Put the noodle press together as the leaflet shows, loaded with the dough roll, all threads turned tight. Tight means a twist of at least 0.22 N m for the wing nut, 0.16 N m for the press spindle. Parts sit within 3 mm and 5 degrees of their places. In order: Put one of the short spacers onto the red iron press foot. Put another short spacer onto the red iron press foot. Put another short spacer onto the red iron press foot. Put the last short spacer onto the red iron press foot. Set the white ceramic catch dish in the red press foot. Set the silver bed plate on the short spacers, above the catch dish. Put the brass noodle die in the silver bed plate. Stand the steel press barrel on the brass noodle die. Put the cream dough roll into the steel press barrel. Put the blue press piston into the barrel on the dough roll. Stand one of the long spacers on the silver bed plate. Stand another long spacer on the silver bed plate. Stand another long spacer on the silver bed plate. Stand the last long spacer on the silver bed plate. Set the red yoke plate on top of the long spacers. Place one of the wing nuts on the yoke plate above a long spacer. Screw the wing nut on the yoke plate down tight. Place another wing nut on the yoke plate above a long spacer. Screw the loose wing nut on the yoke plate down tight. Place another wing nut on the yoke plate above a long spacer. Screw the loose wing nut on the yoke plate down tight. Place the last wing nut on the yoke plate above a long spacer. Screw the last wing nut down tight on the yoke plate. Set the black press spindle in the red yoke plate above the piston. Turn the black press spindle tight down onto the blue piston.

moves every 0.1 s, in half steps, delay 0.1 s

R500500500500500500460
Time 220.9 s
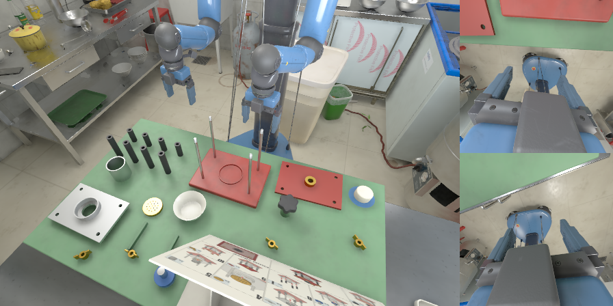C550 R451638437500600500414500550094e477603508 L521638397500600500414500551094e568604458

R495500485494498504460 L514494492496496500500
R489500462484496509460 L536484484488490504500
R485500443476496512500 L559474473483484506500
R483500432471496515500 L576468462476478506500
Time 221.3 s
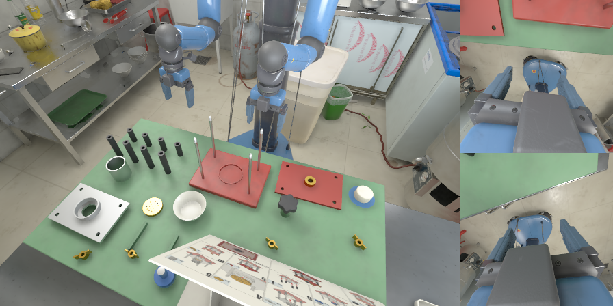C550 R448638430495599490413500549080e477603508 L529635394498600492410501544094e571604461

R481498426468494516464 L585464457472476507500
R479498426467494515500 L588462454471476508500
R477498425467494515500 L590462455471476508500
R479498426468494518500 L589462457472476507500
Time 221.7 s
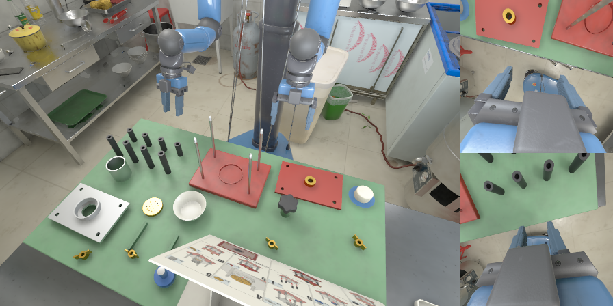C550 R443638411483591463410501544044e477603507 L551625383495595468403503524094e576604469

R479498426468494518500 L586460458472476507500
R479496426467494515500 L587460456472476507500
R483496432469494514500 L578466463476478506500
R485496443474494514500 L560474471482484504500
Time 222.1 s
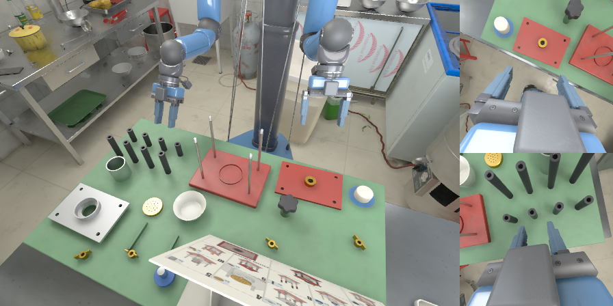C550 R439638397476580445408501540044e477603505 L567618375496588452400501509094e576604474

R490496464484496509500 L537484482489490502500
R495498485492500503500
L501498498498498499500
hold
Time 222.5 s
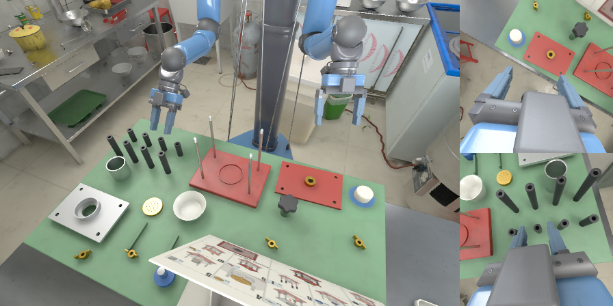C550 R438637392474574438408500539044e477603504 L571616373498585447400500504094e575604474

hold
R499510497
R497526492
R494538487
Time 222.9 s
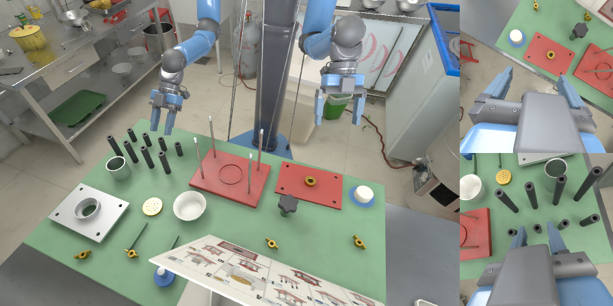C550 R438640391474574438408500539044e477603504 L571616373498585447400500504094e575604474

R493542485
R492536486
R495526492
R500514496
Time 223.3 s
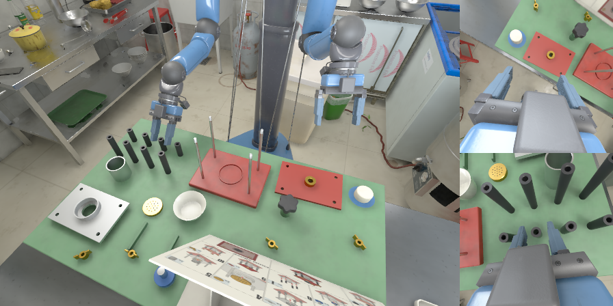C550 R436648388474574438408500539044e476602501 L571616373498585447400500504094e575604474

R501504498
hold
R500500500500498500460
R500500500500498500460
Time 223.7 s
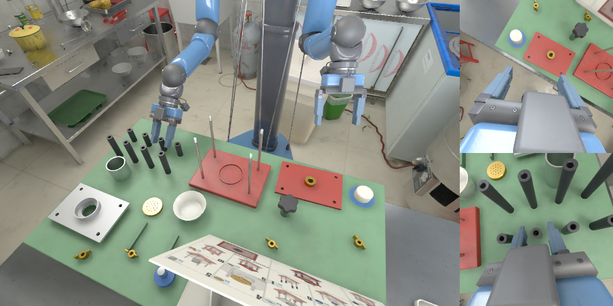C550 R436649388474574438408500539044e476602501 L571616373498585447400500504094e575604474

R499498502500500500460
R500498500500500500464
hold
R500500500
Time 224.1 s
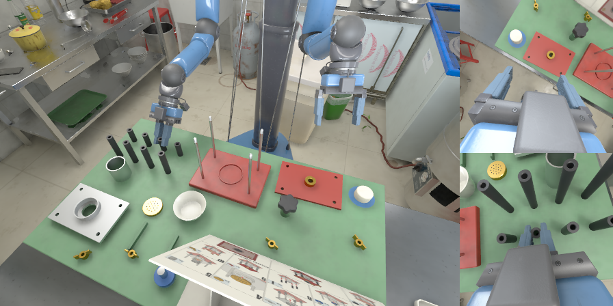C550 R436649388474574438408500538019e476602501 L571616373498585447400500504094e575604474

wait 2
R500478500
R502454501
R514434497500498500500
R529422492500496500500
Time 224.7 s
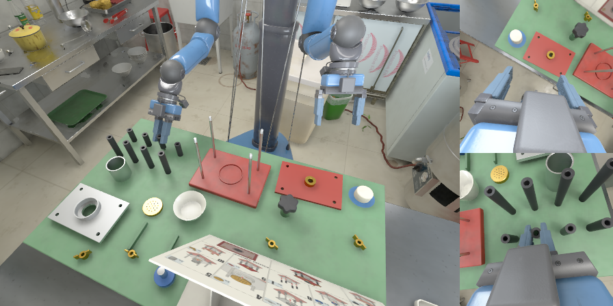C550 R437642388474574438408500538019e476602501 L571616373498585447400500504094e575604474

R541414488500492500500
R553414484500490500500
R558418481500488500500
R561422480502488501500
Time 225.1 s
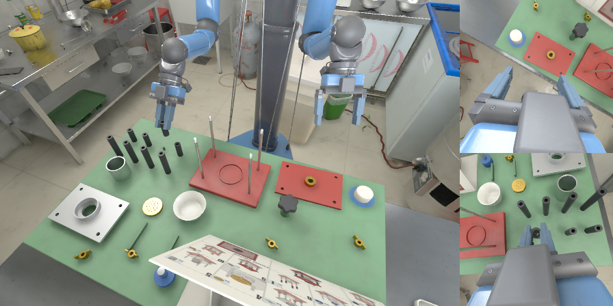C550 R447623385478574436405500532019e477601497 L571616373498585447400500504094e575604474

R559428479501488498500
R556436481501486498500
R563438479500484500500
R575440477500484500500
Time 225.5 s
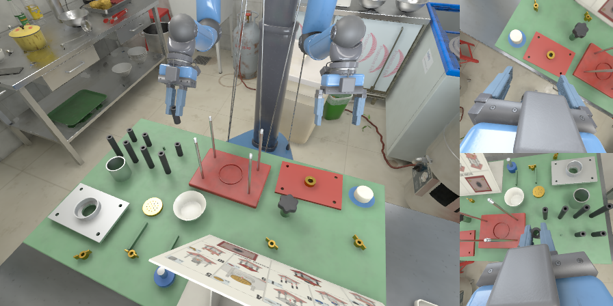C550 R462606380486575435402500521019e478599489 L571616373498585447400500504094e575604474

R584452476500482500500
R586464475500480500500
R572480478500482500500
R551496485500488500500
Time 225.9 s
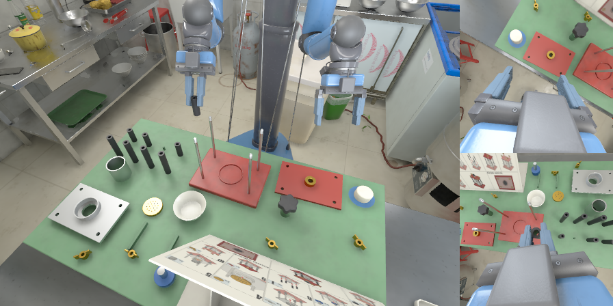C550 R478598376494575434400499509019e482596482 L571616373498585447400500504094e575604474

R526500493498494499500
R507500498
hold
hold
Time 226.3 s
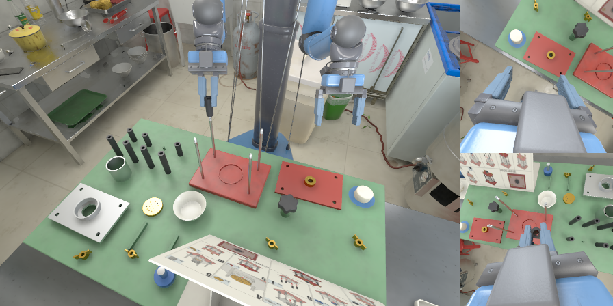C550 R483598374496574433400500505019e483596482 L571616373498585447400500504094e575604474

R499508502
R499516502
R499520502501500498500
R499518502
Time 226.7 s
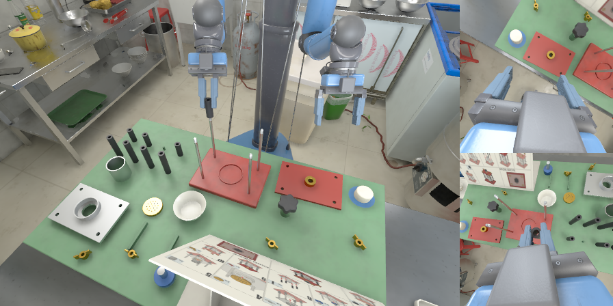C550 R483601374497574433400500505019e483596483 L571616373498585447400500504094e575604474

R499518502
R500518500
R500510500
hold
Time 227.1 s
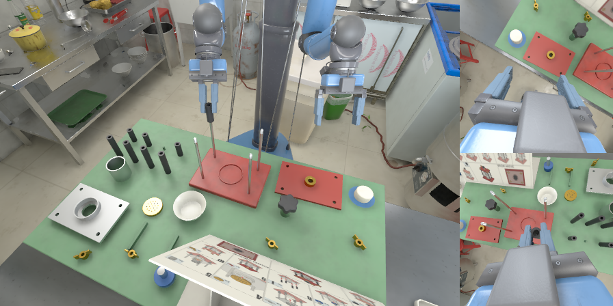C550 R483605374497575433400501505019e483597485 L571616373498585447400500504094e575604474

hold
R500520500502500501500
R500542500
R500560500
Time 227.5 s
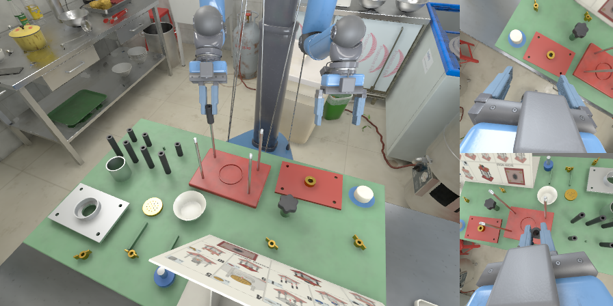C550 R483609374497575434400500505019e483597486 L571616373498585447400500504094e575604474

R500570500
R499576502
R499576502
R499576502
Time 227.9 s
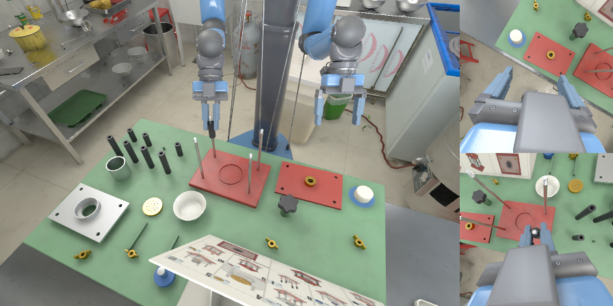C550 R483624374497575434400500505019e483599491 L571616373498585447400500504094e575604474

R500576500
R502570501
R501562503
R499542502
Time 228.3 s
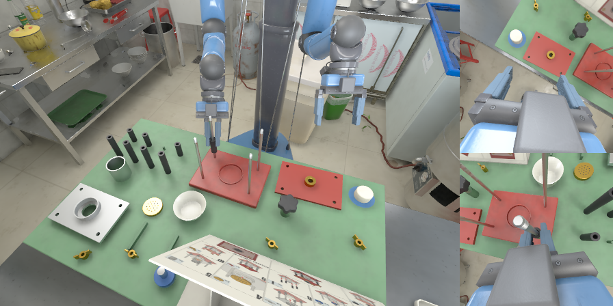C550 R483640374497575434400500505019e483600493 L571616373498585447400500504094e575604474

R499522502500500500515
R500508500
hold
hold
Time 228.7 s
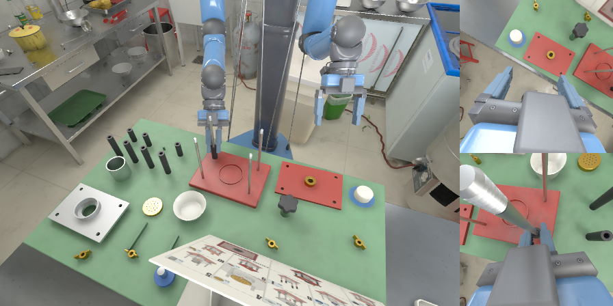C550 R483645375497575434400500505021e483600493 L571616373498585447400500504094e575604474

R500500500
hold
hold
hold
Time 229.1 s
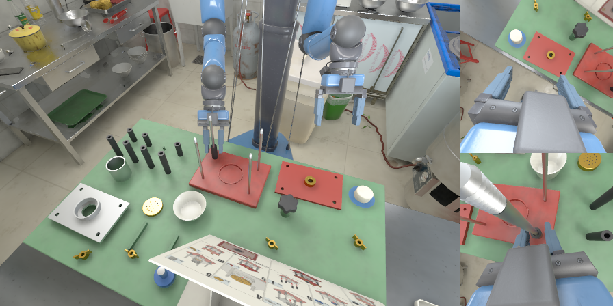C550 R483645374497575434400500505034e483600493 L571616373498585447400500504094e575604474

R500474511
R498450523500500500510
R486444544502502501500
R470450563504506500500
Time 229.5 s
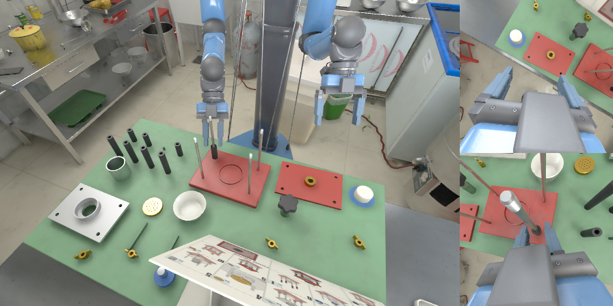C550 R481635382496576435400500506039e482601498 L571616373498585447400500504094e575604474

R447464574504508500500
R429482576504510500500
R418494565502512501500
R411502548500514500500
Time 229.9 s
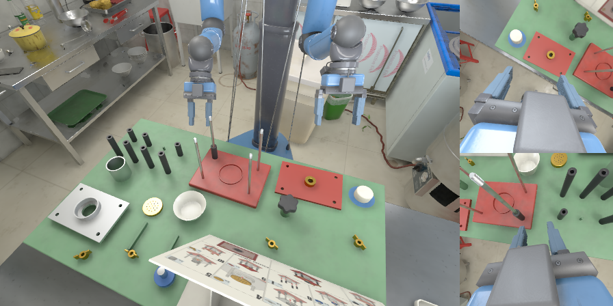C550 R467631396492577437401500513044e481604510 L571616373498585447400500504094e575604474

R407508531498516499500
R405512520497516501500
R407514510499516502500
R409514502497518501500
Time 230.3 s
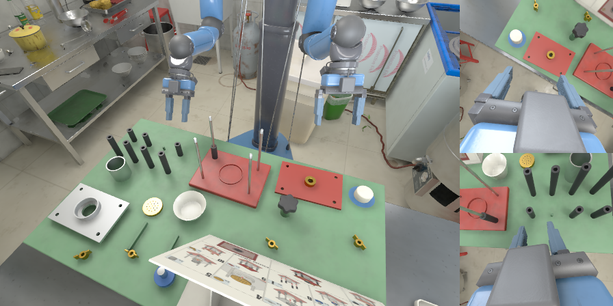C550 R444634400484576437403501526044e479604512 L571616373498585447400500504094e575604474

R405514496497518501500
R404514494497518503500
R419510493497514503500
R443508493499510502500
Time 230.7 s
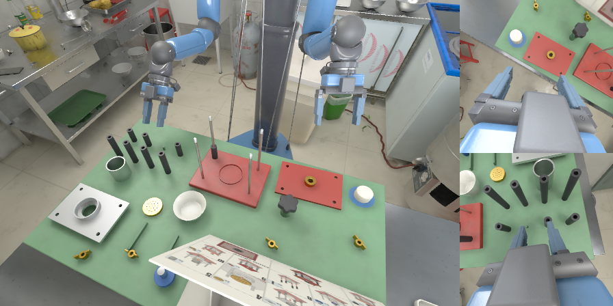C550 R427637399476574438407500536044e475603507 L571616373498585447400500504094e575604474

R472504496500506500500
R492500499
hold
hold
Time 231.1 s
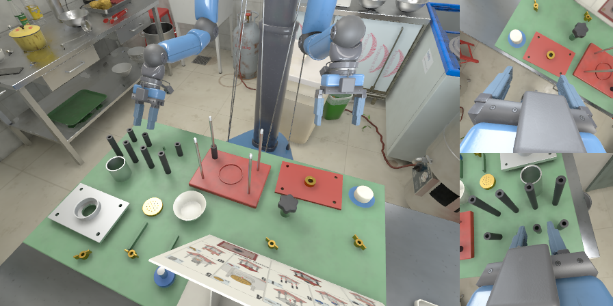C550 R423637399475575438408500539044e474603506 L571616373498585447400500504094e575604474

hold
R498516493
R496534488
R495542485
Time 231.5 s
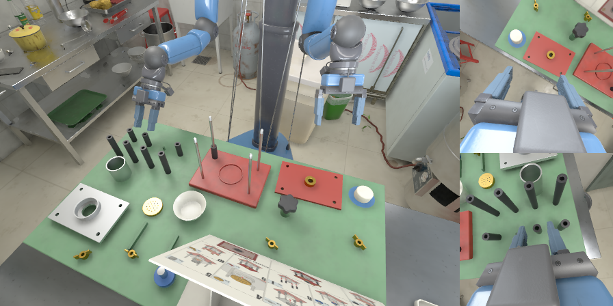C550 R423641397475575438408500539044e474602505 L571616373498585447400500504094e575604474

R495540485
R496532488
R498522493
R499510497
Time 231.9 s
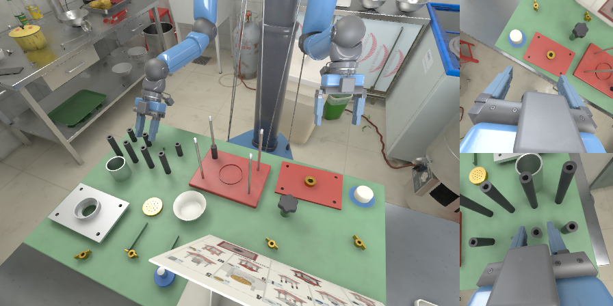C550 R422648395475574438408500538044e472602502 L571616373498585447400500504094e575604474

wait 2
R500498500500500500460
R500498500500500500460
R500500500500500500460
R500500500
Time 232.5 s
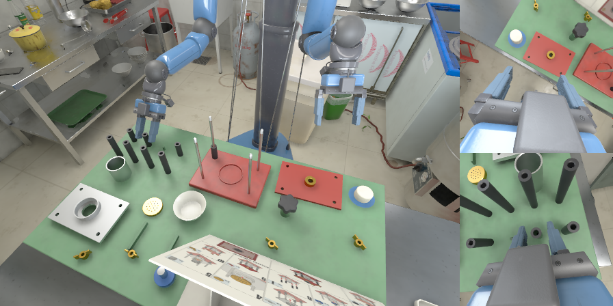C550 R422649395475575438408500538042e472602502 L571616373498585447400500504094e575604474

R500498500500500500460
hold
hold
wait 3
R500478500
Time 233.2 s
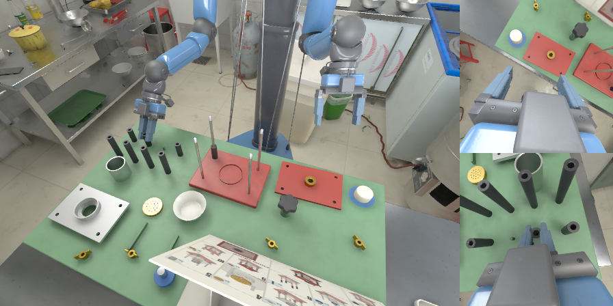C550 R421649394475575438408500538019e472602502 L571616373498585447400500504094e575604474

R503452499
R515432489500494500500
R528420476500486500500
R543416465500478500500
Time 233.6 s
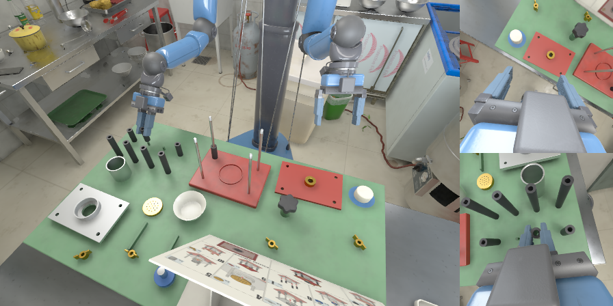C550 R425635392478574437406500534019e472601500 L571616373498585447400500504094e575604474

R555420457500474500500
R561422452500470500500
R563426451500468500500
R567430448500468500500
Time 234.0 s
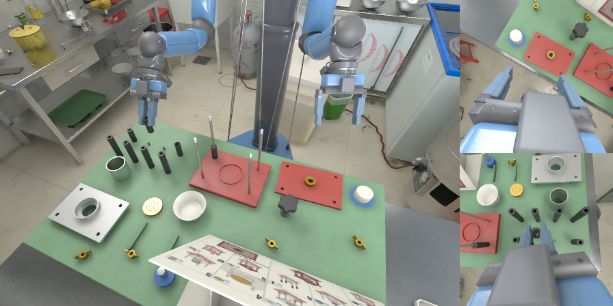C550 R436619383490574434401500515019e470599491 L571616373498585447400500504094e575604474

R568436449500468500500
R565444452501470498500
R564452454501470498500
R570458450500468500500
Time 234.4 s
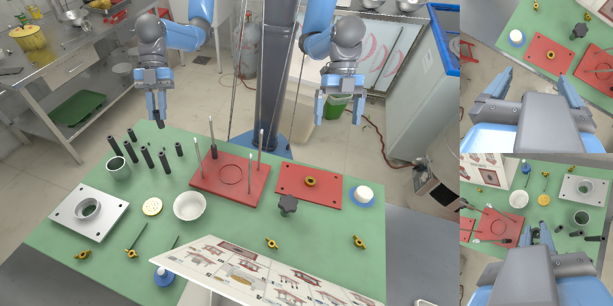C550 R451606372506575434400500492019e469593479 L571616373498585447400500504094e575604474

R574462445500466500500
R577470443500464500500
R576480445498466499500
R564490456498472499500
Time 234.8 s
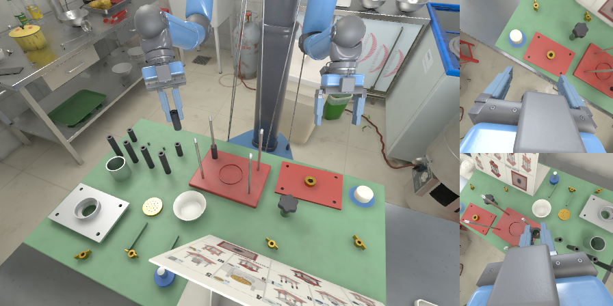C550 R468599360523575438406500466019e470585467 L571616373498585447400500504094e575604474

R546498468500480500500
R521500484500490500500
hold
hold
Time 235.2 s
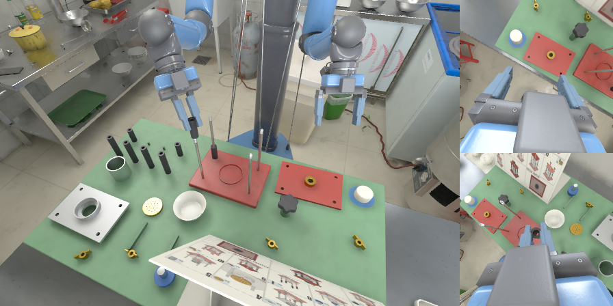C550 R476598354531575441411500454019e471582462 L571616373498585447400500504094e575604474

R499500502
hold
R500508500
R499516502
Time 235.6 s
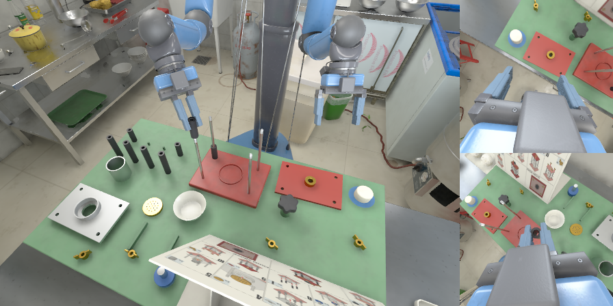C550 R476598354530575441411500454019e471582463 L571616373498585447400500504094e575604474

R499520502
R497518501
R499520502
R500518500
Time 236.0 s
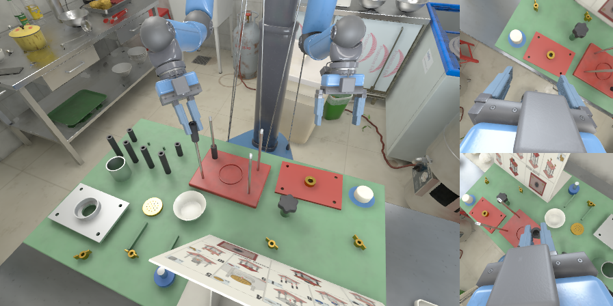C550 R475603354530575441411500454019e471583464 L571616373498585447400500504094e575604474

R502512501
hold
hold
hold
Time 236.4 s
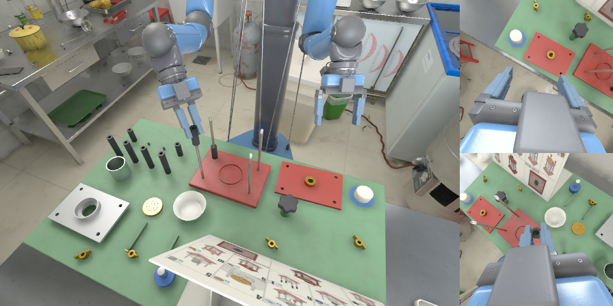C550 R476605354530575441411500454019e472584464 L571616373498585447400500504094e575604474

hold
hold
R499496502
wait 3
R501518503
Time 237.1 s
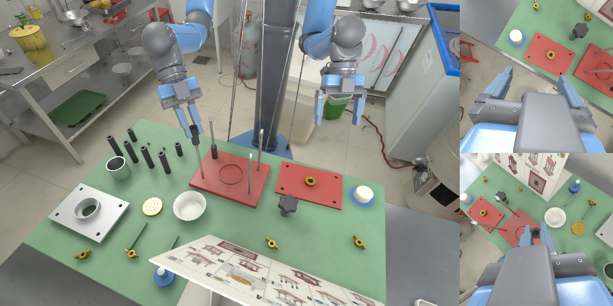C550 R476605354530574441411500454019e472584464 L571616373498585447400500504094e575604474

R501540503499500497500
R501562503
R501574503
R499578502
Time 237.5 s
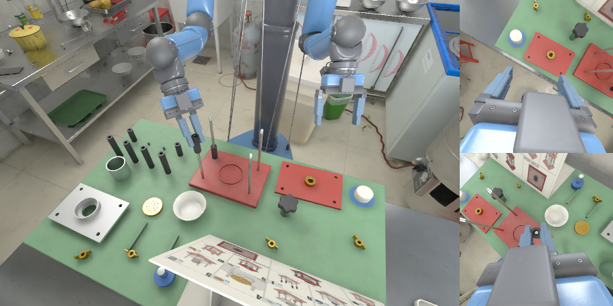C550 R476617354531574440411500454019e472586467 L571616373498585447400500504094e575604474

R499578504
R500578504
R501578503
R501572503
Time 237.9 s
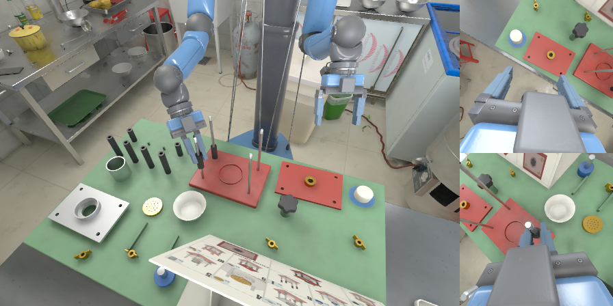C550 R476634354531574440411501454019e472586468 L571616373498585447400500504094e575604474

R499562502
R499544504
R499522502499500502515
R501508503
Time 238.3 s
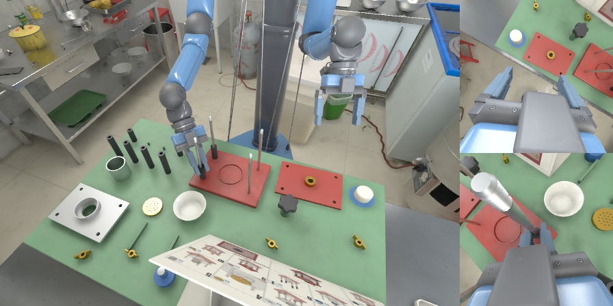C550 R476644354531574440411500454019e472586467 L571616373498585447400500504094e575604474

hold
R499498502
hold
hold
hold
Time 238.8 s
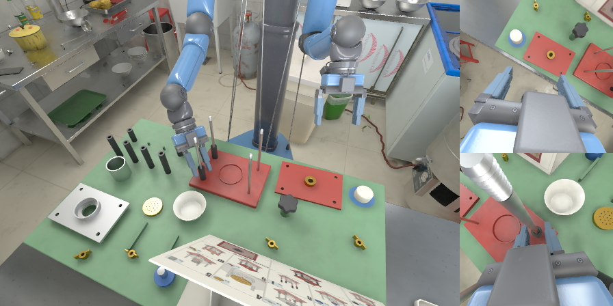C550 R476645355531574440411500454034e472586467 L571616373498585447400500504094e575604474

hold
R497476507
R489454517500502500510
R474446531500508500500
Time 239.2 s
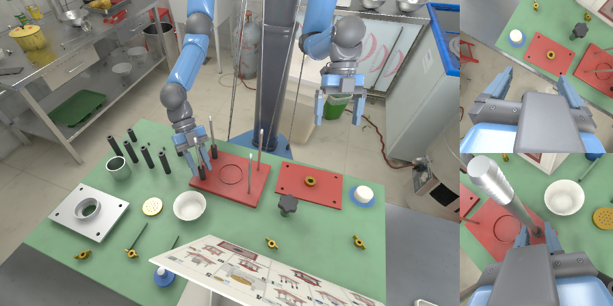C550 R475641355531574440411500454034e472588470 L571616373498585447400500504094e575604474

R457448541501514498500
R438462551503524499500
R422476558502530501500
R414488559500532500500
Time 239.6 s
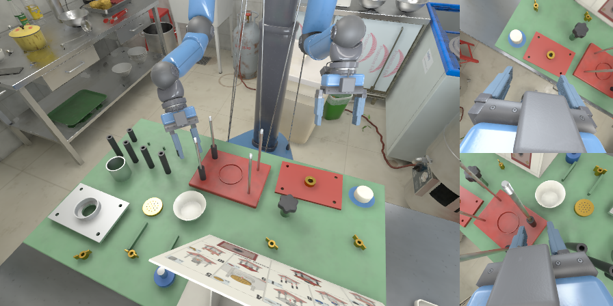C550 R464631365522574437405500468044e471594481 L571616373498585447400500504094e575604474

R414496559500534500500
R413502561500534500500
R413506561500532500500
R413508561500532500500
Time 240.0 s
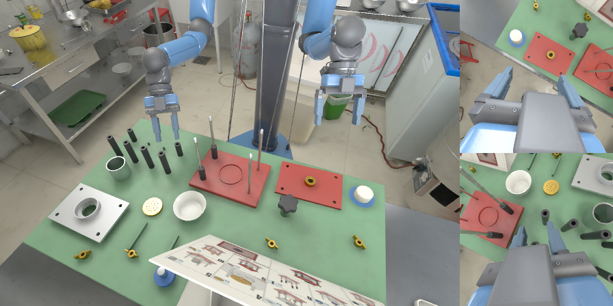C550 R442631381504574433400501495044e470599493 L571616373498585447400500504094e575604474

R415512562500532500500
R415516562499532502500
R415516560499532502500
R418516559502532501500
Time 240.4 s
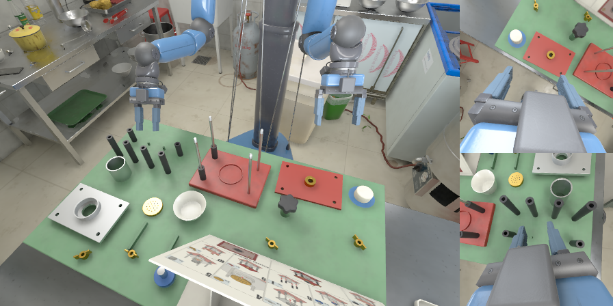C550 R425634393489574434401500517044e470601501 L571616373498585447400500504094e575604474

R423516557502530501500
R437514547500524500500
R456510532500518500500
R477506517
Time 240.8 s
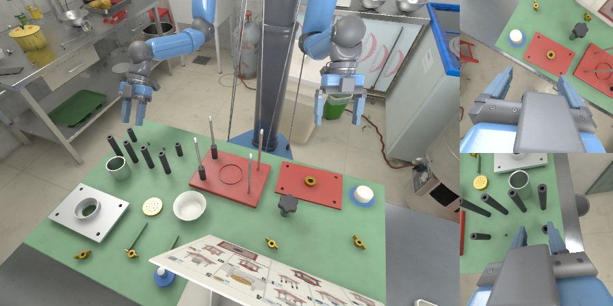C550 R409637404475574438407501538044e470602505 L571616373498585447400500504094e575604474

hold
hold
hold
hold
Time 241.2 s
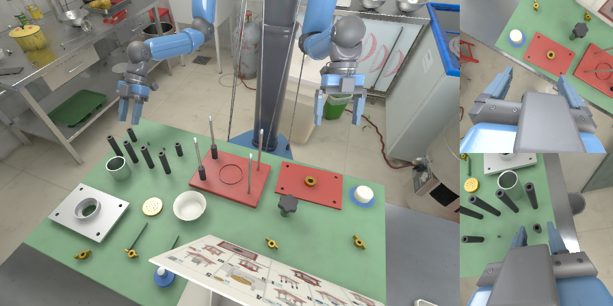C550 R408637405475574438408500538044e470602505 L571616373498585447400500504094e575604474

R498516495
R496532488
R495540485
R495540485
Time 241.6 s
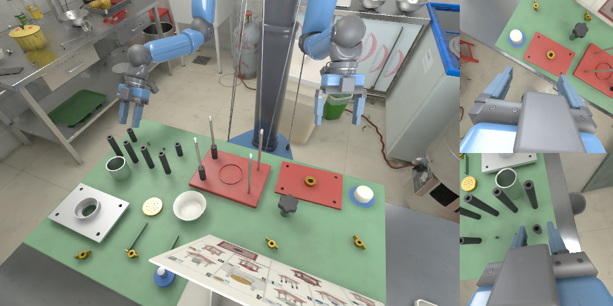C550 R407642403475574438408500538044e469602504 L571616373498585447400500504094e575604474

R496532488
R497522492
R499512497500502500500
hold
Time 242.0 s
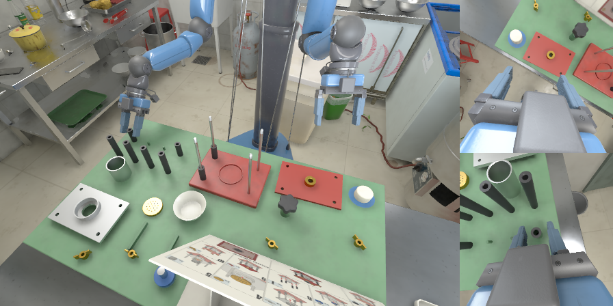C550 R406649401474574438408500538044e468601502 L571616373498585447400500504094e575604474

hold
R500498500500500500460
R500498500500500500460
R500500500500500500460
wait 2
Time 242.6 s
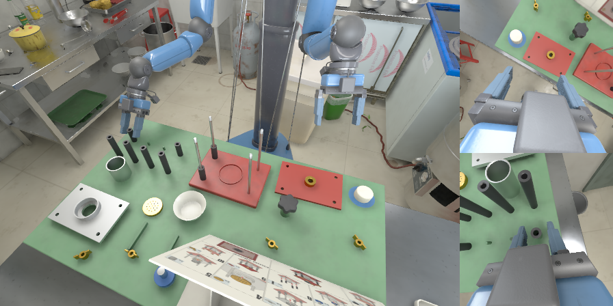C550 R406649401474574438408500539036e468601502 L571616373498585447400500504094e575604474

R500498500500500500472
hold
hold
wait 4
R500476500
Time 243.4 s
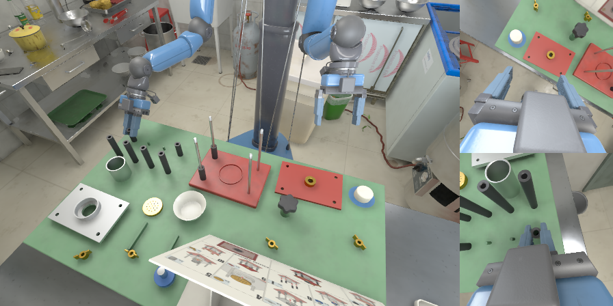C550 R406649401474574438408500539019e468601502 L571616373498585447400500504094e575604474

R505452498500498500500
R526440486500494500500
R551438472500490500500
R569442460500486500500
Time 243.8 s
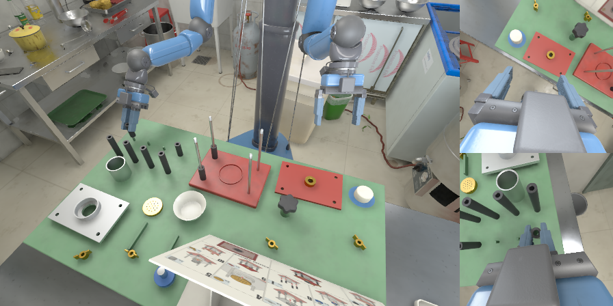C550 R410638399476574438407500536019e469601501 L571616373498585447400500504094e575604474

R580446451500484500500
R587450450500484500500
R589454452500486500500
R590456455498486499500
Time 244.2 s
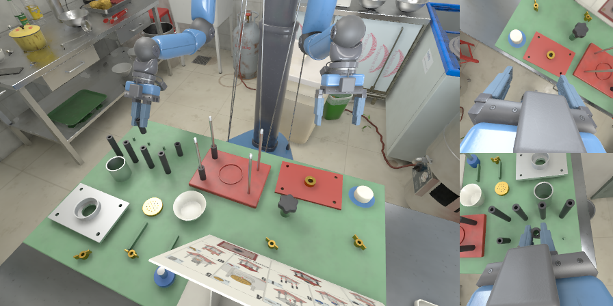C550 R429627388483574435403500526019e471600496 L571616373498585447400500504094e575604474

R589458457498486499500
R586460460500486500500
R582464463500486500500
R582464463500486500500
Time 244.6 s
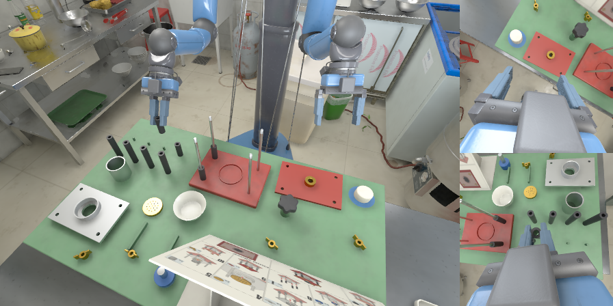C550 R448618379489574434401500515019e474599490 L571616373498585447400500504094e575604474

R586464464501484498500
R592460466500482500500
R596460468500480500500
R599462469500478500500
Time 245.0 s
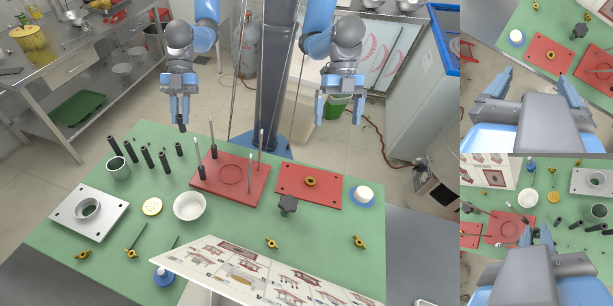C550 R468609371498574433400499503019e478596483 L571616373498585447400500504094e575604474

R601464470500478500500
R602468474501478498500
R603472477499478497500
R597478481500480500500
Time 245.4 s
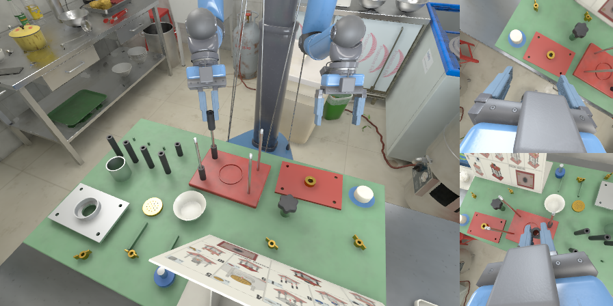C550 R490602365509574434401500486019e484592475 L571616373498585447400500504094e575604474

R589484484500484500500
R580488487500488500500
R573490489500488500500
R561494491500490500500
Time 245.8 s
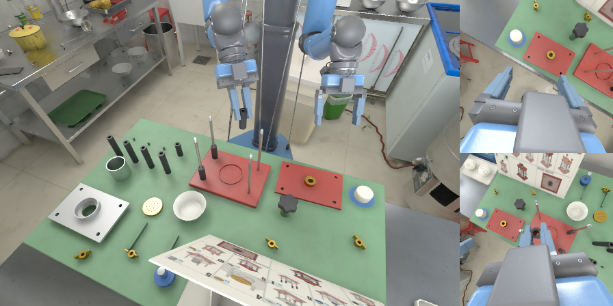C550 R512598361517575436404499474019e490588470 L571616373498585447400500504094e575604474

R550496493499492497500
R527498497
R509498499
hold
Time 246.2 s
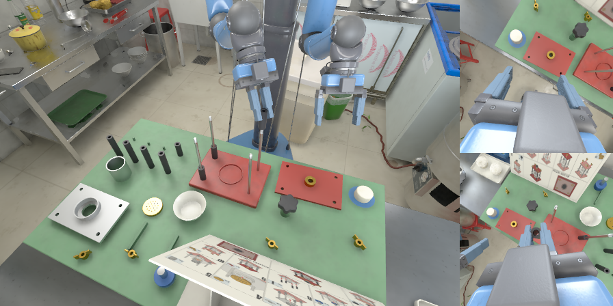C550 R519598360520574436405500470019e492587469 L571616373498585447400500504094e575604474

hold
hold
hold
R500508500
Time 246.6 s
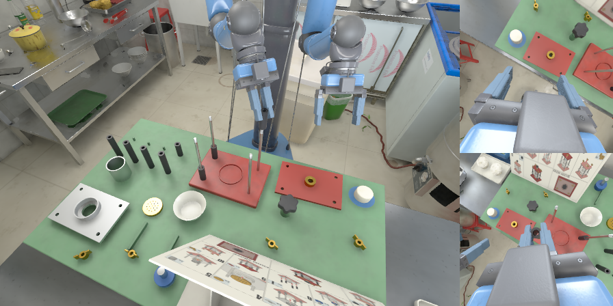C550 R519598360520574436405500470019e492587469 L571616373498585447400500504094e575604474

R499516502
R497520501
R498520499
R500520500
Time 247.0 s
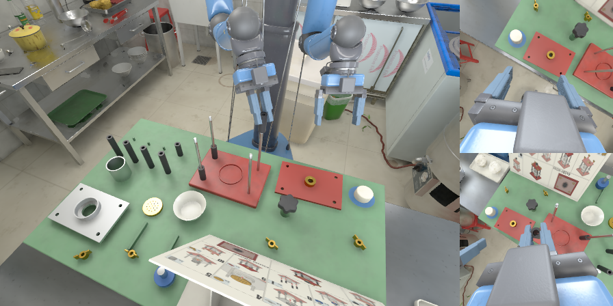C550 R518602360520574436405500470019e492588470 L571616373498585447400500504094e575604474

R501518503
R502510501
R500502500
hold
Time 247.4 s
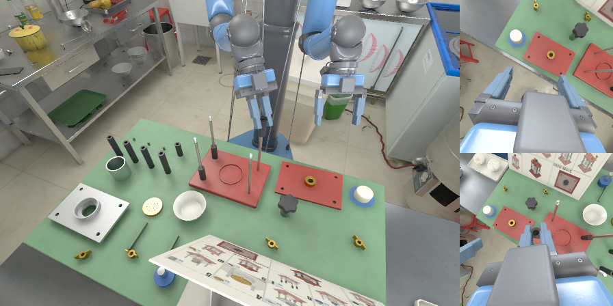C550 R518605360520574436405500470019e492589471 L571616373498585447400500504094e575604474

hold
R500520500502500501500
R500542500
R500560500
R500570500
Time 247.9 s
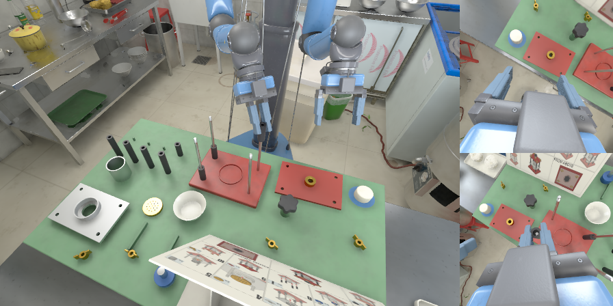C550 R518613360520575437405500470019e492590473 L571616373498585447400500504094e575604474

R499576502
R499576502
R500578500
R500578500
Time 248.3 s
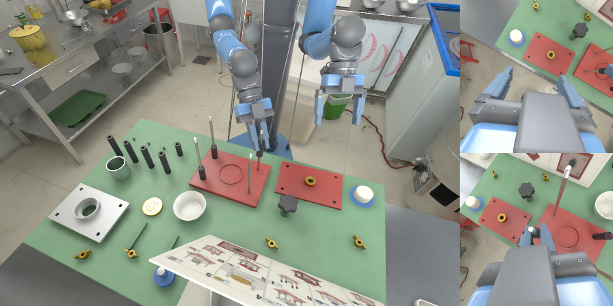C550 R518630360520575437405500470019e491592475 L571616373498585447400500504094e575604474

R499570502
R499560502
R500542500
R500522500500500500515
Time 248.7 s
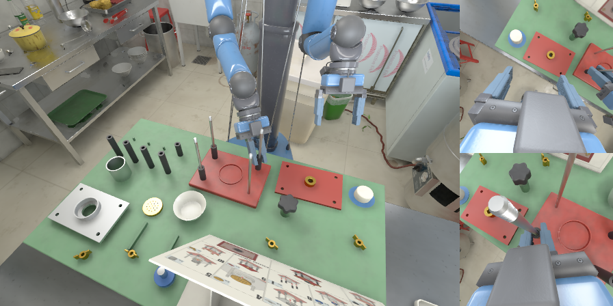C550 R518644360520575437405500470019e491591475 L571616373498585447400500504094e575604474

hold
hold
hold
hold
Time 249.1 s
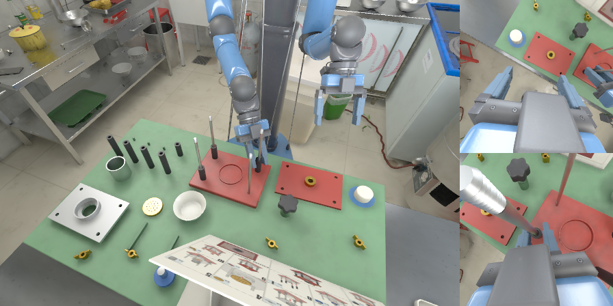C550 R518645360520575437405500470034e491591475 L571616373498585447400500504094e575604474

R500500500
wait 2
R498474510
R492452522500502500500
R475450544502506501500
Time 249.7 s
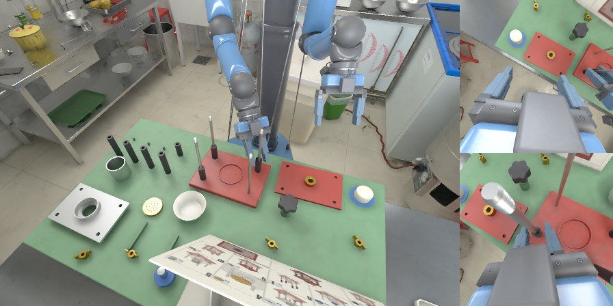C550 R518639362520575436404500471034e491593478 L571616373498585447400500504094e575604474

R458458565502512501500 L497500503500502500460
R444474580503518499500 L474504512502508501460
R436488585504520500500 L447508521504518500460
R433494588506520500500 L421514528504524500500
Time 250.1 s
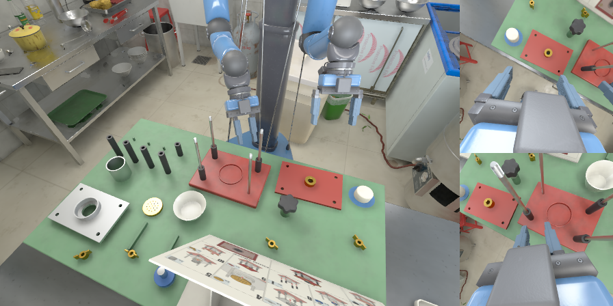C550 R506633379512576436402501482034e486600494 L566617375495586449401500511094e576604476

R432496590506522500500 L403520532504528500500
R430496589504522500500 L396522533500530500464
R432496590504522500500 L394524533497530501500
R432496590506522500500 L394524531497528503500
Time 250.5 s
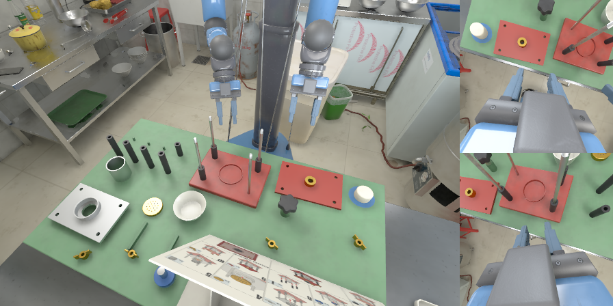C550 R491632399502578438400502499034e483604512 L543622382485586452405501532044e580604478

R432496590506522500500 L394522526494526504500
R432496590506522500500 L391522523492526505500
R432496590506524500500 L390522520492526505500
R432496590504524501500 L389520518491526507500
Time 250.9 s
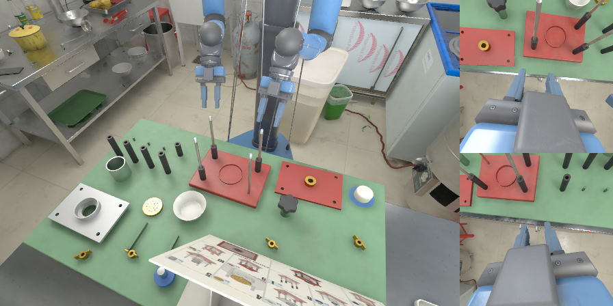C550 R476630418493581442401502516034e482604529 L519627387473583451413501550044e582604476

R432496590504522501500 L388518513493526508500
R431496592506522500500 L389518510493524508500
R433496592506522500500 L387516505493522508500
R434496590506522500500 L387516500493522506500
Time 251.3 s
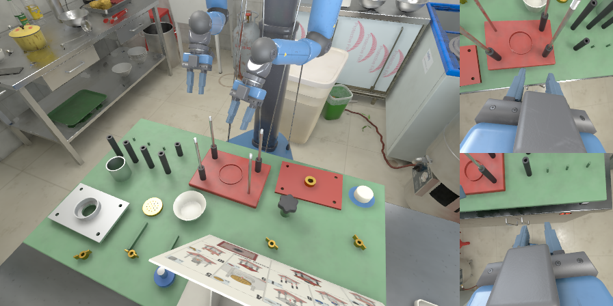C550 R461629439483583447405501532034e487601545 L495632390460578452424500564044e577604468

R436496585506522500500 L389514494495520507500
R448498570504518501500 L395512490496518505500
R462500550502512501500 L400512488496516505500
R480500525502506501500 L407512486499514504500
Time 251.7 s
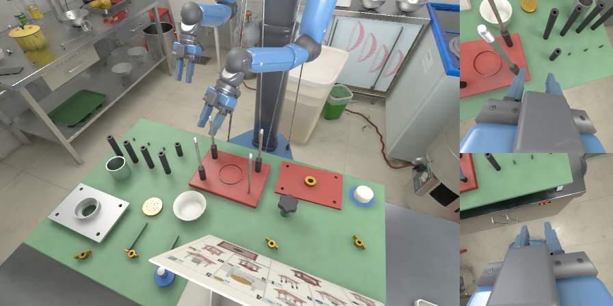C550 R450628454477584452410500544034e497598553 L471635388451575456433501574044e565603459

R493500506 L414510485499512502500
L426508487499510502500
R500500500 L444506490499508502500
L471502493499504502500
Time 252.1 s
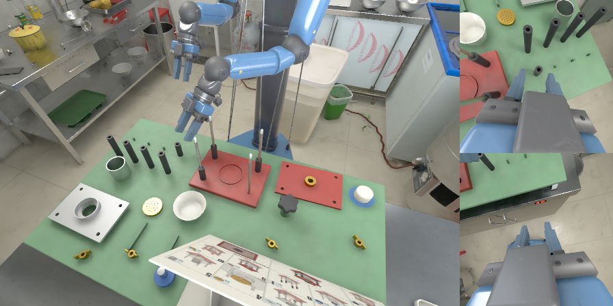C550 R449628455476585452410500544034e498597553 L455637386447575459439500579044e553601453

hold
L500498500
hold
L500502500
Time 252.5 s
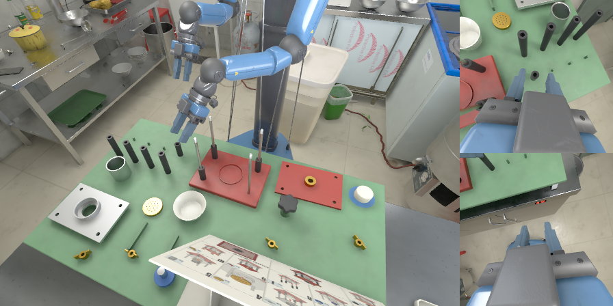C550 R449628455476585452410500544034e497597553 L454637386447574459440500580044e552600452

L495516496
L490532492
L487540489
L487542489
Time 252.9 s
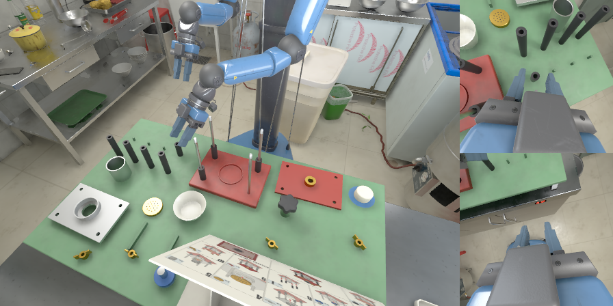C550 R449628455476585452410500544034e497597553 L452643384447574459439500580044e550600451

L492534493
L495520496
L496508499
hold
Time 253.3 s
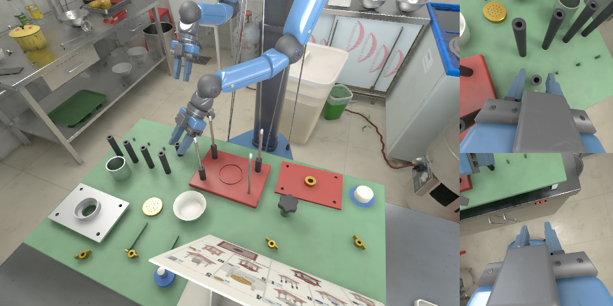C550 R449628455476585452410500544034e497597553 L450649383447574459439500580044e549599450

L500500500
L502500501500500500460
L502500501500500500460
L500500500500500500460
hold
L500498500500500500460
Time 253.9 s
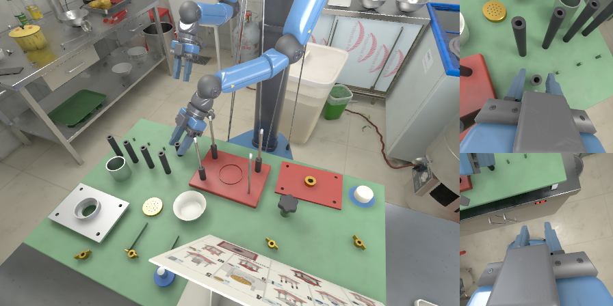C550 R449628455476585452410500544034e497597553 L450649383447574459439500580034e549599450

L500498500500500500473
hold
L500500500
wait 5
L500476500
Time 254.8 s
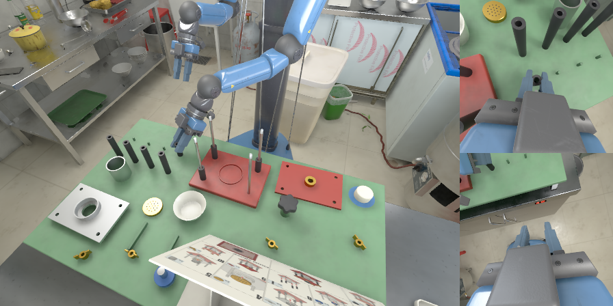C550 R449628455476585452410500544034e497597553 L450649383447574459439500580018e549599450

L503450499
L508430497501502498500
L512416490503504499500
L519404484503506497500
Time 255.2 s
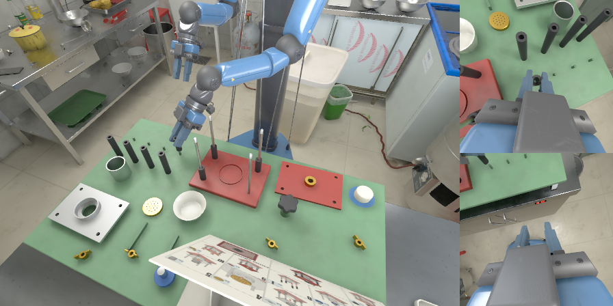C550 R449628455476585452410500544034e497597553 L452637382447575460440500580018e549599449

L525402479501506496500
L536408473501508498500
L548414464500510500500
L559426458499510502500
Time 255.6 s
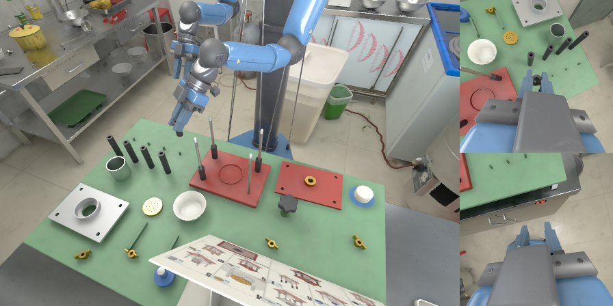C550 R449628455476585452410500544034e497597553 L460613376445576465446500584018e549598445

L570440451499510502500
L575452447499510502500
L579462444497510503500
L580470440497512503500
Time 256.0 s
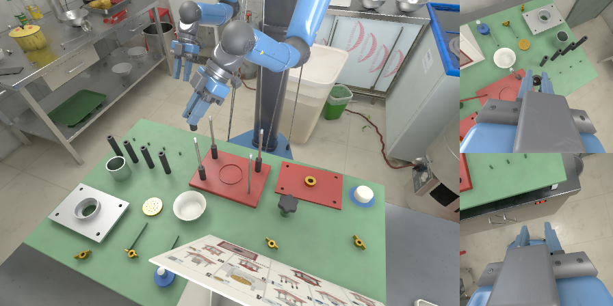C550 R449628455476585452410500544034e498597553 L474603366441575468452500588018e554597439

L581476439497512503500
L580480436497512501500
L579484438498512499500
L573490442501512498500
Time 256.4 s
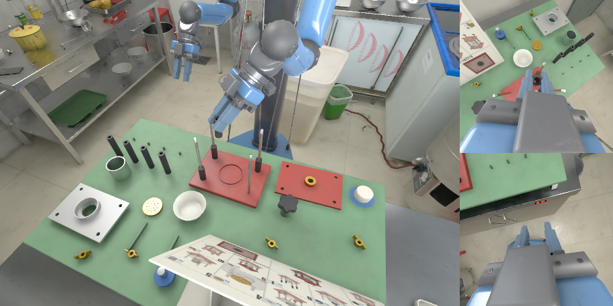C550 R449628455476585452410500544034e498597553 L492598352437573472461501592018e559595430

L564498449501512498500
L552504460501510498500
L538506472503508499500
L521504484
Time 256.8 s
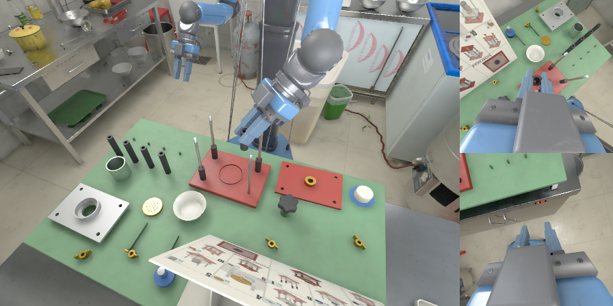C550 R449628455476585452410500544034e497597553 L505598342436574479469500595018e563592422

L506500496501502498500
hold
hold
hold
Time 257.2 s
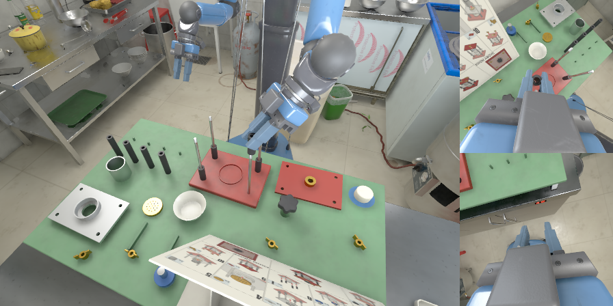C550 R449628455476585452410500544034e497597553 L507598341436574480471500596018e563591421

hold
L500508500
L498516499
L497520501
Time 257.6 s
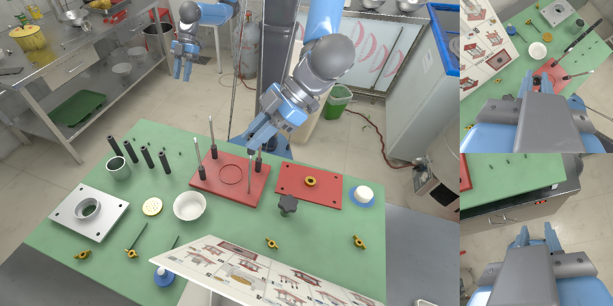C550 R449628455476585452410500544034e497597553 L507600341436574480470500596018e563591422

L499518502
L500518500
L500516500
L500510500
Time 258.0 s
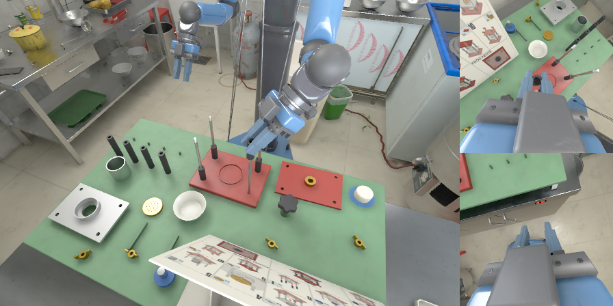C550 R449628455476585452410500544034e497597553 L507604341436574480470500596018e563592423

hold
hold
hold
L502518501
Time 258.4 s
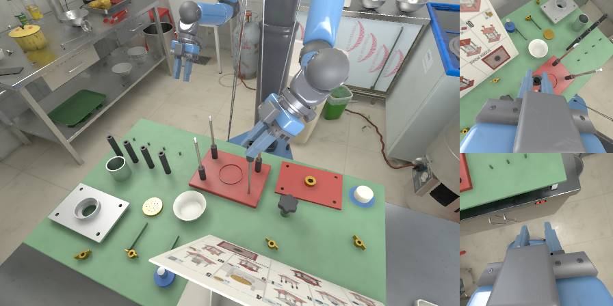C550 R449628455476585452410500544034e497597553 L507605341436574480470500596018e563592423

L502540501
L502560501
L500572500
L500576500
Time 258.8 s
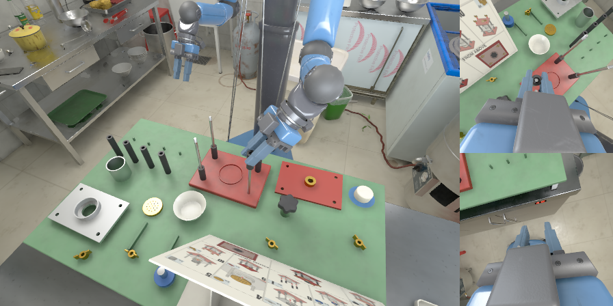C550 R449628455476585452410500544034e497597553 L507617341436574481471500596018e564594427

L499576502
L500578500
L500576500
L502572501
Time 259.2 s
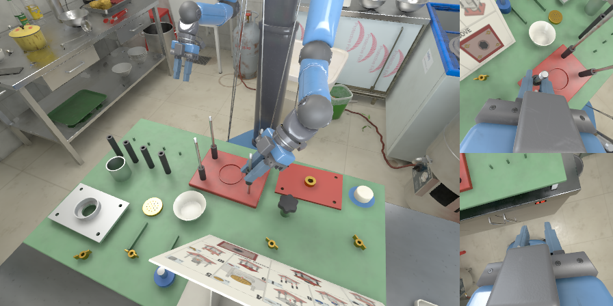C550 R449628455476585452410500544034e497597553 L507634341436574481471500596018e565596429

L502562501
L500542500
L500522500500500500516
hold
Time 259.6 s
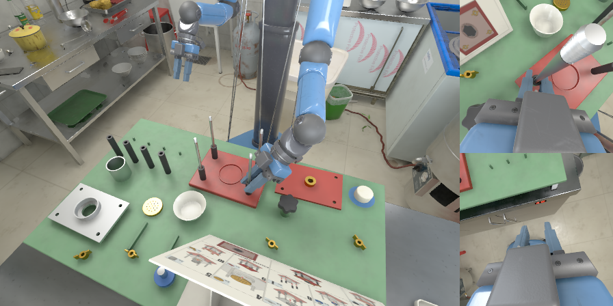C550 R449628455476585452410500544034e497597553 L507645341436574481471500596018e565596429

hold
hold
hold
L500500500
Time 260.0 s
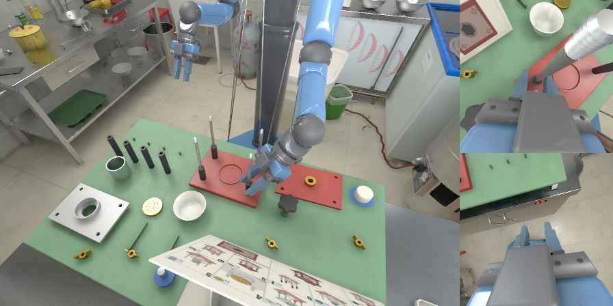C550 R449628455476585452410500544034e497597553 L507645341436574481471500596034e565596429

hold
hold
L507478503
L517452506
L524432509500496500500
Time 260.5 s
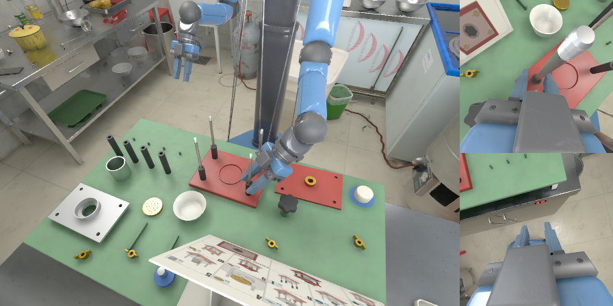C550 R449628455476585452410500544034e497597553 L509638342436574480470500595034e566596430

L527420512501492498500
L526410516501490496500
L523404517501486496500
L522406521503484497500
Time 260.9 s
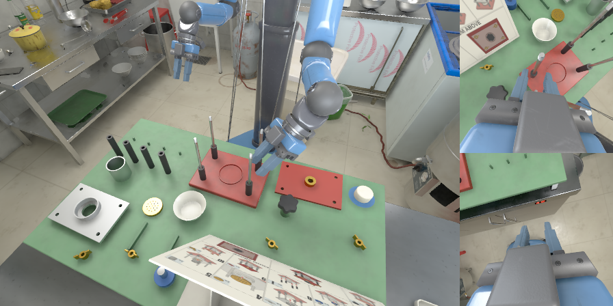C550 R449628455476585452410500544034e497597553 L514620345439576475463500593034e567598434

L521406525504482495500
L518406530505476493500
L514412537505474493500
L504426546502470494500
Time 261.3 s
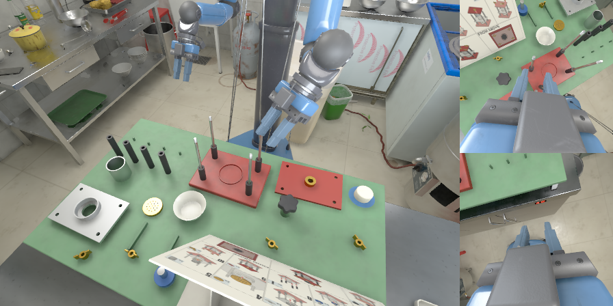C550 R449628455476585452410500544034e497597553 L519600352448579468447499585034e566598435

L497444554501466496500
L491472563501466496500
L487502568503468497500
L483534568506470496500
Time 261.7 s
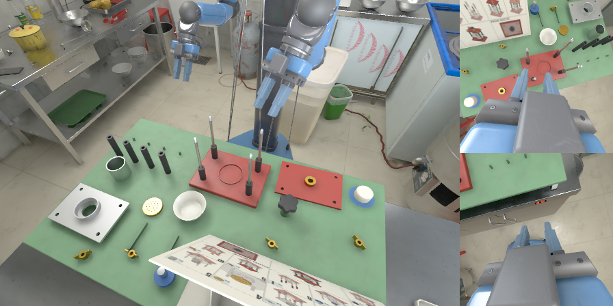C550 R449628455476585452410500544034e497597553 L517594367461581456425500566034e565601443

L482554564508474495500
L486552548508482495500
L490540533506490496500
L494522517
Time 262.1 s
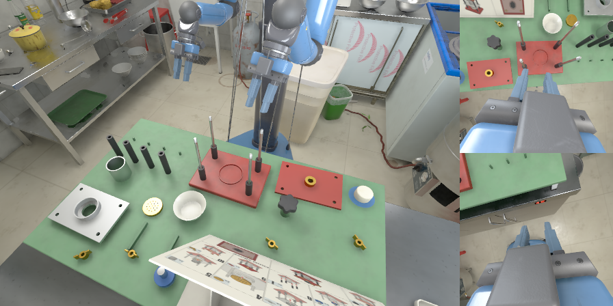C550 R449628455476585452410500544034e497597553 L514604376470584456418500557034e567603454

hold
hold
L501500498
L500500500500498500500
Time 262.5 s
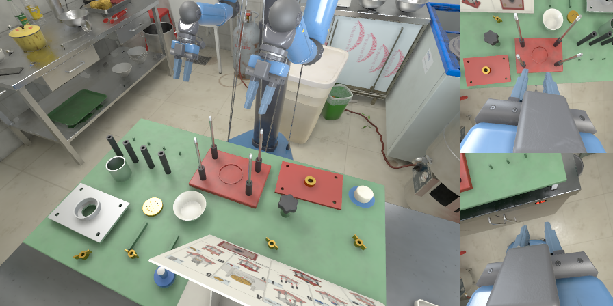C550 R449628455476585452410500544034e497597553 L514605377470585456418500557034e567603455

B502497507
B506493518
B510488531
B513484542
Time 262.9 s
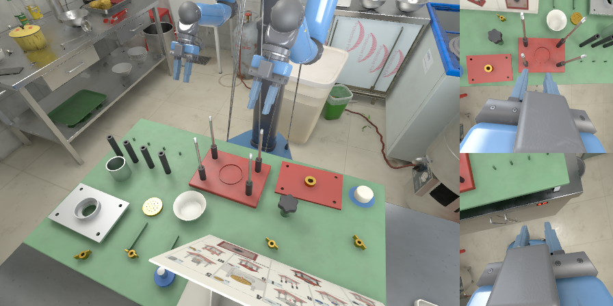C550 R449628448479585451408500538034e492597550 L519605375473584454413500550034e566603456

B517480553
B520476561
B522474568
B523473572
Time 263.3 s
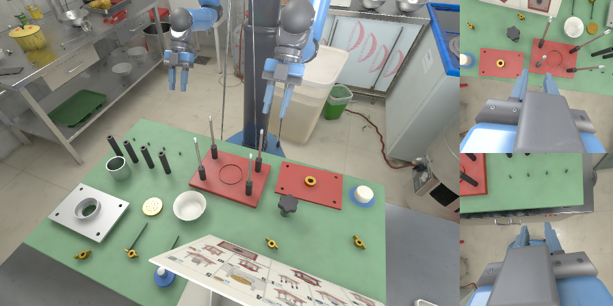C550 R449628432488585448402500522034e473597538 L529605371482585450406500535034e563603460

B524473574
B524473574
B523474572
B521475567
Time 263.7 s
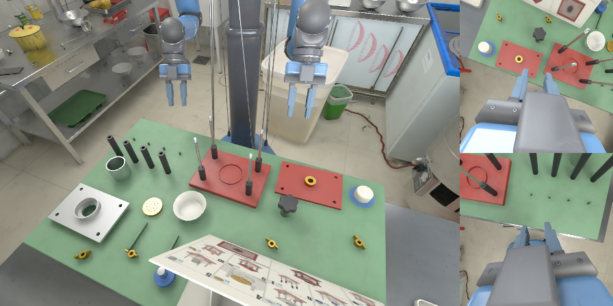C550 R454628407502585447400500497034e453597519 L548605369495585447401500510034e559603463

B519478560
B517481552
B513485541
B509488530
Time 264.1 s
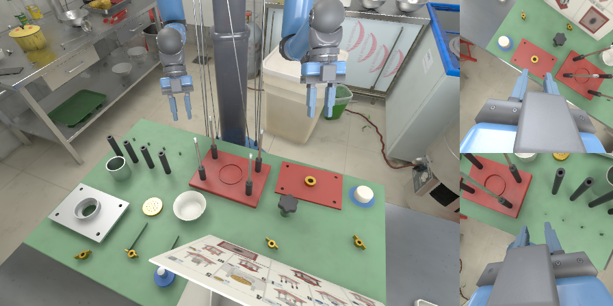C550 R460629393510585448402500482034e441597502 L558605369503585447400500495034e555603464

B505493518
hold
hold
hold
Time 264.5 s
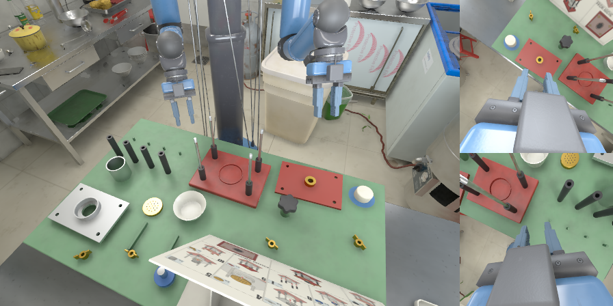C550 R461628392511585448402500480034e439597499 L560605370504585447400500493034e554603465

hold
hold
hold
R496506477500506496494 L520500503500494500500
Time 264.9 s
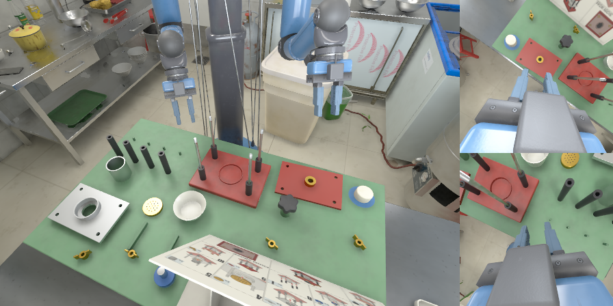C550 R461628392511585448402500480034e439597499 L560605370504585447400500493034e554603465

R494510453500514489500 L545500511500488500500
R494516430501522485500 L569500515500482500500
R492520414500526483500 L584500517500478500500
R490522407501528481500 L590500517502476501500
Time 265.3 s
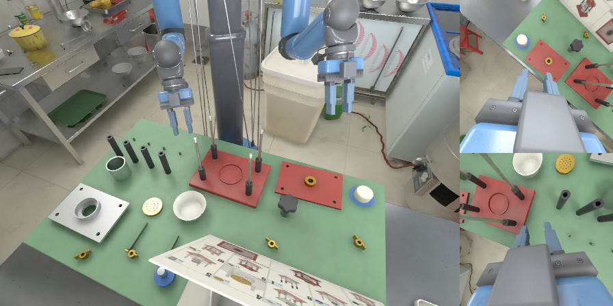C550 R460632378512584446401510495028e444602486 L574605373510585448402500481034e556603466

R488522406501528481500 L585500517502478501500
R488522406499528480500 L565500514501482498500
R488522408499528480500 L545500511501488498500
R487520410499528480500 L524498505500494500500
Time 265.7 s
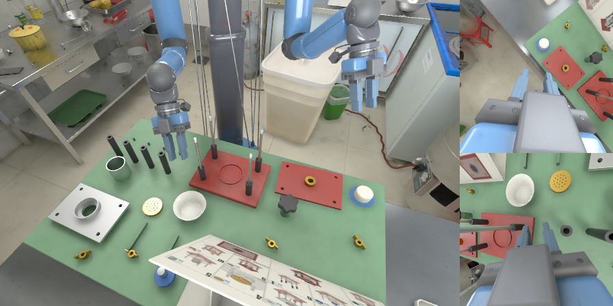C550 R458637356512582444405525516028e446604468 L589605376517585450405500468034e558603465

R488520412501526481500
R492516431499522485500 L500500500
R495510451500516489500
R496506477
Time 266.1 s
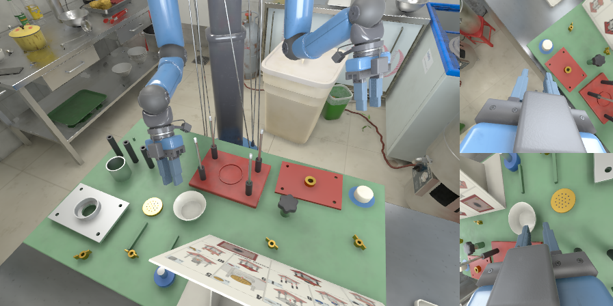C550 R455641340513581442413537532028e447604454 L590605376517585450406500467034e558603465

R500500496
R501498503
hold
hold
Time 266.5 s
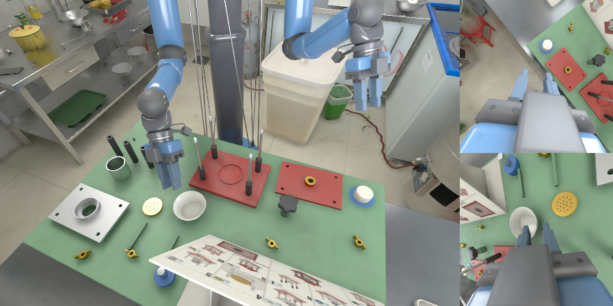C550 R456641340512581442413537532028e447604453 L590605376517585450406500467034e558603465

hold
hold
R500502500
hold
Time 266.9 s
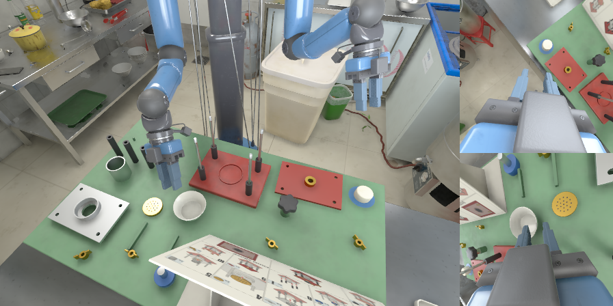C550 R456641340512581442413536532028e447604453 L590605376517585450406500467034e558603465

hold
hold
R504514491
R507528481
R507532475
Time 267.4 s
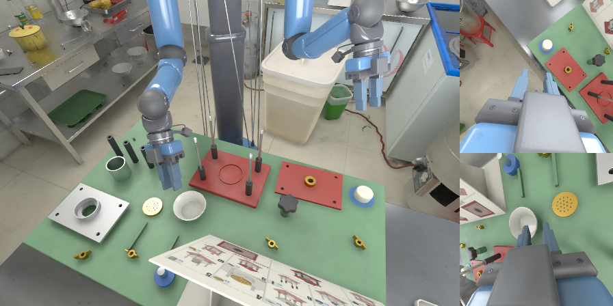C550 R456644338512581442413536532028e447603451 L590605376517585450406500467034e558603465

R505532474
R505526481
R502518488
R500508494498502499500
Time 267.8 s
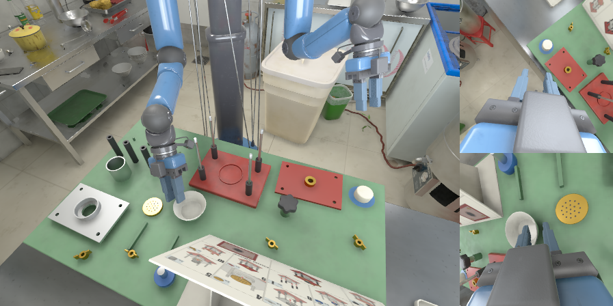C550 R457650333512581442413536532028e447603447 L590605376517585450406500467034e558603465

hold
R501500503
R501498503500500500472
R500500500
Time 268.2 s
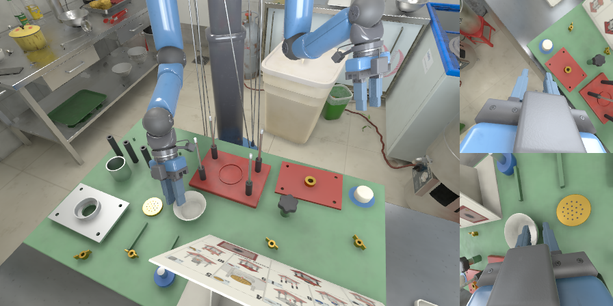C550 R457651333512580442413537533028e447603447 L590605376517585450406500467034e558603465

hold
hold
hold
hold
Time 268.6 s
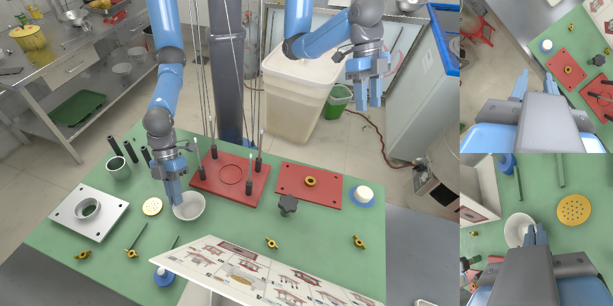C550 R457651333512580442413537533006e447603447 L590605376517585450406500467034e558603465

hold
hold
R499474502
R501446503500502500500
R502422505500506500500
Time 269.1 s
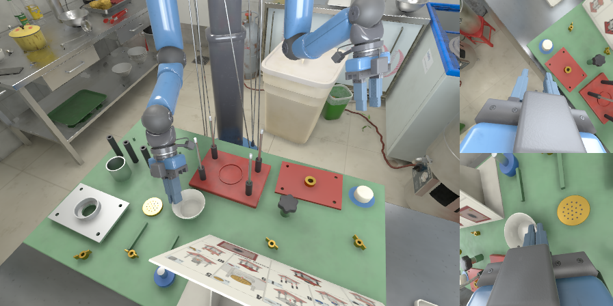C550 R457643333511580442413537534006e447603447 L590605376517585450406500467034e558603465

R503406510500512500500
R506398513498516499500
R510398514498518499500
R521402519498522499500
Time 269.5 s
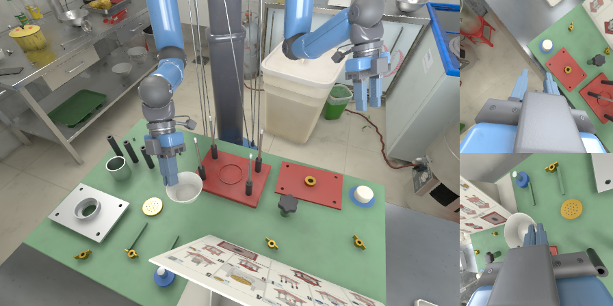C550 R459624336505580440417537542006e448603446 L590605376517585450406500467034e558603465

R534408523498526499500
R548420531499530497500
R562436540499534497500
R571458550498536499500
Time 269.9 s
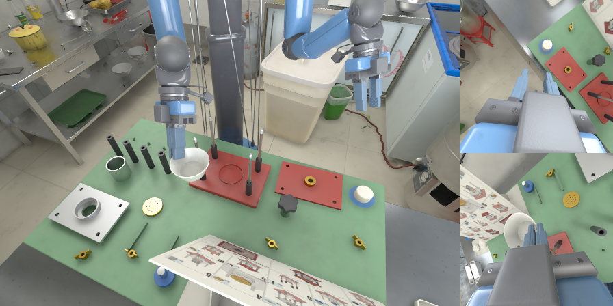C550 R468606343492579440429538559006e453602444 L590605376517585450406500467034e558603465

R574478553499534497500
R568498553501532498500
R559518554503530499500
R552542556503528499500
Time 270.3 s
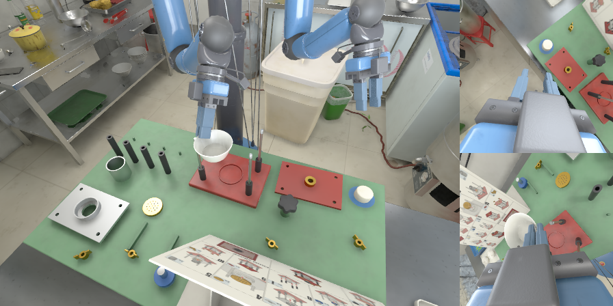C550 R483606355478579443447539575006e459601445 L590605376517585450406500467034e558603465

R546560554503528499500
R536574546503526499500
R523580534502522501500
R512576524502516501500
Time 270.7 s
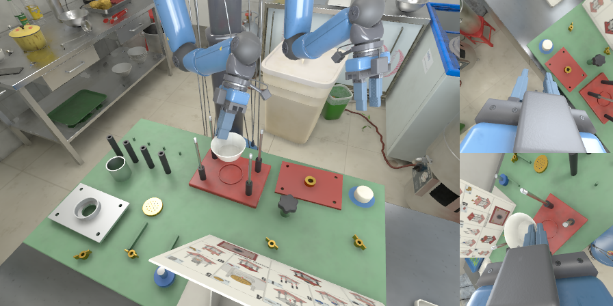C550 R491621365467580450463537585006e460602450 L590605376517585450406500467034e558603465

R505570515501512498500
R503568510501510498500
R502564507500508500500
R500556506500506500500
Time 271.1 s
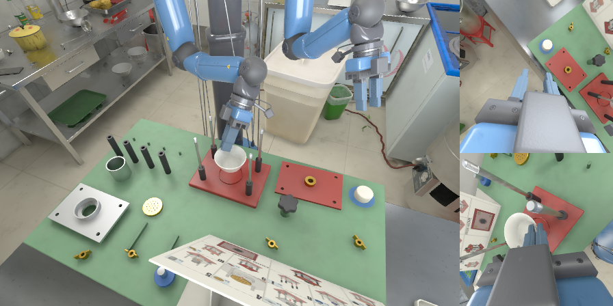C550 R492638368462580454470537588006e459603451 L590605376517585450406500467034e558603465

R500544506501506498500
R500524504
hold
hold
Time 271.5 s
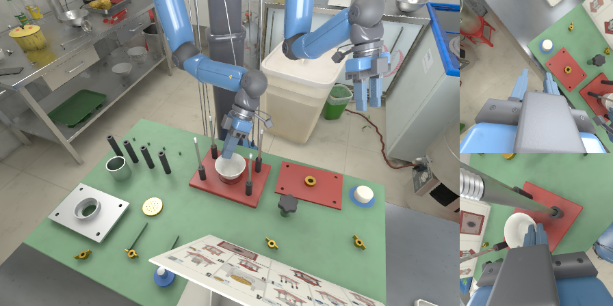C550 R492643368462581455472537589006e459603452 L590605376517585450406500467034e558603465

hold
hold
R499506497501500503500
R499514497
R500518500
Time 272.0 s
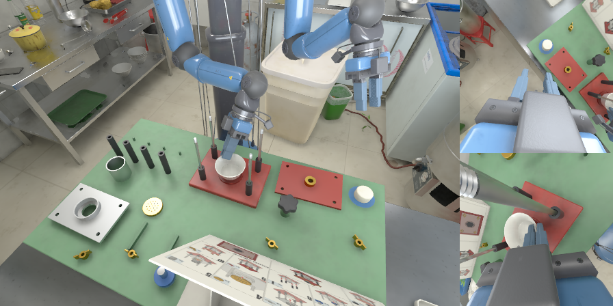C550 R492645368461581456472536589006e459603451 L590605376517585450406500467034e558603465

R500518500500500500500
R500510500
hold
hold
R500502500500500500517
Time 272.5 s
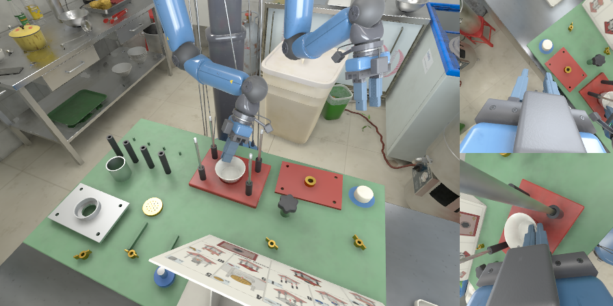C550 R492647368461581455472536589006e459603451 L590605376517585450406500467034e558603465

hold
hold
hold
hold
hold
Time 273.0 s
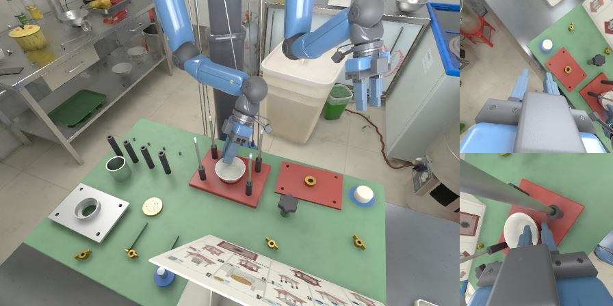C550 R492647368461581455472536589023e459603451 L590605376517585450406500467034e558603465

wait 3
R509480510
R515458516
R511432506500494500500
R502414490500488500500
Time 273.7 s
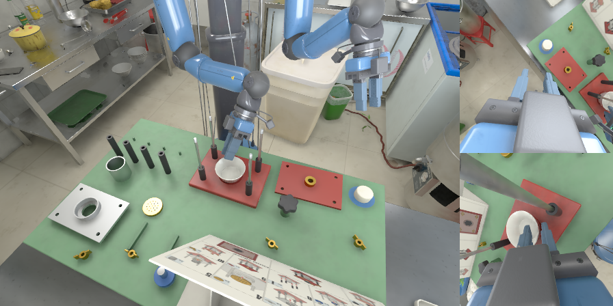C550 R494641370461581455471536589023e460603452 L590605376517585450406500467034e558603465

R492408476500484500500
R482408468499482502500
R469410469499480504500
R456416475499478504500
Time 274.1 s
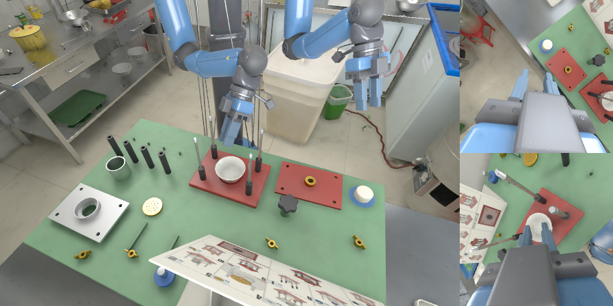C550 R491620365467580450460536584023e460602449 L590605376517585450406500467034e558603465

R442432484498478506500
R432450494497480507500
R423470507499480508500
R415486517501480509500
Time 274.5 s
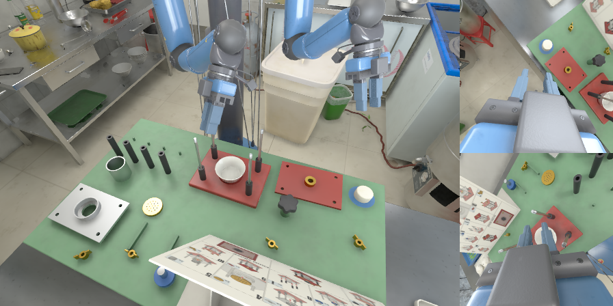C550 R478607362473579444445535576023e455603452 L590605376517585450406500467034e558603465

R408500523502480511500
R407510527505478515500
R407516531507476515500
R409518532509478516500
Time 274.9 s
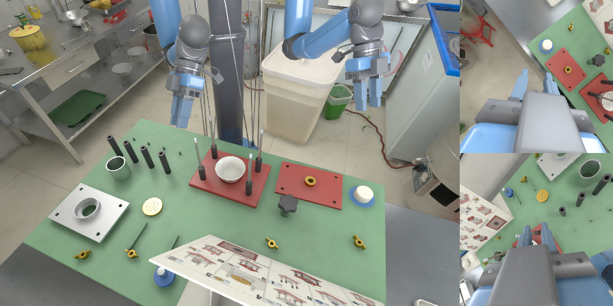C550 R458608367476578442430527566023e446604466 L590605376517585450406500467034e558603465

R418520529510480514500
R424520525510478512500
R416520524512476513500
R408520523514476514500
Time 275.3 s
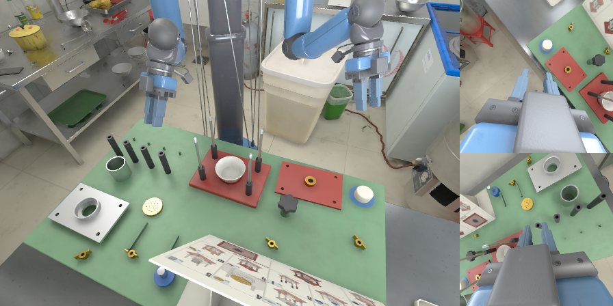C550 R439612373478580444417515554023e446604476 L590605376517585450406500467034e558603465

R404516517515476512500
R408512510513476511500
R426508504512480509500
R448506502509488505500
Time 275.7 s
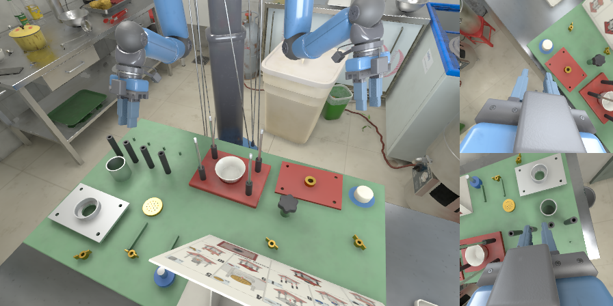C550 R419615377481584449408503539023e449604473 L590605376517585450406500467034e558603465

R474502501503494503500
R493500502
hold
hold
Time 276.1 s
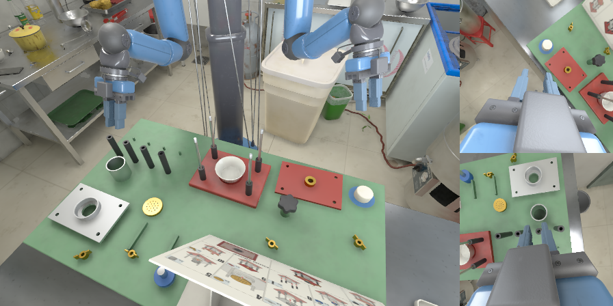C550 R414616377482585450406500535023e449604472 L590605376517585450406500467034e558603465

R500500500 B500501500
B501509500
B503523500
B505536499
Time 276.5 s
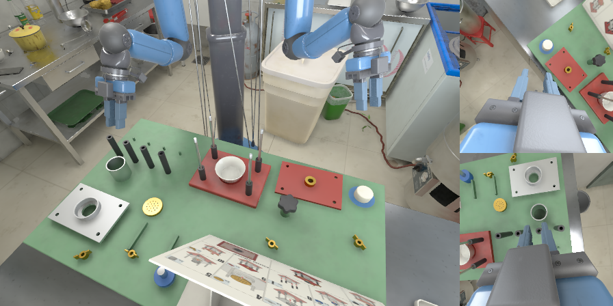C550 R416617377482585450406501535023e454604472 L592604376518585450406501467034e563603465

B506544499
B507546499
B506540500
B504527500
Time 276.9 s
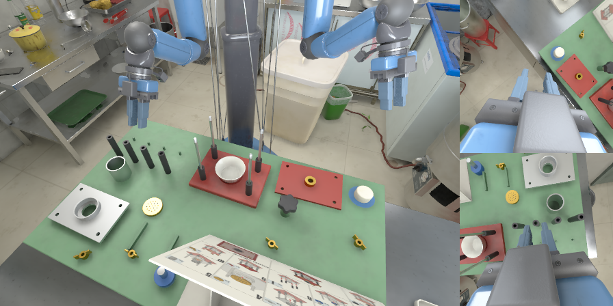C550 R436616377481584450406500535023e473604472 L613605376517585450406499467034e582603465

B501511499
hold
hold
hold
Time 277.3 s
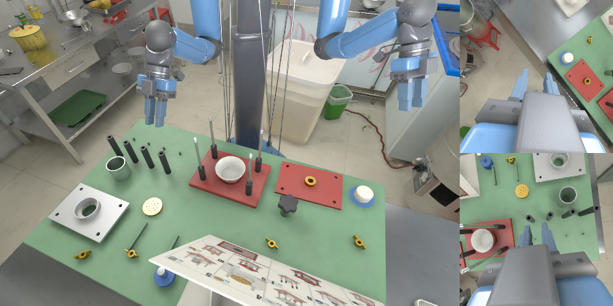C550 R440616377481585450407500536023e476604472 L616605375517585450405500467034e585603465

hold
hold
hold
hold
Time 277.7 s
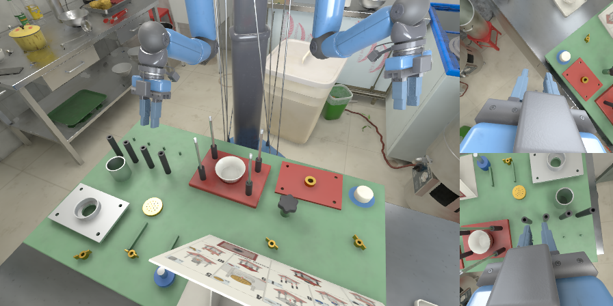C550 R440616377481585450407500535023e476604472 L616605375517585450405500467034e585603465

hold
hold
R480510484500498500540
R467518464500496500540
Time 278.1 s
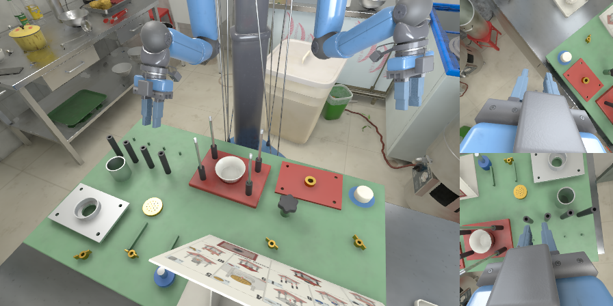C550 R438617376482585450406500535023e475604471 L615605376517585450405500467034e585603465

R451526447502496501540
R439534436502494501540
R430536431500494500540
R428538430501494498540
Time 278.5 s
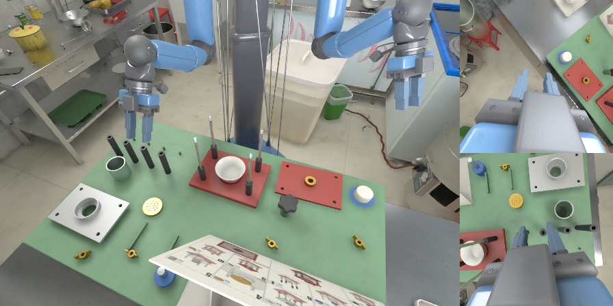C550 R428623364484585450405500531055e469604457 L616605375517585450405500467034e585603465

R430538431503494499529
R431536433502494501500
R432534432500494500500
R432534430500494500500
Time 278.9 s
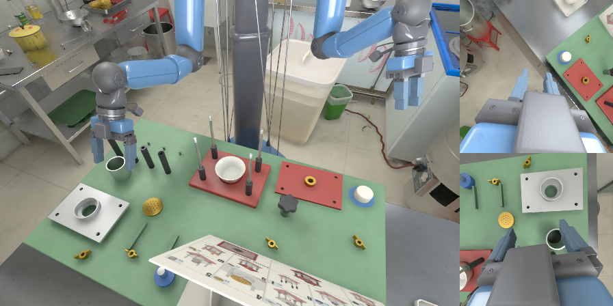C550 R412632349487586451404500527092e459600442 L616605375517585450405500467034e585603465

R432536432502492501500
R435536435
R447526448500496500500
R464518465499496502500
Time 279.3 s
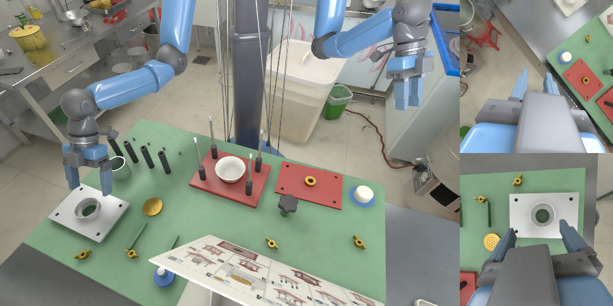C550 R396640333490587451402501522092e448592427 L616605375517585450405500467034e585603465

R481508482499498502500
hold
hold
hold
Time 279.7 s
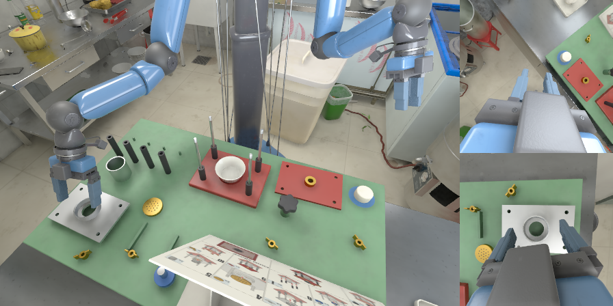C550 R394641330490586451402500521092e445591425 L616605375517585450405500467034e585603465

hold
hold
R501500498
R501500498
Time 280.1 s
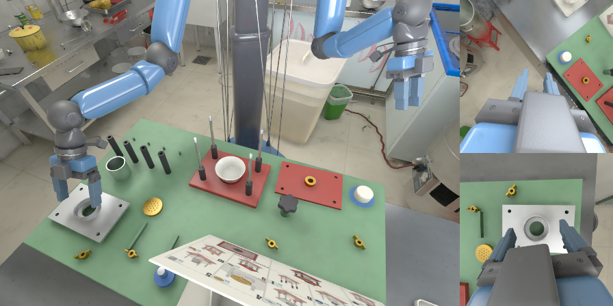C550 R394641330490586451402500521092e446591425 L616605375517585450405500467034e585603465

hold
hold
R502520494
R502540488
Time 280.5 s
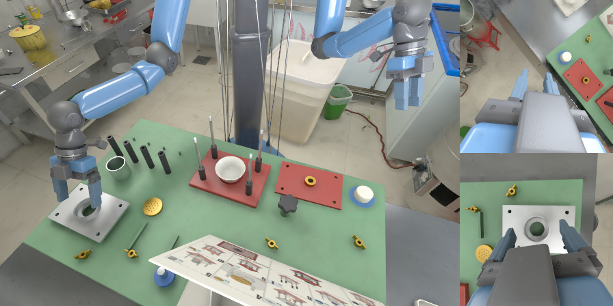C550 R394643329489586451402500521092e445590424 L616605376517585450405500467034e585603465

R502540488
R501530492
hold
R500502500
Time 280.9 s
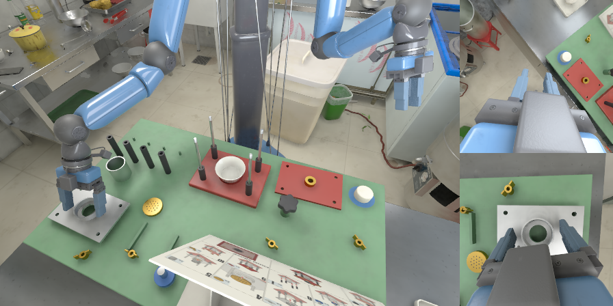C550 R394650327490586451402500521092e445589422 L616605375517585450405500467034e585603465

hold
R499498502502500501460
R499500502502500501460
R500500500500500500460
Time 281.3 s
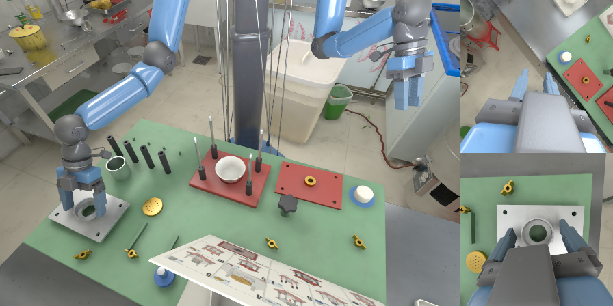C550 R394650328489587451402500521083e445589422 L616605375517585450405500467034e585603465

hold
R500500500500500500460
R500498500500500500460
R500500500500500500490
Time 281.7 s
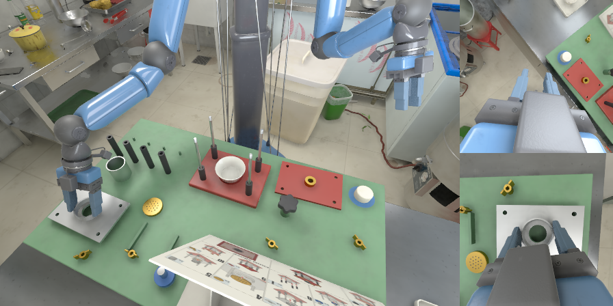C550 R394650328489587451402500521066e445589422 L616605375517585450405500467034e585603465

R500498500500500500490
R500498500500500500490
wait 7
R501496503
hold
R500496500
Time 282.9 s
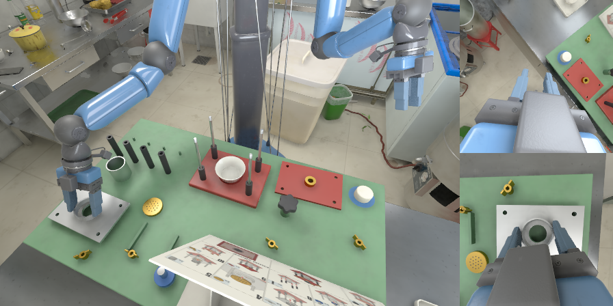C550 R394650328489587451402500521066e445589422 L616605375517585450405500467034e585603465

hold
R500492500
R504472501
R510448502
R534432506
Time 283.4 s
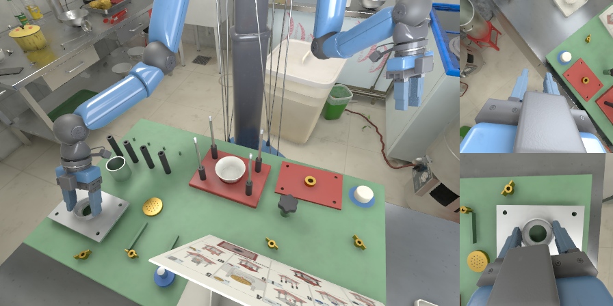C550 R395645328489587451402500521066e446590423 L616605375517585450405500467034e585603465

R558420511
R572420512
R576424514
R581430513
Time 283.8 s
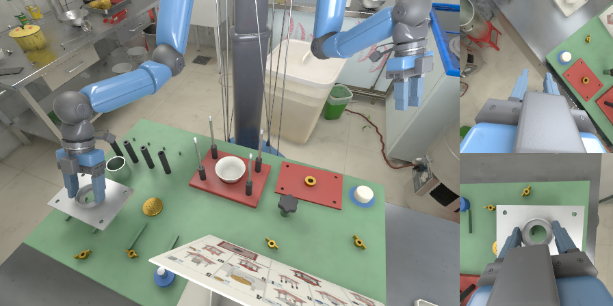C550 R409628330489587451402500521066e453594428 L616605375517585450405500467034e585603465

R581434513
R582436514501498498500
R584438517
R579446517
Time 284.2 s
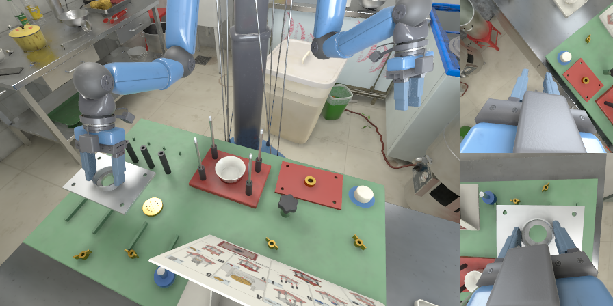C550 R427614333490587452402500521066e460596430 L616605375517585450405500467034e585603465

R575452517
R580454520
R586452522
R593456526
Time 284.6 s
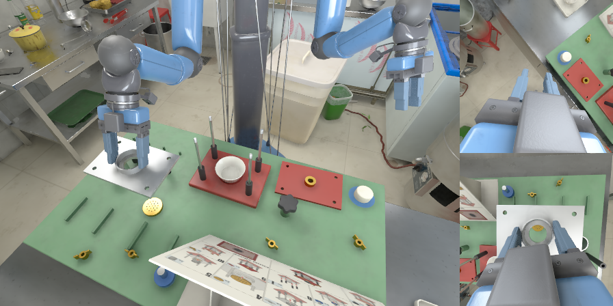C550 R442606337490587452402500521066e465598431 L616605375517585450405500467034e585603465

R596464530
R596474534500498500500
R597482537
R594492535
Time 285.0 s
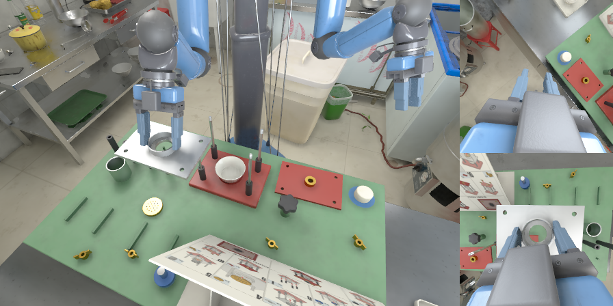C550 R463599344490587452402500520066e472599434 L616605375517585450405500467034e585603465

R590498534
R578502531
R570506531
R564508528
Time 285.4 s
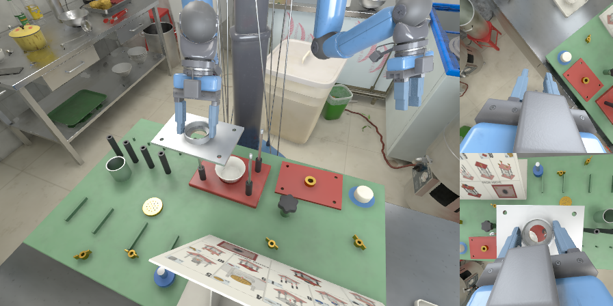C550 R483599352490587452402500520066e478601439 L616605375517585450405500467034e585603465

R560508527
R554506522
R542504518
R524502511
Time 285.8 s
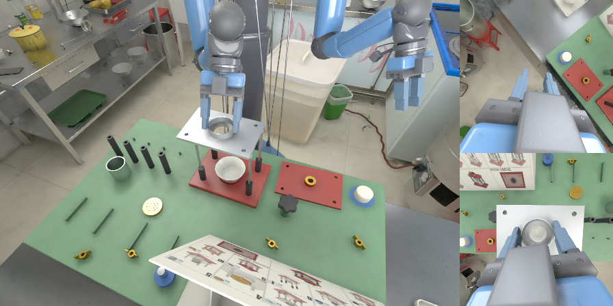C550 R494601356490587452402500520066e480602443 L616605375517585450405500467034e585603465

R507498505
hold
hold
R500504500497500501500
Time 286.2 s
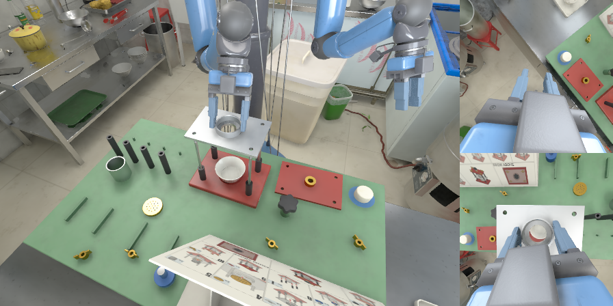C550 R495602357490587452402500520066e481602443 L616605375517585450405500467034e585603465

R500512500
R501516503
R501518503
R499518502
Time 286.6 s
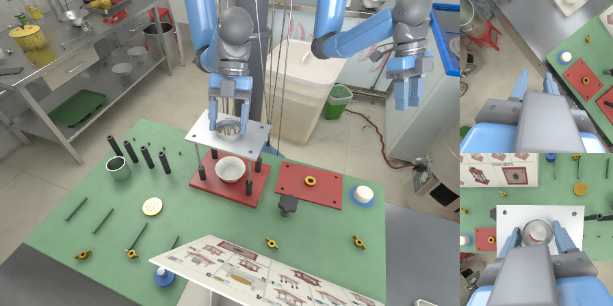C550 R496605357490586451402500520066e480602446 L616605375517585450405500467034e585603465

R500514500
R500506500
R501500503
hold
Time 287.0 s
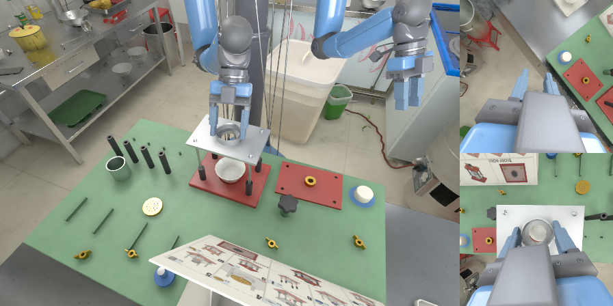C550 R495609356490587451402500520066e479603448 L616605375517585450405500467034e585603465

hold
hold
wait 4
R499516502
R499536502
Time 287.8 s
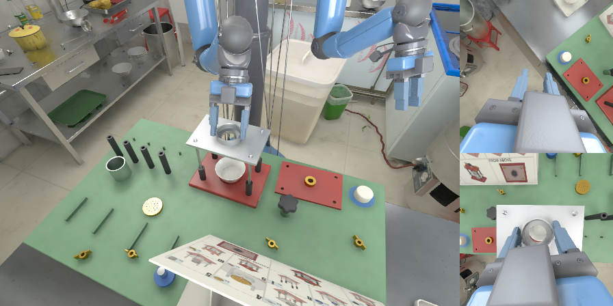C550 R496610356490587451402500520066e479603449 L616605375517585450405500467034e585603465

R499550504
R501552503
R501554503
R499556502
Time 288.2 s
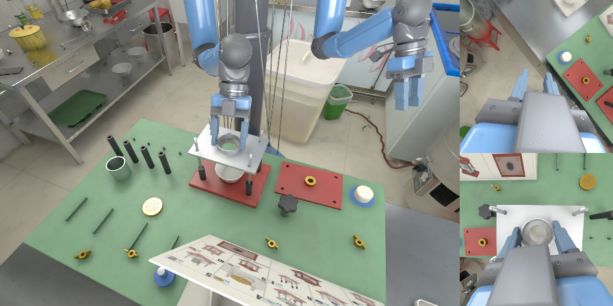C550 R496621357490586451402500520066e477604454 L616605375517585450405500467034e585603465

R499554502
R501548503
R501534503
R499518502
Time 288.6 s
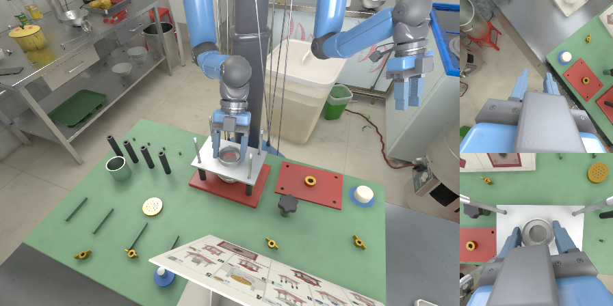C550 R496634357490586451402500520066e475604458 L616605375517585450405500467034e585603465

R499504502
hold
R501496503
hold
R499498502500500500516
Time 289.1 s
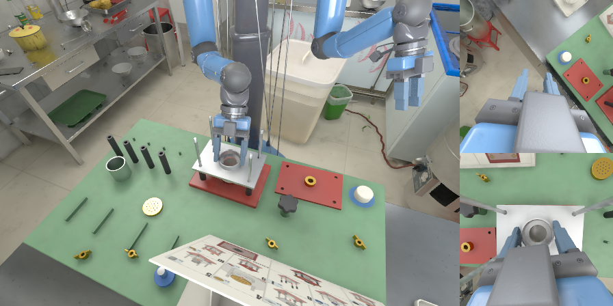C550 R495635357490587451402500520066e475604458 L616605375517585450405500467034e585603465

hold
hold
hold
hold
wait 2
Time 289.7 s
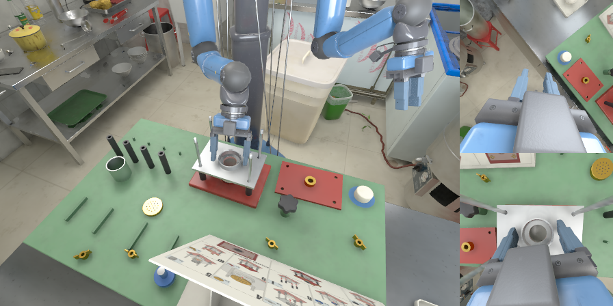C550 R495635357490586451402500520082e475604458 L616605375517585450405500467034e585603465

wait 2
R501474498
R500442496496500499500
R496416483489500496500
R490402470481500493500
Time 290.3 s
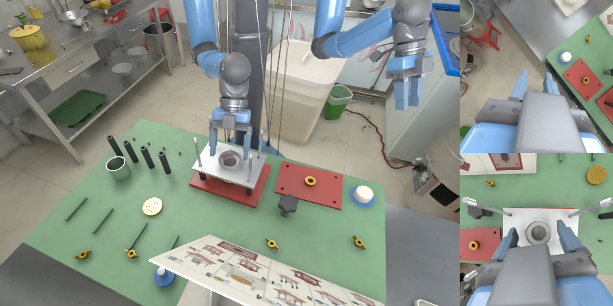C550 R495624355491585447402502520082e476604456 L616605375517585450405500467034e585603465

R482402463479498494500
R472410460481498495500
R456426453486500497500
R441444448
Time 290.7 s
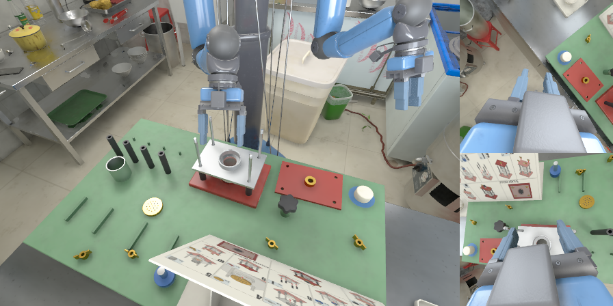C550 R489604346495577436402509518082e477603448 L616605376517585450405500467034e585603465

R431468446499498502500
R425490448506498502500
R423518456509500504500
R424544463514500503500
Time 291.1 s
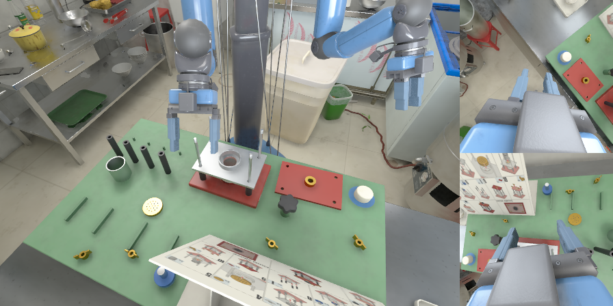C550 R473602335495579439402507517082e474600437 L616605375517585450405500467034e585603465

R428568475520500503500
R433582485523500502500
R439582492523500502500
R446578497523500500500
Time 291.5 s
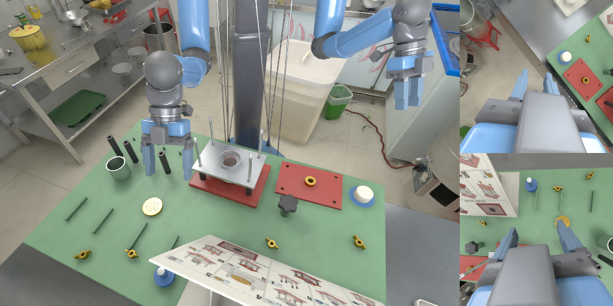C550 R457619330493588453402502518082e469598431 L616605375517585450405500467034e585603465

R448578502524500498500
R447580504524500498500
R447576506524500498500
R448570506525500497500
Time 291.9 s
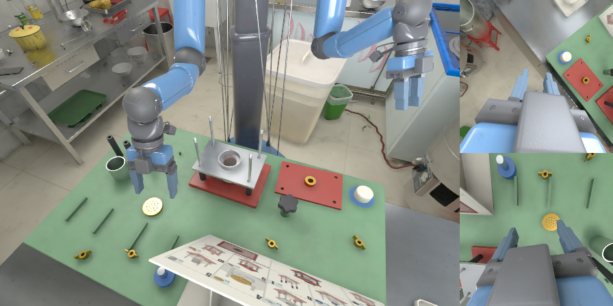C550 R444638331495596473402500517082e465595425 L616605375517585450405500467034e585603465

R457558507520500497500
R468544505516500497500
R483524504
hold
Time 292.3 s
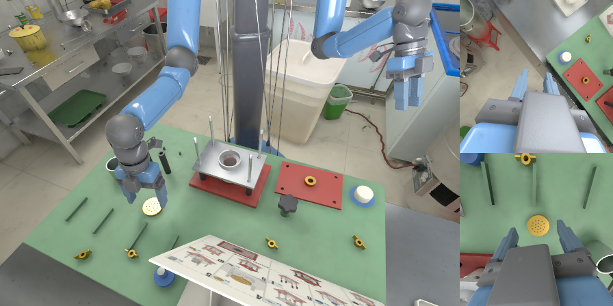C550 R438646332497598482402500517082e461592419 L616605375517585450405500467034e585603465

hold
hold
hold
hold
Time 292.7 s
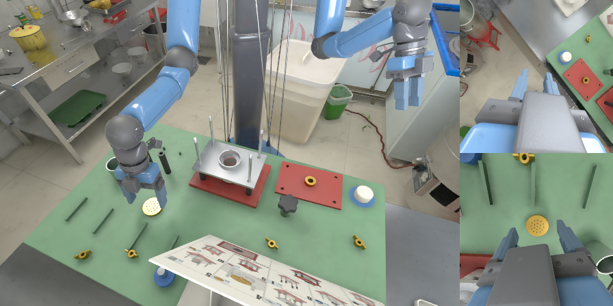C550 R439646332497598482402500517082e461592420 L616605376517585450405500467034e585603465

R499500497
R500500496
hold
hold
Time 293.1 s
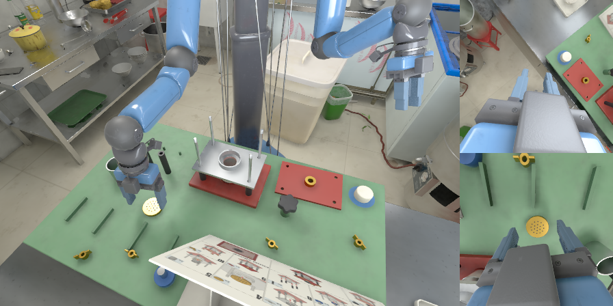C550 R438646331497598482402500517082e461591419 L616605375517585450405500467034e585603465

hold
R500522500502500501500
R501542498
R501540498
R499530497
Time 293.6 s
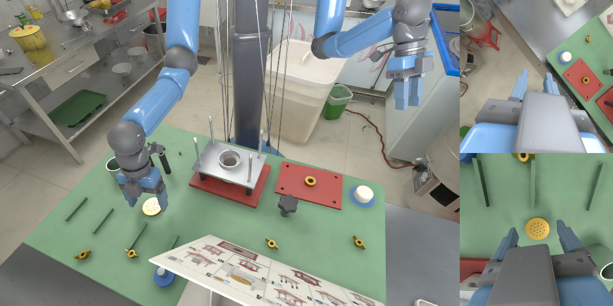C550 R439652331497598483402500517082e461591418 L616605375517585450405500467034e585603465

R499516497
hold
hold
R501498503500500500460
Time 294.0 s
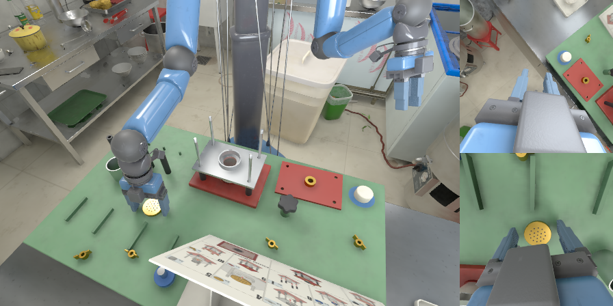C550 R438655331497598483402500517082e461591418 L616605375517585450405500467034e585603465

R501500503501500498460
R500500500501500498460
hold
R500500500500500500460
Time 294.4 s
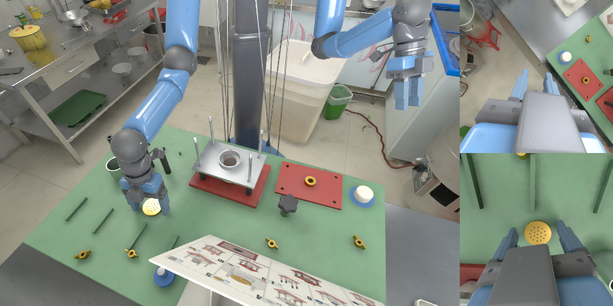C550 R438655331497599483402500517063e461590418 L616605375517585450405500467034e585603465

R500500500499500502460
R500500500499500502490
R500500500500500500490
R500500500500500500490
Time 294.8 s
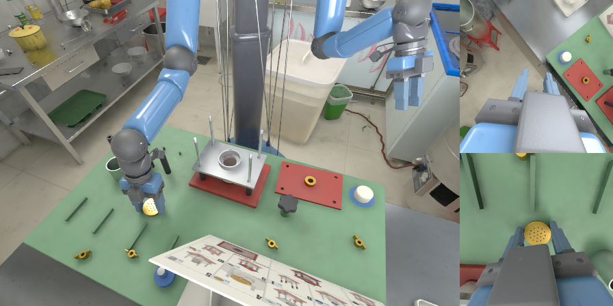C550 R438655331497598483402500517056e461590418 L616605376517585450405500467034e585603465

hold
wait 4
R504474500
R513448499500498500500
R537430497498492499500
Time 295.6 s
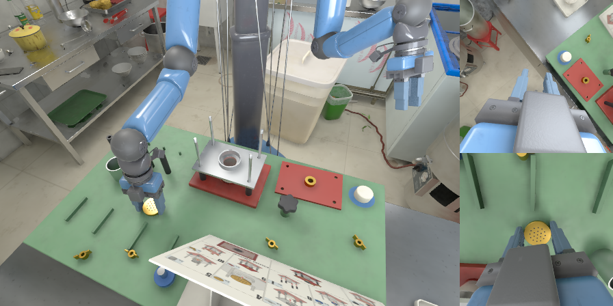C550 R439652331497598483402500517055e461591418 L616605375517585450405500467034e585603465

R563426496498486499500
R572434495499484502500
R572444495500484500500
R580448498500482500500
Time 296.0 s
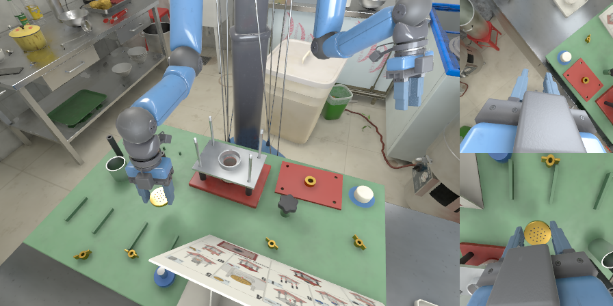C550 R454636330499598481400500506055e466592418 L616605375517585450405500467034e585603465

R590450500500480500500
R593458507500478500500
R591466515501478498500
R587480531501478498500
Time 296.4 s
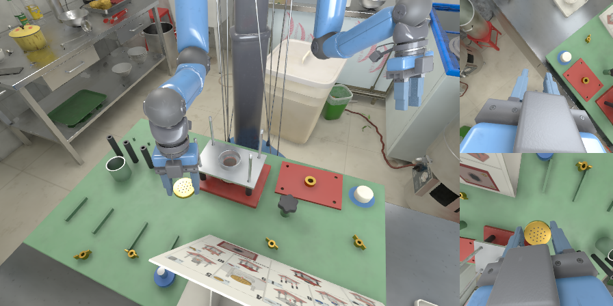C550 R472627330501598481400499491055e473592419 L616605375517585450405500467034e585603465

R579490547498478499500
R565498559500480500500
R554504565500484500500
R545510568503488499500
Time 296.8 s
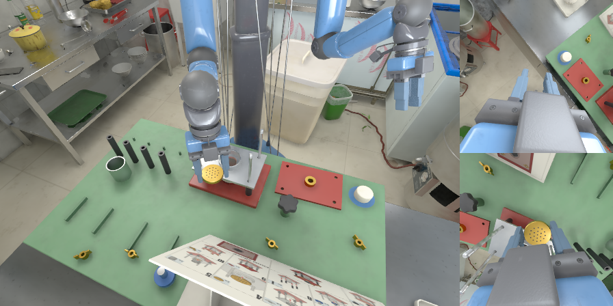C550 R488626341504598481403499476055e478597428 L616605375517585450405500467034e585603465

R535514565503492499500
R529512554502494501500
R522510543502496501500
R512504524
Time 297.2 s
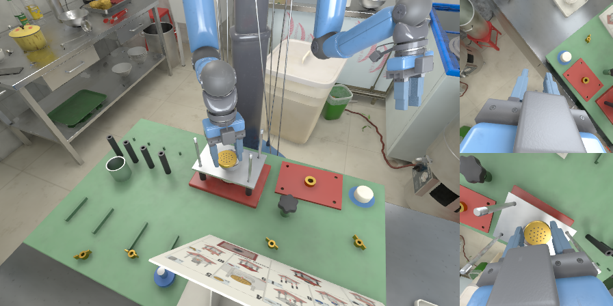C550 R496629355505598483405500470055e479600438 L616605375517585450405500467034e585603465

R503500508
hold
hold
R498504499502500501500
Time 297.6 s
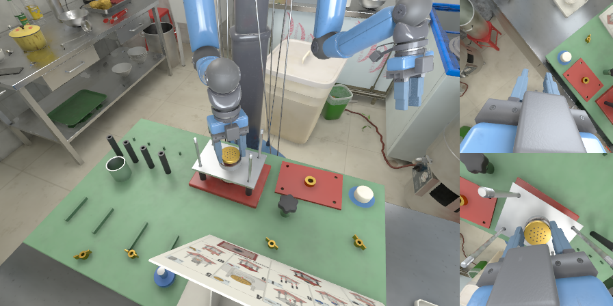C550 R497629356505598483405500470055e478601439 L616605375517585450405500467034e585603465

R500510500
R499514502
R499512502
R499506502
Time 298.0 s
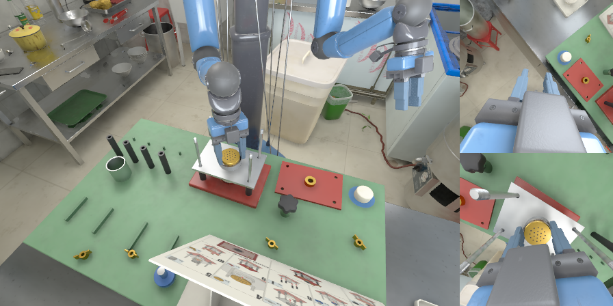C550 R497632356505599484405500470055e478601440 L616605375517585450405500467034e585603465

R500500500
hold
R500498500
hold
hold
R499498502
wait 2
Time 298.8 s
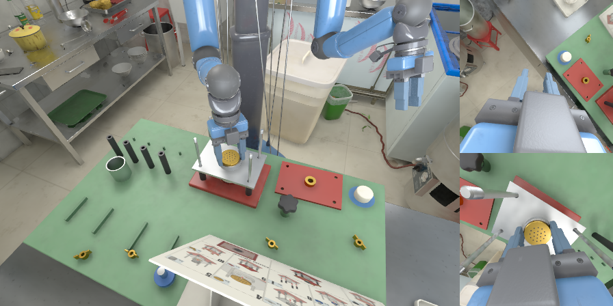C550 R497632356505599484405500470055e478601440 L616605375517585450405500467034e585603465

hold
R501498503500500500517
hold
R500498500
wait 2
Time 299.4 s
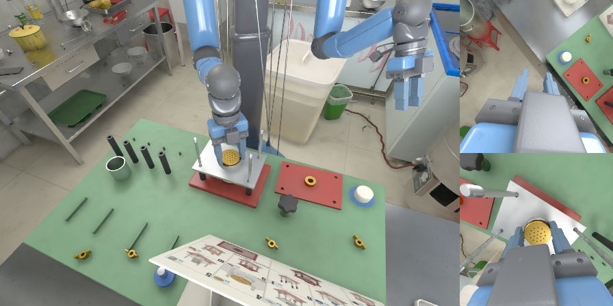C550 R497632357505599484405500470072e478601440 L616605375517585450405500467034e585603465

hold
hold
hold
R498478499498500499510
R495452492496504499500
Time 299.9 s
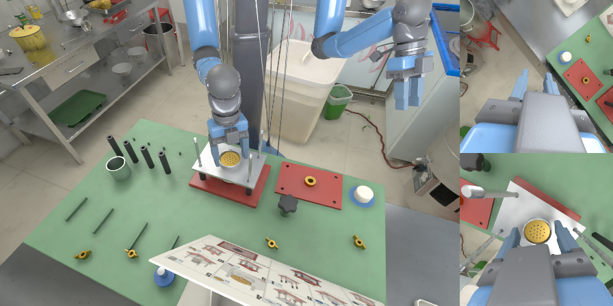C550 R497632357505599484405500470072e478601439 L616605375517585450405500467034e585603465

R484430475488510498500
R471422457481516495500
R451426454478522496500
R434436460478524496500
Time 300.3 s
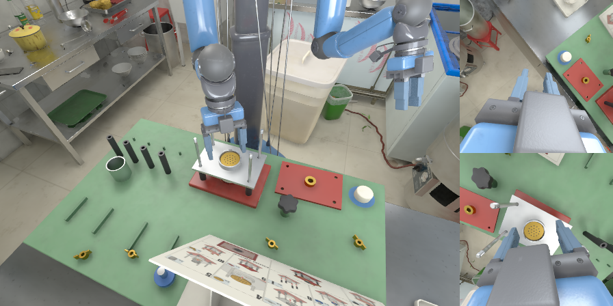C550 R490615349505595471402499481082e477599434 L616605375517585450405500467034e585603465

R423456473482522497500
R417476488487520500500
R412492501491518501500
R407504510495518502500
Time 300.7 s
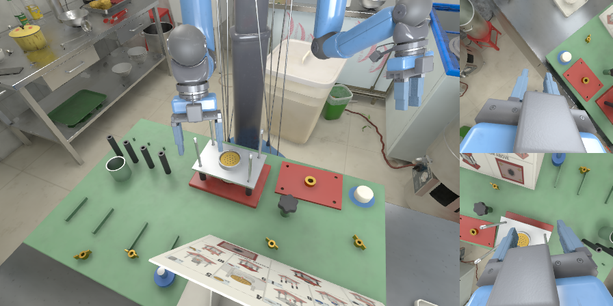C550 R472608345501592460400500497082e473599435 L616605375517585450405500467034e585603465

R404512515497520501500
R401516518499520502500
R402520523502520501500
R405524526502522501500
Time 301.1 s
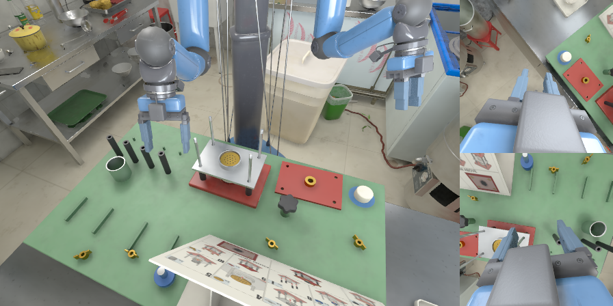C550 R453611348495591459401499510082e467600439 L616605375517585450405500467034e585603465

R415526528502520501500
R424526527503518499500
R421532528504520500500
R417540528504522500500
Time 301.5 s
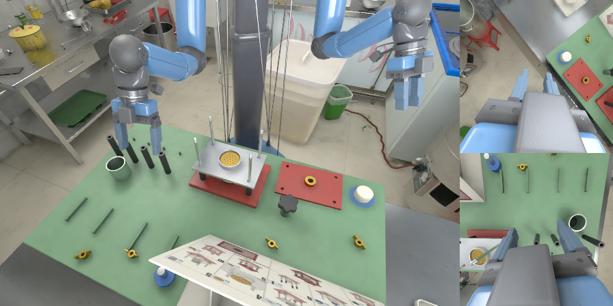C550 R434617354490592462403500525082e464601442 L616605375517585450405500467034e585603465

R419546527504522500500
R424550527504522500500
R433554524503522499500
R441554521503518499500
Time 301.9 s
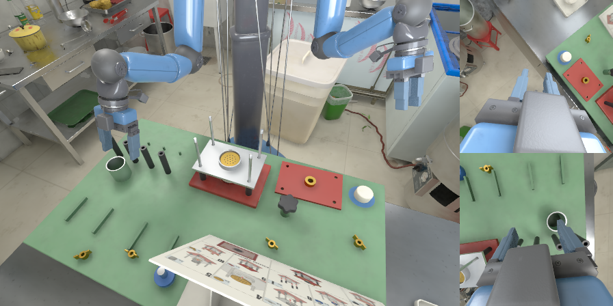C550 R416628360485593468409500541082e461601444 L616605375517585450405500467034e585603465

R452544518503514499500
R465532513500512500500
R483516506500506500500
R495504502
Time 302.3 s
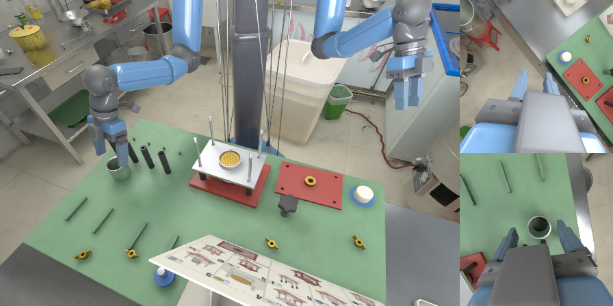C550 R407637363483594470414500550082e460601445 L616605375517585450405500467034e585603465

hold
hold
hold
hold
R499520497
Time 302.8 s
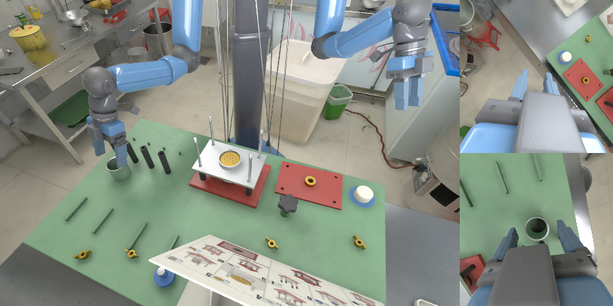C550 R407637363483594470413500550082e460601445 L616605375517585450405500467034e585603465

R498540493
R498540493
R498530495
R499516497
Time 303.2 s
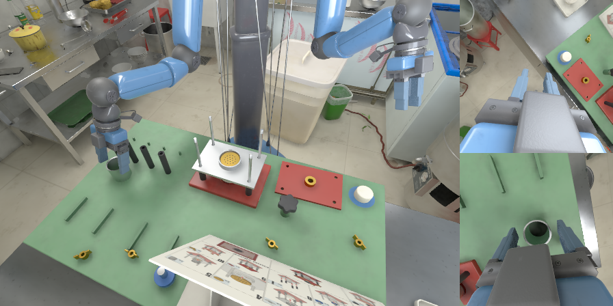C550 R406645362483594470413500550082e460601445 L616605375517585450405500467034e585603465

hold
hold
R499498502500502500460
R499500502500502500460
R500500500500500500460
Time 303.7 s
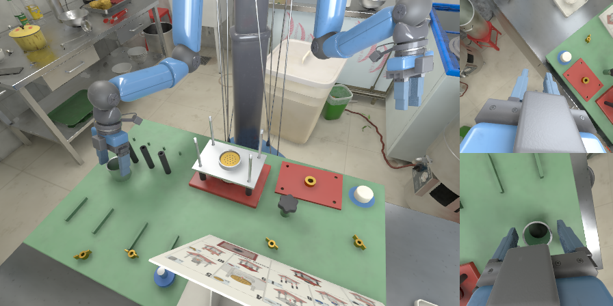C550 R406646362483594471414500551081e460601445 L616605375517585450405500467034e585603465

R500500500500500500460
R500498500500500500460
R500498500500500500490
R500498500500500500490
R500498500500500500490
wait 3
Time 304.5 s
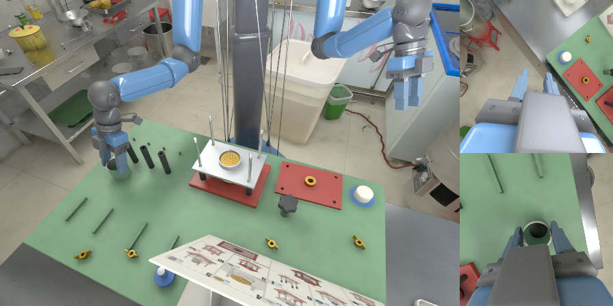C550 R406646362483594471414500551058e460601445 L616605375517585450405500467034e585603465

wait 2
R503476499500498500500
R512452496
R537438488499492502500
R562432478497486501500
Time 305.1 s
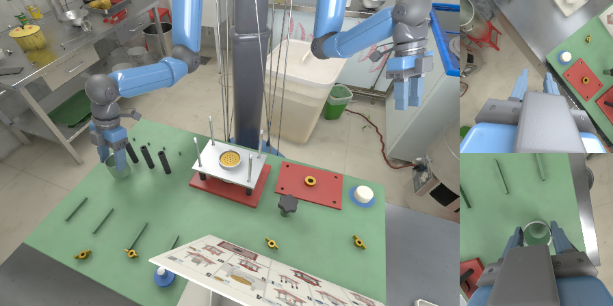C550 R412636360483594469412500547058e461601444 L616605375517585450405500467034e585603465

R574434472497482501500
R578438469497482501500
R582446465498482499500
R583452461500482500500
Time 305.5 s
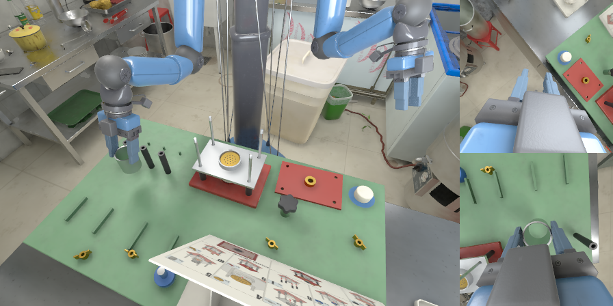C550 R427624354487593466407500536058e463601441 L616605375517585450405500467034e585603465

R586458460500482500500
R586462458501480498500
R589466457501478498500
R591468457501476498500
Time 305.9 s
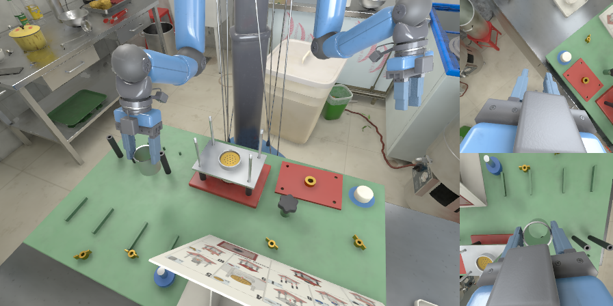C550 R449615343493594465402500519058e466599434 L616605375517585450405500467034e585603465

R593470462500474500500
R595472469498472499500
R597478485498470499500
R597484502500466500500
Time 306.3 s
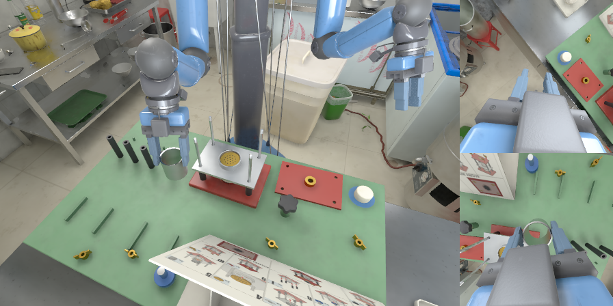C550 R467611338500593464400500500058e471597428 L616605375517585450405500467034e585603465

R594496523500468500500
R586508539500472500500
R570518546500478500500
R554522548501486498500
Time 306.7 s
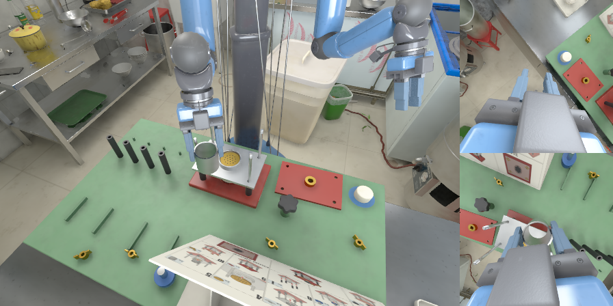C550 R486612345507593465402499479058e476599433 L616605375517585450405500467034e585603465

R544526547503490499500
R539528545503490499500
R533524538502492501500
R527518531502494501500
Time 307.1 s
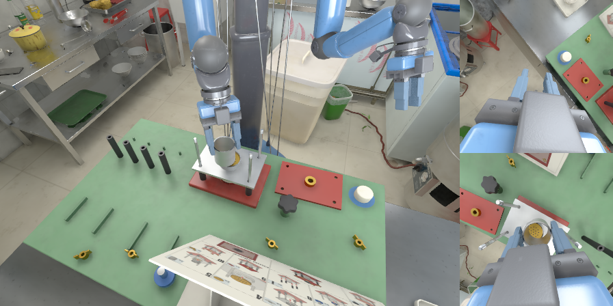C550 R495618354509594467404500472058e477602443 L616605375517585450405500467034e585603465

R514508518
hold
R499498502
hold
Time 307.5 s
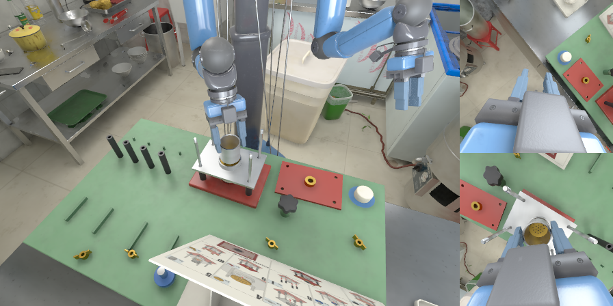C550 R497620357510594468404500470058e477602445 L616605375517585450405500467034e585603465

R499500502
R499506502
R499512502
R500514500
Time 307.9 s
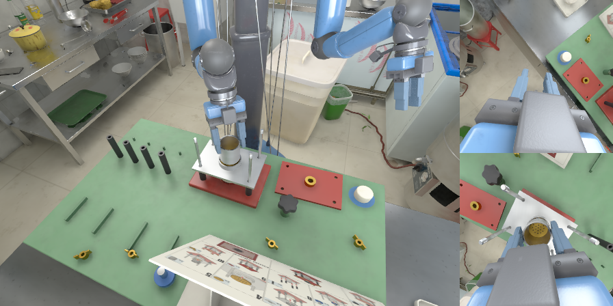C550 R497622357510594468404500470058e477602446 L616605375517585450405500467034e585603465

R500514500
R500508500
hold
hold
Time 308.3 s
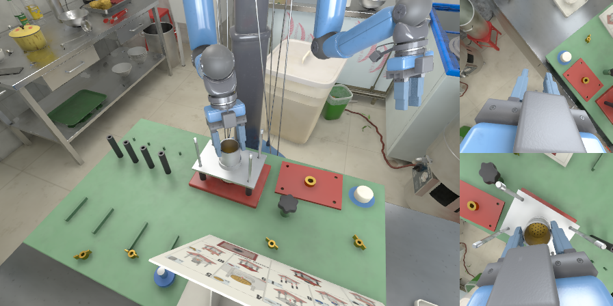C550 R497624357510594468404500470058e477603447 L616605375517585450405500467034e585603465

R500500500500500500515
hold
hold
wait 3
R499500502
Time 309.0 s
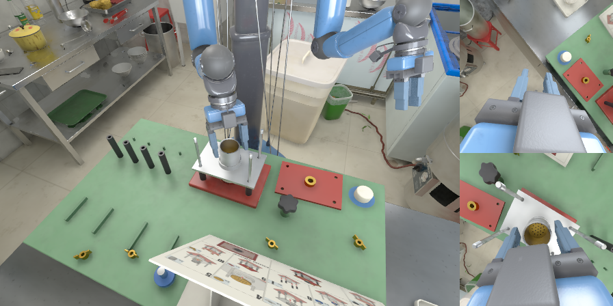C550 R497624357510594468404500470073e477603447 L616605375517585450405500467034e585603465

hold
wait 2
R498476499 L489516483504502501535
R495450496498502499500 L477536464510506502500
R478432483493512497500 L467552447516508504500
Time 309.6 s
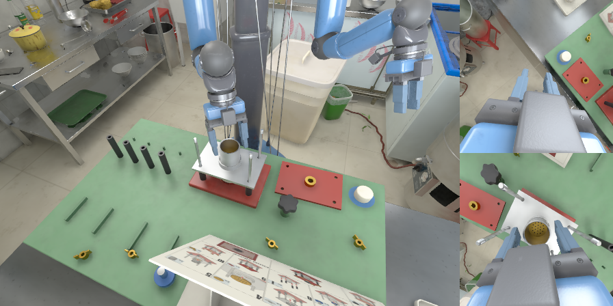C550 R496618357510594467404500471073e477602444 L614609372515587453405500469034e585603462

R457428471486520497500 L458562435518510504500
R437436470484526498500 L454568429518510503500
R424450480484530498500 L456568430518510503500
R419466493486530497500 L455566432518510504500
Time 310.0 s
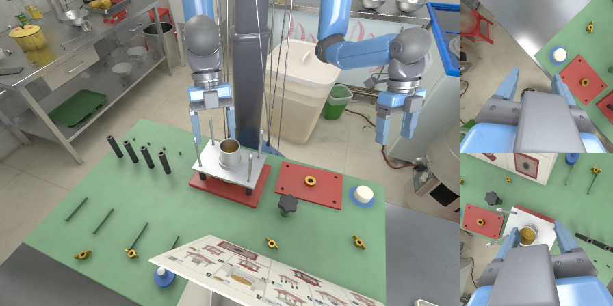C550 R484604351505589455401500490073e475601440 L604624356510593465403502476069e585600450

R419480506490526498500 L455566432518512504500
R411492520494526500500 L455566432518512504500
R405502531496528500500 L456564434518510504500
R403508536497528501500 L465550446513508505500
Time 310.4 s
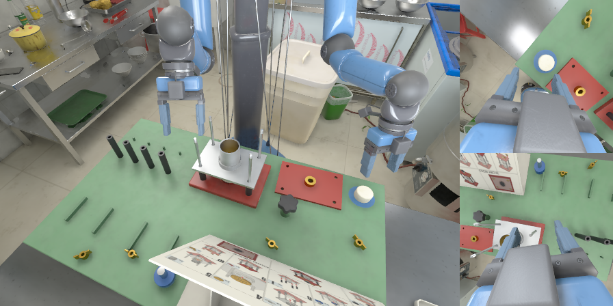C550 R461602356494586450401501513073e471602445 L594640340504598480401501486069e584592433

R405512541497526501500 L475534463509506504500
R413514544499524502500 L488518481
R421514545499524502500
R423516550499524502500
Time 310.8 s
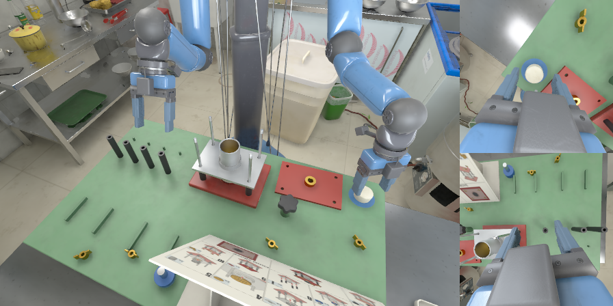C550 R442606365484586451405501531073e470604454 L591644336503598483401500487069e584588426

R424518555499524502500 L501498503500500500500
R424522559499524502500
R424526565499526502500
R429530569499528502500
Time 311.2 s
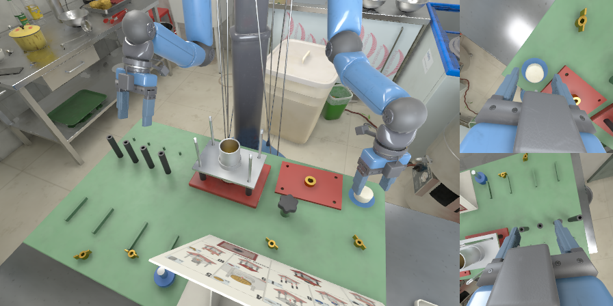C550 R427610377476585454412501547073e472604463 L591644336503598483401500487069e584588426

R437530570499526502500
R454524560499520502500
R469516542499516502500
R484510520
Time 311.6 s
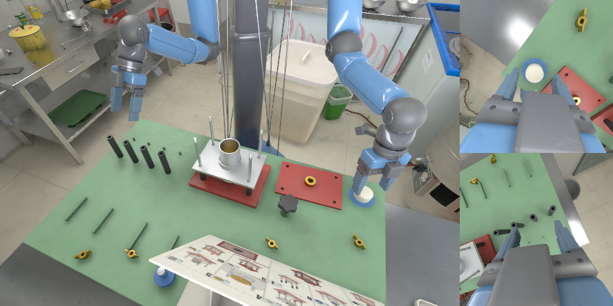C550 R416616390468585457420501560073e478604470 L591644336503598483401500487069e584588426

hold
R500500500
hold
hold
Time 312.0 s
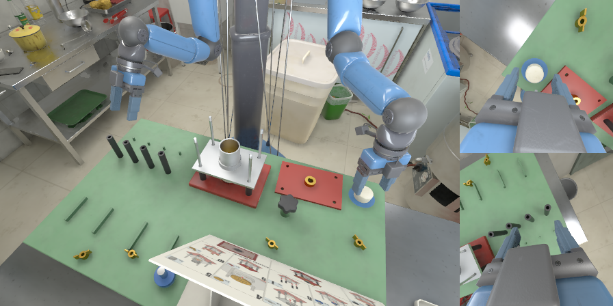C550 R415616390468585458421500561073e478604471 L591644336503598483401501487069e584588426

hold
L502498501
L502498501
hold
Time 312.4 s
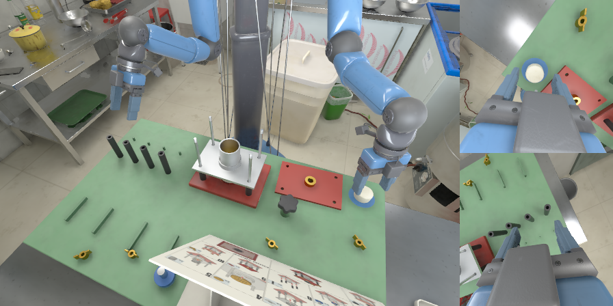C550 R416616390468585458421500561073e478604471 L592643336503598483401501487069e584588426

hold
R500500500 L502522501
L503542499499500502500
L503542499
L501532496
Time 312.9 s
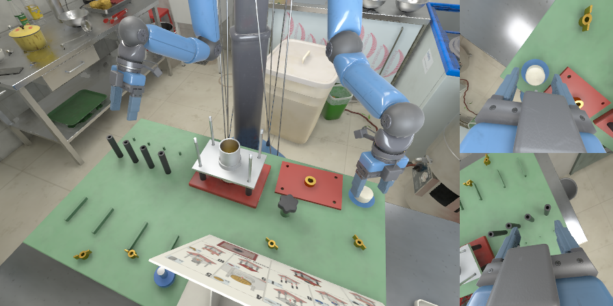C550 R416616390468585458421500561073e478604471 L592649336502598483401500487069e584588426

L501518498
hold
hold
L500498500500500500497
hold
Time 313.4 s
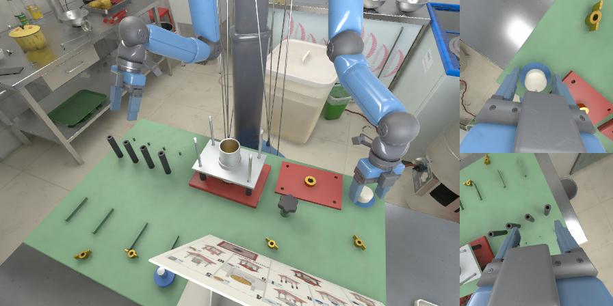C550 R416616390468585458421500561073e478604471 L592653336502598483401500487069e584587425

L500498500500500500496
hold
L500500500500500500497
hold
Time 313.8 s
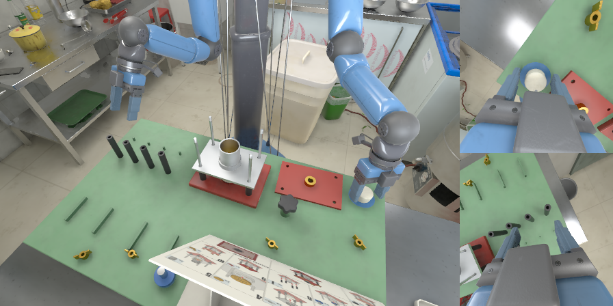C550 R416616390468585458421500561073e478604471 L592653336502598483401500487062e584587425

L500498500500500500497
hold
L500500500500500500497
hold
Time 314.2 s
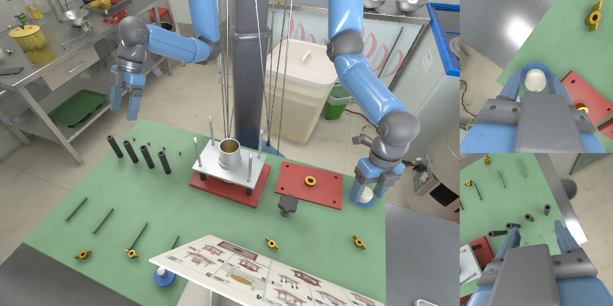C550 R416616390468585458421500561073e478604471 L592653336502598483401500487056e584587425

L500500500500500500497
hold
L499498502500500500497
hold
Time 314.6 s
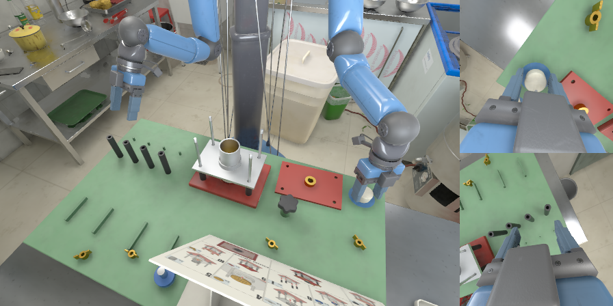C550 R416616390468585458421500561073e478604471 L592653336502598483401500487050e584587425

L500500500500500500497
hold
L500500500500500500497
hold
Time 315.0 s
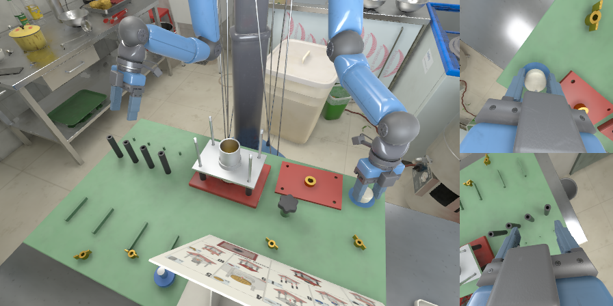C550 R416616390468585458421500561073e478604471 L592653336502598483401500487044e584587425

L500500500500500500497
hold
hold
hold
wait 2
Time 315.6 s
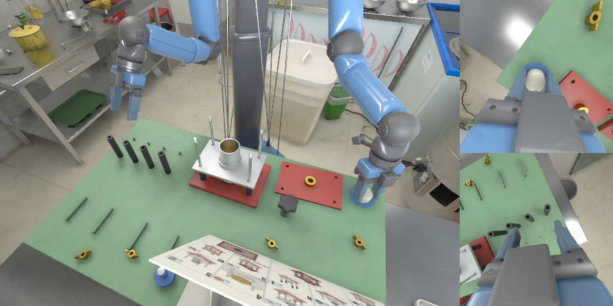C550 R416616390468585458421500561073e478604471 L592653336502598483401500487041e584587425

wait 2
L496476499
L489450500500502500500
L465434502503506499500
L441428503504508500500
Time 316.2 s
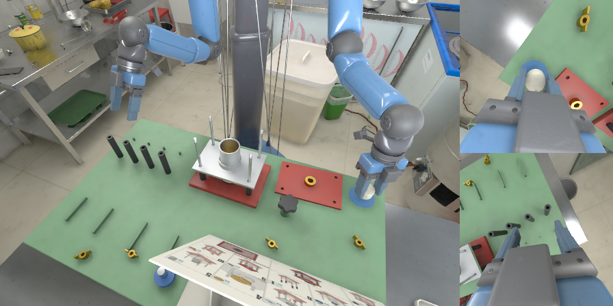C550 R416616390468585458421500561073e478604471 L588644336502599483401500489041e583588425

L426428502500510500500
L419434506497512501500
L414442508496514500500
L411448509491516501500
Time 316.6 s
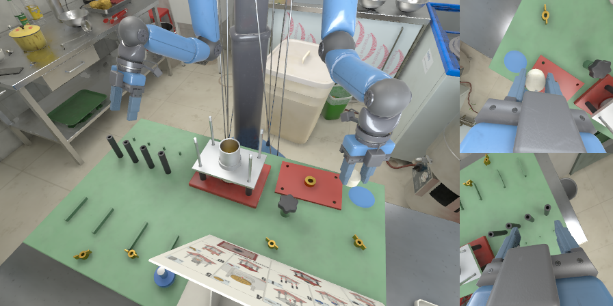C550 R415616390468585458421500561073e478604471 L568627337500598481400500500041e576588426

L410454513489518502500
L411458516489516502500
L415462515490516503500
L418466514492516503500
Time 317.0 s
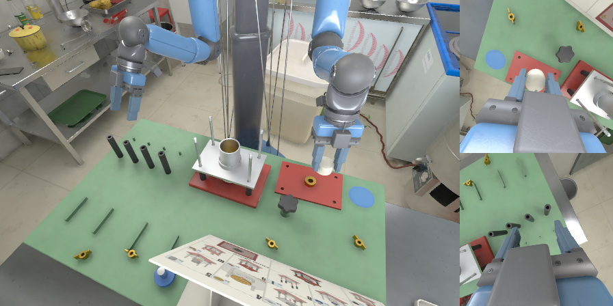C550 R416616390468585458421500561073e478604471 L549619340495596473401499513041e569589429

L415468517495518502500
L409466519497518501500
L409468521500520500500
L412472524502520501500
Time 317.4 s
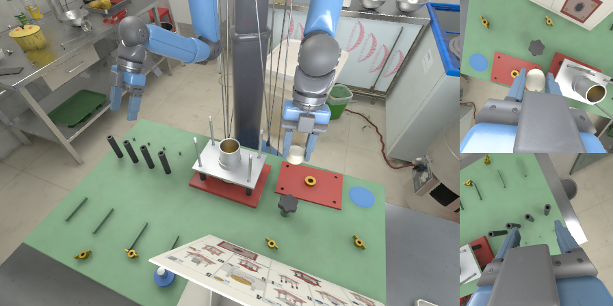C550 R416616390468585458421500561073e478604471 L529612345491596472404499527041e562588429

L414480525504520500500
L415484528506520496500
L414494530508520495500
L416504530510520497500
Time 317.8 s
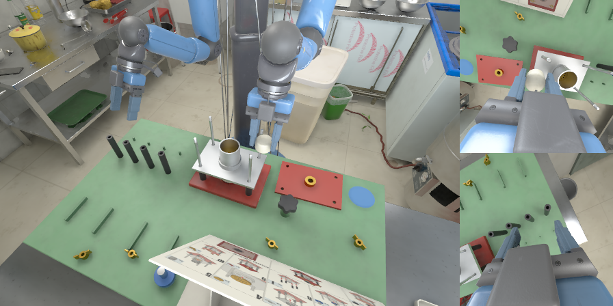C550 R416616390468585458421500561073e478604471 L510609351490597479409500541041e553584427

L427514530508520497500
L439520526506518496500
L449520521505514498500
L461514517504510500500
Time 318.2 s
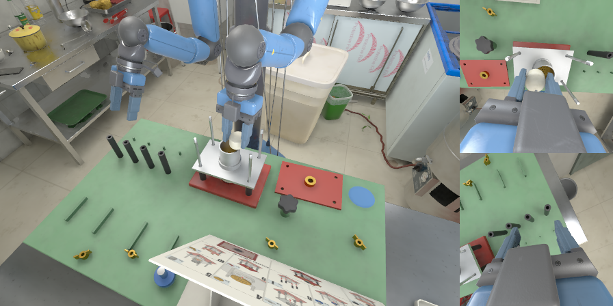C550 R415616390468585458421500561073e478604471 L498613356491598484414500552041e546581428

L479508511503506499500
L492502503500502500500
hold
hold
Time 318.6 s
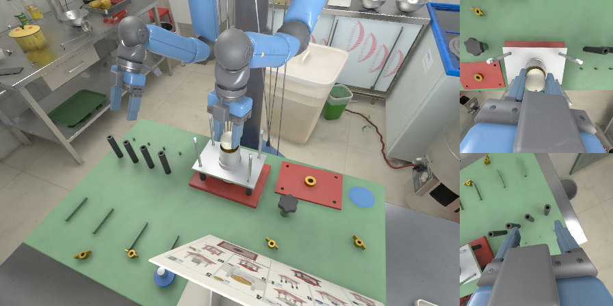C550 R416616390468585458421500561073e478604471 L495614357490598485416500554041e544580428

L502504501
L502510501
L502514501
L500516500
L500516500
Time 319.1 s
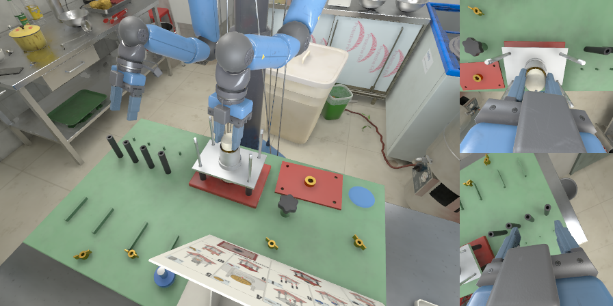C550 R416616390468585458421500561073e478604471 L495617357490598485416500554041e545581428

L500512500
L501506503
hold
hold
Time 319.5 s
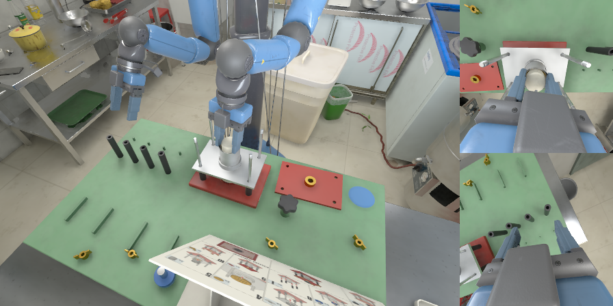C550 R416616390468585458421500561073e478604471 L495619357490598485416500554041e545582429

hold
L500500500500500500518
hold
L500498500
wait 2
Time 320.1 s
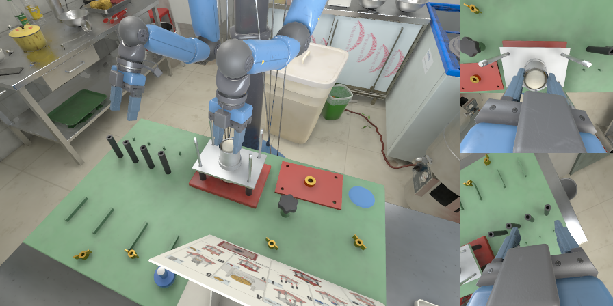C550 R416616390468585458421500561073e478604471 L495619357490598485416500554059e545581429

L500500500
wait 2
R509504476500496500470 L503476499
R520510448497490501500 L511454500500498500500
R530516421497486501500 L540448496497488501500
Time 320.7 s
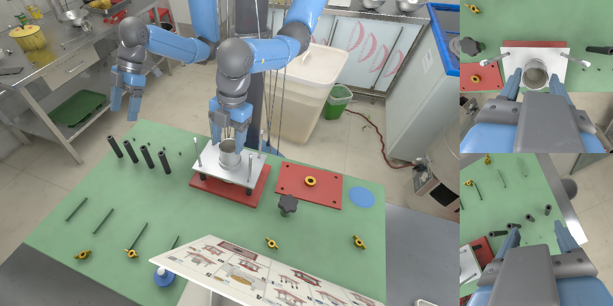C550 R417617387469585457419500559073e476604469 L495615357490598485416500554059e545581428

R538520405496484500500 L572456491493480502500
R541520398495482502500 L592468490492478503500
R541520398493480502500 L600476491490478505500
R541518398493480502500 L602484491487480506500
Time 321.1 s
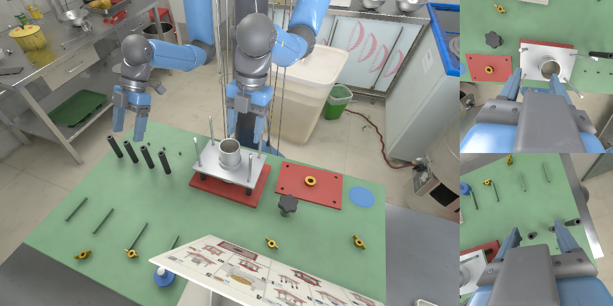C550 R425622366473583451413501549073e471604460 L511607355491597479409500541059e554586430

R540518400495482502500 L601490493488480504500
R541520398495482502500 L601496493488480504500
R541520398494480500500 L600502491486480503500
R539520397494480500500 L600506491486480503500
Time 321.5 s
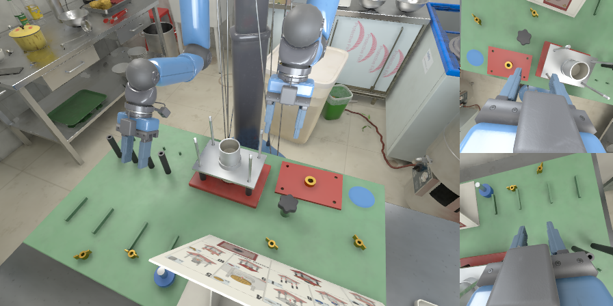C550 R434626343479581444407501536043e468603447 L534605354491594468404500527059e565593437

R538520399493482502500 L602510491486482503500
R540520400495482502500 L602514491487482501500
R541518398495480502500 L600518491487480501500
R541518398493480502500 L600522491487480501500
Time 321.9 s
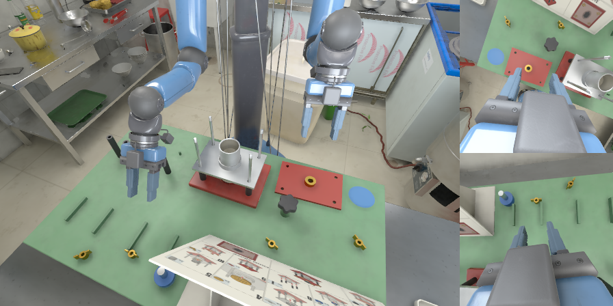C550 R443631320487578439402501522043e467598431 L557607352494590457401500512059e574598444

R538520399494482500500 L597524492487482500500
R537520401496482500500 L596526494490484498500
R538518405495482502500 L592528494492486499500
R529514423495486502500 L572524495496488500500
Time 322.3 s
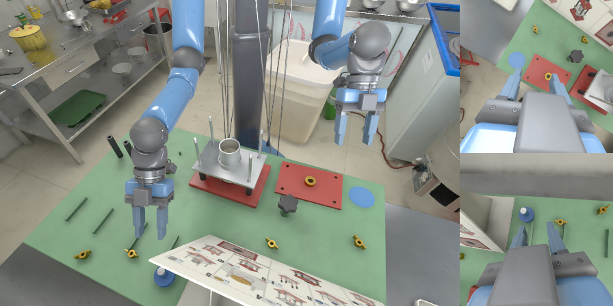C550 R453636295496575434400500506043e466588413 L581614350501586448400499498059e580600451

R520508446496490500500 L550516497496492499500
R511504472498494499500 L525506501
R500500494
hold
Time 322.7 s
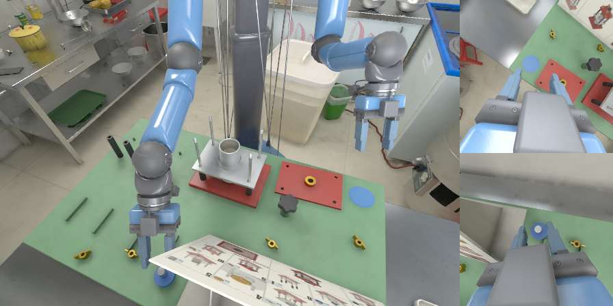C550 R457638288499575433400500501043e466583406 L588616349503585447400500495059e582601453

hold
hold
hold
R500512494
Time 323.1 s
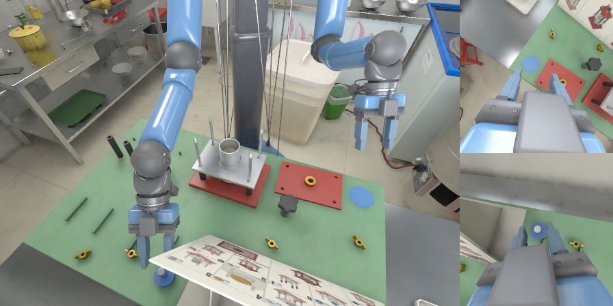C550 R456638288499574433400500501043e466583406 L588616350503585447400500495059e582601453

R500526489 L500500500
R500530489
R500532489
R499524491
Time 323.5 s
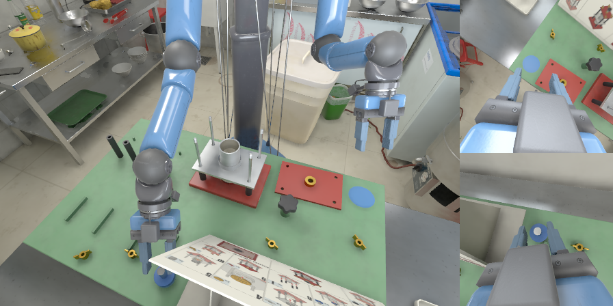C550 R456643286499574433400500501043e466578401 L588616349503585447400500495059e582601453

R500516496
hold
R500500500
hold
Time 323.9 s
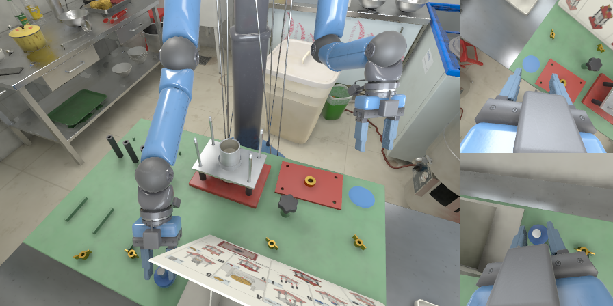C550 R456646285499574433400500501043e465576399 L588616349503585447400500495059e582601453

R500500500500500500460
R500500500500500500460
R500498500500500500460
hold
hold
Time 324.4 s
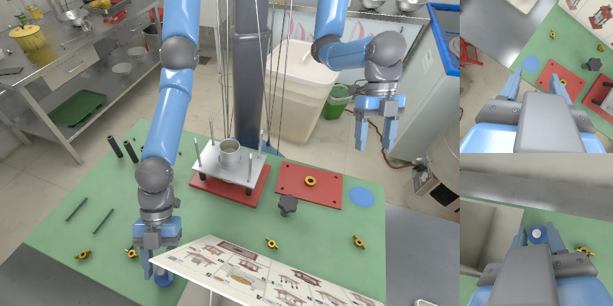C550 R456646285499574433400500501036e465576399 L588616349503585447400500495059e582601453

R500500500500500500472
hold
hold
hold
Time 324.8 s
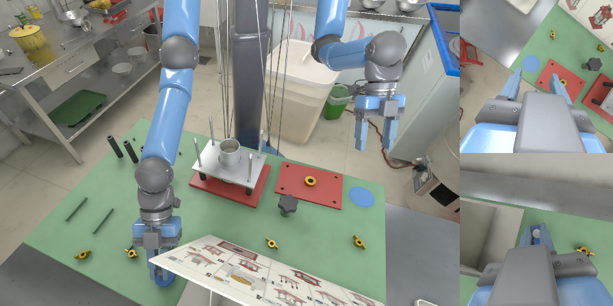C550 R456646285499574433400500501017e465576399 L588616349503585447400500495059e582601453

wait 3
R500476504
R505450510
R512432526500498500500
R520426544500494500500
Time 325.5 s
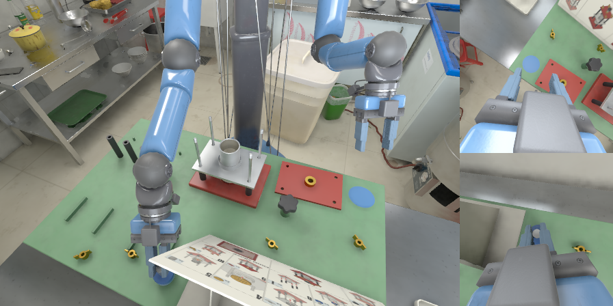C550 R457637287500575434400500501017e466582405 L587616349503585447400500495059e582601453

R526424557500494500500
R530422563502494501500
R535424565502492501500
R539428568500492500500
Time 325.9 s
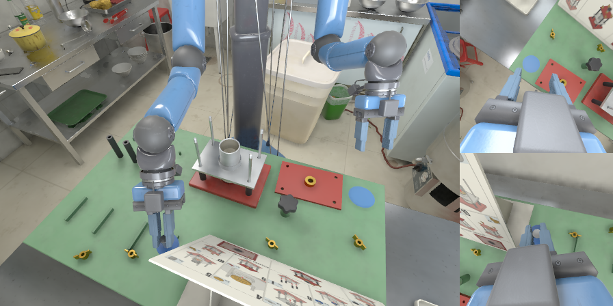C550 R462622299502575434400500497017e469591418 L588616349503585447400500495059e582601453

R541438573500492500500
R544444576501490498500
R549452580499488497500
R551460586498486499500
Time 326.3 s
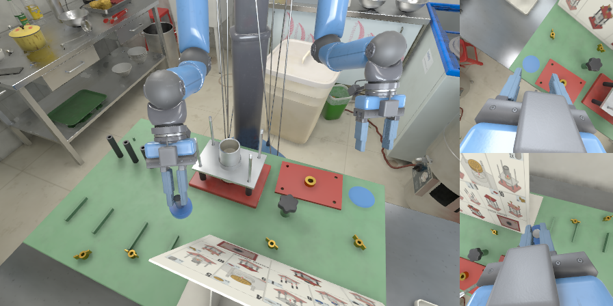C550 R472609316507575434401500490017e472597429 L588616349503585447400500495059e582601453

R552468588500486500500
R554478589500486500500
R554490589500488500500
R554502589500488500500
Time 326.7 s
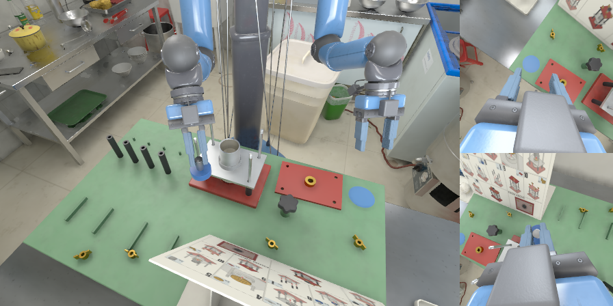C550 R484603338514575435402500479017e474602443 L588616349503585447400500495059e582601453

R551510579500488500500
R547516569498490499500
R539516555498492499500
R531516544500494500500
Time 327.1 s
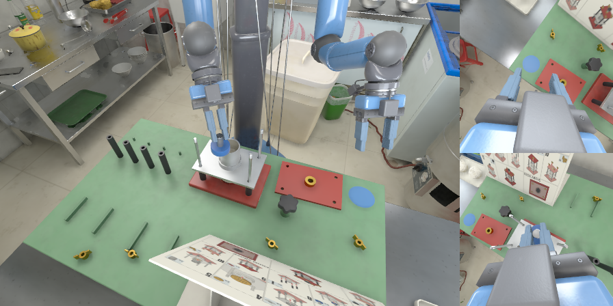C550 R494606354518574435404499472017e474604459 L588616350503585447400500495059e582601453

R520510527501496498500
hold
hold
hold
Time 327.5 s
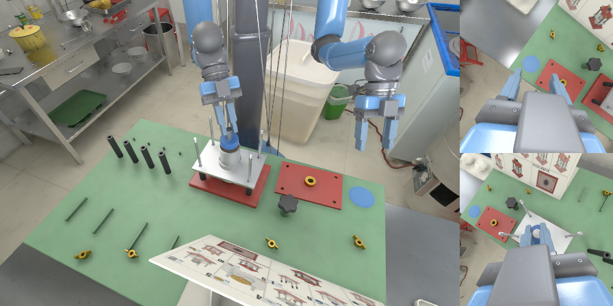C550 R497607357520574436404500470017e473604462 L588616349503585447400500495059e582601453

hold
R499508502
R499516502502500501500
R499520502
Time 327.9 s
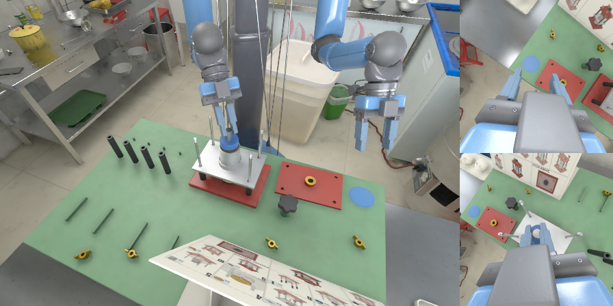C550 R497608357520574436404500470017e473604463 L588616349503585447400500495059e582601453

R500518500
R500512500
hold
hold
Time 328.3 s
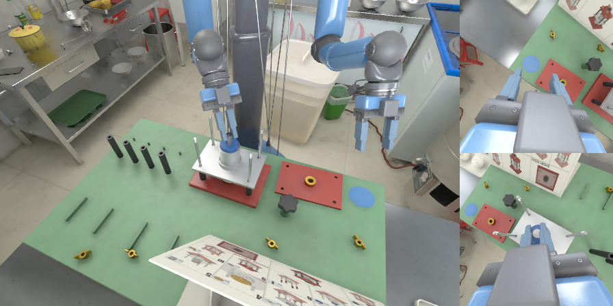C550 R497612357520575437404500470017e473604464 L588616349503585447400500495059e582601453

R501498503
hold
R500506500
R500514500
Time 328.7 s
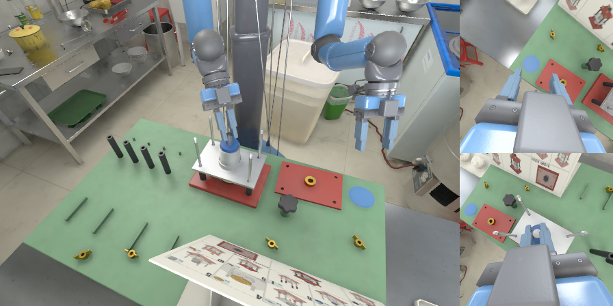C550 R497612357520575437404500470017e473604464 L588616349503585447400500495059e582601453

R500516500
R500516500
R500516500
R500514500500500500515
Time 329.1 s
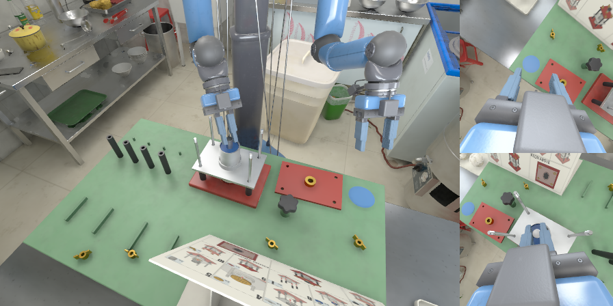C550 R497616357520575437404500470017e473604466 L588616349503585447400500495059e582601453

hold
R499502502
hold
hold
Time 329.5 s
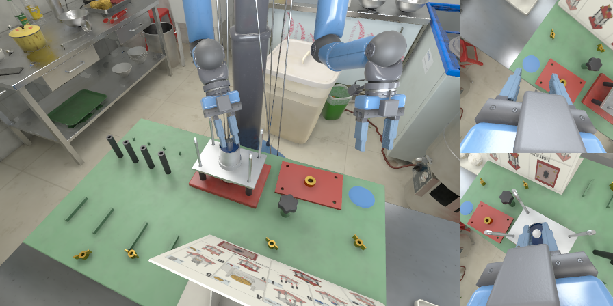C550 R497617357520575437404500470032e473604467 L588616349503585447400500495059e582601453

hold
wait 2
R500472500
R498444499504502501500
R493420502512508502500
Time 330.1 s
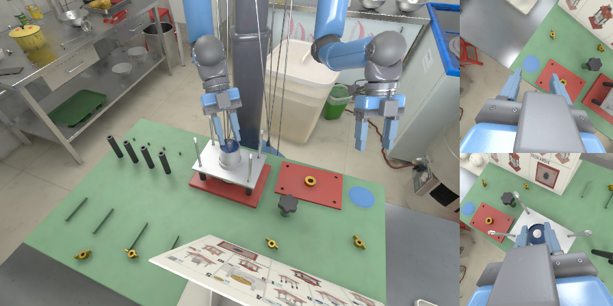C550 R497611357519576437404500471032e473604463 L588616350503585447400500495059e582601453

R490410503519514505500
R490422503521512506500
R493444502518510504500
R495470502509506504500
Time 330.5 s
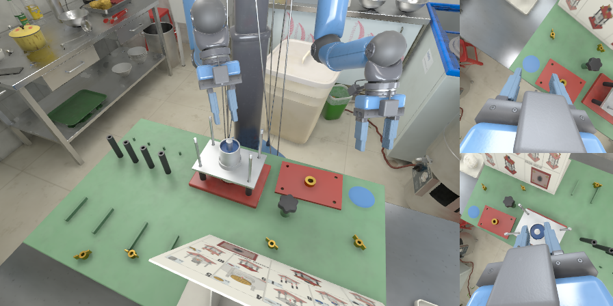C550 R495595358511584447402500480032e477602444 L588616349503585447400500495059e582601453

hold
R499498502
hold
hold
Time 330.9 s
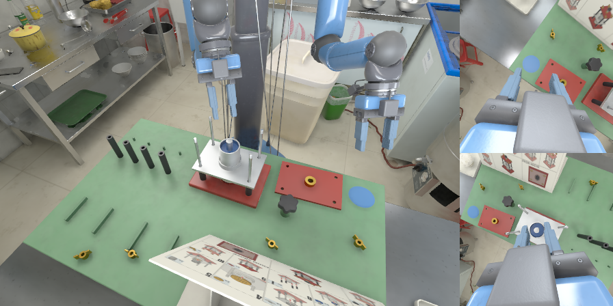C550 R494594358510585448402500480032e477602443 L587616350503585447400500495059e582601453

B494496500
B485489500
B475481501
B469476501
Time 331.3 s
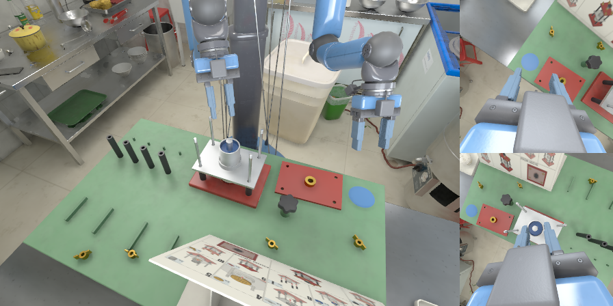C550 R491594361510585448402499480032e472602448 L584617353502585447400499494059e577601458

R489494513 B466474500
B468476499
B474480500
B484487501
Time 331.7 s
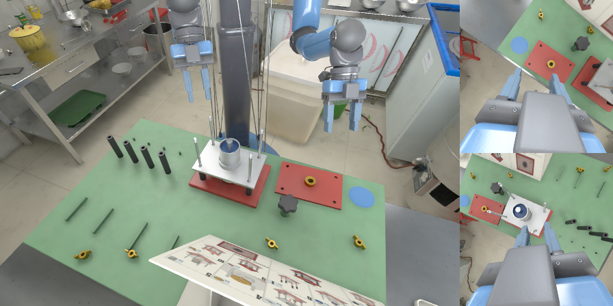C550 R476593377511584447402500480032e460602460 L569615369503584447400501494059e564601471

hold
hold
hold
hold
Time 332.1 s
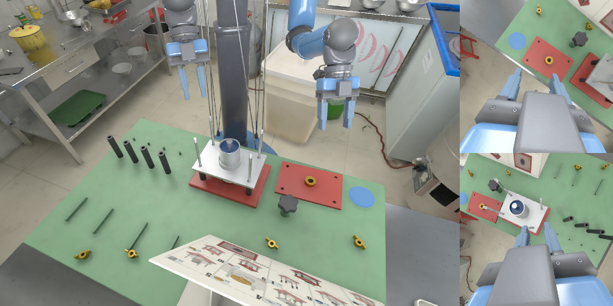C550 R477594376510585448402500480032e459602461 L570617368503585447400500494059e563601472

hold
hold
hold
hold
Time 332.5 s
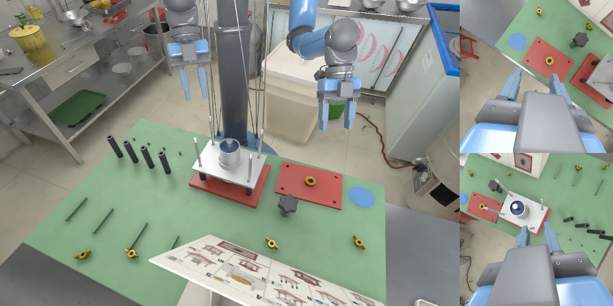C550 R475593377510585448402500480032e459602461 L569616369503585447400500494059e563601472

hold
hold
R485518494498504499512
R463538490494508500500
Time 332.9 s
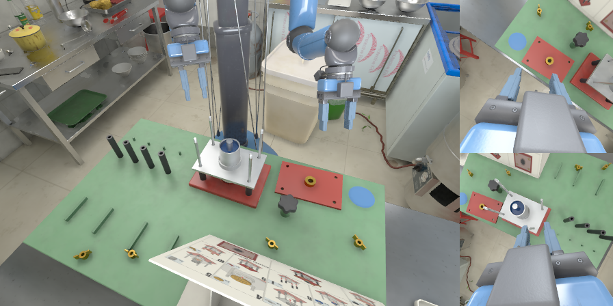C550 R475595376510585447402500481032e458602463 L570617368503585447400500494059e563601472

R445556488492512499500
R434566484490514498500
R431574480487516500500
R431576478487518500500
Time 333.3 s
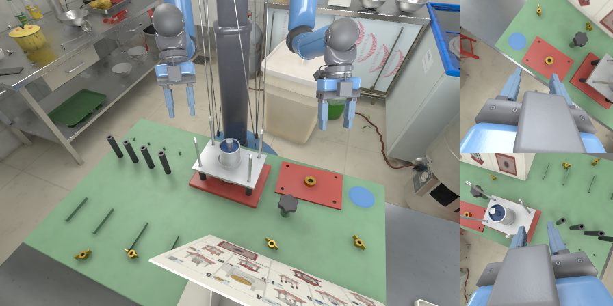C550 R459612372504580440400500493044e455604475 L569616369503585447400500494059e563601472

R431574478487516500500
R435570480489514500500
R447556487491514501500
R461538490493510502500
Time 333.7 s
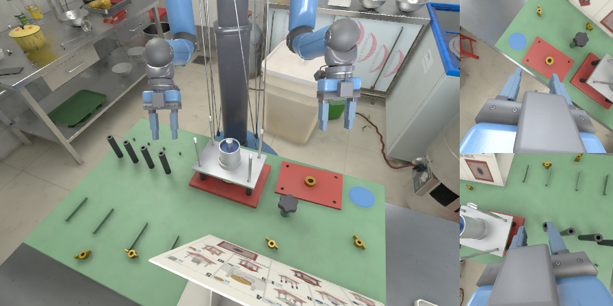C550 R448625368498576435400500503044e454604482 L569616368503585447400500494059e563601472

R481520495496504500500
hold
R500500500
hold
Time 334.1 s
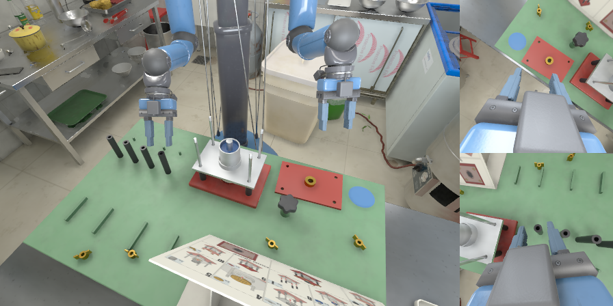C550 R445627367497574433400500504044e454604483 L569616368503585447400500494059e563601472

hold
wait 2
R497498501
hold
hold
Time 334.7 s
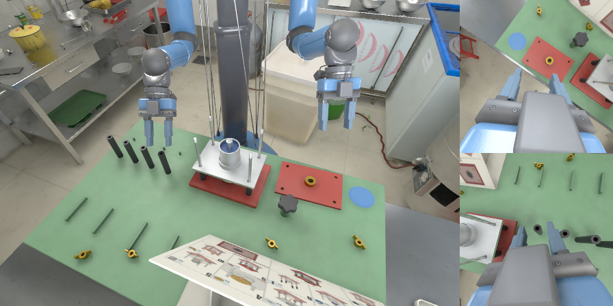C550 R445627367497574433400500504044e454604483 L569616368503585447400500494059e563601472

R500500500
hold
R499508497
R501524492500502500500
R500536487
R499540487
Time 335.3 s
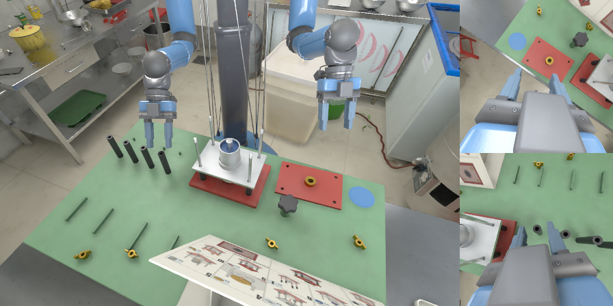C550 R445631366496574433400500505044e454604483 L569616369503585447400500494059e563601472

R499536487
R500526489
R500514496
R500506500
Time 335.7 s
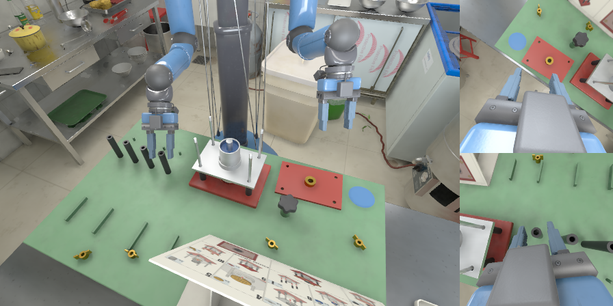C550 R444638363496574433400500505044e454604481 L569616368503585447400500494059e563601472

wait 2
R500498500500500500460
R500498500500500500460
R500498500500500500460
hold
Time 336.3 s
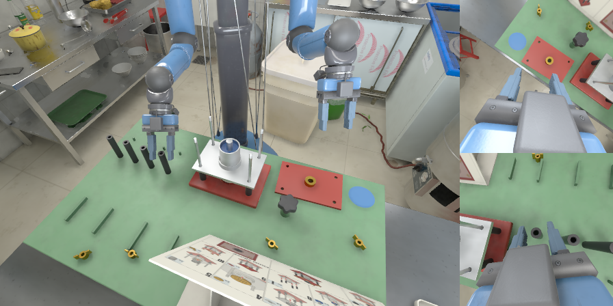C550 R445638363496574433400500505044e454604482 L569616368503585447400500494059e563601472

R500500500
R500500500500500500470
hold
hold
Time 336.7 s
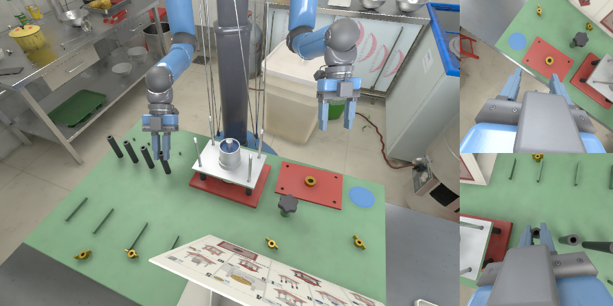C550 R445638363496574433400500505018e454604481 L569616368503585447400500494059e563601472

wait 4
R500476500
R503448499
R510426497500498500500
R517412496500496500500
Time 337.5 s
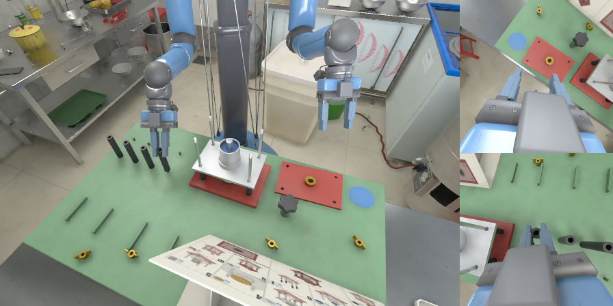C550 R445631363496574433400500505018e454604479 L569616368503585447400500494059e563601472

R526400493500496500500
R532398489500494500500
R539400487500492500500
R542404484500492500500
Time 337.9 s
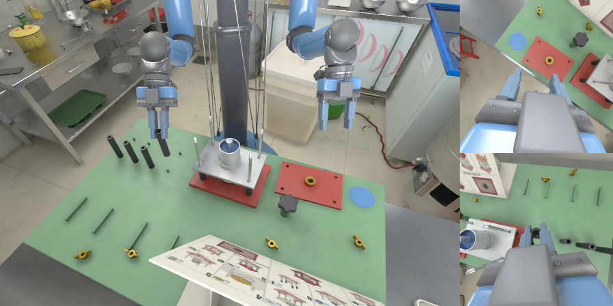C550 R451609361499574433400500501018e454603469 L569616369503585447400500494059e563601472

R547412483500492500500
R551426483500490500500
R561444480500488500500
R568464479500488500500
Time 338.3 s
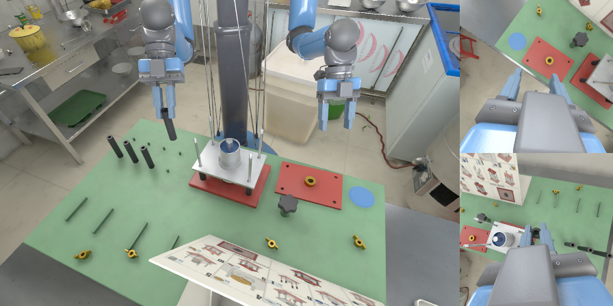C550 R462591358504574433400499494018e457600455 L569616368503585447400500494059e563601472

R562484478500492500500
R549496482500494500500
R529502492
R507500498499498497500
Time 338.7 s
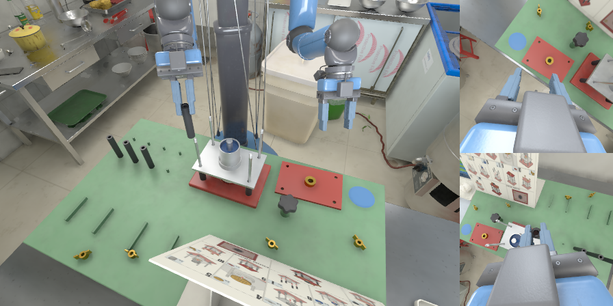C550 R475588353507575434401499488018e460598450 L569616368503585447400500494059e563601472

hold
hold
hold
hold
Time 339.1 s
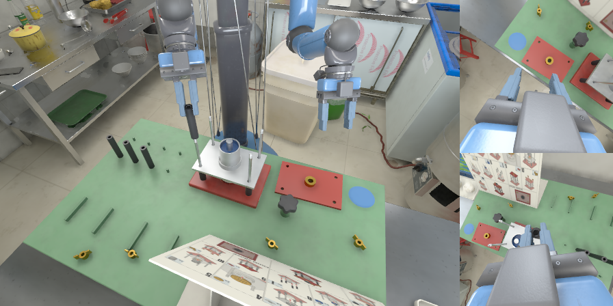C550 R475588353508574433401500488018e460598451 L569616369503585447400500494059e563601472

R502508501
R500516500501500503500
R499518502
R499518502
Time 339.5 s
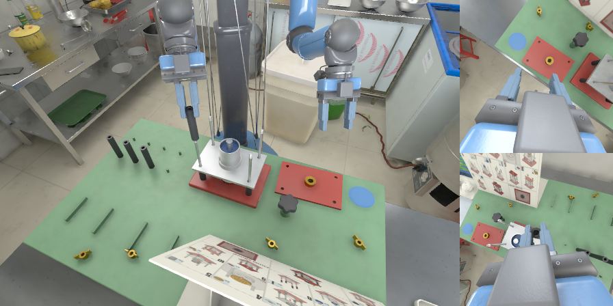C550 R475590353508575434401499488018e460599452 L569616368503585447400500494059e563601472

R500520500
R500518500
hold
R499502502
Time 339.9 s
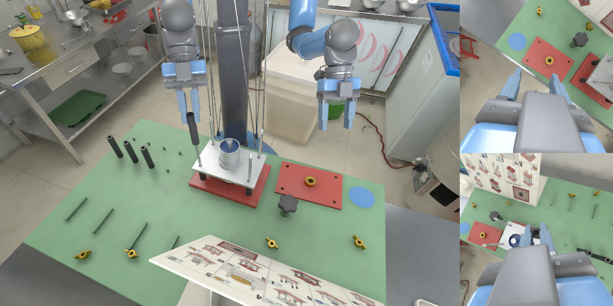C550 R475594353508575434401499488018e459600454 L569616368503585447400500494059e563601472

hold
hold
R500520500
R500544500
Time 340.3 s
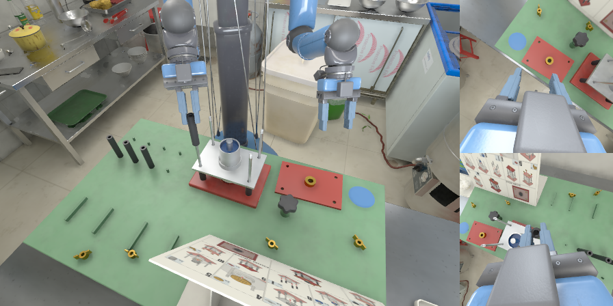C550 R475596353508575434401499488018e459600455 L569616368503585447400500494059e563601472

R500564500
R499574502
R499574502
R500566500
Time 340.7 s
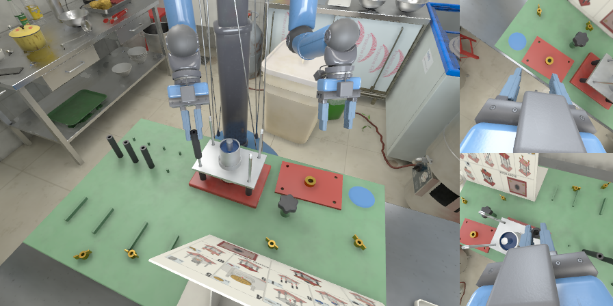C550 R475612354508575434401499488018e458602463 L569616369503585447400500494059e563601472

R500546500
R500524500500500500516
R499510502
hold
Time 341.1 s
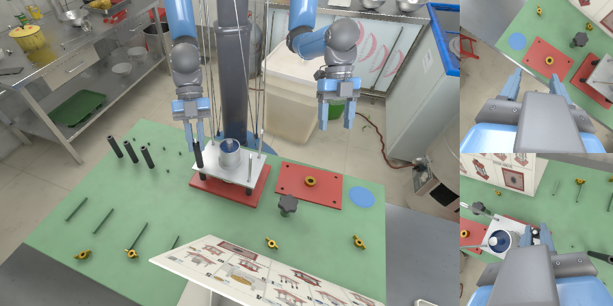C550 R475618354508575434401499488018e457603466 L569616369503585447400500494059e563601472

hold
hold
R500500500
hold
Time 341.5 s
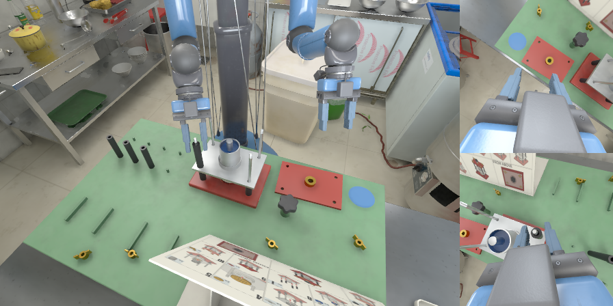C550 R475619354508575434401499488034e457603466 L569616368503585447400500494059e563601472

hold
R499476508
R496452518500502500510
R483450528500506500500
R466458534500510500500
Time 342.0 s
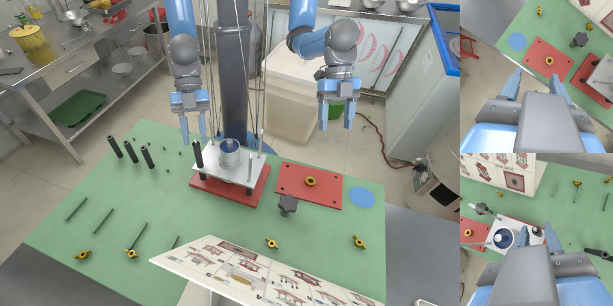C550 R473611357506575434401499490034e457603467 L569616368503585447400500494059e563601472

R444482535503516499500
R428504533503518499500
R415522534500520500500
R411532533499520502500
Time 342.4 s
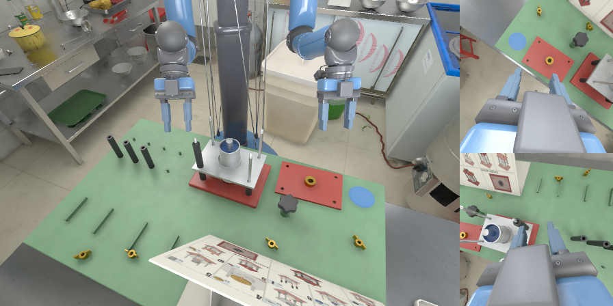C550 R458611365498575434400500503044e455604474 L569616368503585447400500494059e563601472

R416536530499518502500
R424538527500516500500
R427546524500516500500
R428550522497514501500
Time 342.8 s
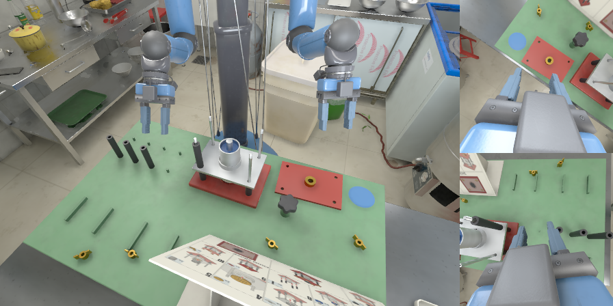C550 R438621371489575435401500517044e454604483 L569616369503585447400500494059e563601472

R440544518497512501500
R456532514499510502500
R478518509500506500500
hold
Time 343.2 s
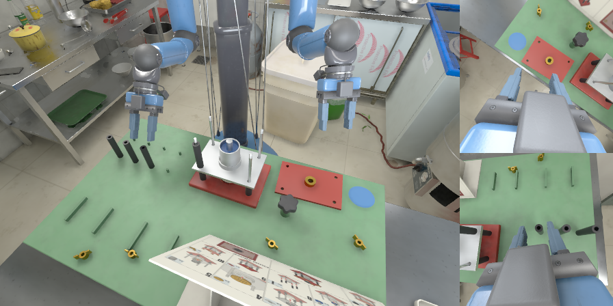C550 R430627374485574435403500522044e455604488 L569616369503585447400500494059e563601472

hold
hold
hold
R498514493
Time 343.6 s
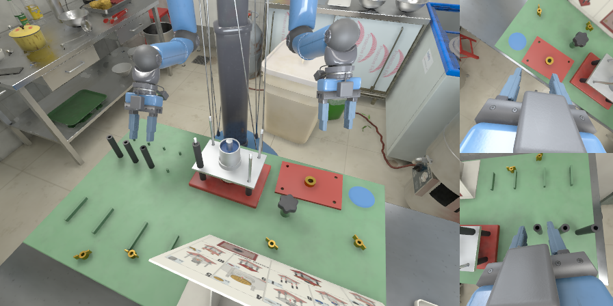C550 R430627374485574435403500523044e455604488 L569616368503585447400500494059e563601472

R497532486
R497540486
R497538486
R496530488
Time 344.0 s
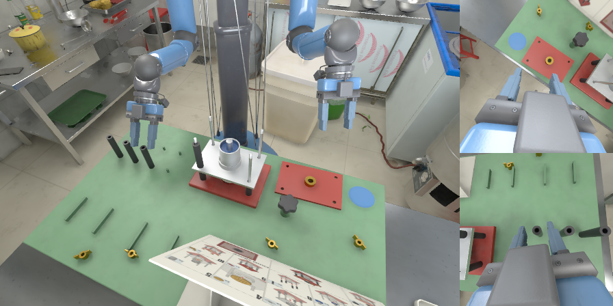C550 R429635371485574435403500523044e455604486 L569616368503585447400500494059e563601472

R498522493
R499510497
R500502500
hold
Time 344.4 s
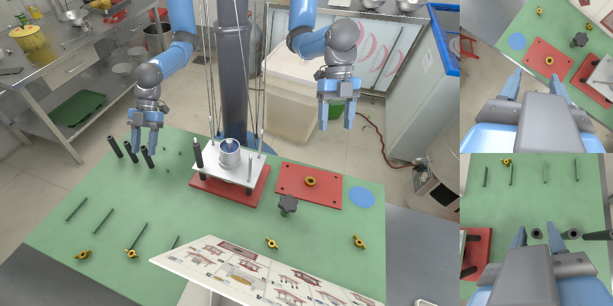C550 R429638370485574435403500523044e455604485 L569616369503585447400500494059e563601472

R502500501500500500460
R500500500500500500460
R500500500500500500460
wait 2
R499498502500500500469
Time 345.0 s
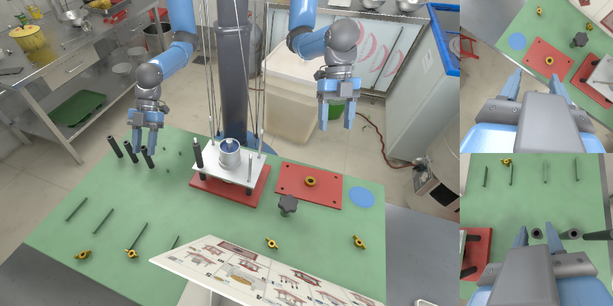C550 R429638369485574435403500523019e455604485 L569616368503585447400500494059e563601472

hold
hold
hold
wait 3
R500476500
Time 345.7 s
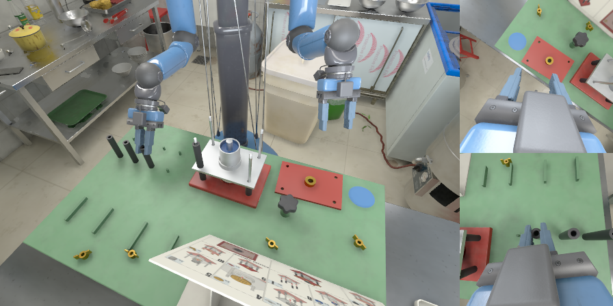C550 R429638370485574435403500523019e455604485 L569616368503585447400500494059e563601472

R503452499500498500500
R516432502500494500500
R531420503500492500500
R548414503500488500500
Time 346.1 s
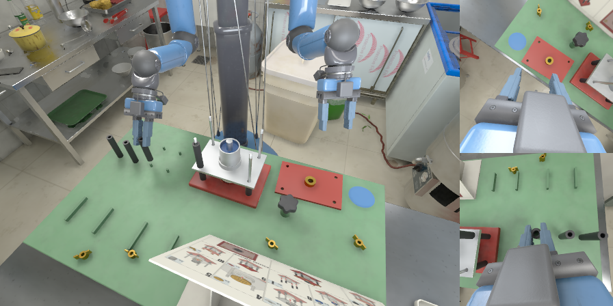C550 R434622370488574434402500518019e454604484 L569616368503585447400500494059e563601472

R559414503500484500500
R567416504500480500500
R571420505500480500500
R575424505500480500500
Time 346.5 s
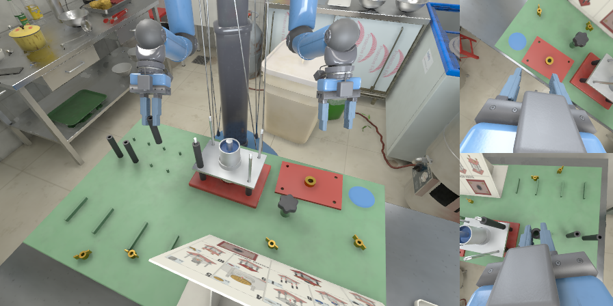C550 R447606371496574433400499506019e454604478 L569616368503585447400500494059e563601472

R581428505500478500500
R587436507501474498500
R593444507501472498500
R597458509500472500500
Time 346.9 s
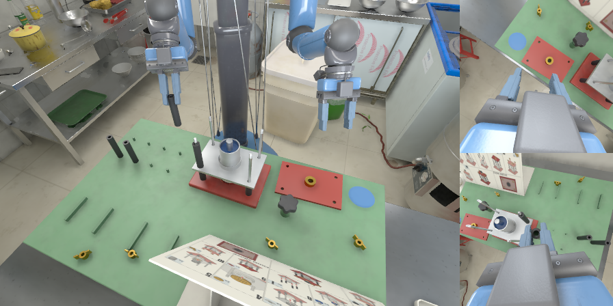C550 R466591373508574434401500487019e456603469 L569616368503585447400500494059e563601472

R595470508500474500500
R579486506500478500500
R555496506501484498500
R528500504501492498500
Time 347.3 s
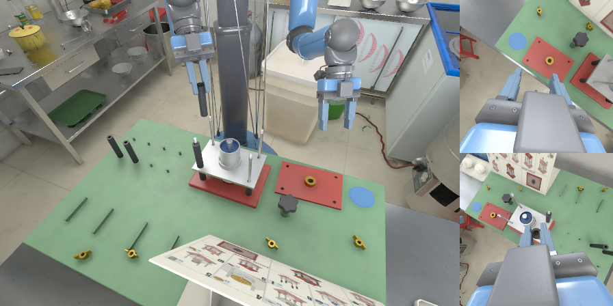C550 R484588375519574436404500471019e459602465 L569616368503585447400500494059e563601472

R508500501
hold
hold
R500508500
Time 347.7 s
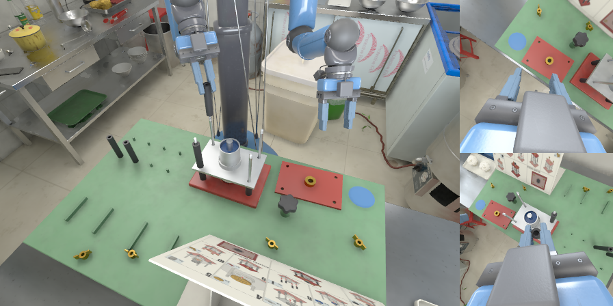C550 R484588374520574436404500471019e459602465 L569616368503585447400500494059e563601472

R500516500
R498518499
R498520499
R500520500
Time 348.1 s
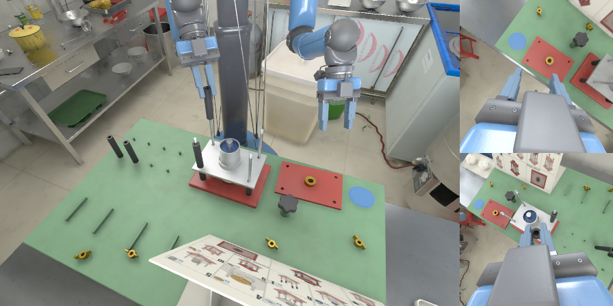C550 R484592374520574436404500471019e458603468 L569616368503585447400500494059e563601472

R500518500
R499510502
hold
hold
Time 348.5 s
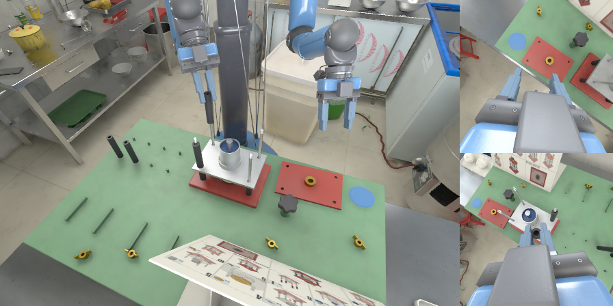C550 R484594374519574436404500471019e458603470 L569616368503585447400500494059e563601472

hold
R500520500
R501544498
R500564500
R499574502
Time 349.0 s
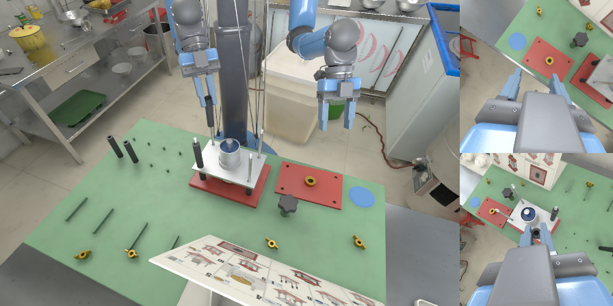C550 R484601374519575436404500471019e456604476 L569616368503585447400500494059e563601472

R499574502
R500568500
R500548500
R500526500500500500516
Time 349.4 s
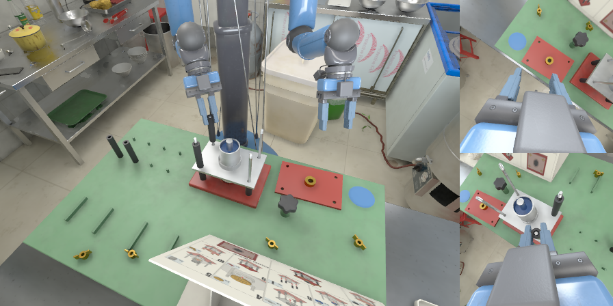C550 R484617374519575436404500471019e454604483 L569616368503585447400500494059e563601472

hold
hold
R500500500
hold
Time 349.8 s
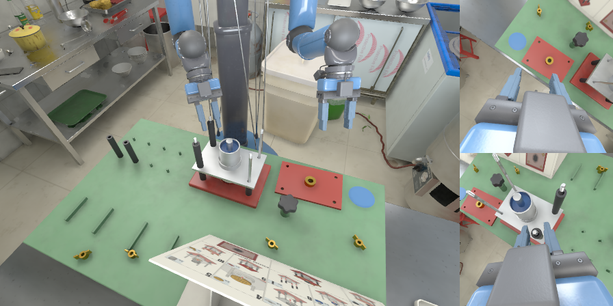C550 R484619374519574436404500471035e454604484 L569616369503585447400500494059e563601472

hold
hold
R498478510
R494456517500500500510
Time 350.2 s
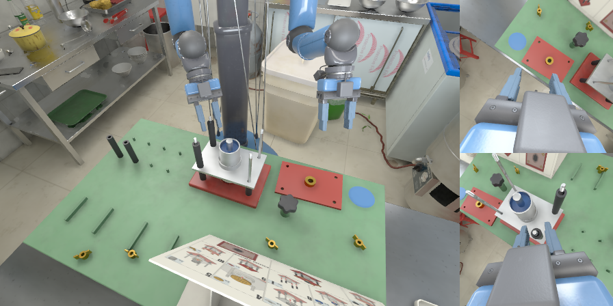C550 R484617375519574436404500471035e454604484 L569616368503585447400500494059e563601472

R475448521503506499500
R454448521506512500500
R436466517507518503500
R424490508509524504500
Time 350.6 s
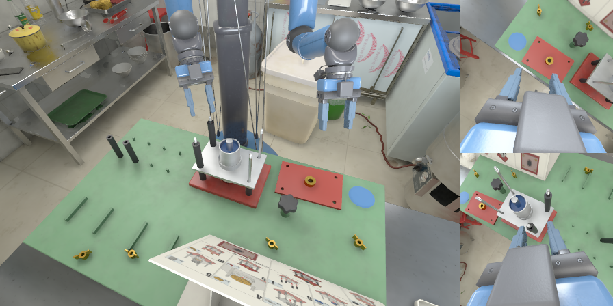C550 R475607379514577437402500479045e455604482 L569616369503585447400500494059e563601472

R412506501510528502500
R407514497508528501500
R412520497506526502500
R416526496504526501500
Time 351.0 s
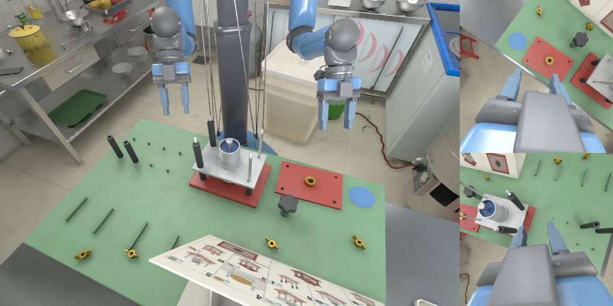C550 R455609379501581441400500499045e454604482 L569616368503585447400500494059e563601472

R414532495504526501500
R410536496504528500500
R407538497504528500500
R407542497506526500500
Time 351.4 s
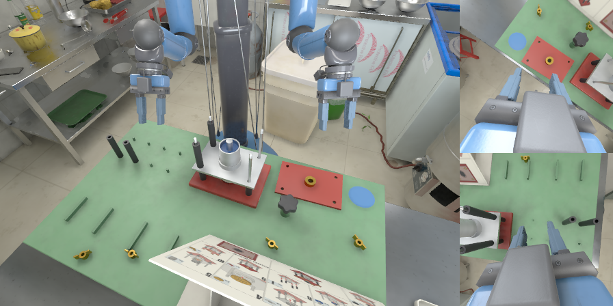C550 R435617378489583445402500519045e454604481 L569616369503585447400500494059e563601472

R413542499507526498500
R420540502509524499500
R437532504507518498500
R456522505504512500500
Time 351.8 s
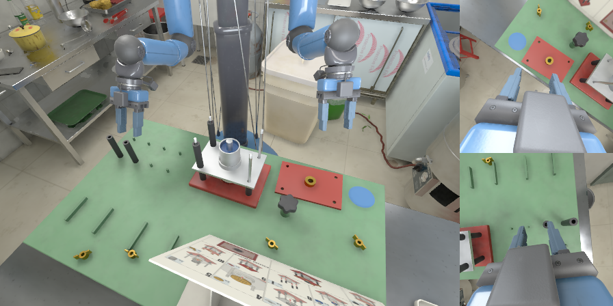C550 R418626378482586452407500536045e452604477 L569616368503585447400500494059e563601472

R477512504504506501500
R493502502502502501500
hold
hold
R500514496
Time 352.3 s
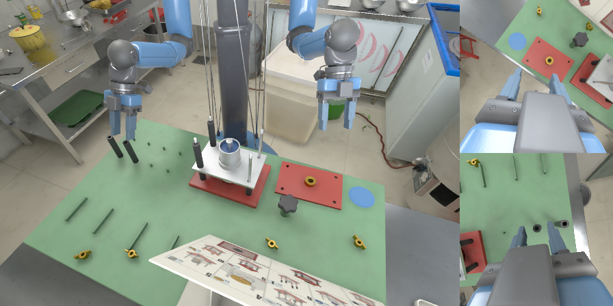C550 R415628378481587454408500538045e452604476 L569616369503585447400500494059e563601472

R497530490
R497540490
R497540490
R497532492
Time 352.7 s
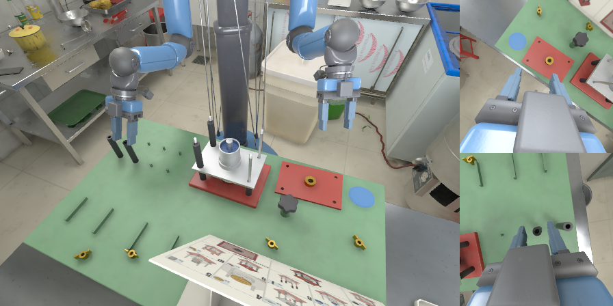C550 R414636376481587454408500538045e452604476 L569616368503585447400500494059e563601472

R498520495
R499510497
R500502500
hold
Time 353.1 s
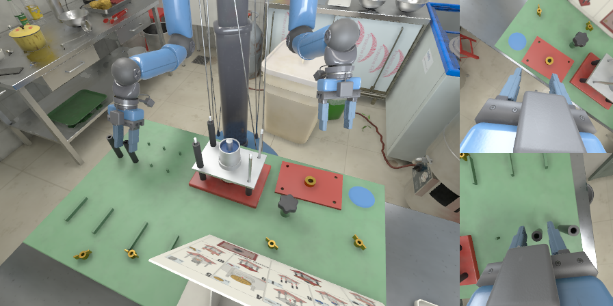C550 R414639376480587454408500538045e452604476 L569616368503585447400500494059e563601472

R499498502500500500460
R500500500500500500460
R500500500500500500460
R500498500500500500460
hold
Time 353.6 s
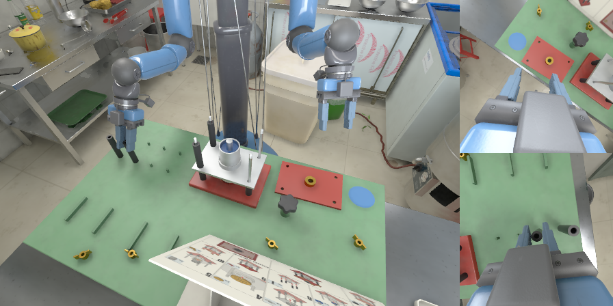C550 R414639376481587454408500538019e452604476 L569616368503585447400500494059e563601472

hold
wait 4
R502478501
R504454500
R518438487500498500500
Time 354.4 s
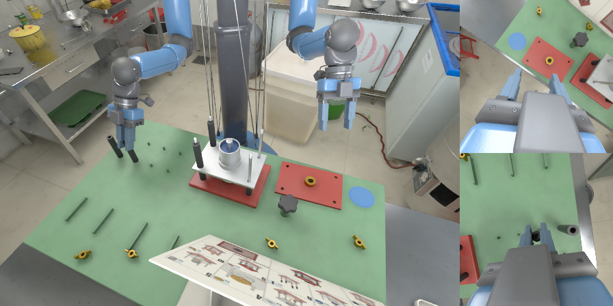C550 R414634375480587454408500538019e451604475 L569616368503585447400500494059e563601472

R536432473498494499500
R553432462497490501500
R564434454497488501500
R570436451498488499500
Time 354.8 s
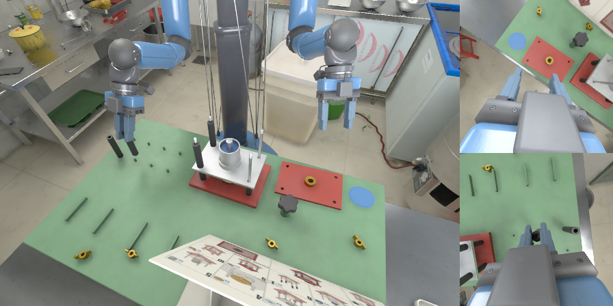C550 R425619368483586451405499532019e451603467 L569616369503585447400500494059e563601472

R573440453498486499500
R577444454500484500500
R578448457503484499500
R580450458503484499500
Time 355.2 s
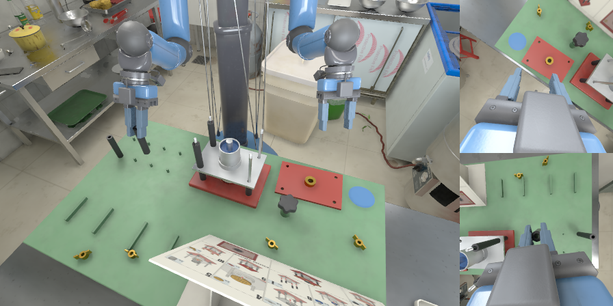C550 R440608359488586450403500523019e453599454 L569616368503585447400500494059e563601472

R584454459501482498500
R589458463500480500500
R592460466502480501500
R593462469503482499500
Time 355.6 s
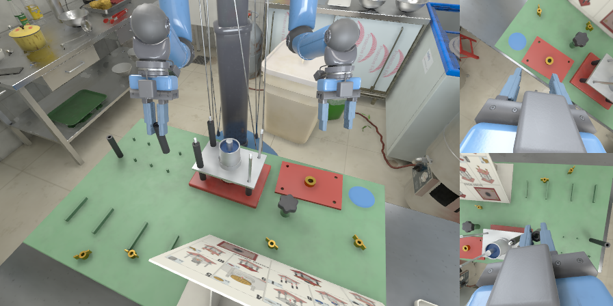C550 R459598350495586450400499509019e458594442 L569616368503585447400500494059e563601472

R595464469501480498500
R596468472498478499500
R598472477498478499500
R601478480500478500500
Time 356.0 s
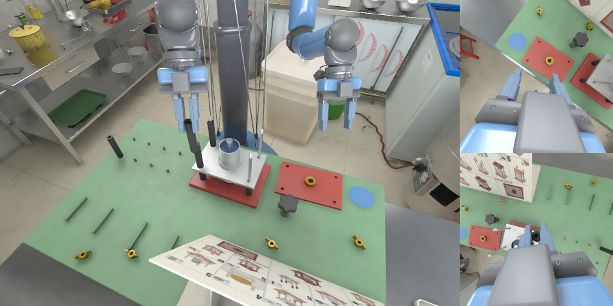C550 R480590343503587450400499494019e466588433 L569616368503585447400500494059e563601472

R601482482500478500500
R591490485498480499500
R581496490498480499500
R564502494501484498500
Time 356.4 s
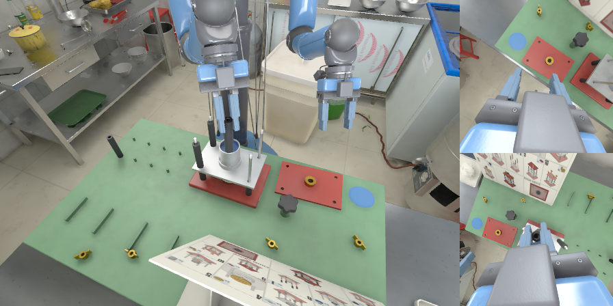C550 R504588340511587451403499476019e474584429 L569616368503585447400500494059e563601472

R547502494501488498500
R525502497500492500500
hold
R499498502
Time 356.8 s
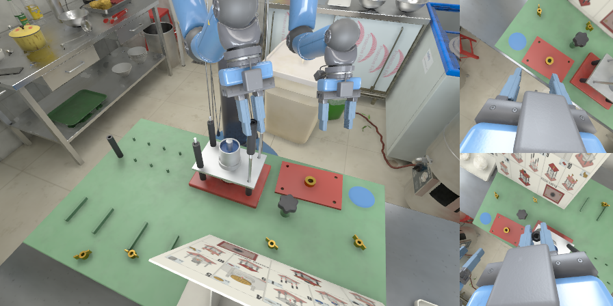C550 R510588339515587452405499470019e477582428 L569616368503585447400500494059e563601472

hold
hold
hold
R500508500
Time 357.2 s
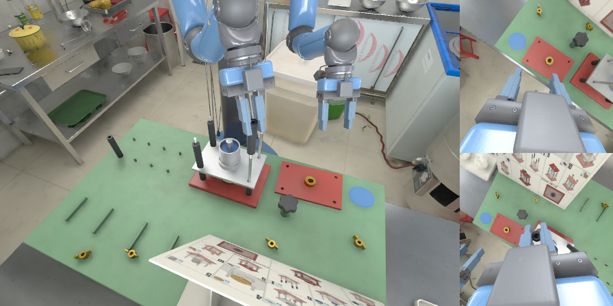C550 R510588339515587452405500470019e477582428 L569616368503585447400500494059e563601472

R498516499
R498520499
R500520500
R499520502
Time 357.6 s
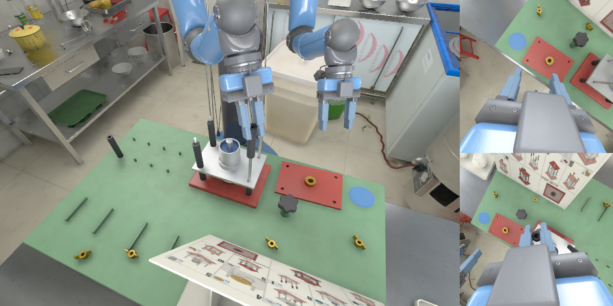C550 R510592339515587452405500470019e476584430 L569616368503585447400500494059e563601472

R499518502
hold
hold
hold
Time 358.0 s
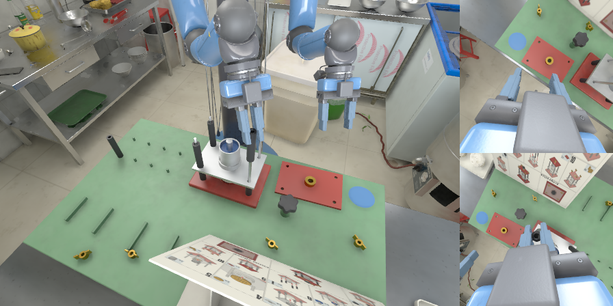C550 R510595339515587452405500470019e476585431 L569616368503585447400500494059e563601472

R500520500
R500544500
R500564500
R500574500
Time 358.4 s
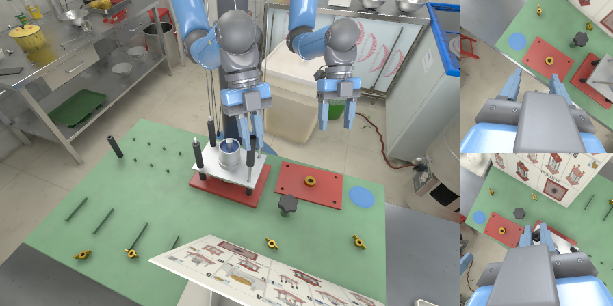C550 R510603339515587452405499470019e474587433 L569616368503585447400500494059e563601472

R500576500
R500566500
R500546500
R500526500500500500515
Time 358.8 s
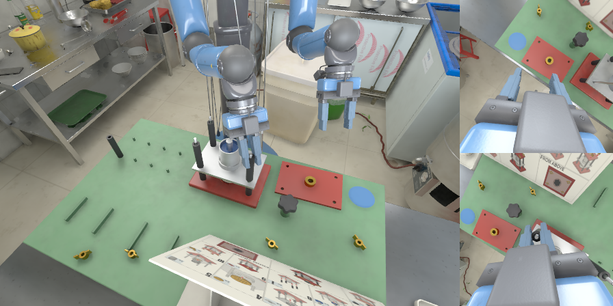C550 R510618339515587452405500470019e473590438 L569616369503585447400500494059e563601472

hold
R499502502
hold
hold
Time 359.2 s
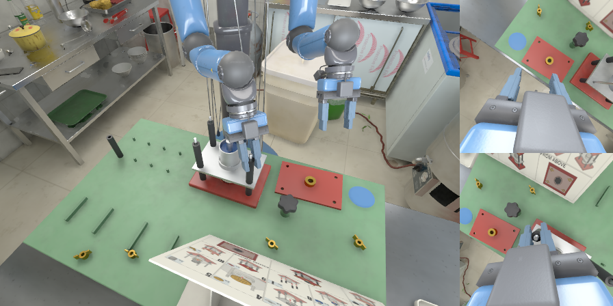C550 R510619339515587452405500470034e473590438 L569616368503585447400500494059e563601472

R500498500
hold
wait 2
R498474506
R492450514500502500510
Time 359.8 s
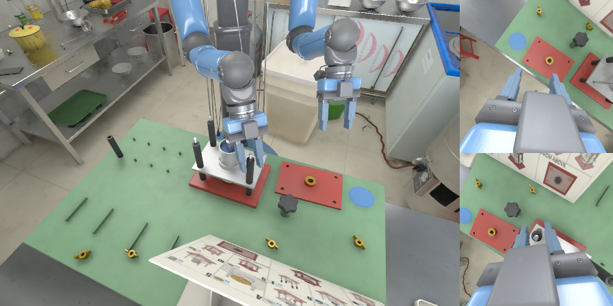C550 R510619339515587452405500470034e473590438 L569616368503585447400500494059e563601472

R471438525500508500500
R445440533498516499500
R420456536498524499500
R403476541500528500500
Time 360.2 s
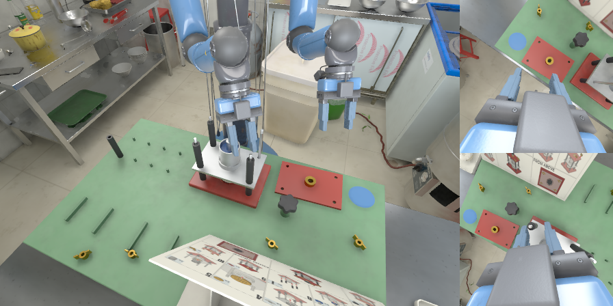C550 R501605345511586450402500478043e469593441 L569616368503585447400500494059e563601472

R396490542500530500500
R396502542500530500500
R396510542502528501500
R396516542502526501500
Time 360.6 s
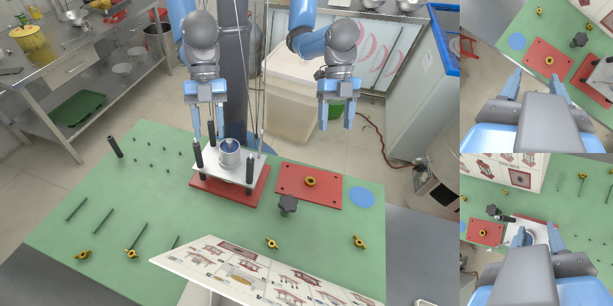C550 R476604355499586449400500503044e462598450 L569616368503585447400500494059e563601472

R398520543500524500500
R400522545500524500500
R400524544502524501500
R401526542502522501500
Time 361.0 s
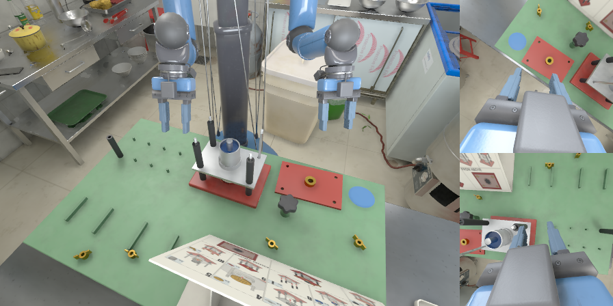C550 R456608363491586450402500519044e456602461 L569616368503585447400500494059e563601472

R401526542499520502500
R401526542499520502500
R402530540500520500500
R402530538500520500500
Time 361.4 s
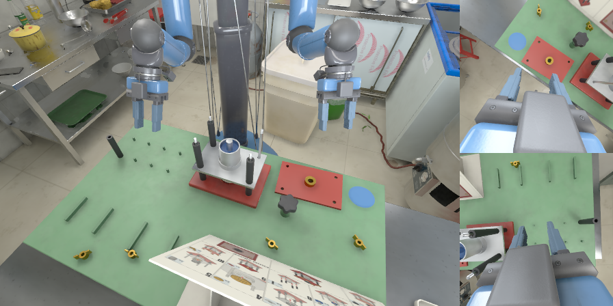C550 R434614372483586452406500534044e452603471 L569616368503585447400500494059e563601472

R405532537499520502500
R407534536501518503500
R413534531502516501500
R421532528502516501500
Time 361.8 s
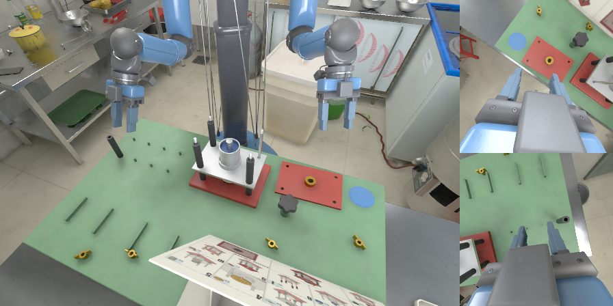C550 R413622380477586455411500547044e451604476 L569616369503585447400500494059e563601472

R434526522500514500500
R451520516500510500500
R474510507
R493502502
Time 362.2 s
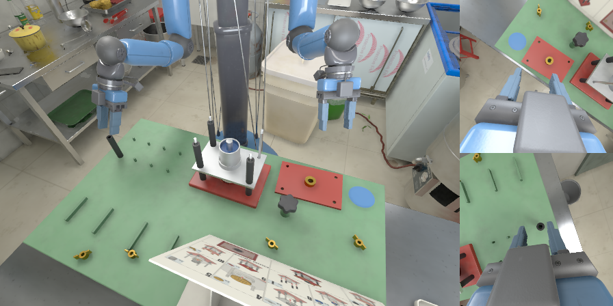C550 R400628385473587458416500554044e451604476 L569616368503585447400500494059e563601472

hold
hold
hold
R497516497
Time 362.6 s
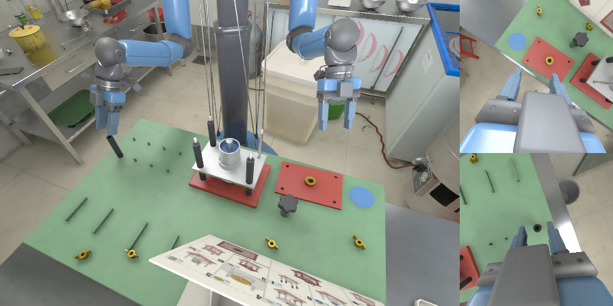C550 R400627385473587458416500554044e451604476 L569616368503585447400500494059e563601472

R494532493
R495540492
R495540492
R497532492
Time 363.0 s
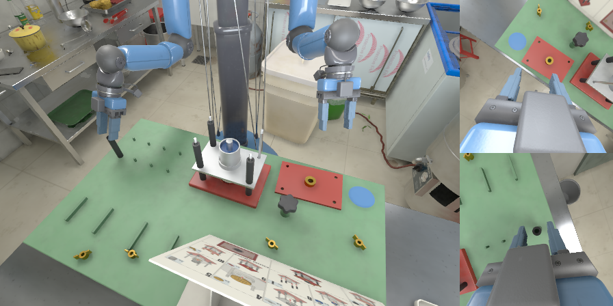C550 R399636383473587458416500554044e451604476 L569616368503585447400500494059e563601472

R498520495
R499508497
hold
R499500502
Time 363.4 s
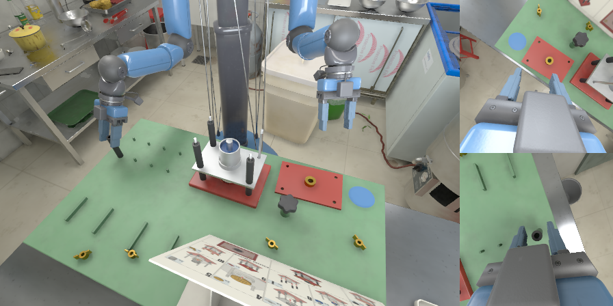C550 R398639382473586458416500554044e451604476 L569616368503585447400500494059e563601472

R499500502500500500460
R500500500500500500460
R500500500500500500460
hold
R500500500500500500466
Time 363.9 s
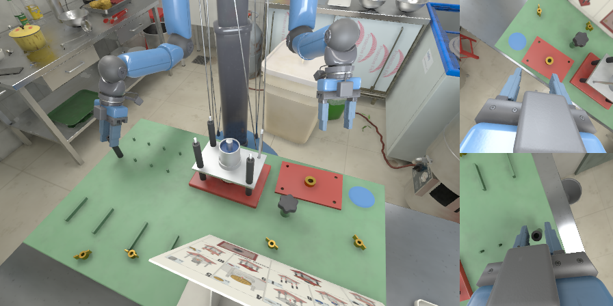C550 R398639382473586458416500554019e451604476 L569616368503585447400500494059e563601472

hold
hold
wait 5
R500476500
R504452500500498500500
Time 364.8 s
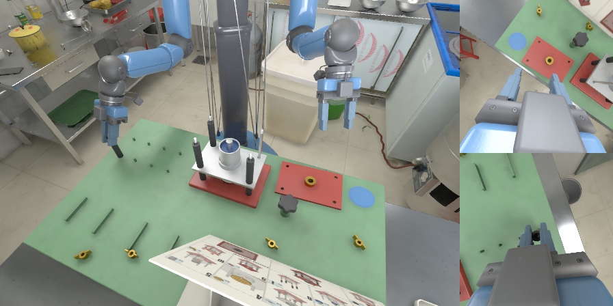C550 R398638382473587458416500554019e450604476 L569616368503585447400500494059e563601472

R529440492500490500500
R558440483500482500500
R579444476500476500500
R592450473500470500500
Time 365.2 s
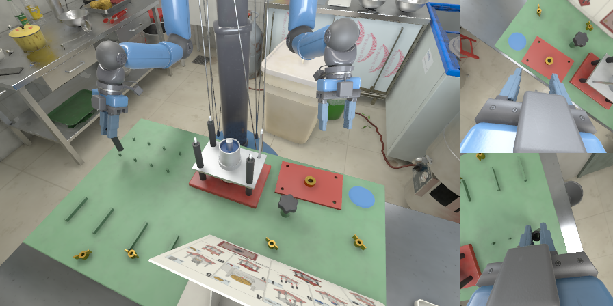C550 R407625380477586455411500546019e450604474 L569616368503585447400500494059e563601472

R598452473500470500500
R599454475500470500500
R598456479501470498500
R598456479501472498500
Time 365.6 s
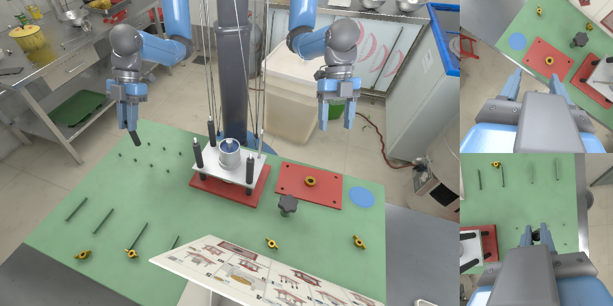C550 R431614374488587451402499522019e452603470 L569616368503585447400500494059e563601472

R600456480500474500500
R601458482500474500500
R601458482501476498500
R601460482501478498500
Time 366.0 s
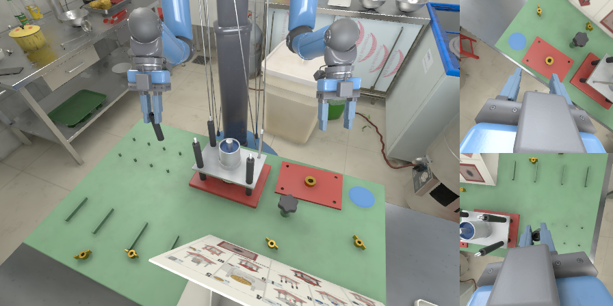C550 R453604370498587450400499503019e454602462 L569616368503585447400500494059e563601472

R599460482501478498500
R599460482501478498500
R601462480500480500500
R601466480500480500500
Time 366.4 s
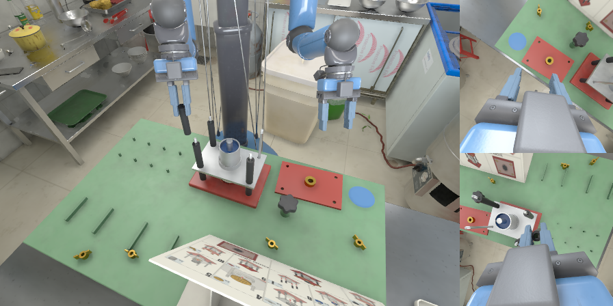C550 R473597366505587451401500489019e461599452 L569616368503585447400500494059e563601472

R601468480500478500500
R601472480501478498500
R600478484501478498500
R597484487498478499500
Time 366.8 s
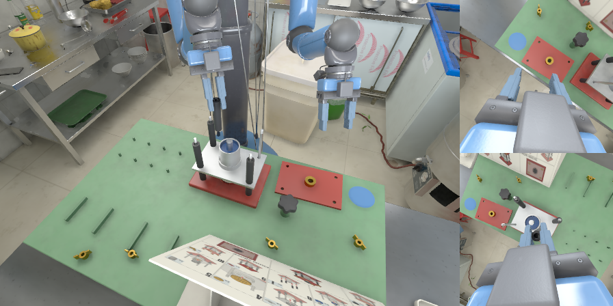C550 R498590361514587453404500471019e470594443 L569616368503585447400500494059e563601472

R586490492498478499500
R574494496500480500500
R563496498501484498500
R549498499499488497500
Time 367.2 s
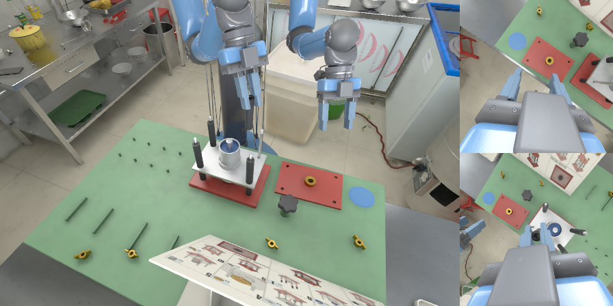C550 R516588360521587455410500457019e476590440 L569616368503585447400500494059e563601472

R528498500498492499500
hold
hold
hold
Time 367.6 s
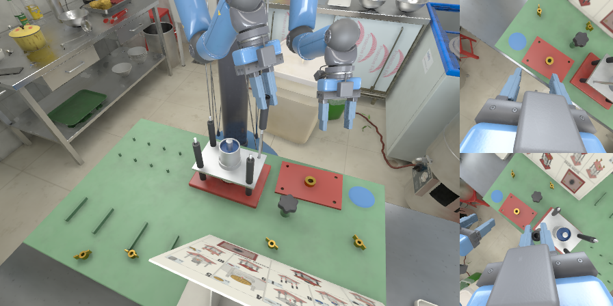C550 R519588360523587456411500454019e478590439 L569616368503585447400500494059e563601472

hold
R500508500
R500516500
R498520499
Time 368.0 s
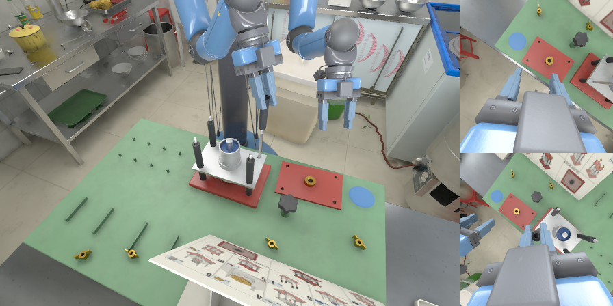C550 R519590360523587456411500454019e477590440 L569616368503585447400500494059e563601472

R498520499
R500518500
R500516500
R500510500
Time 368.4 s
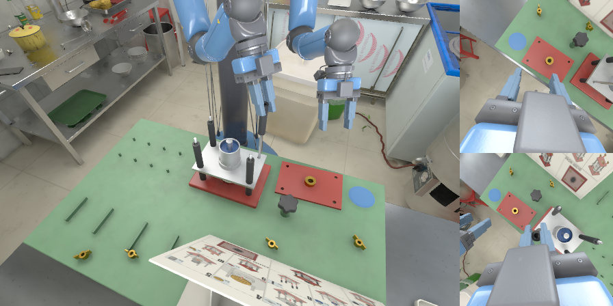C550 R519594360523587455411500454019e476592442 L569616368503585447400500494059e563601472

R499504502
hold
hold
R500520500
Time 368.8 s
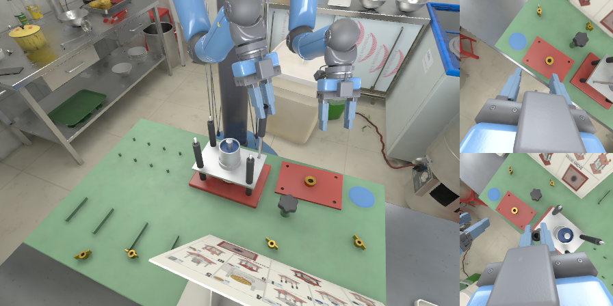C550 R519595360523587455411500454019e476592443 L569616368503585447400500494059e563601472

R500544500
R500562500
R500574500
R499574502
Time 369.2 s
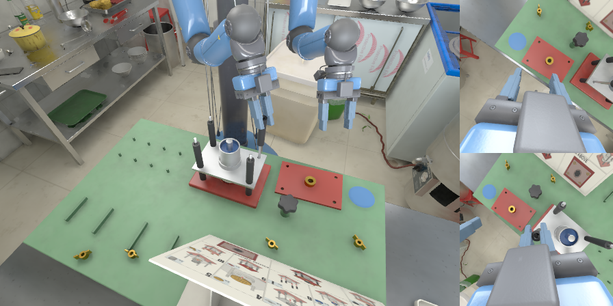C550 R519608360523587456411500454019e473595448 L569616368503585447400500494059e563601472

R499566502
R500548500
R500526500500500500516
hold
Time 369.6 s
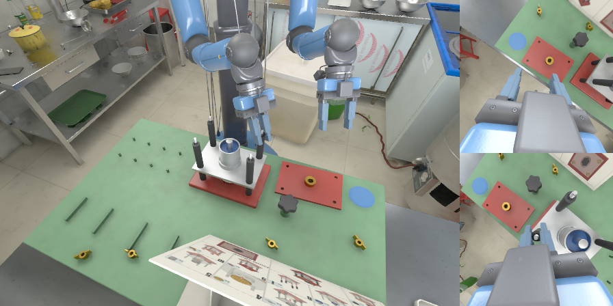C550 R519619360523587455411500454019e471597452 L569616368503585447400500494059e563601472

R499502502
R500502500
hold
hold
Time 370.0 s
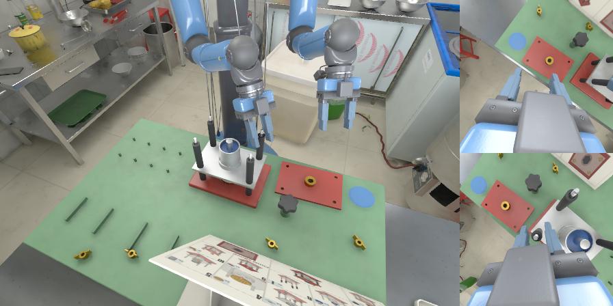C550 R519619360523587456411500454035e471597452 L569616368503585447400500494059e563601472

hold
hold
R497476507 L493514491506500500497
R491452514 L487532478513500500500
R474442518500506500500 L479548466517500500500
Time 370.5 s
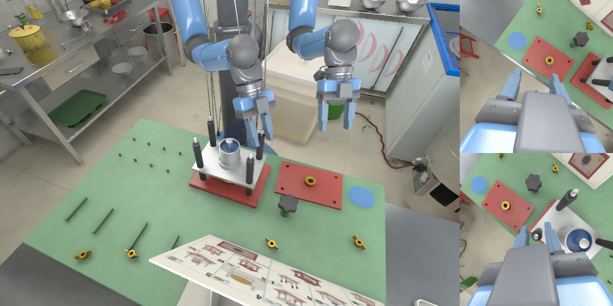C550 R518614361523587455411500454035e471597452 L568620366503587451400500494059e563600468

R452444525500514500500 L473560458523500502500
R427458530500522500500 L471566453525500501500
R409474532500528500500 L471566453525500501500
R402486534500528500500 L470564455525500503500
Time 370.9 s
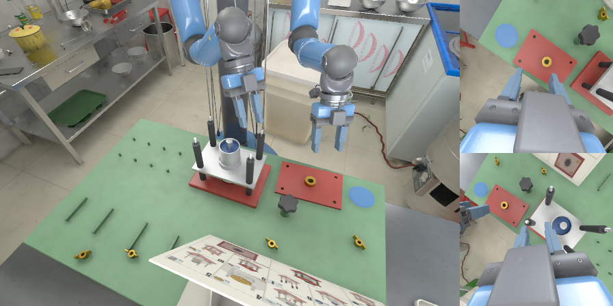C550 R503604367516586452405500468035e467599455 L562634356502595468400500494056e561593453

R400494533500528500500 L472560460523500502500
R400500533500526500500 L480546469517500500500
R400504533500526500500 L487530478513500500500
R400508533500526500500 L493514489
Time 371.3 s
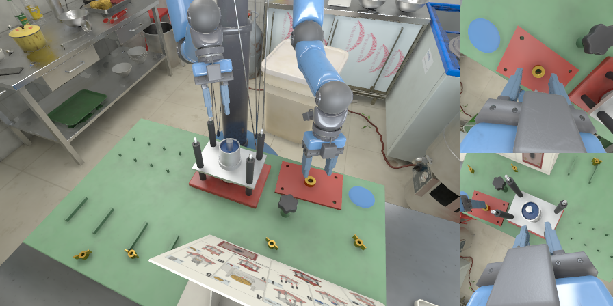C550 R484604373508586450401500485035e460602465 L557645349502598481400500494056e559583439

R400512533499524502500
R401514535499522502500
R403514536499522502500 L499498502
R404516534499522502500
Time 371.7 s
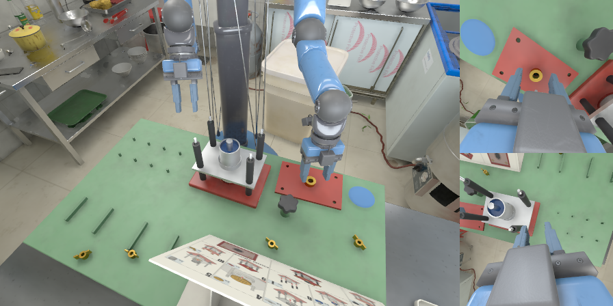C550 R459607382498586449400500505035e455604476 L557646348501598483400500494056e559583438

R404520534500522500500
R404522534500522500500
R404522532497522501500
R406524533497522501500
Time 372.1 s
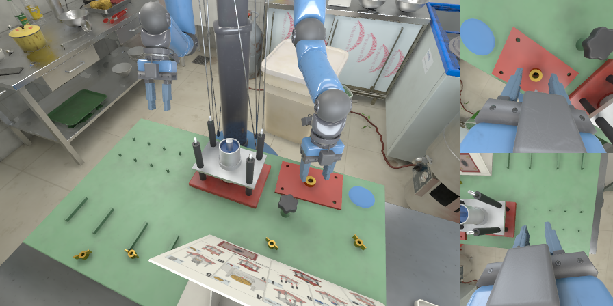C550 R441611388490586449402500519035e455604486 L557646348501598483400500494056e559583438

R413524533499522502500
R430520527499518502500
R451516518499514502500
R476508508
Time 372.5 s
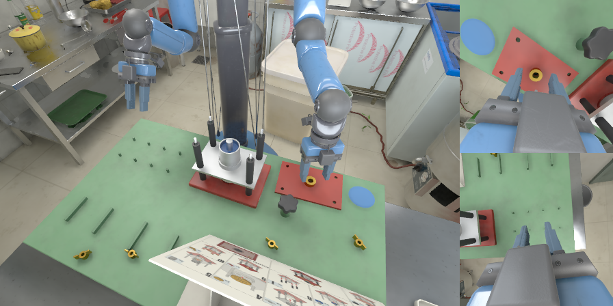C550 R423615395483585450406501533035e457604490 L557646348501598483400500494056e559583438

R493502502
hold
hold
hold
hold
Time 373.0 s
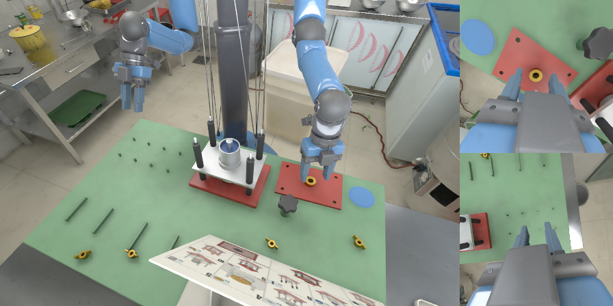C550 R421616395481585450406500535035e457604490 L557646348501598483400500494056e559583438

hold
L497498501
hold
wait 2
L500522500
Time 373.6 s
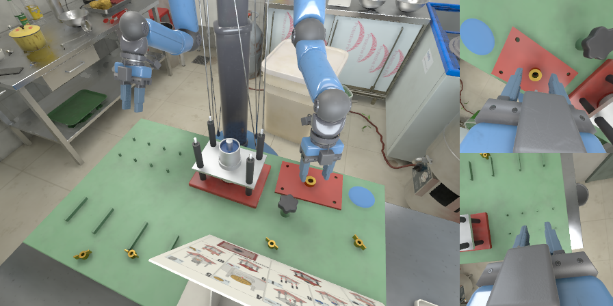C550 R421616395481585450406500535035e457604490 L556645348501598483400500494056e559583438

L501542498
L501540498
L499528497
L499516497
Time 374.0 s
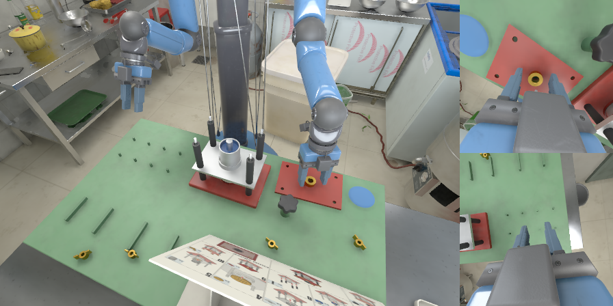C550 R421616395481585450406500535035e457604490 L556653348501599483400500494056e559581437

L500504500
hold
L502498501500500500460
L500500500500500500460
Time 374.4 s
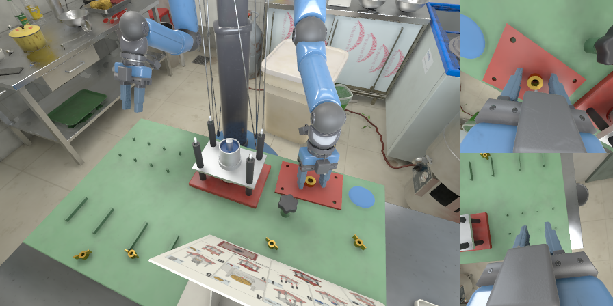C550 R421616395481585450406500535035e457604490 L556654348501598483400500494056e559581436

L500500500500500500460
hold
hold
L499500502500500500460
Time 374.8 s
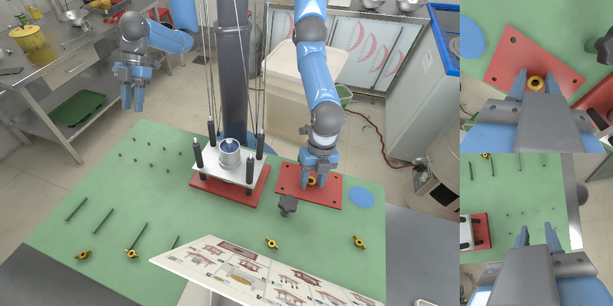C550 R421616395481585450406500535035e457604490 L556654348501598483400500494029e559581436

hold
hold
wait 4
L498474499
L496444499
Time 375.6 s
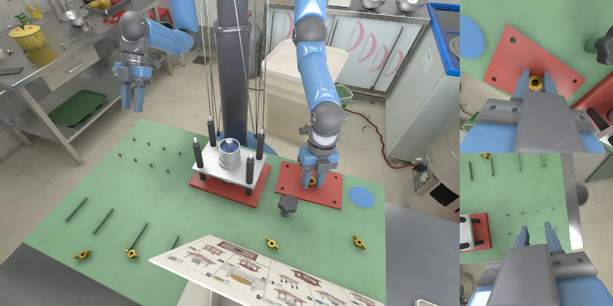C550 R421616395481585451406500535035e457604490 L556653348501599483400500494029e559582437

L491410490
L485390488
L480382484497502501500
L476384485
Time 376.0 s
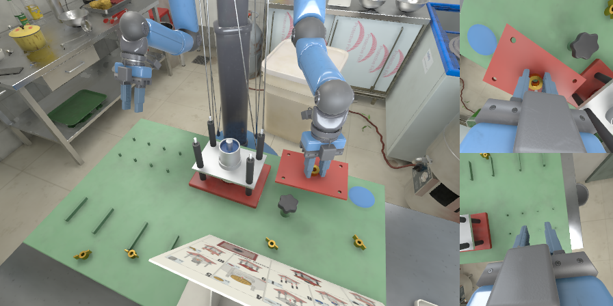C550 R421616395481585450406500535035e457604490 L554632346501598483400500495029e558581436

L470388484
L465390485498502499500
L456394486
L444400490
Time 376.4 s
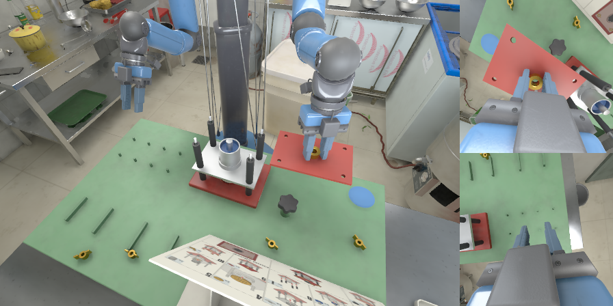C550 R422616395481585451406500535035e457604490 L546610343501598482400500496029e554574430

L429412495500502500500
L418428501
L408454512500502500500
L400478522502504501500
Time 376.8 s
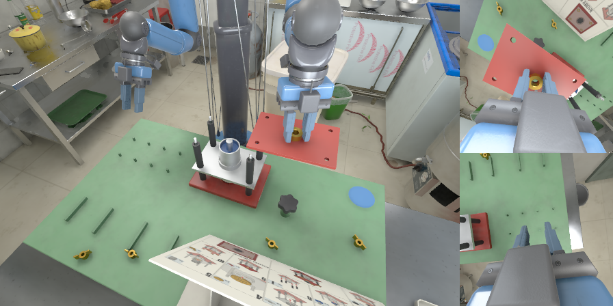C550 R421616395481585451406500535035e457604490 L528595343501598482400500497029e545567426

L398500532
L402514540502502501500
L408526545500502500500
L417528546500502500500
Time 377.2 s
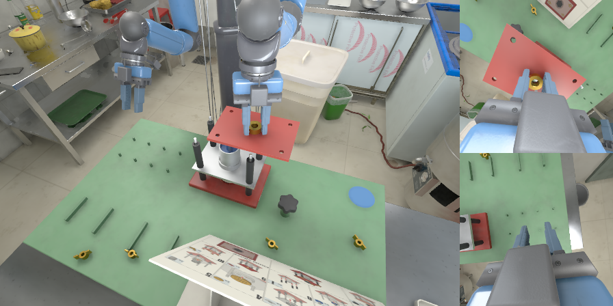C550 R421616395481585451406500535035e457604490 L504600352500599483400500499029e534569430

L437526538500502500500
L458520527
L480510514499502502500
hold
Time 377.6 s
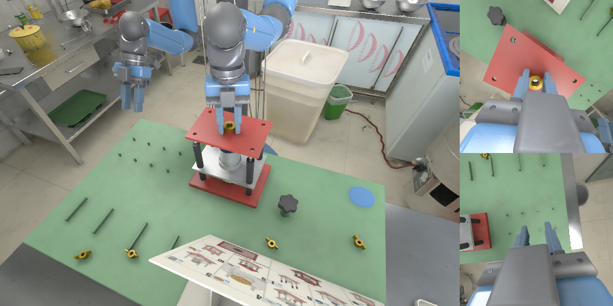C550 R421616395481585450406500535035e457604490 L496604357500599483400500500029e530572435

hold
hold
L501504503
L499512502501500498500
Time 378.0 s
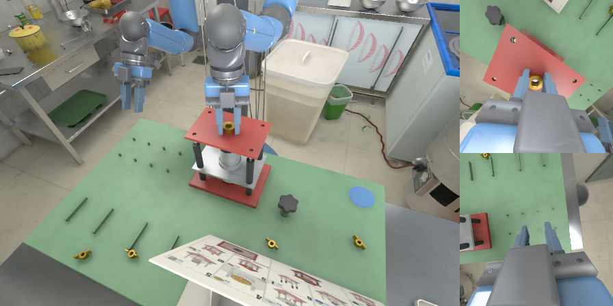C550 R421616395481585451406500535035e457604490 L496605356500599483400500500029e530572435

L499516502
L499516502
L501518503
L501514503
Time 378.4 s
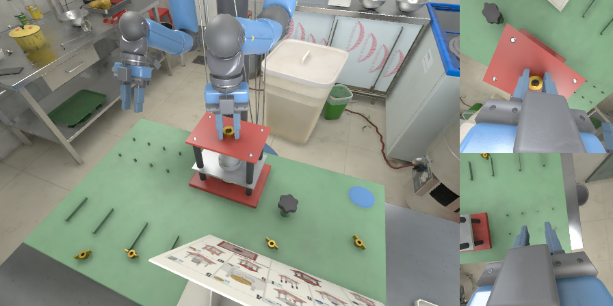C550 R421616395481585451406500535035e457604490 L496609356500599483400500500029e530573435

L501506503
hold
hold
L499498502500500500517
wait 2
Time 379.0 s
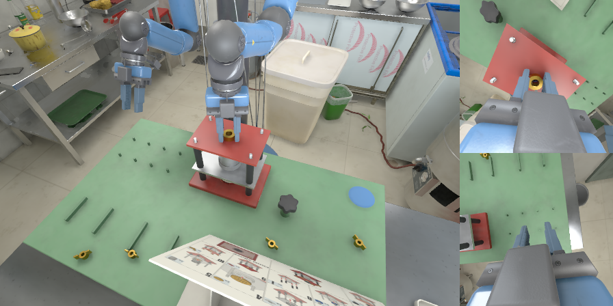C550 R421616395481585450406500535035e457604490 L496611356500599483400500500029e531573436

hold
hold
hold
hold
hold
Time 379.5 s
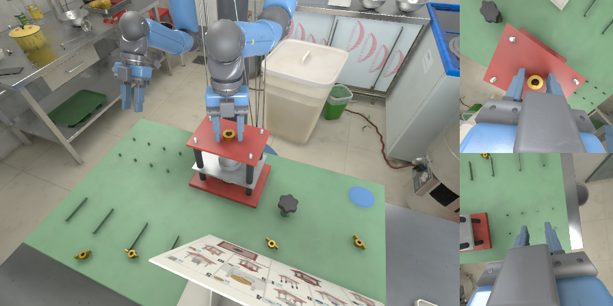C550 R421616395481585450406500535035e457604490 L496611357500599483400500500046e531573436

R495486485 L506478502
R488472470 L518460504497500501500
R481462454 L551470506491498501500
R480456445 L583490512487498500500
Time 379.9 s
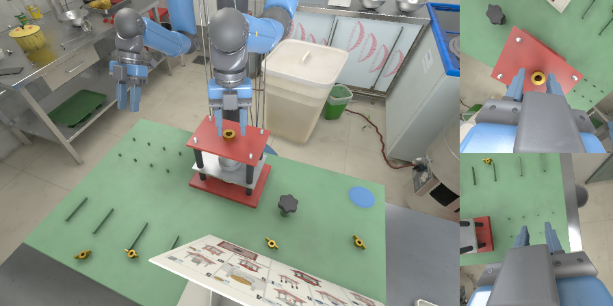C550 R418610388481585450406500535035e454604481 L504605358500598478400500500046e533576437

R483460453 L599498514485498499500
R489472466 L603500517485498499500
R496486483 L602500519485496499500
R499494497 L600500518485496499500
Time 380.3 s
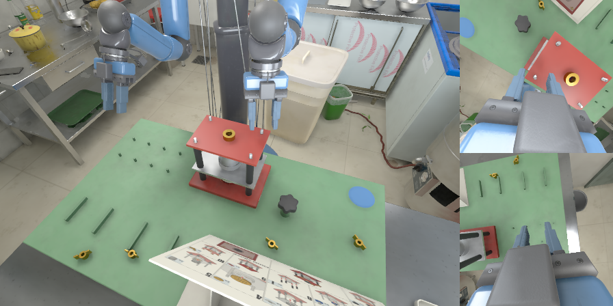C550 R416605381481585451406500535035e449603470 L524605361501595469400500498046e545587446

L601500517485498499500
L601500517485498499500
L599500516484498498500
R500500500 L599500516484498498500
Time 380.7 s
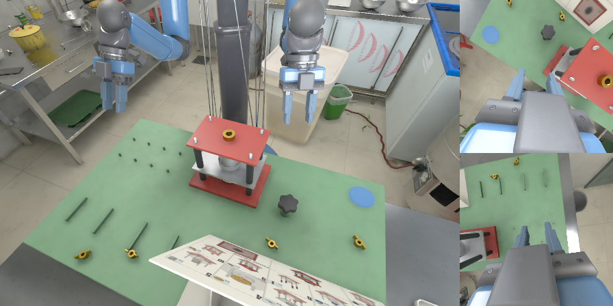C550 R416605381481585450406500535035e449603470 L546605365502591458400500496046e555594456

L599500516485496499500
L594500516487496500500
L574500513489498500500
L550498508492498499500
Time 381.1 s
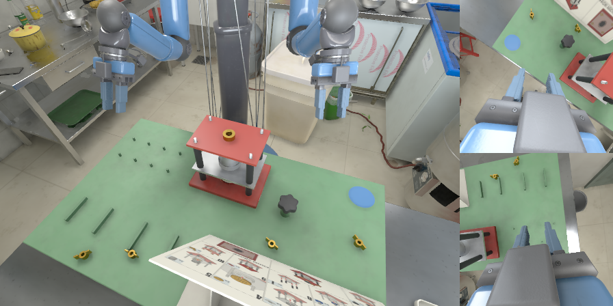C550 R416605381481585450406500535035e449603470 L566605368502586449400499495046e562598465

L526498504
hold
hold
hold
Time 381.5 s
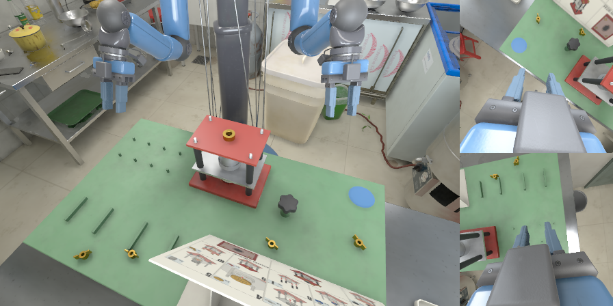C550 R416605381481585450406500535035e449603470 L569605369503585447400500494046e563599466

hold
B501498507
B504496521
B507493536
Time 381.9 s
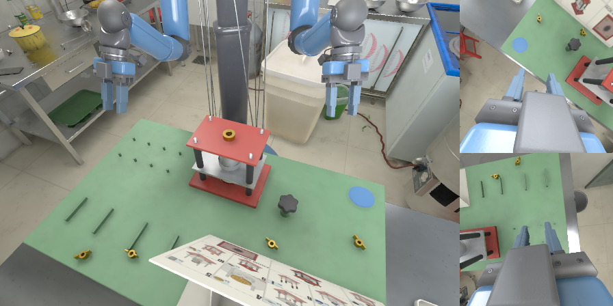C550 R419605379483585450405500532035e450603468 L572604370505585447400500491046e564599467

B510491547
B512489557
B513488565
B514487570
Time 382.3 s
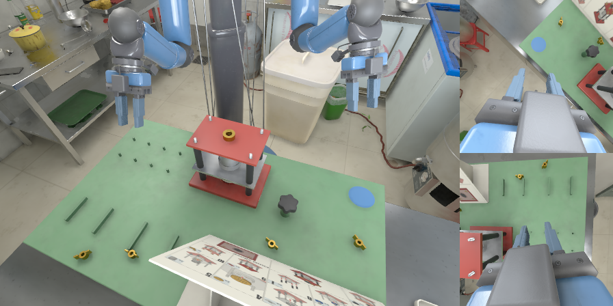C550 R442605357493585448401500513035e454603453 L594605379515585450404500472046e566599472

B514487571
B514487569
B513488564
B511490556
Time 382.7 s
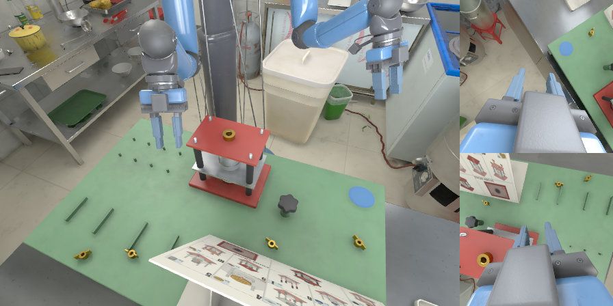C550 R468605342503585447400500495035e463603437 L613605392524585453411500454046e569599478

B509492546
B507494533
B504496519
hold
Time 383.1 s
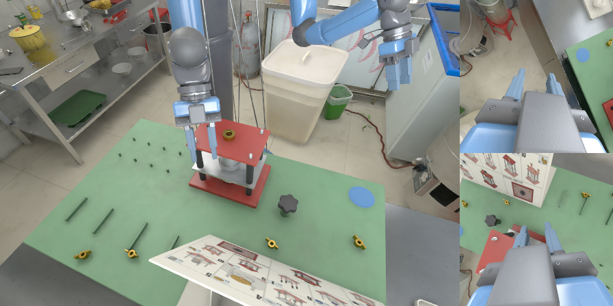C550 R484605335508585448401500484035e469603429 L623605400529585456417500445046e569599482

hold
hold
hold
hold
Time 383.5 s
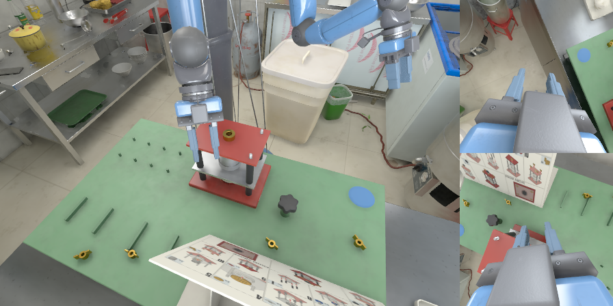C550 R483605336508585448401500484035e468603429 L622604401529585456416500445046e569599482

hold
R476508489500508500512
R449518477498516499500
R427528466498522499500
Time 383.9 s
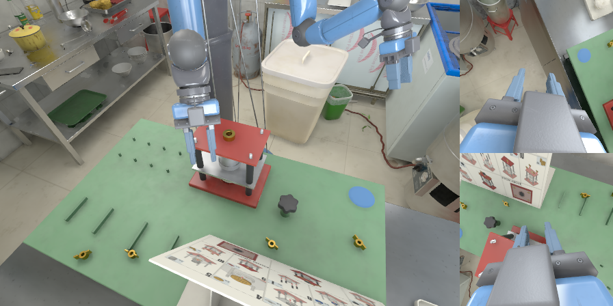C550 R478607333505585447401500490035e468603429 L623605400529585456416500445046e569599482

R410536460497528501500
R405538458497530501500
R405540458497530501500
R405542458497532501500
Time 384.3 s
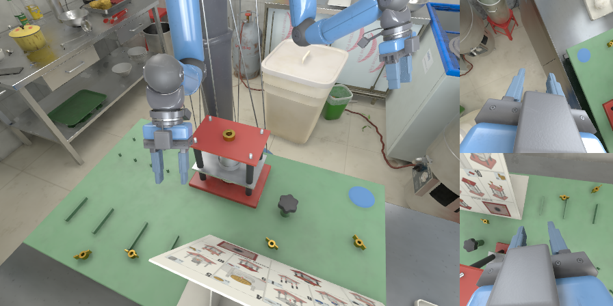C550 R458615324494584446401500511047e465603426 L623605400529585456416500445046e569599482

R405542458497532501500
R406544460497530501500
R406544460496530500500
R406546460497530501500
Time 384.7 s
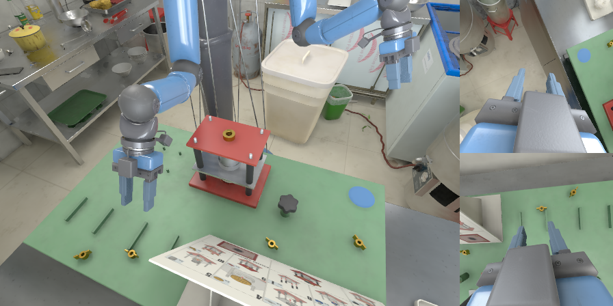C550 R437626314481583447406500534047e462601420 L623605400529585456416500445046e569599482

R408548461497530503500
R408548461497530503500
R409548464497530501500
R415548466497528501500
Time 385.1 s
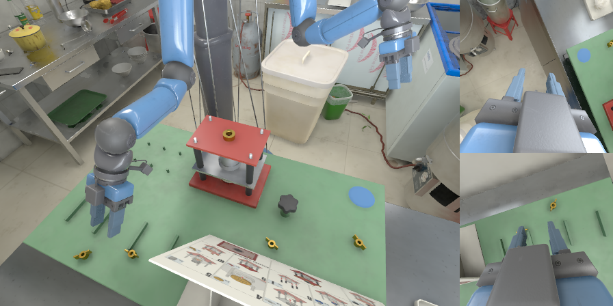C550 R414638305468582453418500557047e457598410 L623605400529585456416500445046e569599482

R422544469497526503500
R436536476499522502500
R455526483499516502500
R478512490
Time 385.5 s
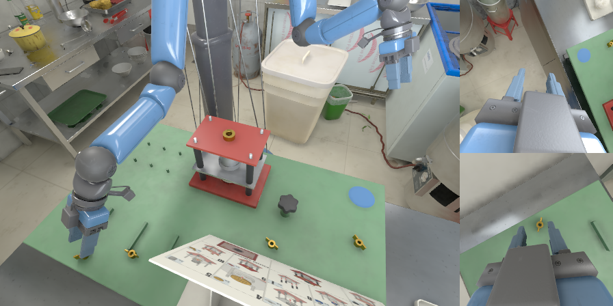C550 R403645300460581457426500568047e452593401 L622605400529585456416500445046e569599482

R494502498
hold
R500498500
hold
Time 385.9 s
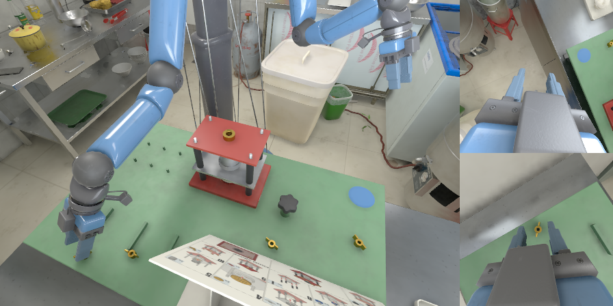C550 R402646300460581457427500568047e451593400 L623605400529585456416500445046e569599482

R499502497500502500500
R495520496500504500500
R490538492498506499500
R490540492498506499500
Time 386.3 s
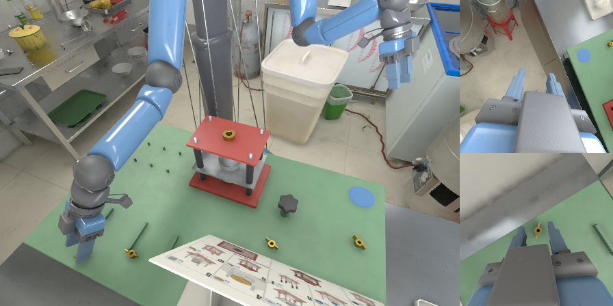C550 R401650299459581458429500570047e451591398 L623605400529585456416500445046e569599482

R492530493
R495516496
hold
hold
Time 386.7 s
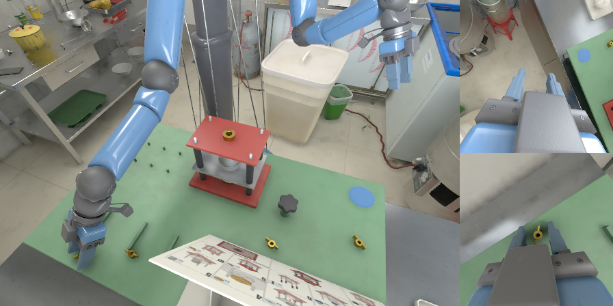C550 R399655298458581458430500571047e450590396 L623605400529585456416500445046e569599482

R501498503500500500460
R502498501500500500460
R500500500500500500460
R500500500500500500460
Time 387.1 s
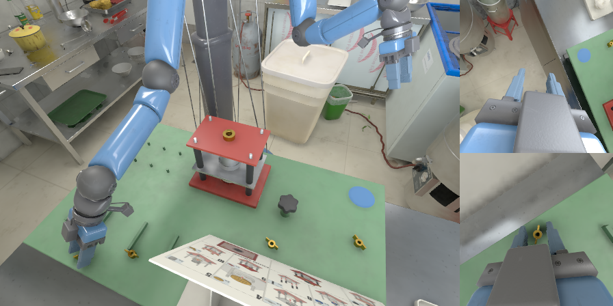C550 R400654298458581458430500571027e450590396 L623605400529585456416500445046e569599482

hold
hold
hold
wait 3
R504474501500498500500
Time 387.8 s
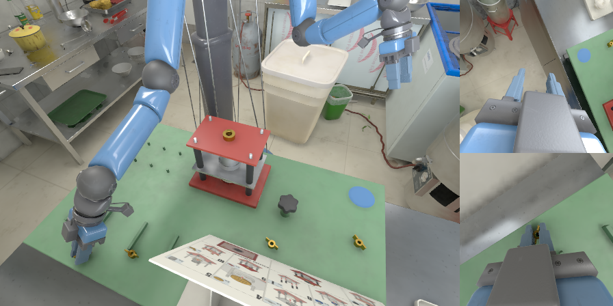C550 R400654298458581458430500571016e450590396 L623605400529585456416500445046e569599482

R512450507500496500500
R538436519500488500500
R562432530500482500500
R574432536500478500500
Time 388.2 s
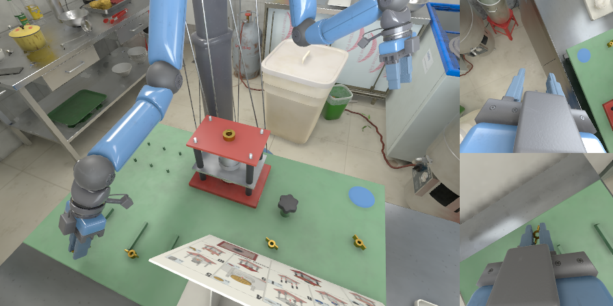C550 R405644301461581455425501566016e454595405 L622605400529585456416500445046e569599482

R578434538502476501500
R580438539502476501500
R580442539500476500500
R583444540500474500500
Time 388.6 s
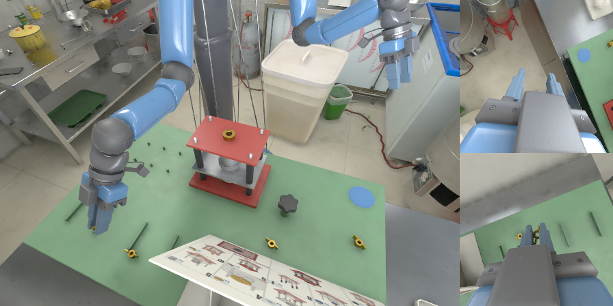C550 R423629309469581450415500552016e460600416 L623605400529585456417500445046e569599482

R585446541501474498500
R587450541501474498500
R588452544500472500500
R590456545500472500500
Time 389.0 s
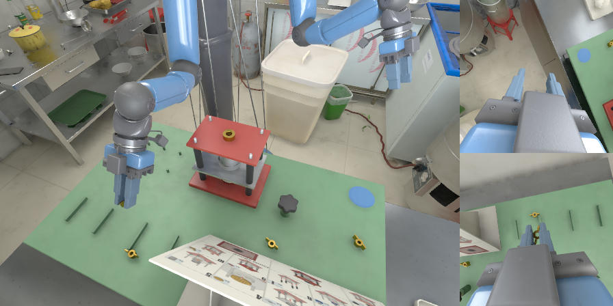C550 R444616320481581444405500531016e464603425 L623605400529585456416500445046e569599482

R591460543502472501500
R592464545502472501500
R594466546501472498500
R596468547501472498500
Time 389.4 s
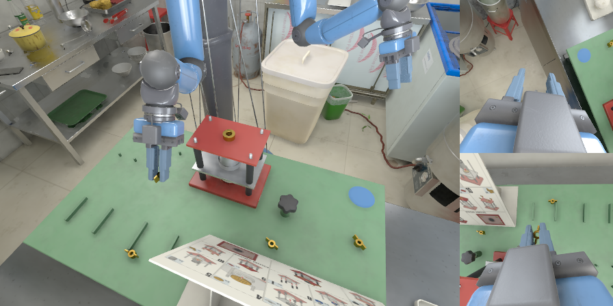C550 R461609329491581442401499514016e466604432 L623605400529585456416500445046e569599482

R595472549500470500500
R597476549500470500500
R597482549501470498500
R599488550501470498500
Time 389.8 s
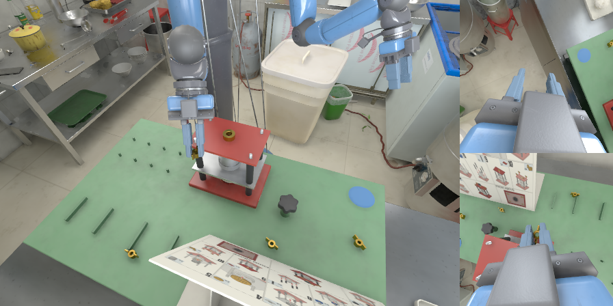C550 R485602341506581441401499489016e468604437 L623605400529585456416500445046e569599482

R599494550501470498500
R593498548500472500500
R586502545500474500500
R579508540501476498500
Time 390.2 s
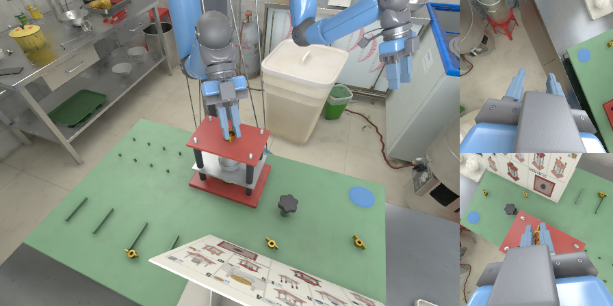C550 R503601351517581443404499470016e467604441 L623605400529585456416500445046e569599482

R570512535501478498500
R557512530501482498500
R545510523500486500500
R525504514500492500500
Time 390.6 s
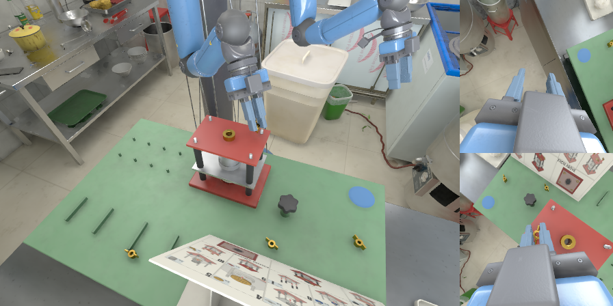C550 R517604358526581447410500457016e466604443 L623605400529585456416500445046e569599482

hold
hold
hold
R500508500501500503500
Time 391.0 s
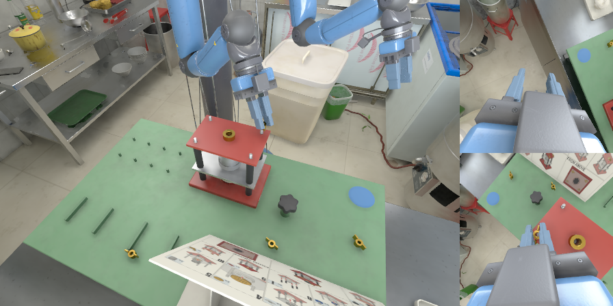C550 R519604359527581447411500454016e466604443 L623605400529585456416500445046e569599482

R499516502
R499518502
R499518502
R500512500
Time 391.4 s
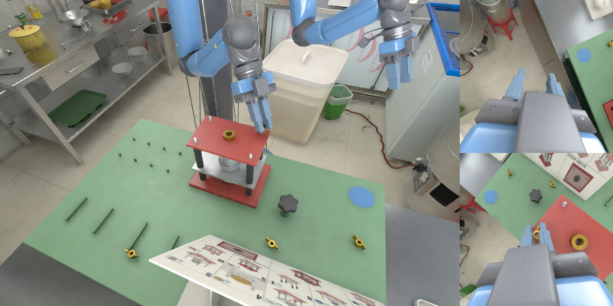C550 R519608360526581448411499455016e465604444 L623605401529585456416500445046e569599482

hold
hold
R501504498500500500528
hold
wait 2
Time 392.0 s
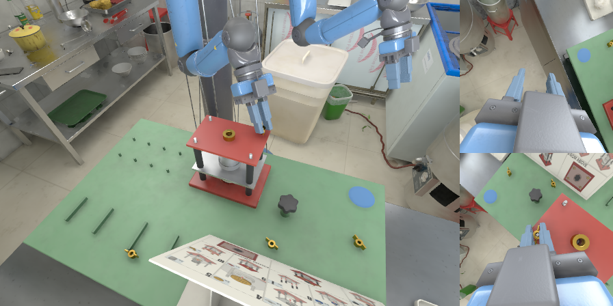C550 R519608360526581448411499454023e465604445 L623605401529585456416500445046e569599482

R500500500
hold
hold
hold
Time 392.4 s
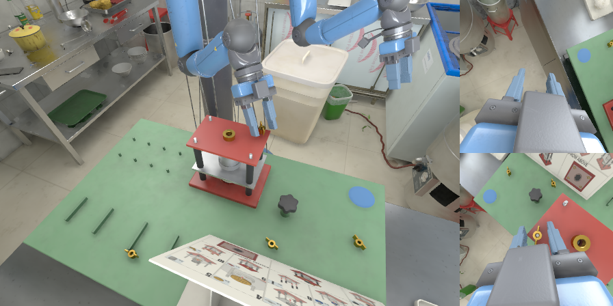C550 R519608360526581448411499454044e465604445 L623605400529585456416500445046e569599482

hold
R498476499 L474500490502504501497
R491454496500504500500 L446500480506508502500
R459456484502512501500 L420498470509512504500
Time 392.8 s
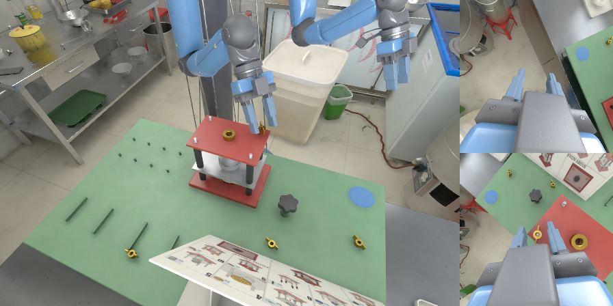C550 R517602359525581447410499457044e467604442 L615605398526587457414501448046e568599481

R425468472502520501500 L403498463511516504500
R405480468502526501500 L394498462511518504500
R396492469502530501500 L394498462511518504500
R394498475500532500500 L394498462511516506500
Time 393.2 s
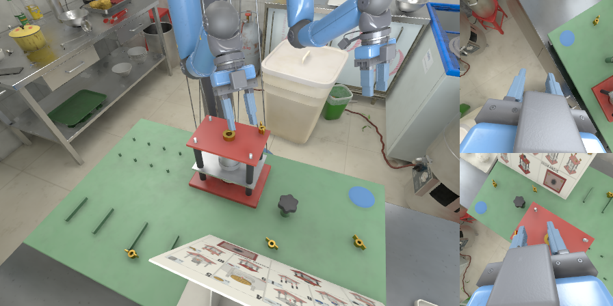C550 R499599353515582445404500473044e468604440 L594604390520590462409502459043e563597475

R394500481499532502500 L396498463511516506500
R394502488501532503500 L396498463511518504500
R394506492502534501500 L396498463513518505500
R394508498500534500500 L397498461512516507500
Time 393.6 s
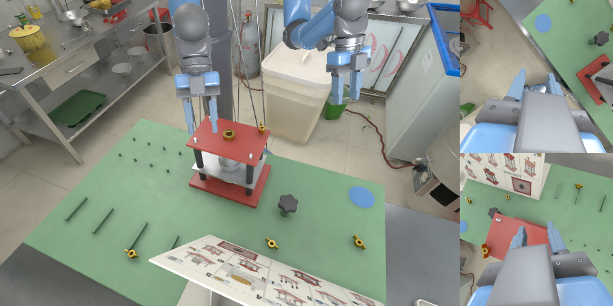C550 R476599350502583444400500497044e466604441 L571604382512594468404502471043e557594466

R392508504500534500500 L395498461511516506500
R391508512500534500500 L396498463511518506500
R392508519502532501500 L396496465511518504500
R395508523501532503500 L396496463511516504500
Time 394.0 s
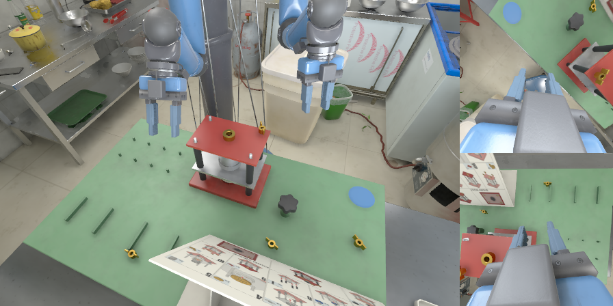C550 R452601352488583445402501521044e466604444 L548604373505597476401501484043e549588456

R396508527499532502500 L396496463511516506500
R397508534500532500500 L398498464511518506500
R400508539502532501500 L402498465509516505500
R403508542502532501500 L421496472507512503500
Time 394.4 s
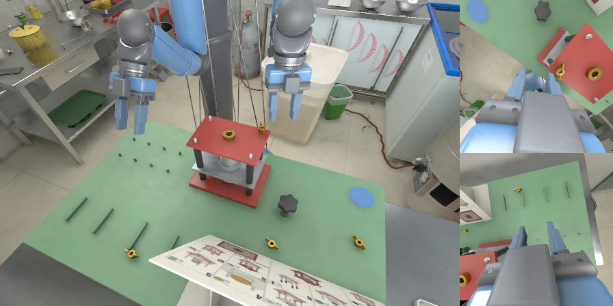C550 R429602359476583450410500544044e467604445 L525603365499599484400498496043e540578446

R403508547503530499500 L445496481506510502500
R406508552503530499500 L474498490
R414508553504528500500 L493500497
R434506544503522499500 L502500501499500502500
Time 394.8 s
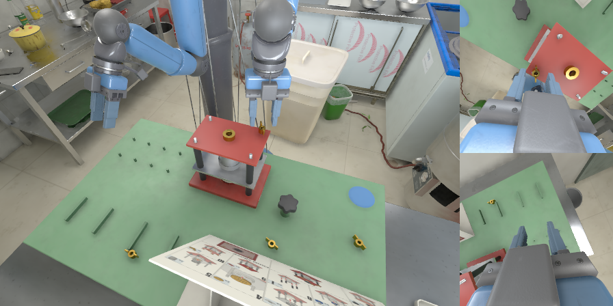C550 R409604370467584458422501562044e467604444 L518603362497599487400497500043e536574442

R454504532502516501500
R475502516
hold
hold
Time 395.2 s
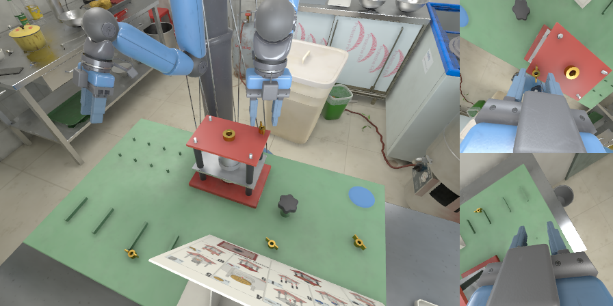C550 R402605374464585461426500568044e466604443 L518603362497599486400497500043e537574442

hold
hold
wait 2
R502500501
hold
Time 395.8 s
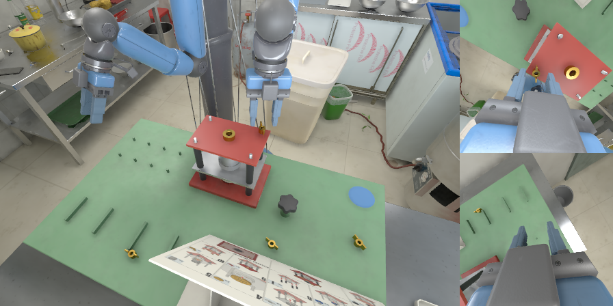C550 R403605374464585461426500568044e466604443 L518603362497599486400497500043e537574442

R500500500
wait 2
L502520522
L504538540
L514530535500498500500
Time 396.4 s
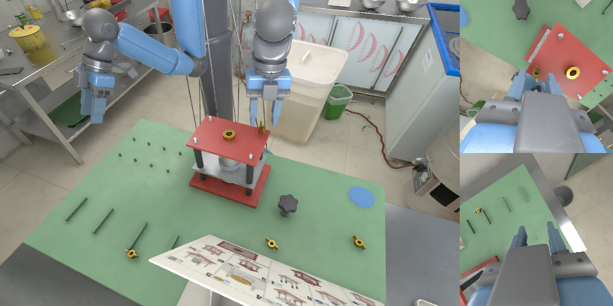C550 R403605374464585461426500568044e466604443 L518606365497599487400497500043e537579447

L527508519500494500500
L537500510502492501500
L542502503502492501500
L534502496500492500500
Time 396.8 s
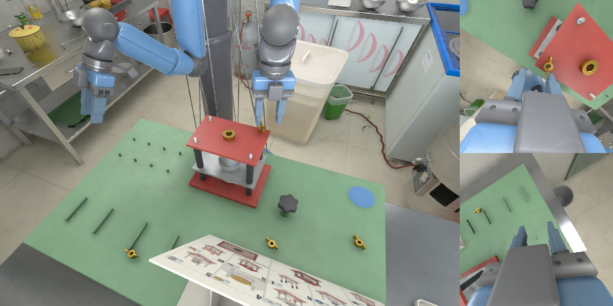C550 R403605374464585461426500568044e466604443 L524609369497599487400496496044e541582449

L523500485500494500500
L516500457500492500500
L510498433499492502500
L500498444499492502500
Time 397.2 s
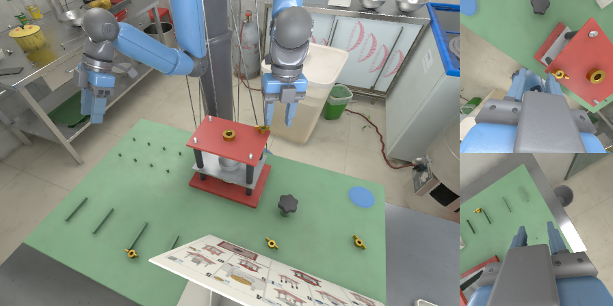C550 R403605374464585461426500568044e466604443 L529609363497599487401496491043e542576443

L486502469500492500500
L471502487500492500500
L461498496499494502500
L466498506499494502500
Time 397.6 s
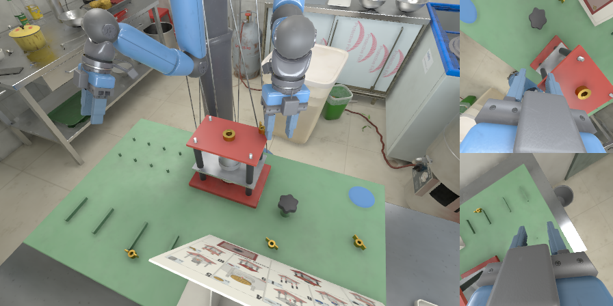C550 R403605374464585461426500568044e466604443 L525609356497599487401495485043e540572440

L475498516499492502500
L479500544499492502500
L483502568499494502500
L494502562502494501500
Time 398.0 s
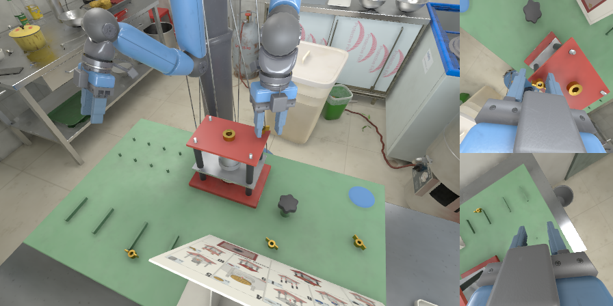C550 R403605374464585461426500568044e466604443 L520609363497599486402494479043e538579446

L507500539502492501500
L524500522500492500500
L537502514500492500500
L535502503502494501500
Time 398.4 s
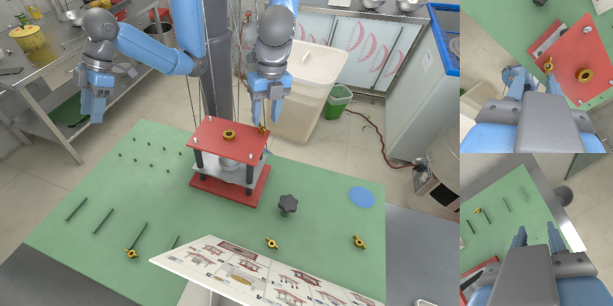C550 R402605374464585461426500568044e466604443 L523609371497599486404493473044e540583451

L528500489502494501500
L524500460501492503500
L523500438499492502500
L514498445498492499500
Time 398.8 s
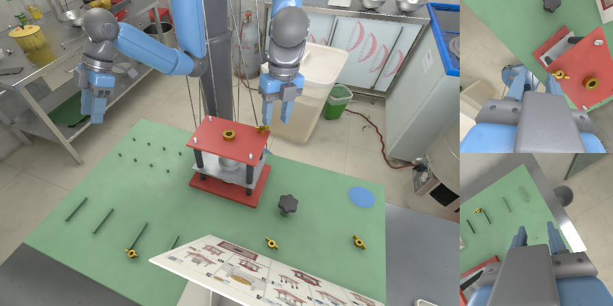C550 R403605374464585461426500568044e466604443 L529610365496599487405492469043e543578445

L495500468500492500500
L475500480500492500500
L462498488499492502500
L465498497499492502500
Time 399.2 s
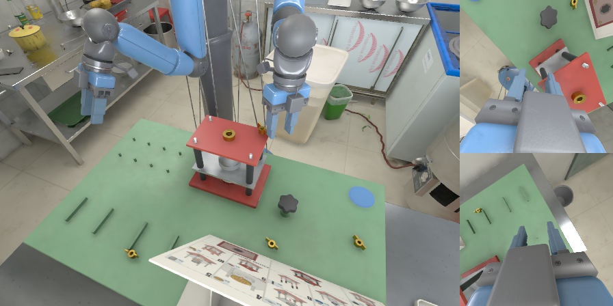C550 R403605374464585461426500568044e466604443 L527610358497599487407493463043e540574441

L470498510499494502500
L469500537499494502500
L468500563500492500500
L480502559500492500500
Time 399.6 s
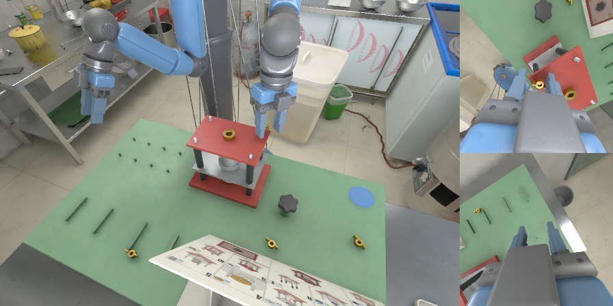C550 R403605374464585461426500568044e466604443 L520610363497599486410491458043e538579447

L500500539499494502500
L522500527501494503500
L535502522502492501500
L533502510502492501500
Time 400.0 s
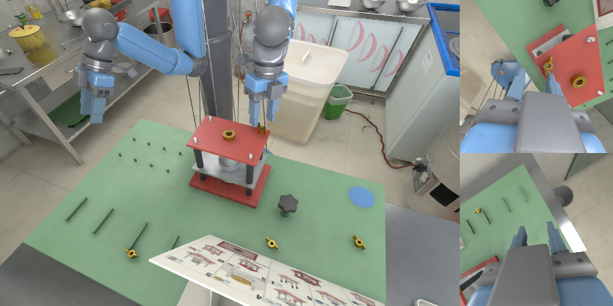C550 R402605374464585461426500568044e466604443 L521610372497599486412490453044e539584452

L527500495502492501500
L532498467500492500500
L536498443500494500500
L523500449500492500500
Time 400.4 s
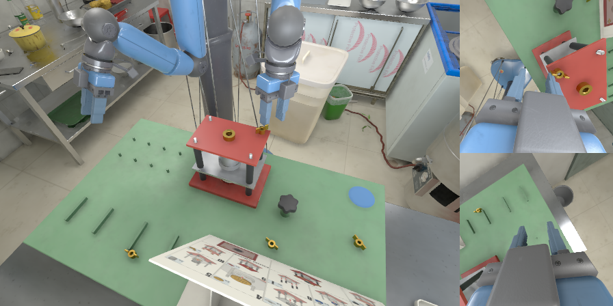C550 R403605374464585461426500568044e466604443 L527610368497599487415490448043e542580447

L502502467499492502500
L481502476499492502500
L469498480500492500500
L467498490500494500500
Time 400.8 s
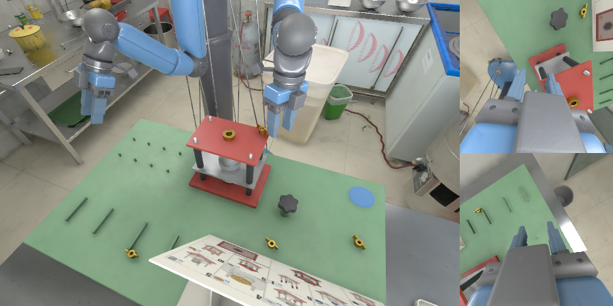C550 R403605374464585461426500568044e466604443 L527610360497599487418490443043e541576443

L469498503499494502500
L461500530499492502500
L454500553499492502500
L467500554499494502500
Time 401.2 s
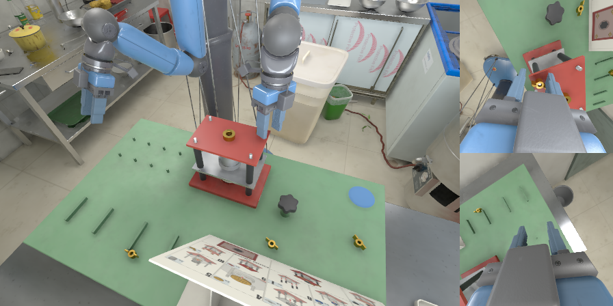C550 R403605374464585461426500568044e466604443 L519610363497599486422489439043e537579447

L492500540500494500500
L514500531502492501500
L526502527502492501500
L530502516502494501500
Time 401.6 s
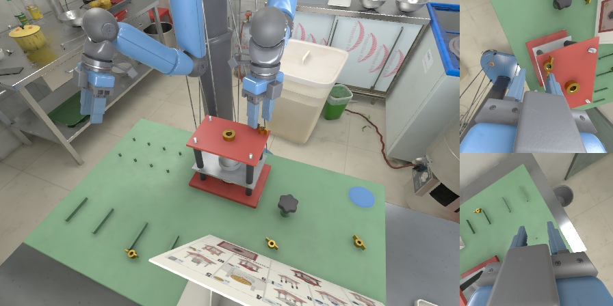C550 R402605374464585461426500568044e466604443 L518610372497599486425489435044e538584452

L529502502501494503500
L539500476499492502500
L547498454500492500500
L537498454500492500500
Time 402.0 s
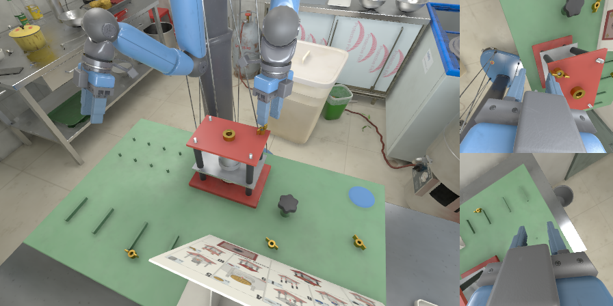C550 R403605374464585461426500568044e466604443 L526610370496599486429488431043e542582449

L513500466500492500500
L487500472500492500500
L472498472500492500500
L470498484499492502500
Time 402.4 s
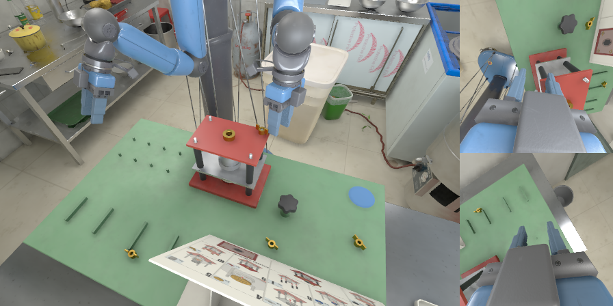C550 R403605374464585461426500568044e466604443 L527610362497599487433489427043e541577444

L471498498499492502500
L457500522504494500500
L445498537511494498500
L467500515517496496500
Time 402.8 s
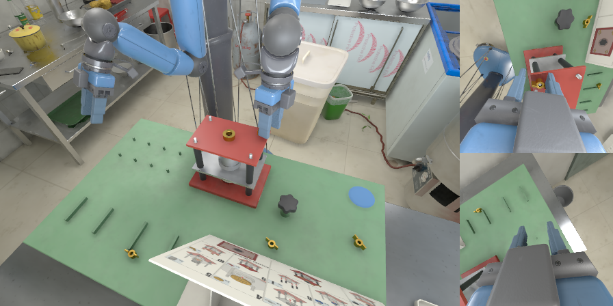C550 R403605374464585461426500568044e466604443 L518610365498600491438492422043e536576444

L498500482518498496500
L510500480511500498500
hold
hold
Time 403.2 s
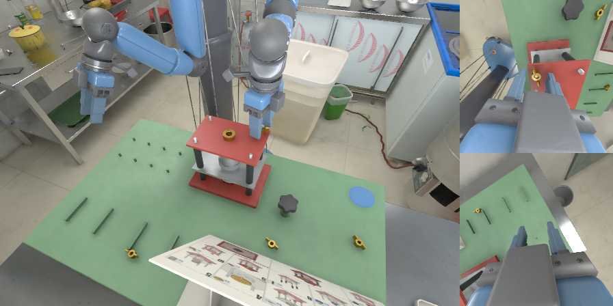C550 R402605374464585461426500568044e466604443 L517611363500600500438500421043e535570438

L502498501500500500500
hold
hold
hold
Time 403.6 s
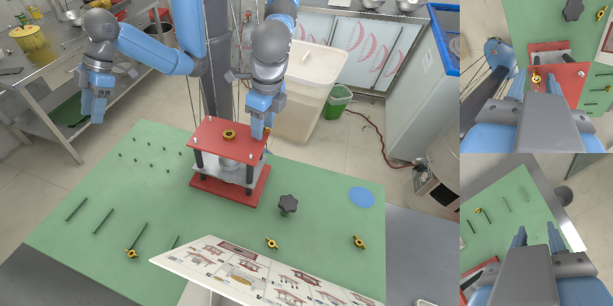C550 R403605374464585461426500568044e466604443 L518610363500600500438500421043e536569438

hold
L502500501500500500460
L502500501500500500460
L500500500500500500460
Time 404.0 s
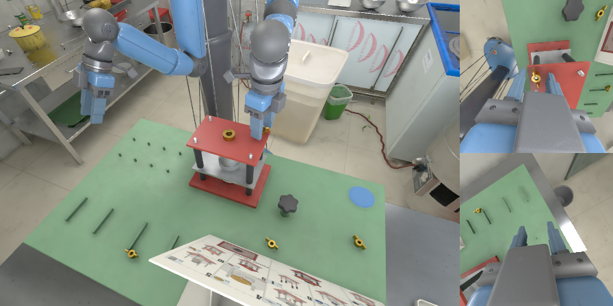C550 R403605374464585461426500568044e466604443 L518611362500600500438500421043e536569438

L500498500500500500460
hold
hold
hold
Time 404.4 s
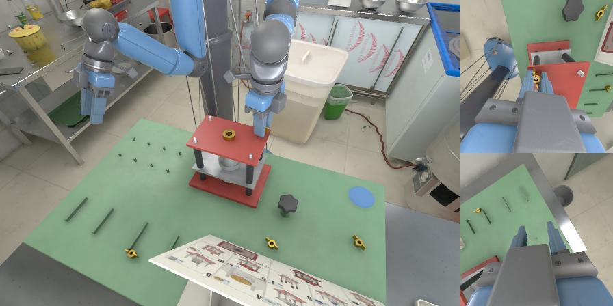C550 R403605374464585461426500568044e466604443 L518611362500600500438500421016e536569438

hold
L499500502500520500500
L499500502500556500500
L499498502500578500500
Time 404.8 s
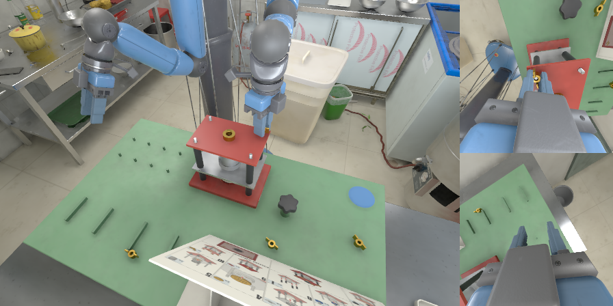C550 R403605374464585461426500568044e466604443 L518611362500600500424500435016e536569438

L499498502500584500500
L501498503500586500500
L501498503500586500500
L501498503500588500500
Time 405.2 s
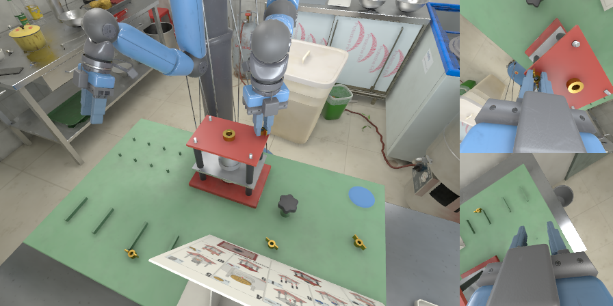C550 R403605374464585461426500568044e466604443 L518611362500600500400500495016e536570438

L501498503501588498500
L501498503501586498500
L501498503501586498500
L501498503501568498500
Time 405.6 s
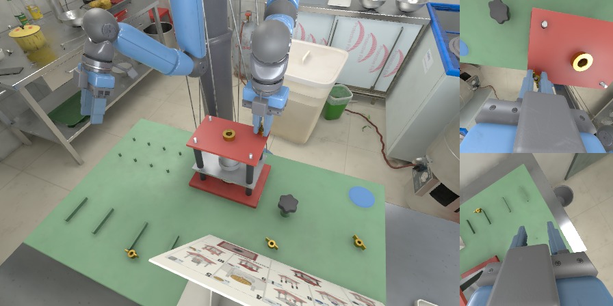C550 R403605374464585461426500568044e466604443 L518611362500600500418500557016e536570438

L501498503501534498500
hold
hold
L502498501500504500524
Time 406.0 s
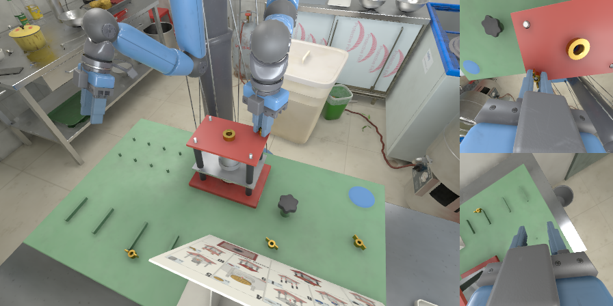C550 R403605374464585461426500568044e466604443 L518611362500600500426500567016e536570438

hold
hold
hold
hold
hold
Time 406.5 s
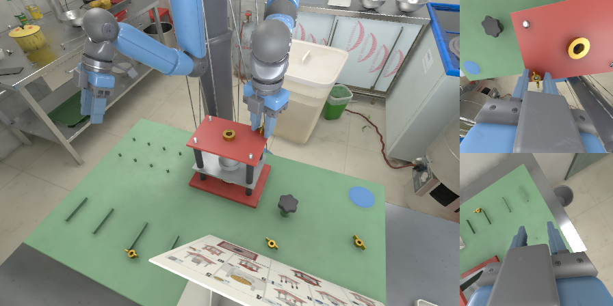C550 R403605374464585461426500568044e466604443 L518610362500600500427500568040e536569438

hold
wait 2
R509510482503488499503 L501476503493500502500
R517520461506474500500 L507456505483496504500
R521526450508468501500 L527466512480488507500
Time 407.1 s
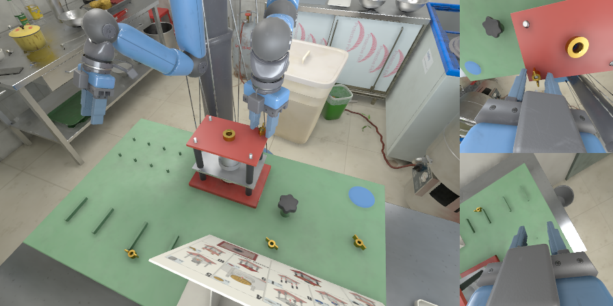C550 R404607371467585460422499563044e465604442 L518607362499600495427502568040e536572440

R522528446508466501500 L549484523479480509500
R525528445506464500500 L563496530479474509500
R525528445506462500500 L570504535481470510500
R523528445507462503500 L573508538484470509500
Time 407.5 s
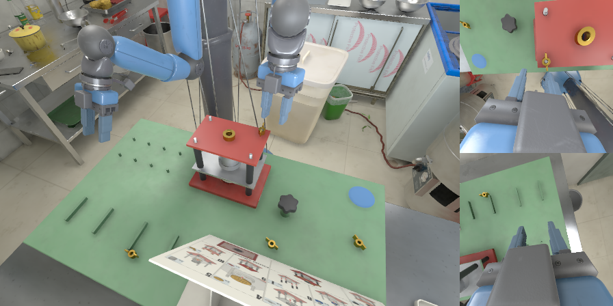C550 R409613359477588458408495540047e462604437 L529603368495598479416507554040e544585452

R523530445508464501500 L576510543485470507500
R523530445508464501500 L577514546486470508500
R522528446508464501500 L578514549486468508500
R524528447506462500500 L582514550487468506500
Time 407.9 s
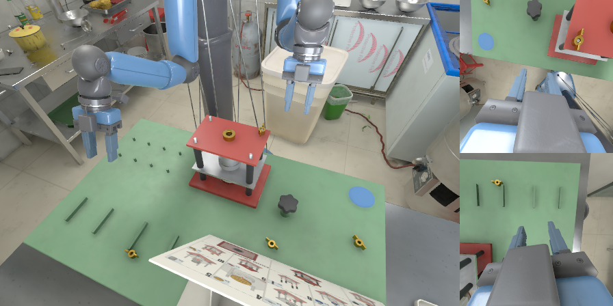C550 R414620346488590459401492512047e458603430 L546606378495594466406506532040e552595467

R524528447506462500500 L583514551490468505500
R523528449508464501500 L583514551490466505500
R523530449508464501500 L583514553489466502500
R522530448507464503500 L583514551490466503500
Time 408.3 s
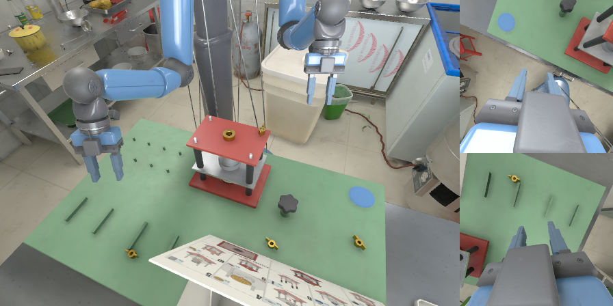C550 R420628333500593463403492479047e455601421 L567609391502590456400504504040e556601482

R522528448507464503500 L583512551490466503500
R522528448506464500500 L585510551491466501500
R522528446506464500500 L586510550492466499500
R522528448508464501500 L588512550494464500500
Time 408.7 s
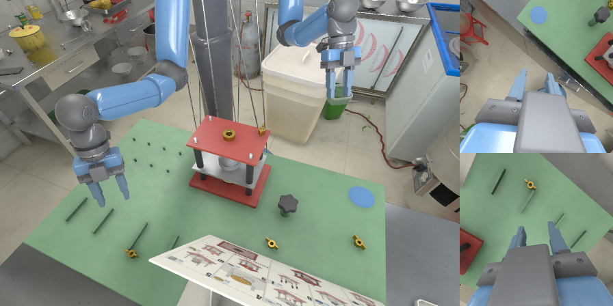C550 R425634321509595470412493452047e452597410 L586612402513586451403502477040e557603495

R522528448508464501500 L590512551494464500500
R522528448508464501500 L590512551496466500500
R522528448508464501500 L587512548498468499500
R520528448507464503500 L569512539498474499500
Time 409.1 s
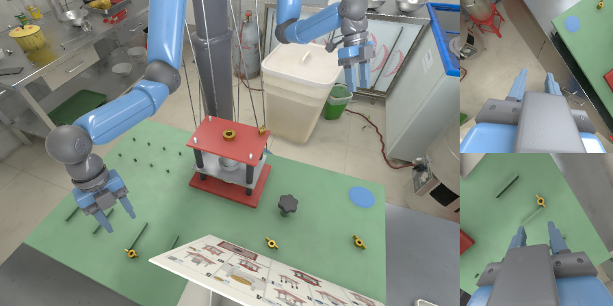C550 R429640311514597479427496432047e449589396 L603614412523585453410500455040e556604501

R521528450506464502500 L547510528500482500500
R517526455506468500500 L525504514
R513520464506474500500 L507500503501496498500
R507510481504486501500
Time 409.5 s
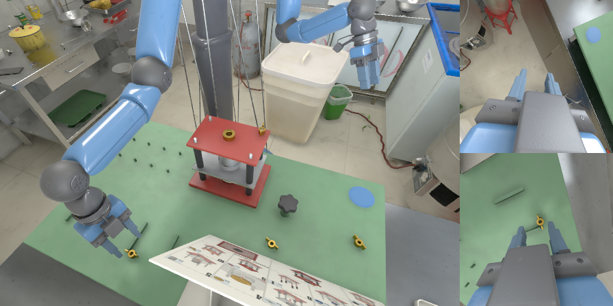C550 R434646300518598488447500415047e447578381 L612616417529585455416500446040e556604502

R503504497500496500500
hold
R499498502
R500502500
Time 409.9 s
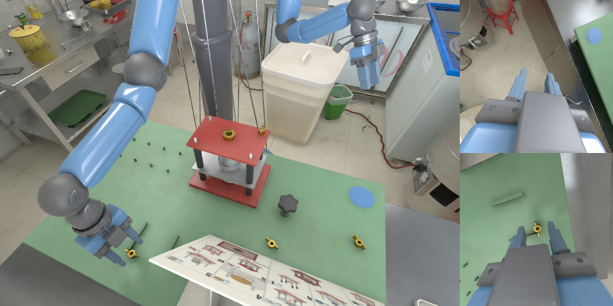C550 R434647299518598490451500413047e447577380 L612616417529585456416500445040e556604502

R500520500500504500500
R503538499500508500500
R504540500500508500500
R503528499
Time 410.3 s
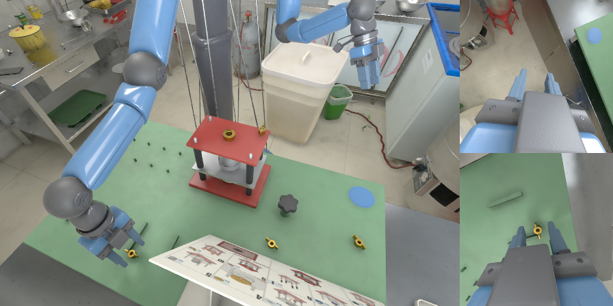C550 R435654299518598489447500415047e447576379 L612616417529585456416500445040e556604502

R502514501
hold
R499500502
R500500500500500500460
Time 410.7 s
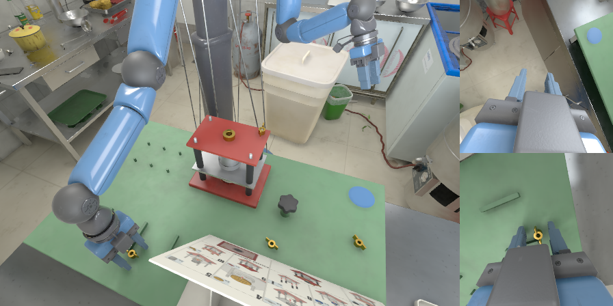C550 R435656299518598489447500415047e447575379 L612616417529585456416500445040e556604502

R500500500500500500460
R500498500500500500460
hold
R499500502500500500466
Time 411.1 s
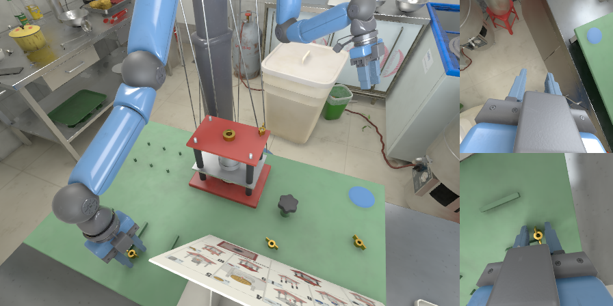C550 R435656299518598489447500415020e447575379 L612616417529585456416500445040e556604502

hold
R500500500
R500500500
hold
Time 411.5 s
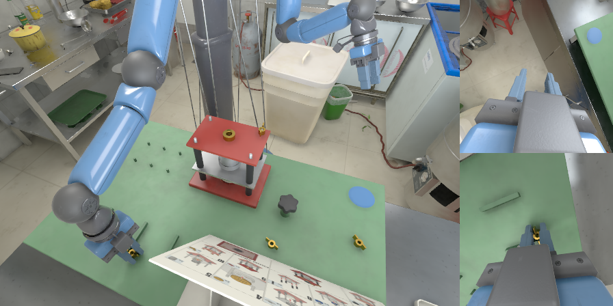C550 R435656299518598489447500415017e447575379 L612616417529585456416500445040e556604502

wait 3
R500476500
R500448500
R500424500
R500412500
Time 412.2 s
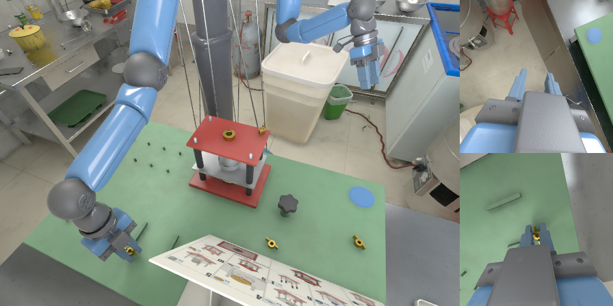C550 R435646299518598489447500415017e448578382 L612616417529585456416500445040e556604502

R501424503
R499446502
R500472500
hold
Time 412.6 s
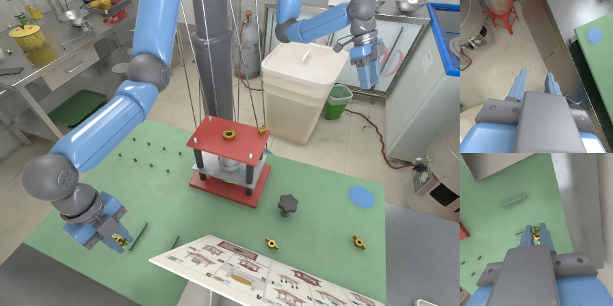C550 R435633299518598489447500415017e448579382 L612616417529585456416500445040e556604502

hold
hold
R500498500
B500503496
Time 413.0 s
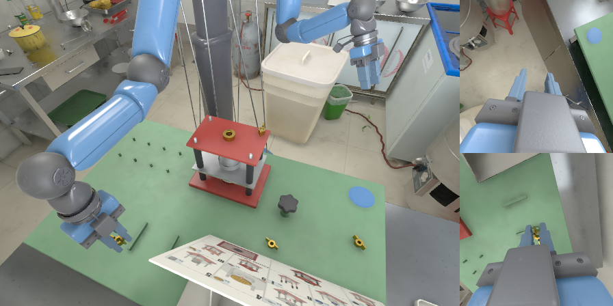C550 R435633299518598489447500415017e448578382 L612616417529585456416500445040e556604502

B501507489
B503512481
B505517474
B506522466
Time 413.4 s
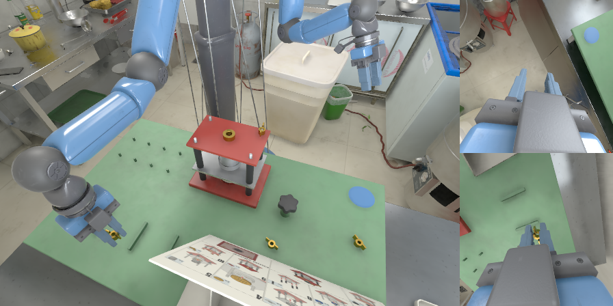C550 R428633306517598488441500419017e446578387 L612616412527585454413501451040e561604500

B507526459
B508530453
B509533446
B510537440
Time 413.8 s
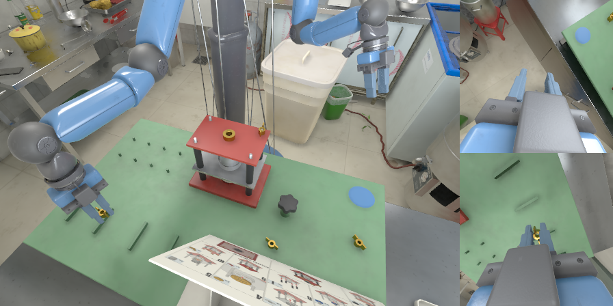C550 R416633321515598486431500428017e445578400 L612616402520585451407500463040e575604496

B511540436
B512543431
B513545427
B514547424
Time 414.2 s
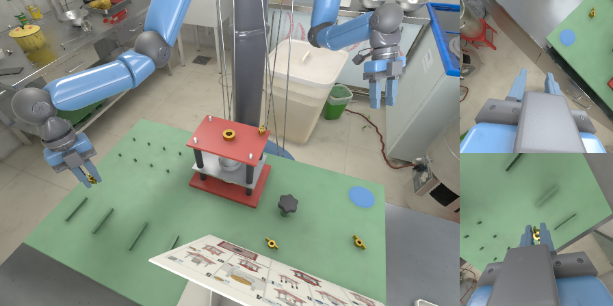C550 R398633353512598482416500446017e445578420 L609616384508585447401500486040e592604486

B515548422
B515550420
B515550419
B515550419
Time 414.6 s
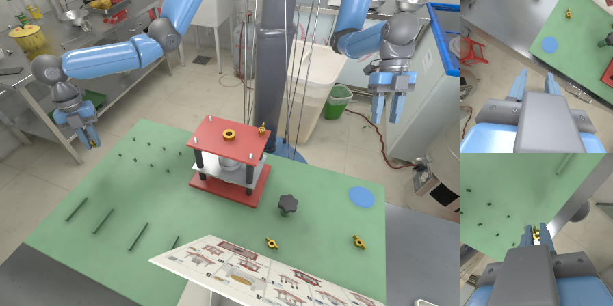C550 R390633384507598480406500466017e451578442 L602616369496585447400500508040e610604470

B516550419
B515550420
B514548422
B514546425
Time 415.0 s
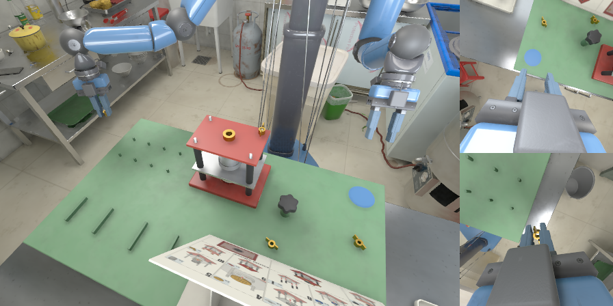C550 R389633420502598479401500490017e462578461 L591616353483585450405500532040e623604449

B513544429
B512542433
B511539438
B510535443
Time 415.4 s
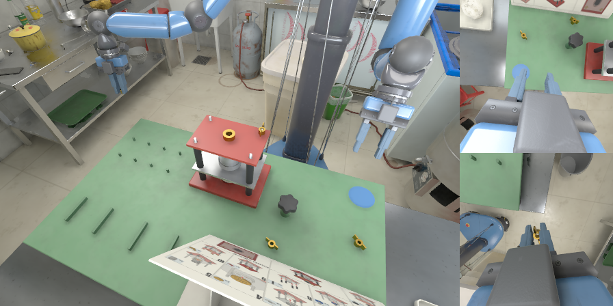C550 R396633454497598479401500513017e475578476 L577616342472585455415500553040e630604430

B509531449
B507528455
B506524462
B505519469
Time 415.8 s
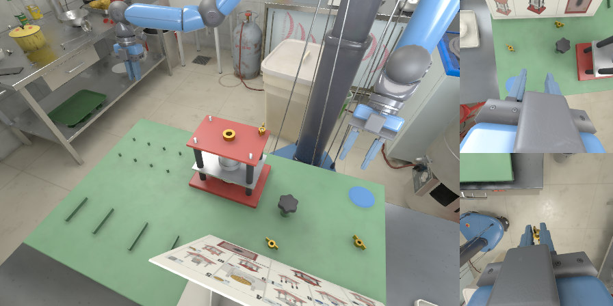C550 R402633470495598480403500525017e485578484 L568616337467585459422500563040e632604416

B504515476
B502510483
B501505492
hold
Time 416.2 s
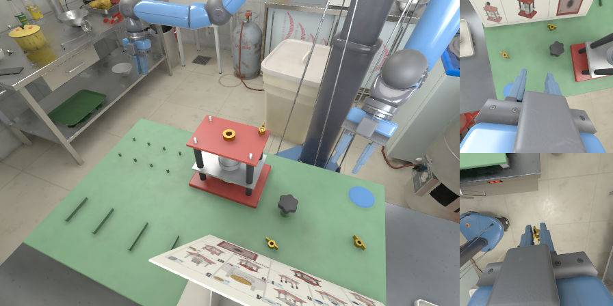C550 R406633477494598480405500530017e489578486 L564616336465585461426500567040e632604411

hold
hold
hold
hold
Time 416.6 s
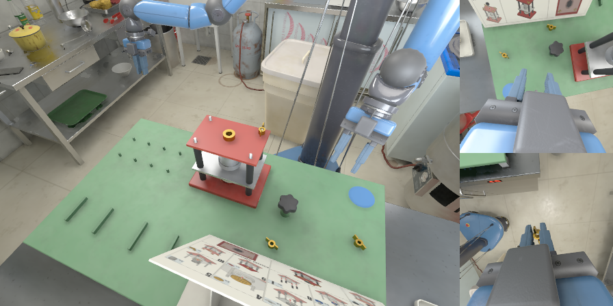C550 R405633477494598480405500530017e489578486 L564616336465585460426500567040e632604411

hold
R508492478
R516484453500502500500
R525480428500504500500
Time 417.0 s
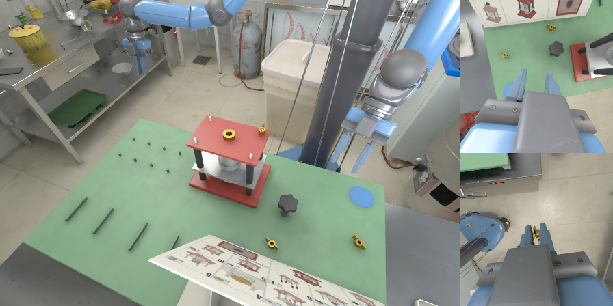C550 R408631470493598480405500531017e491580484 L564616336465585460426500567040e632604411

R531474413500504500500
R535472406500504500500
R538472405500504500500
R542474407498504499500
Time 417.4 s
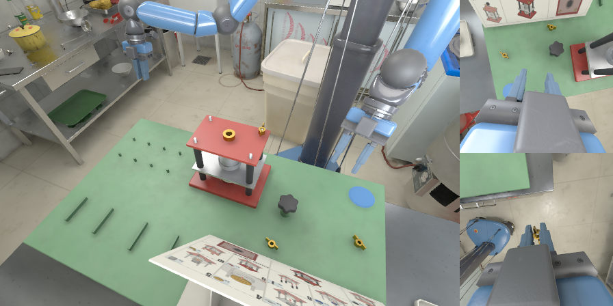C550 R415626452492598481406499534017e497585475 L564616336465585460426500567040e632604411

R543474409498506499500
R542476411
R543474409501504498500
R545474410501506498500
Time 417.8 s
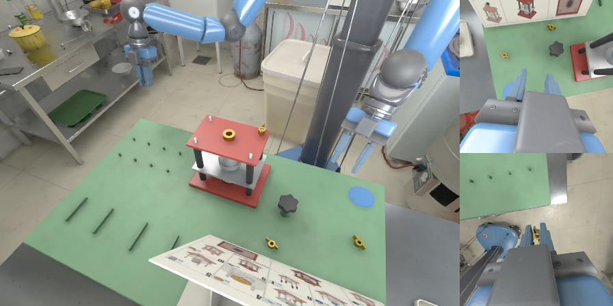C550 R425619429492598481408500538017e501587467 L564616336465585460426500567040e632604411

R546474411
R546474411498504499500
R546474411498506499500
R548474411500506500500
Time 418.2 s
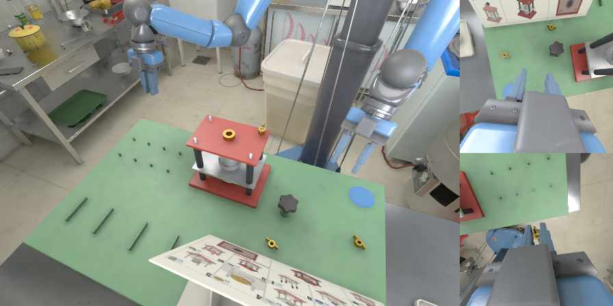C550 R435614412491598481409500542017e505587458 L564616336465585460426500567040e632604411

R548476411501506498500
R548474411501504498500
R548474413500504500500
R550478412500506500500
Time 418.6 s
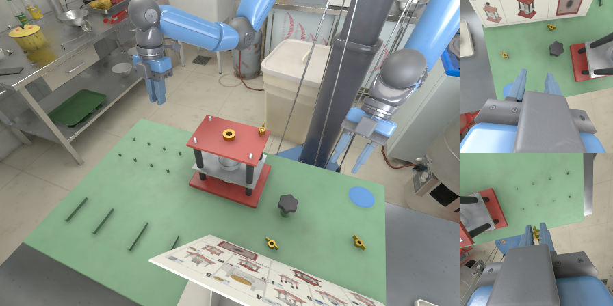C550 R447609390491598482411500546017e508584448 L564616336465585460426500567040e632604411

R552478413500506500500
R554480413500506500500
R556484414500506500500
R556490420500506500500
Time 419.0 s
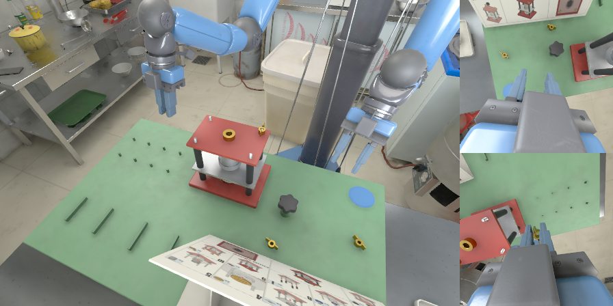C550 R457605373490598483413500550017e512580437 L564616336465585460426500567040e632604411

R555494427498506499500
R554498437498504499500
R546500447497504501500
R538502457
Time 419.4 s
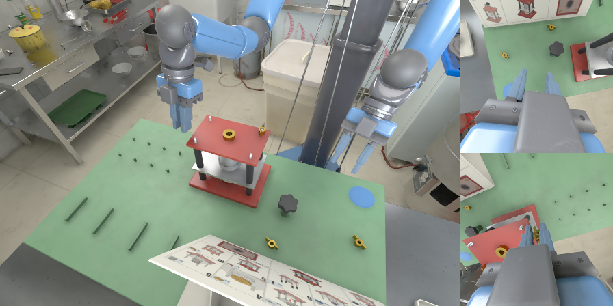C550 R470605357489598483415500553017e516577430 L564616336465585460426500567040e632604411

R532502467500502500500
R520502482500502500500
hold
R500500500498500499500
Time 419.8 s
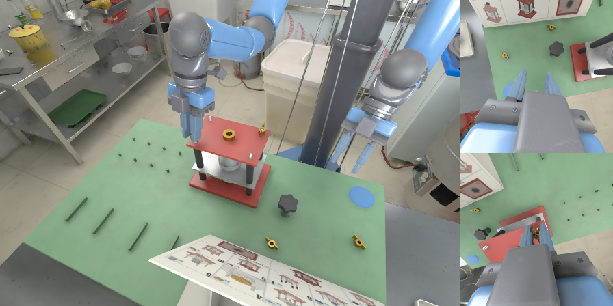C550 R473605353489598483416500554017e519576427 L564616336465585460426500567040e632604411

hold
hold
R499506502
R497514503
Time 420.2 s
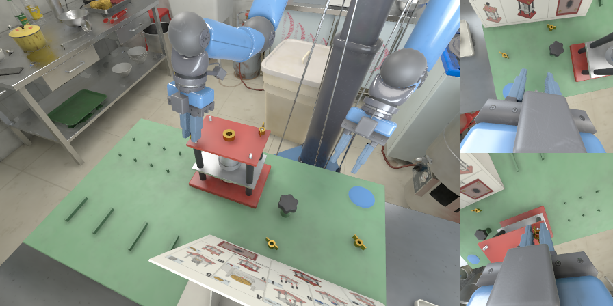C550 R473606353489598482416500554017e519577428 L564616336465585460426500567040e632604411

R497518503
R499516502
R499512502
hold
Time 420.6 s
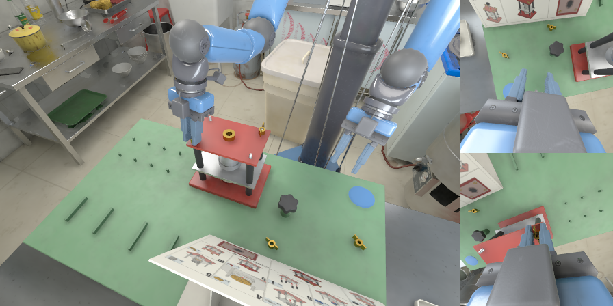C550 R473609354489598482416500554017e519577429 L564616336465585460426500567040e632604411

hold
R499502502500500500528
hold
hold
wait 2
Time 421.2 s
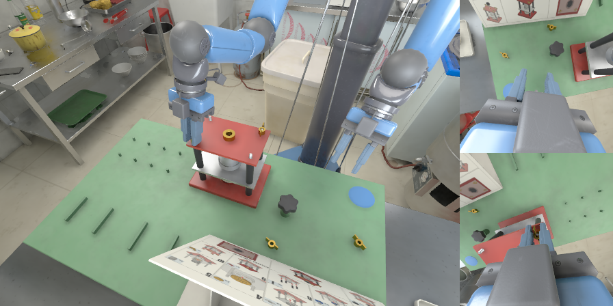C550 R473609354489598482416500554031e519578429 L564616336465585460426500567040e632604411

hold
hold
hold
R496496494503500497500
R488494487509500493500
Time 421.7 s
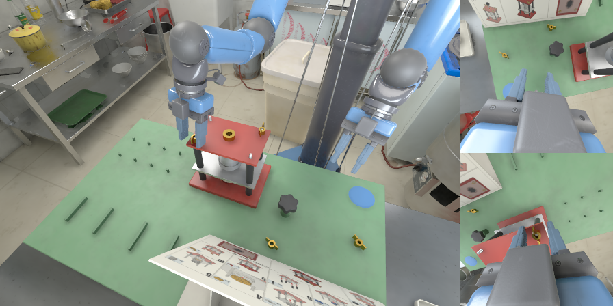C550 R472609353490598483416501554044e518577428 L564616336465585460426500567040e632604411

R479494488510498495500
R473496498505496498500
R467498509502494501500
R463498518501492503500
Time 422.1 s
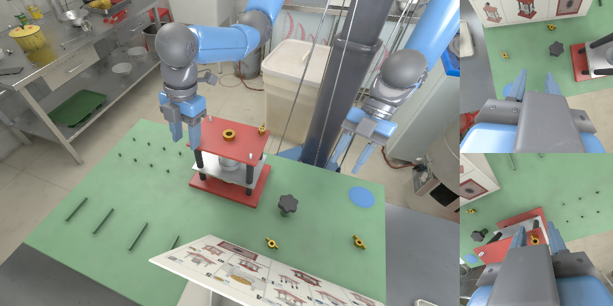C550 R468608352493599488415500552044e514570424 L564616336465585460426500567040e632604411

R470498523499492502500
R479498522500492500500
R498500533502492501500
R519500556501492503500
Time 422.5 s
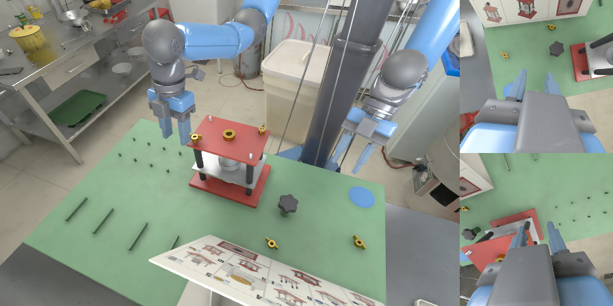C550 R463608358493599488411499546045e512572427 L564616336465585460426500567040e632604411

R532502557501492503500
R530500535500492500500
R529498509500492500500
R534500489502492501500
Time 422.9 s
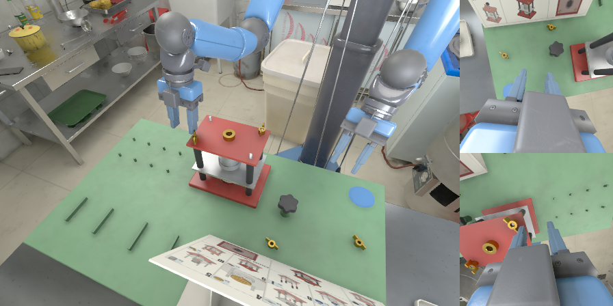C550 R468608366493599487409498541044e516580433 L564616336465585460426500567040e632604411

R533502480502492501500
R524502477502492501500
R505500463500492500500
R485496439500492500500
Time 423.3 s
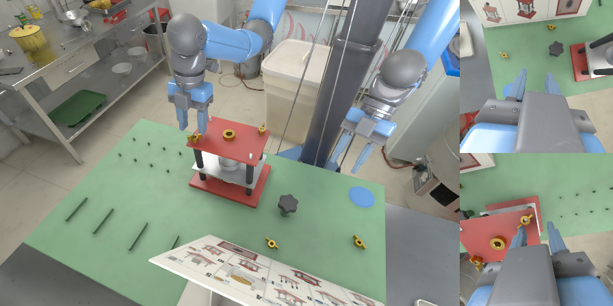C550 R473609362492599488407497536044e518578430 L564616336465585460426500567040e632604411

R475496437499492502500
R474498460499492502500
R473502488500492500500
R464500504499494502500
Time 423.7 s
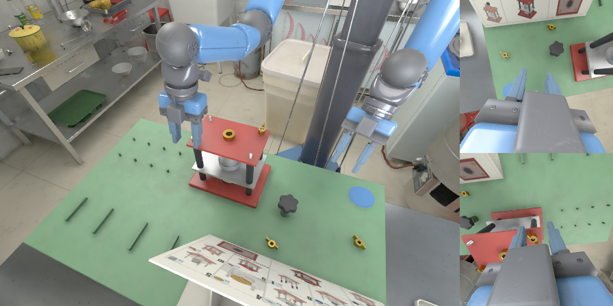C550 R469608351493599488405497530045e514570423 L564616336465585460426500567040e632604411

R463498514499494502500
R473498520501492503500
R489500534501492503500
R508502559500492500500
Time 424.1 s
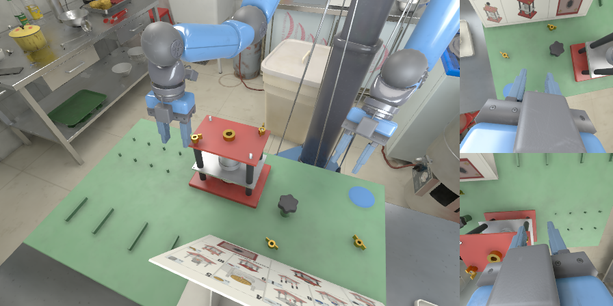C550 R463608354492599488403496524045e512570426 L564616336465585460426500567040e632604411

R517502562500492500500
R521500542502492501500
R526498516502492501500
R537500499502492501500
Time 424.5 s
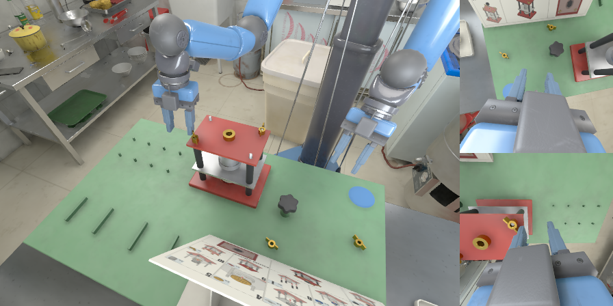C550 R466608364493599488402495519044e515578432 L564616336465585460426500567040e632604411

R537500488502492501500
R526500482502492501500
R513500464500492500500
R500498438500492500500
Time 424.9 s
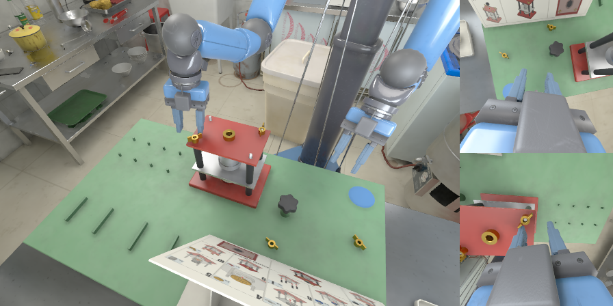C550 R472609361493599488401494513044e517578430 L564616336465585460426500567040e632604411

R491498433499492502500
R487498455499492502500
R477500481500492500500
R463500495499494502500
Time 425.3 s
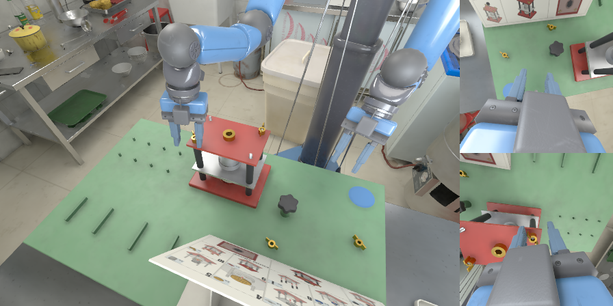C550 R470609350493599488400494506045e514569423 L564616336465585460426500567040e632604411

R462498505499494502500
R472498513499492502500
R482498530499492502500
R493500559501492503500
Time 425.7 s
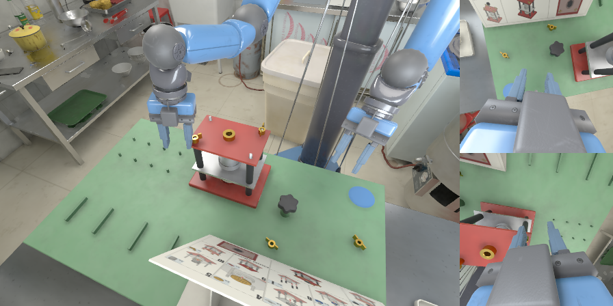C550 R463608352493599488400493500045e512568424 L564616336465585460426500567040e632604411

R501502565502492501500
R509502544500492500500
R520498520500492500500
R536500507502492501500
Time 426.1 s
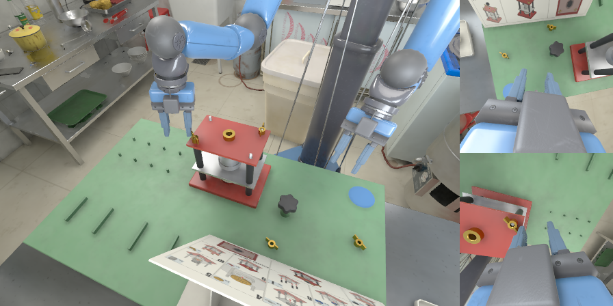C550 R464608362493599487400492495044e514576431 L564616336465585460426500567040e632604411

R539500498502492501500
R531500490502492501500
R522500470502492501500
R514498439502492501500
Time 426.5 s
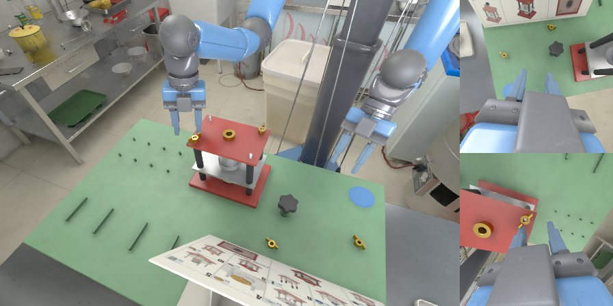C550 R471609361493599488401491489044e517577429 L564616336465585460426500567040e632604411

R506498432499492502500
R497498452499492502500
R482502474500492500500
R467500485500494500500
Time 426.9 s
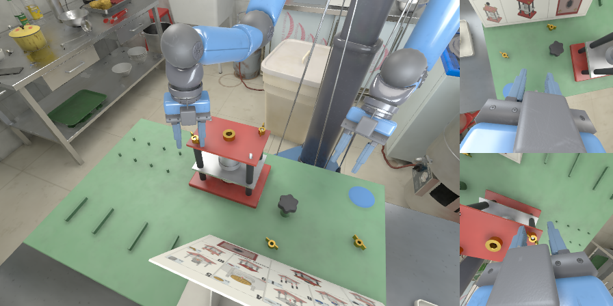C550 R472609349493599488402491482045e515569422 L564616336465585460426500567040e632604411

R463498497499494502500
R470498506499492502500
R477500528499492502500
R479500556499492502500
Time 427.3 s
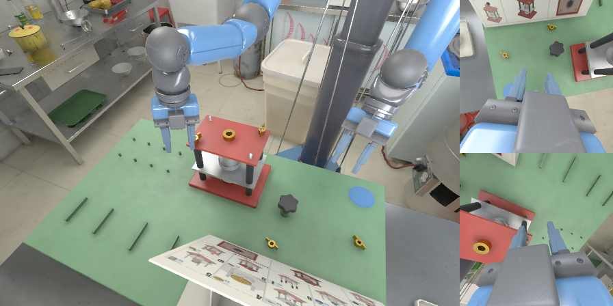C550 R465608350493599488403490476045e512567422 L564616336465585460426500567040e632604411

R485500563502492501500
R498500546502492501500
R516500525500492500500
R533500515502492501500
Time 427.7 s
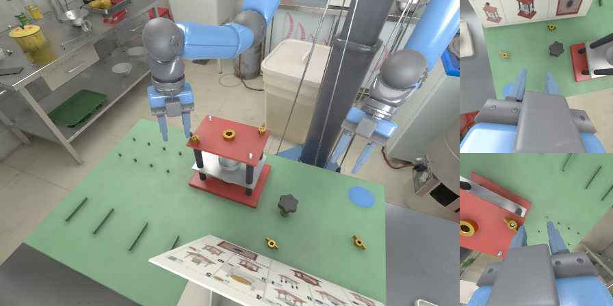C550 R464608360493599487405489470044e513574429 L564616336465585460426500567040e632604411

R538500506502492501500
R531500497501492503500
R526500476504492500500
R529502445508492495500
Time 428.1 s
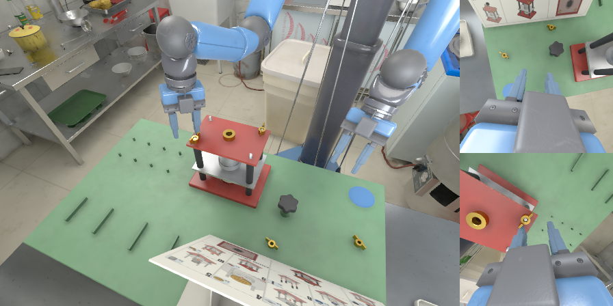C550 R470609360492599488407489465044e516576428 L564616336465585460426500567040e632604411

R527504452512494492500
R517508496514498490500
R506508524514500492500
hold
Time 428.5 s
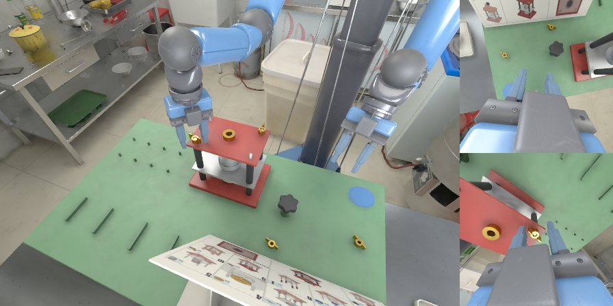C550 R474610355499600498408498462044e516570423 L564616336465585460426500567040e632604411

R499498508501500498500
hold
hold
hold
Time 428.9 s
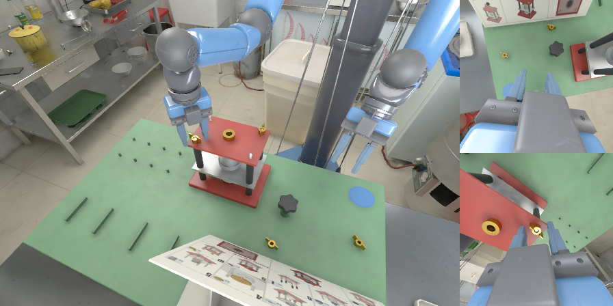C550 R474610357500600499408500461044e515570423 L564616336465585460426500567040e632604411

hold
R499500497
R498500499
hold
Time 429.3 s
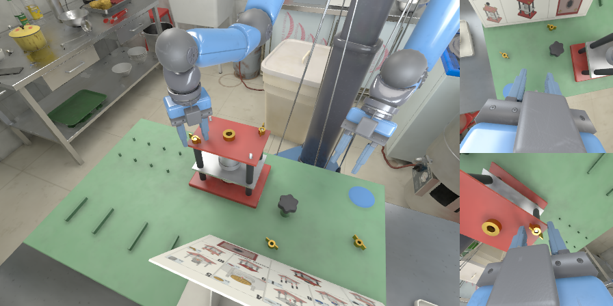C550 R474610356500600500408500461044e515569423 L564616336465585460426500567040e632604411

hold
hold
R500500500500500500460
R500500500500500500460
R500500500500500500460
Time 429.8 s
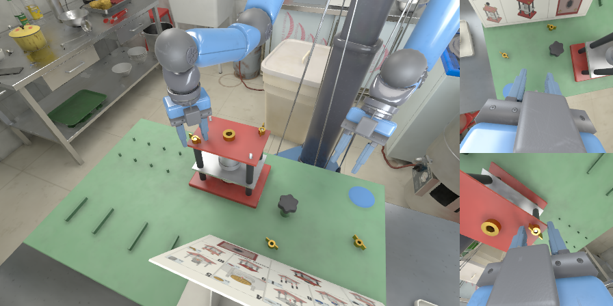C550 R474611356500600499408500461044e515569423 L564616336465585460426500567040e632604411

hold
R502498501500500500470
hold
R498498499500506500500
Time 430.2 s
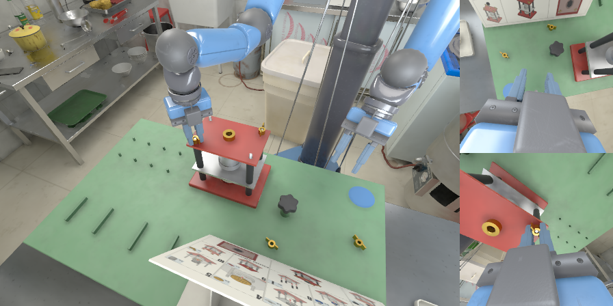C550 R474611356500600500408500461016e515570423 L564616336465585460426500567040e632604411

R498498499500536500500
R498498499500570500500
R498498499500586500500
R498498499500588500500
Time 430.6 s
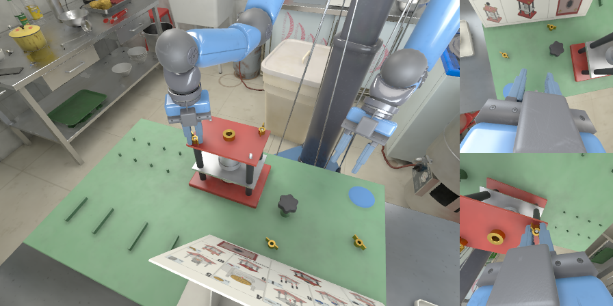C550 R474611356500600500400500504016e515570423 L564616336465585460426500567040e632604411

R498498499500588500500
R498498499500588500500
R498498499500588500500
R498498499500588500500
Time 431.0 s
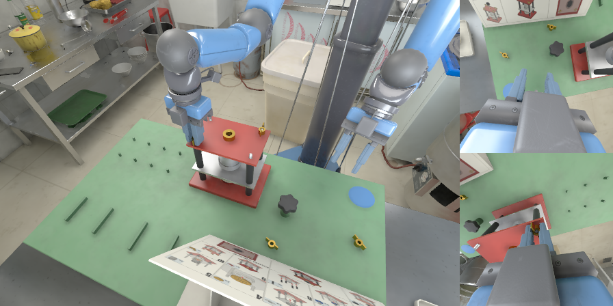C550 R475611356500600500429500571016e515570423 L564616336465585460426500567040e632604411

R498498499500588500500
R498498499500582500500
R498498499500552500500
R498498499500522500500
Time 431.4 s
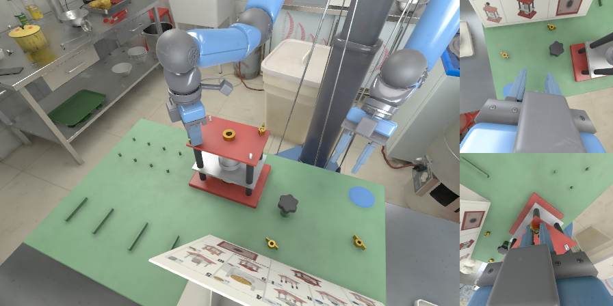C550 R475611356500600500466500594016e515569423 L564616336465585460426500567040e632604411

hold
hold
R497498501500504500524
hold
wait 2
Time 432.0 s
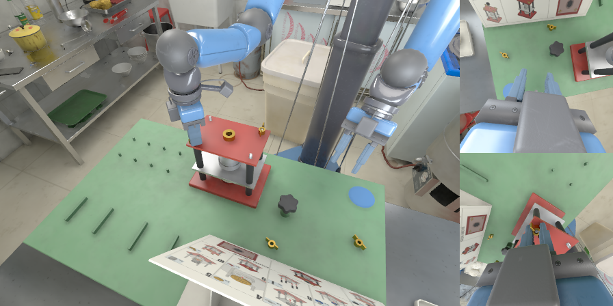C550 R475611356500600500468500595016e515570423 L564616336465585460426500567040e632604411

R498498499
hold
hold
hold
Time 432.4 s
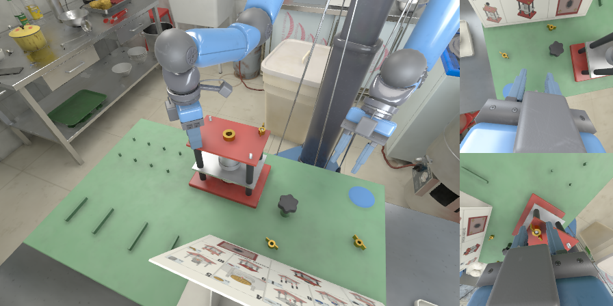C550 R474611356500600500469500595040e515569422 L564616336465585460426500567040e632604411

hold
hold
R500498504
hold
hold
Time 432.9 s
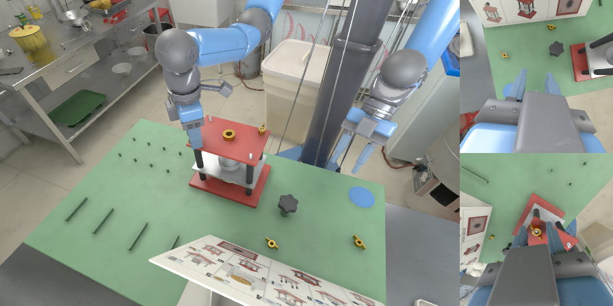C550 R474610356500600500469500595040e515570423 L564616336465585460426500567040e632604411

hold
R499476502492500503500 L506514483504490500506
R495456509486500510500 L512528468510478497500
R479464539488500515500 L516536459512472496500
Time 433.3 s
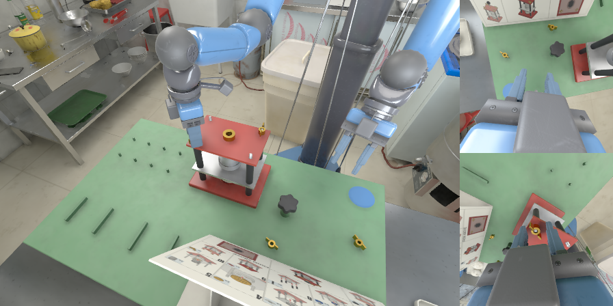C550 R474607357498600496469503595040e516572425 L565618333467586461422499563040e631604409

R464484574492498516500 L519542456513470494500
R454496589494496517500 L519542454513468494500
R450502592496496518500 L518542453513468494500
R450504592498498516500 L518542453512468496500
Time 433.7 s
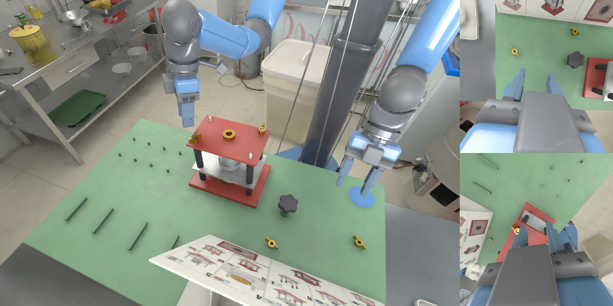C550 R464603375484598488466506594040e517583438 L570629322481591464408497540046e626603402

R453504591498498516500 L518542453512468496500
R453502591496496518500 L519542454515468495500
R453502591496498518500 L519542454515468495500
R453502591498498516500 L519540454512468496500
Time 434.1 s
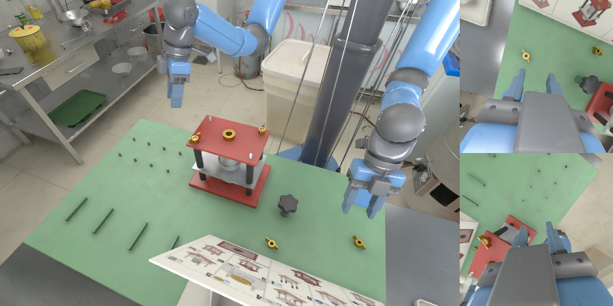C550 R454604395471595485464504593040e519591451 L574639311493595471401497516046e621600393

R452502593498498516500 L516540457512470496500
R453502591496496518500 L514534463510474495500
R453502591496496518500 L511526470508478497500
R454502589496498516500 L506514483504488500500
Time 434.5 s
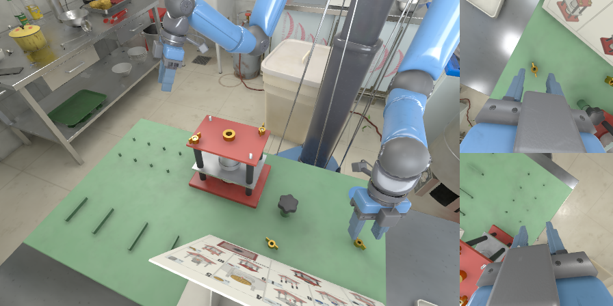C550 R444604413461590481461503592040e522597463 L577646304500598478400500497046e617596384

R457500586496498516500 L502504494
R465500570497498514500 L502500501500500500500
R475500548498500510500
R487500523500500504500
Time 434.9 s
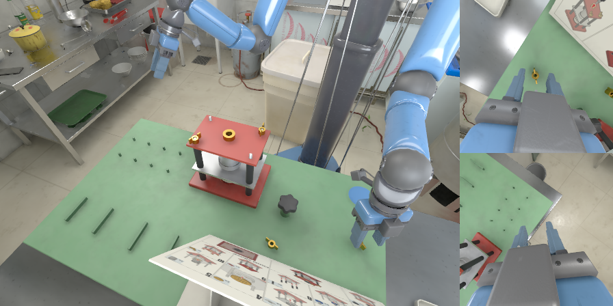C550 R435605430453585478459501591040e524599471 L577647302501598479400500493046e617595383

R498500506
hold
hold
hold
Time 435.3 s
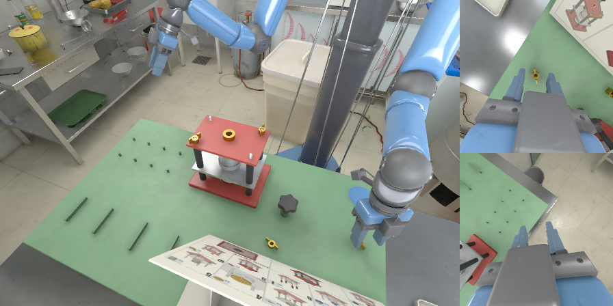C550 R434605432452585478459500591040e524599471 L577647302501598479400500493046e617595383

hold
L499498502
L497498501
R500500500 L497500501
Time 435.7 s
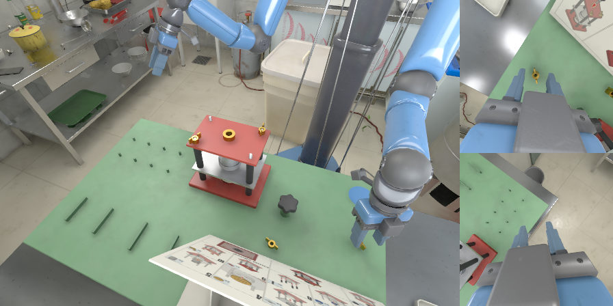C550 R435605432452585478459500591040e524599471 L577647302501598479400500493046e617595383

hold
hold
hold
L502506501500490500500
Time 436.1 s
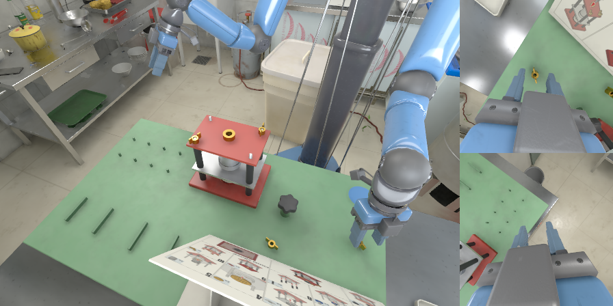C550 R434605432452585478459500591040e524599471 L577647302501598479400500492046e617595383

L504516500500480500500
L503528499500480500500
L501534496500484500500
L501530496500490500500
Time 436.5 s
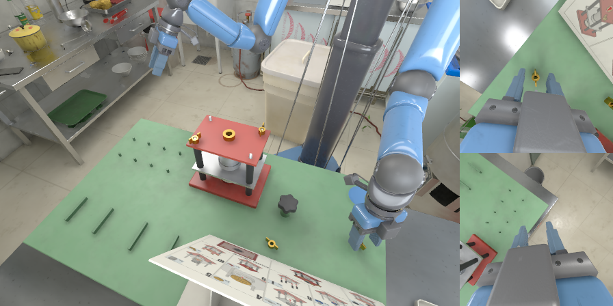C550 R434605432452585478459500591040e524599471 L577653302504598480402500480046e616595382

L501520498
hold
L502502501
L500500500500500500460
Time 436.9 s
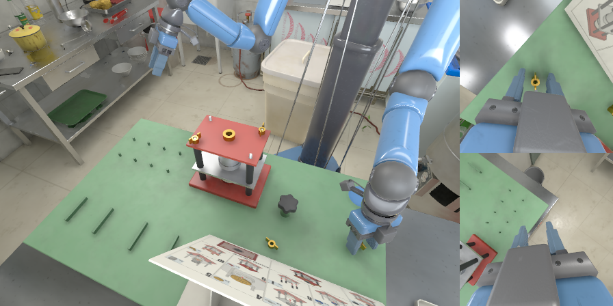C550 R434605432452585478459500591040e524599471 L578656302504598480402500478046e616595382

L500500500500500500460
L500498500500500500460
hold
L500500500500500500461
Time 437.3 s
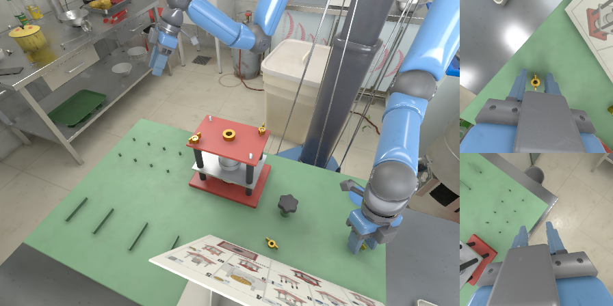C550 R434605432452585478459500591040e524599471 L578656302504598480402500478025e616595382

hold
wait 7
L501500498
hold
hold
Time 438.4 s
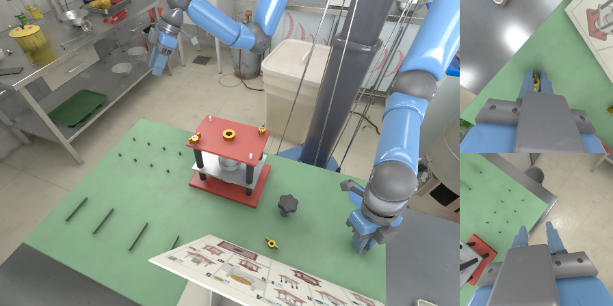C550 R434605432452585478459500591040e524599471 L578656302504598480402500478016e616594382

hold
L497476501500502500500
L494450504500506500500
L481430512500518500500
L467420520501530498500
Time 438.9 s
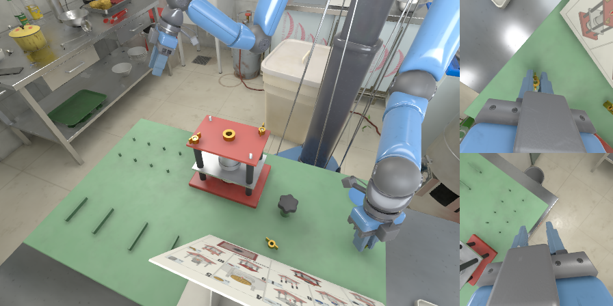C550 R434605432452585478459500591040e524599471 L576649302504598480402500482016e616595382

L459418523501536498500
L453424523502536501500
L448428523502536501500
L446432524500536500500
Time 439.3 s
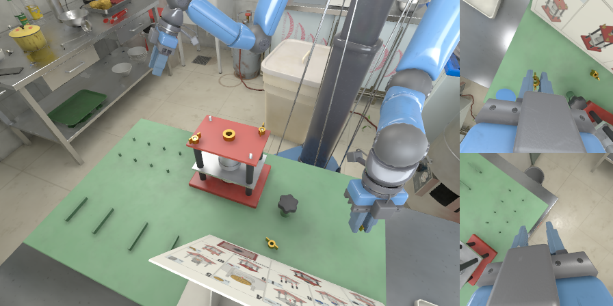C550 R434605432452585478459500591040e524599471 L565629308498598480401500512016e612593382

L443436526500536500500
L438442528500536500500
L432444532500536500500
L431448536500534500500
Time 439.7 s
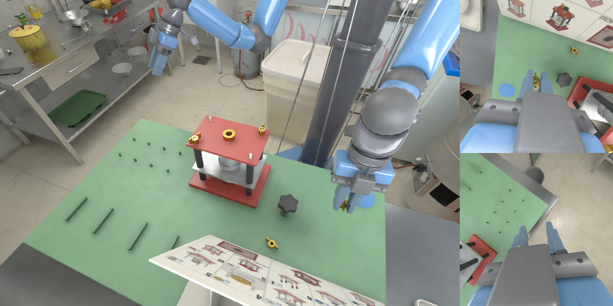C550 R435605432452585478459500591040e524599471 L553617313493598481407500536016e605590380

L426454538499534502500
L420460542499536502500
L418468548500536500500
L417474550500536500500
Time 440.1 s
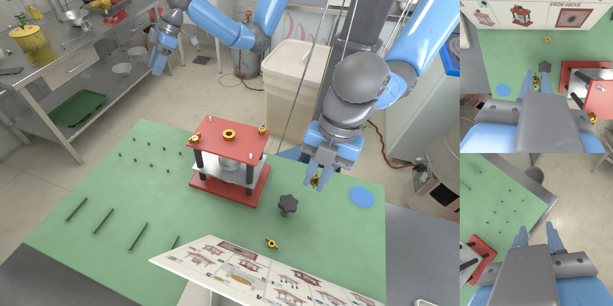C550 R434605432452585478459500591040e524599471 L536607322487598483420500560016e595585380

L416480552502536501500
L416488552502536501500
L425496546500532500500
L433502541499528502500
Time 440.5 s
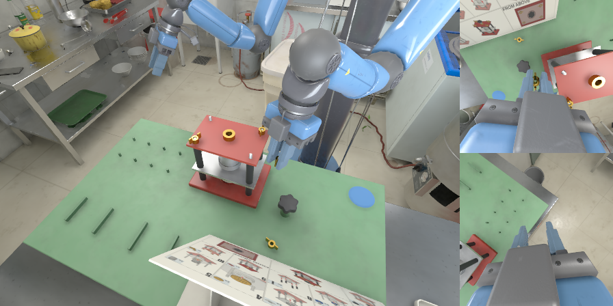C550 R434605432452585478459500591040e524599471 L516604335484598488442500581016e586580382

L445504533499524502500
L460506526500520500500
L478502513
hold
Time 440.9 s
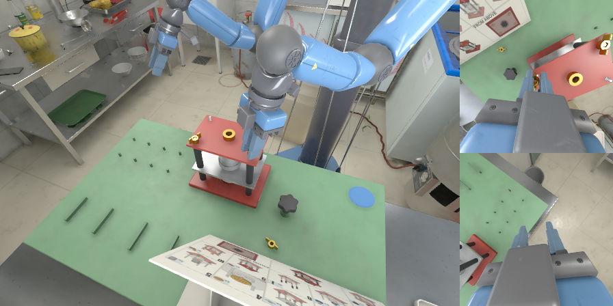C550 R434605432452585478459500591040e524599471 L507605340482598490454500589016e581577384

hold
hold
hold
L501508503
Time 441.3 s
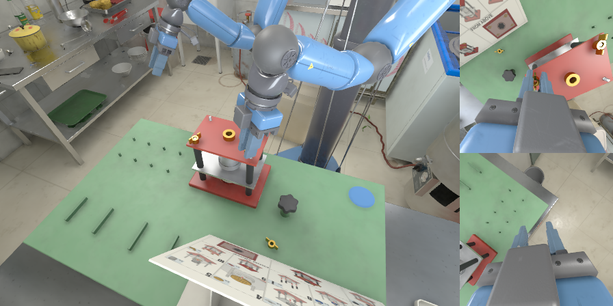C550 R434605432452585478459500591040e524599471 L507605340482598490454500589016e581577384

L503516503503500499500
L504518501
L502516501501500498500
L500512500
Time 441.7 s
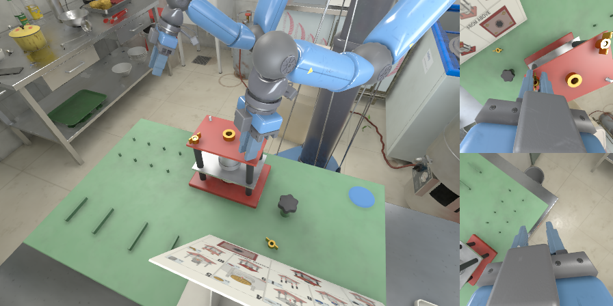C550 R434605432452585478459500591040e524599471 L507609340482598491454499589016e582577384

hold
hold
hold
L500504500500500500528
hold
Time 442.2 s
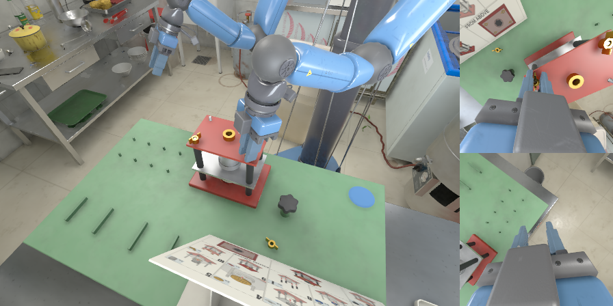C550 R435605432452585478459500591040e524599471 L507609340483598491454500589016e582577384

hold
hold
L500502500
hold
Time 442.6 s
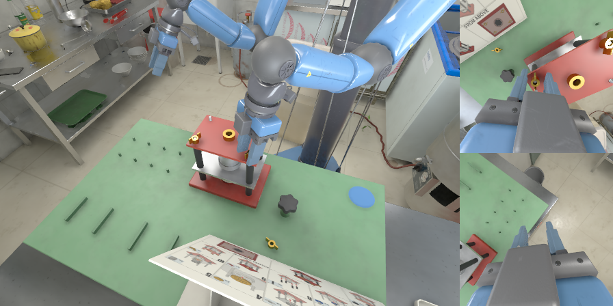C550 R434605432452585478459500591040e524599471 L507610340483598491454500589044e582578384

L506496502
L529494513502500494500
L551494519504500489500
L547496505503496493500
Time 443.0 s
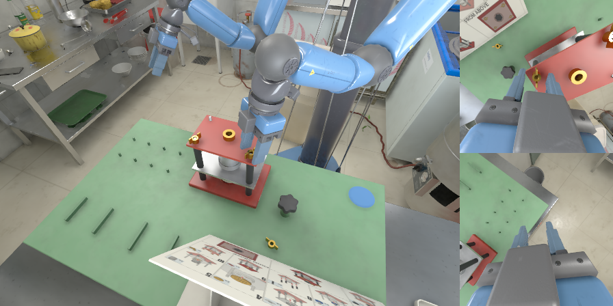C550 R434605432452585478459500591040e524599471 L514609343487599493453500588044e584580385

L533498487503494499500
L525500473502492501500
L522502465501492498500
L512502468501492498500
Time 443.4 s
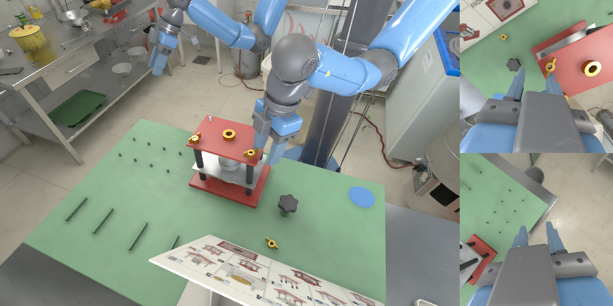C550 R434605432452585478459500591040e524599471 L518609338488599493449500586045e587581383

L500500472500492500500
L470500465500492500500
L446498461500492500500
L450498475499492502500
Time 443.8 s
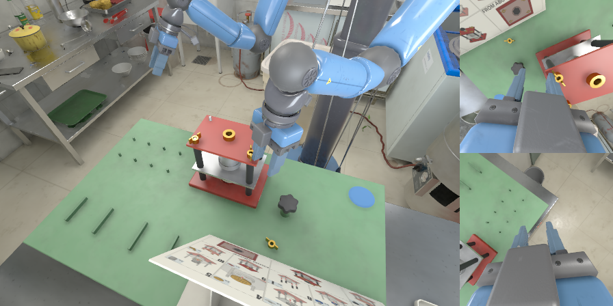C550 R435605432452585478459500591040e524599471 L513609331489599493444499583044e582574378

L467500496501492503500
L476500519501492503500
L477498532499492502500
L487498534500492500500
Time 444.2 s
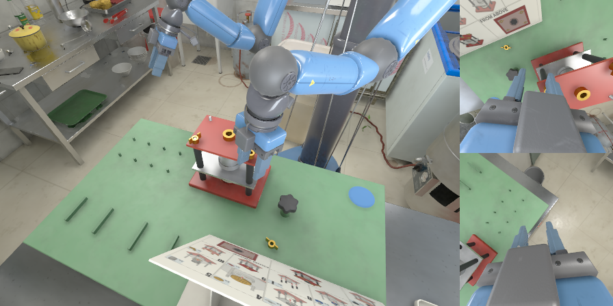C550 R434605431452585478459500591040e524599471 L507609333488599493439498579044e579572379

L503498533502492501500
L529500541502494501500
L551502547502494501500
L549502534502492501500
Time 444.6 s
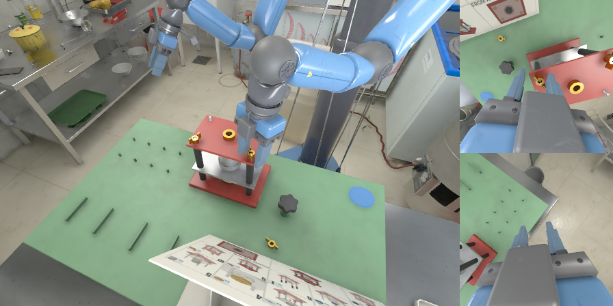C550 R434605432452585478459500591040e524599471 L512609341488599493435497576044e583579384

L536500512500492500500
L532500489500492500500
L531502473502492501500
L519502471503492499500
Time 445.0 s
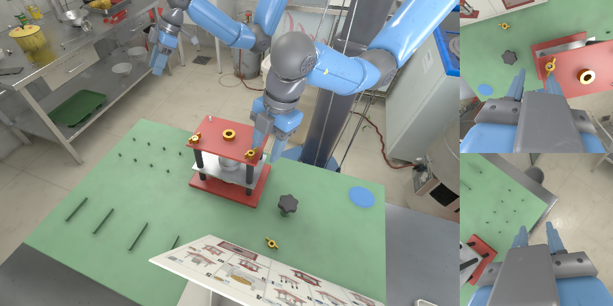C550 R434605432452585478459500591040e524599471 L520609340487599493430496571045e588583385

L504500472501492498500
L479500458500492500500
L457500450499492502500
L458498465499492502500
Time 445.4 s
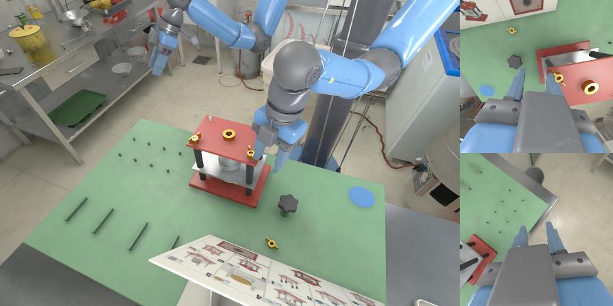C550 R435605432452585478459500591040e524599471 L516609332488599493426496567044e584577380

L468500488502492501500
L470500510502492501500
L471498525499492502500
L481498529499492502500
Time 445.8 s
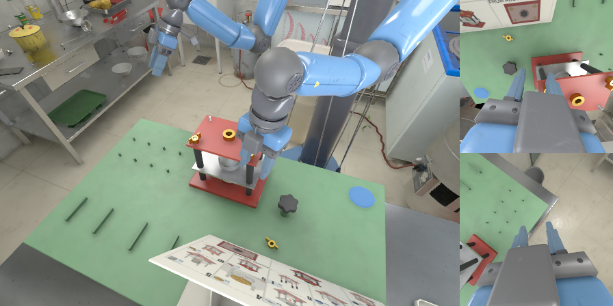C550 R434605431452585478459500591040e524599471 L509610332488599493422495562044e580573379

L496498533502492501500
L520500548502494501500
L539502560502494501500
L541502545502492501500
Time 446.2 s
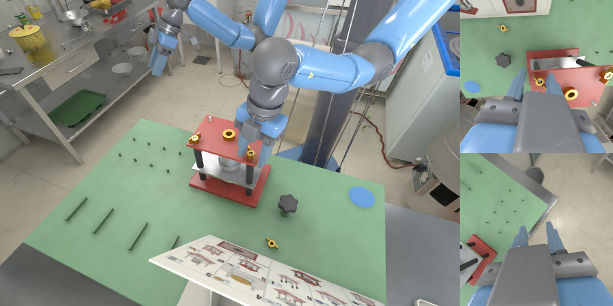C550 R434605432452585478459500591040e524599471 L513610343488599493418494557044e584579385

L533498519500492500500
L534500496500492500500
L535502481502492501500
L524502477502492501500
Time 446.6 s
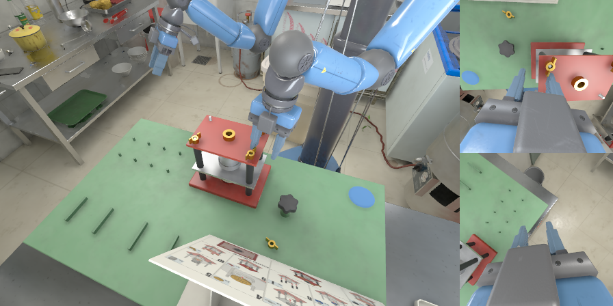C550 R434605432452585478459500591040e524599471 L519609343487599493415493553045e588584386

L511502472503492499500
L489500455501492498500
L471498440500492500500
L468498454499492502500
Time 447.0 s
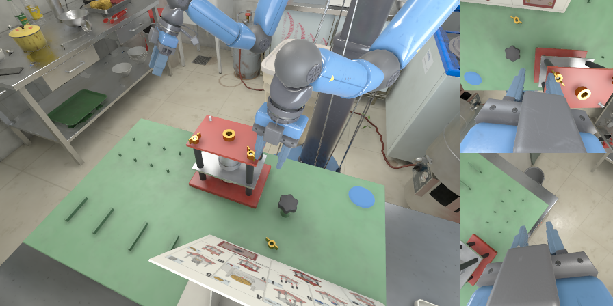C550 R435605432452585478459500591040e524599471 L518610334488599493412493548044e586579381

L473500481499492502500
L470500506500492500500
L467500520502492501500
L474498524501494503500
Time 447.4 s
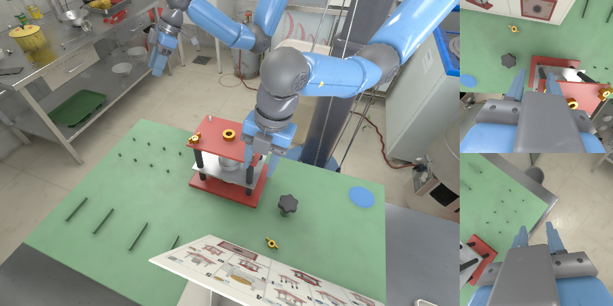C550 R435605432452585478459500591040e524599471 L511610334488599493409492542044e581575380

L488498527499494502500
L508500548500492500500
L526502567502492501500
L531502554502492501500
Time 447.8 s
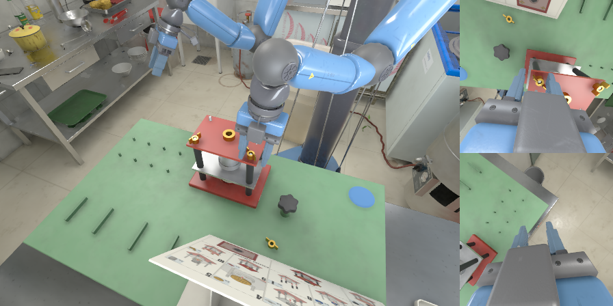C550 R434605431452585478459500591040e524599471 L512610343488599493408491537044e584580385

L528498528502492501500
L533498504502492501500
L537502488502494501500
L530502483502494501500
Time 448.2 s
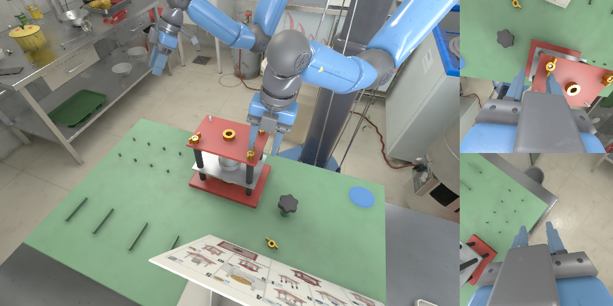C550 R434605432452585478459500591040e524599471 L518610345487599493406490532045e588584387

L517500477500492500500
L501500453501492498500
L483500436500492500500
L477498447500490500500
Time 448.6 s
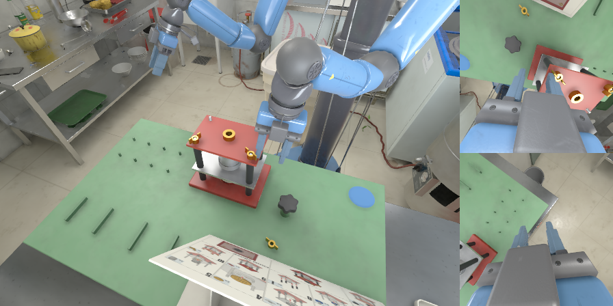C550 R435605432452585478459500591040e524599471 L519610335488599493404490525044e587581382

L477500476502492501500
L471500498501492503500
L464500510499492502500
L470498517500492500500
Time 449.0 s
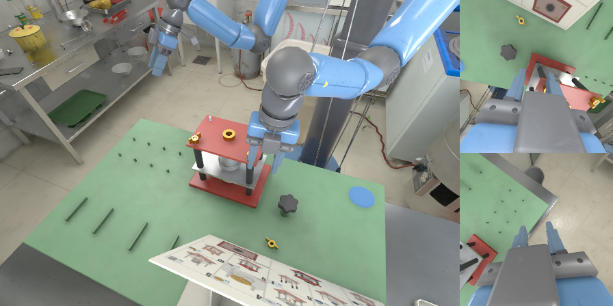C550 R435605431452585478459500591040e524599471 L513611334488599493403489520044e583577380

L482498525500492500500
L497498548503492497500
L505500566508494490500
L497502537510498485500
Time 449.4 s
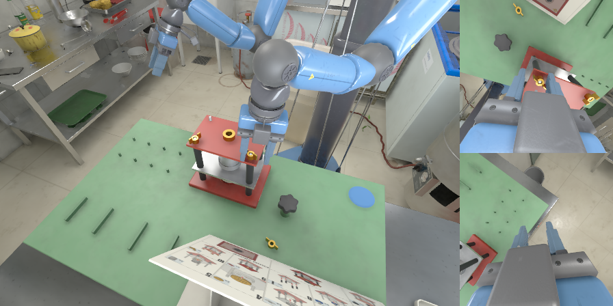C550 R434605431452585478459500591040e524599471 L511610343492600496401493514044e581577384

L486500492510500485500
L488498481506500489500
L495500490
hold
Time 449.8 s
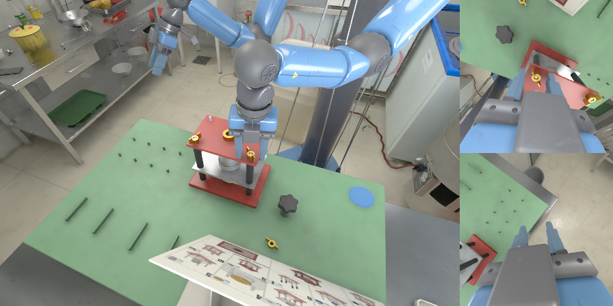C550 R434605432452585478459500591040e524599471 L509611341500600500401500514044e576570381

hold
hold
hold
hold
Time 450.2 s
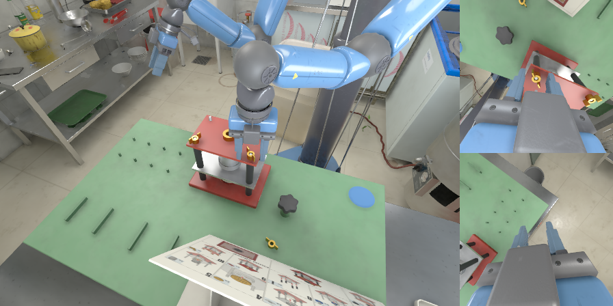C550 R435605432452585478459500591040e524599471 L509610342500600500401500514044e576570381

L500500500
hold
L502498501
hold
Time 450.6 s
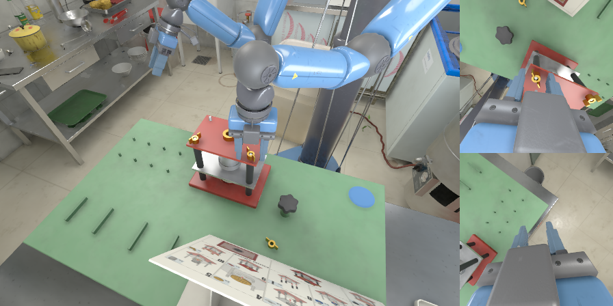C550 R434605432452585478459500591040e524599471 L509610342500600500401500514044e576570381

hold
L500500500500500500460
L500500500500500500460
L500500500500500500460
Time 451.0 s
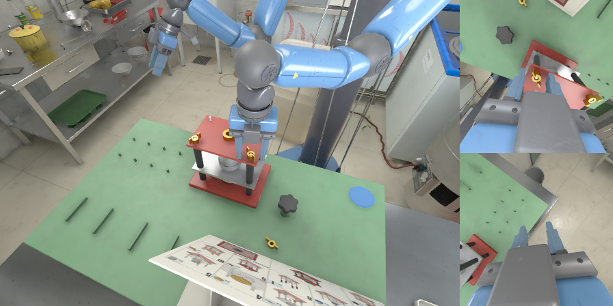C550 R434605432452585478459500591040e524599471 L509610342500600500401500514044e576570381

hold
L500500500500500500460
L502498501500500500473
L502498501
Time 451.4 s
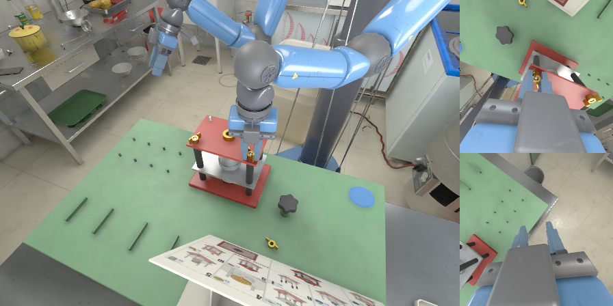C550 R434605432452585478459500591040e524599471 L509611342500600500401500514016e576570381

hold
L502498501500520500500
L502498501500554500500
L502498501500578500500
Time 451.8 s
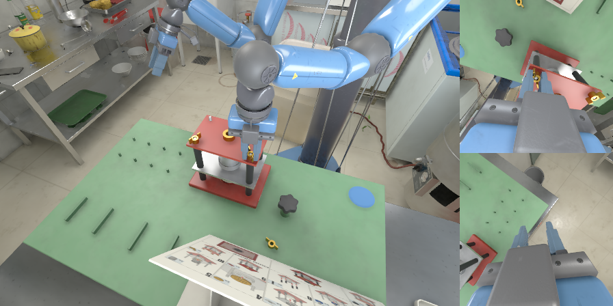C550 R434605432452585478459500591040e524599471 L509611342500600500405500533016e576570381

L502498501500586500500
L502498501500586500500
L502498501500586500500
L502498501500586500500
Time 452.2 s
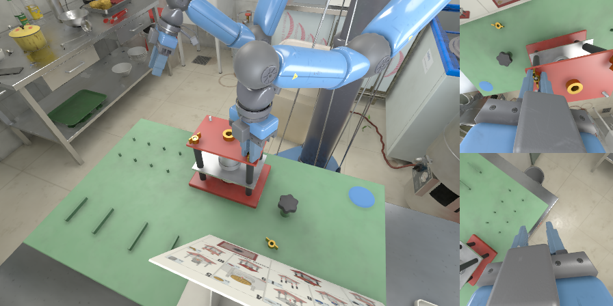C550 R434605432452585478459500591040e524599471 L509611342500600500452500588016e576570381

L502498501500586500500
L502498501500586500500
L502498501500588500500
L502498501500568500500
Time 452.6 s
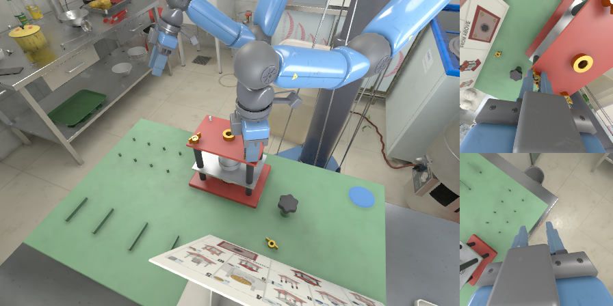C550 R434605432452585478459500591040e524599471 L509611342500600500513500599016e576570381

L502498501500534500500
hold
hold
L502498501500504500524
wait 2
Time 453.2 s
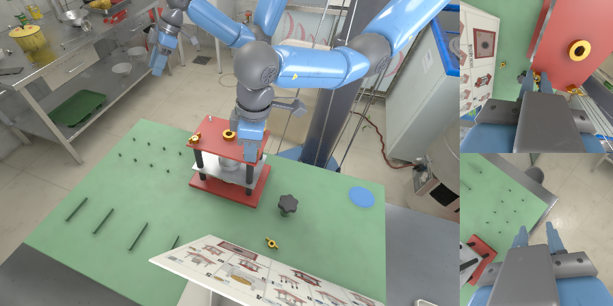C550 R434605432452585478459500591040e524599471 L509611342500600500521500598016e576570381

hold
hold
hold
hold
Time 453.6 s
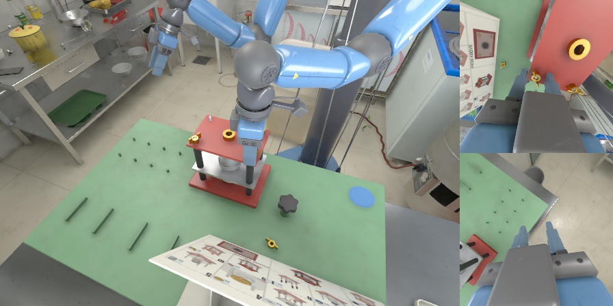C550 R434605432452585478459500591040e524599471 L509610342500600500522500598040e576570381

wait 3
L500500500
hold
hold
L500474496495498507522
L500452489492494516500
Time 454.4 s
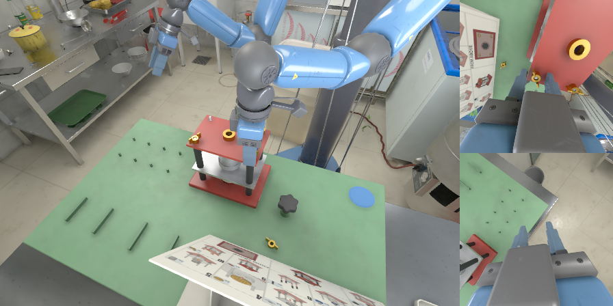C550 R434605432452585478459500591040e524599471 L509608341498600499521502598040e577571381

L502458467493484519500
L502474443497474518500
L501490434500468517500
L500506438501466513500
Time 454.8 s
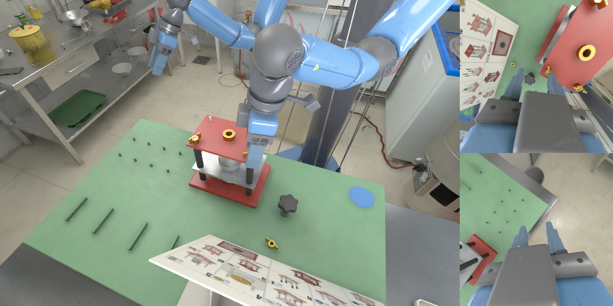C550 R435605432452585478459500591040e524599471 L509602331485599494503506600062e580571377

L500520444502466511500
L499528451502466511500
L504540456502464511500
L509550459500464511500
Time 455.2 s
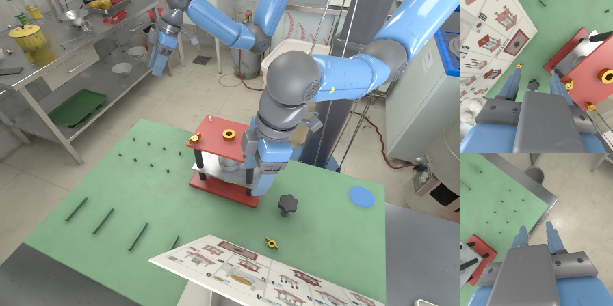C550 R434605432452585478459500591040e524599471 L509609319478597491476504597062e583571373

L515564461500466511500
L517572461498466510500
L522580464498464510500
L528584466496464511500
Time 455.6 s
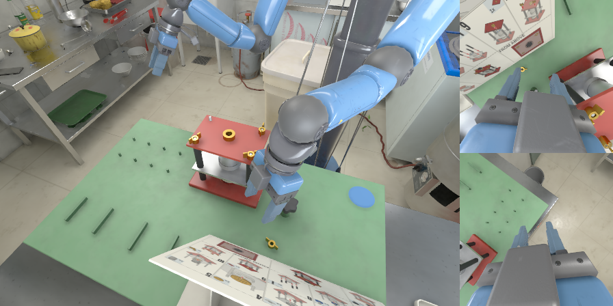C550 R434605432452585478459500591040e524599471 L513624310474595484450501587062e588575373

L530584471494466511500
L531578475492468510500
L529564481492474510500
L522548487495482509500
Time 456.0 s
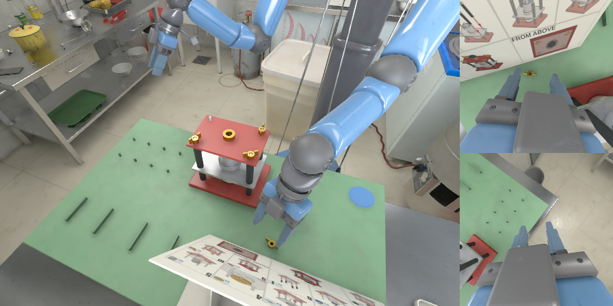C550 R434605432452585478459500591040e524599471 L520642305472592473431500572062e594582375

L511526493
hold
L500498500498498499500
hold
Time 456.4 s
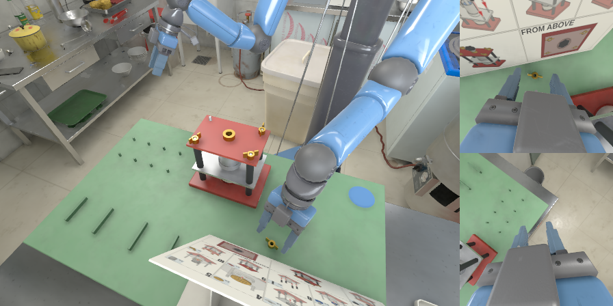C550 R434605432452585478459500591040e524599471 L521645304472591471428500569062e595583376

L502500501500500500500
hold
L500502500
L496520499500504500500
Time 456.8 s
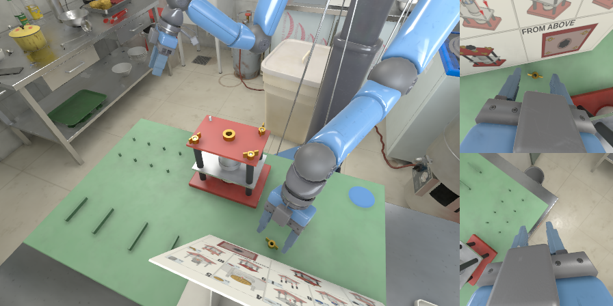C550 R434605432452585478459500591040e524599471 L521645304472591471428500569062e595583376

L493538495500506500500
L494540493500504500500
L495530496
L498516499
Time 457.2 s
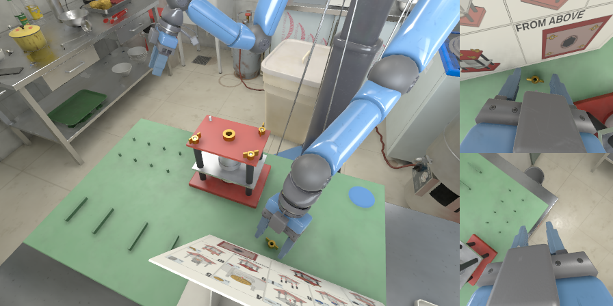C550 R434605432452585478459500591040e524599471 L520654303471591472430500571062e592579373

hold
hold
L502498501500500500460
L500500500500500500460
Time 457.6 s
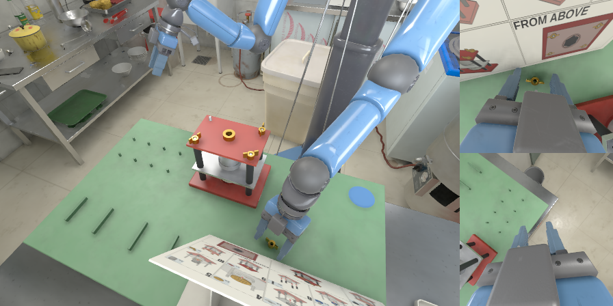C550 R435605432452585478459500591040e524599471 L520654303471591472430500571062e592579373

L500500500500500500460
hold
L500500500500500500460
L500498500500500500460
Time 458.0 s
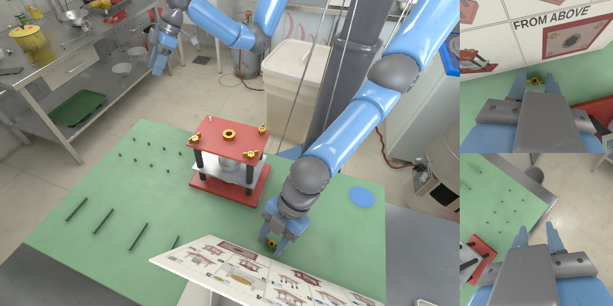C550 R434605432452585478459500591040e524599471 L520654303471591472430500571037e592579373

hold
hold
hold
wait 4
L497474501
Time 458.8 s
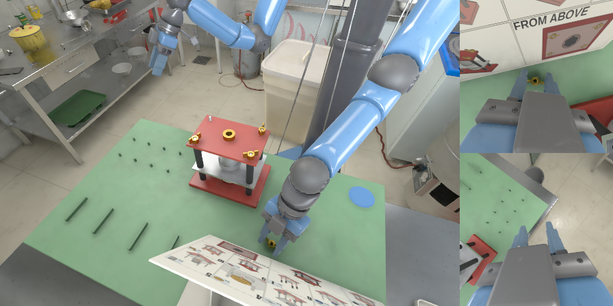C550 R434605432452585478459500591040e524599471 L520654303471591472430500571037e592579373

L491448507500502500500
L477428521501506498500
L459416534501508498500
L450412541500510500500
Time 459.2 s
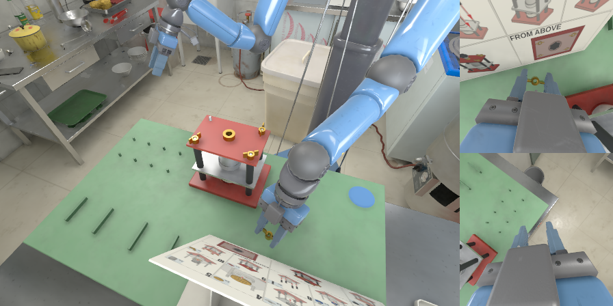C550 R435605432452585478459500591040e524599471 L515639307470592473433500574037e591580376

L450414543500510500500
L450418547500510500500
L451420552502512501500
L453422557502514501500
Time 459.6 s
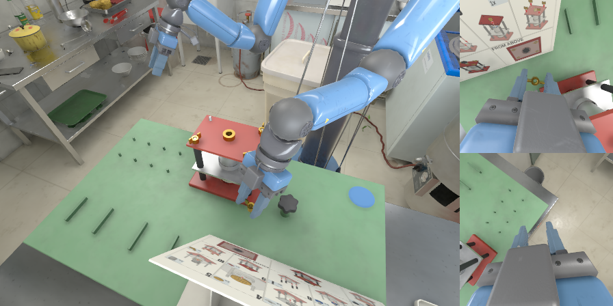C550 R434605432452585478459500591040e524599471 L502618319467592476440500580037e586578379

L453424561500514500500
L454430570499514502500
L457436574499516502500
L464448574500516500500
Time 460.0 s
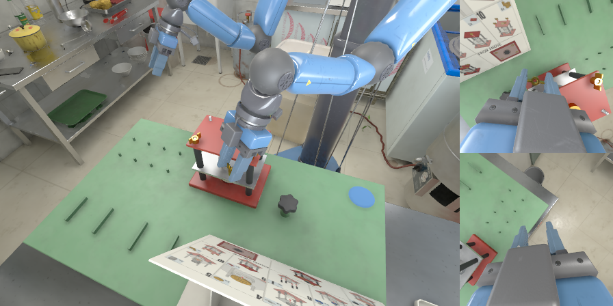C550 R434605432452585478459500591040e524599471 L493605332465591479449500586037e580575383

L469460576500516500500
L472474586500518500500
L473486595501518498500
L475500595501516498500
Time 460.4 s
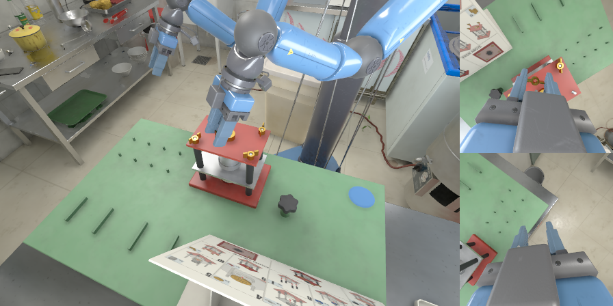C550 R434605432452585478459500591040e524599471 L486599351463591484460500592037e576575390

L478510592502512501500
L482514581502510501500
L487514570500508500500
L489514558500506500500
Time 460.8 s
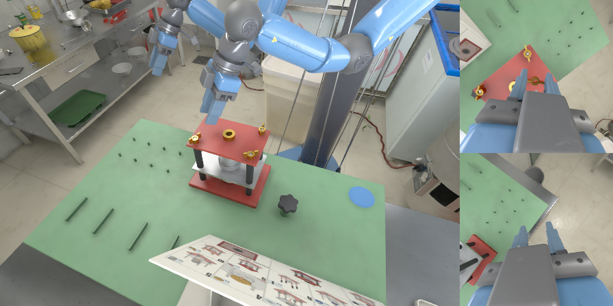C550 R434605432452585478459500591040e524599471 L482601370462591487468500595037e576578399

L491510546500506500500
L495504526
hold
L500500500
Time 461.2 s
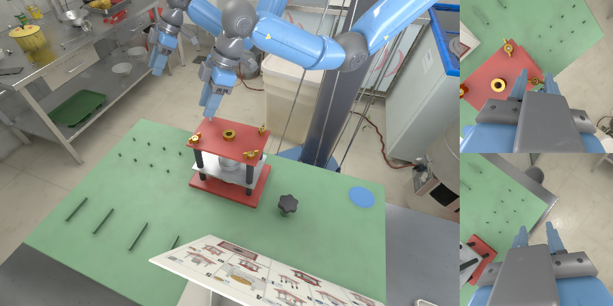C550 R434605432452585478459500591040e524599471 L481603376461591488470500595037e576578401

hold
hold
hold
L502506501
L502516501
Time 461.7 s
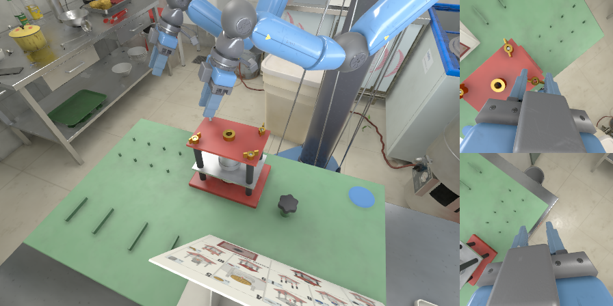C550 R434605432452585478459500591040e524599471 L481604376461591488470500595037e576578401

L502520501
L502518501
L502512501
hold
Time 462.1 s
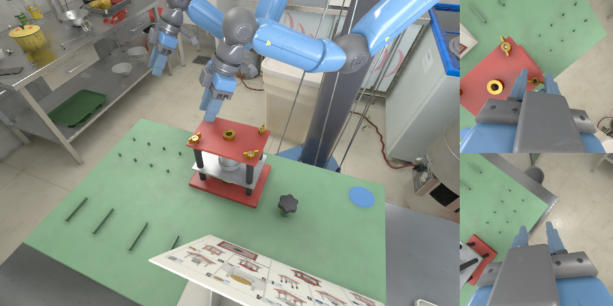C550 R434605432452585478459500591040e524599471 L481607376461591488470500595037e577580402

hold
L502500501501500498512
hold
hold
hold
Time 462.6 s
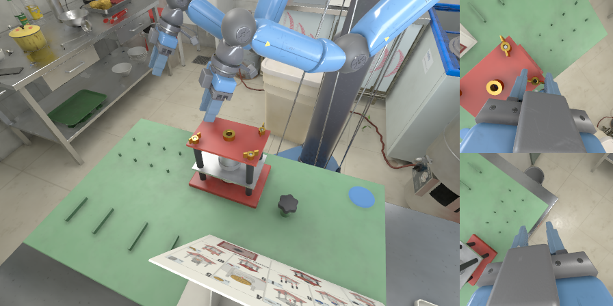C550 R434605432452585478459500591040e524599471 L481607376461591488470500595039e577579402

hold
hold
L500500500501500498495
L494502500505500487500
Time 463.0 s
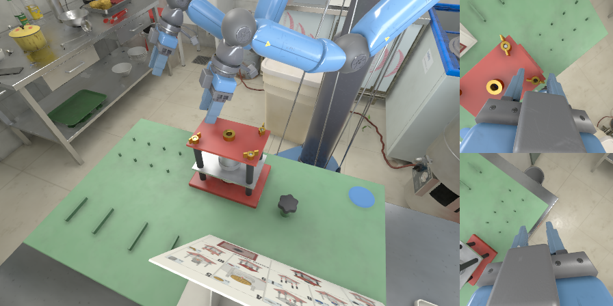C550 R435605432452585478459500591040e524599471 L481607376462592489470500595049e576579402

L487504500508500473500
L484504498510500467500
L485502501510502467500
L485498511507504481500
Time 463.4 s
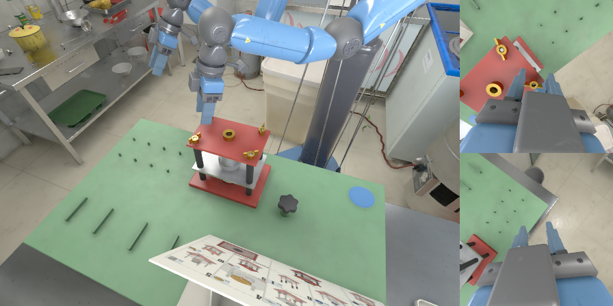C550 R434605432452585478459500591040e524599471 L477608376485599496471499596044e564563398

L486498527502504494500
L488500538498506499500
L491498541498506499500
L501500537500506500500
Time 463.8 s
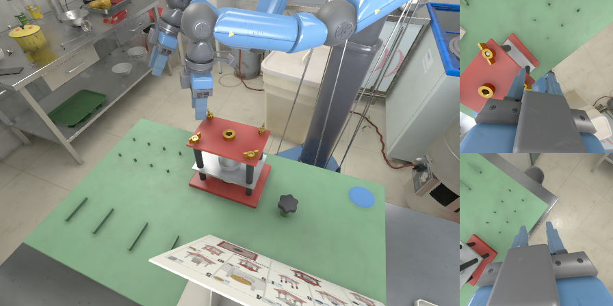C550 R435605432452585478459500591040e524599471 L475608384487599497475500597044e560559401

L515500527500506500500
L544502519500506500500
L569502515500506500500
L564502505498506499500
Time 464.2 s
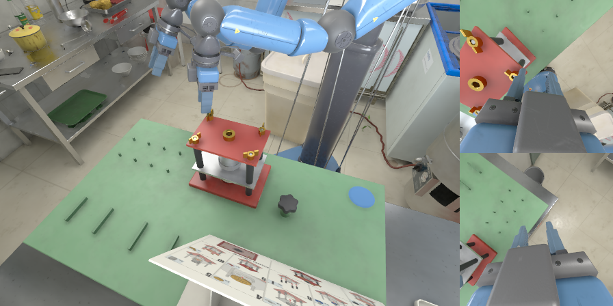C550 R434605432452585478459500591040e524599471 L485609388486599497480500598044e568570404

L540498491498506499500
L519500473500506500500
L508502460501506498500
L500502461499506497500
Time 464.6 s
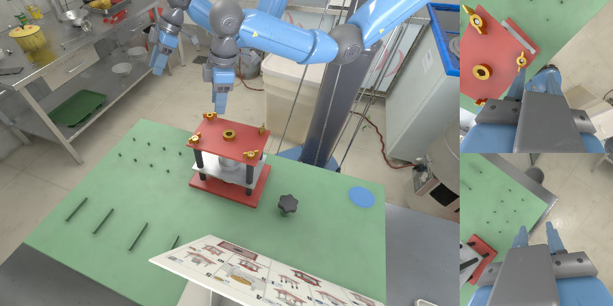C550 R435605432452585478459500591040e524599471 L489609383486599497485501599043e571574402

L486502469498506499500
L456500479498506499500
L433500490500506500500
L443496504499506502500
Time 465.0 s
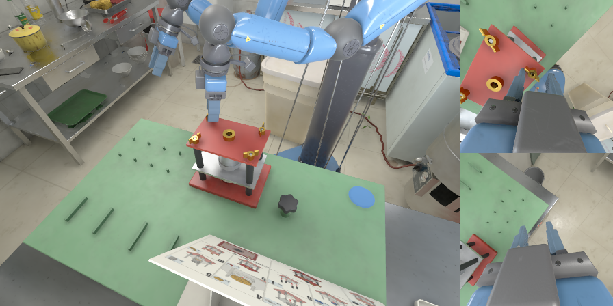C550 R435605431452585478459500591040e524599471 L480609379487599497489501599044e564564399

L468498516497506501500
L486500531497506501500
L497500542500506500500
L509500538500506500500
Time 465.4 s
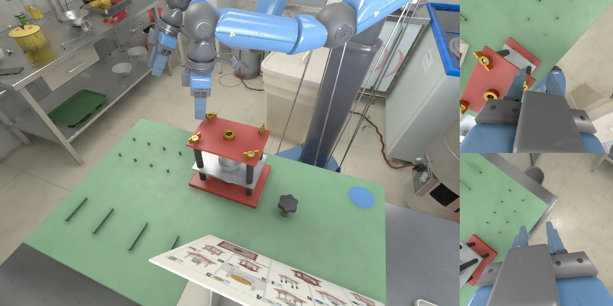C550 R434605432452585478459500591040e524599471 L476609384487599497494503600044e562561402

L522500527500506500500
L549502516500508500500
L571502505500506500500
L562502494498506499500
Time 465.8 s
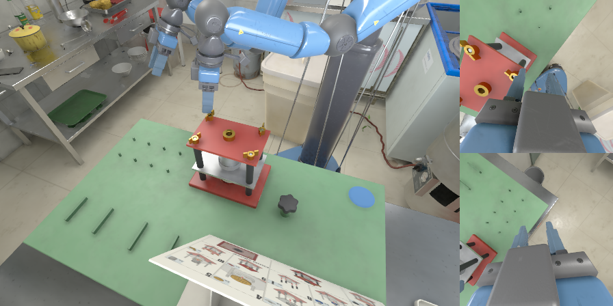C550 R434605432452585478459500591040e524599471 L487609388486599497499503600044e569572404

L537498482498506499500
L515500467501506498500
L501502458501506498500
L493502463498506499500
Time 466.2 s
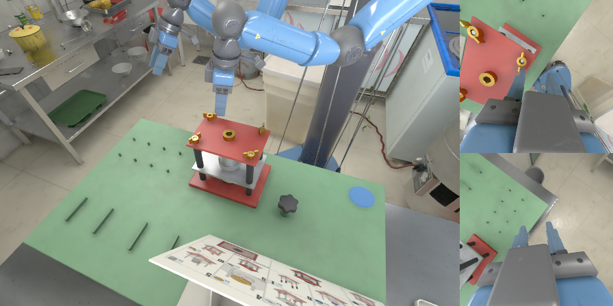C550 R435605432452585478459500591040e524599471 L490609381486599497505504600043e572575401

L482502474498504499500
L453500489498504499500
L430498504498506499500
L443496515499508502500
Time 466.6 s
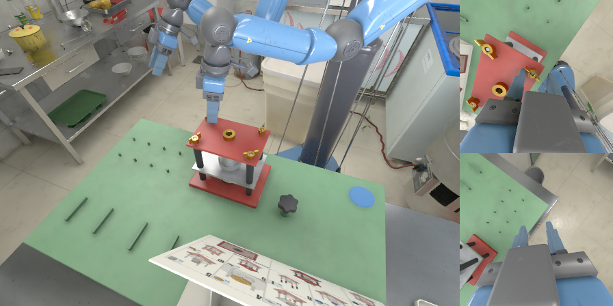C550 R435605431452585478459500591040e524599471 L479609379487599497509505599044e565565400

L473498522499506502500
L494500534499506502500
L505500543500506500500
L516500536500506500500
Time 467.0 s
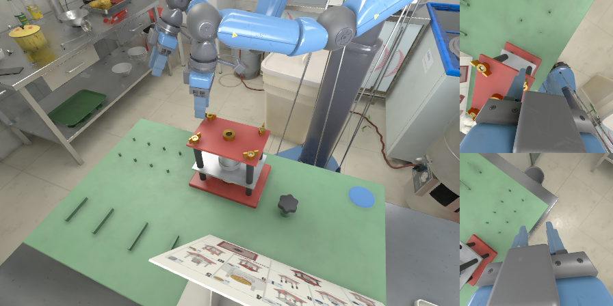C550 R434605432452585478459500591040e524599471 L477609385486599497513505599044e563564403

L526500523498506499500
L552500505498506499500
L573500489500506500500
L559502479500506500500
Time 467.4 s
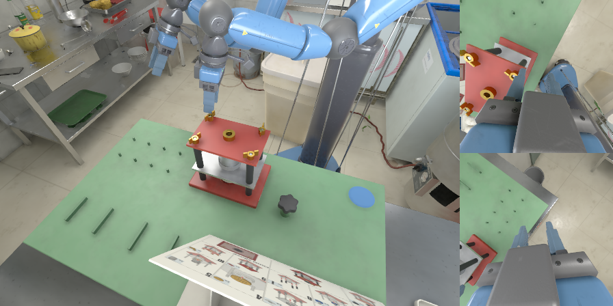C550 R434605432452585478459500591040e524599471 L489609387486599497519506598044e571574404

L531500475498506499500
L509500465499506497500
L494502459501506498500
L485502467498506499500
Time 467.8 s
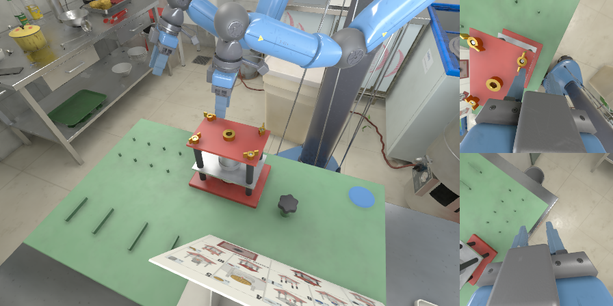C550 R435605432452585478459500591040e524599471 L491610381486599497523506597043e573575401

L475500480498504499500
L453500499500506500500
L434498516499506502500
L446498524497506501500
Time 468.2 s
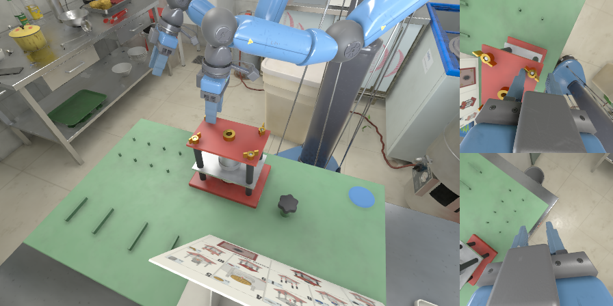C550 R435605431452585478459500591040e524599471 L482610379486599497527507596044e566566400

L475498527498506499500
L500500534500506500500
L515500540499506502500
L522500532500508500500
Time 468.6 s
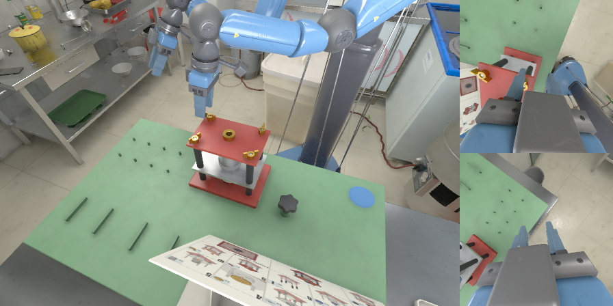C550 R434605432452585478459500591040e524599471 L479610386486599497532508595044e565566403

L530500518500508500500
L551500496498506499500
L569502477498504499500
L554502469500506500500
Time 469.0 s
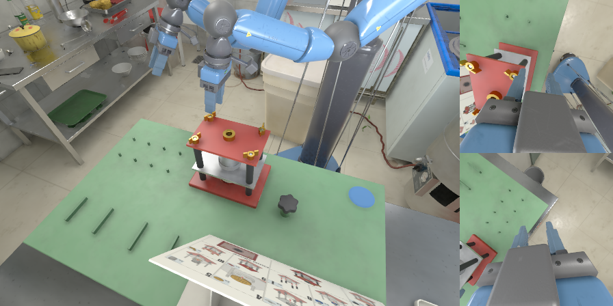C550 R434605432452585478459500591040e524599471 L489610386486599496537509593044e572576404

L526500469500506500500
L501500464499506497500
L484500462499506497500
L477500470498506499500
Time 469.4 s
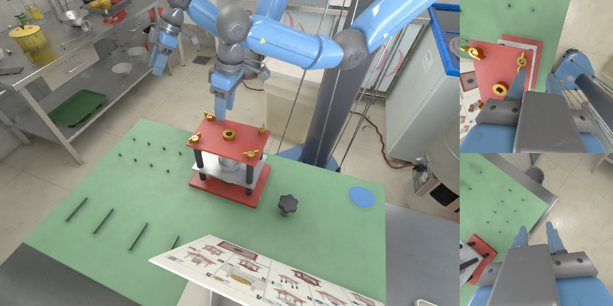C550 R435605432452585478459500591040e524599471 L492610379487599497542508591043e573575400

L473500486498506499500
L454498508501504496500
L440498524502504490500
L467498509504504484500
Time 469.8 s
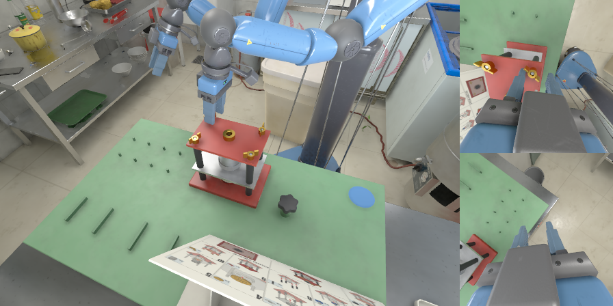C550 R435605431452585478459500591040e524599471 L481610380492600498546505589044e564564399

L506500483504502482500
L516502480502500488500
L510500491501500496500
hold
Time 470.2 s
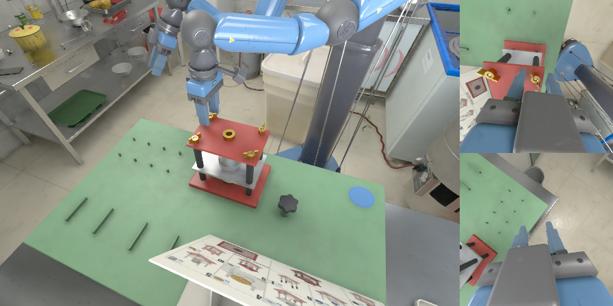C550 R434605432452585478459500591040e524599471 L483610377500600500546500589044e560558397

hold
L499500502500500500460
L499500502500500500460
L499500502500500500460
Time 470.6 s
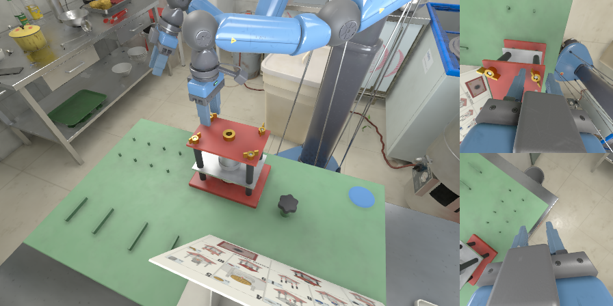C550 R435605432452585478459500591040e524599471 L483610377500600500546500589040e561558397

L500500500500500500460
hold
hold
L502498501500506500500
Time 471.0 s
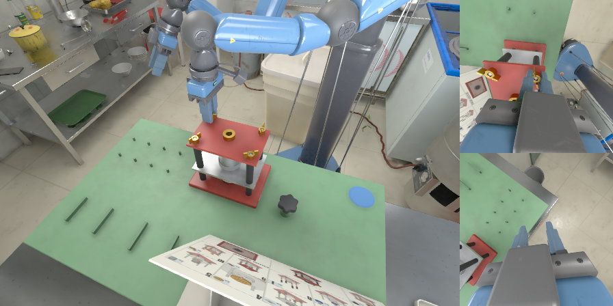C550 R434605432452585478459500591040e524599471 L483610377500600500546500589016e561558397

L502498501500536500500
L502498501500570500500
L502498501500584500500
L502498501500586500500
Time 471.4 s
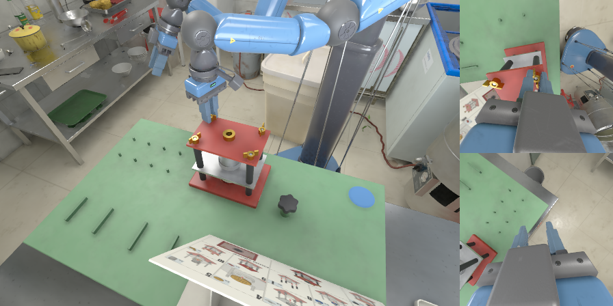C550 R434605432452585478459500591040e524599471 L483610377500600500584500554016e561558397

L502498501500586500500
L500498500500588500500
L500498500500588500500
L500498500499586502500
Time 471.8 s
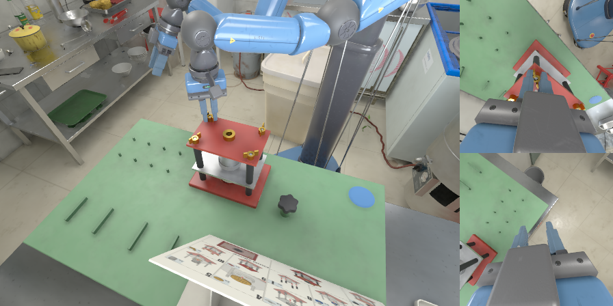C550 R434605432452585478459500591040e524599471 L483611377500600501600500498016e560557397

L500498500499586502500
L500498500500580500500
L500498500500550500500
L500498500499520502500
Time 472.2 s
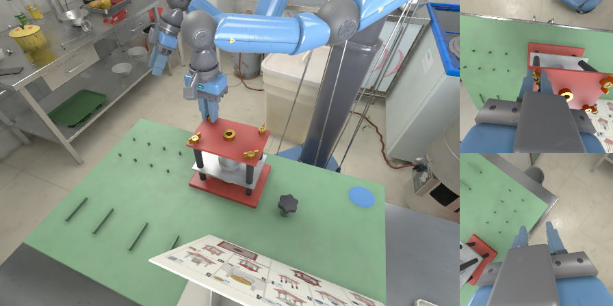C550 R434605432452585478459500591040e524599471 L483611377500600500586500449016e560557397

hold
hold
L500498500500504500524
hold
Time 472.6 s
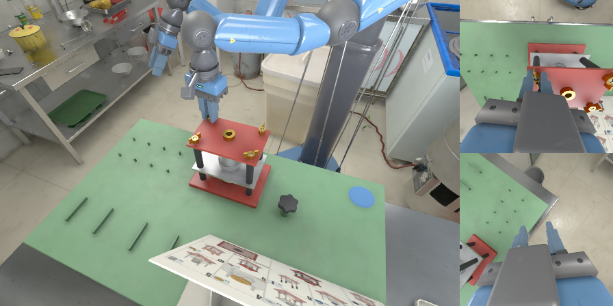C550 R434605432452585478459500591040e524599471 L483611377500600500585500447016e560557397

hold
hold
hold
hold
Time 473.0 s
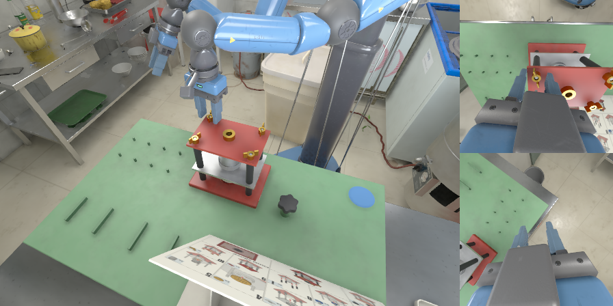C550 R434605432452585478459500591040e524599471 L483610377500600500584500446040e560557397

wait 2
L503474499500498500536
L504450491500496500500
L508440467503486499500
L516442440503472497500
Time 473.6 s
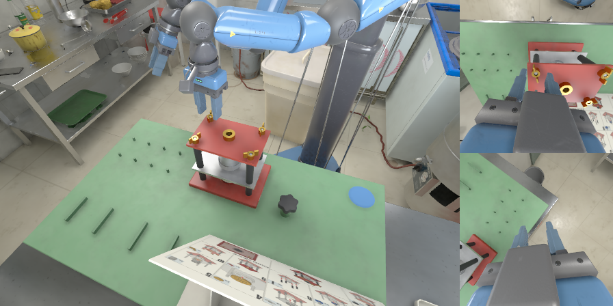C550 R434605432452585478459500591040e524599471 L484602374500600501587500450058e560555395

L520448424505466498500
L524460419507464498500
L528476419505464498500
L532490420505464498500
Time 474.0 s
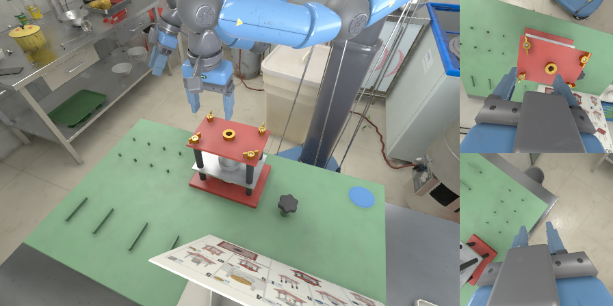C550 R434605432452585478459500591040e524599471 L488593358501600505596501472076e561550384

L539502425508466497500
L548516430508466495500
L556530436507464494500
L562542442507466494500
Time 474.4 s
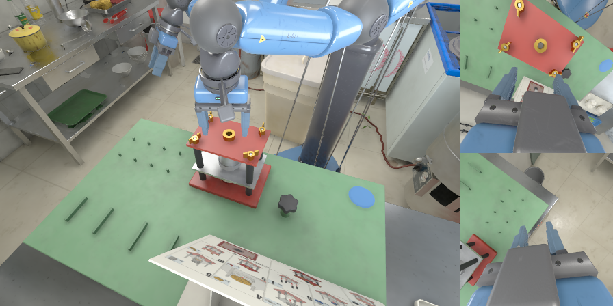C550 R434605432452585478459500591040e524599471 L498595342502599511600498499076e566550374

L565552452508466497500
L569562460508466497500
L570568467507466498500
L567572474504466500500
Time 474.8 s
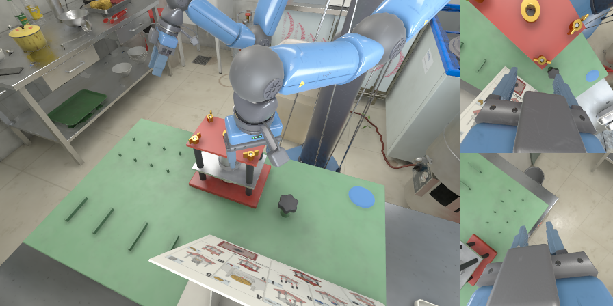C550 R434605432452585478459500591040e524599471 L512608332501598517597495525076e577562369

L563576481504466501500
L558578488503468503500
L552576494500472506500
L545572500497476507500
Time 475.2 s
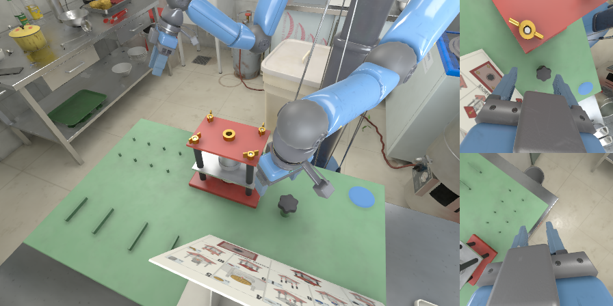C550 R434605432452585478459500591040e524599471 L526625328494598519587495549076e589576371

L535560503498480506500
L525544503499486504500
L512522502499492504500
hold
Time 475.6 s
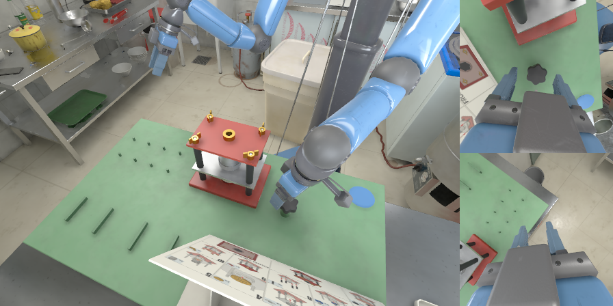C550 R435605432452585478459500591040e524599471 L533637328488598517580500560076e597583375

L500500500
hold
L500504500
L499522502
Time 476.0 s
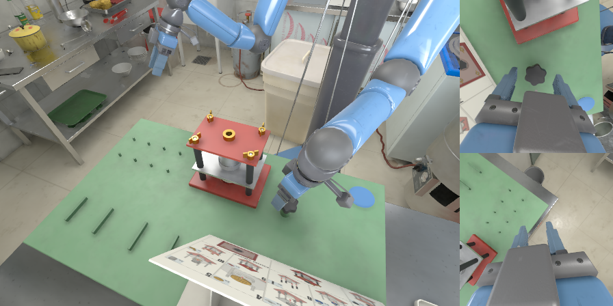C550 R434605432452585478459500591040e524599471 L533637328487598517579500561076e597583376

L499538504
L499540504
L499532502
L499516502
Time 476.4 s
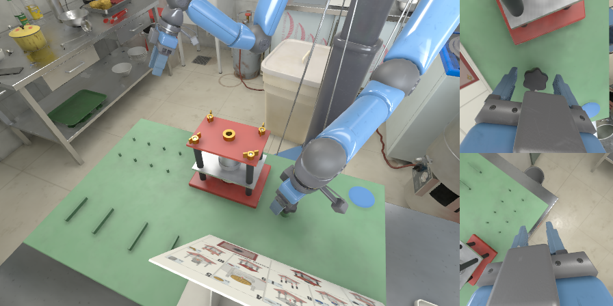C550 R434605432452585478459500591040e524599471 L533645329487598517580500561076e596583376

hold
hold
L500500500500500500460
L500500500500500500460
L500498500500500500460
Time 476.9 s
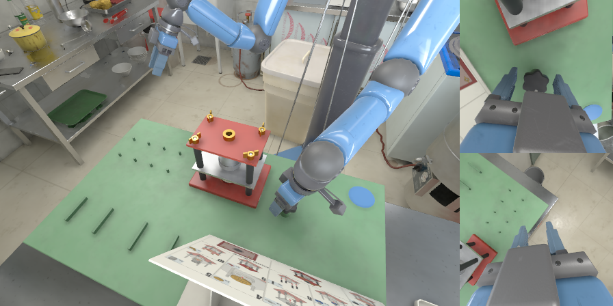C550 R434605432452585478459500591040e524599471 L533646329487598517580500561072e596583376

L502500501500500500460
L502500501500500500460
L502500501500500500490
L500500500500500500490
L500500500501500498490
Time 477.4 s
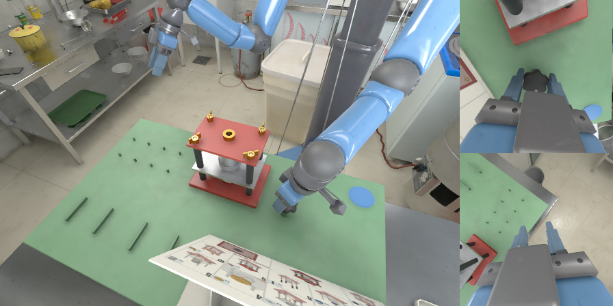C550 R434605432452585478459500591040e524599471 L533646329487598517580500561050e597583376

hold
L500500500500500500500
hold
hold
hold
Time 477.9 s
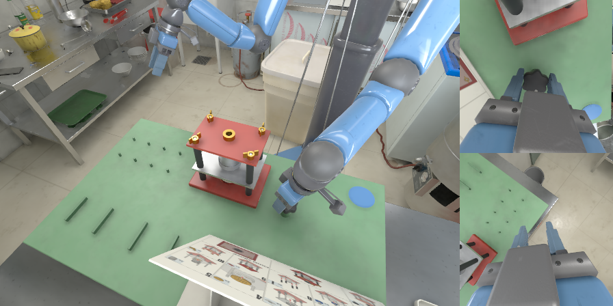C550 R434605432452585478459500591040e524599471 L533646329487598517580500561050e596583376

L500476500
L500450500
L496432499500498500500
L491422496501496498500
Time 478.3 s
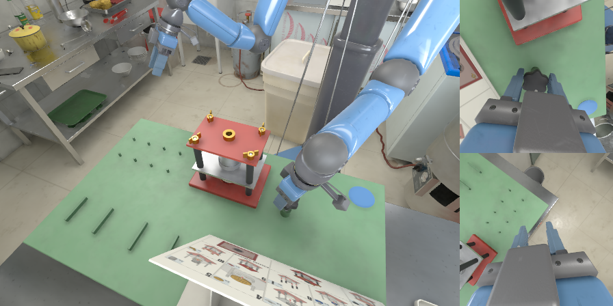C550 R434605432452585478459500591040e524599471 L532635329487598516579500562050e596583376

L474412490501490498500
L461406485503484499500
L452404486503480497500
L445406488501478498500
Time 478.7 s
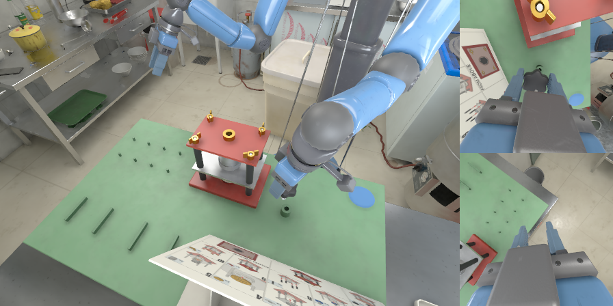C550 R434605432452585478459500591040e524599471 L525617326487598516572498570050e589575371

L436412493500474500500
L431418502499472502500
L426426515496470505500
L420436530495466507500
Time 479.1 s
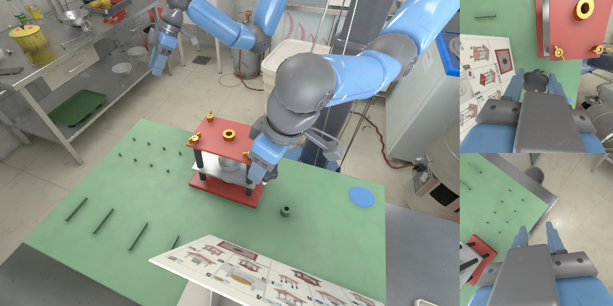C550 R434605432452585478459500591040e524599471 L509598326483598512555499583050e579563368

L424450548495464507500
L430464561497464507500
L446480576500464504500
L464492585501464503500
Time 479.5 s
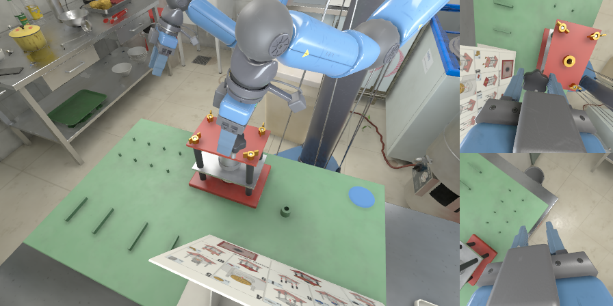C550 R434605432452585478459500591040e524599471 L493590342476597504527503596050e572561376

L485508584503466499500
L503520578504472495500
L511524562504480495500
L511522545503484497500
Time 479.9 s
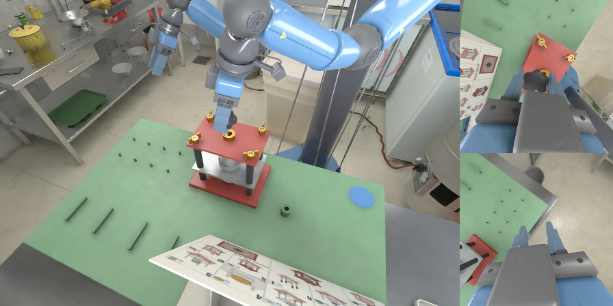C550 R434605432452585478459500591040e524599471 L493594356478597501509501600050e572569387

L506512524
L502502507501498498500
L502500501
hold
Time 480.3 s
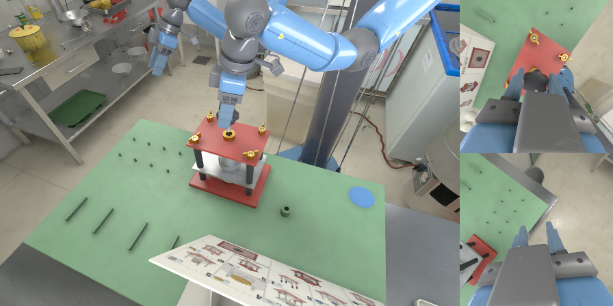C550 R434605432452585478459500591040e524599471 L494596359479598501505500600050e573570388

hold
L502506501
L502514501
L502520501
L500520500
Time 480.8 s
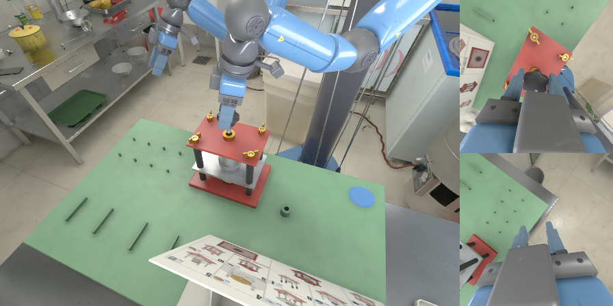C550 R434605432452585478459500591040e524599471 L494598359479598501505500600050e573572389

L500520500
L500516500
L500510500
hold
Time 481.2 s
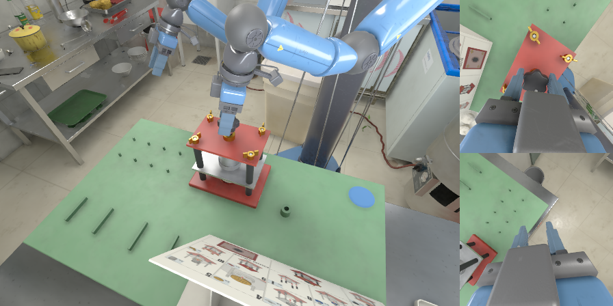C550 R434605432452585478459500591040e524599471 L494602359479598501505500600050e574573389

hold
hold
L500502500500500500510
hold
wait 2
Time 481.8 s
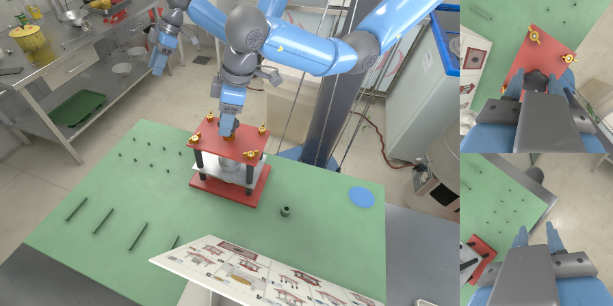C550 R435605432452585478459500591040e524599471 L494602359479598501505500600060e574573389

hold
hold
L504500500500500494500
L508500501500500483500
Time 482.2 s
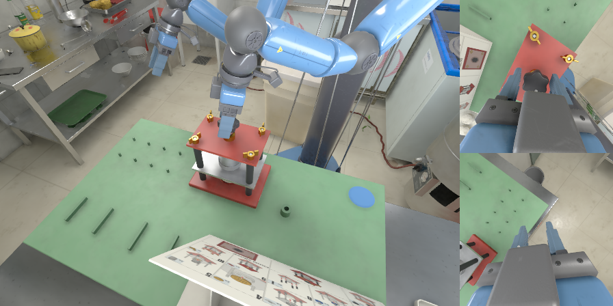C550 R435605432452585478459500591040e524599471 L494603359483599501505500600060e574572389

L511500500498500476500
L511500500497500473500
L508500501498500478500
hold
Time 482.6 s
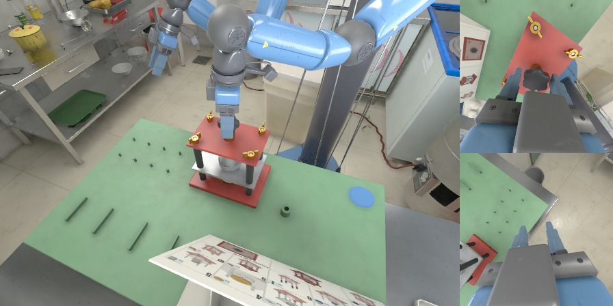C550 R434605432452585478459500591040e524599471 L496603359499600500505500600060e568565389

L503498499501500498500
L503498499
L502498501500500500460
L502500501500500500460
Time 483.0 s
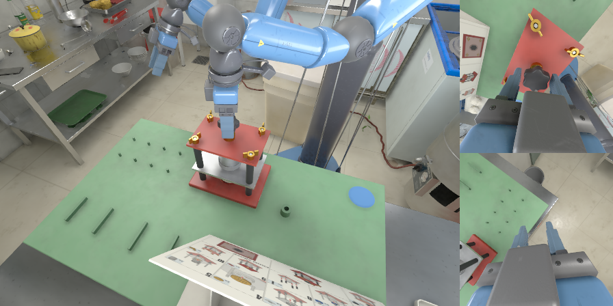C550 R435605432452585478459500591040e524599471 L496602359500600500505500600060e568564388

L500500500500500500460
hold
hold
L500498500500500500490
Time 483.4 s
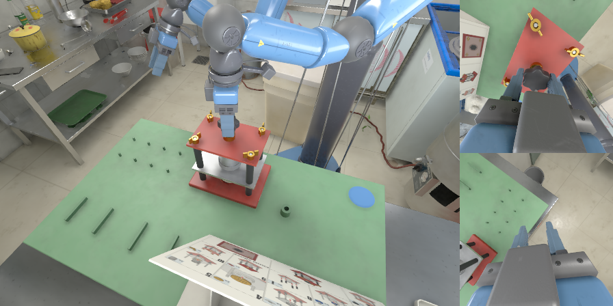C550 R434605432452585478459500591040e524599471 L496603359500600500505500600050e568564388

L500500500500522500490
L500500500499560502490
L500500500500584500500
L500500500500592500500
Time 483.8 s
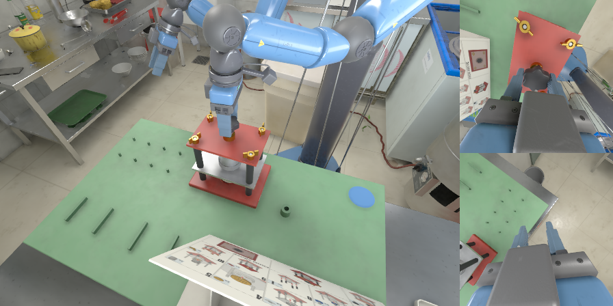C550 R434605432452585478459500591040e524599471 L496603359500600500542500591050e568564388

L500500500500594500500
L500500500500592500500
L500500500500592500500
L500500500500594500500
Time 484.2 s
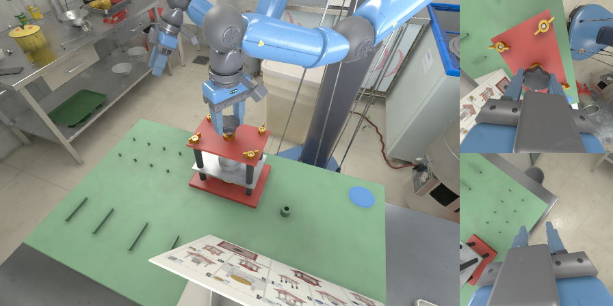C550 R434605432452585478459500591040e524599471 L496603359500600500591500541050e568564388

L500500500500594500500
L500498500500594500500
L500498500500592500500
L500498500500592500500
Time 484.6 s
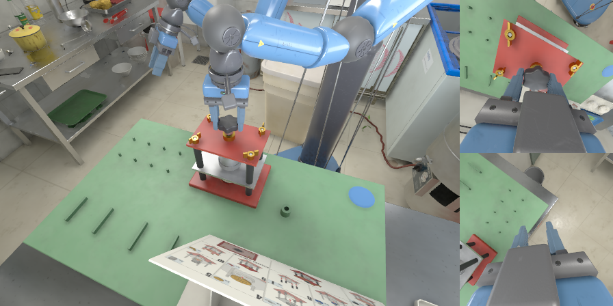C550 R434605432452585478459500591040e524599471 L496603359500600500596500471050e568564388

L500498500500594500500
L500498500500594500500
L500498500500572500500
L500498500500534500500
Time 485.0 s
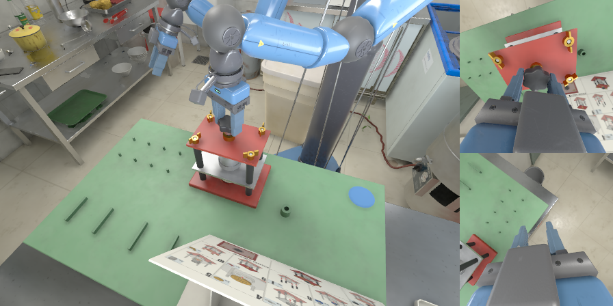C550 R434605432452585478459500591040e524599471 L496603359500600500558500419050e568564389

hold
hold
L500498500500500500510
hold
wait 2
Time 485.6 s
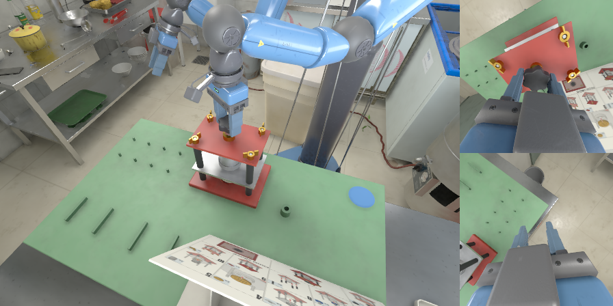C550 R434605432452585478459500591040e524599471 L496603359500600500555500417053e568564388

hold
hold
L502500501500492500500
L502500501500456500500
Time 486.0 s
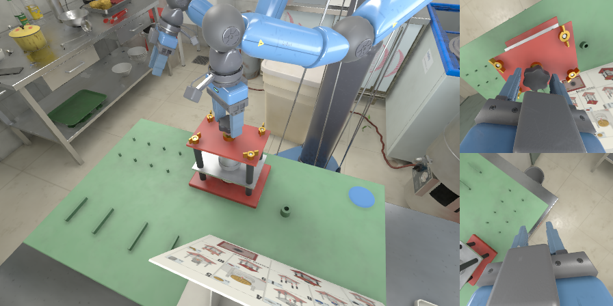C550 R434605432452585478459500591040e524599471 L496603359500600500557500418060e568564388

L502500501500418500500
L500500500500402500500
L500500500500398500500
L500498500500398500500
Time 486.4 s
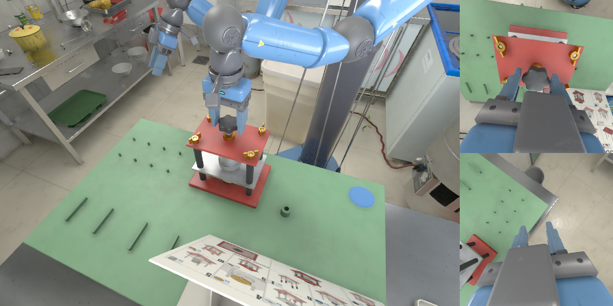C550 R434605432452585478459500591040e524599471 L496603359500600500596500474060e568564388

L500498500500398500500
L500500500500398500500
L502500501500398500500
L502500501500396500500
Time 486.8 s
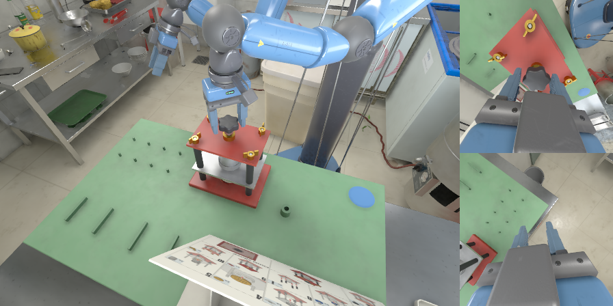C550 R434605432452585478459500591040e524599471 L496603359500600500582500558060e568564388

L500500500500398500500
L500498500500398500500
L500498500500398500500
L500500500500398500500
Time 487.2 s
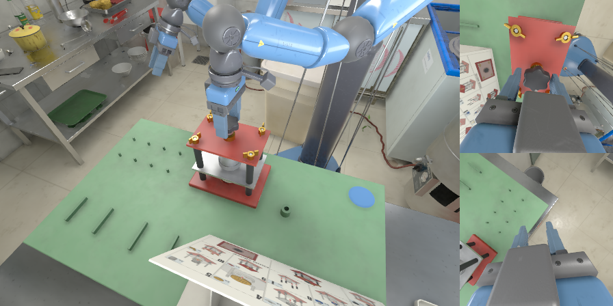C550 R434605432452585478459500591040e524599471 L496603359500600500517500599060e568564388

L502500501500396500500
L501498503500398500500
L499498502500398500500
L500500500500398500500
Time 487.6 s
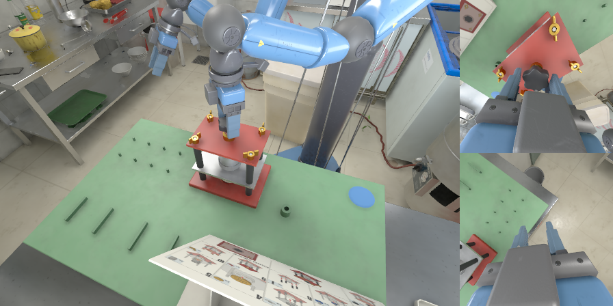C550 R434605432452585478459500591040e524599471 L496603359500600500442500581060e568564389

L500500500500398500500
L500500500500398500500
L500498500500398500500
L502500501500398500500
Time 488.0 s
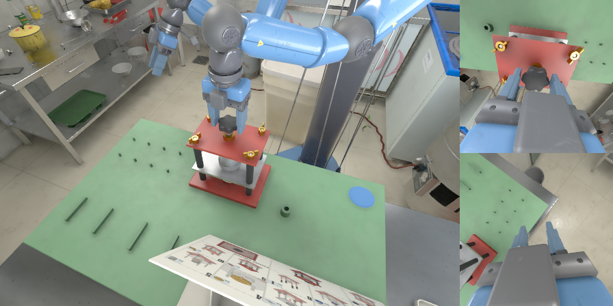C550 R434605432452585478459500591040e524599471 L496603359500600500404500526060e567564388

L502500501500398500500
L502500501500398500500
L500498500500398500500
L500498500500398500500
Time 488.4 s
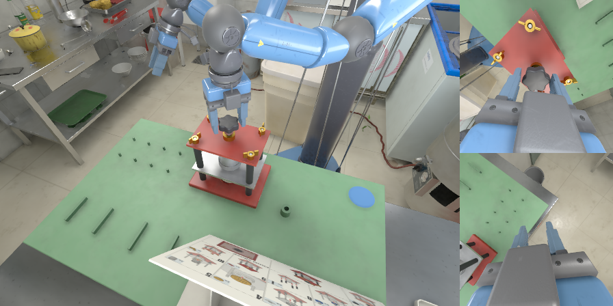C550 R434605432452585478459500591040e524599471 L496603359500600500413501451060e567564388

L500500500499398502500
L500500500499398502500
L500500500500396500500
L500498500500398500500
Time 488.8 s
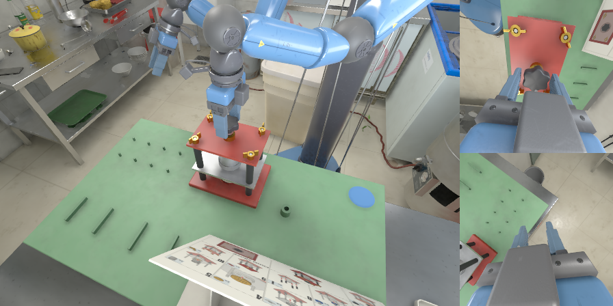C550 R434605432452585478459500591040e524599471 L496603359500600500483500401060e568564388

L502498501500406500500
L502500501500442500500
L500500500500480500500
L500498500500496500500
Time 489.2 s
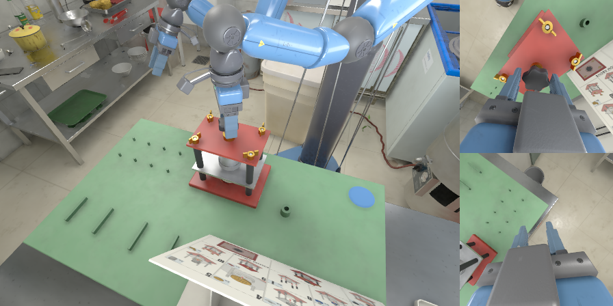C550 R434605432452585478459500591040e524599471 L496603359500600500519500402060e568564388

L500498500500500500460
L500500500500500500460
L500500500500500500460
hold
hold
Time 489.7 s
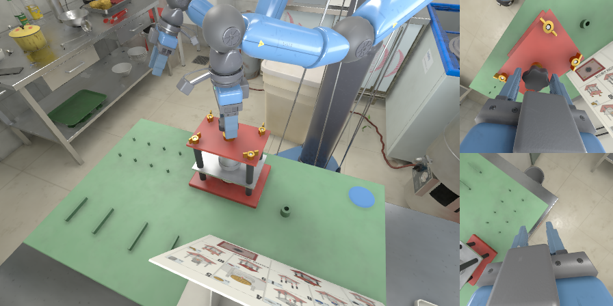C550 R434605432452585478459500591040e524599471 L496603359500600500519500402051e568564388

L502500501500500500490
L502500501500508500490
L502500501500544500490
L502500501500582500500
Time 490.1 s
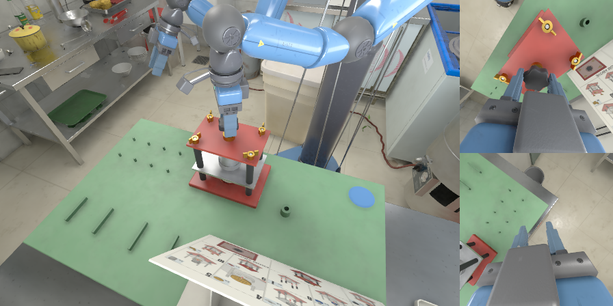C550 R434605432452585478459500591040e524599471 L496603359500600500496500400050e568564388

L502498501500598500500
L502498501500602500500
L500498500500602500500
L500498500500602500500
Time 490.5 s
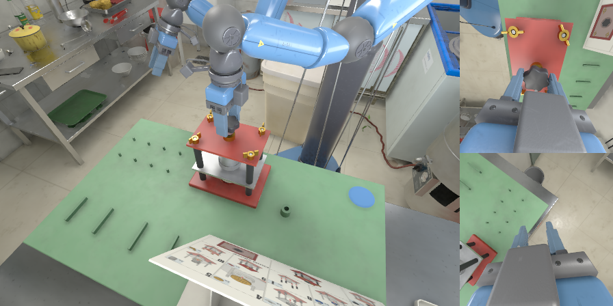C550 R434605432452585478459500591040e524599471 L496603359500600500434500425050e568564388

L500498500500602500500
L501498498500604500500
L501498498500604500500
L501498498500602500500
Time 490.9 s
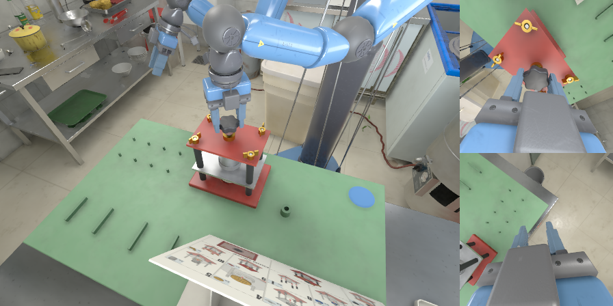C550 R434605432452585478459500591040e524599471 L496603359500600500400500494050e568564388

L501498498500602500500
L500498500500602500500
L500498500500602500500
L500498500500602500500
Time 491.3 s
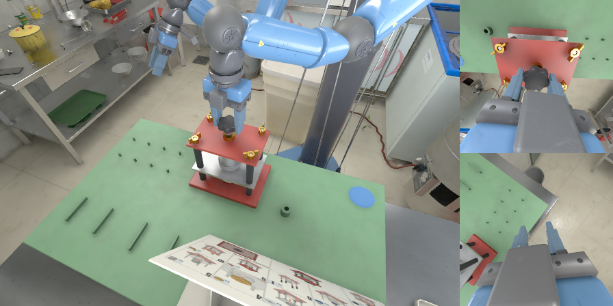C550 R434605432452585478459500591040e524599471 L496603359500600500425500566050e568564389

L498498499500602500500
L498498499500602500500
L498498499499602502500
L498498499499604502500
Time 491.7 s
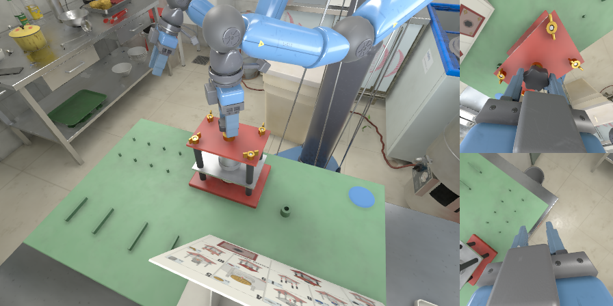C550 R435605432452585478459500591040e524599471 L496603359500600500493500600050e568564389

L498498499500604500500
L498498499500602500500
L500496500500602500500
L499496502500602500500
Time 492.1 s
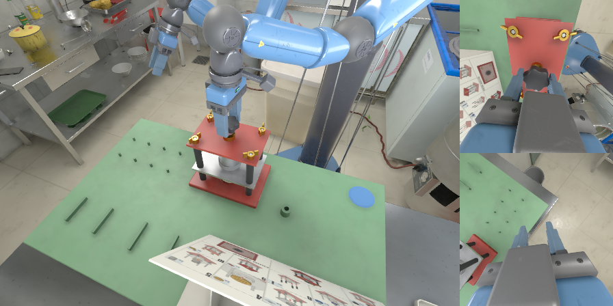C550 R435605432452585478459500591040e524599471 L496603359500600500566500575050e568564388

L499496502500602500500
L499496502500604500500
L499496502500604500500
L499496502500602500500
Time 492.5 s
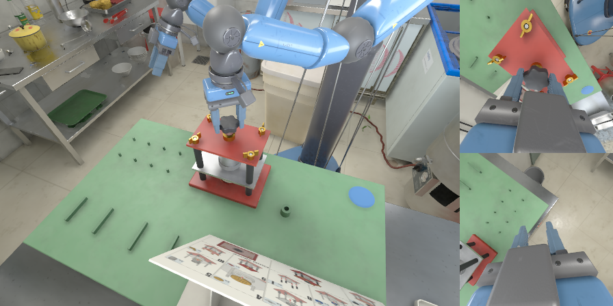C550 R434605432452585478459500591040e524599471 L496603359500600500600500506050e568565389

L499496502500602500500
L499496502500604500500
L499496502500604500500
L502496501500594500500
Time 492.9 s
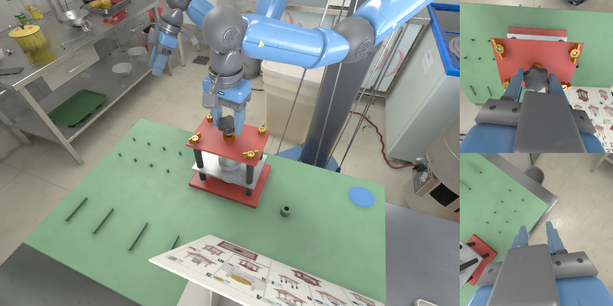C550 R434605432452585478459500591040e524599471 L496603359500600500575500434050e568564389

L502496501500558500500
L502496501500520500500
hold
hold
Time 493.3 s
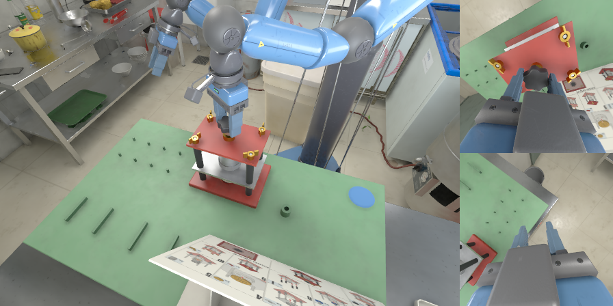C550 R434605432452585478459500591040e524599471 L496603359500600500555500417050e568565389

hold
hold
L502494501
L502492501
hold
hold
L502492501500500500510
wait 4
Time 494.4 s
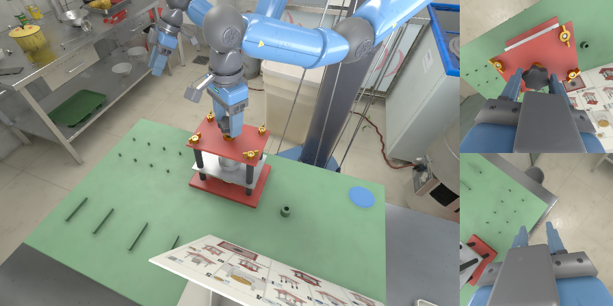C550 R434605432452585478459500591040e524599471 L496602359500600500555500417060e568564388

L504502501
L502504501500478500500
L500502500500436500500
L500500500501406498500
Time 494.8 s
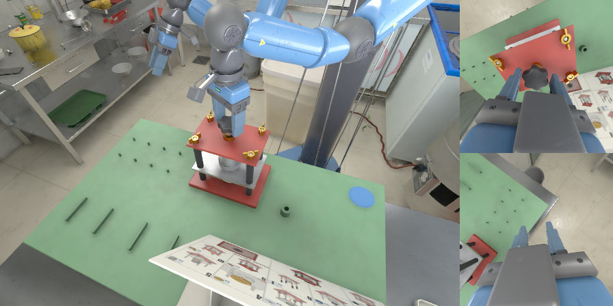C550 R434605432452585478459500591040e524599471 L496602359500600500573500431060e568565388

L502500501500398500500
L502500501500398500500
L502500501500398500500
L500498500500398500500
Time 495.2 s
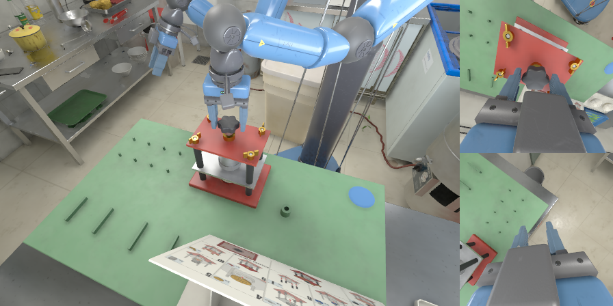C550 R434605432452585478459500591040e524599471 L496602359500600500600500503060e568564388

L500498500500398500500
L500498500500398500500
L500500500500398500500
L499500502500398500500
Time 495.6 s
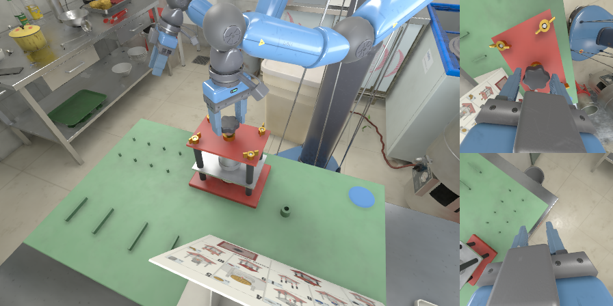C550 R434605432452585478459500591040e524599471 L496602359500600500569500572060e568564388

L502498501500398500500
L502498501500396500500
L500500500500396500500
L500500500500398500500
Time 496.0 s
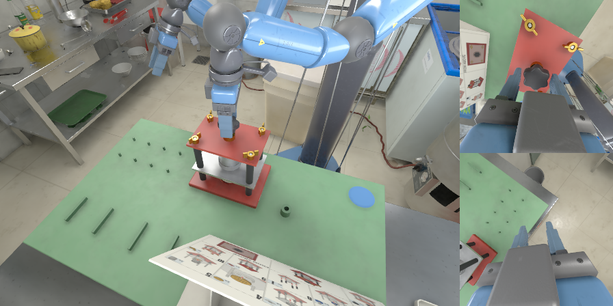C550 R434605432452585478459500591040e524599471 L496602359500600500487500599060e568564389

L500500500500398500500
L500500500500398500500
L500498500500398500500
L502498501500398500500
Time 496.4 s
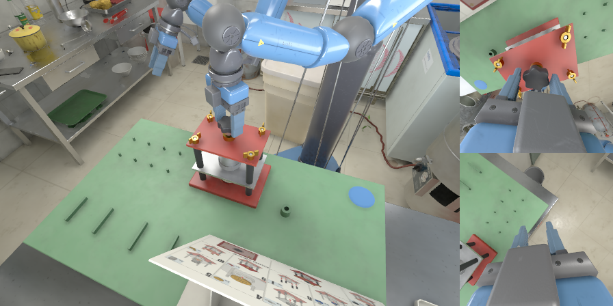C550 R434605432452585478459500591040e524599471 L496602359500600500421500561060e567564388

L502500501500398500500
L502500501499398502500
L500500500499398502500
L500500500500398500500
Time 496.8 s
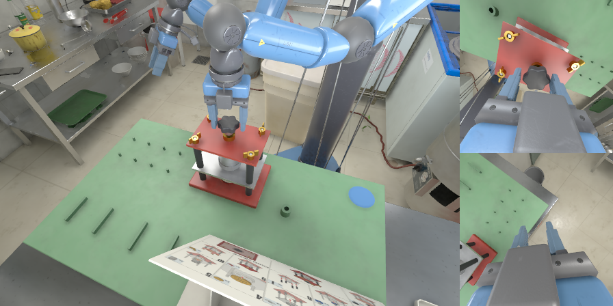C550 R434605432452585478459500591040e524599471 L496602359500600500400500497060e568565389

L500498500502398501500
L500498500500398500500
L500500500500398500500
L499498502500398500500
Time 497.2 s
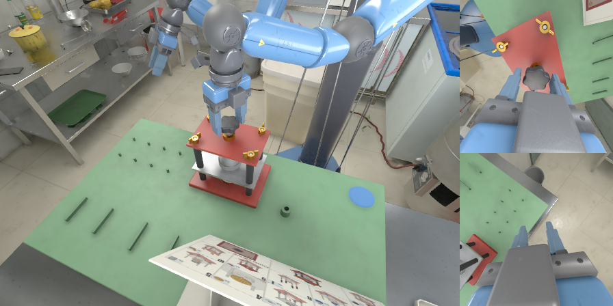C550 R434605432452585478459500591040e524599471 L496602359500600500438500421060e568564388

L502498501500396500500
L502500501500398500500
L502500501500398500500
L500500500500420500500
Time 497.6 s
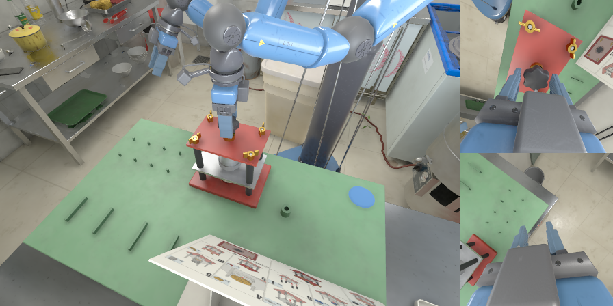C550 R434605432452585478459500591040e524599471 L496602359500600500510500401060e568564388

L500500500500464500500
L500498500500492500500
hold
L500500500500500500460
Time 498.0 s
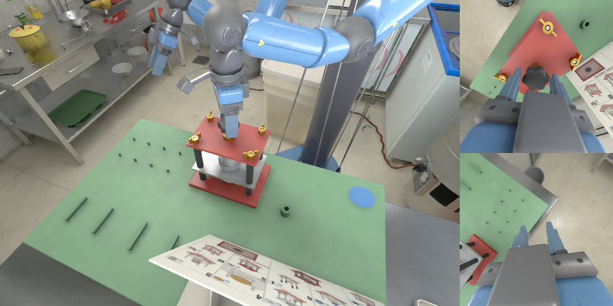C550 R434605432452585478459500591040e524599471 L496602359500600500519500402060e568564388

L500500500500500500460
L500498500500500500460
hold
L502500501500500500460
L502500501500500500490
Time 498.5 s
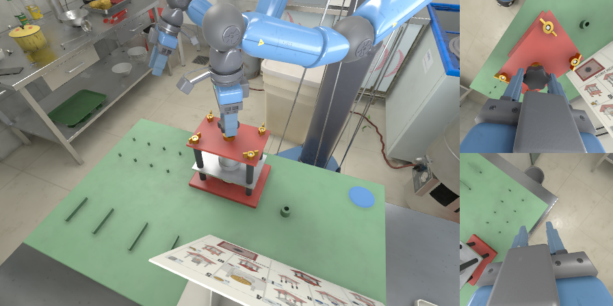C550 R434605432452585478459500591040e524599471 L496602359500600500519500402050e568564388

L502500501500524500490
L502500501500566500490
L502500501500594500500
L502500501500602500500
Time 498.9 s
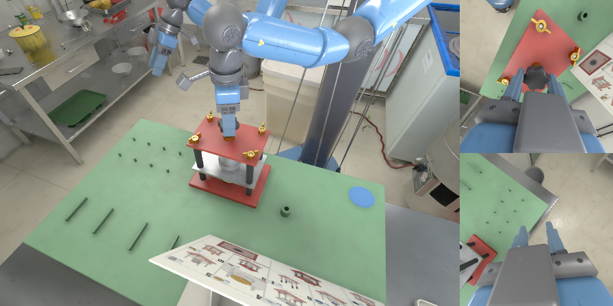C550 R434605432452585478459500591040e524599471 L496602359500600500486500401050e568564388

L502500501500602500500
L502500501500602500500
L502500501500602500500
L502500501500602500500
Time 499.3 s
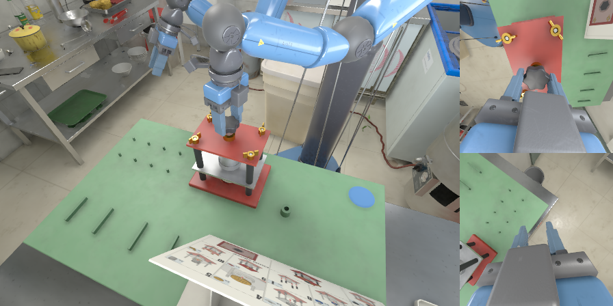C550 R434605432452585478459500591040e524599471 L496602359500600500421500439050e568564388

L502500501500602500500
L502500501500602500500
L502498501500602500500
L502498501500602500500
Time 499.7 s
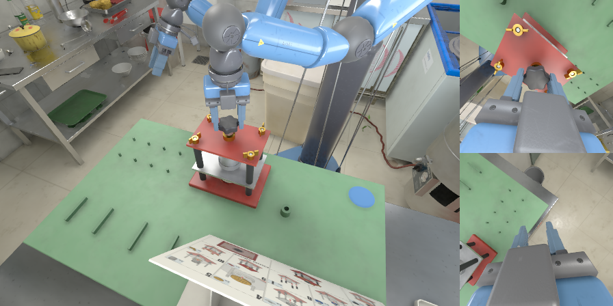C550 R434605432452585478459500591040e524599471 L496602359500600500401500513050e568564389

L502498501500604500500
L502498501500604500500
L502498501500602500500
L502498501500602500500
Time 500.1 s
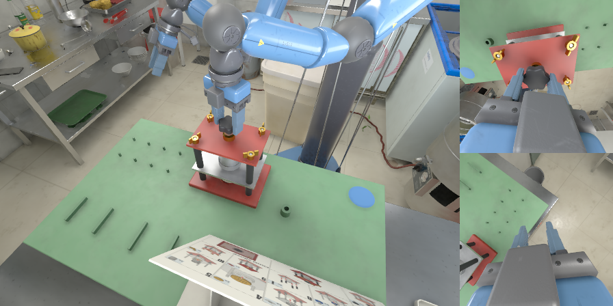C550 R434605432452585478459500591040e524599471 L496602359500600500439500579050e568564389

L502498501500602500500
L502498501500604500500
L502498501500604500500
L502498501500602500500
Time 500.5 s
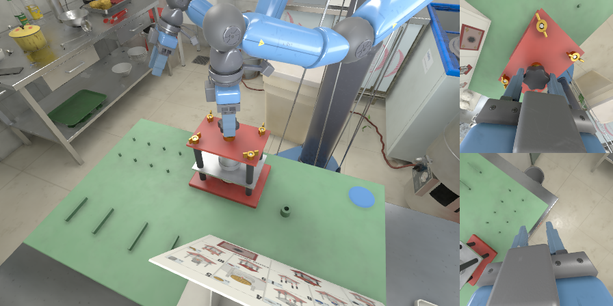C550 R434605432452585478459500591040e524599471 L496602359500600500514500599050e568565389

L502498501500602500500
L502498501500602500500
L502498501500602500500
L502498501500602500500
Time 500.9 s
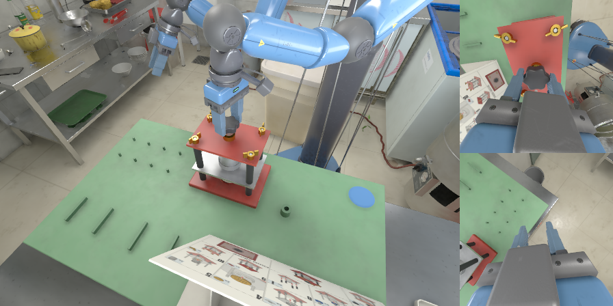C550 R434605432452585478459500591040e524599471 L496603359500600500579500561050e568565388

L502498501500602500500
L502498501500604500500
L502498501500604500500
L502498501500602500500
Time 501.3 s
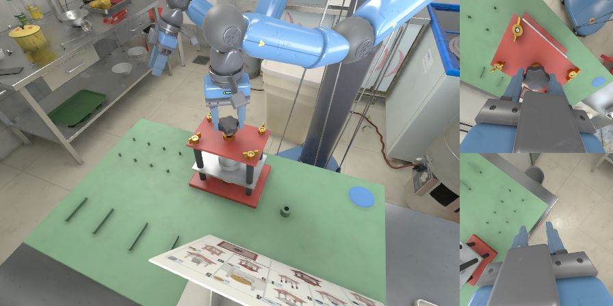C550 R434605432452585478459500591040e524599471 L496603359500600500599500486050e568565388

L502496501500602500500
L502496501500602500500
L502496501500578500500
L502496501500538500500
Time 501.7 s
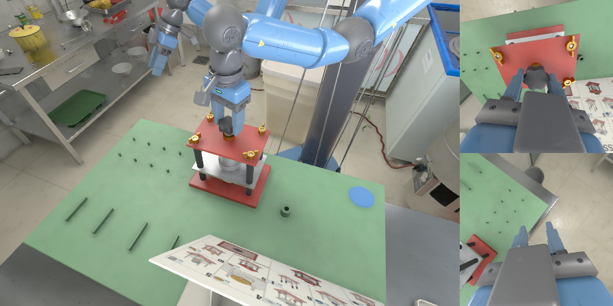C550 R434605432452585478459500591040e524599471 L496603359500600500559500419050e568564388

hold
hold
L502496501500500500510
hold
hold
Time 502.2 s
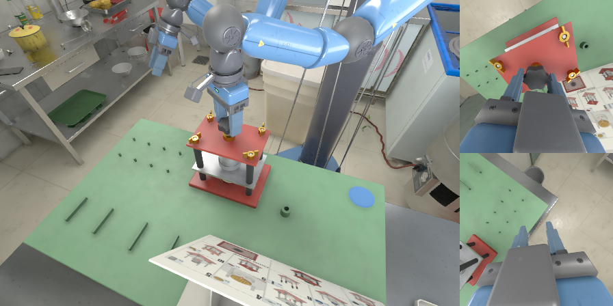C550 R434605432452585478459500591040e524599471 L496603359500600500555500416050e568564388

hold
hold
hold
L500502500500492500500
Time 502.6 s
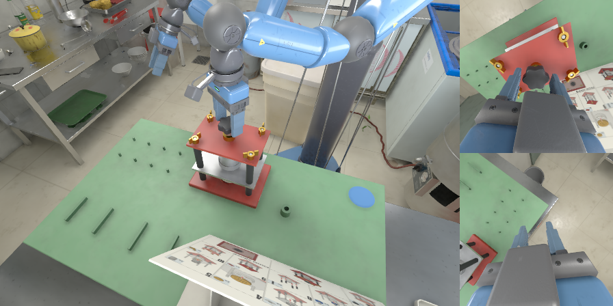C550 R435605432452585478459500591040e524599471 L496602359500600500556500417060e568564388

L500502500500456500500
L500500500500418500500
L500498500500402500500
L502498501500398500500
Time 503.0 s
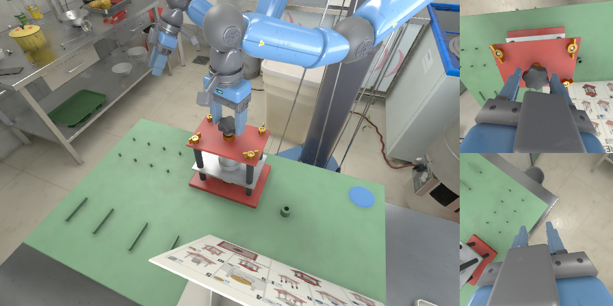C550 R434605432452585478459500591040e524599471 L496602359500600500589500455060e568564388

L502500501500396500500
L500500500500398500500
L500498500500398500500
L500498500500398500500
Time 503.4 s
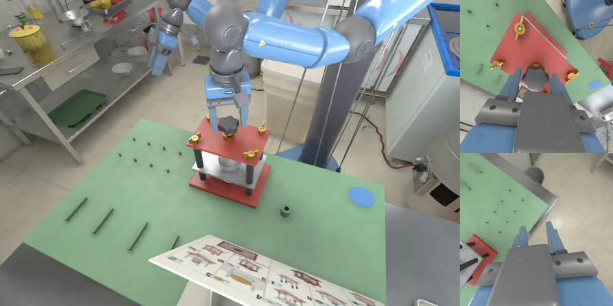C550 R434605432452585478459500591040e524599471 L496602359500600500595500532060e568565388

L500500500500398500500
L500500500500398500500
L502500501500398500500
L502498501500398500500
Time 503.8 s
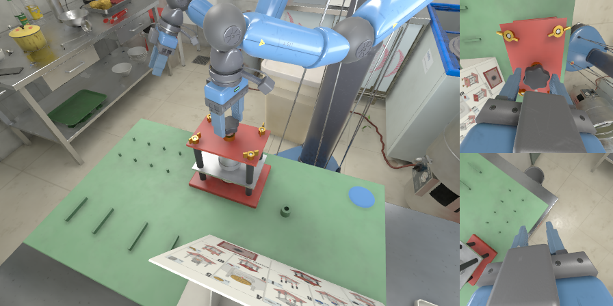C550 R434605432452585478459500591040e524599471 L496602359500600500536500593060e568565389

L500498500500398500500
L500500500500398500500
L500500500502398501500
L500500500502398501500
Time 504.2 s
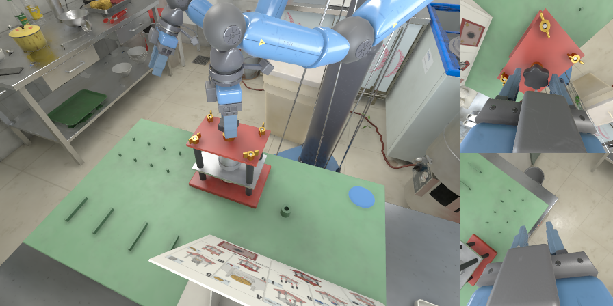C550 R434605432452585478459500591040e524599471 L496602359500600500459500591060e568565388

L500498500500398500500
L502498501500396500500
L502500501500398500500
L500500500500398500500
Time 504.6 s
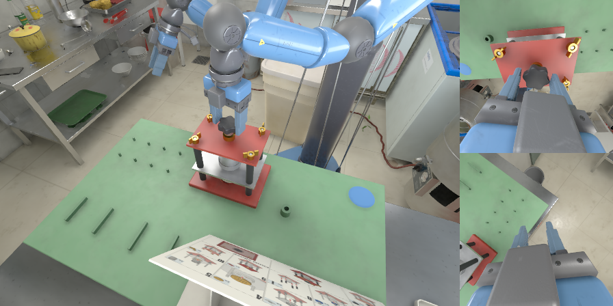C550 R434605432452585478459500591040e524599471 L496602359500600500407500536060e568565388

L500498500500398500500
L500498500500398500500
L500500500500398500500
L500500500500398500500
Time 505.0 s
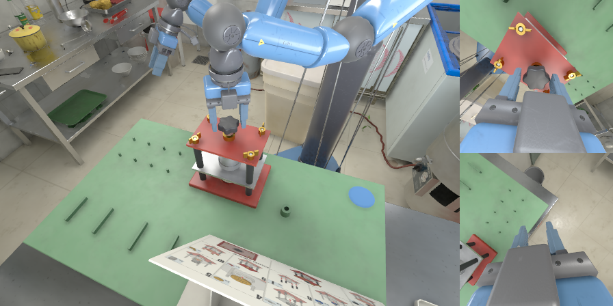C550 R434605432452585478459500591040e524599471 L496602359500600500405500468060e568564388

L502500501500398500500
L502500501500396500500
L502500501500396500500
L500498500499398502500
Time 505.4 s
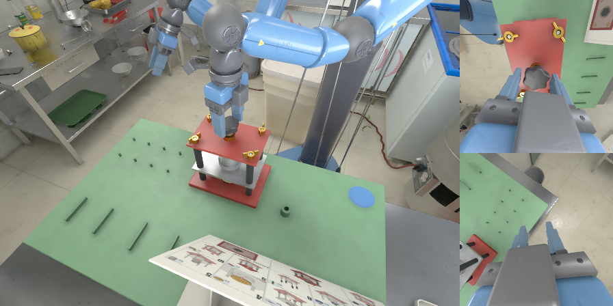C550 R434605432452585478459500591040e524599471 L496602359500600500465500407060e568564388

L500498500499398502500
L500500500500404500500
L500500500500442500500
L500498500500482500500
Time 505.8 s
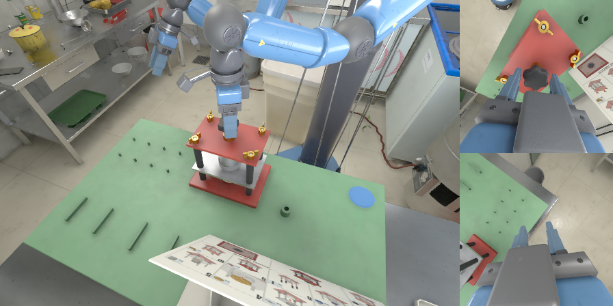C550 R434605432452585478459500591040e524599471 L496602359500600500518500402060e568564388

hold
L502500501500500500460
L502500501500500500460
L500500500500500500460
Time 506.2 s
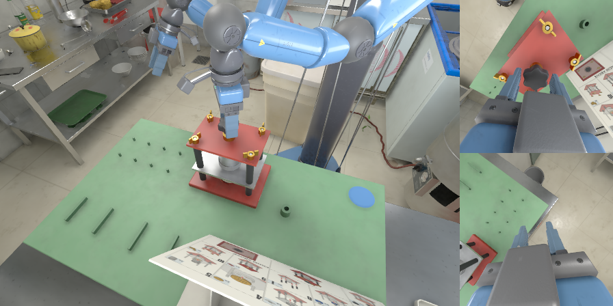C550 R434605432452585478459500591040e524599471 L497602359500600500519500402060e568565388

hold
L500498500500500500460
L500498500500500500490
L500498500500508500490
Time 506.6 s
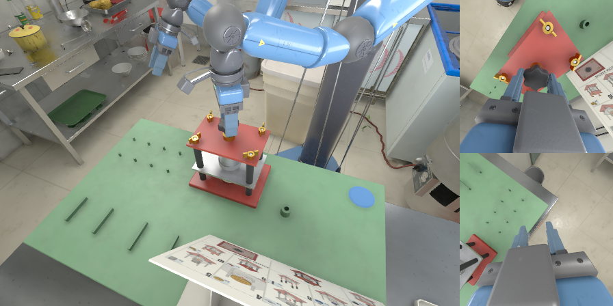C550 R434605432452585478459500591040e524599471 L496602359500600500519500402050e568564388

L500498500500544500490
L500498500500582500500
L500498500500598500500
L500498500500602500500
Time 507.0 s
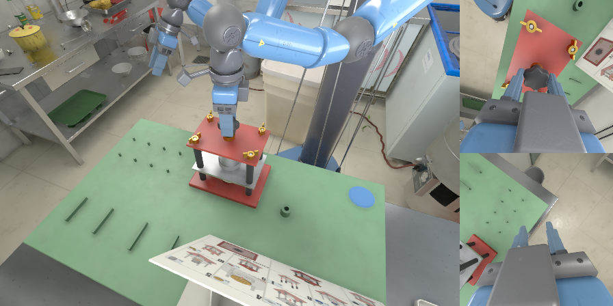C550 R434605432452585478459500591040e524599471 L496602359500600500468500405050e568564388

L500498500500604500500
L500498500500602500500
L500498500500602500500
L502498501500602500500
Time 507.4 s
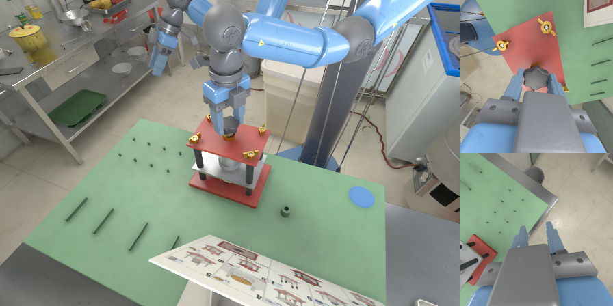C550 R434605432452585478459500591040e524599471 L496602359500600500406500465050e568564388

L502498501500602500500
L501498503500602500500
L501498503500602500500
L502498501500602500500
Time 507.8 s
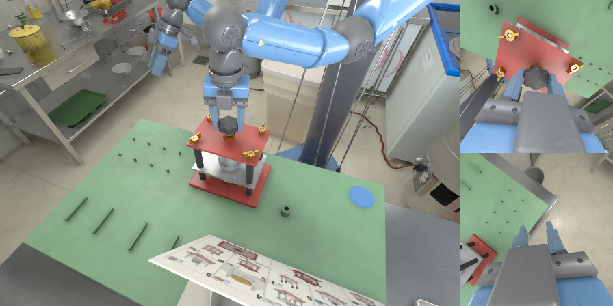C550 R434605432452585478459500591040e524599471 L496603359500600500409500541050e568564388

L502498501500602500500
L502498501500602500500
L502498501500602500500
L502498501500604500500
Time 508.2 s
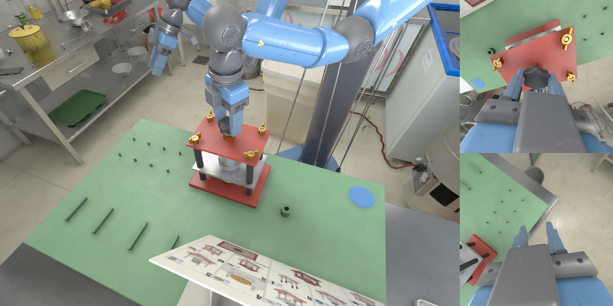C550 R434605432452585478459500591040e524599471 L496603359500600500456500590050e568564388

L504498501500602500500
L504496501500602500500
L502496501500604500500
L502496501500602500500
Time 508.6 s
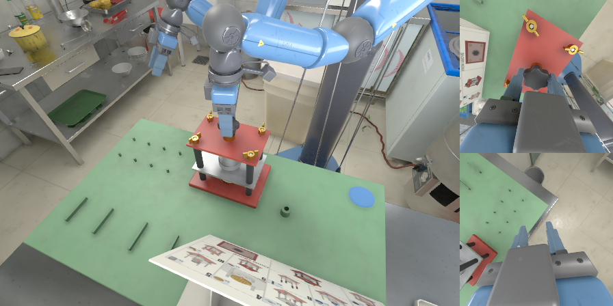C550 R434605432452585478459500591040e524599471 L496603359500600500532500595050e568565389

L503496499500602500500
L503496499500604500500
L503496499500602500500
L503496499500602500500
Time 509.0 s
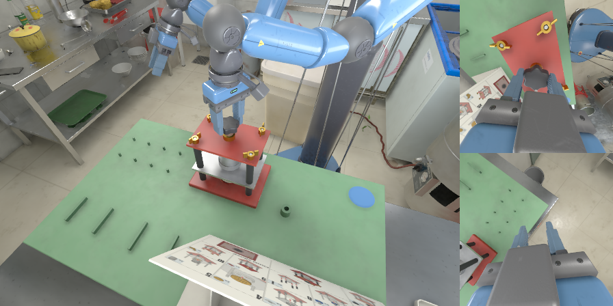C550 R434605432452585478459500591040e524599471 L496603359500600500590500544050e568565389

L503496499500602500500
L503496499500602500500
L503496499500602500500
L501496498500602500500
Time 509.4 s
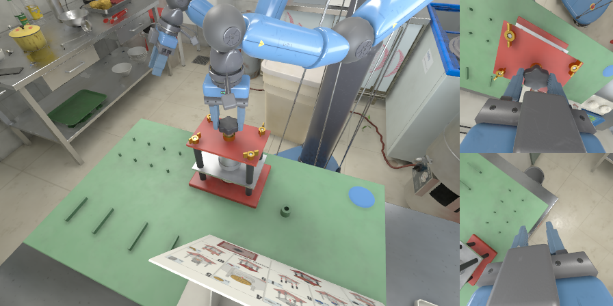C550 R434605432452585478459500591040e524599471 L496603359500600500591500459050e568565389

L501496498500602500500
L501496498500596500500
L501496498500560500500
hold
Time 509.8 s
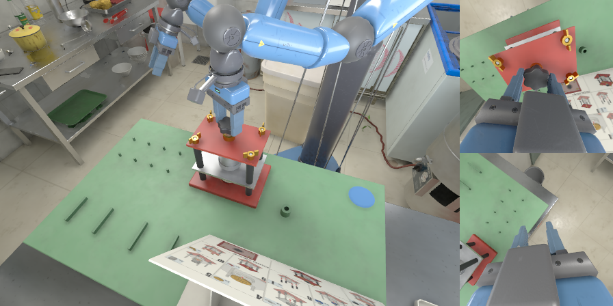C550 R434605432452585478459500591040e524599471 L496603359500600500556500417050e568564388

hold
hold
L500496500500500500510
hold
hold
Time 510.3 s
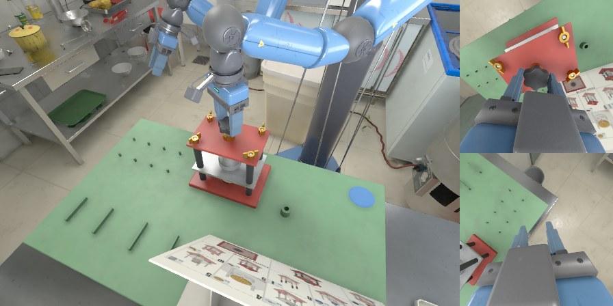C550 R434605432452585478459500591040e524599471 L496602359500600500555500416060e568564388

hold
L502500501500476500500
L502500501500434500500
L502500501500404500500
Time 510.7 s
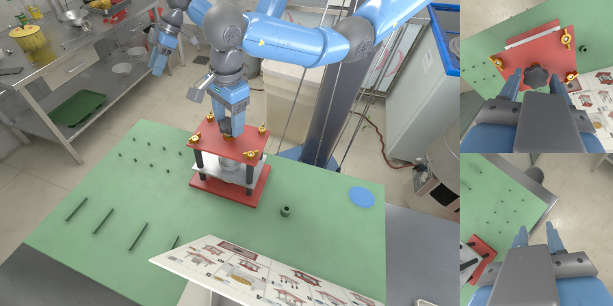C550 R434605432452585478459500591040e524599471 L496602359500600500573500432060e568564388

L500500500500396500500
L500500500500396500500
L500498500500396500500
L500498500500396500500
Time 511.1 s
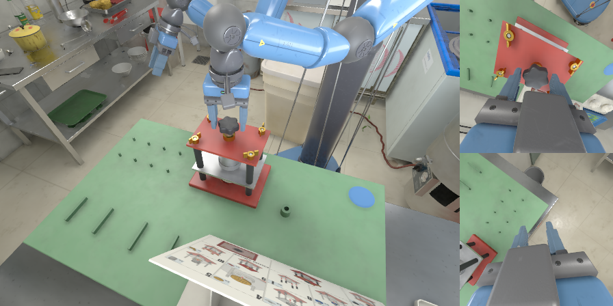C550 R434605432452585478459500591040e524599471 L496602359500600500600500504060e568564388

L500500500500396500500
L502500501500396500500
L502500501500396500500
L500498500500396500500
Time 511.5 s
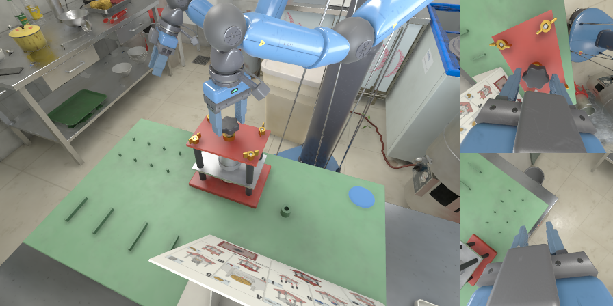C550 R434605432452585478459500591040e524599471 L496602359500600500566500575060e568565389

L500498500500398500500
L500500500500396500500
L500500500500396500500
L500498500502396501500
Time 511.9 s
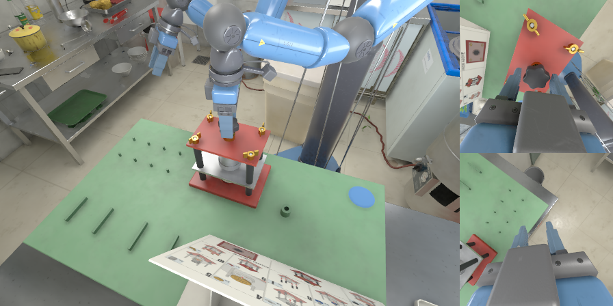C550 R434605432452585478459500591040e524599471 L496602359500600500483500599060e568564389

L501498503502396501500
L502500501500396500500
L500500500500396500500
L500500500500396500500
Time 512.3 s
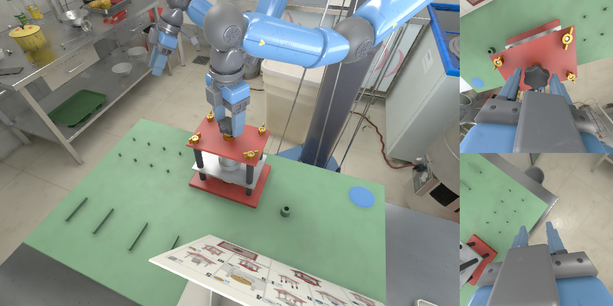C550 R434605432452585478459500591040e524599471 L496602359500600500424500565060e568565388

L500498500500396500500
L502498501500396500500
L502500501500396500500
L500500500500396500500
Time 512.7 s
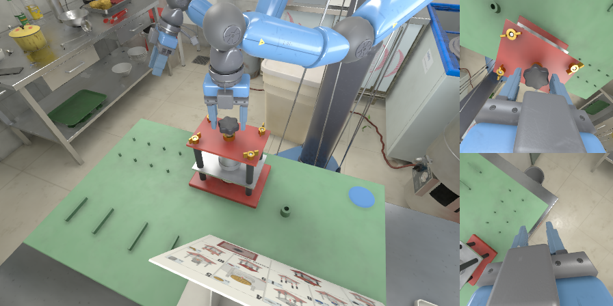C550 R434605432452585478459500591040e524599471 L496602359500600500402500481060e568564389

L500500500500396500500
L500498500500396500500
L500500500500396500500
L500500500499396502500
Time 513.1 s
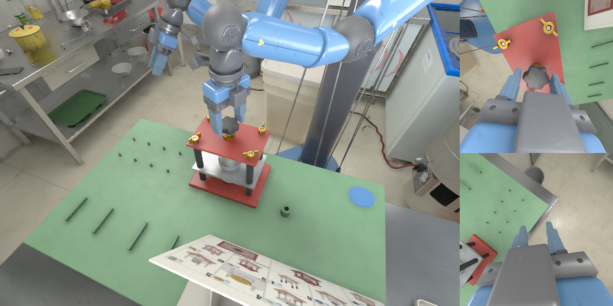C550 R434605432452585478459500591040e524599471 L496602359500600500445500416060e567564388

L502500501499396502500
L502498501500420500500
L500498500500462500500
hold
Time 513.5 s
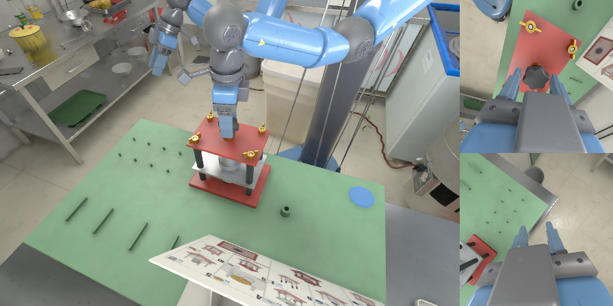C550 R434605432452585478459500591040e524599471 L496602359500600500489500401060e568564388

hold
L500500500500500500460
L502500501500500500460
L502498501500502500460
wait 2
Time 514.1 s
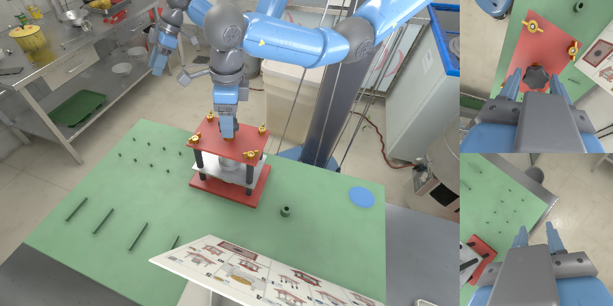C550 R434605432452585478459500591040e524599471 L496602359500600500488500401055e568565389

L500500500500500500460
L500500500500498500490
L500500500500498500490
L500500500500524500490
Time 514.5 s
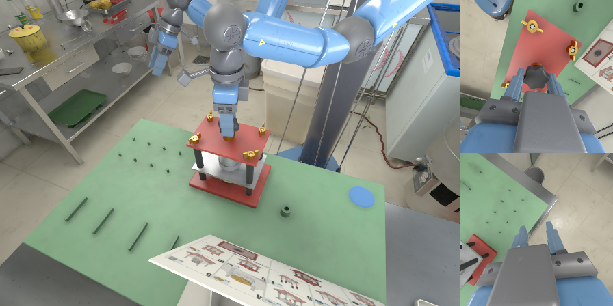C550 R434605432452585478459500591040e524599471 L496602359500600500489500401050e568564389

L500500500500566500500
L500500500500592500500
L500500500500600500500
L500500500500602500500
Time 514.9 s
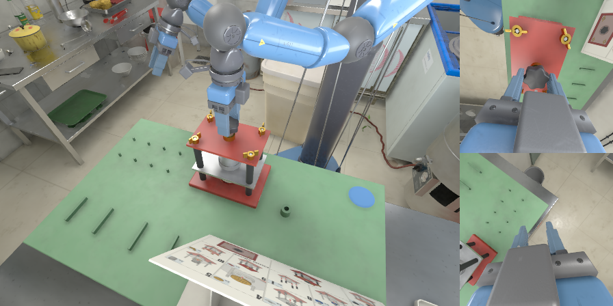C550 R434605432452585478459500591040e524599471 L496602359500600500441500419050e568565388

L499500502500602500500
L501500503500600500500
L501500503500602500500
L501500503500602500500
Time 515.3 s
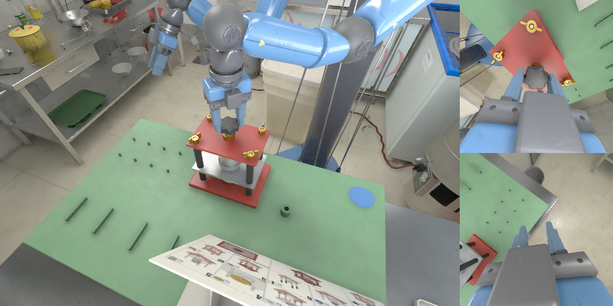C550 R434605432452585478459500591040e524599471 L496602359500600500401500484050e568565388

L501498503500602500500
L501498503500602500500
L502498501500600500500
L502498501500602500500
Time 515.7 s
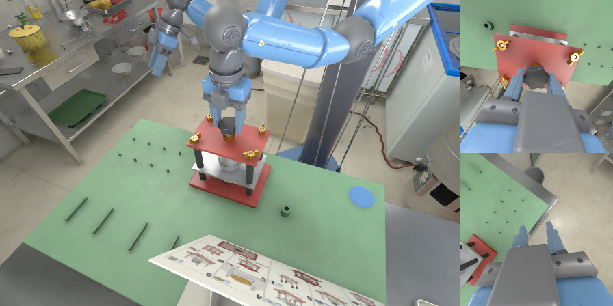C550 R434605432452585478459500591040e524599471 L496602359500600500418500558050e568564388

L504498501500602500500
L504498501500602500500
L504498501500602500500
L504498501500600500500
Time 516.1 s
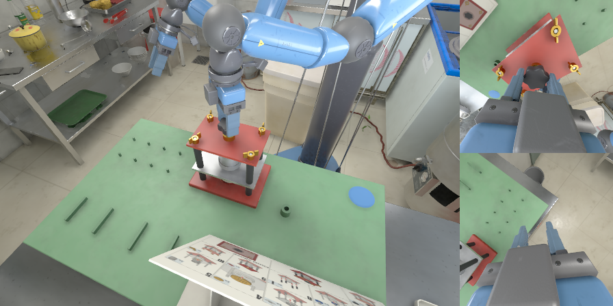C550 R434605432452585478459500591040e524599471 L496602359500600500492500600050e568564388

L504498501500600500500
L504498501500602500500
L503498499500602500500
L503498499500602500500
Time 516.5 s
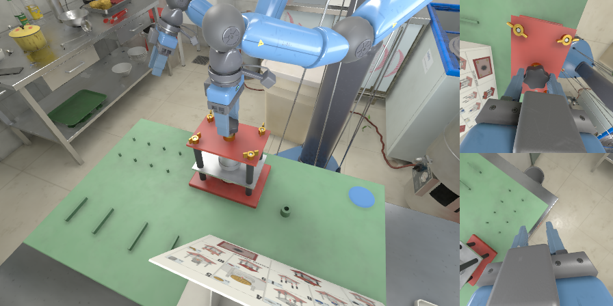C550 R434605432452585478459500591040e524599471 L496602359500600500557500582050e568564388

L503498499500602500500
L503498499500602500500
L503498499499602502500
L503498499499600502500
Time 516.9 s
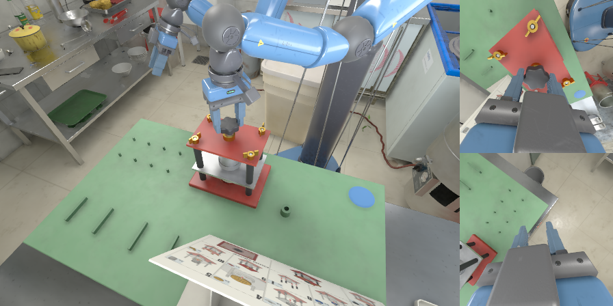C550 R434605432452585478459500591040e524599471 L496603359500600500598500519050e568564389

L503498499500600500500
L501498498500578500500
L501496498499540502500
hold
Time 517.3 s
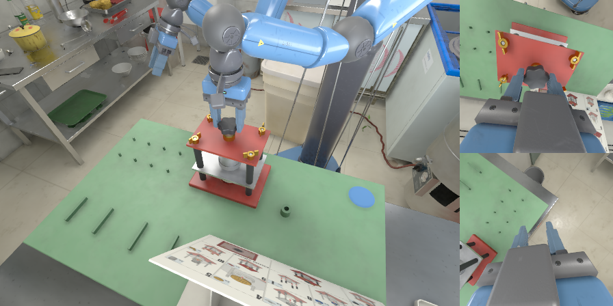C550 R434605432452585478459500591040e524599471 L496603359500600500591500458050e568564389

L502498501
hold
hold
L502498501502504501514
hold
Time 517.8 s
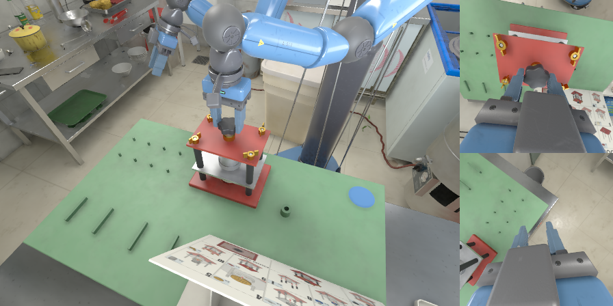C550 R434605432452585478459500591040e524599471 L496602359500600500590500457050e568564388

hold
hold
hold
hold
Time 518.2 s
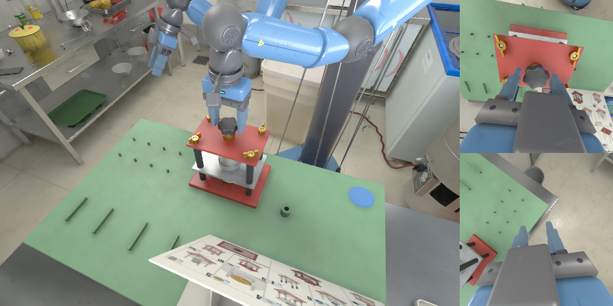C550 R434605432452585478459500591040e524599471 L496602359500600500590500456064e568564388

L502500501500502500500
hold
hold
hold
L500498500
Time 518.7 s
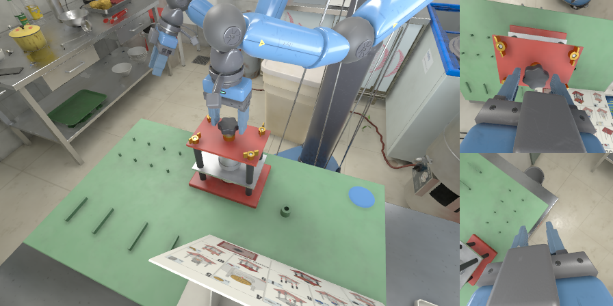C550 R434605432452585478459500591040e524599471 L496602359500600500590500456064e568565388

hold
L498500499
hold
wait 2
L500480500496500511500
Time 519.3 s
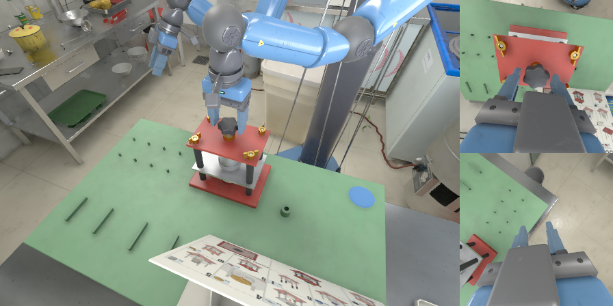C550 R434605432452585478459500591040e524599471 L496602359500600500590500456064e568564388

L504460501492500522516
L519456507488500527500
L535462515487500529500
L557472524488500532500
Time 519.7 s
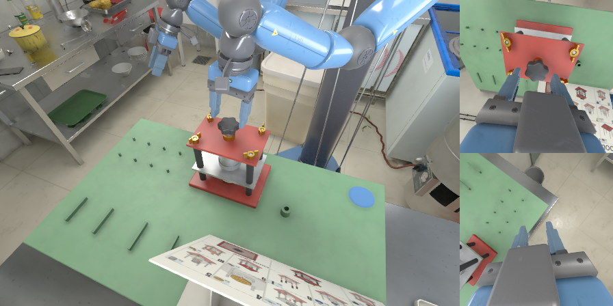C550 R434605432452585478459500591040e524599471 L498595360483598493589512455064e576575392

L574480530488500532500
L582486533489500530500
L580488532488500527500
L565490527489500524500
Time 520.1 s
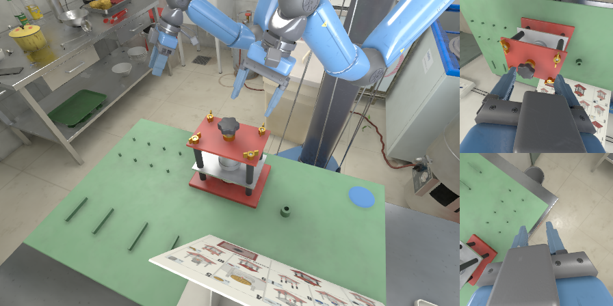C550 R434605432452585478459500591040e524599471 L514590367460590484584529453080e595592400

L546492519494500517500
L522496510497500507500
hold
hold
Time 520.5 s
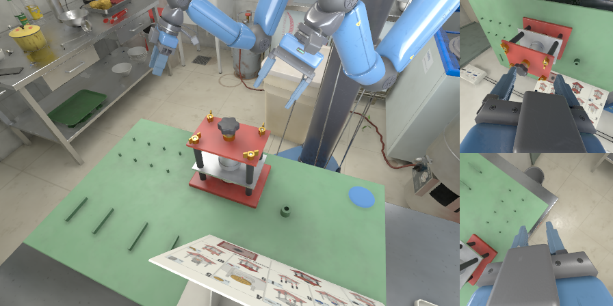C550 R435605432452585478459500591040e524599471 L523589370451585480580535452080e603596403

hold
hold
hold
L504500501
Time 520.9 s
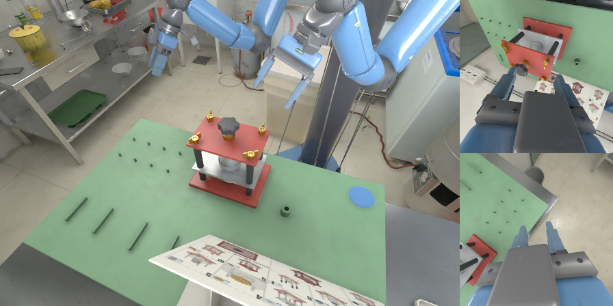C550 R434605432452585478459500591040e524599471 L522589370451585480580535452080e603596403

hold
hold
hold
hold
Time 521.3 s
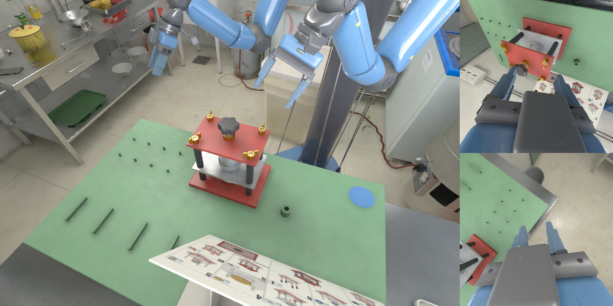C550 R434605432452585478459500591040e524599471 L523589370451585480580535452080e603596403

hold
hold
hold
hold
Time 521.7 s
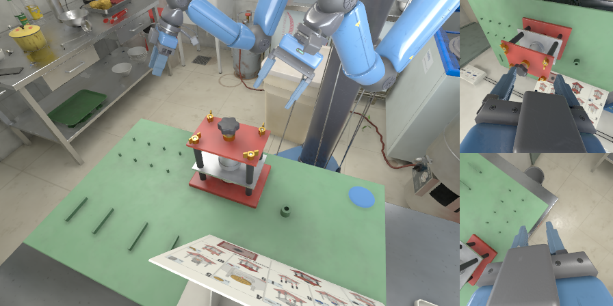C550 R434605432452585478459500591040e524599471 L523589370451585480580535452080e603596403

L500500500
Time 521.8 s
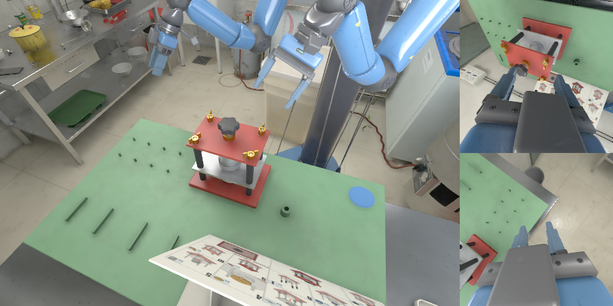C550 R434605432452585478459500591040e524599471 L523589370451585480580535452080e603596403

done
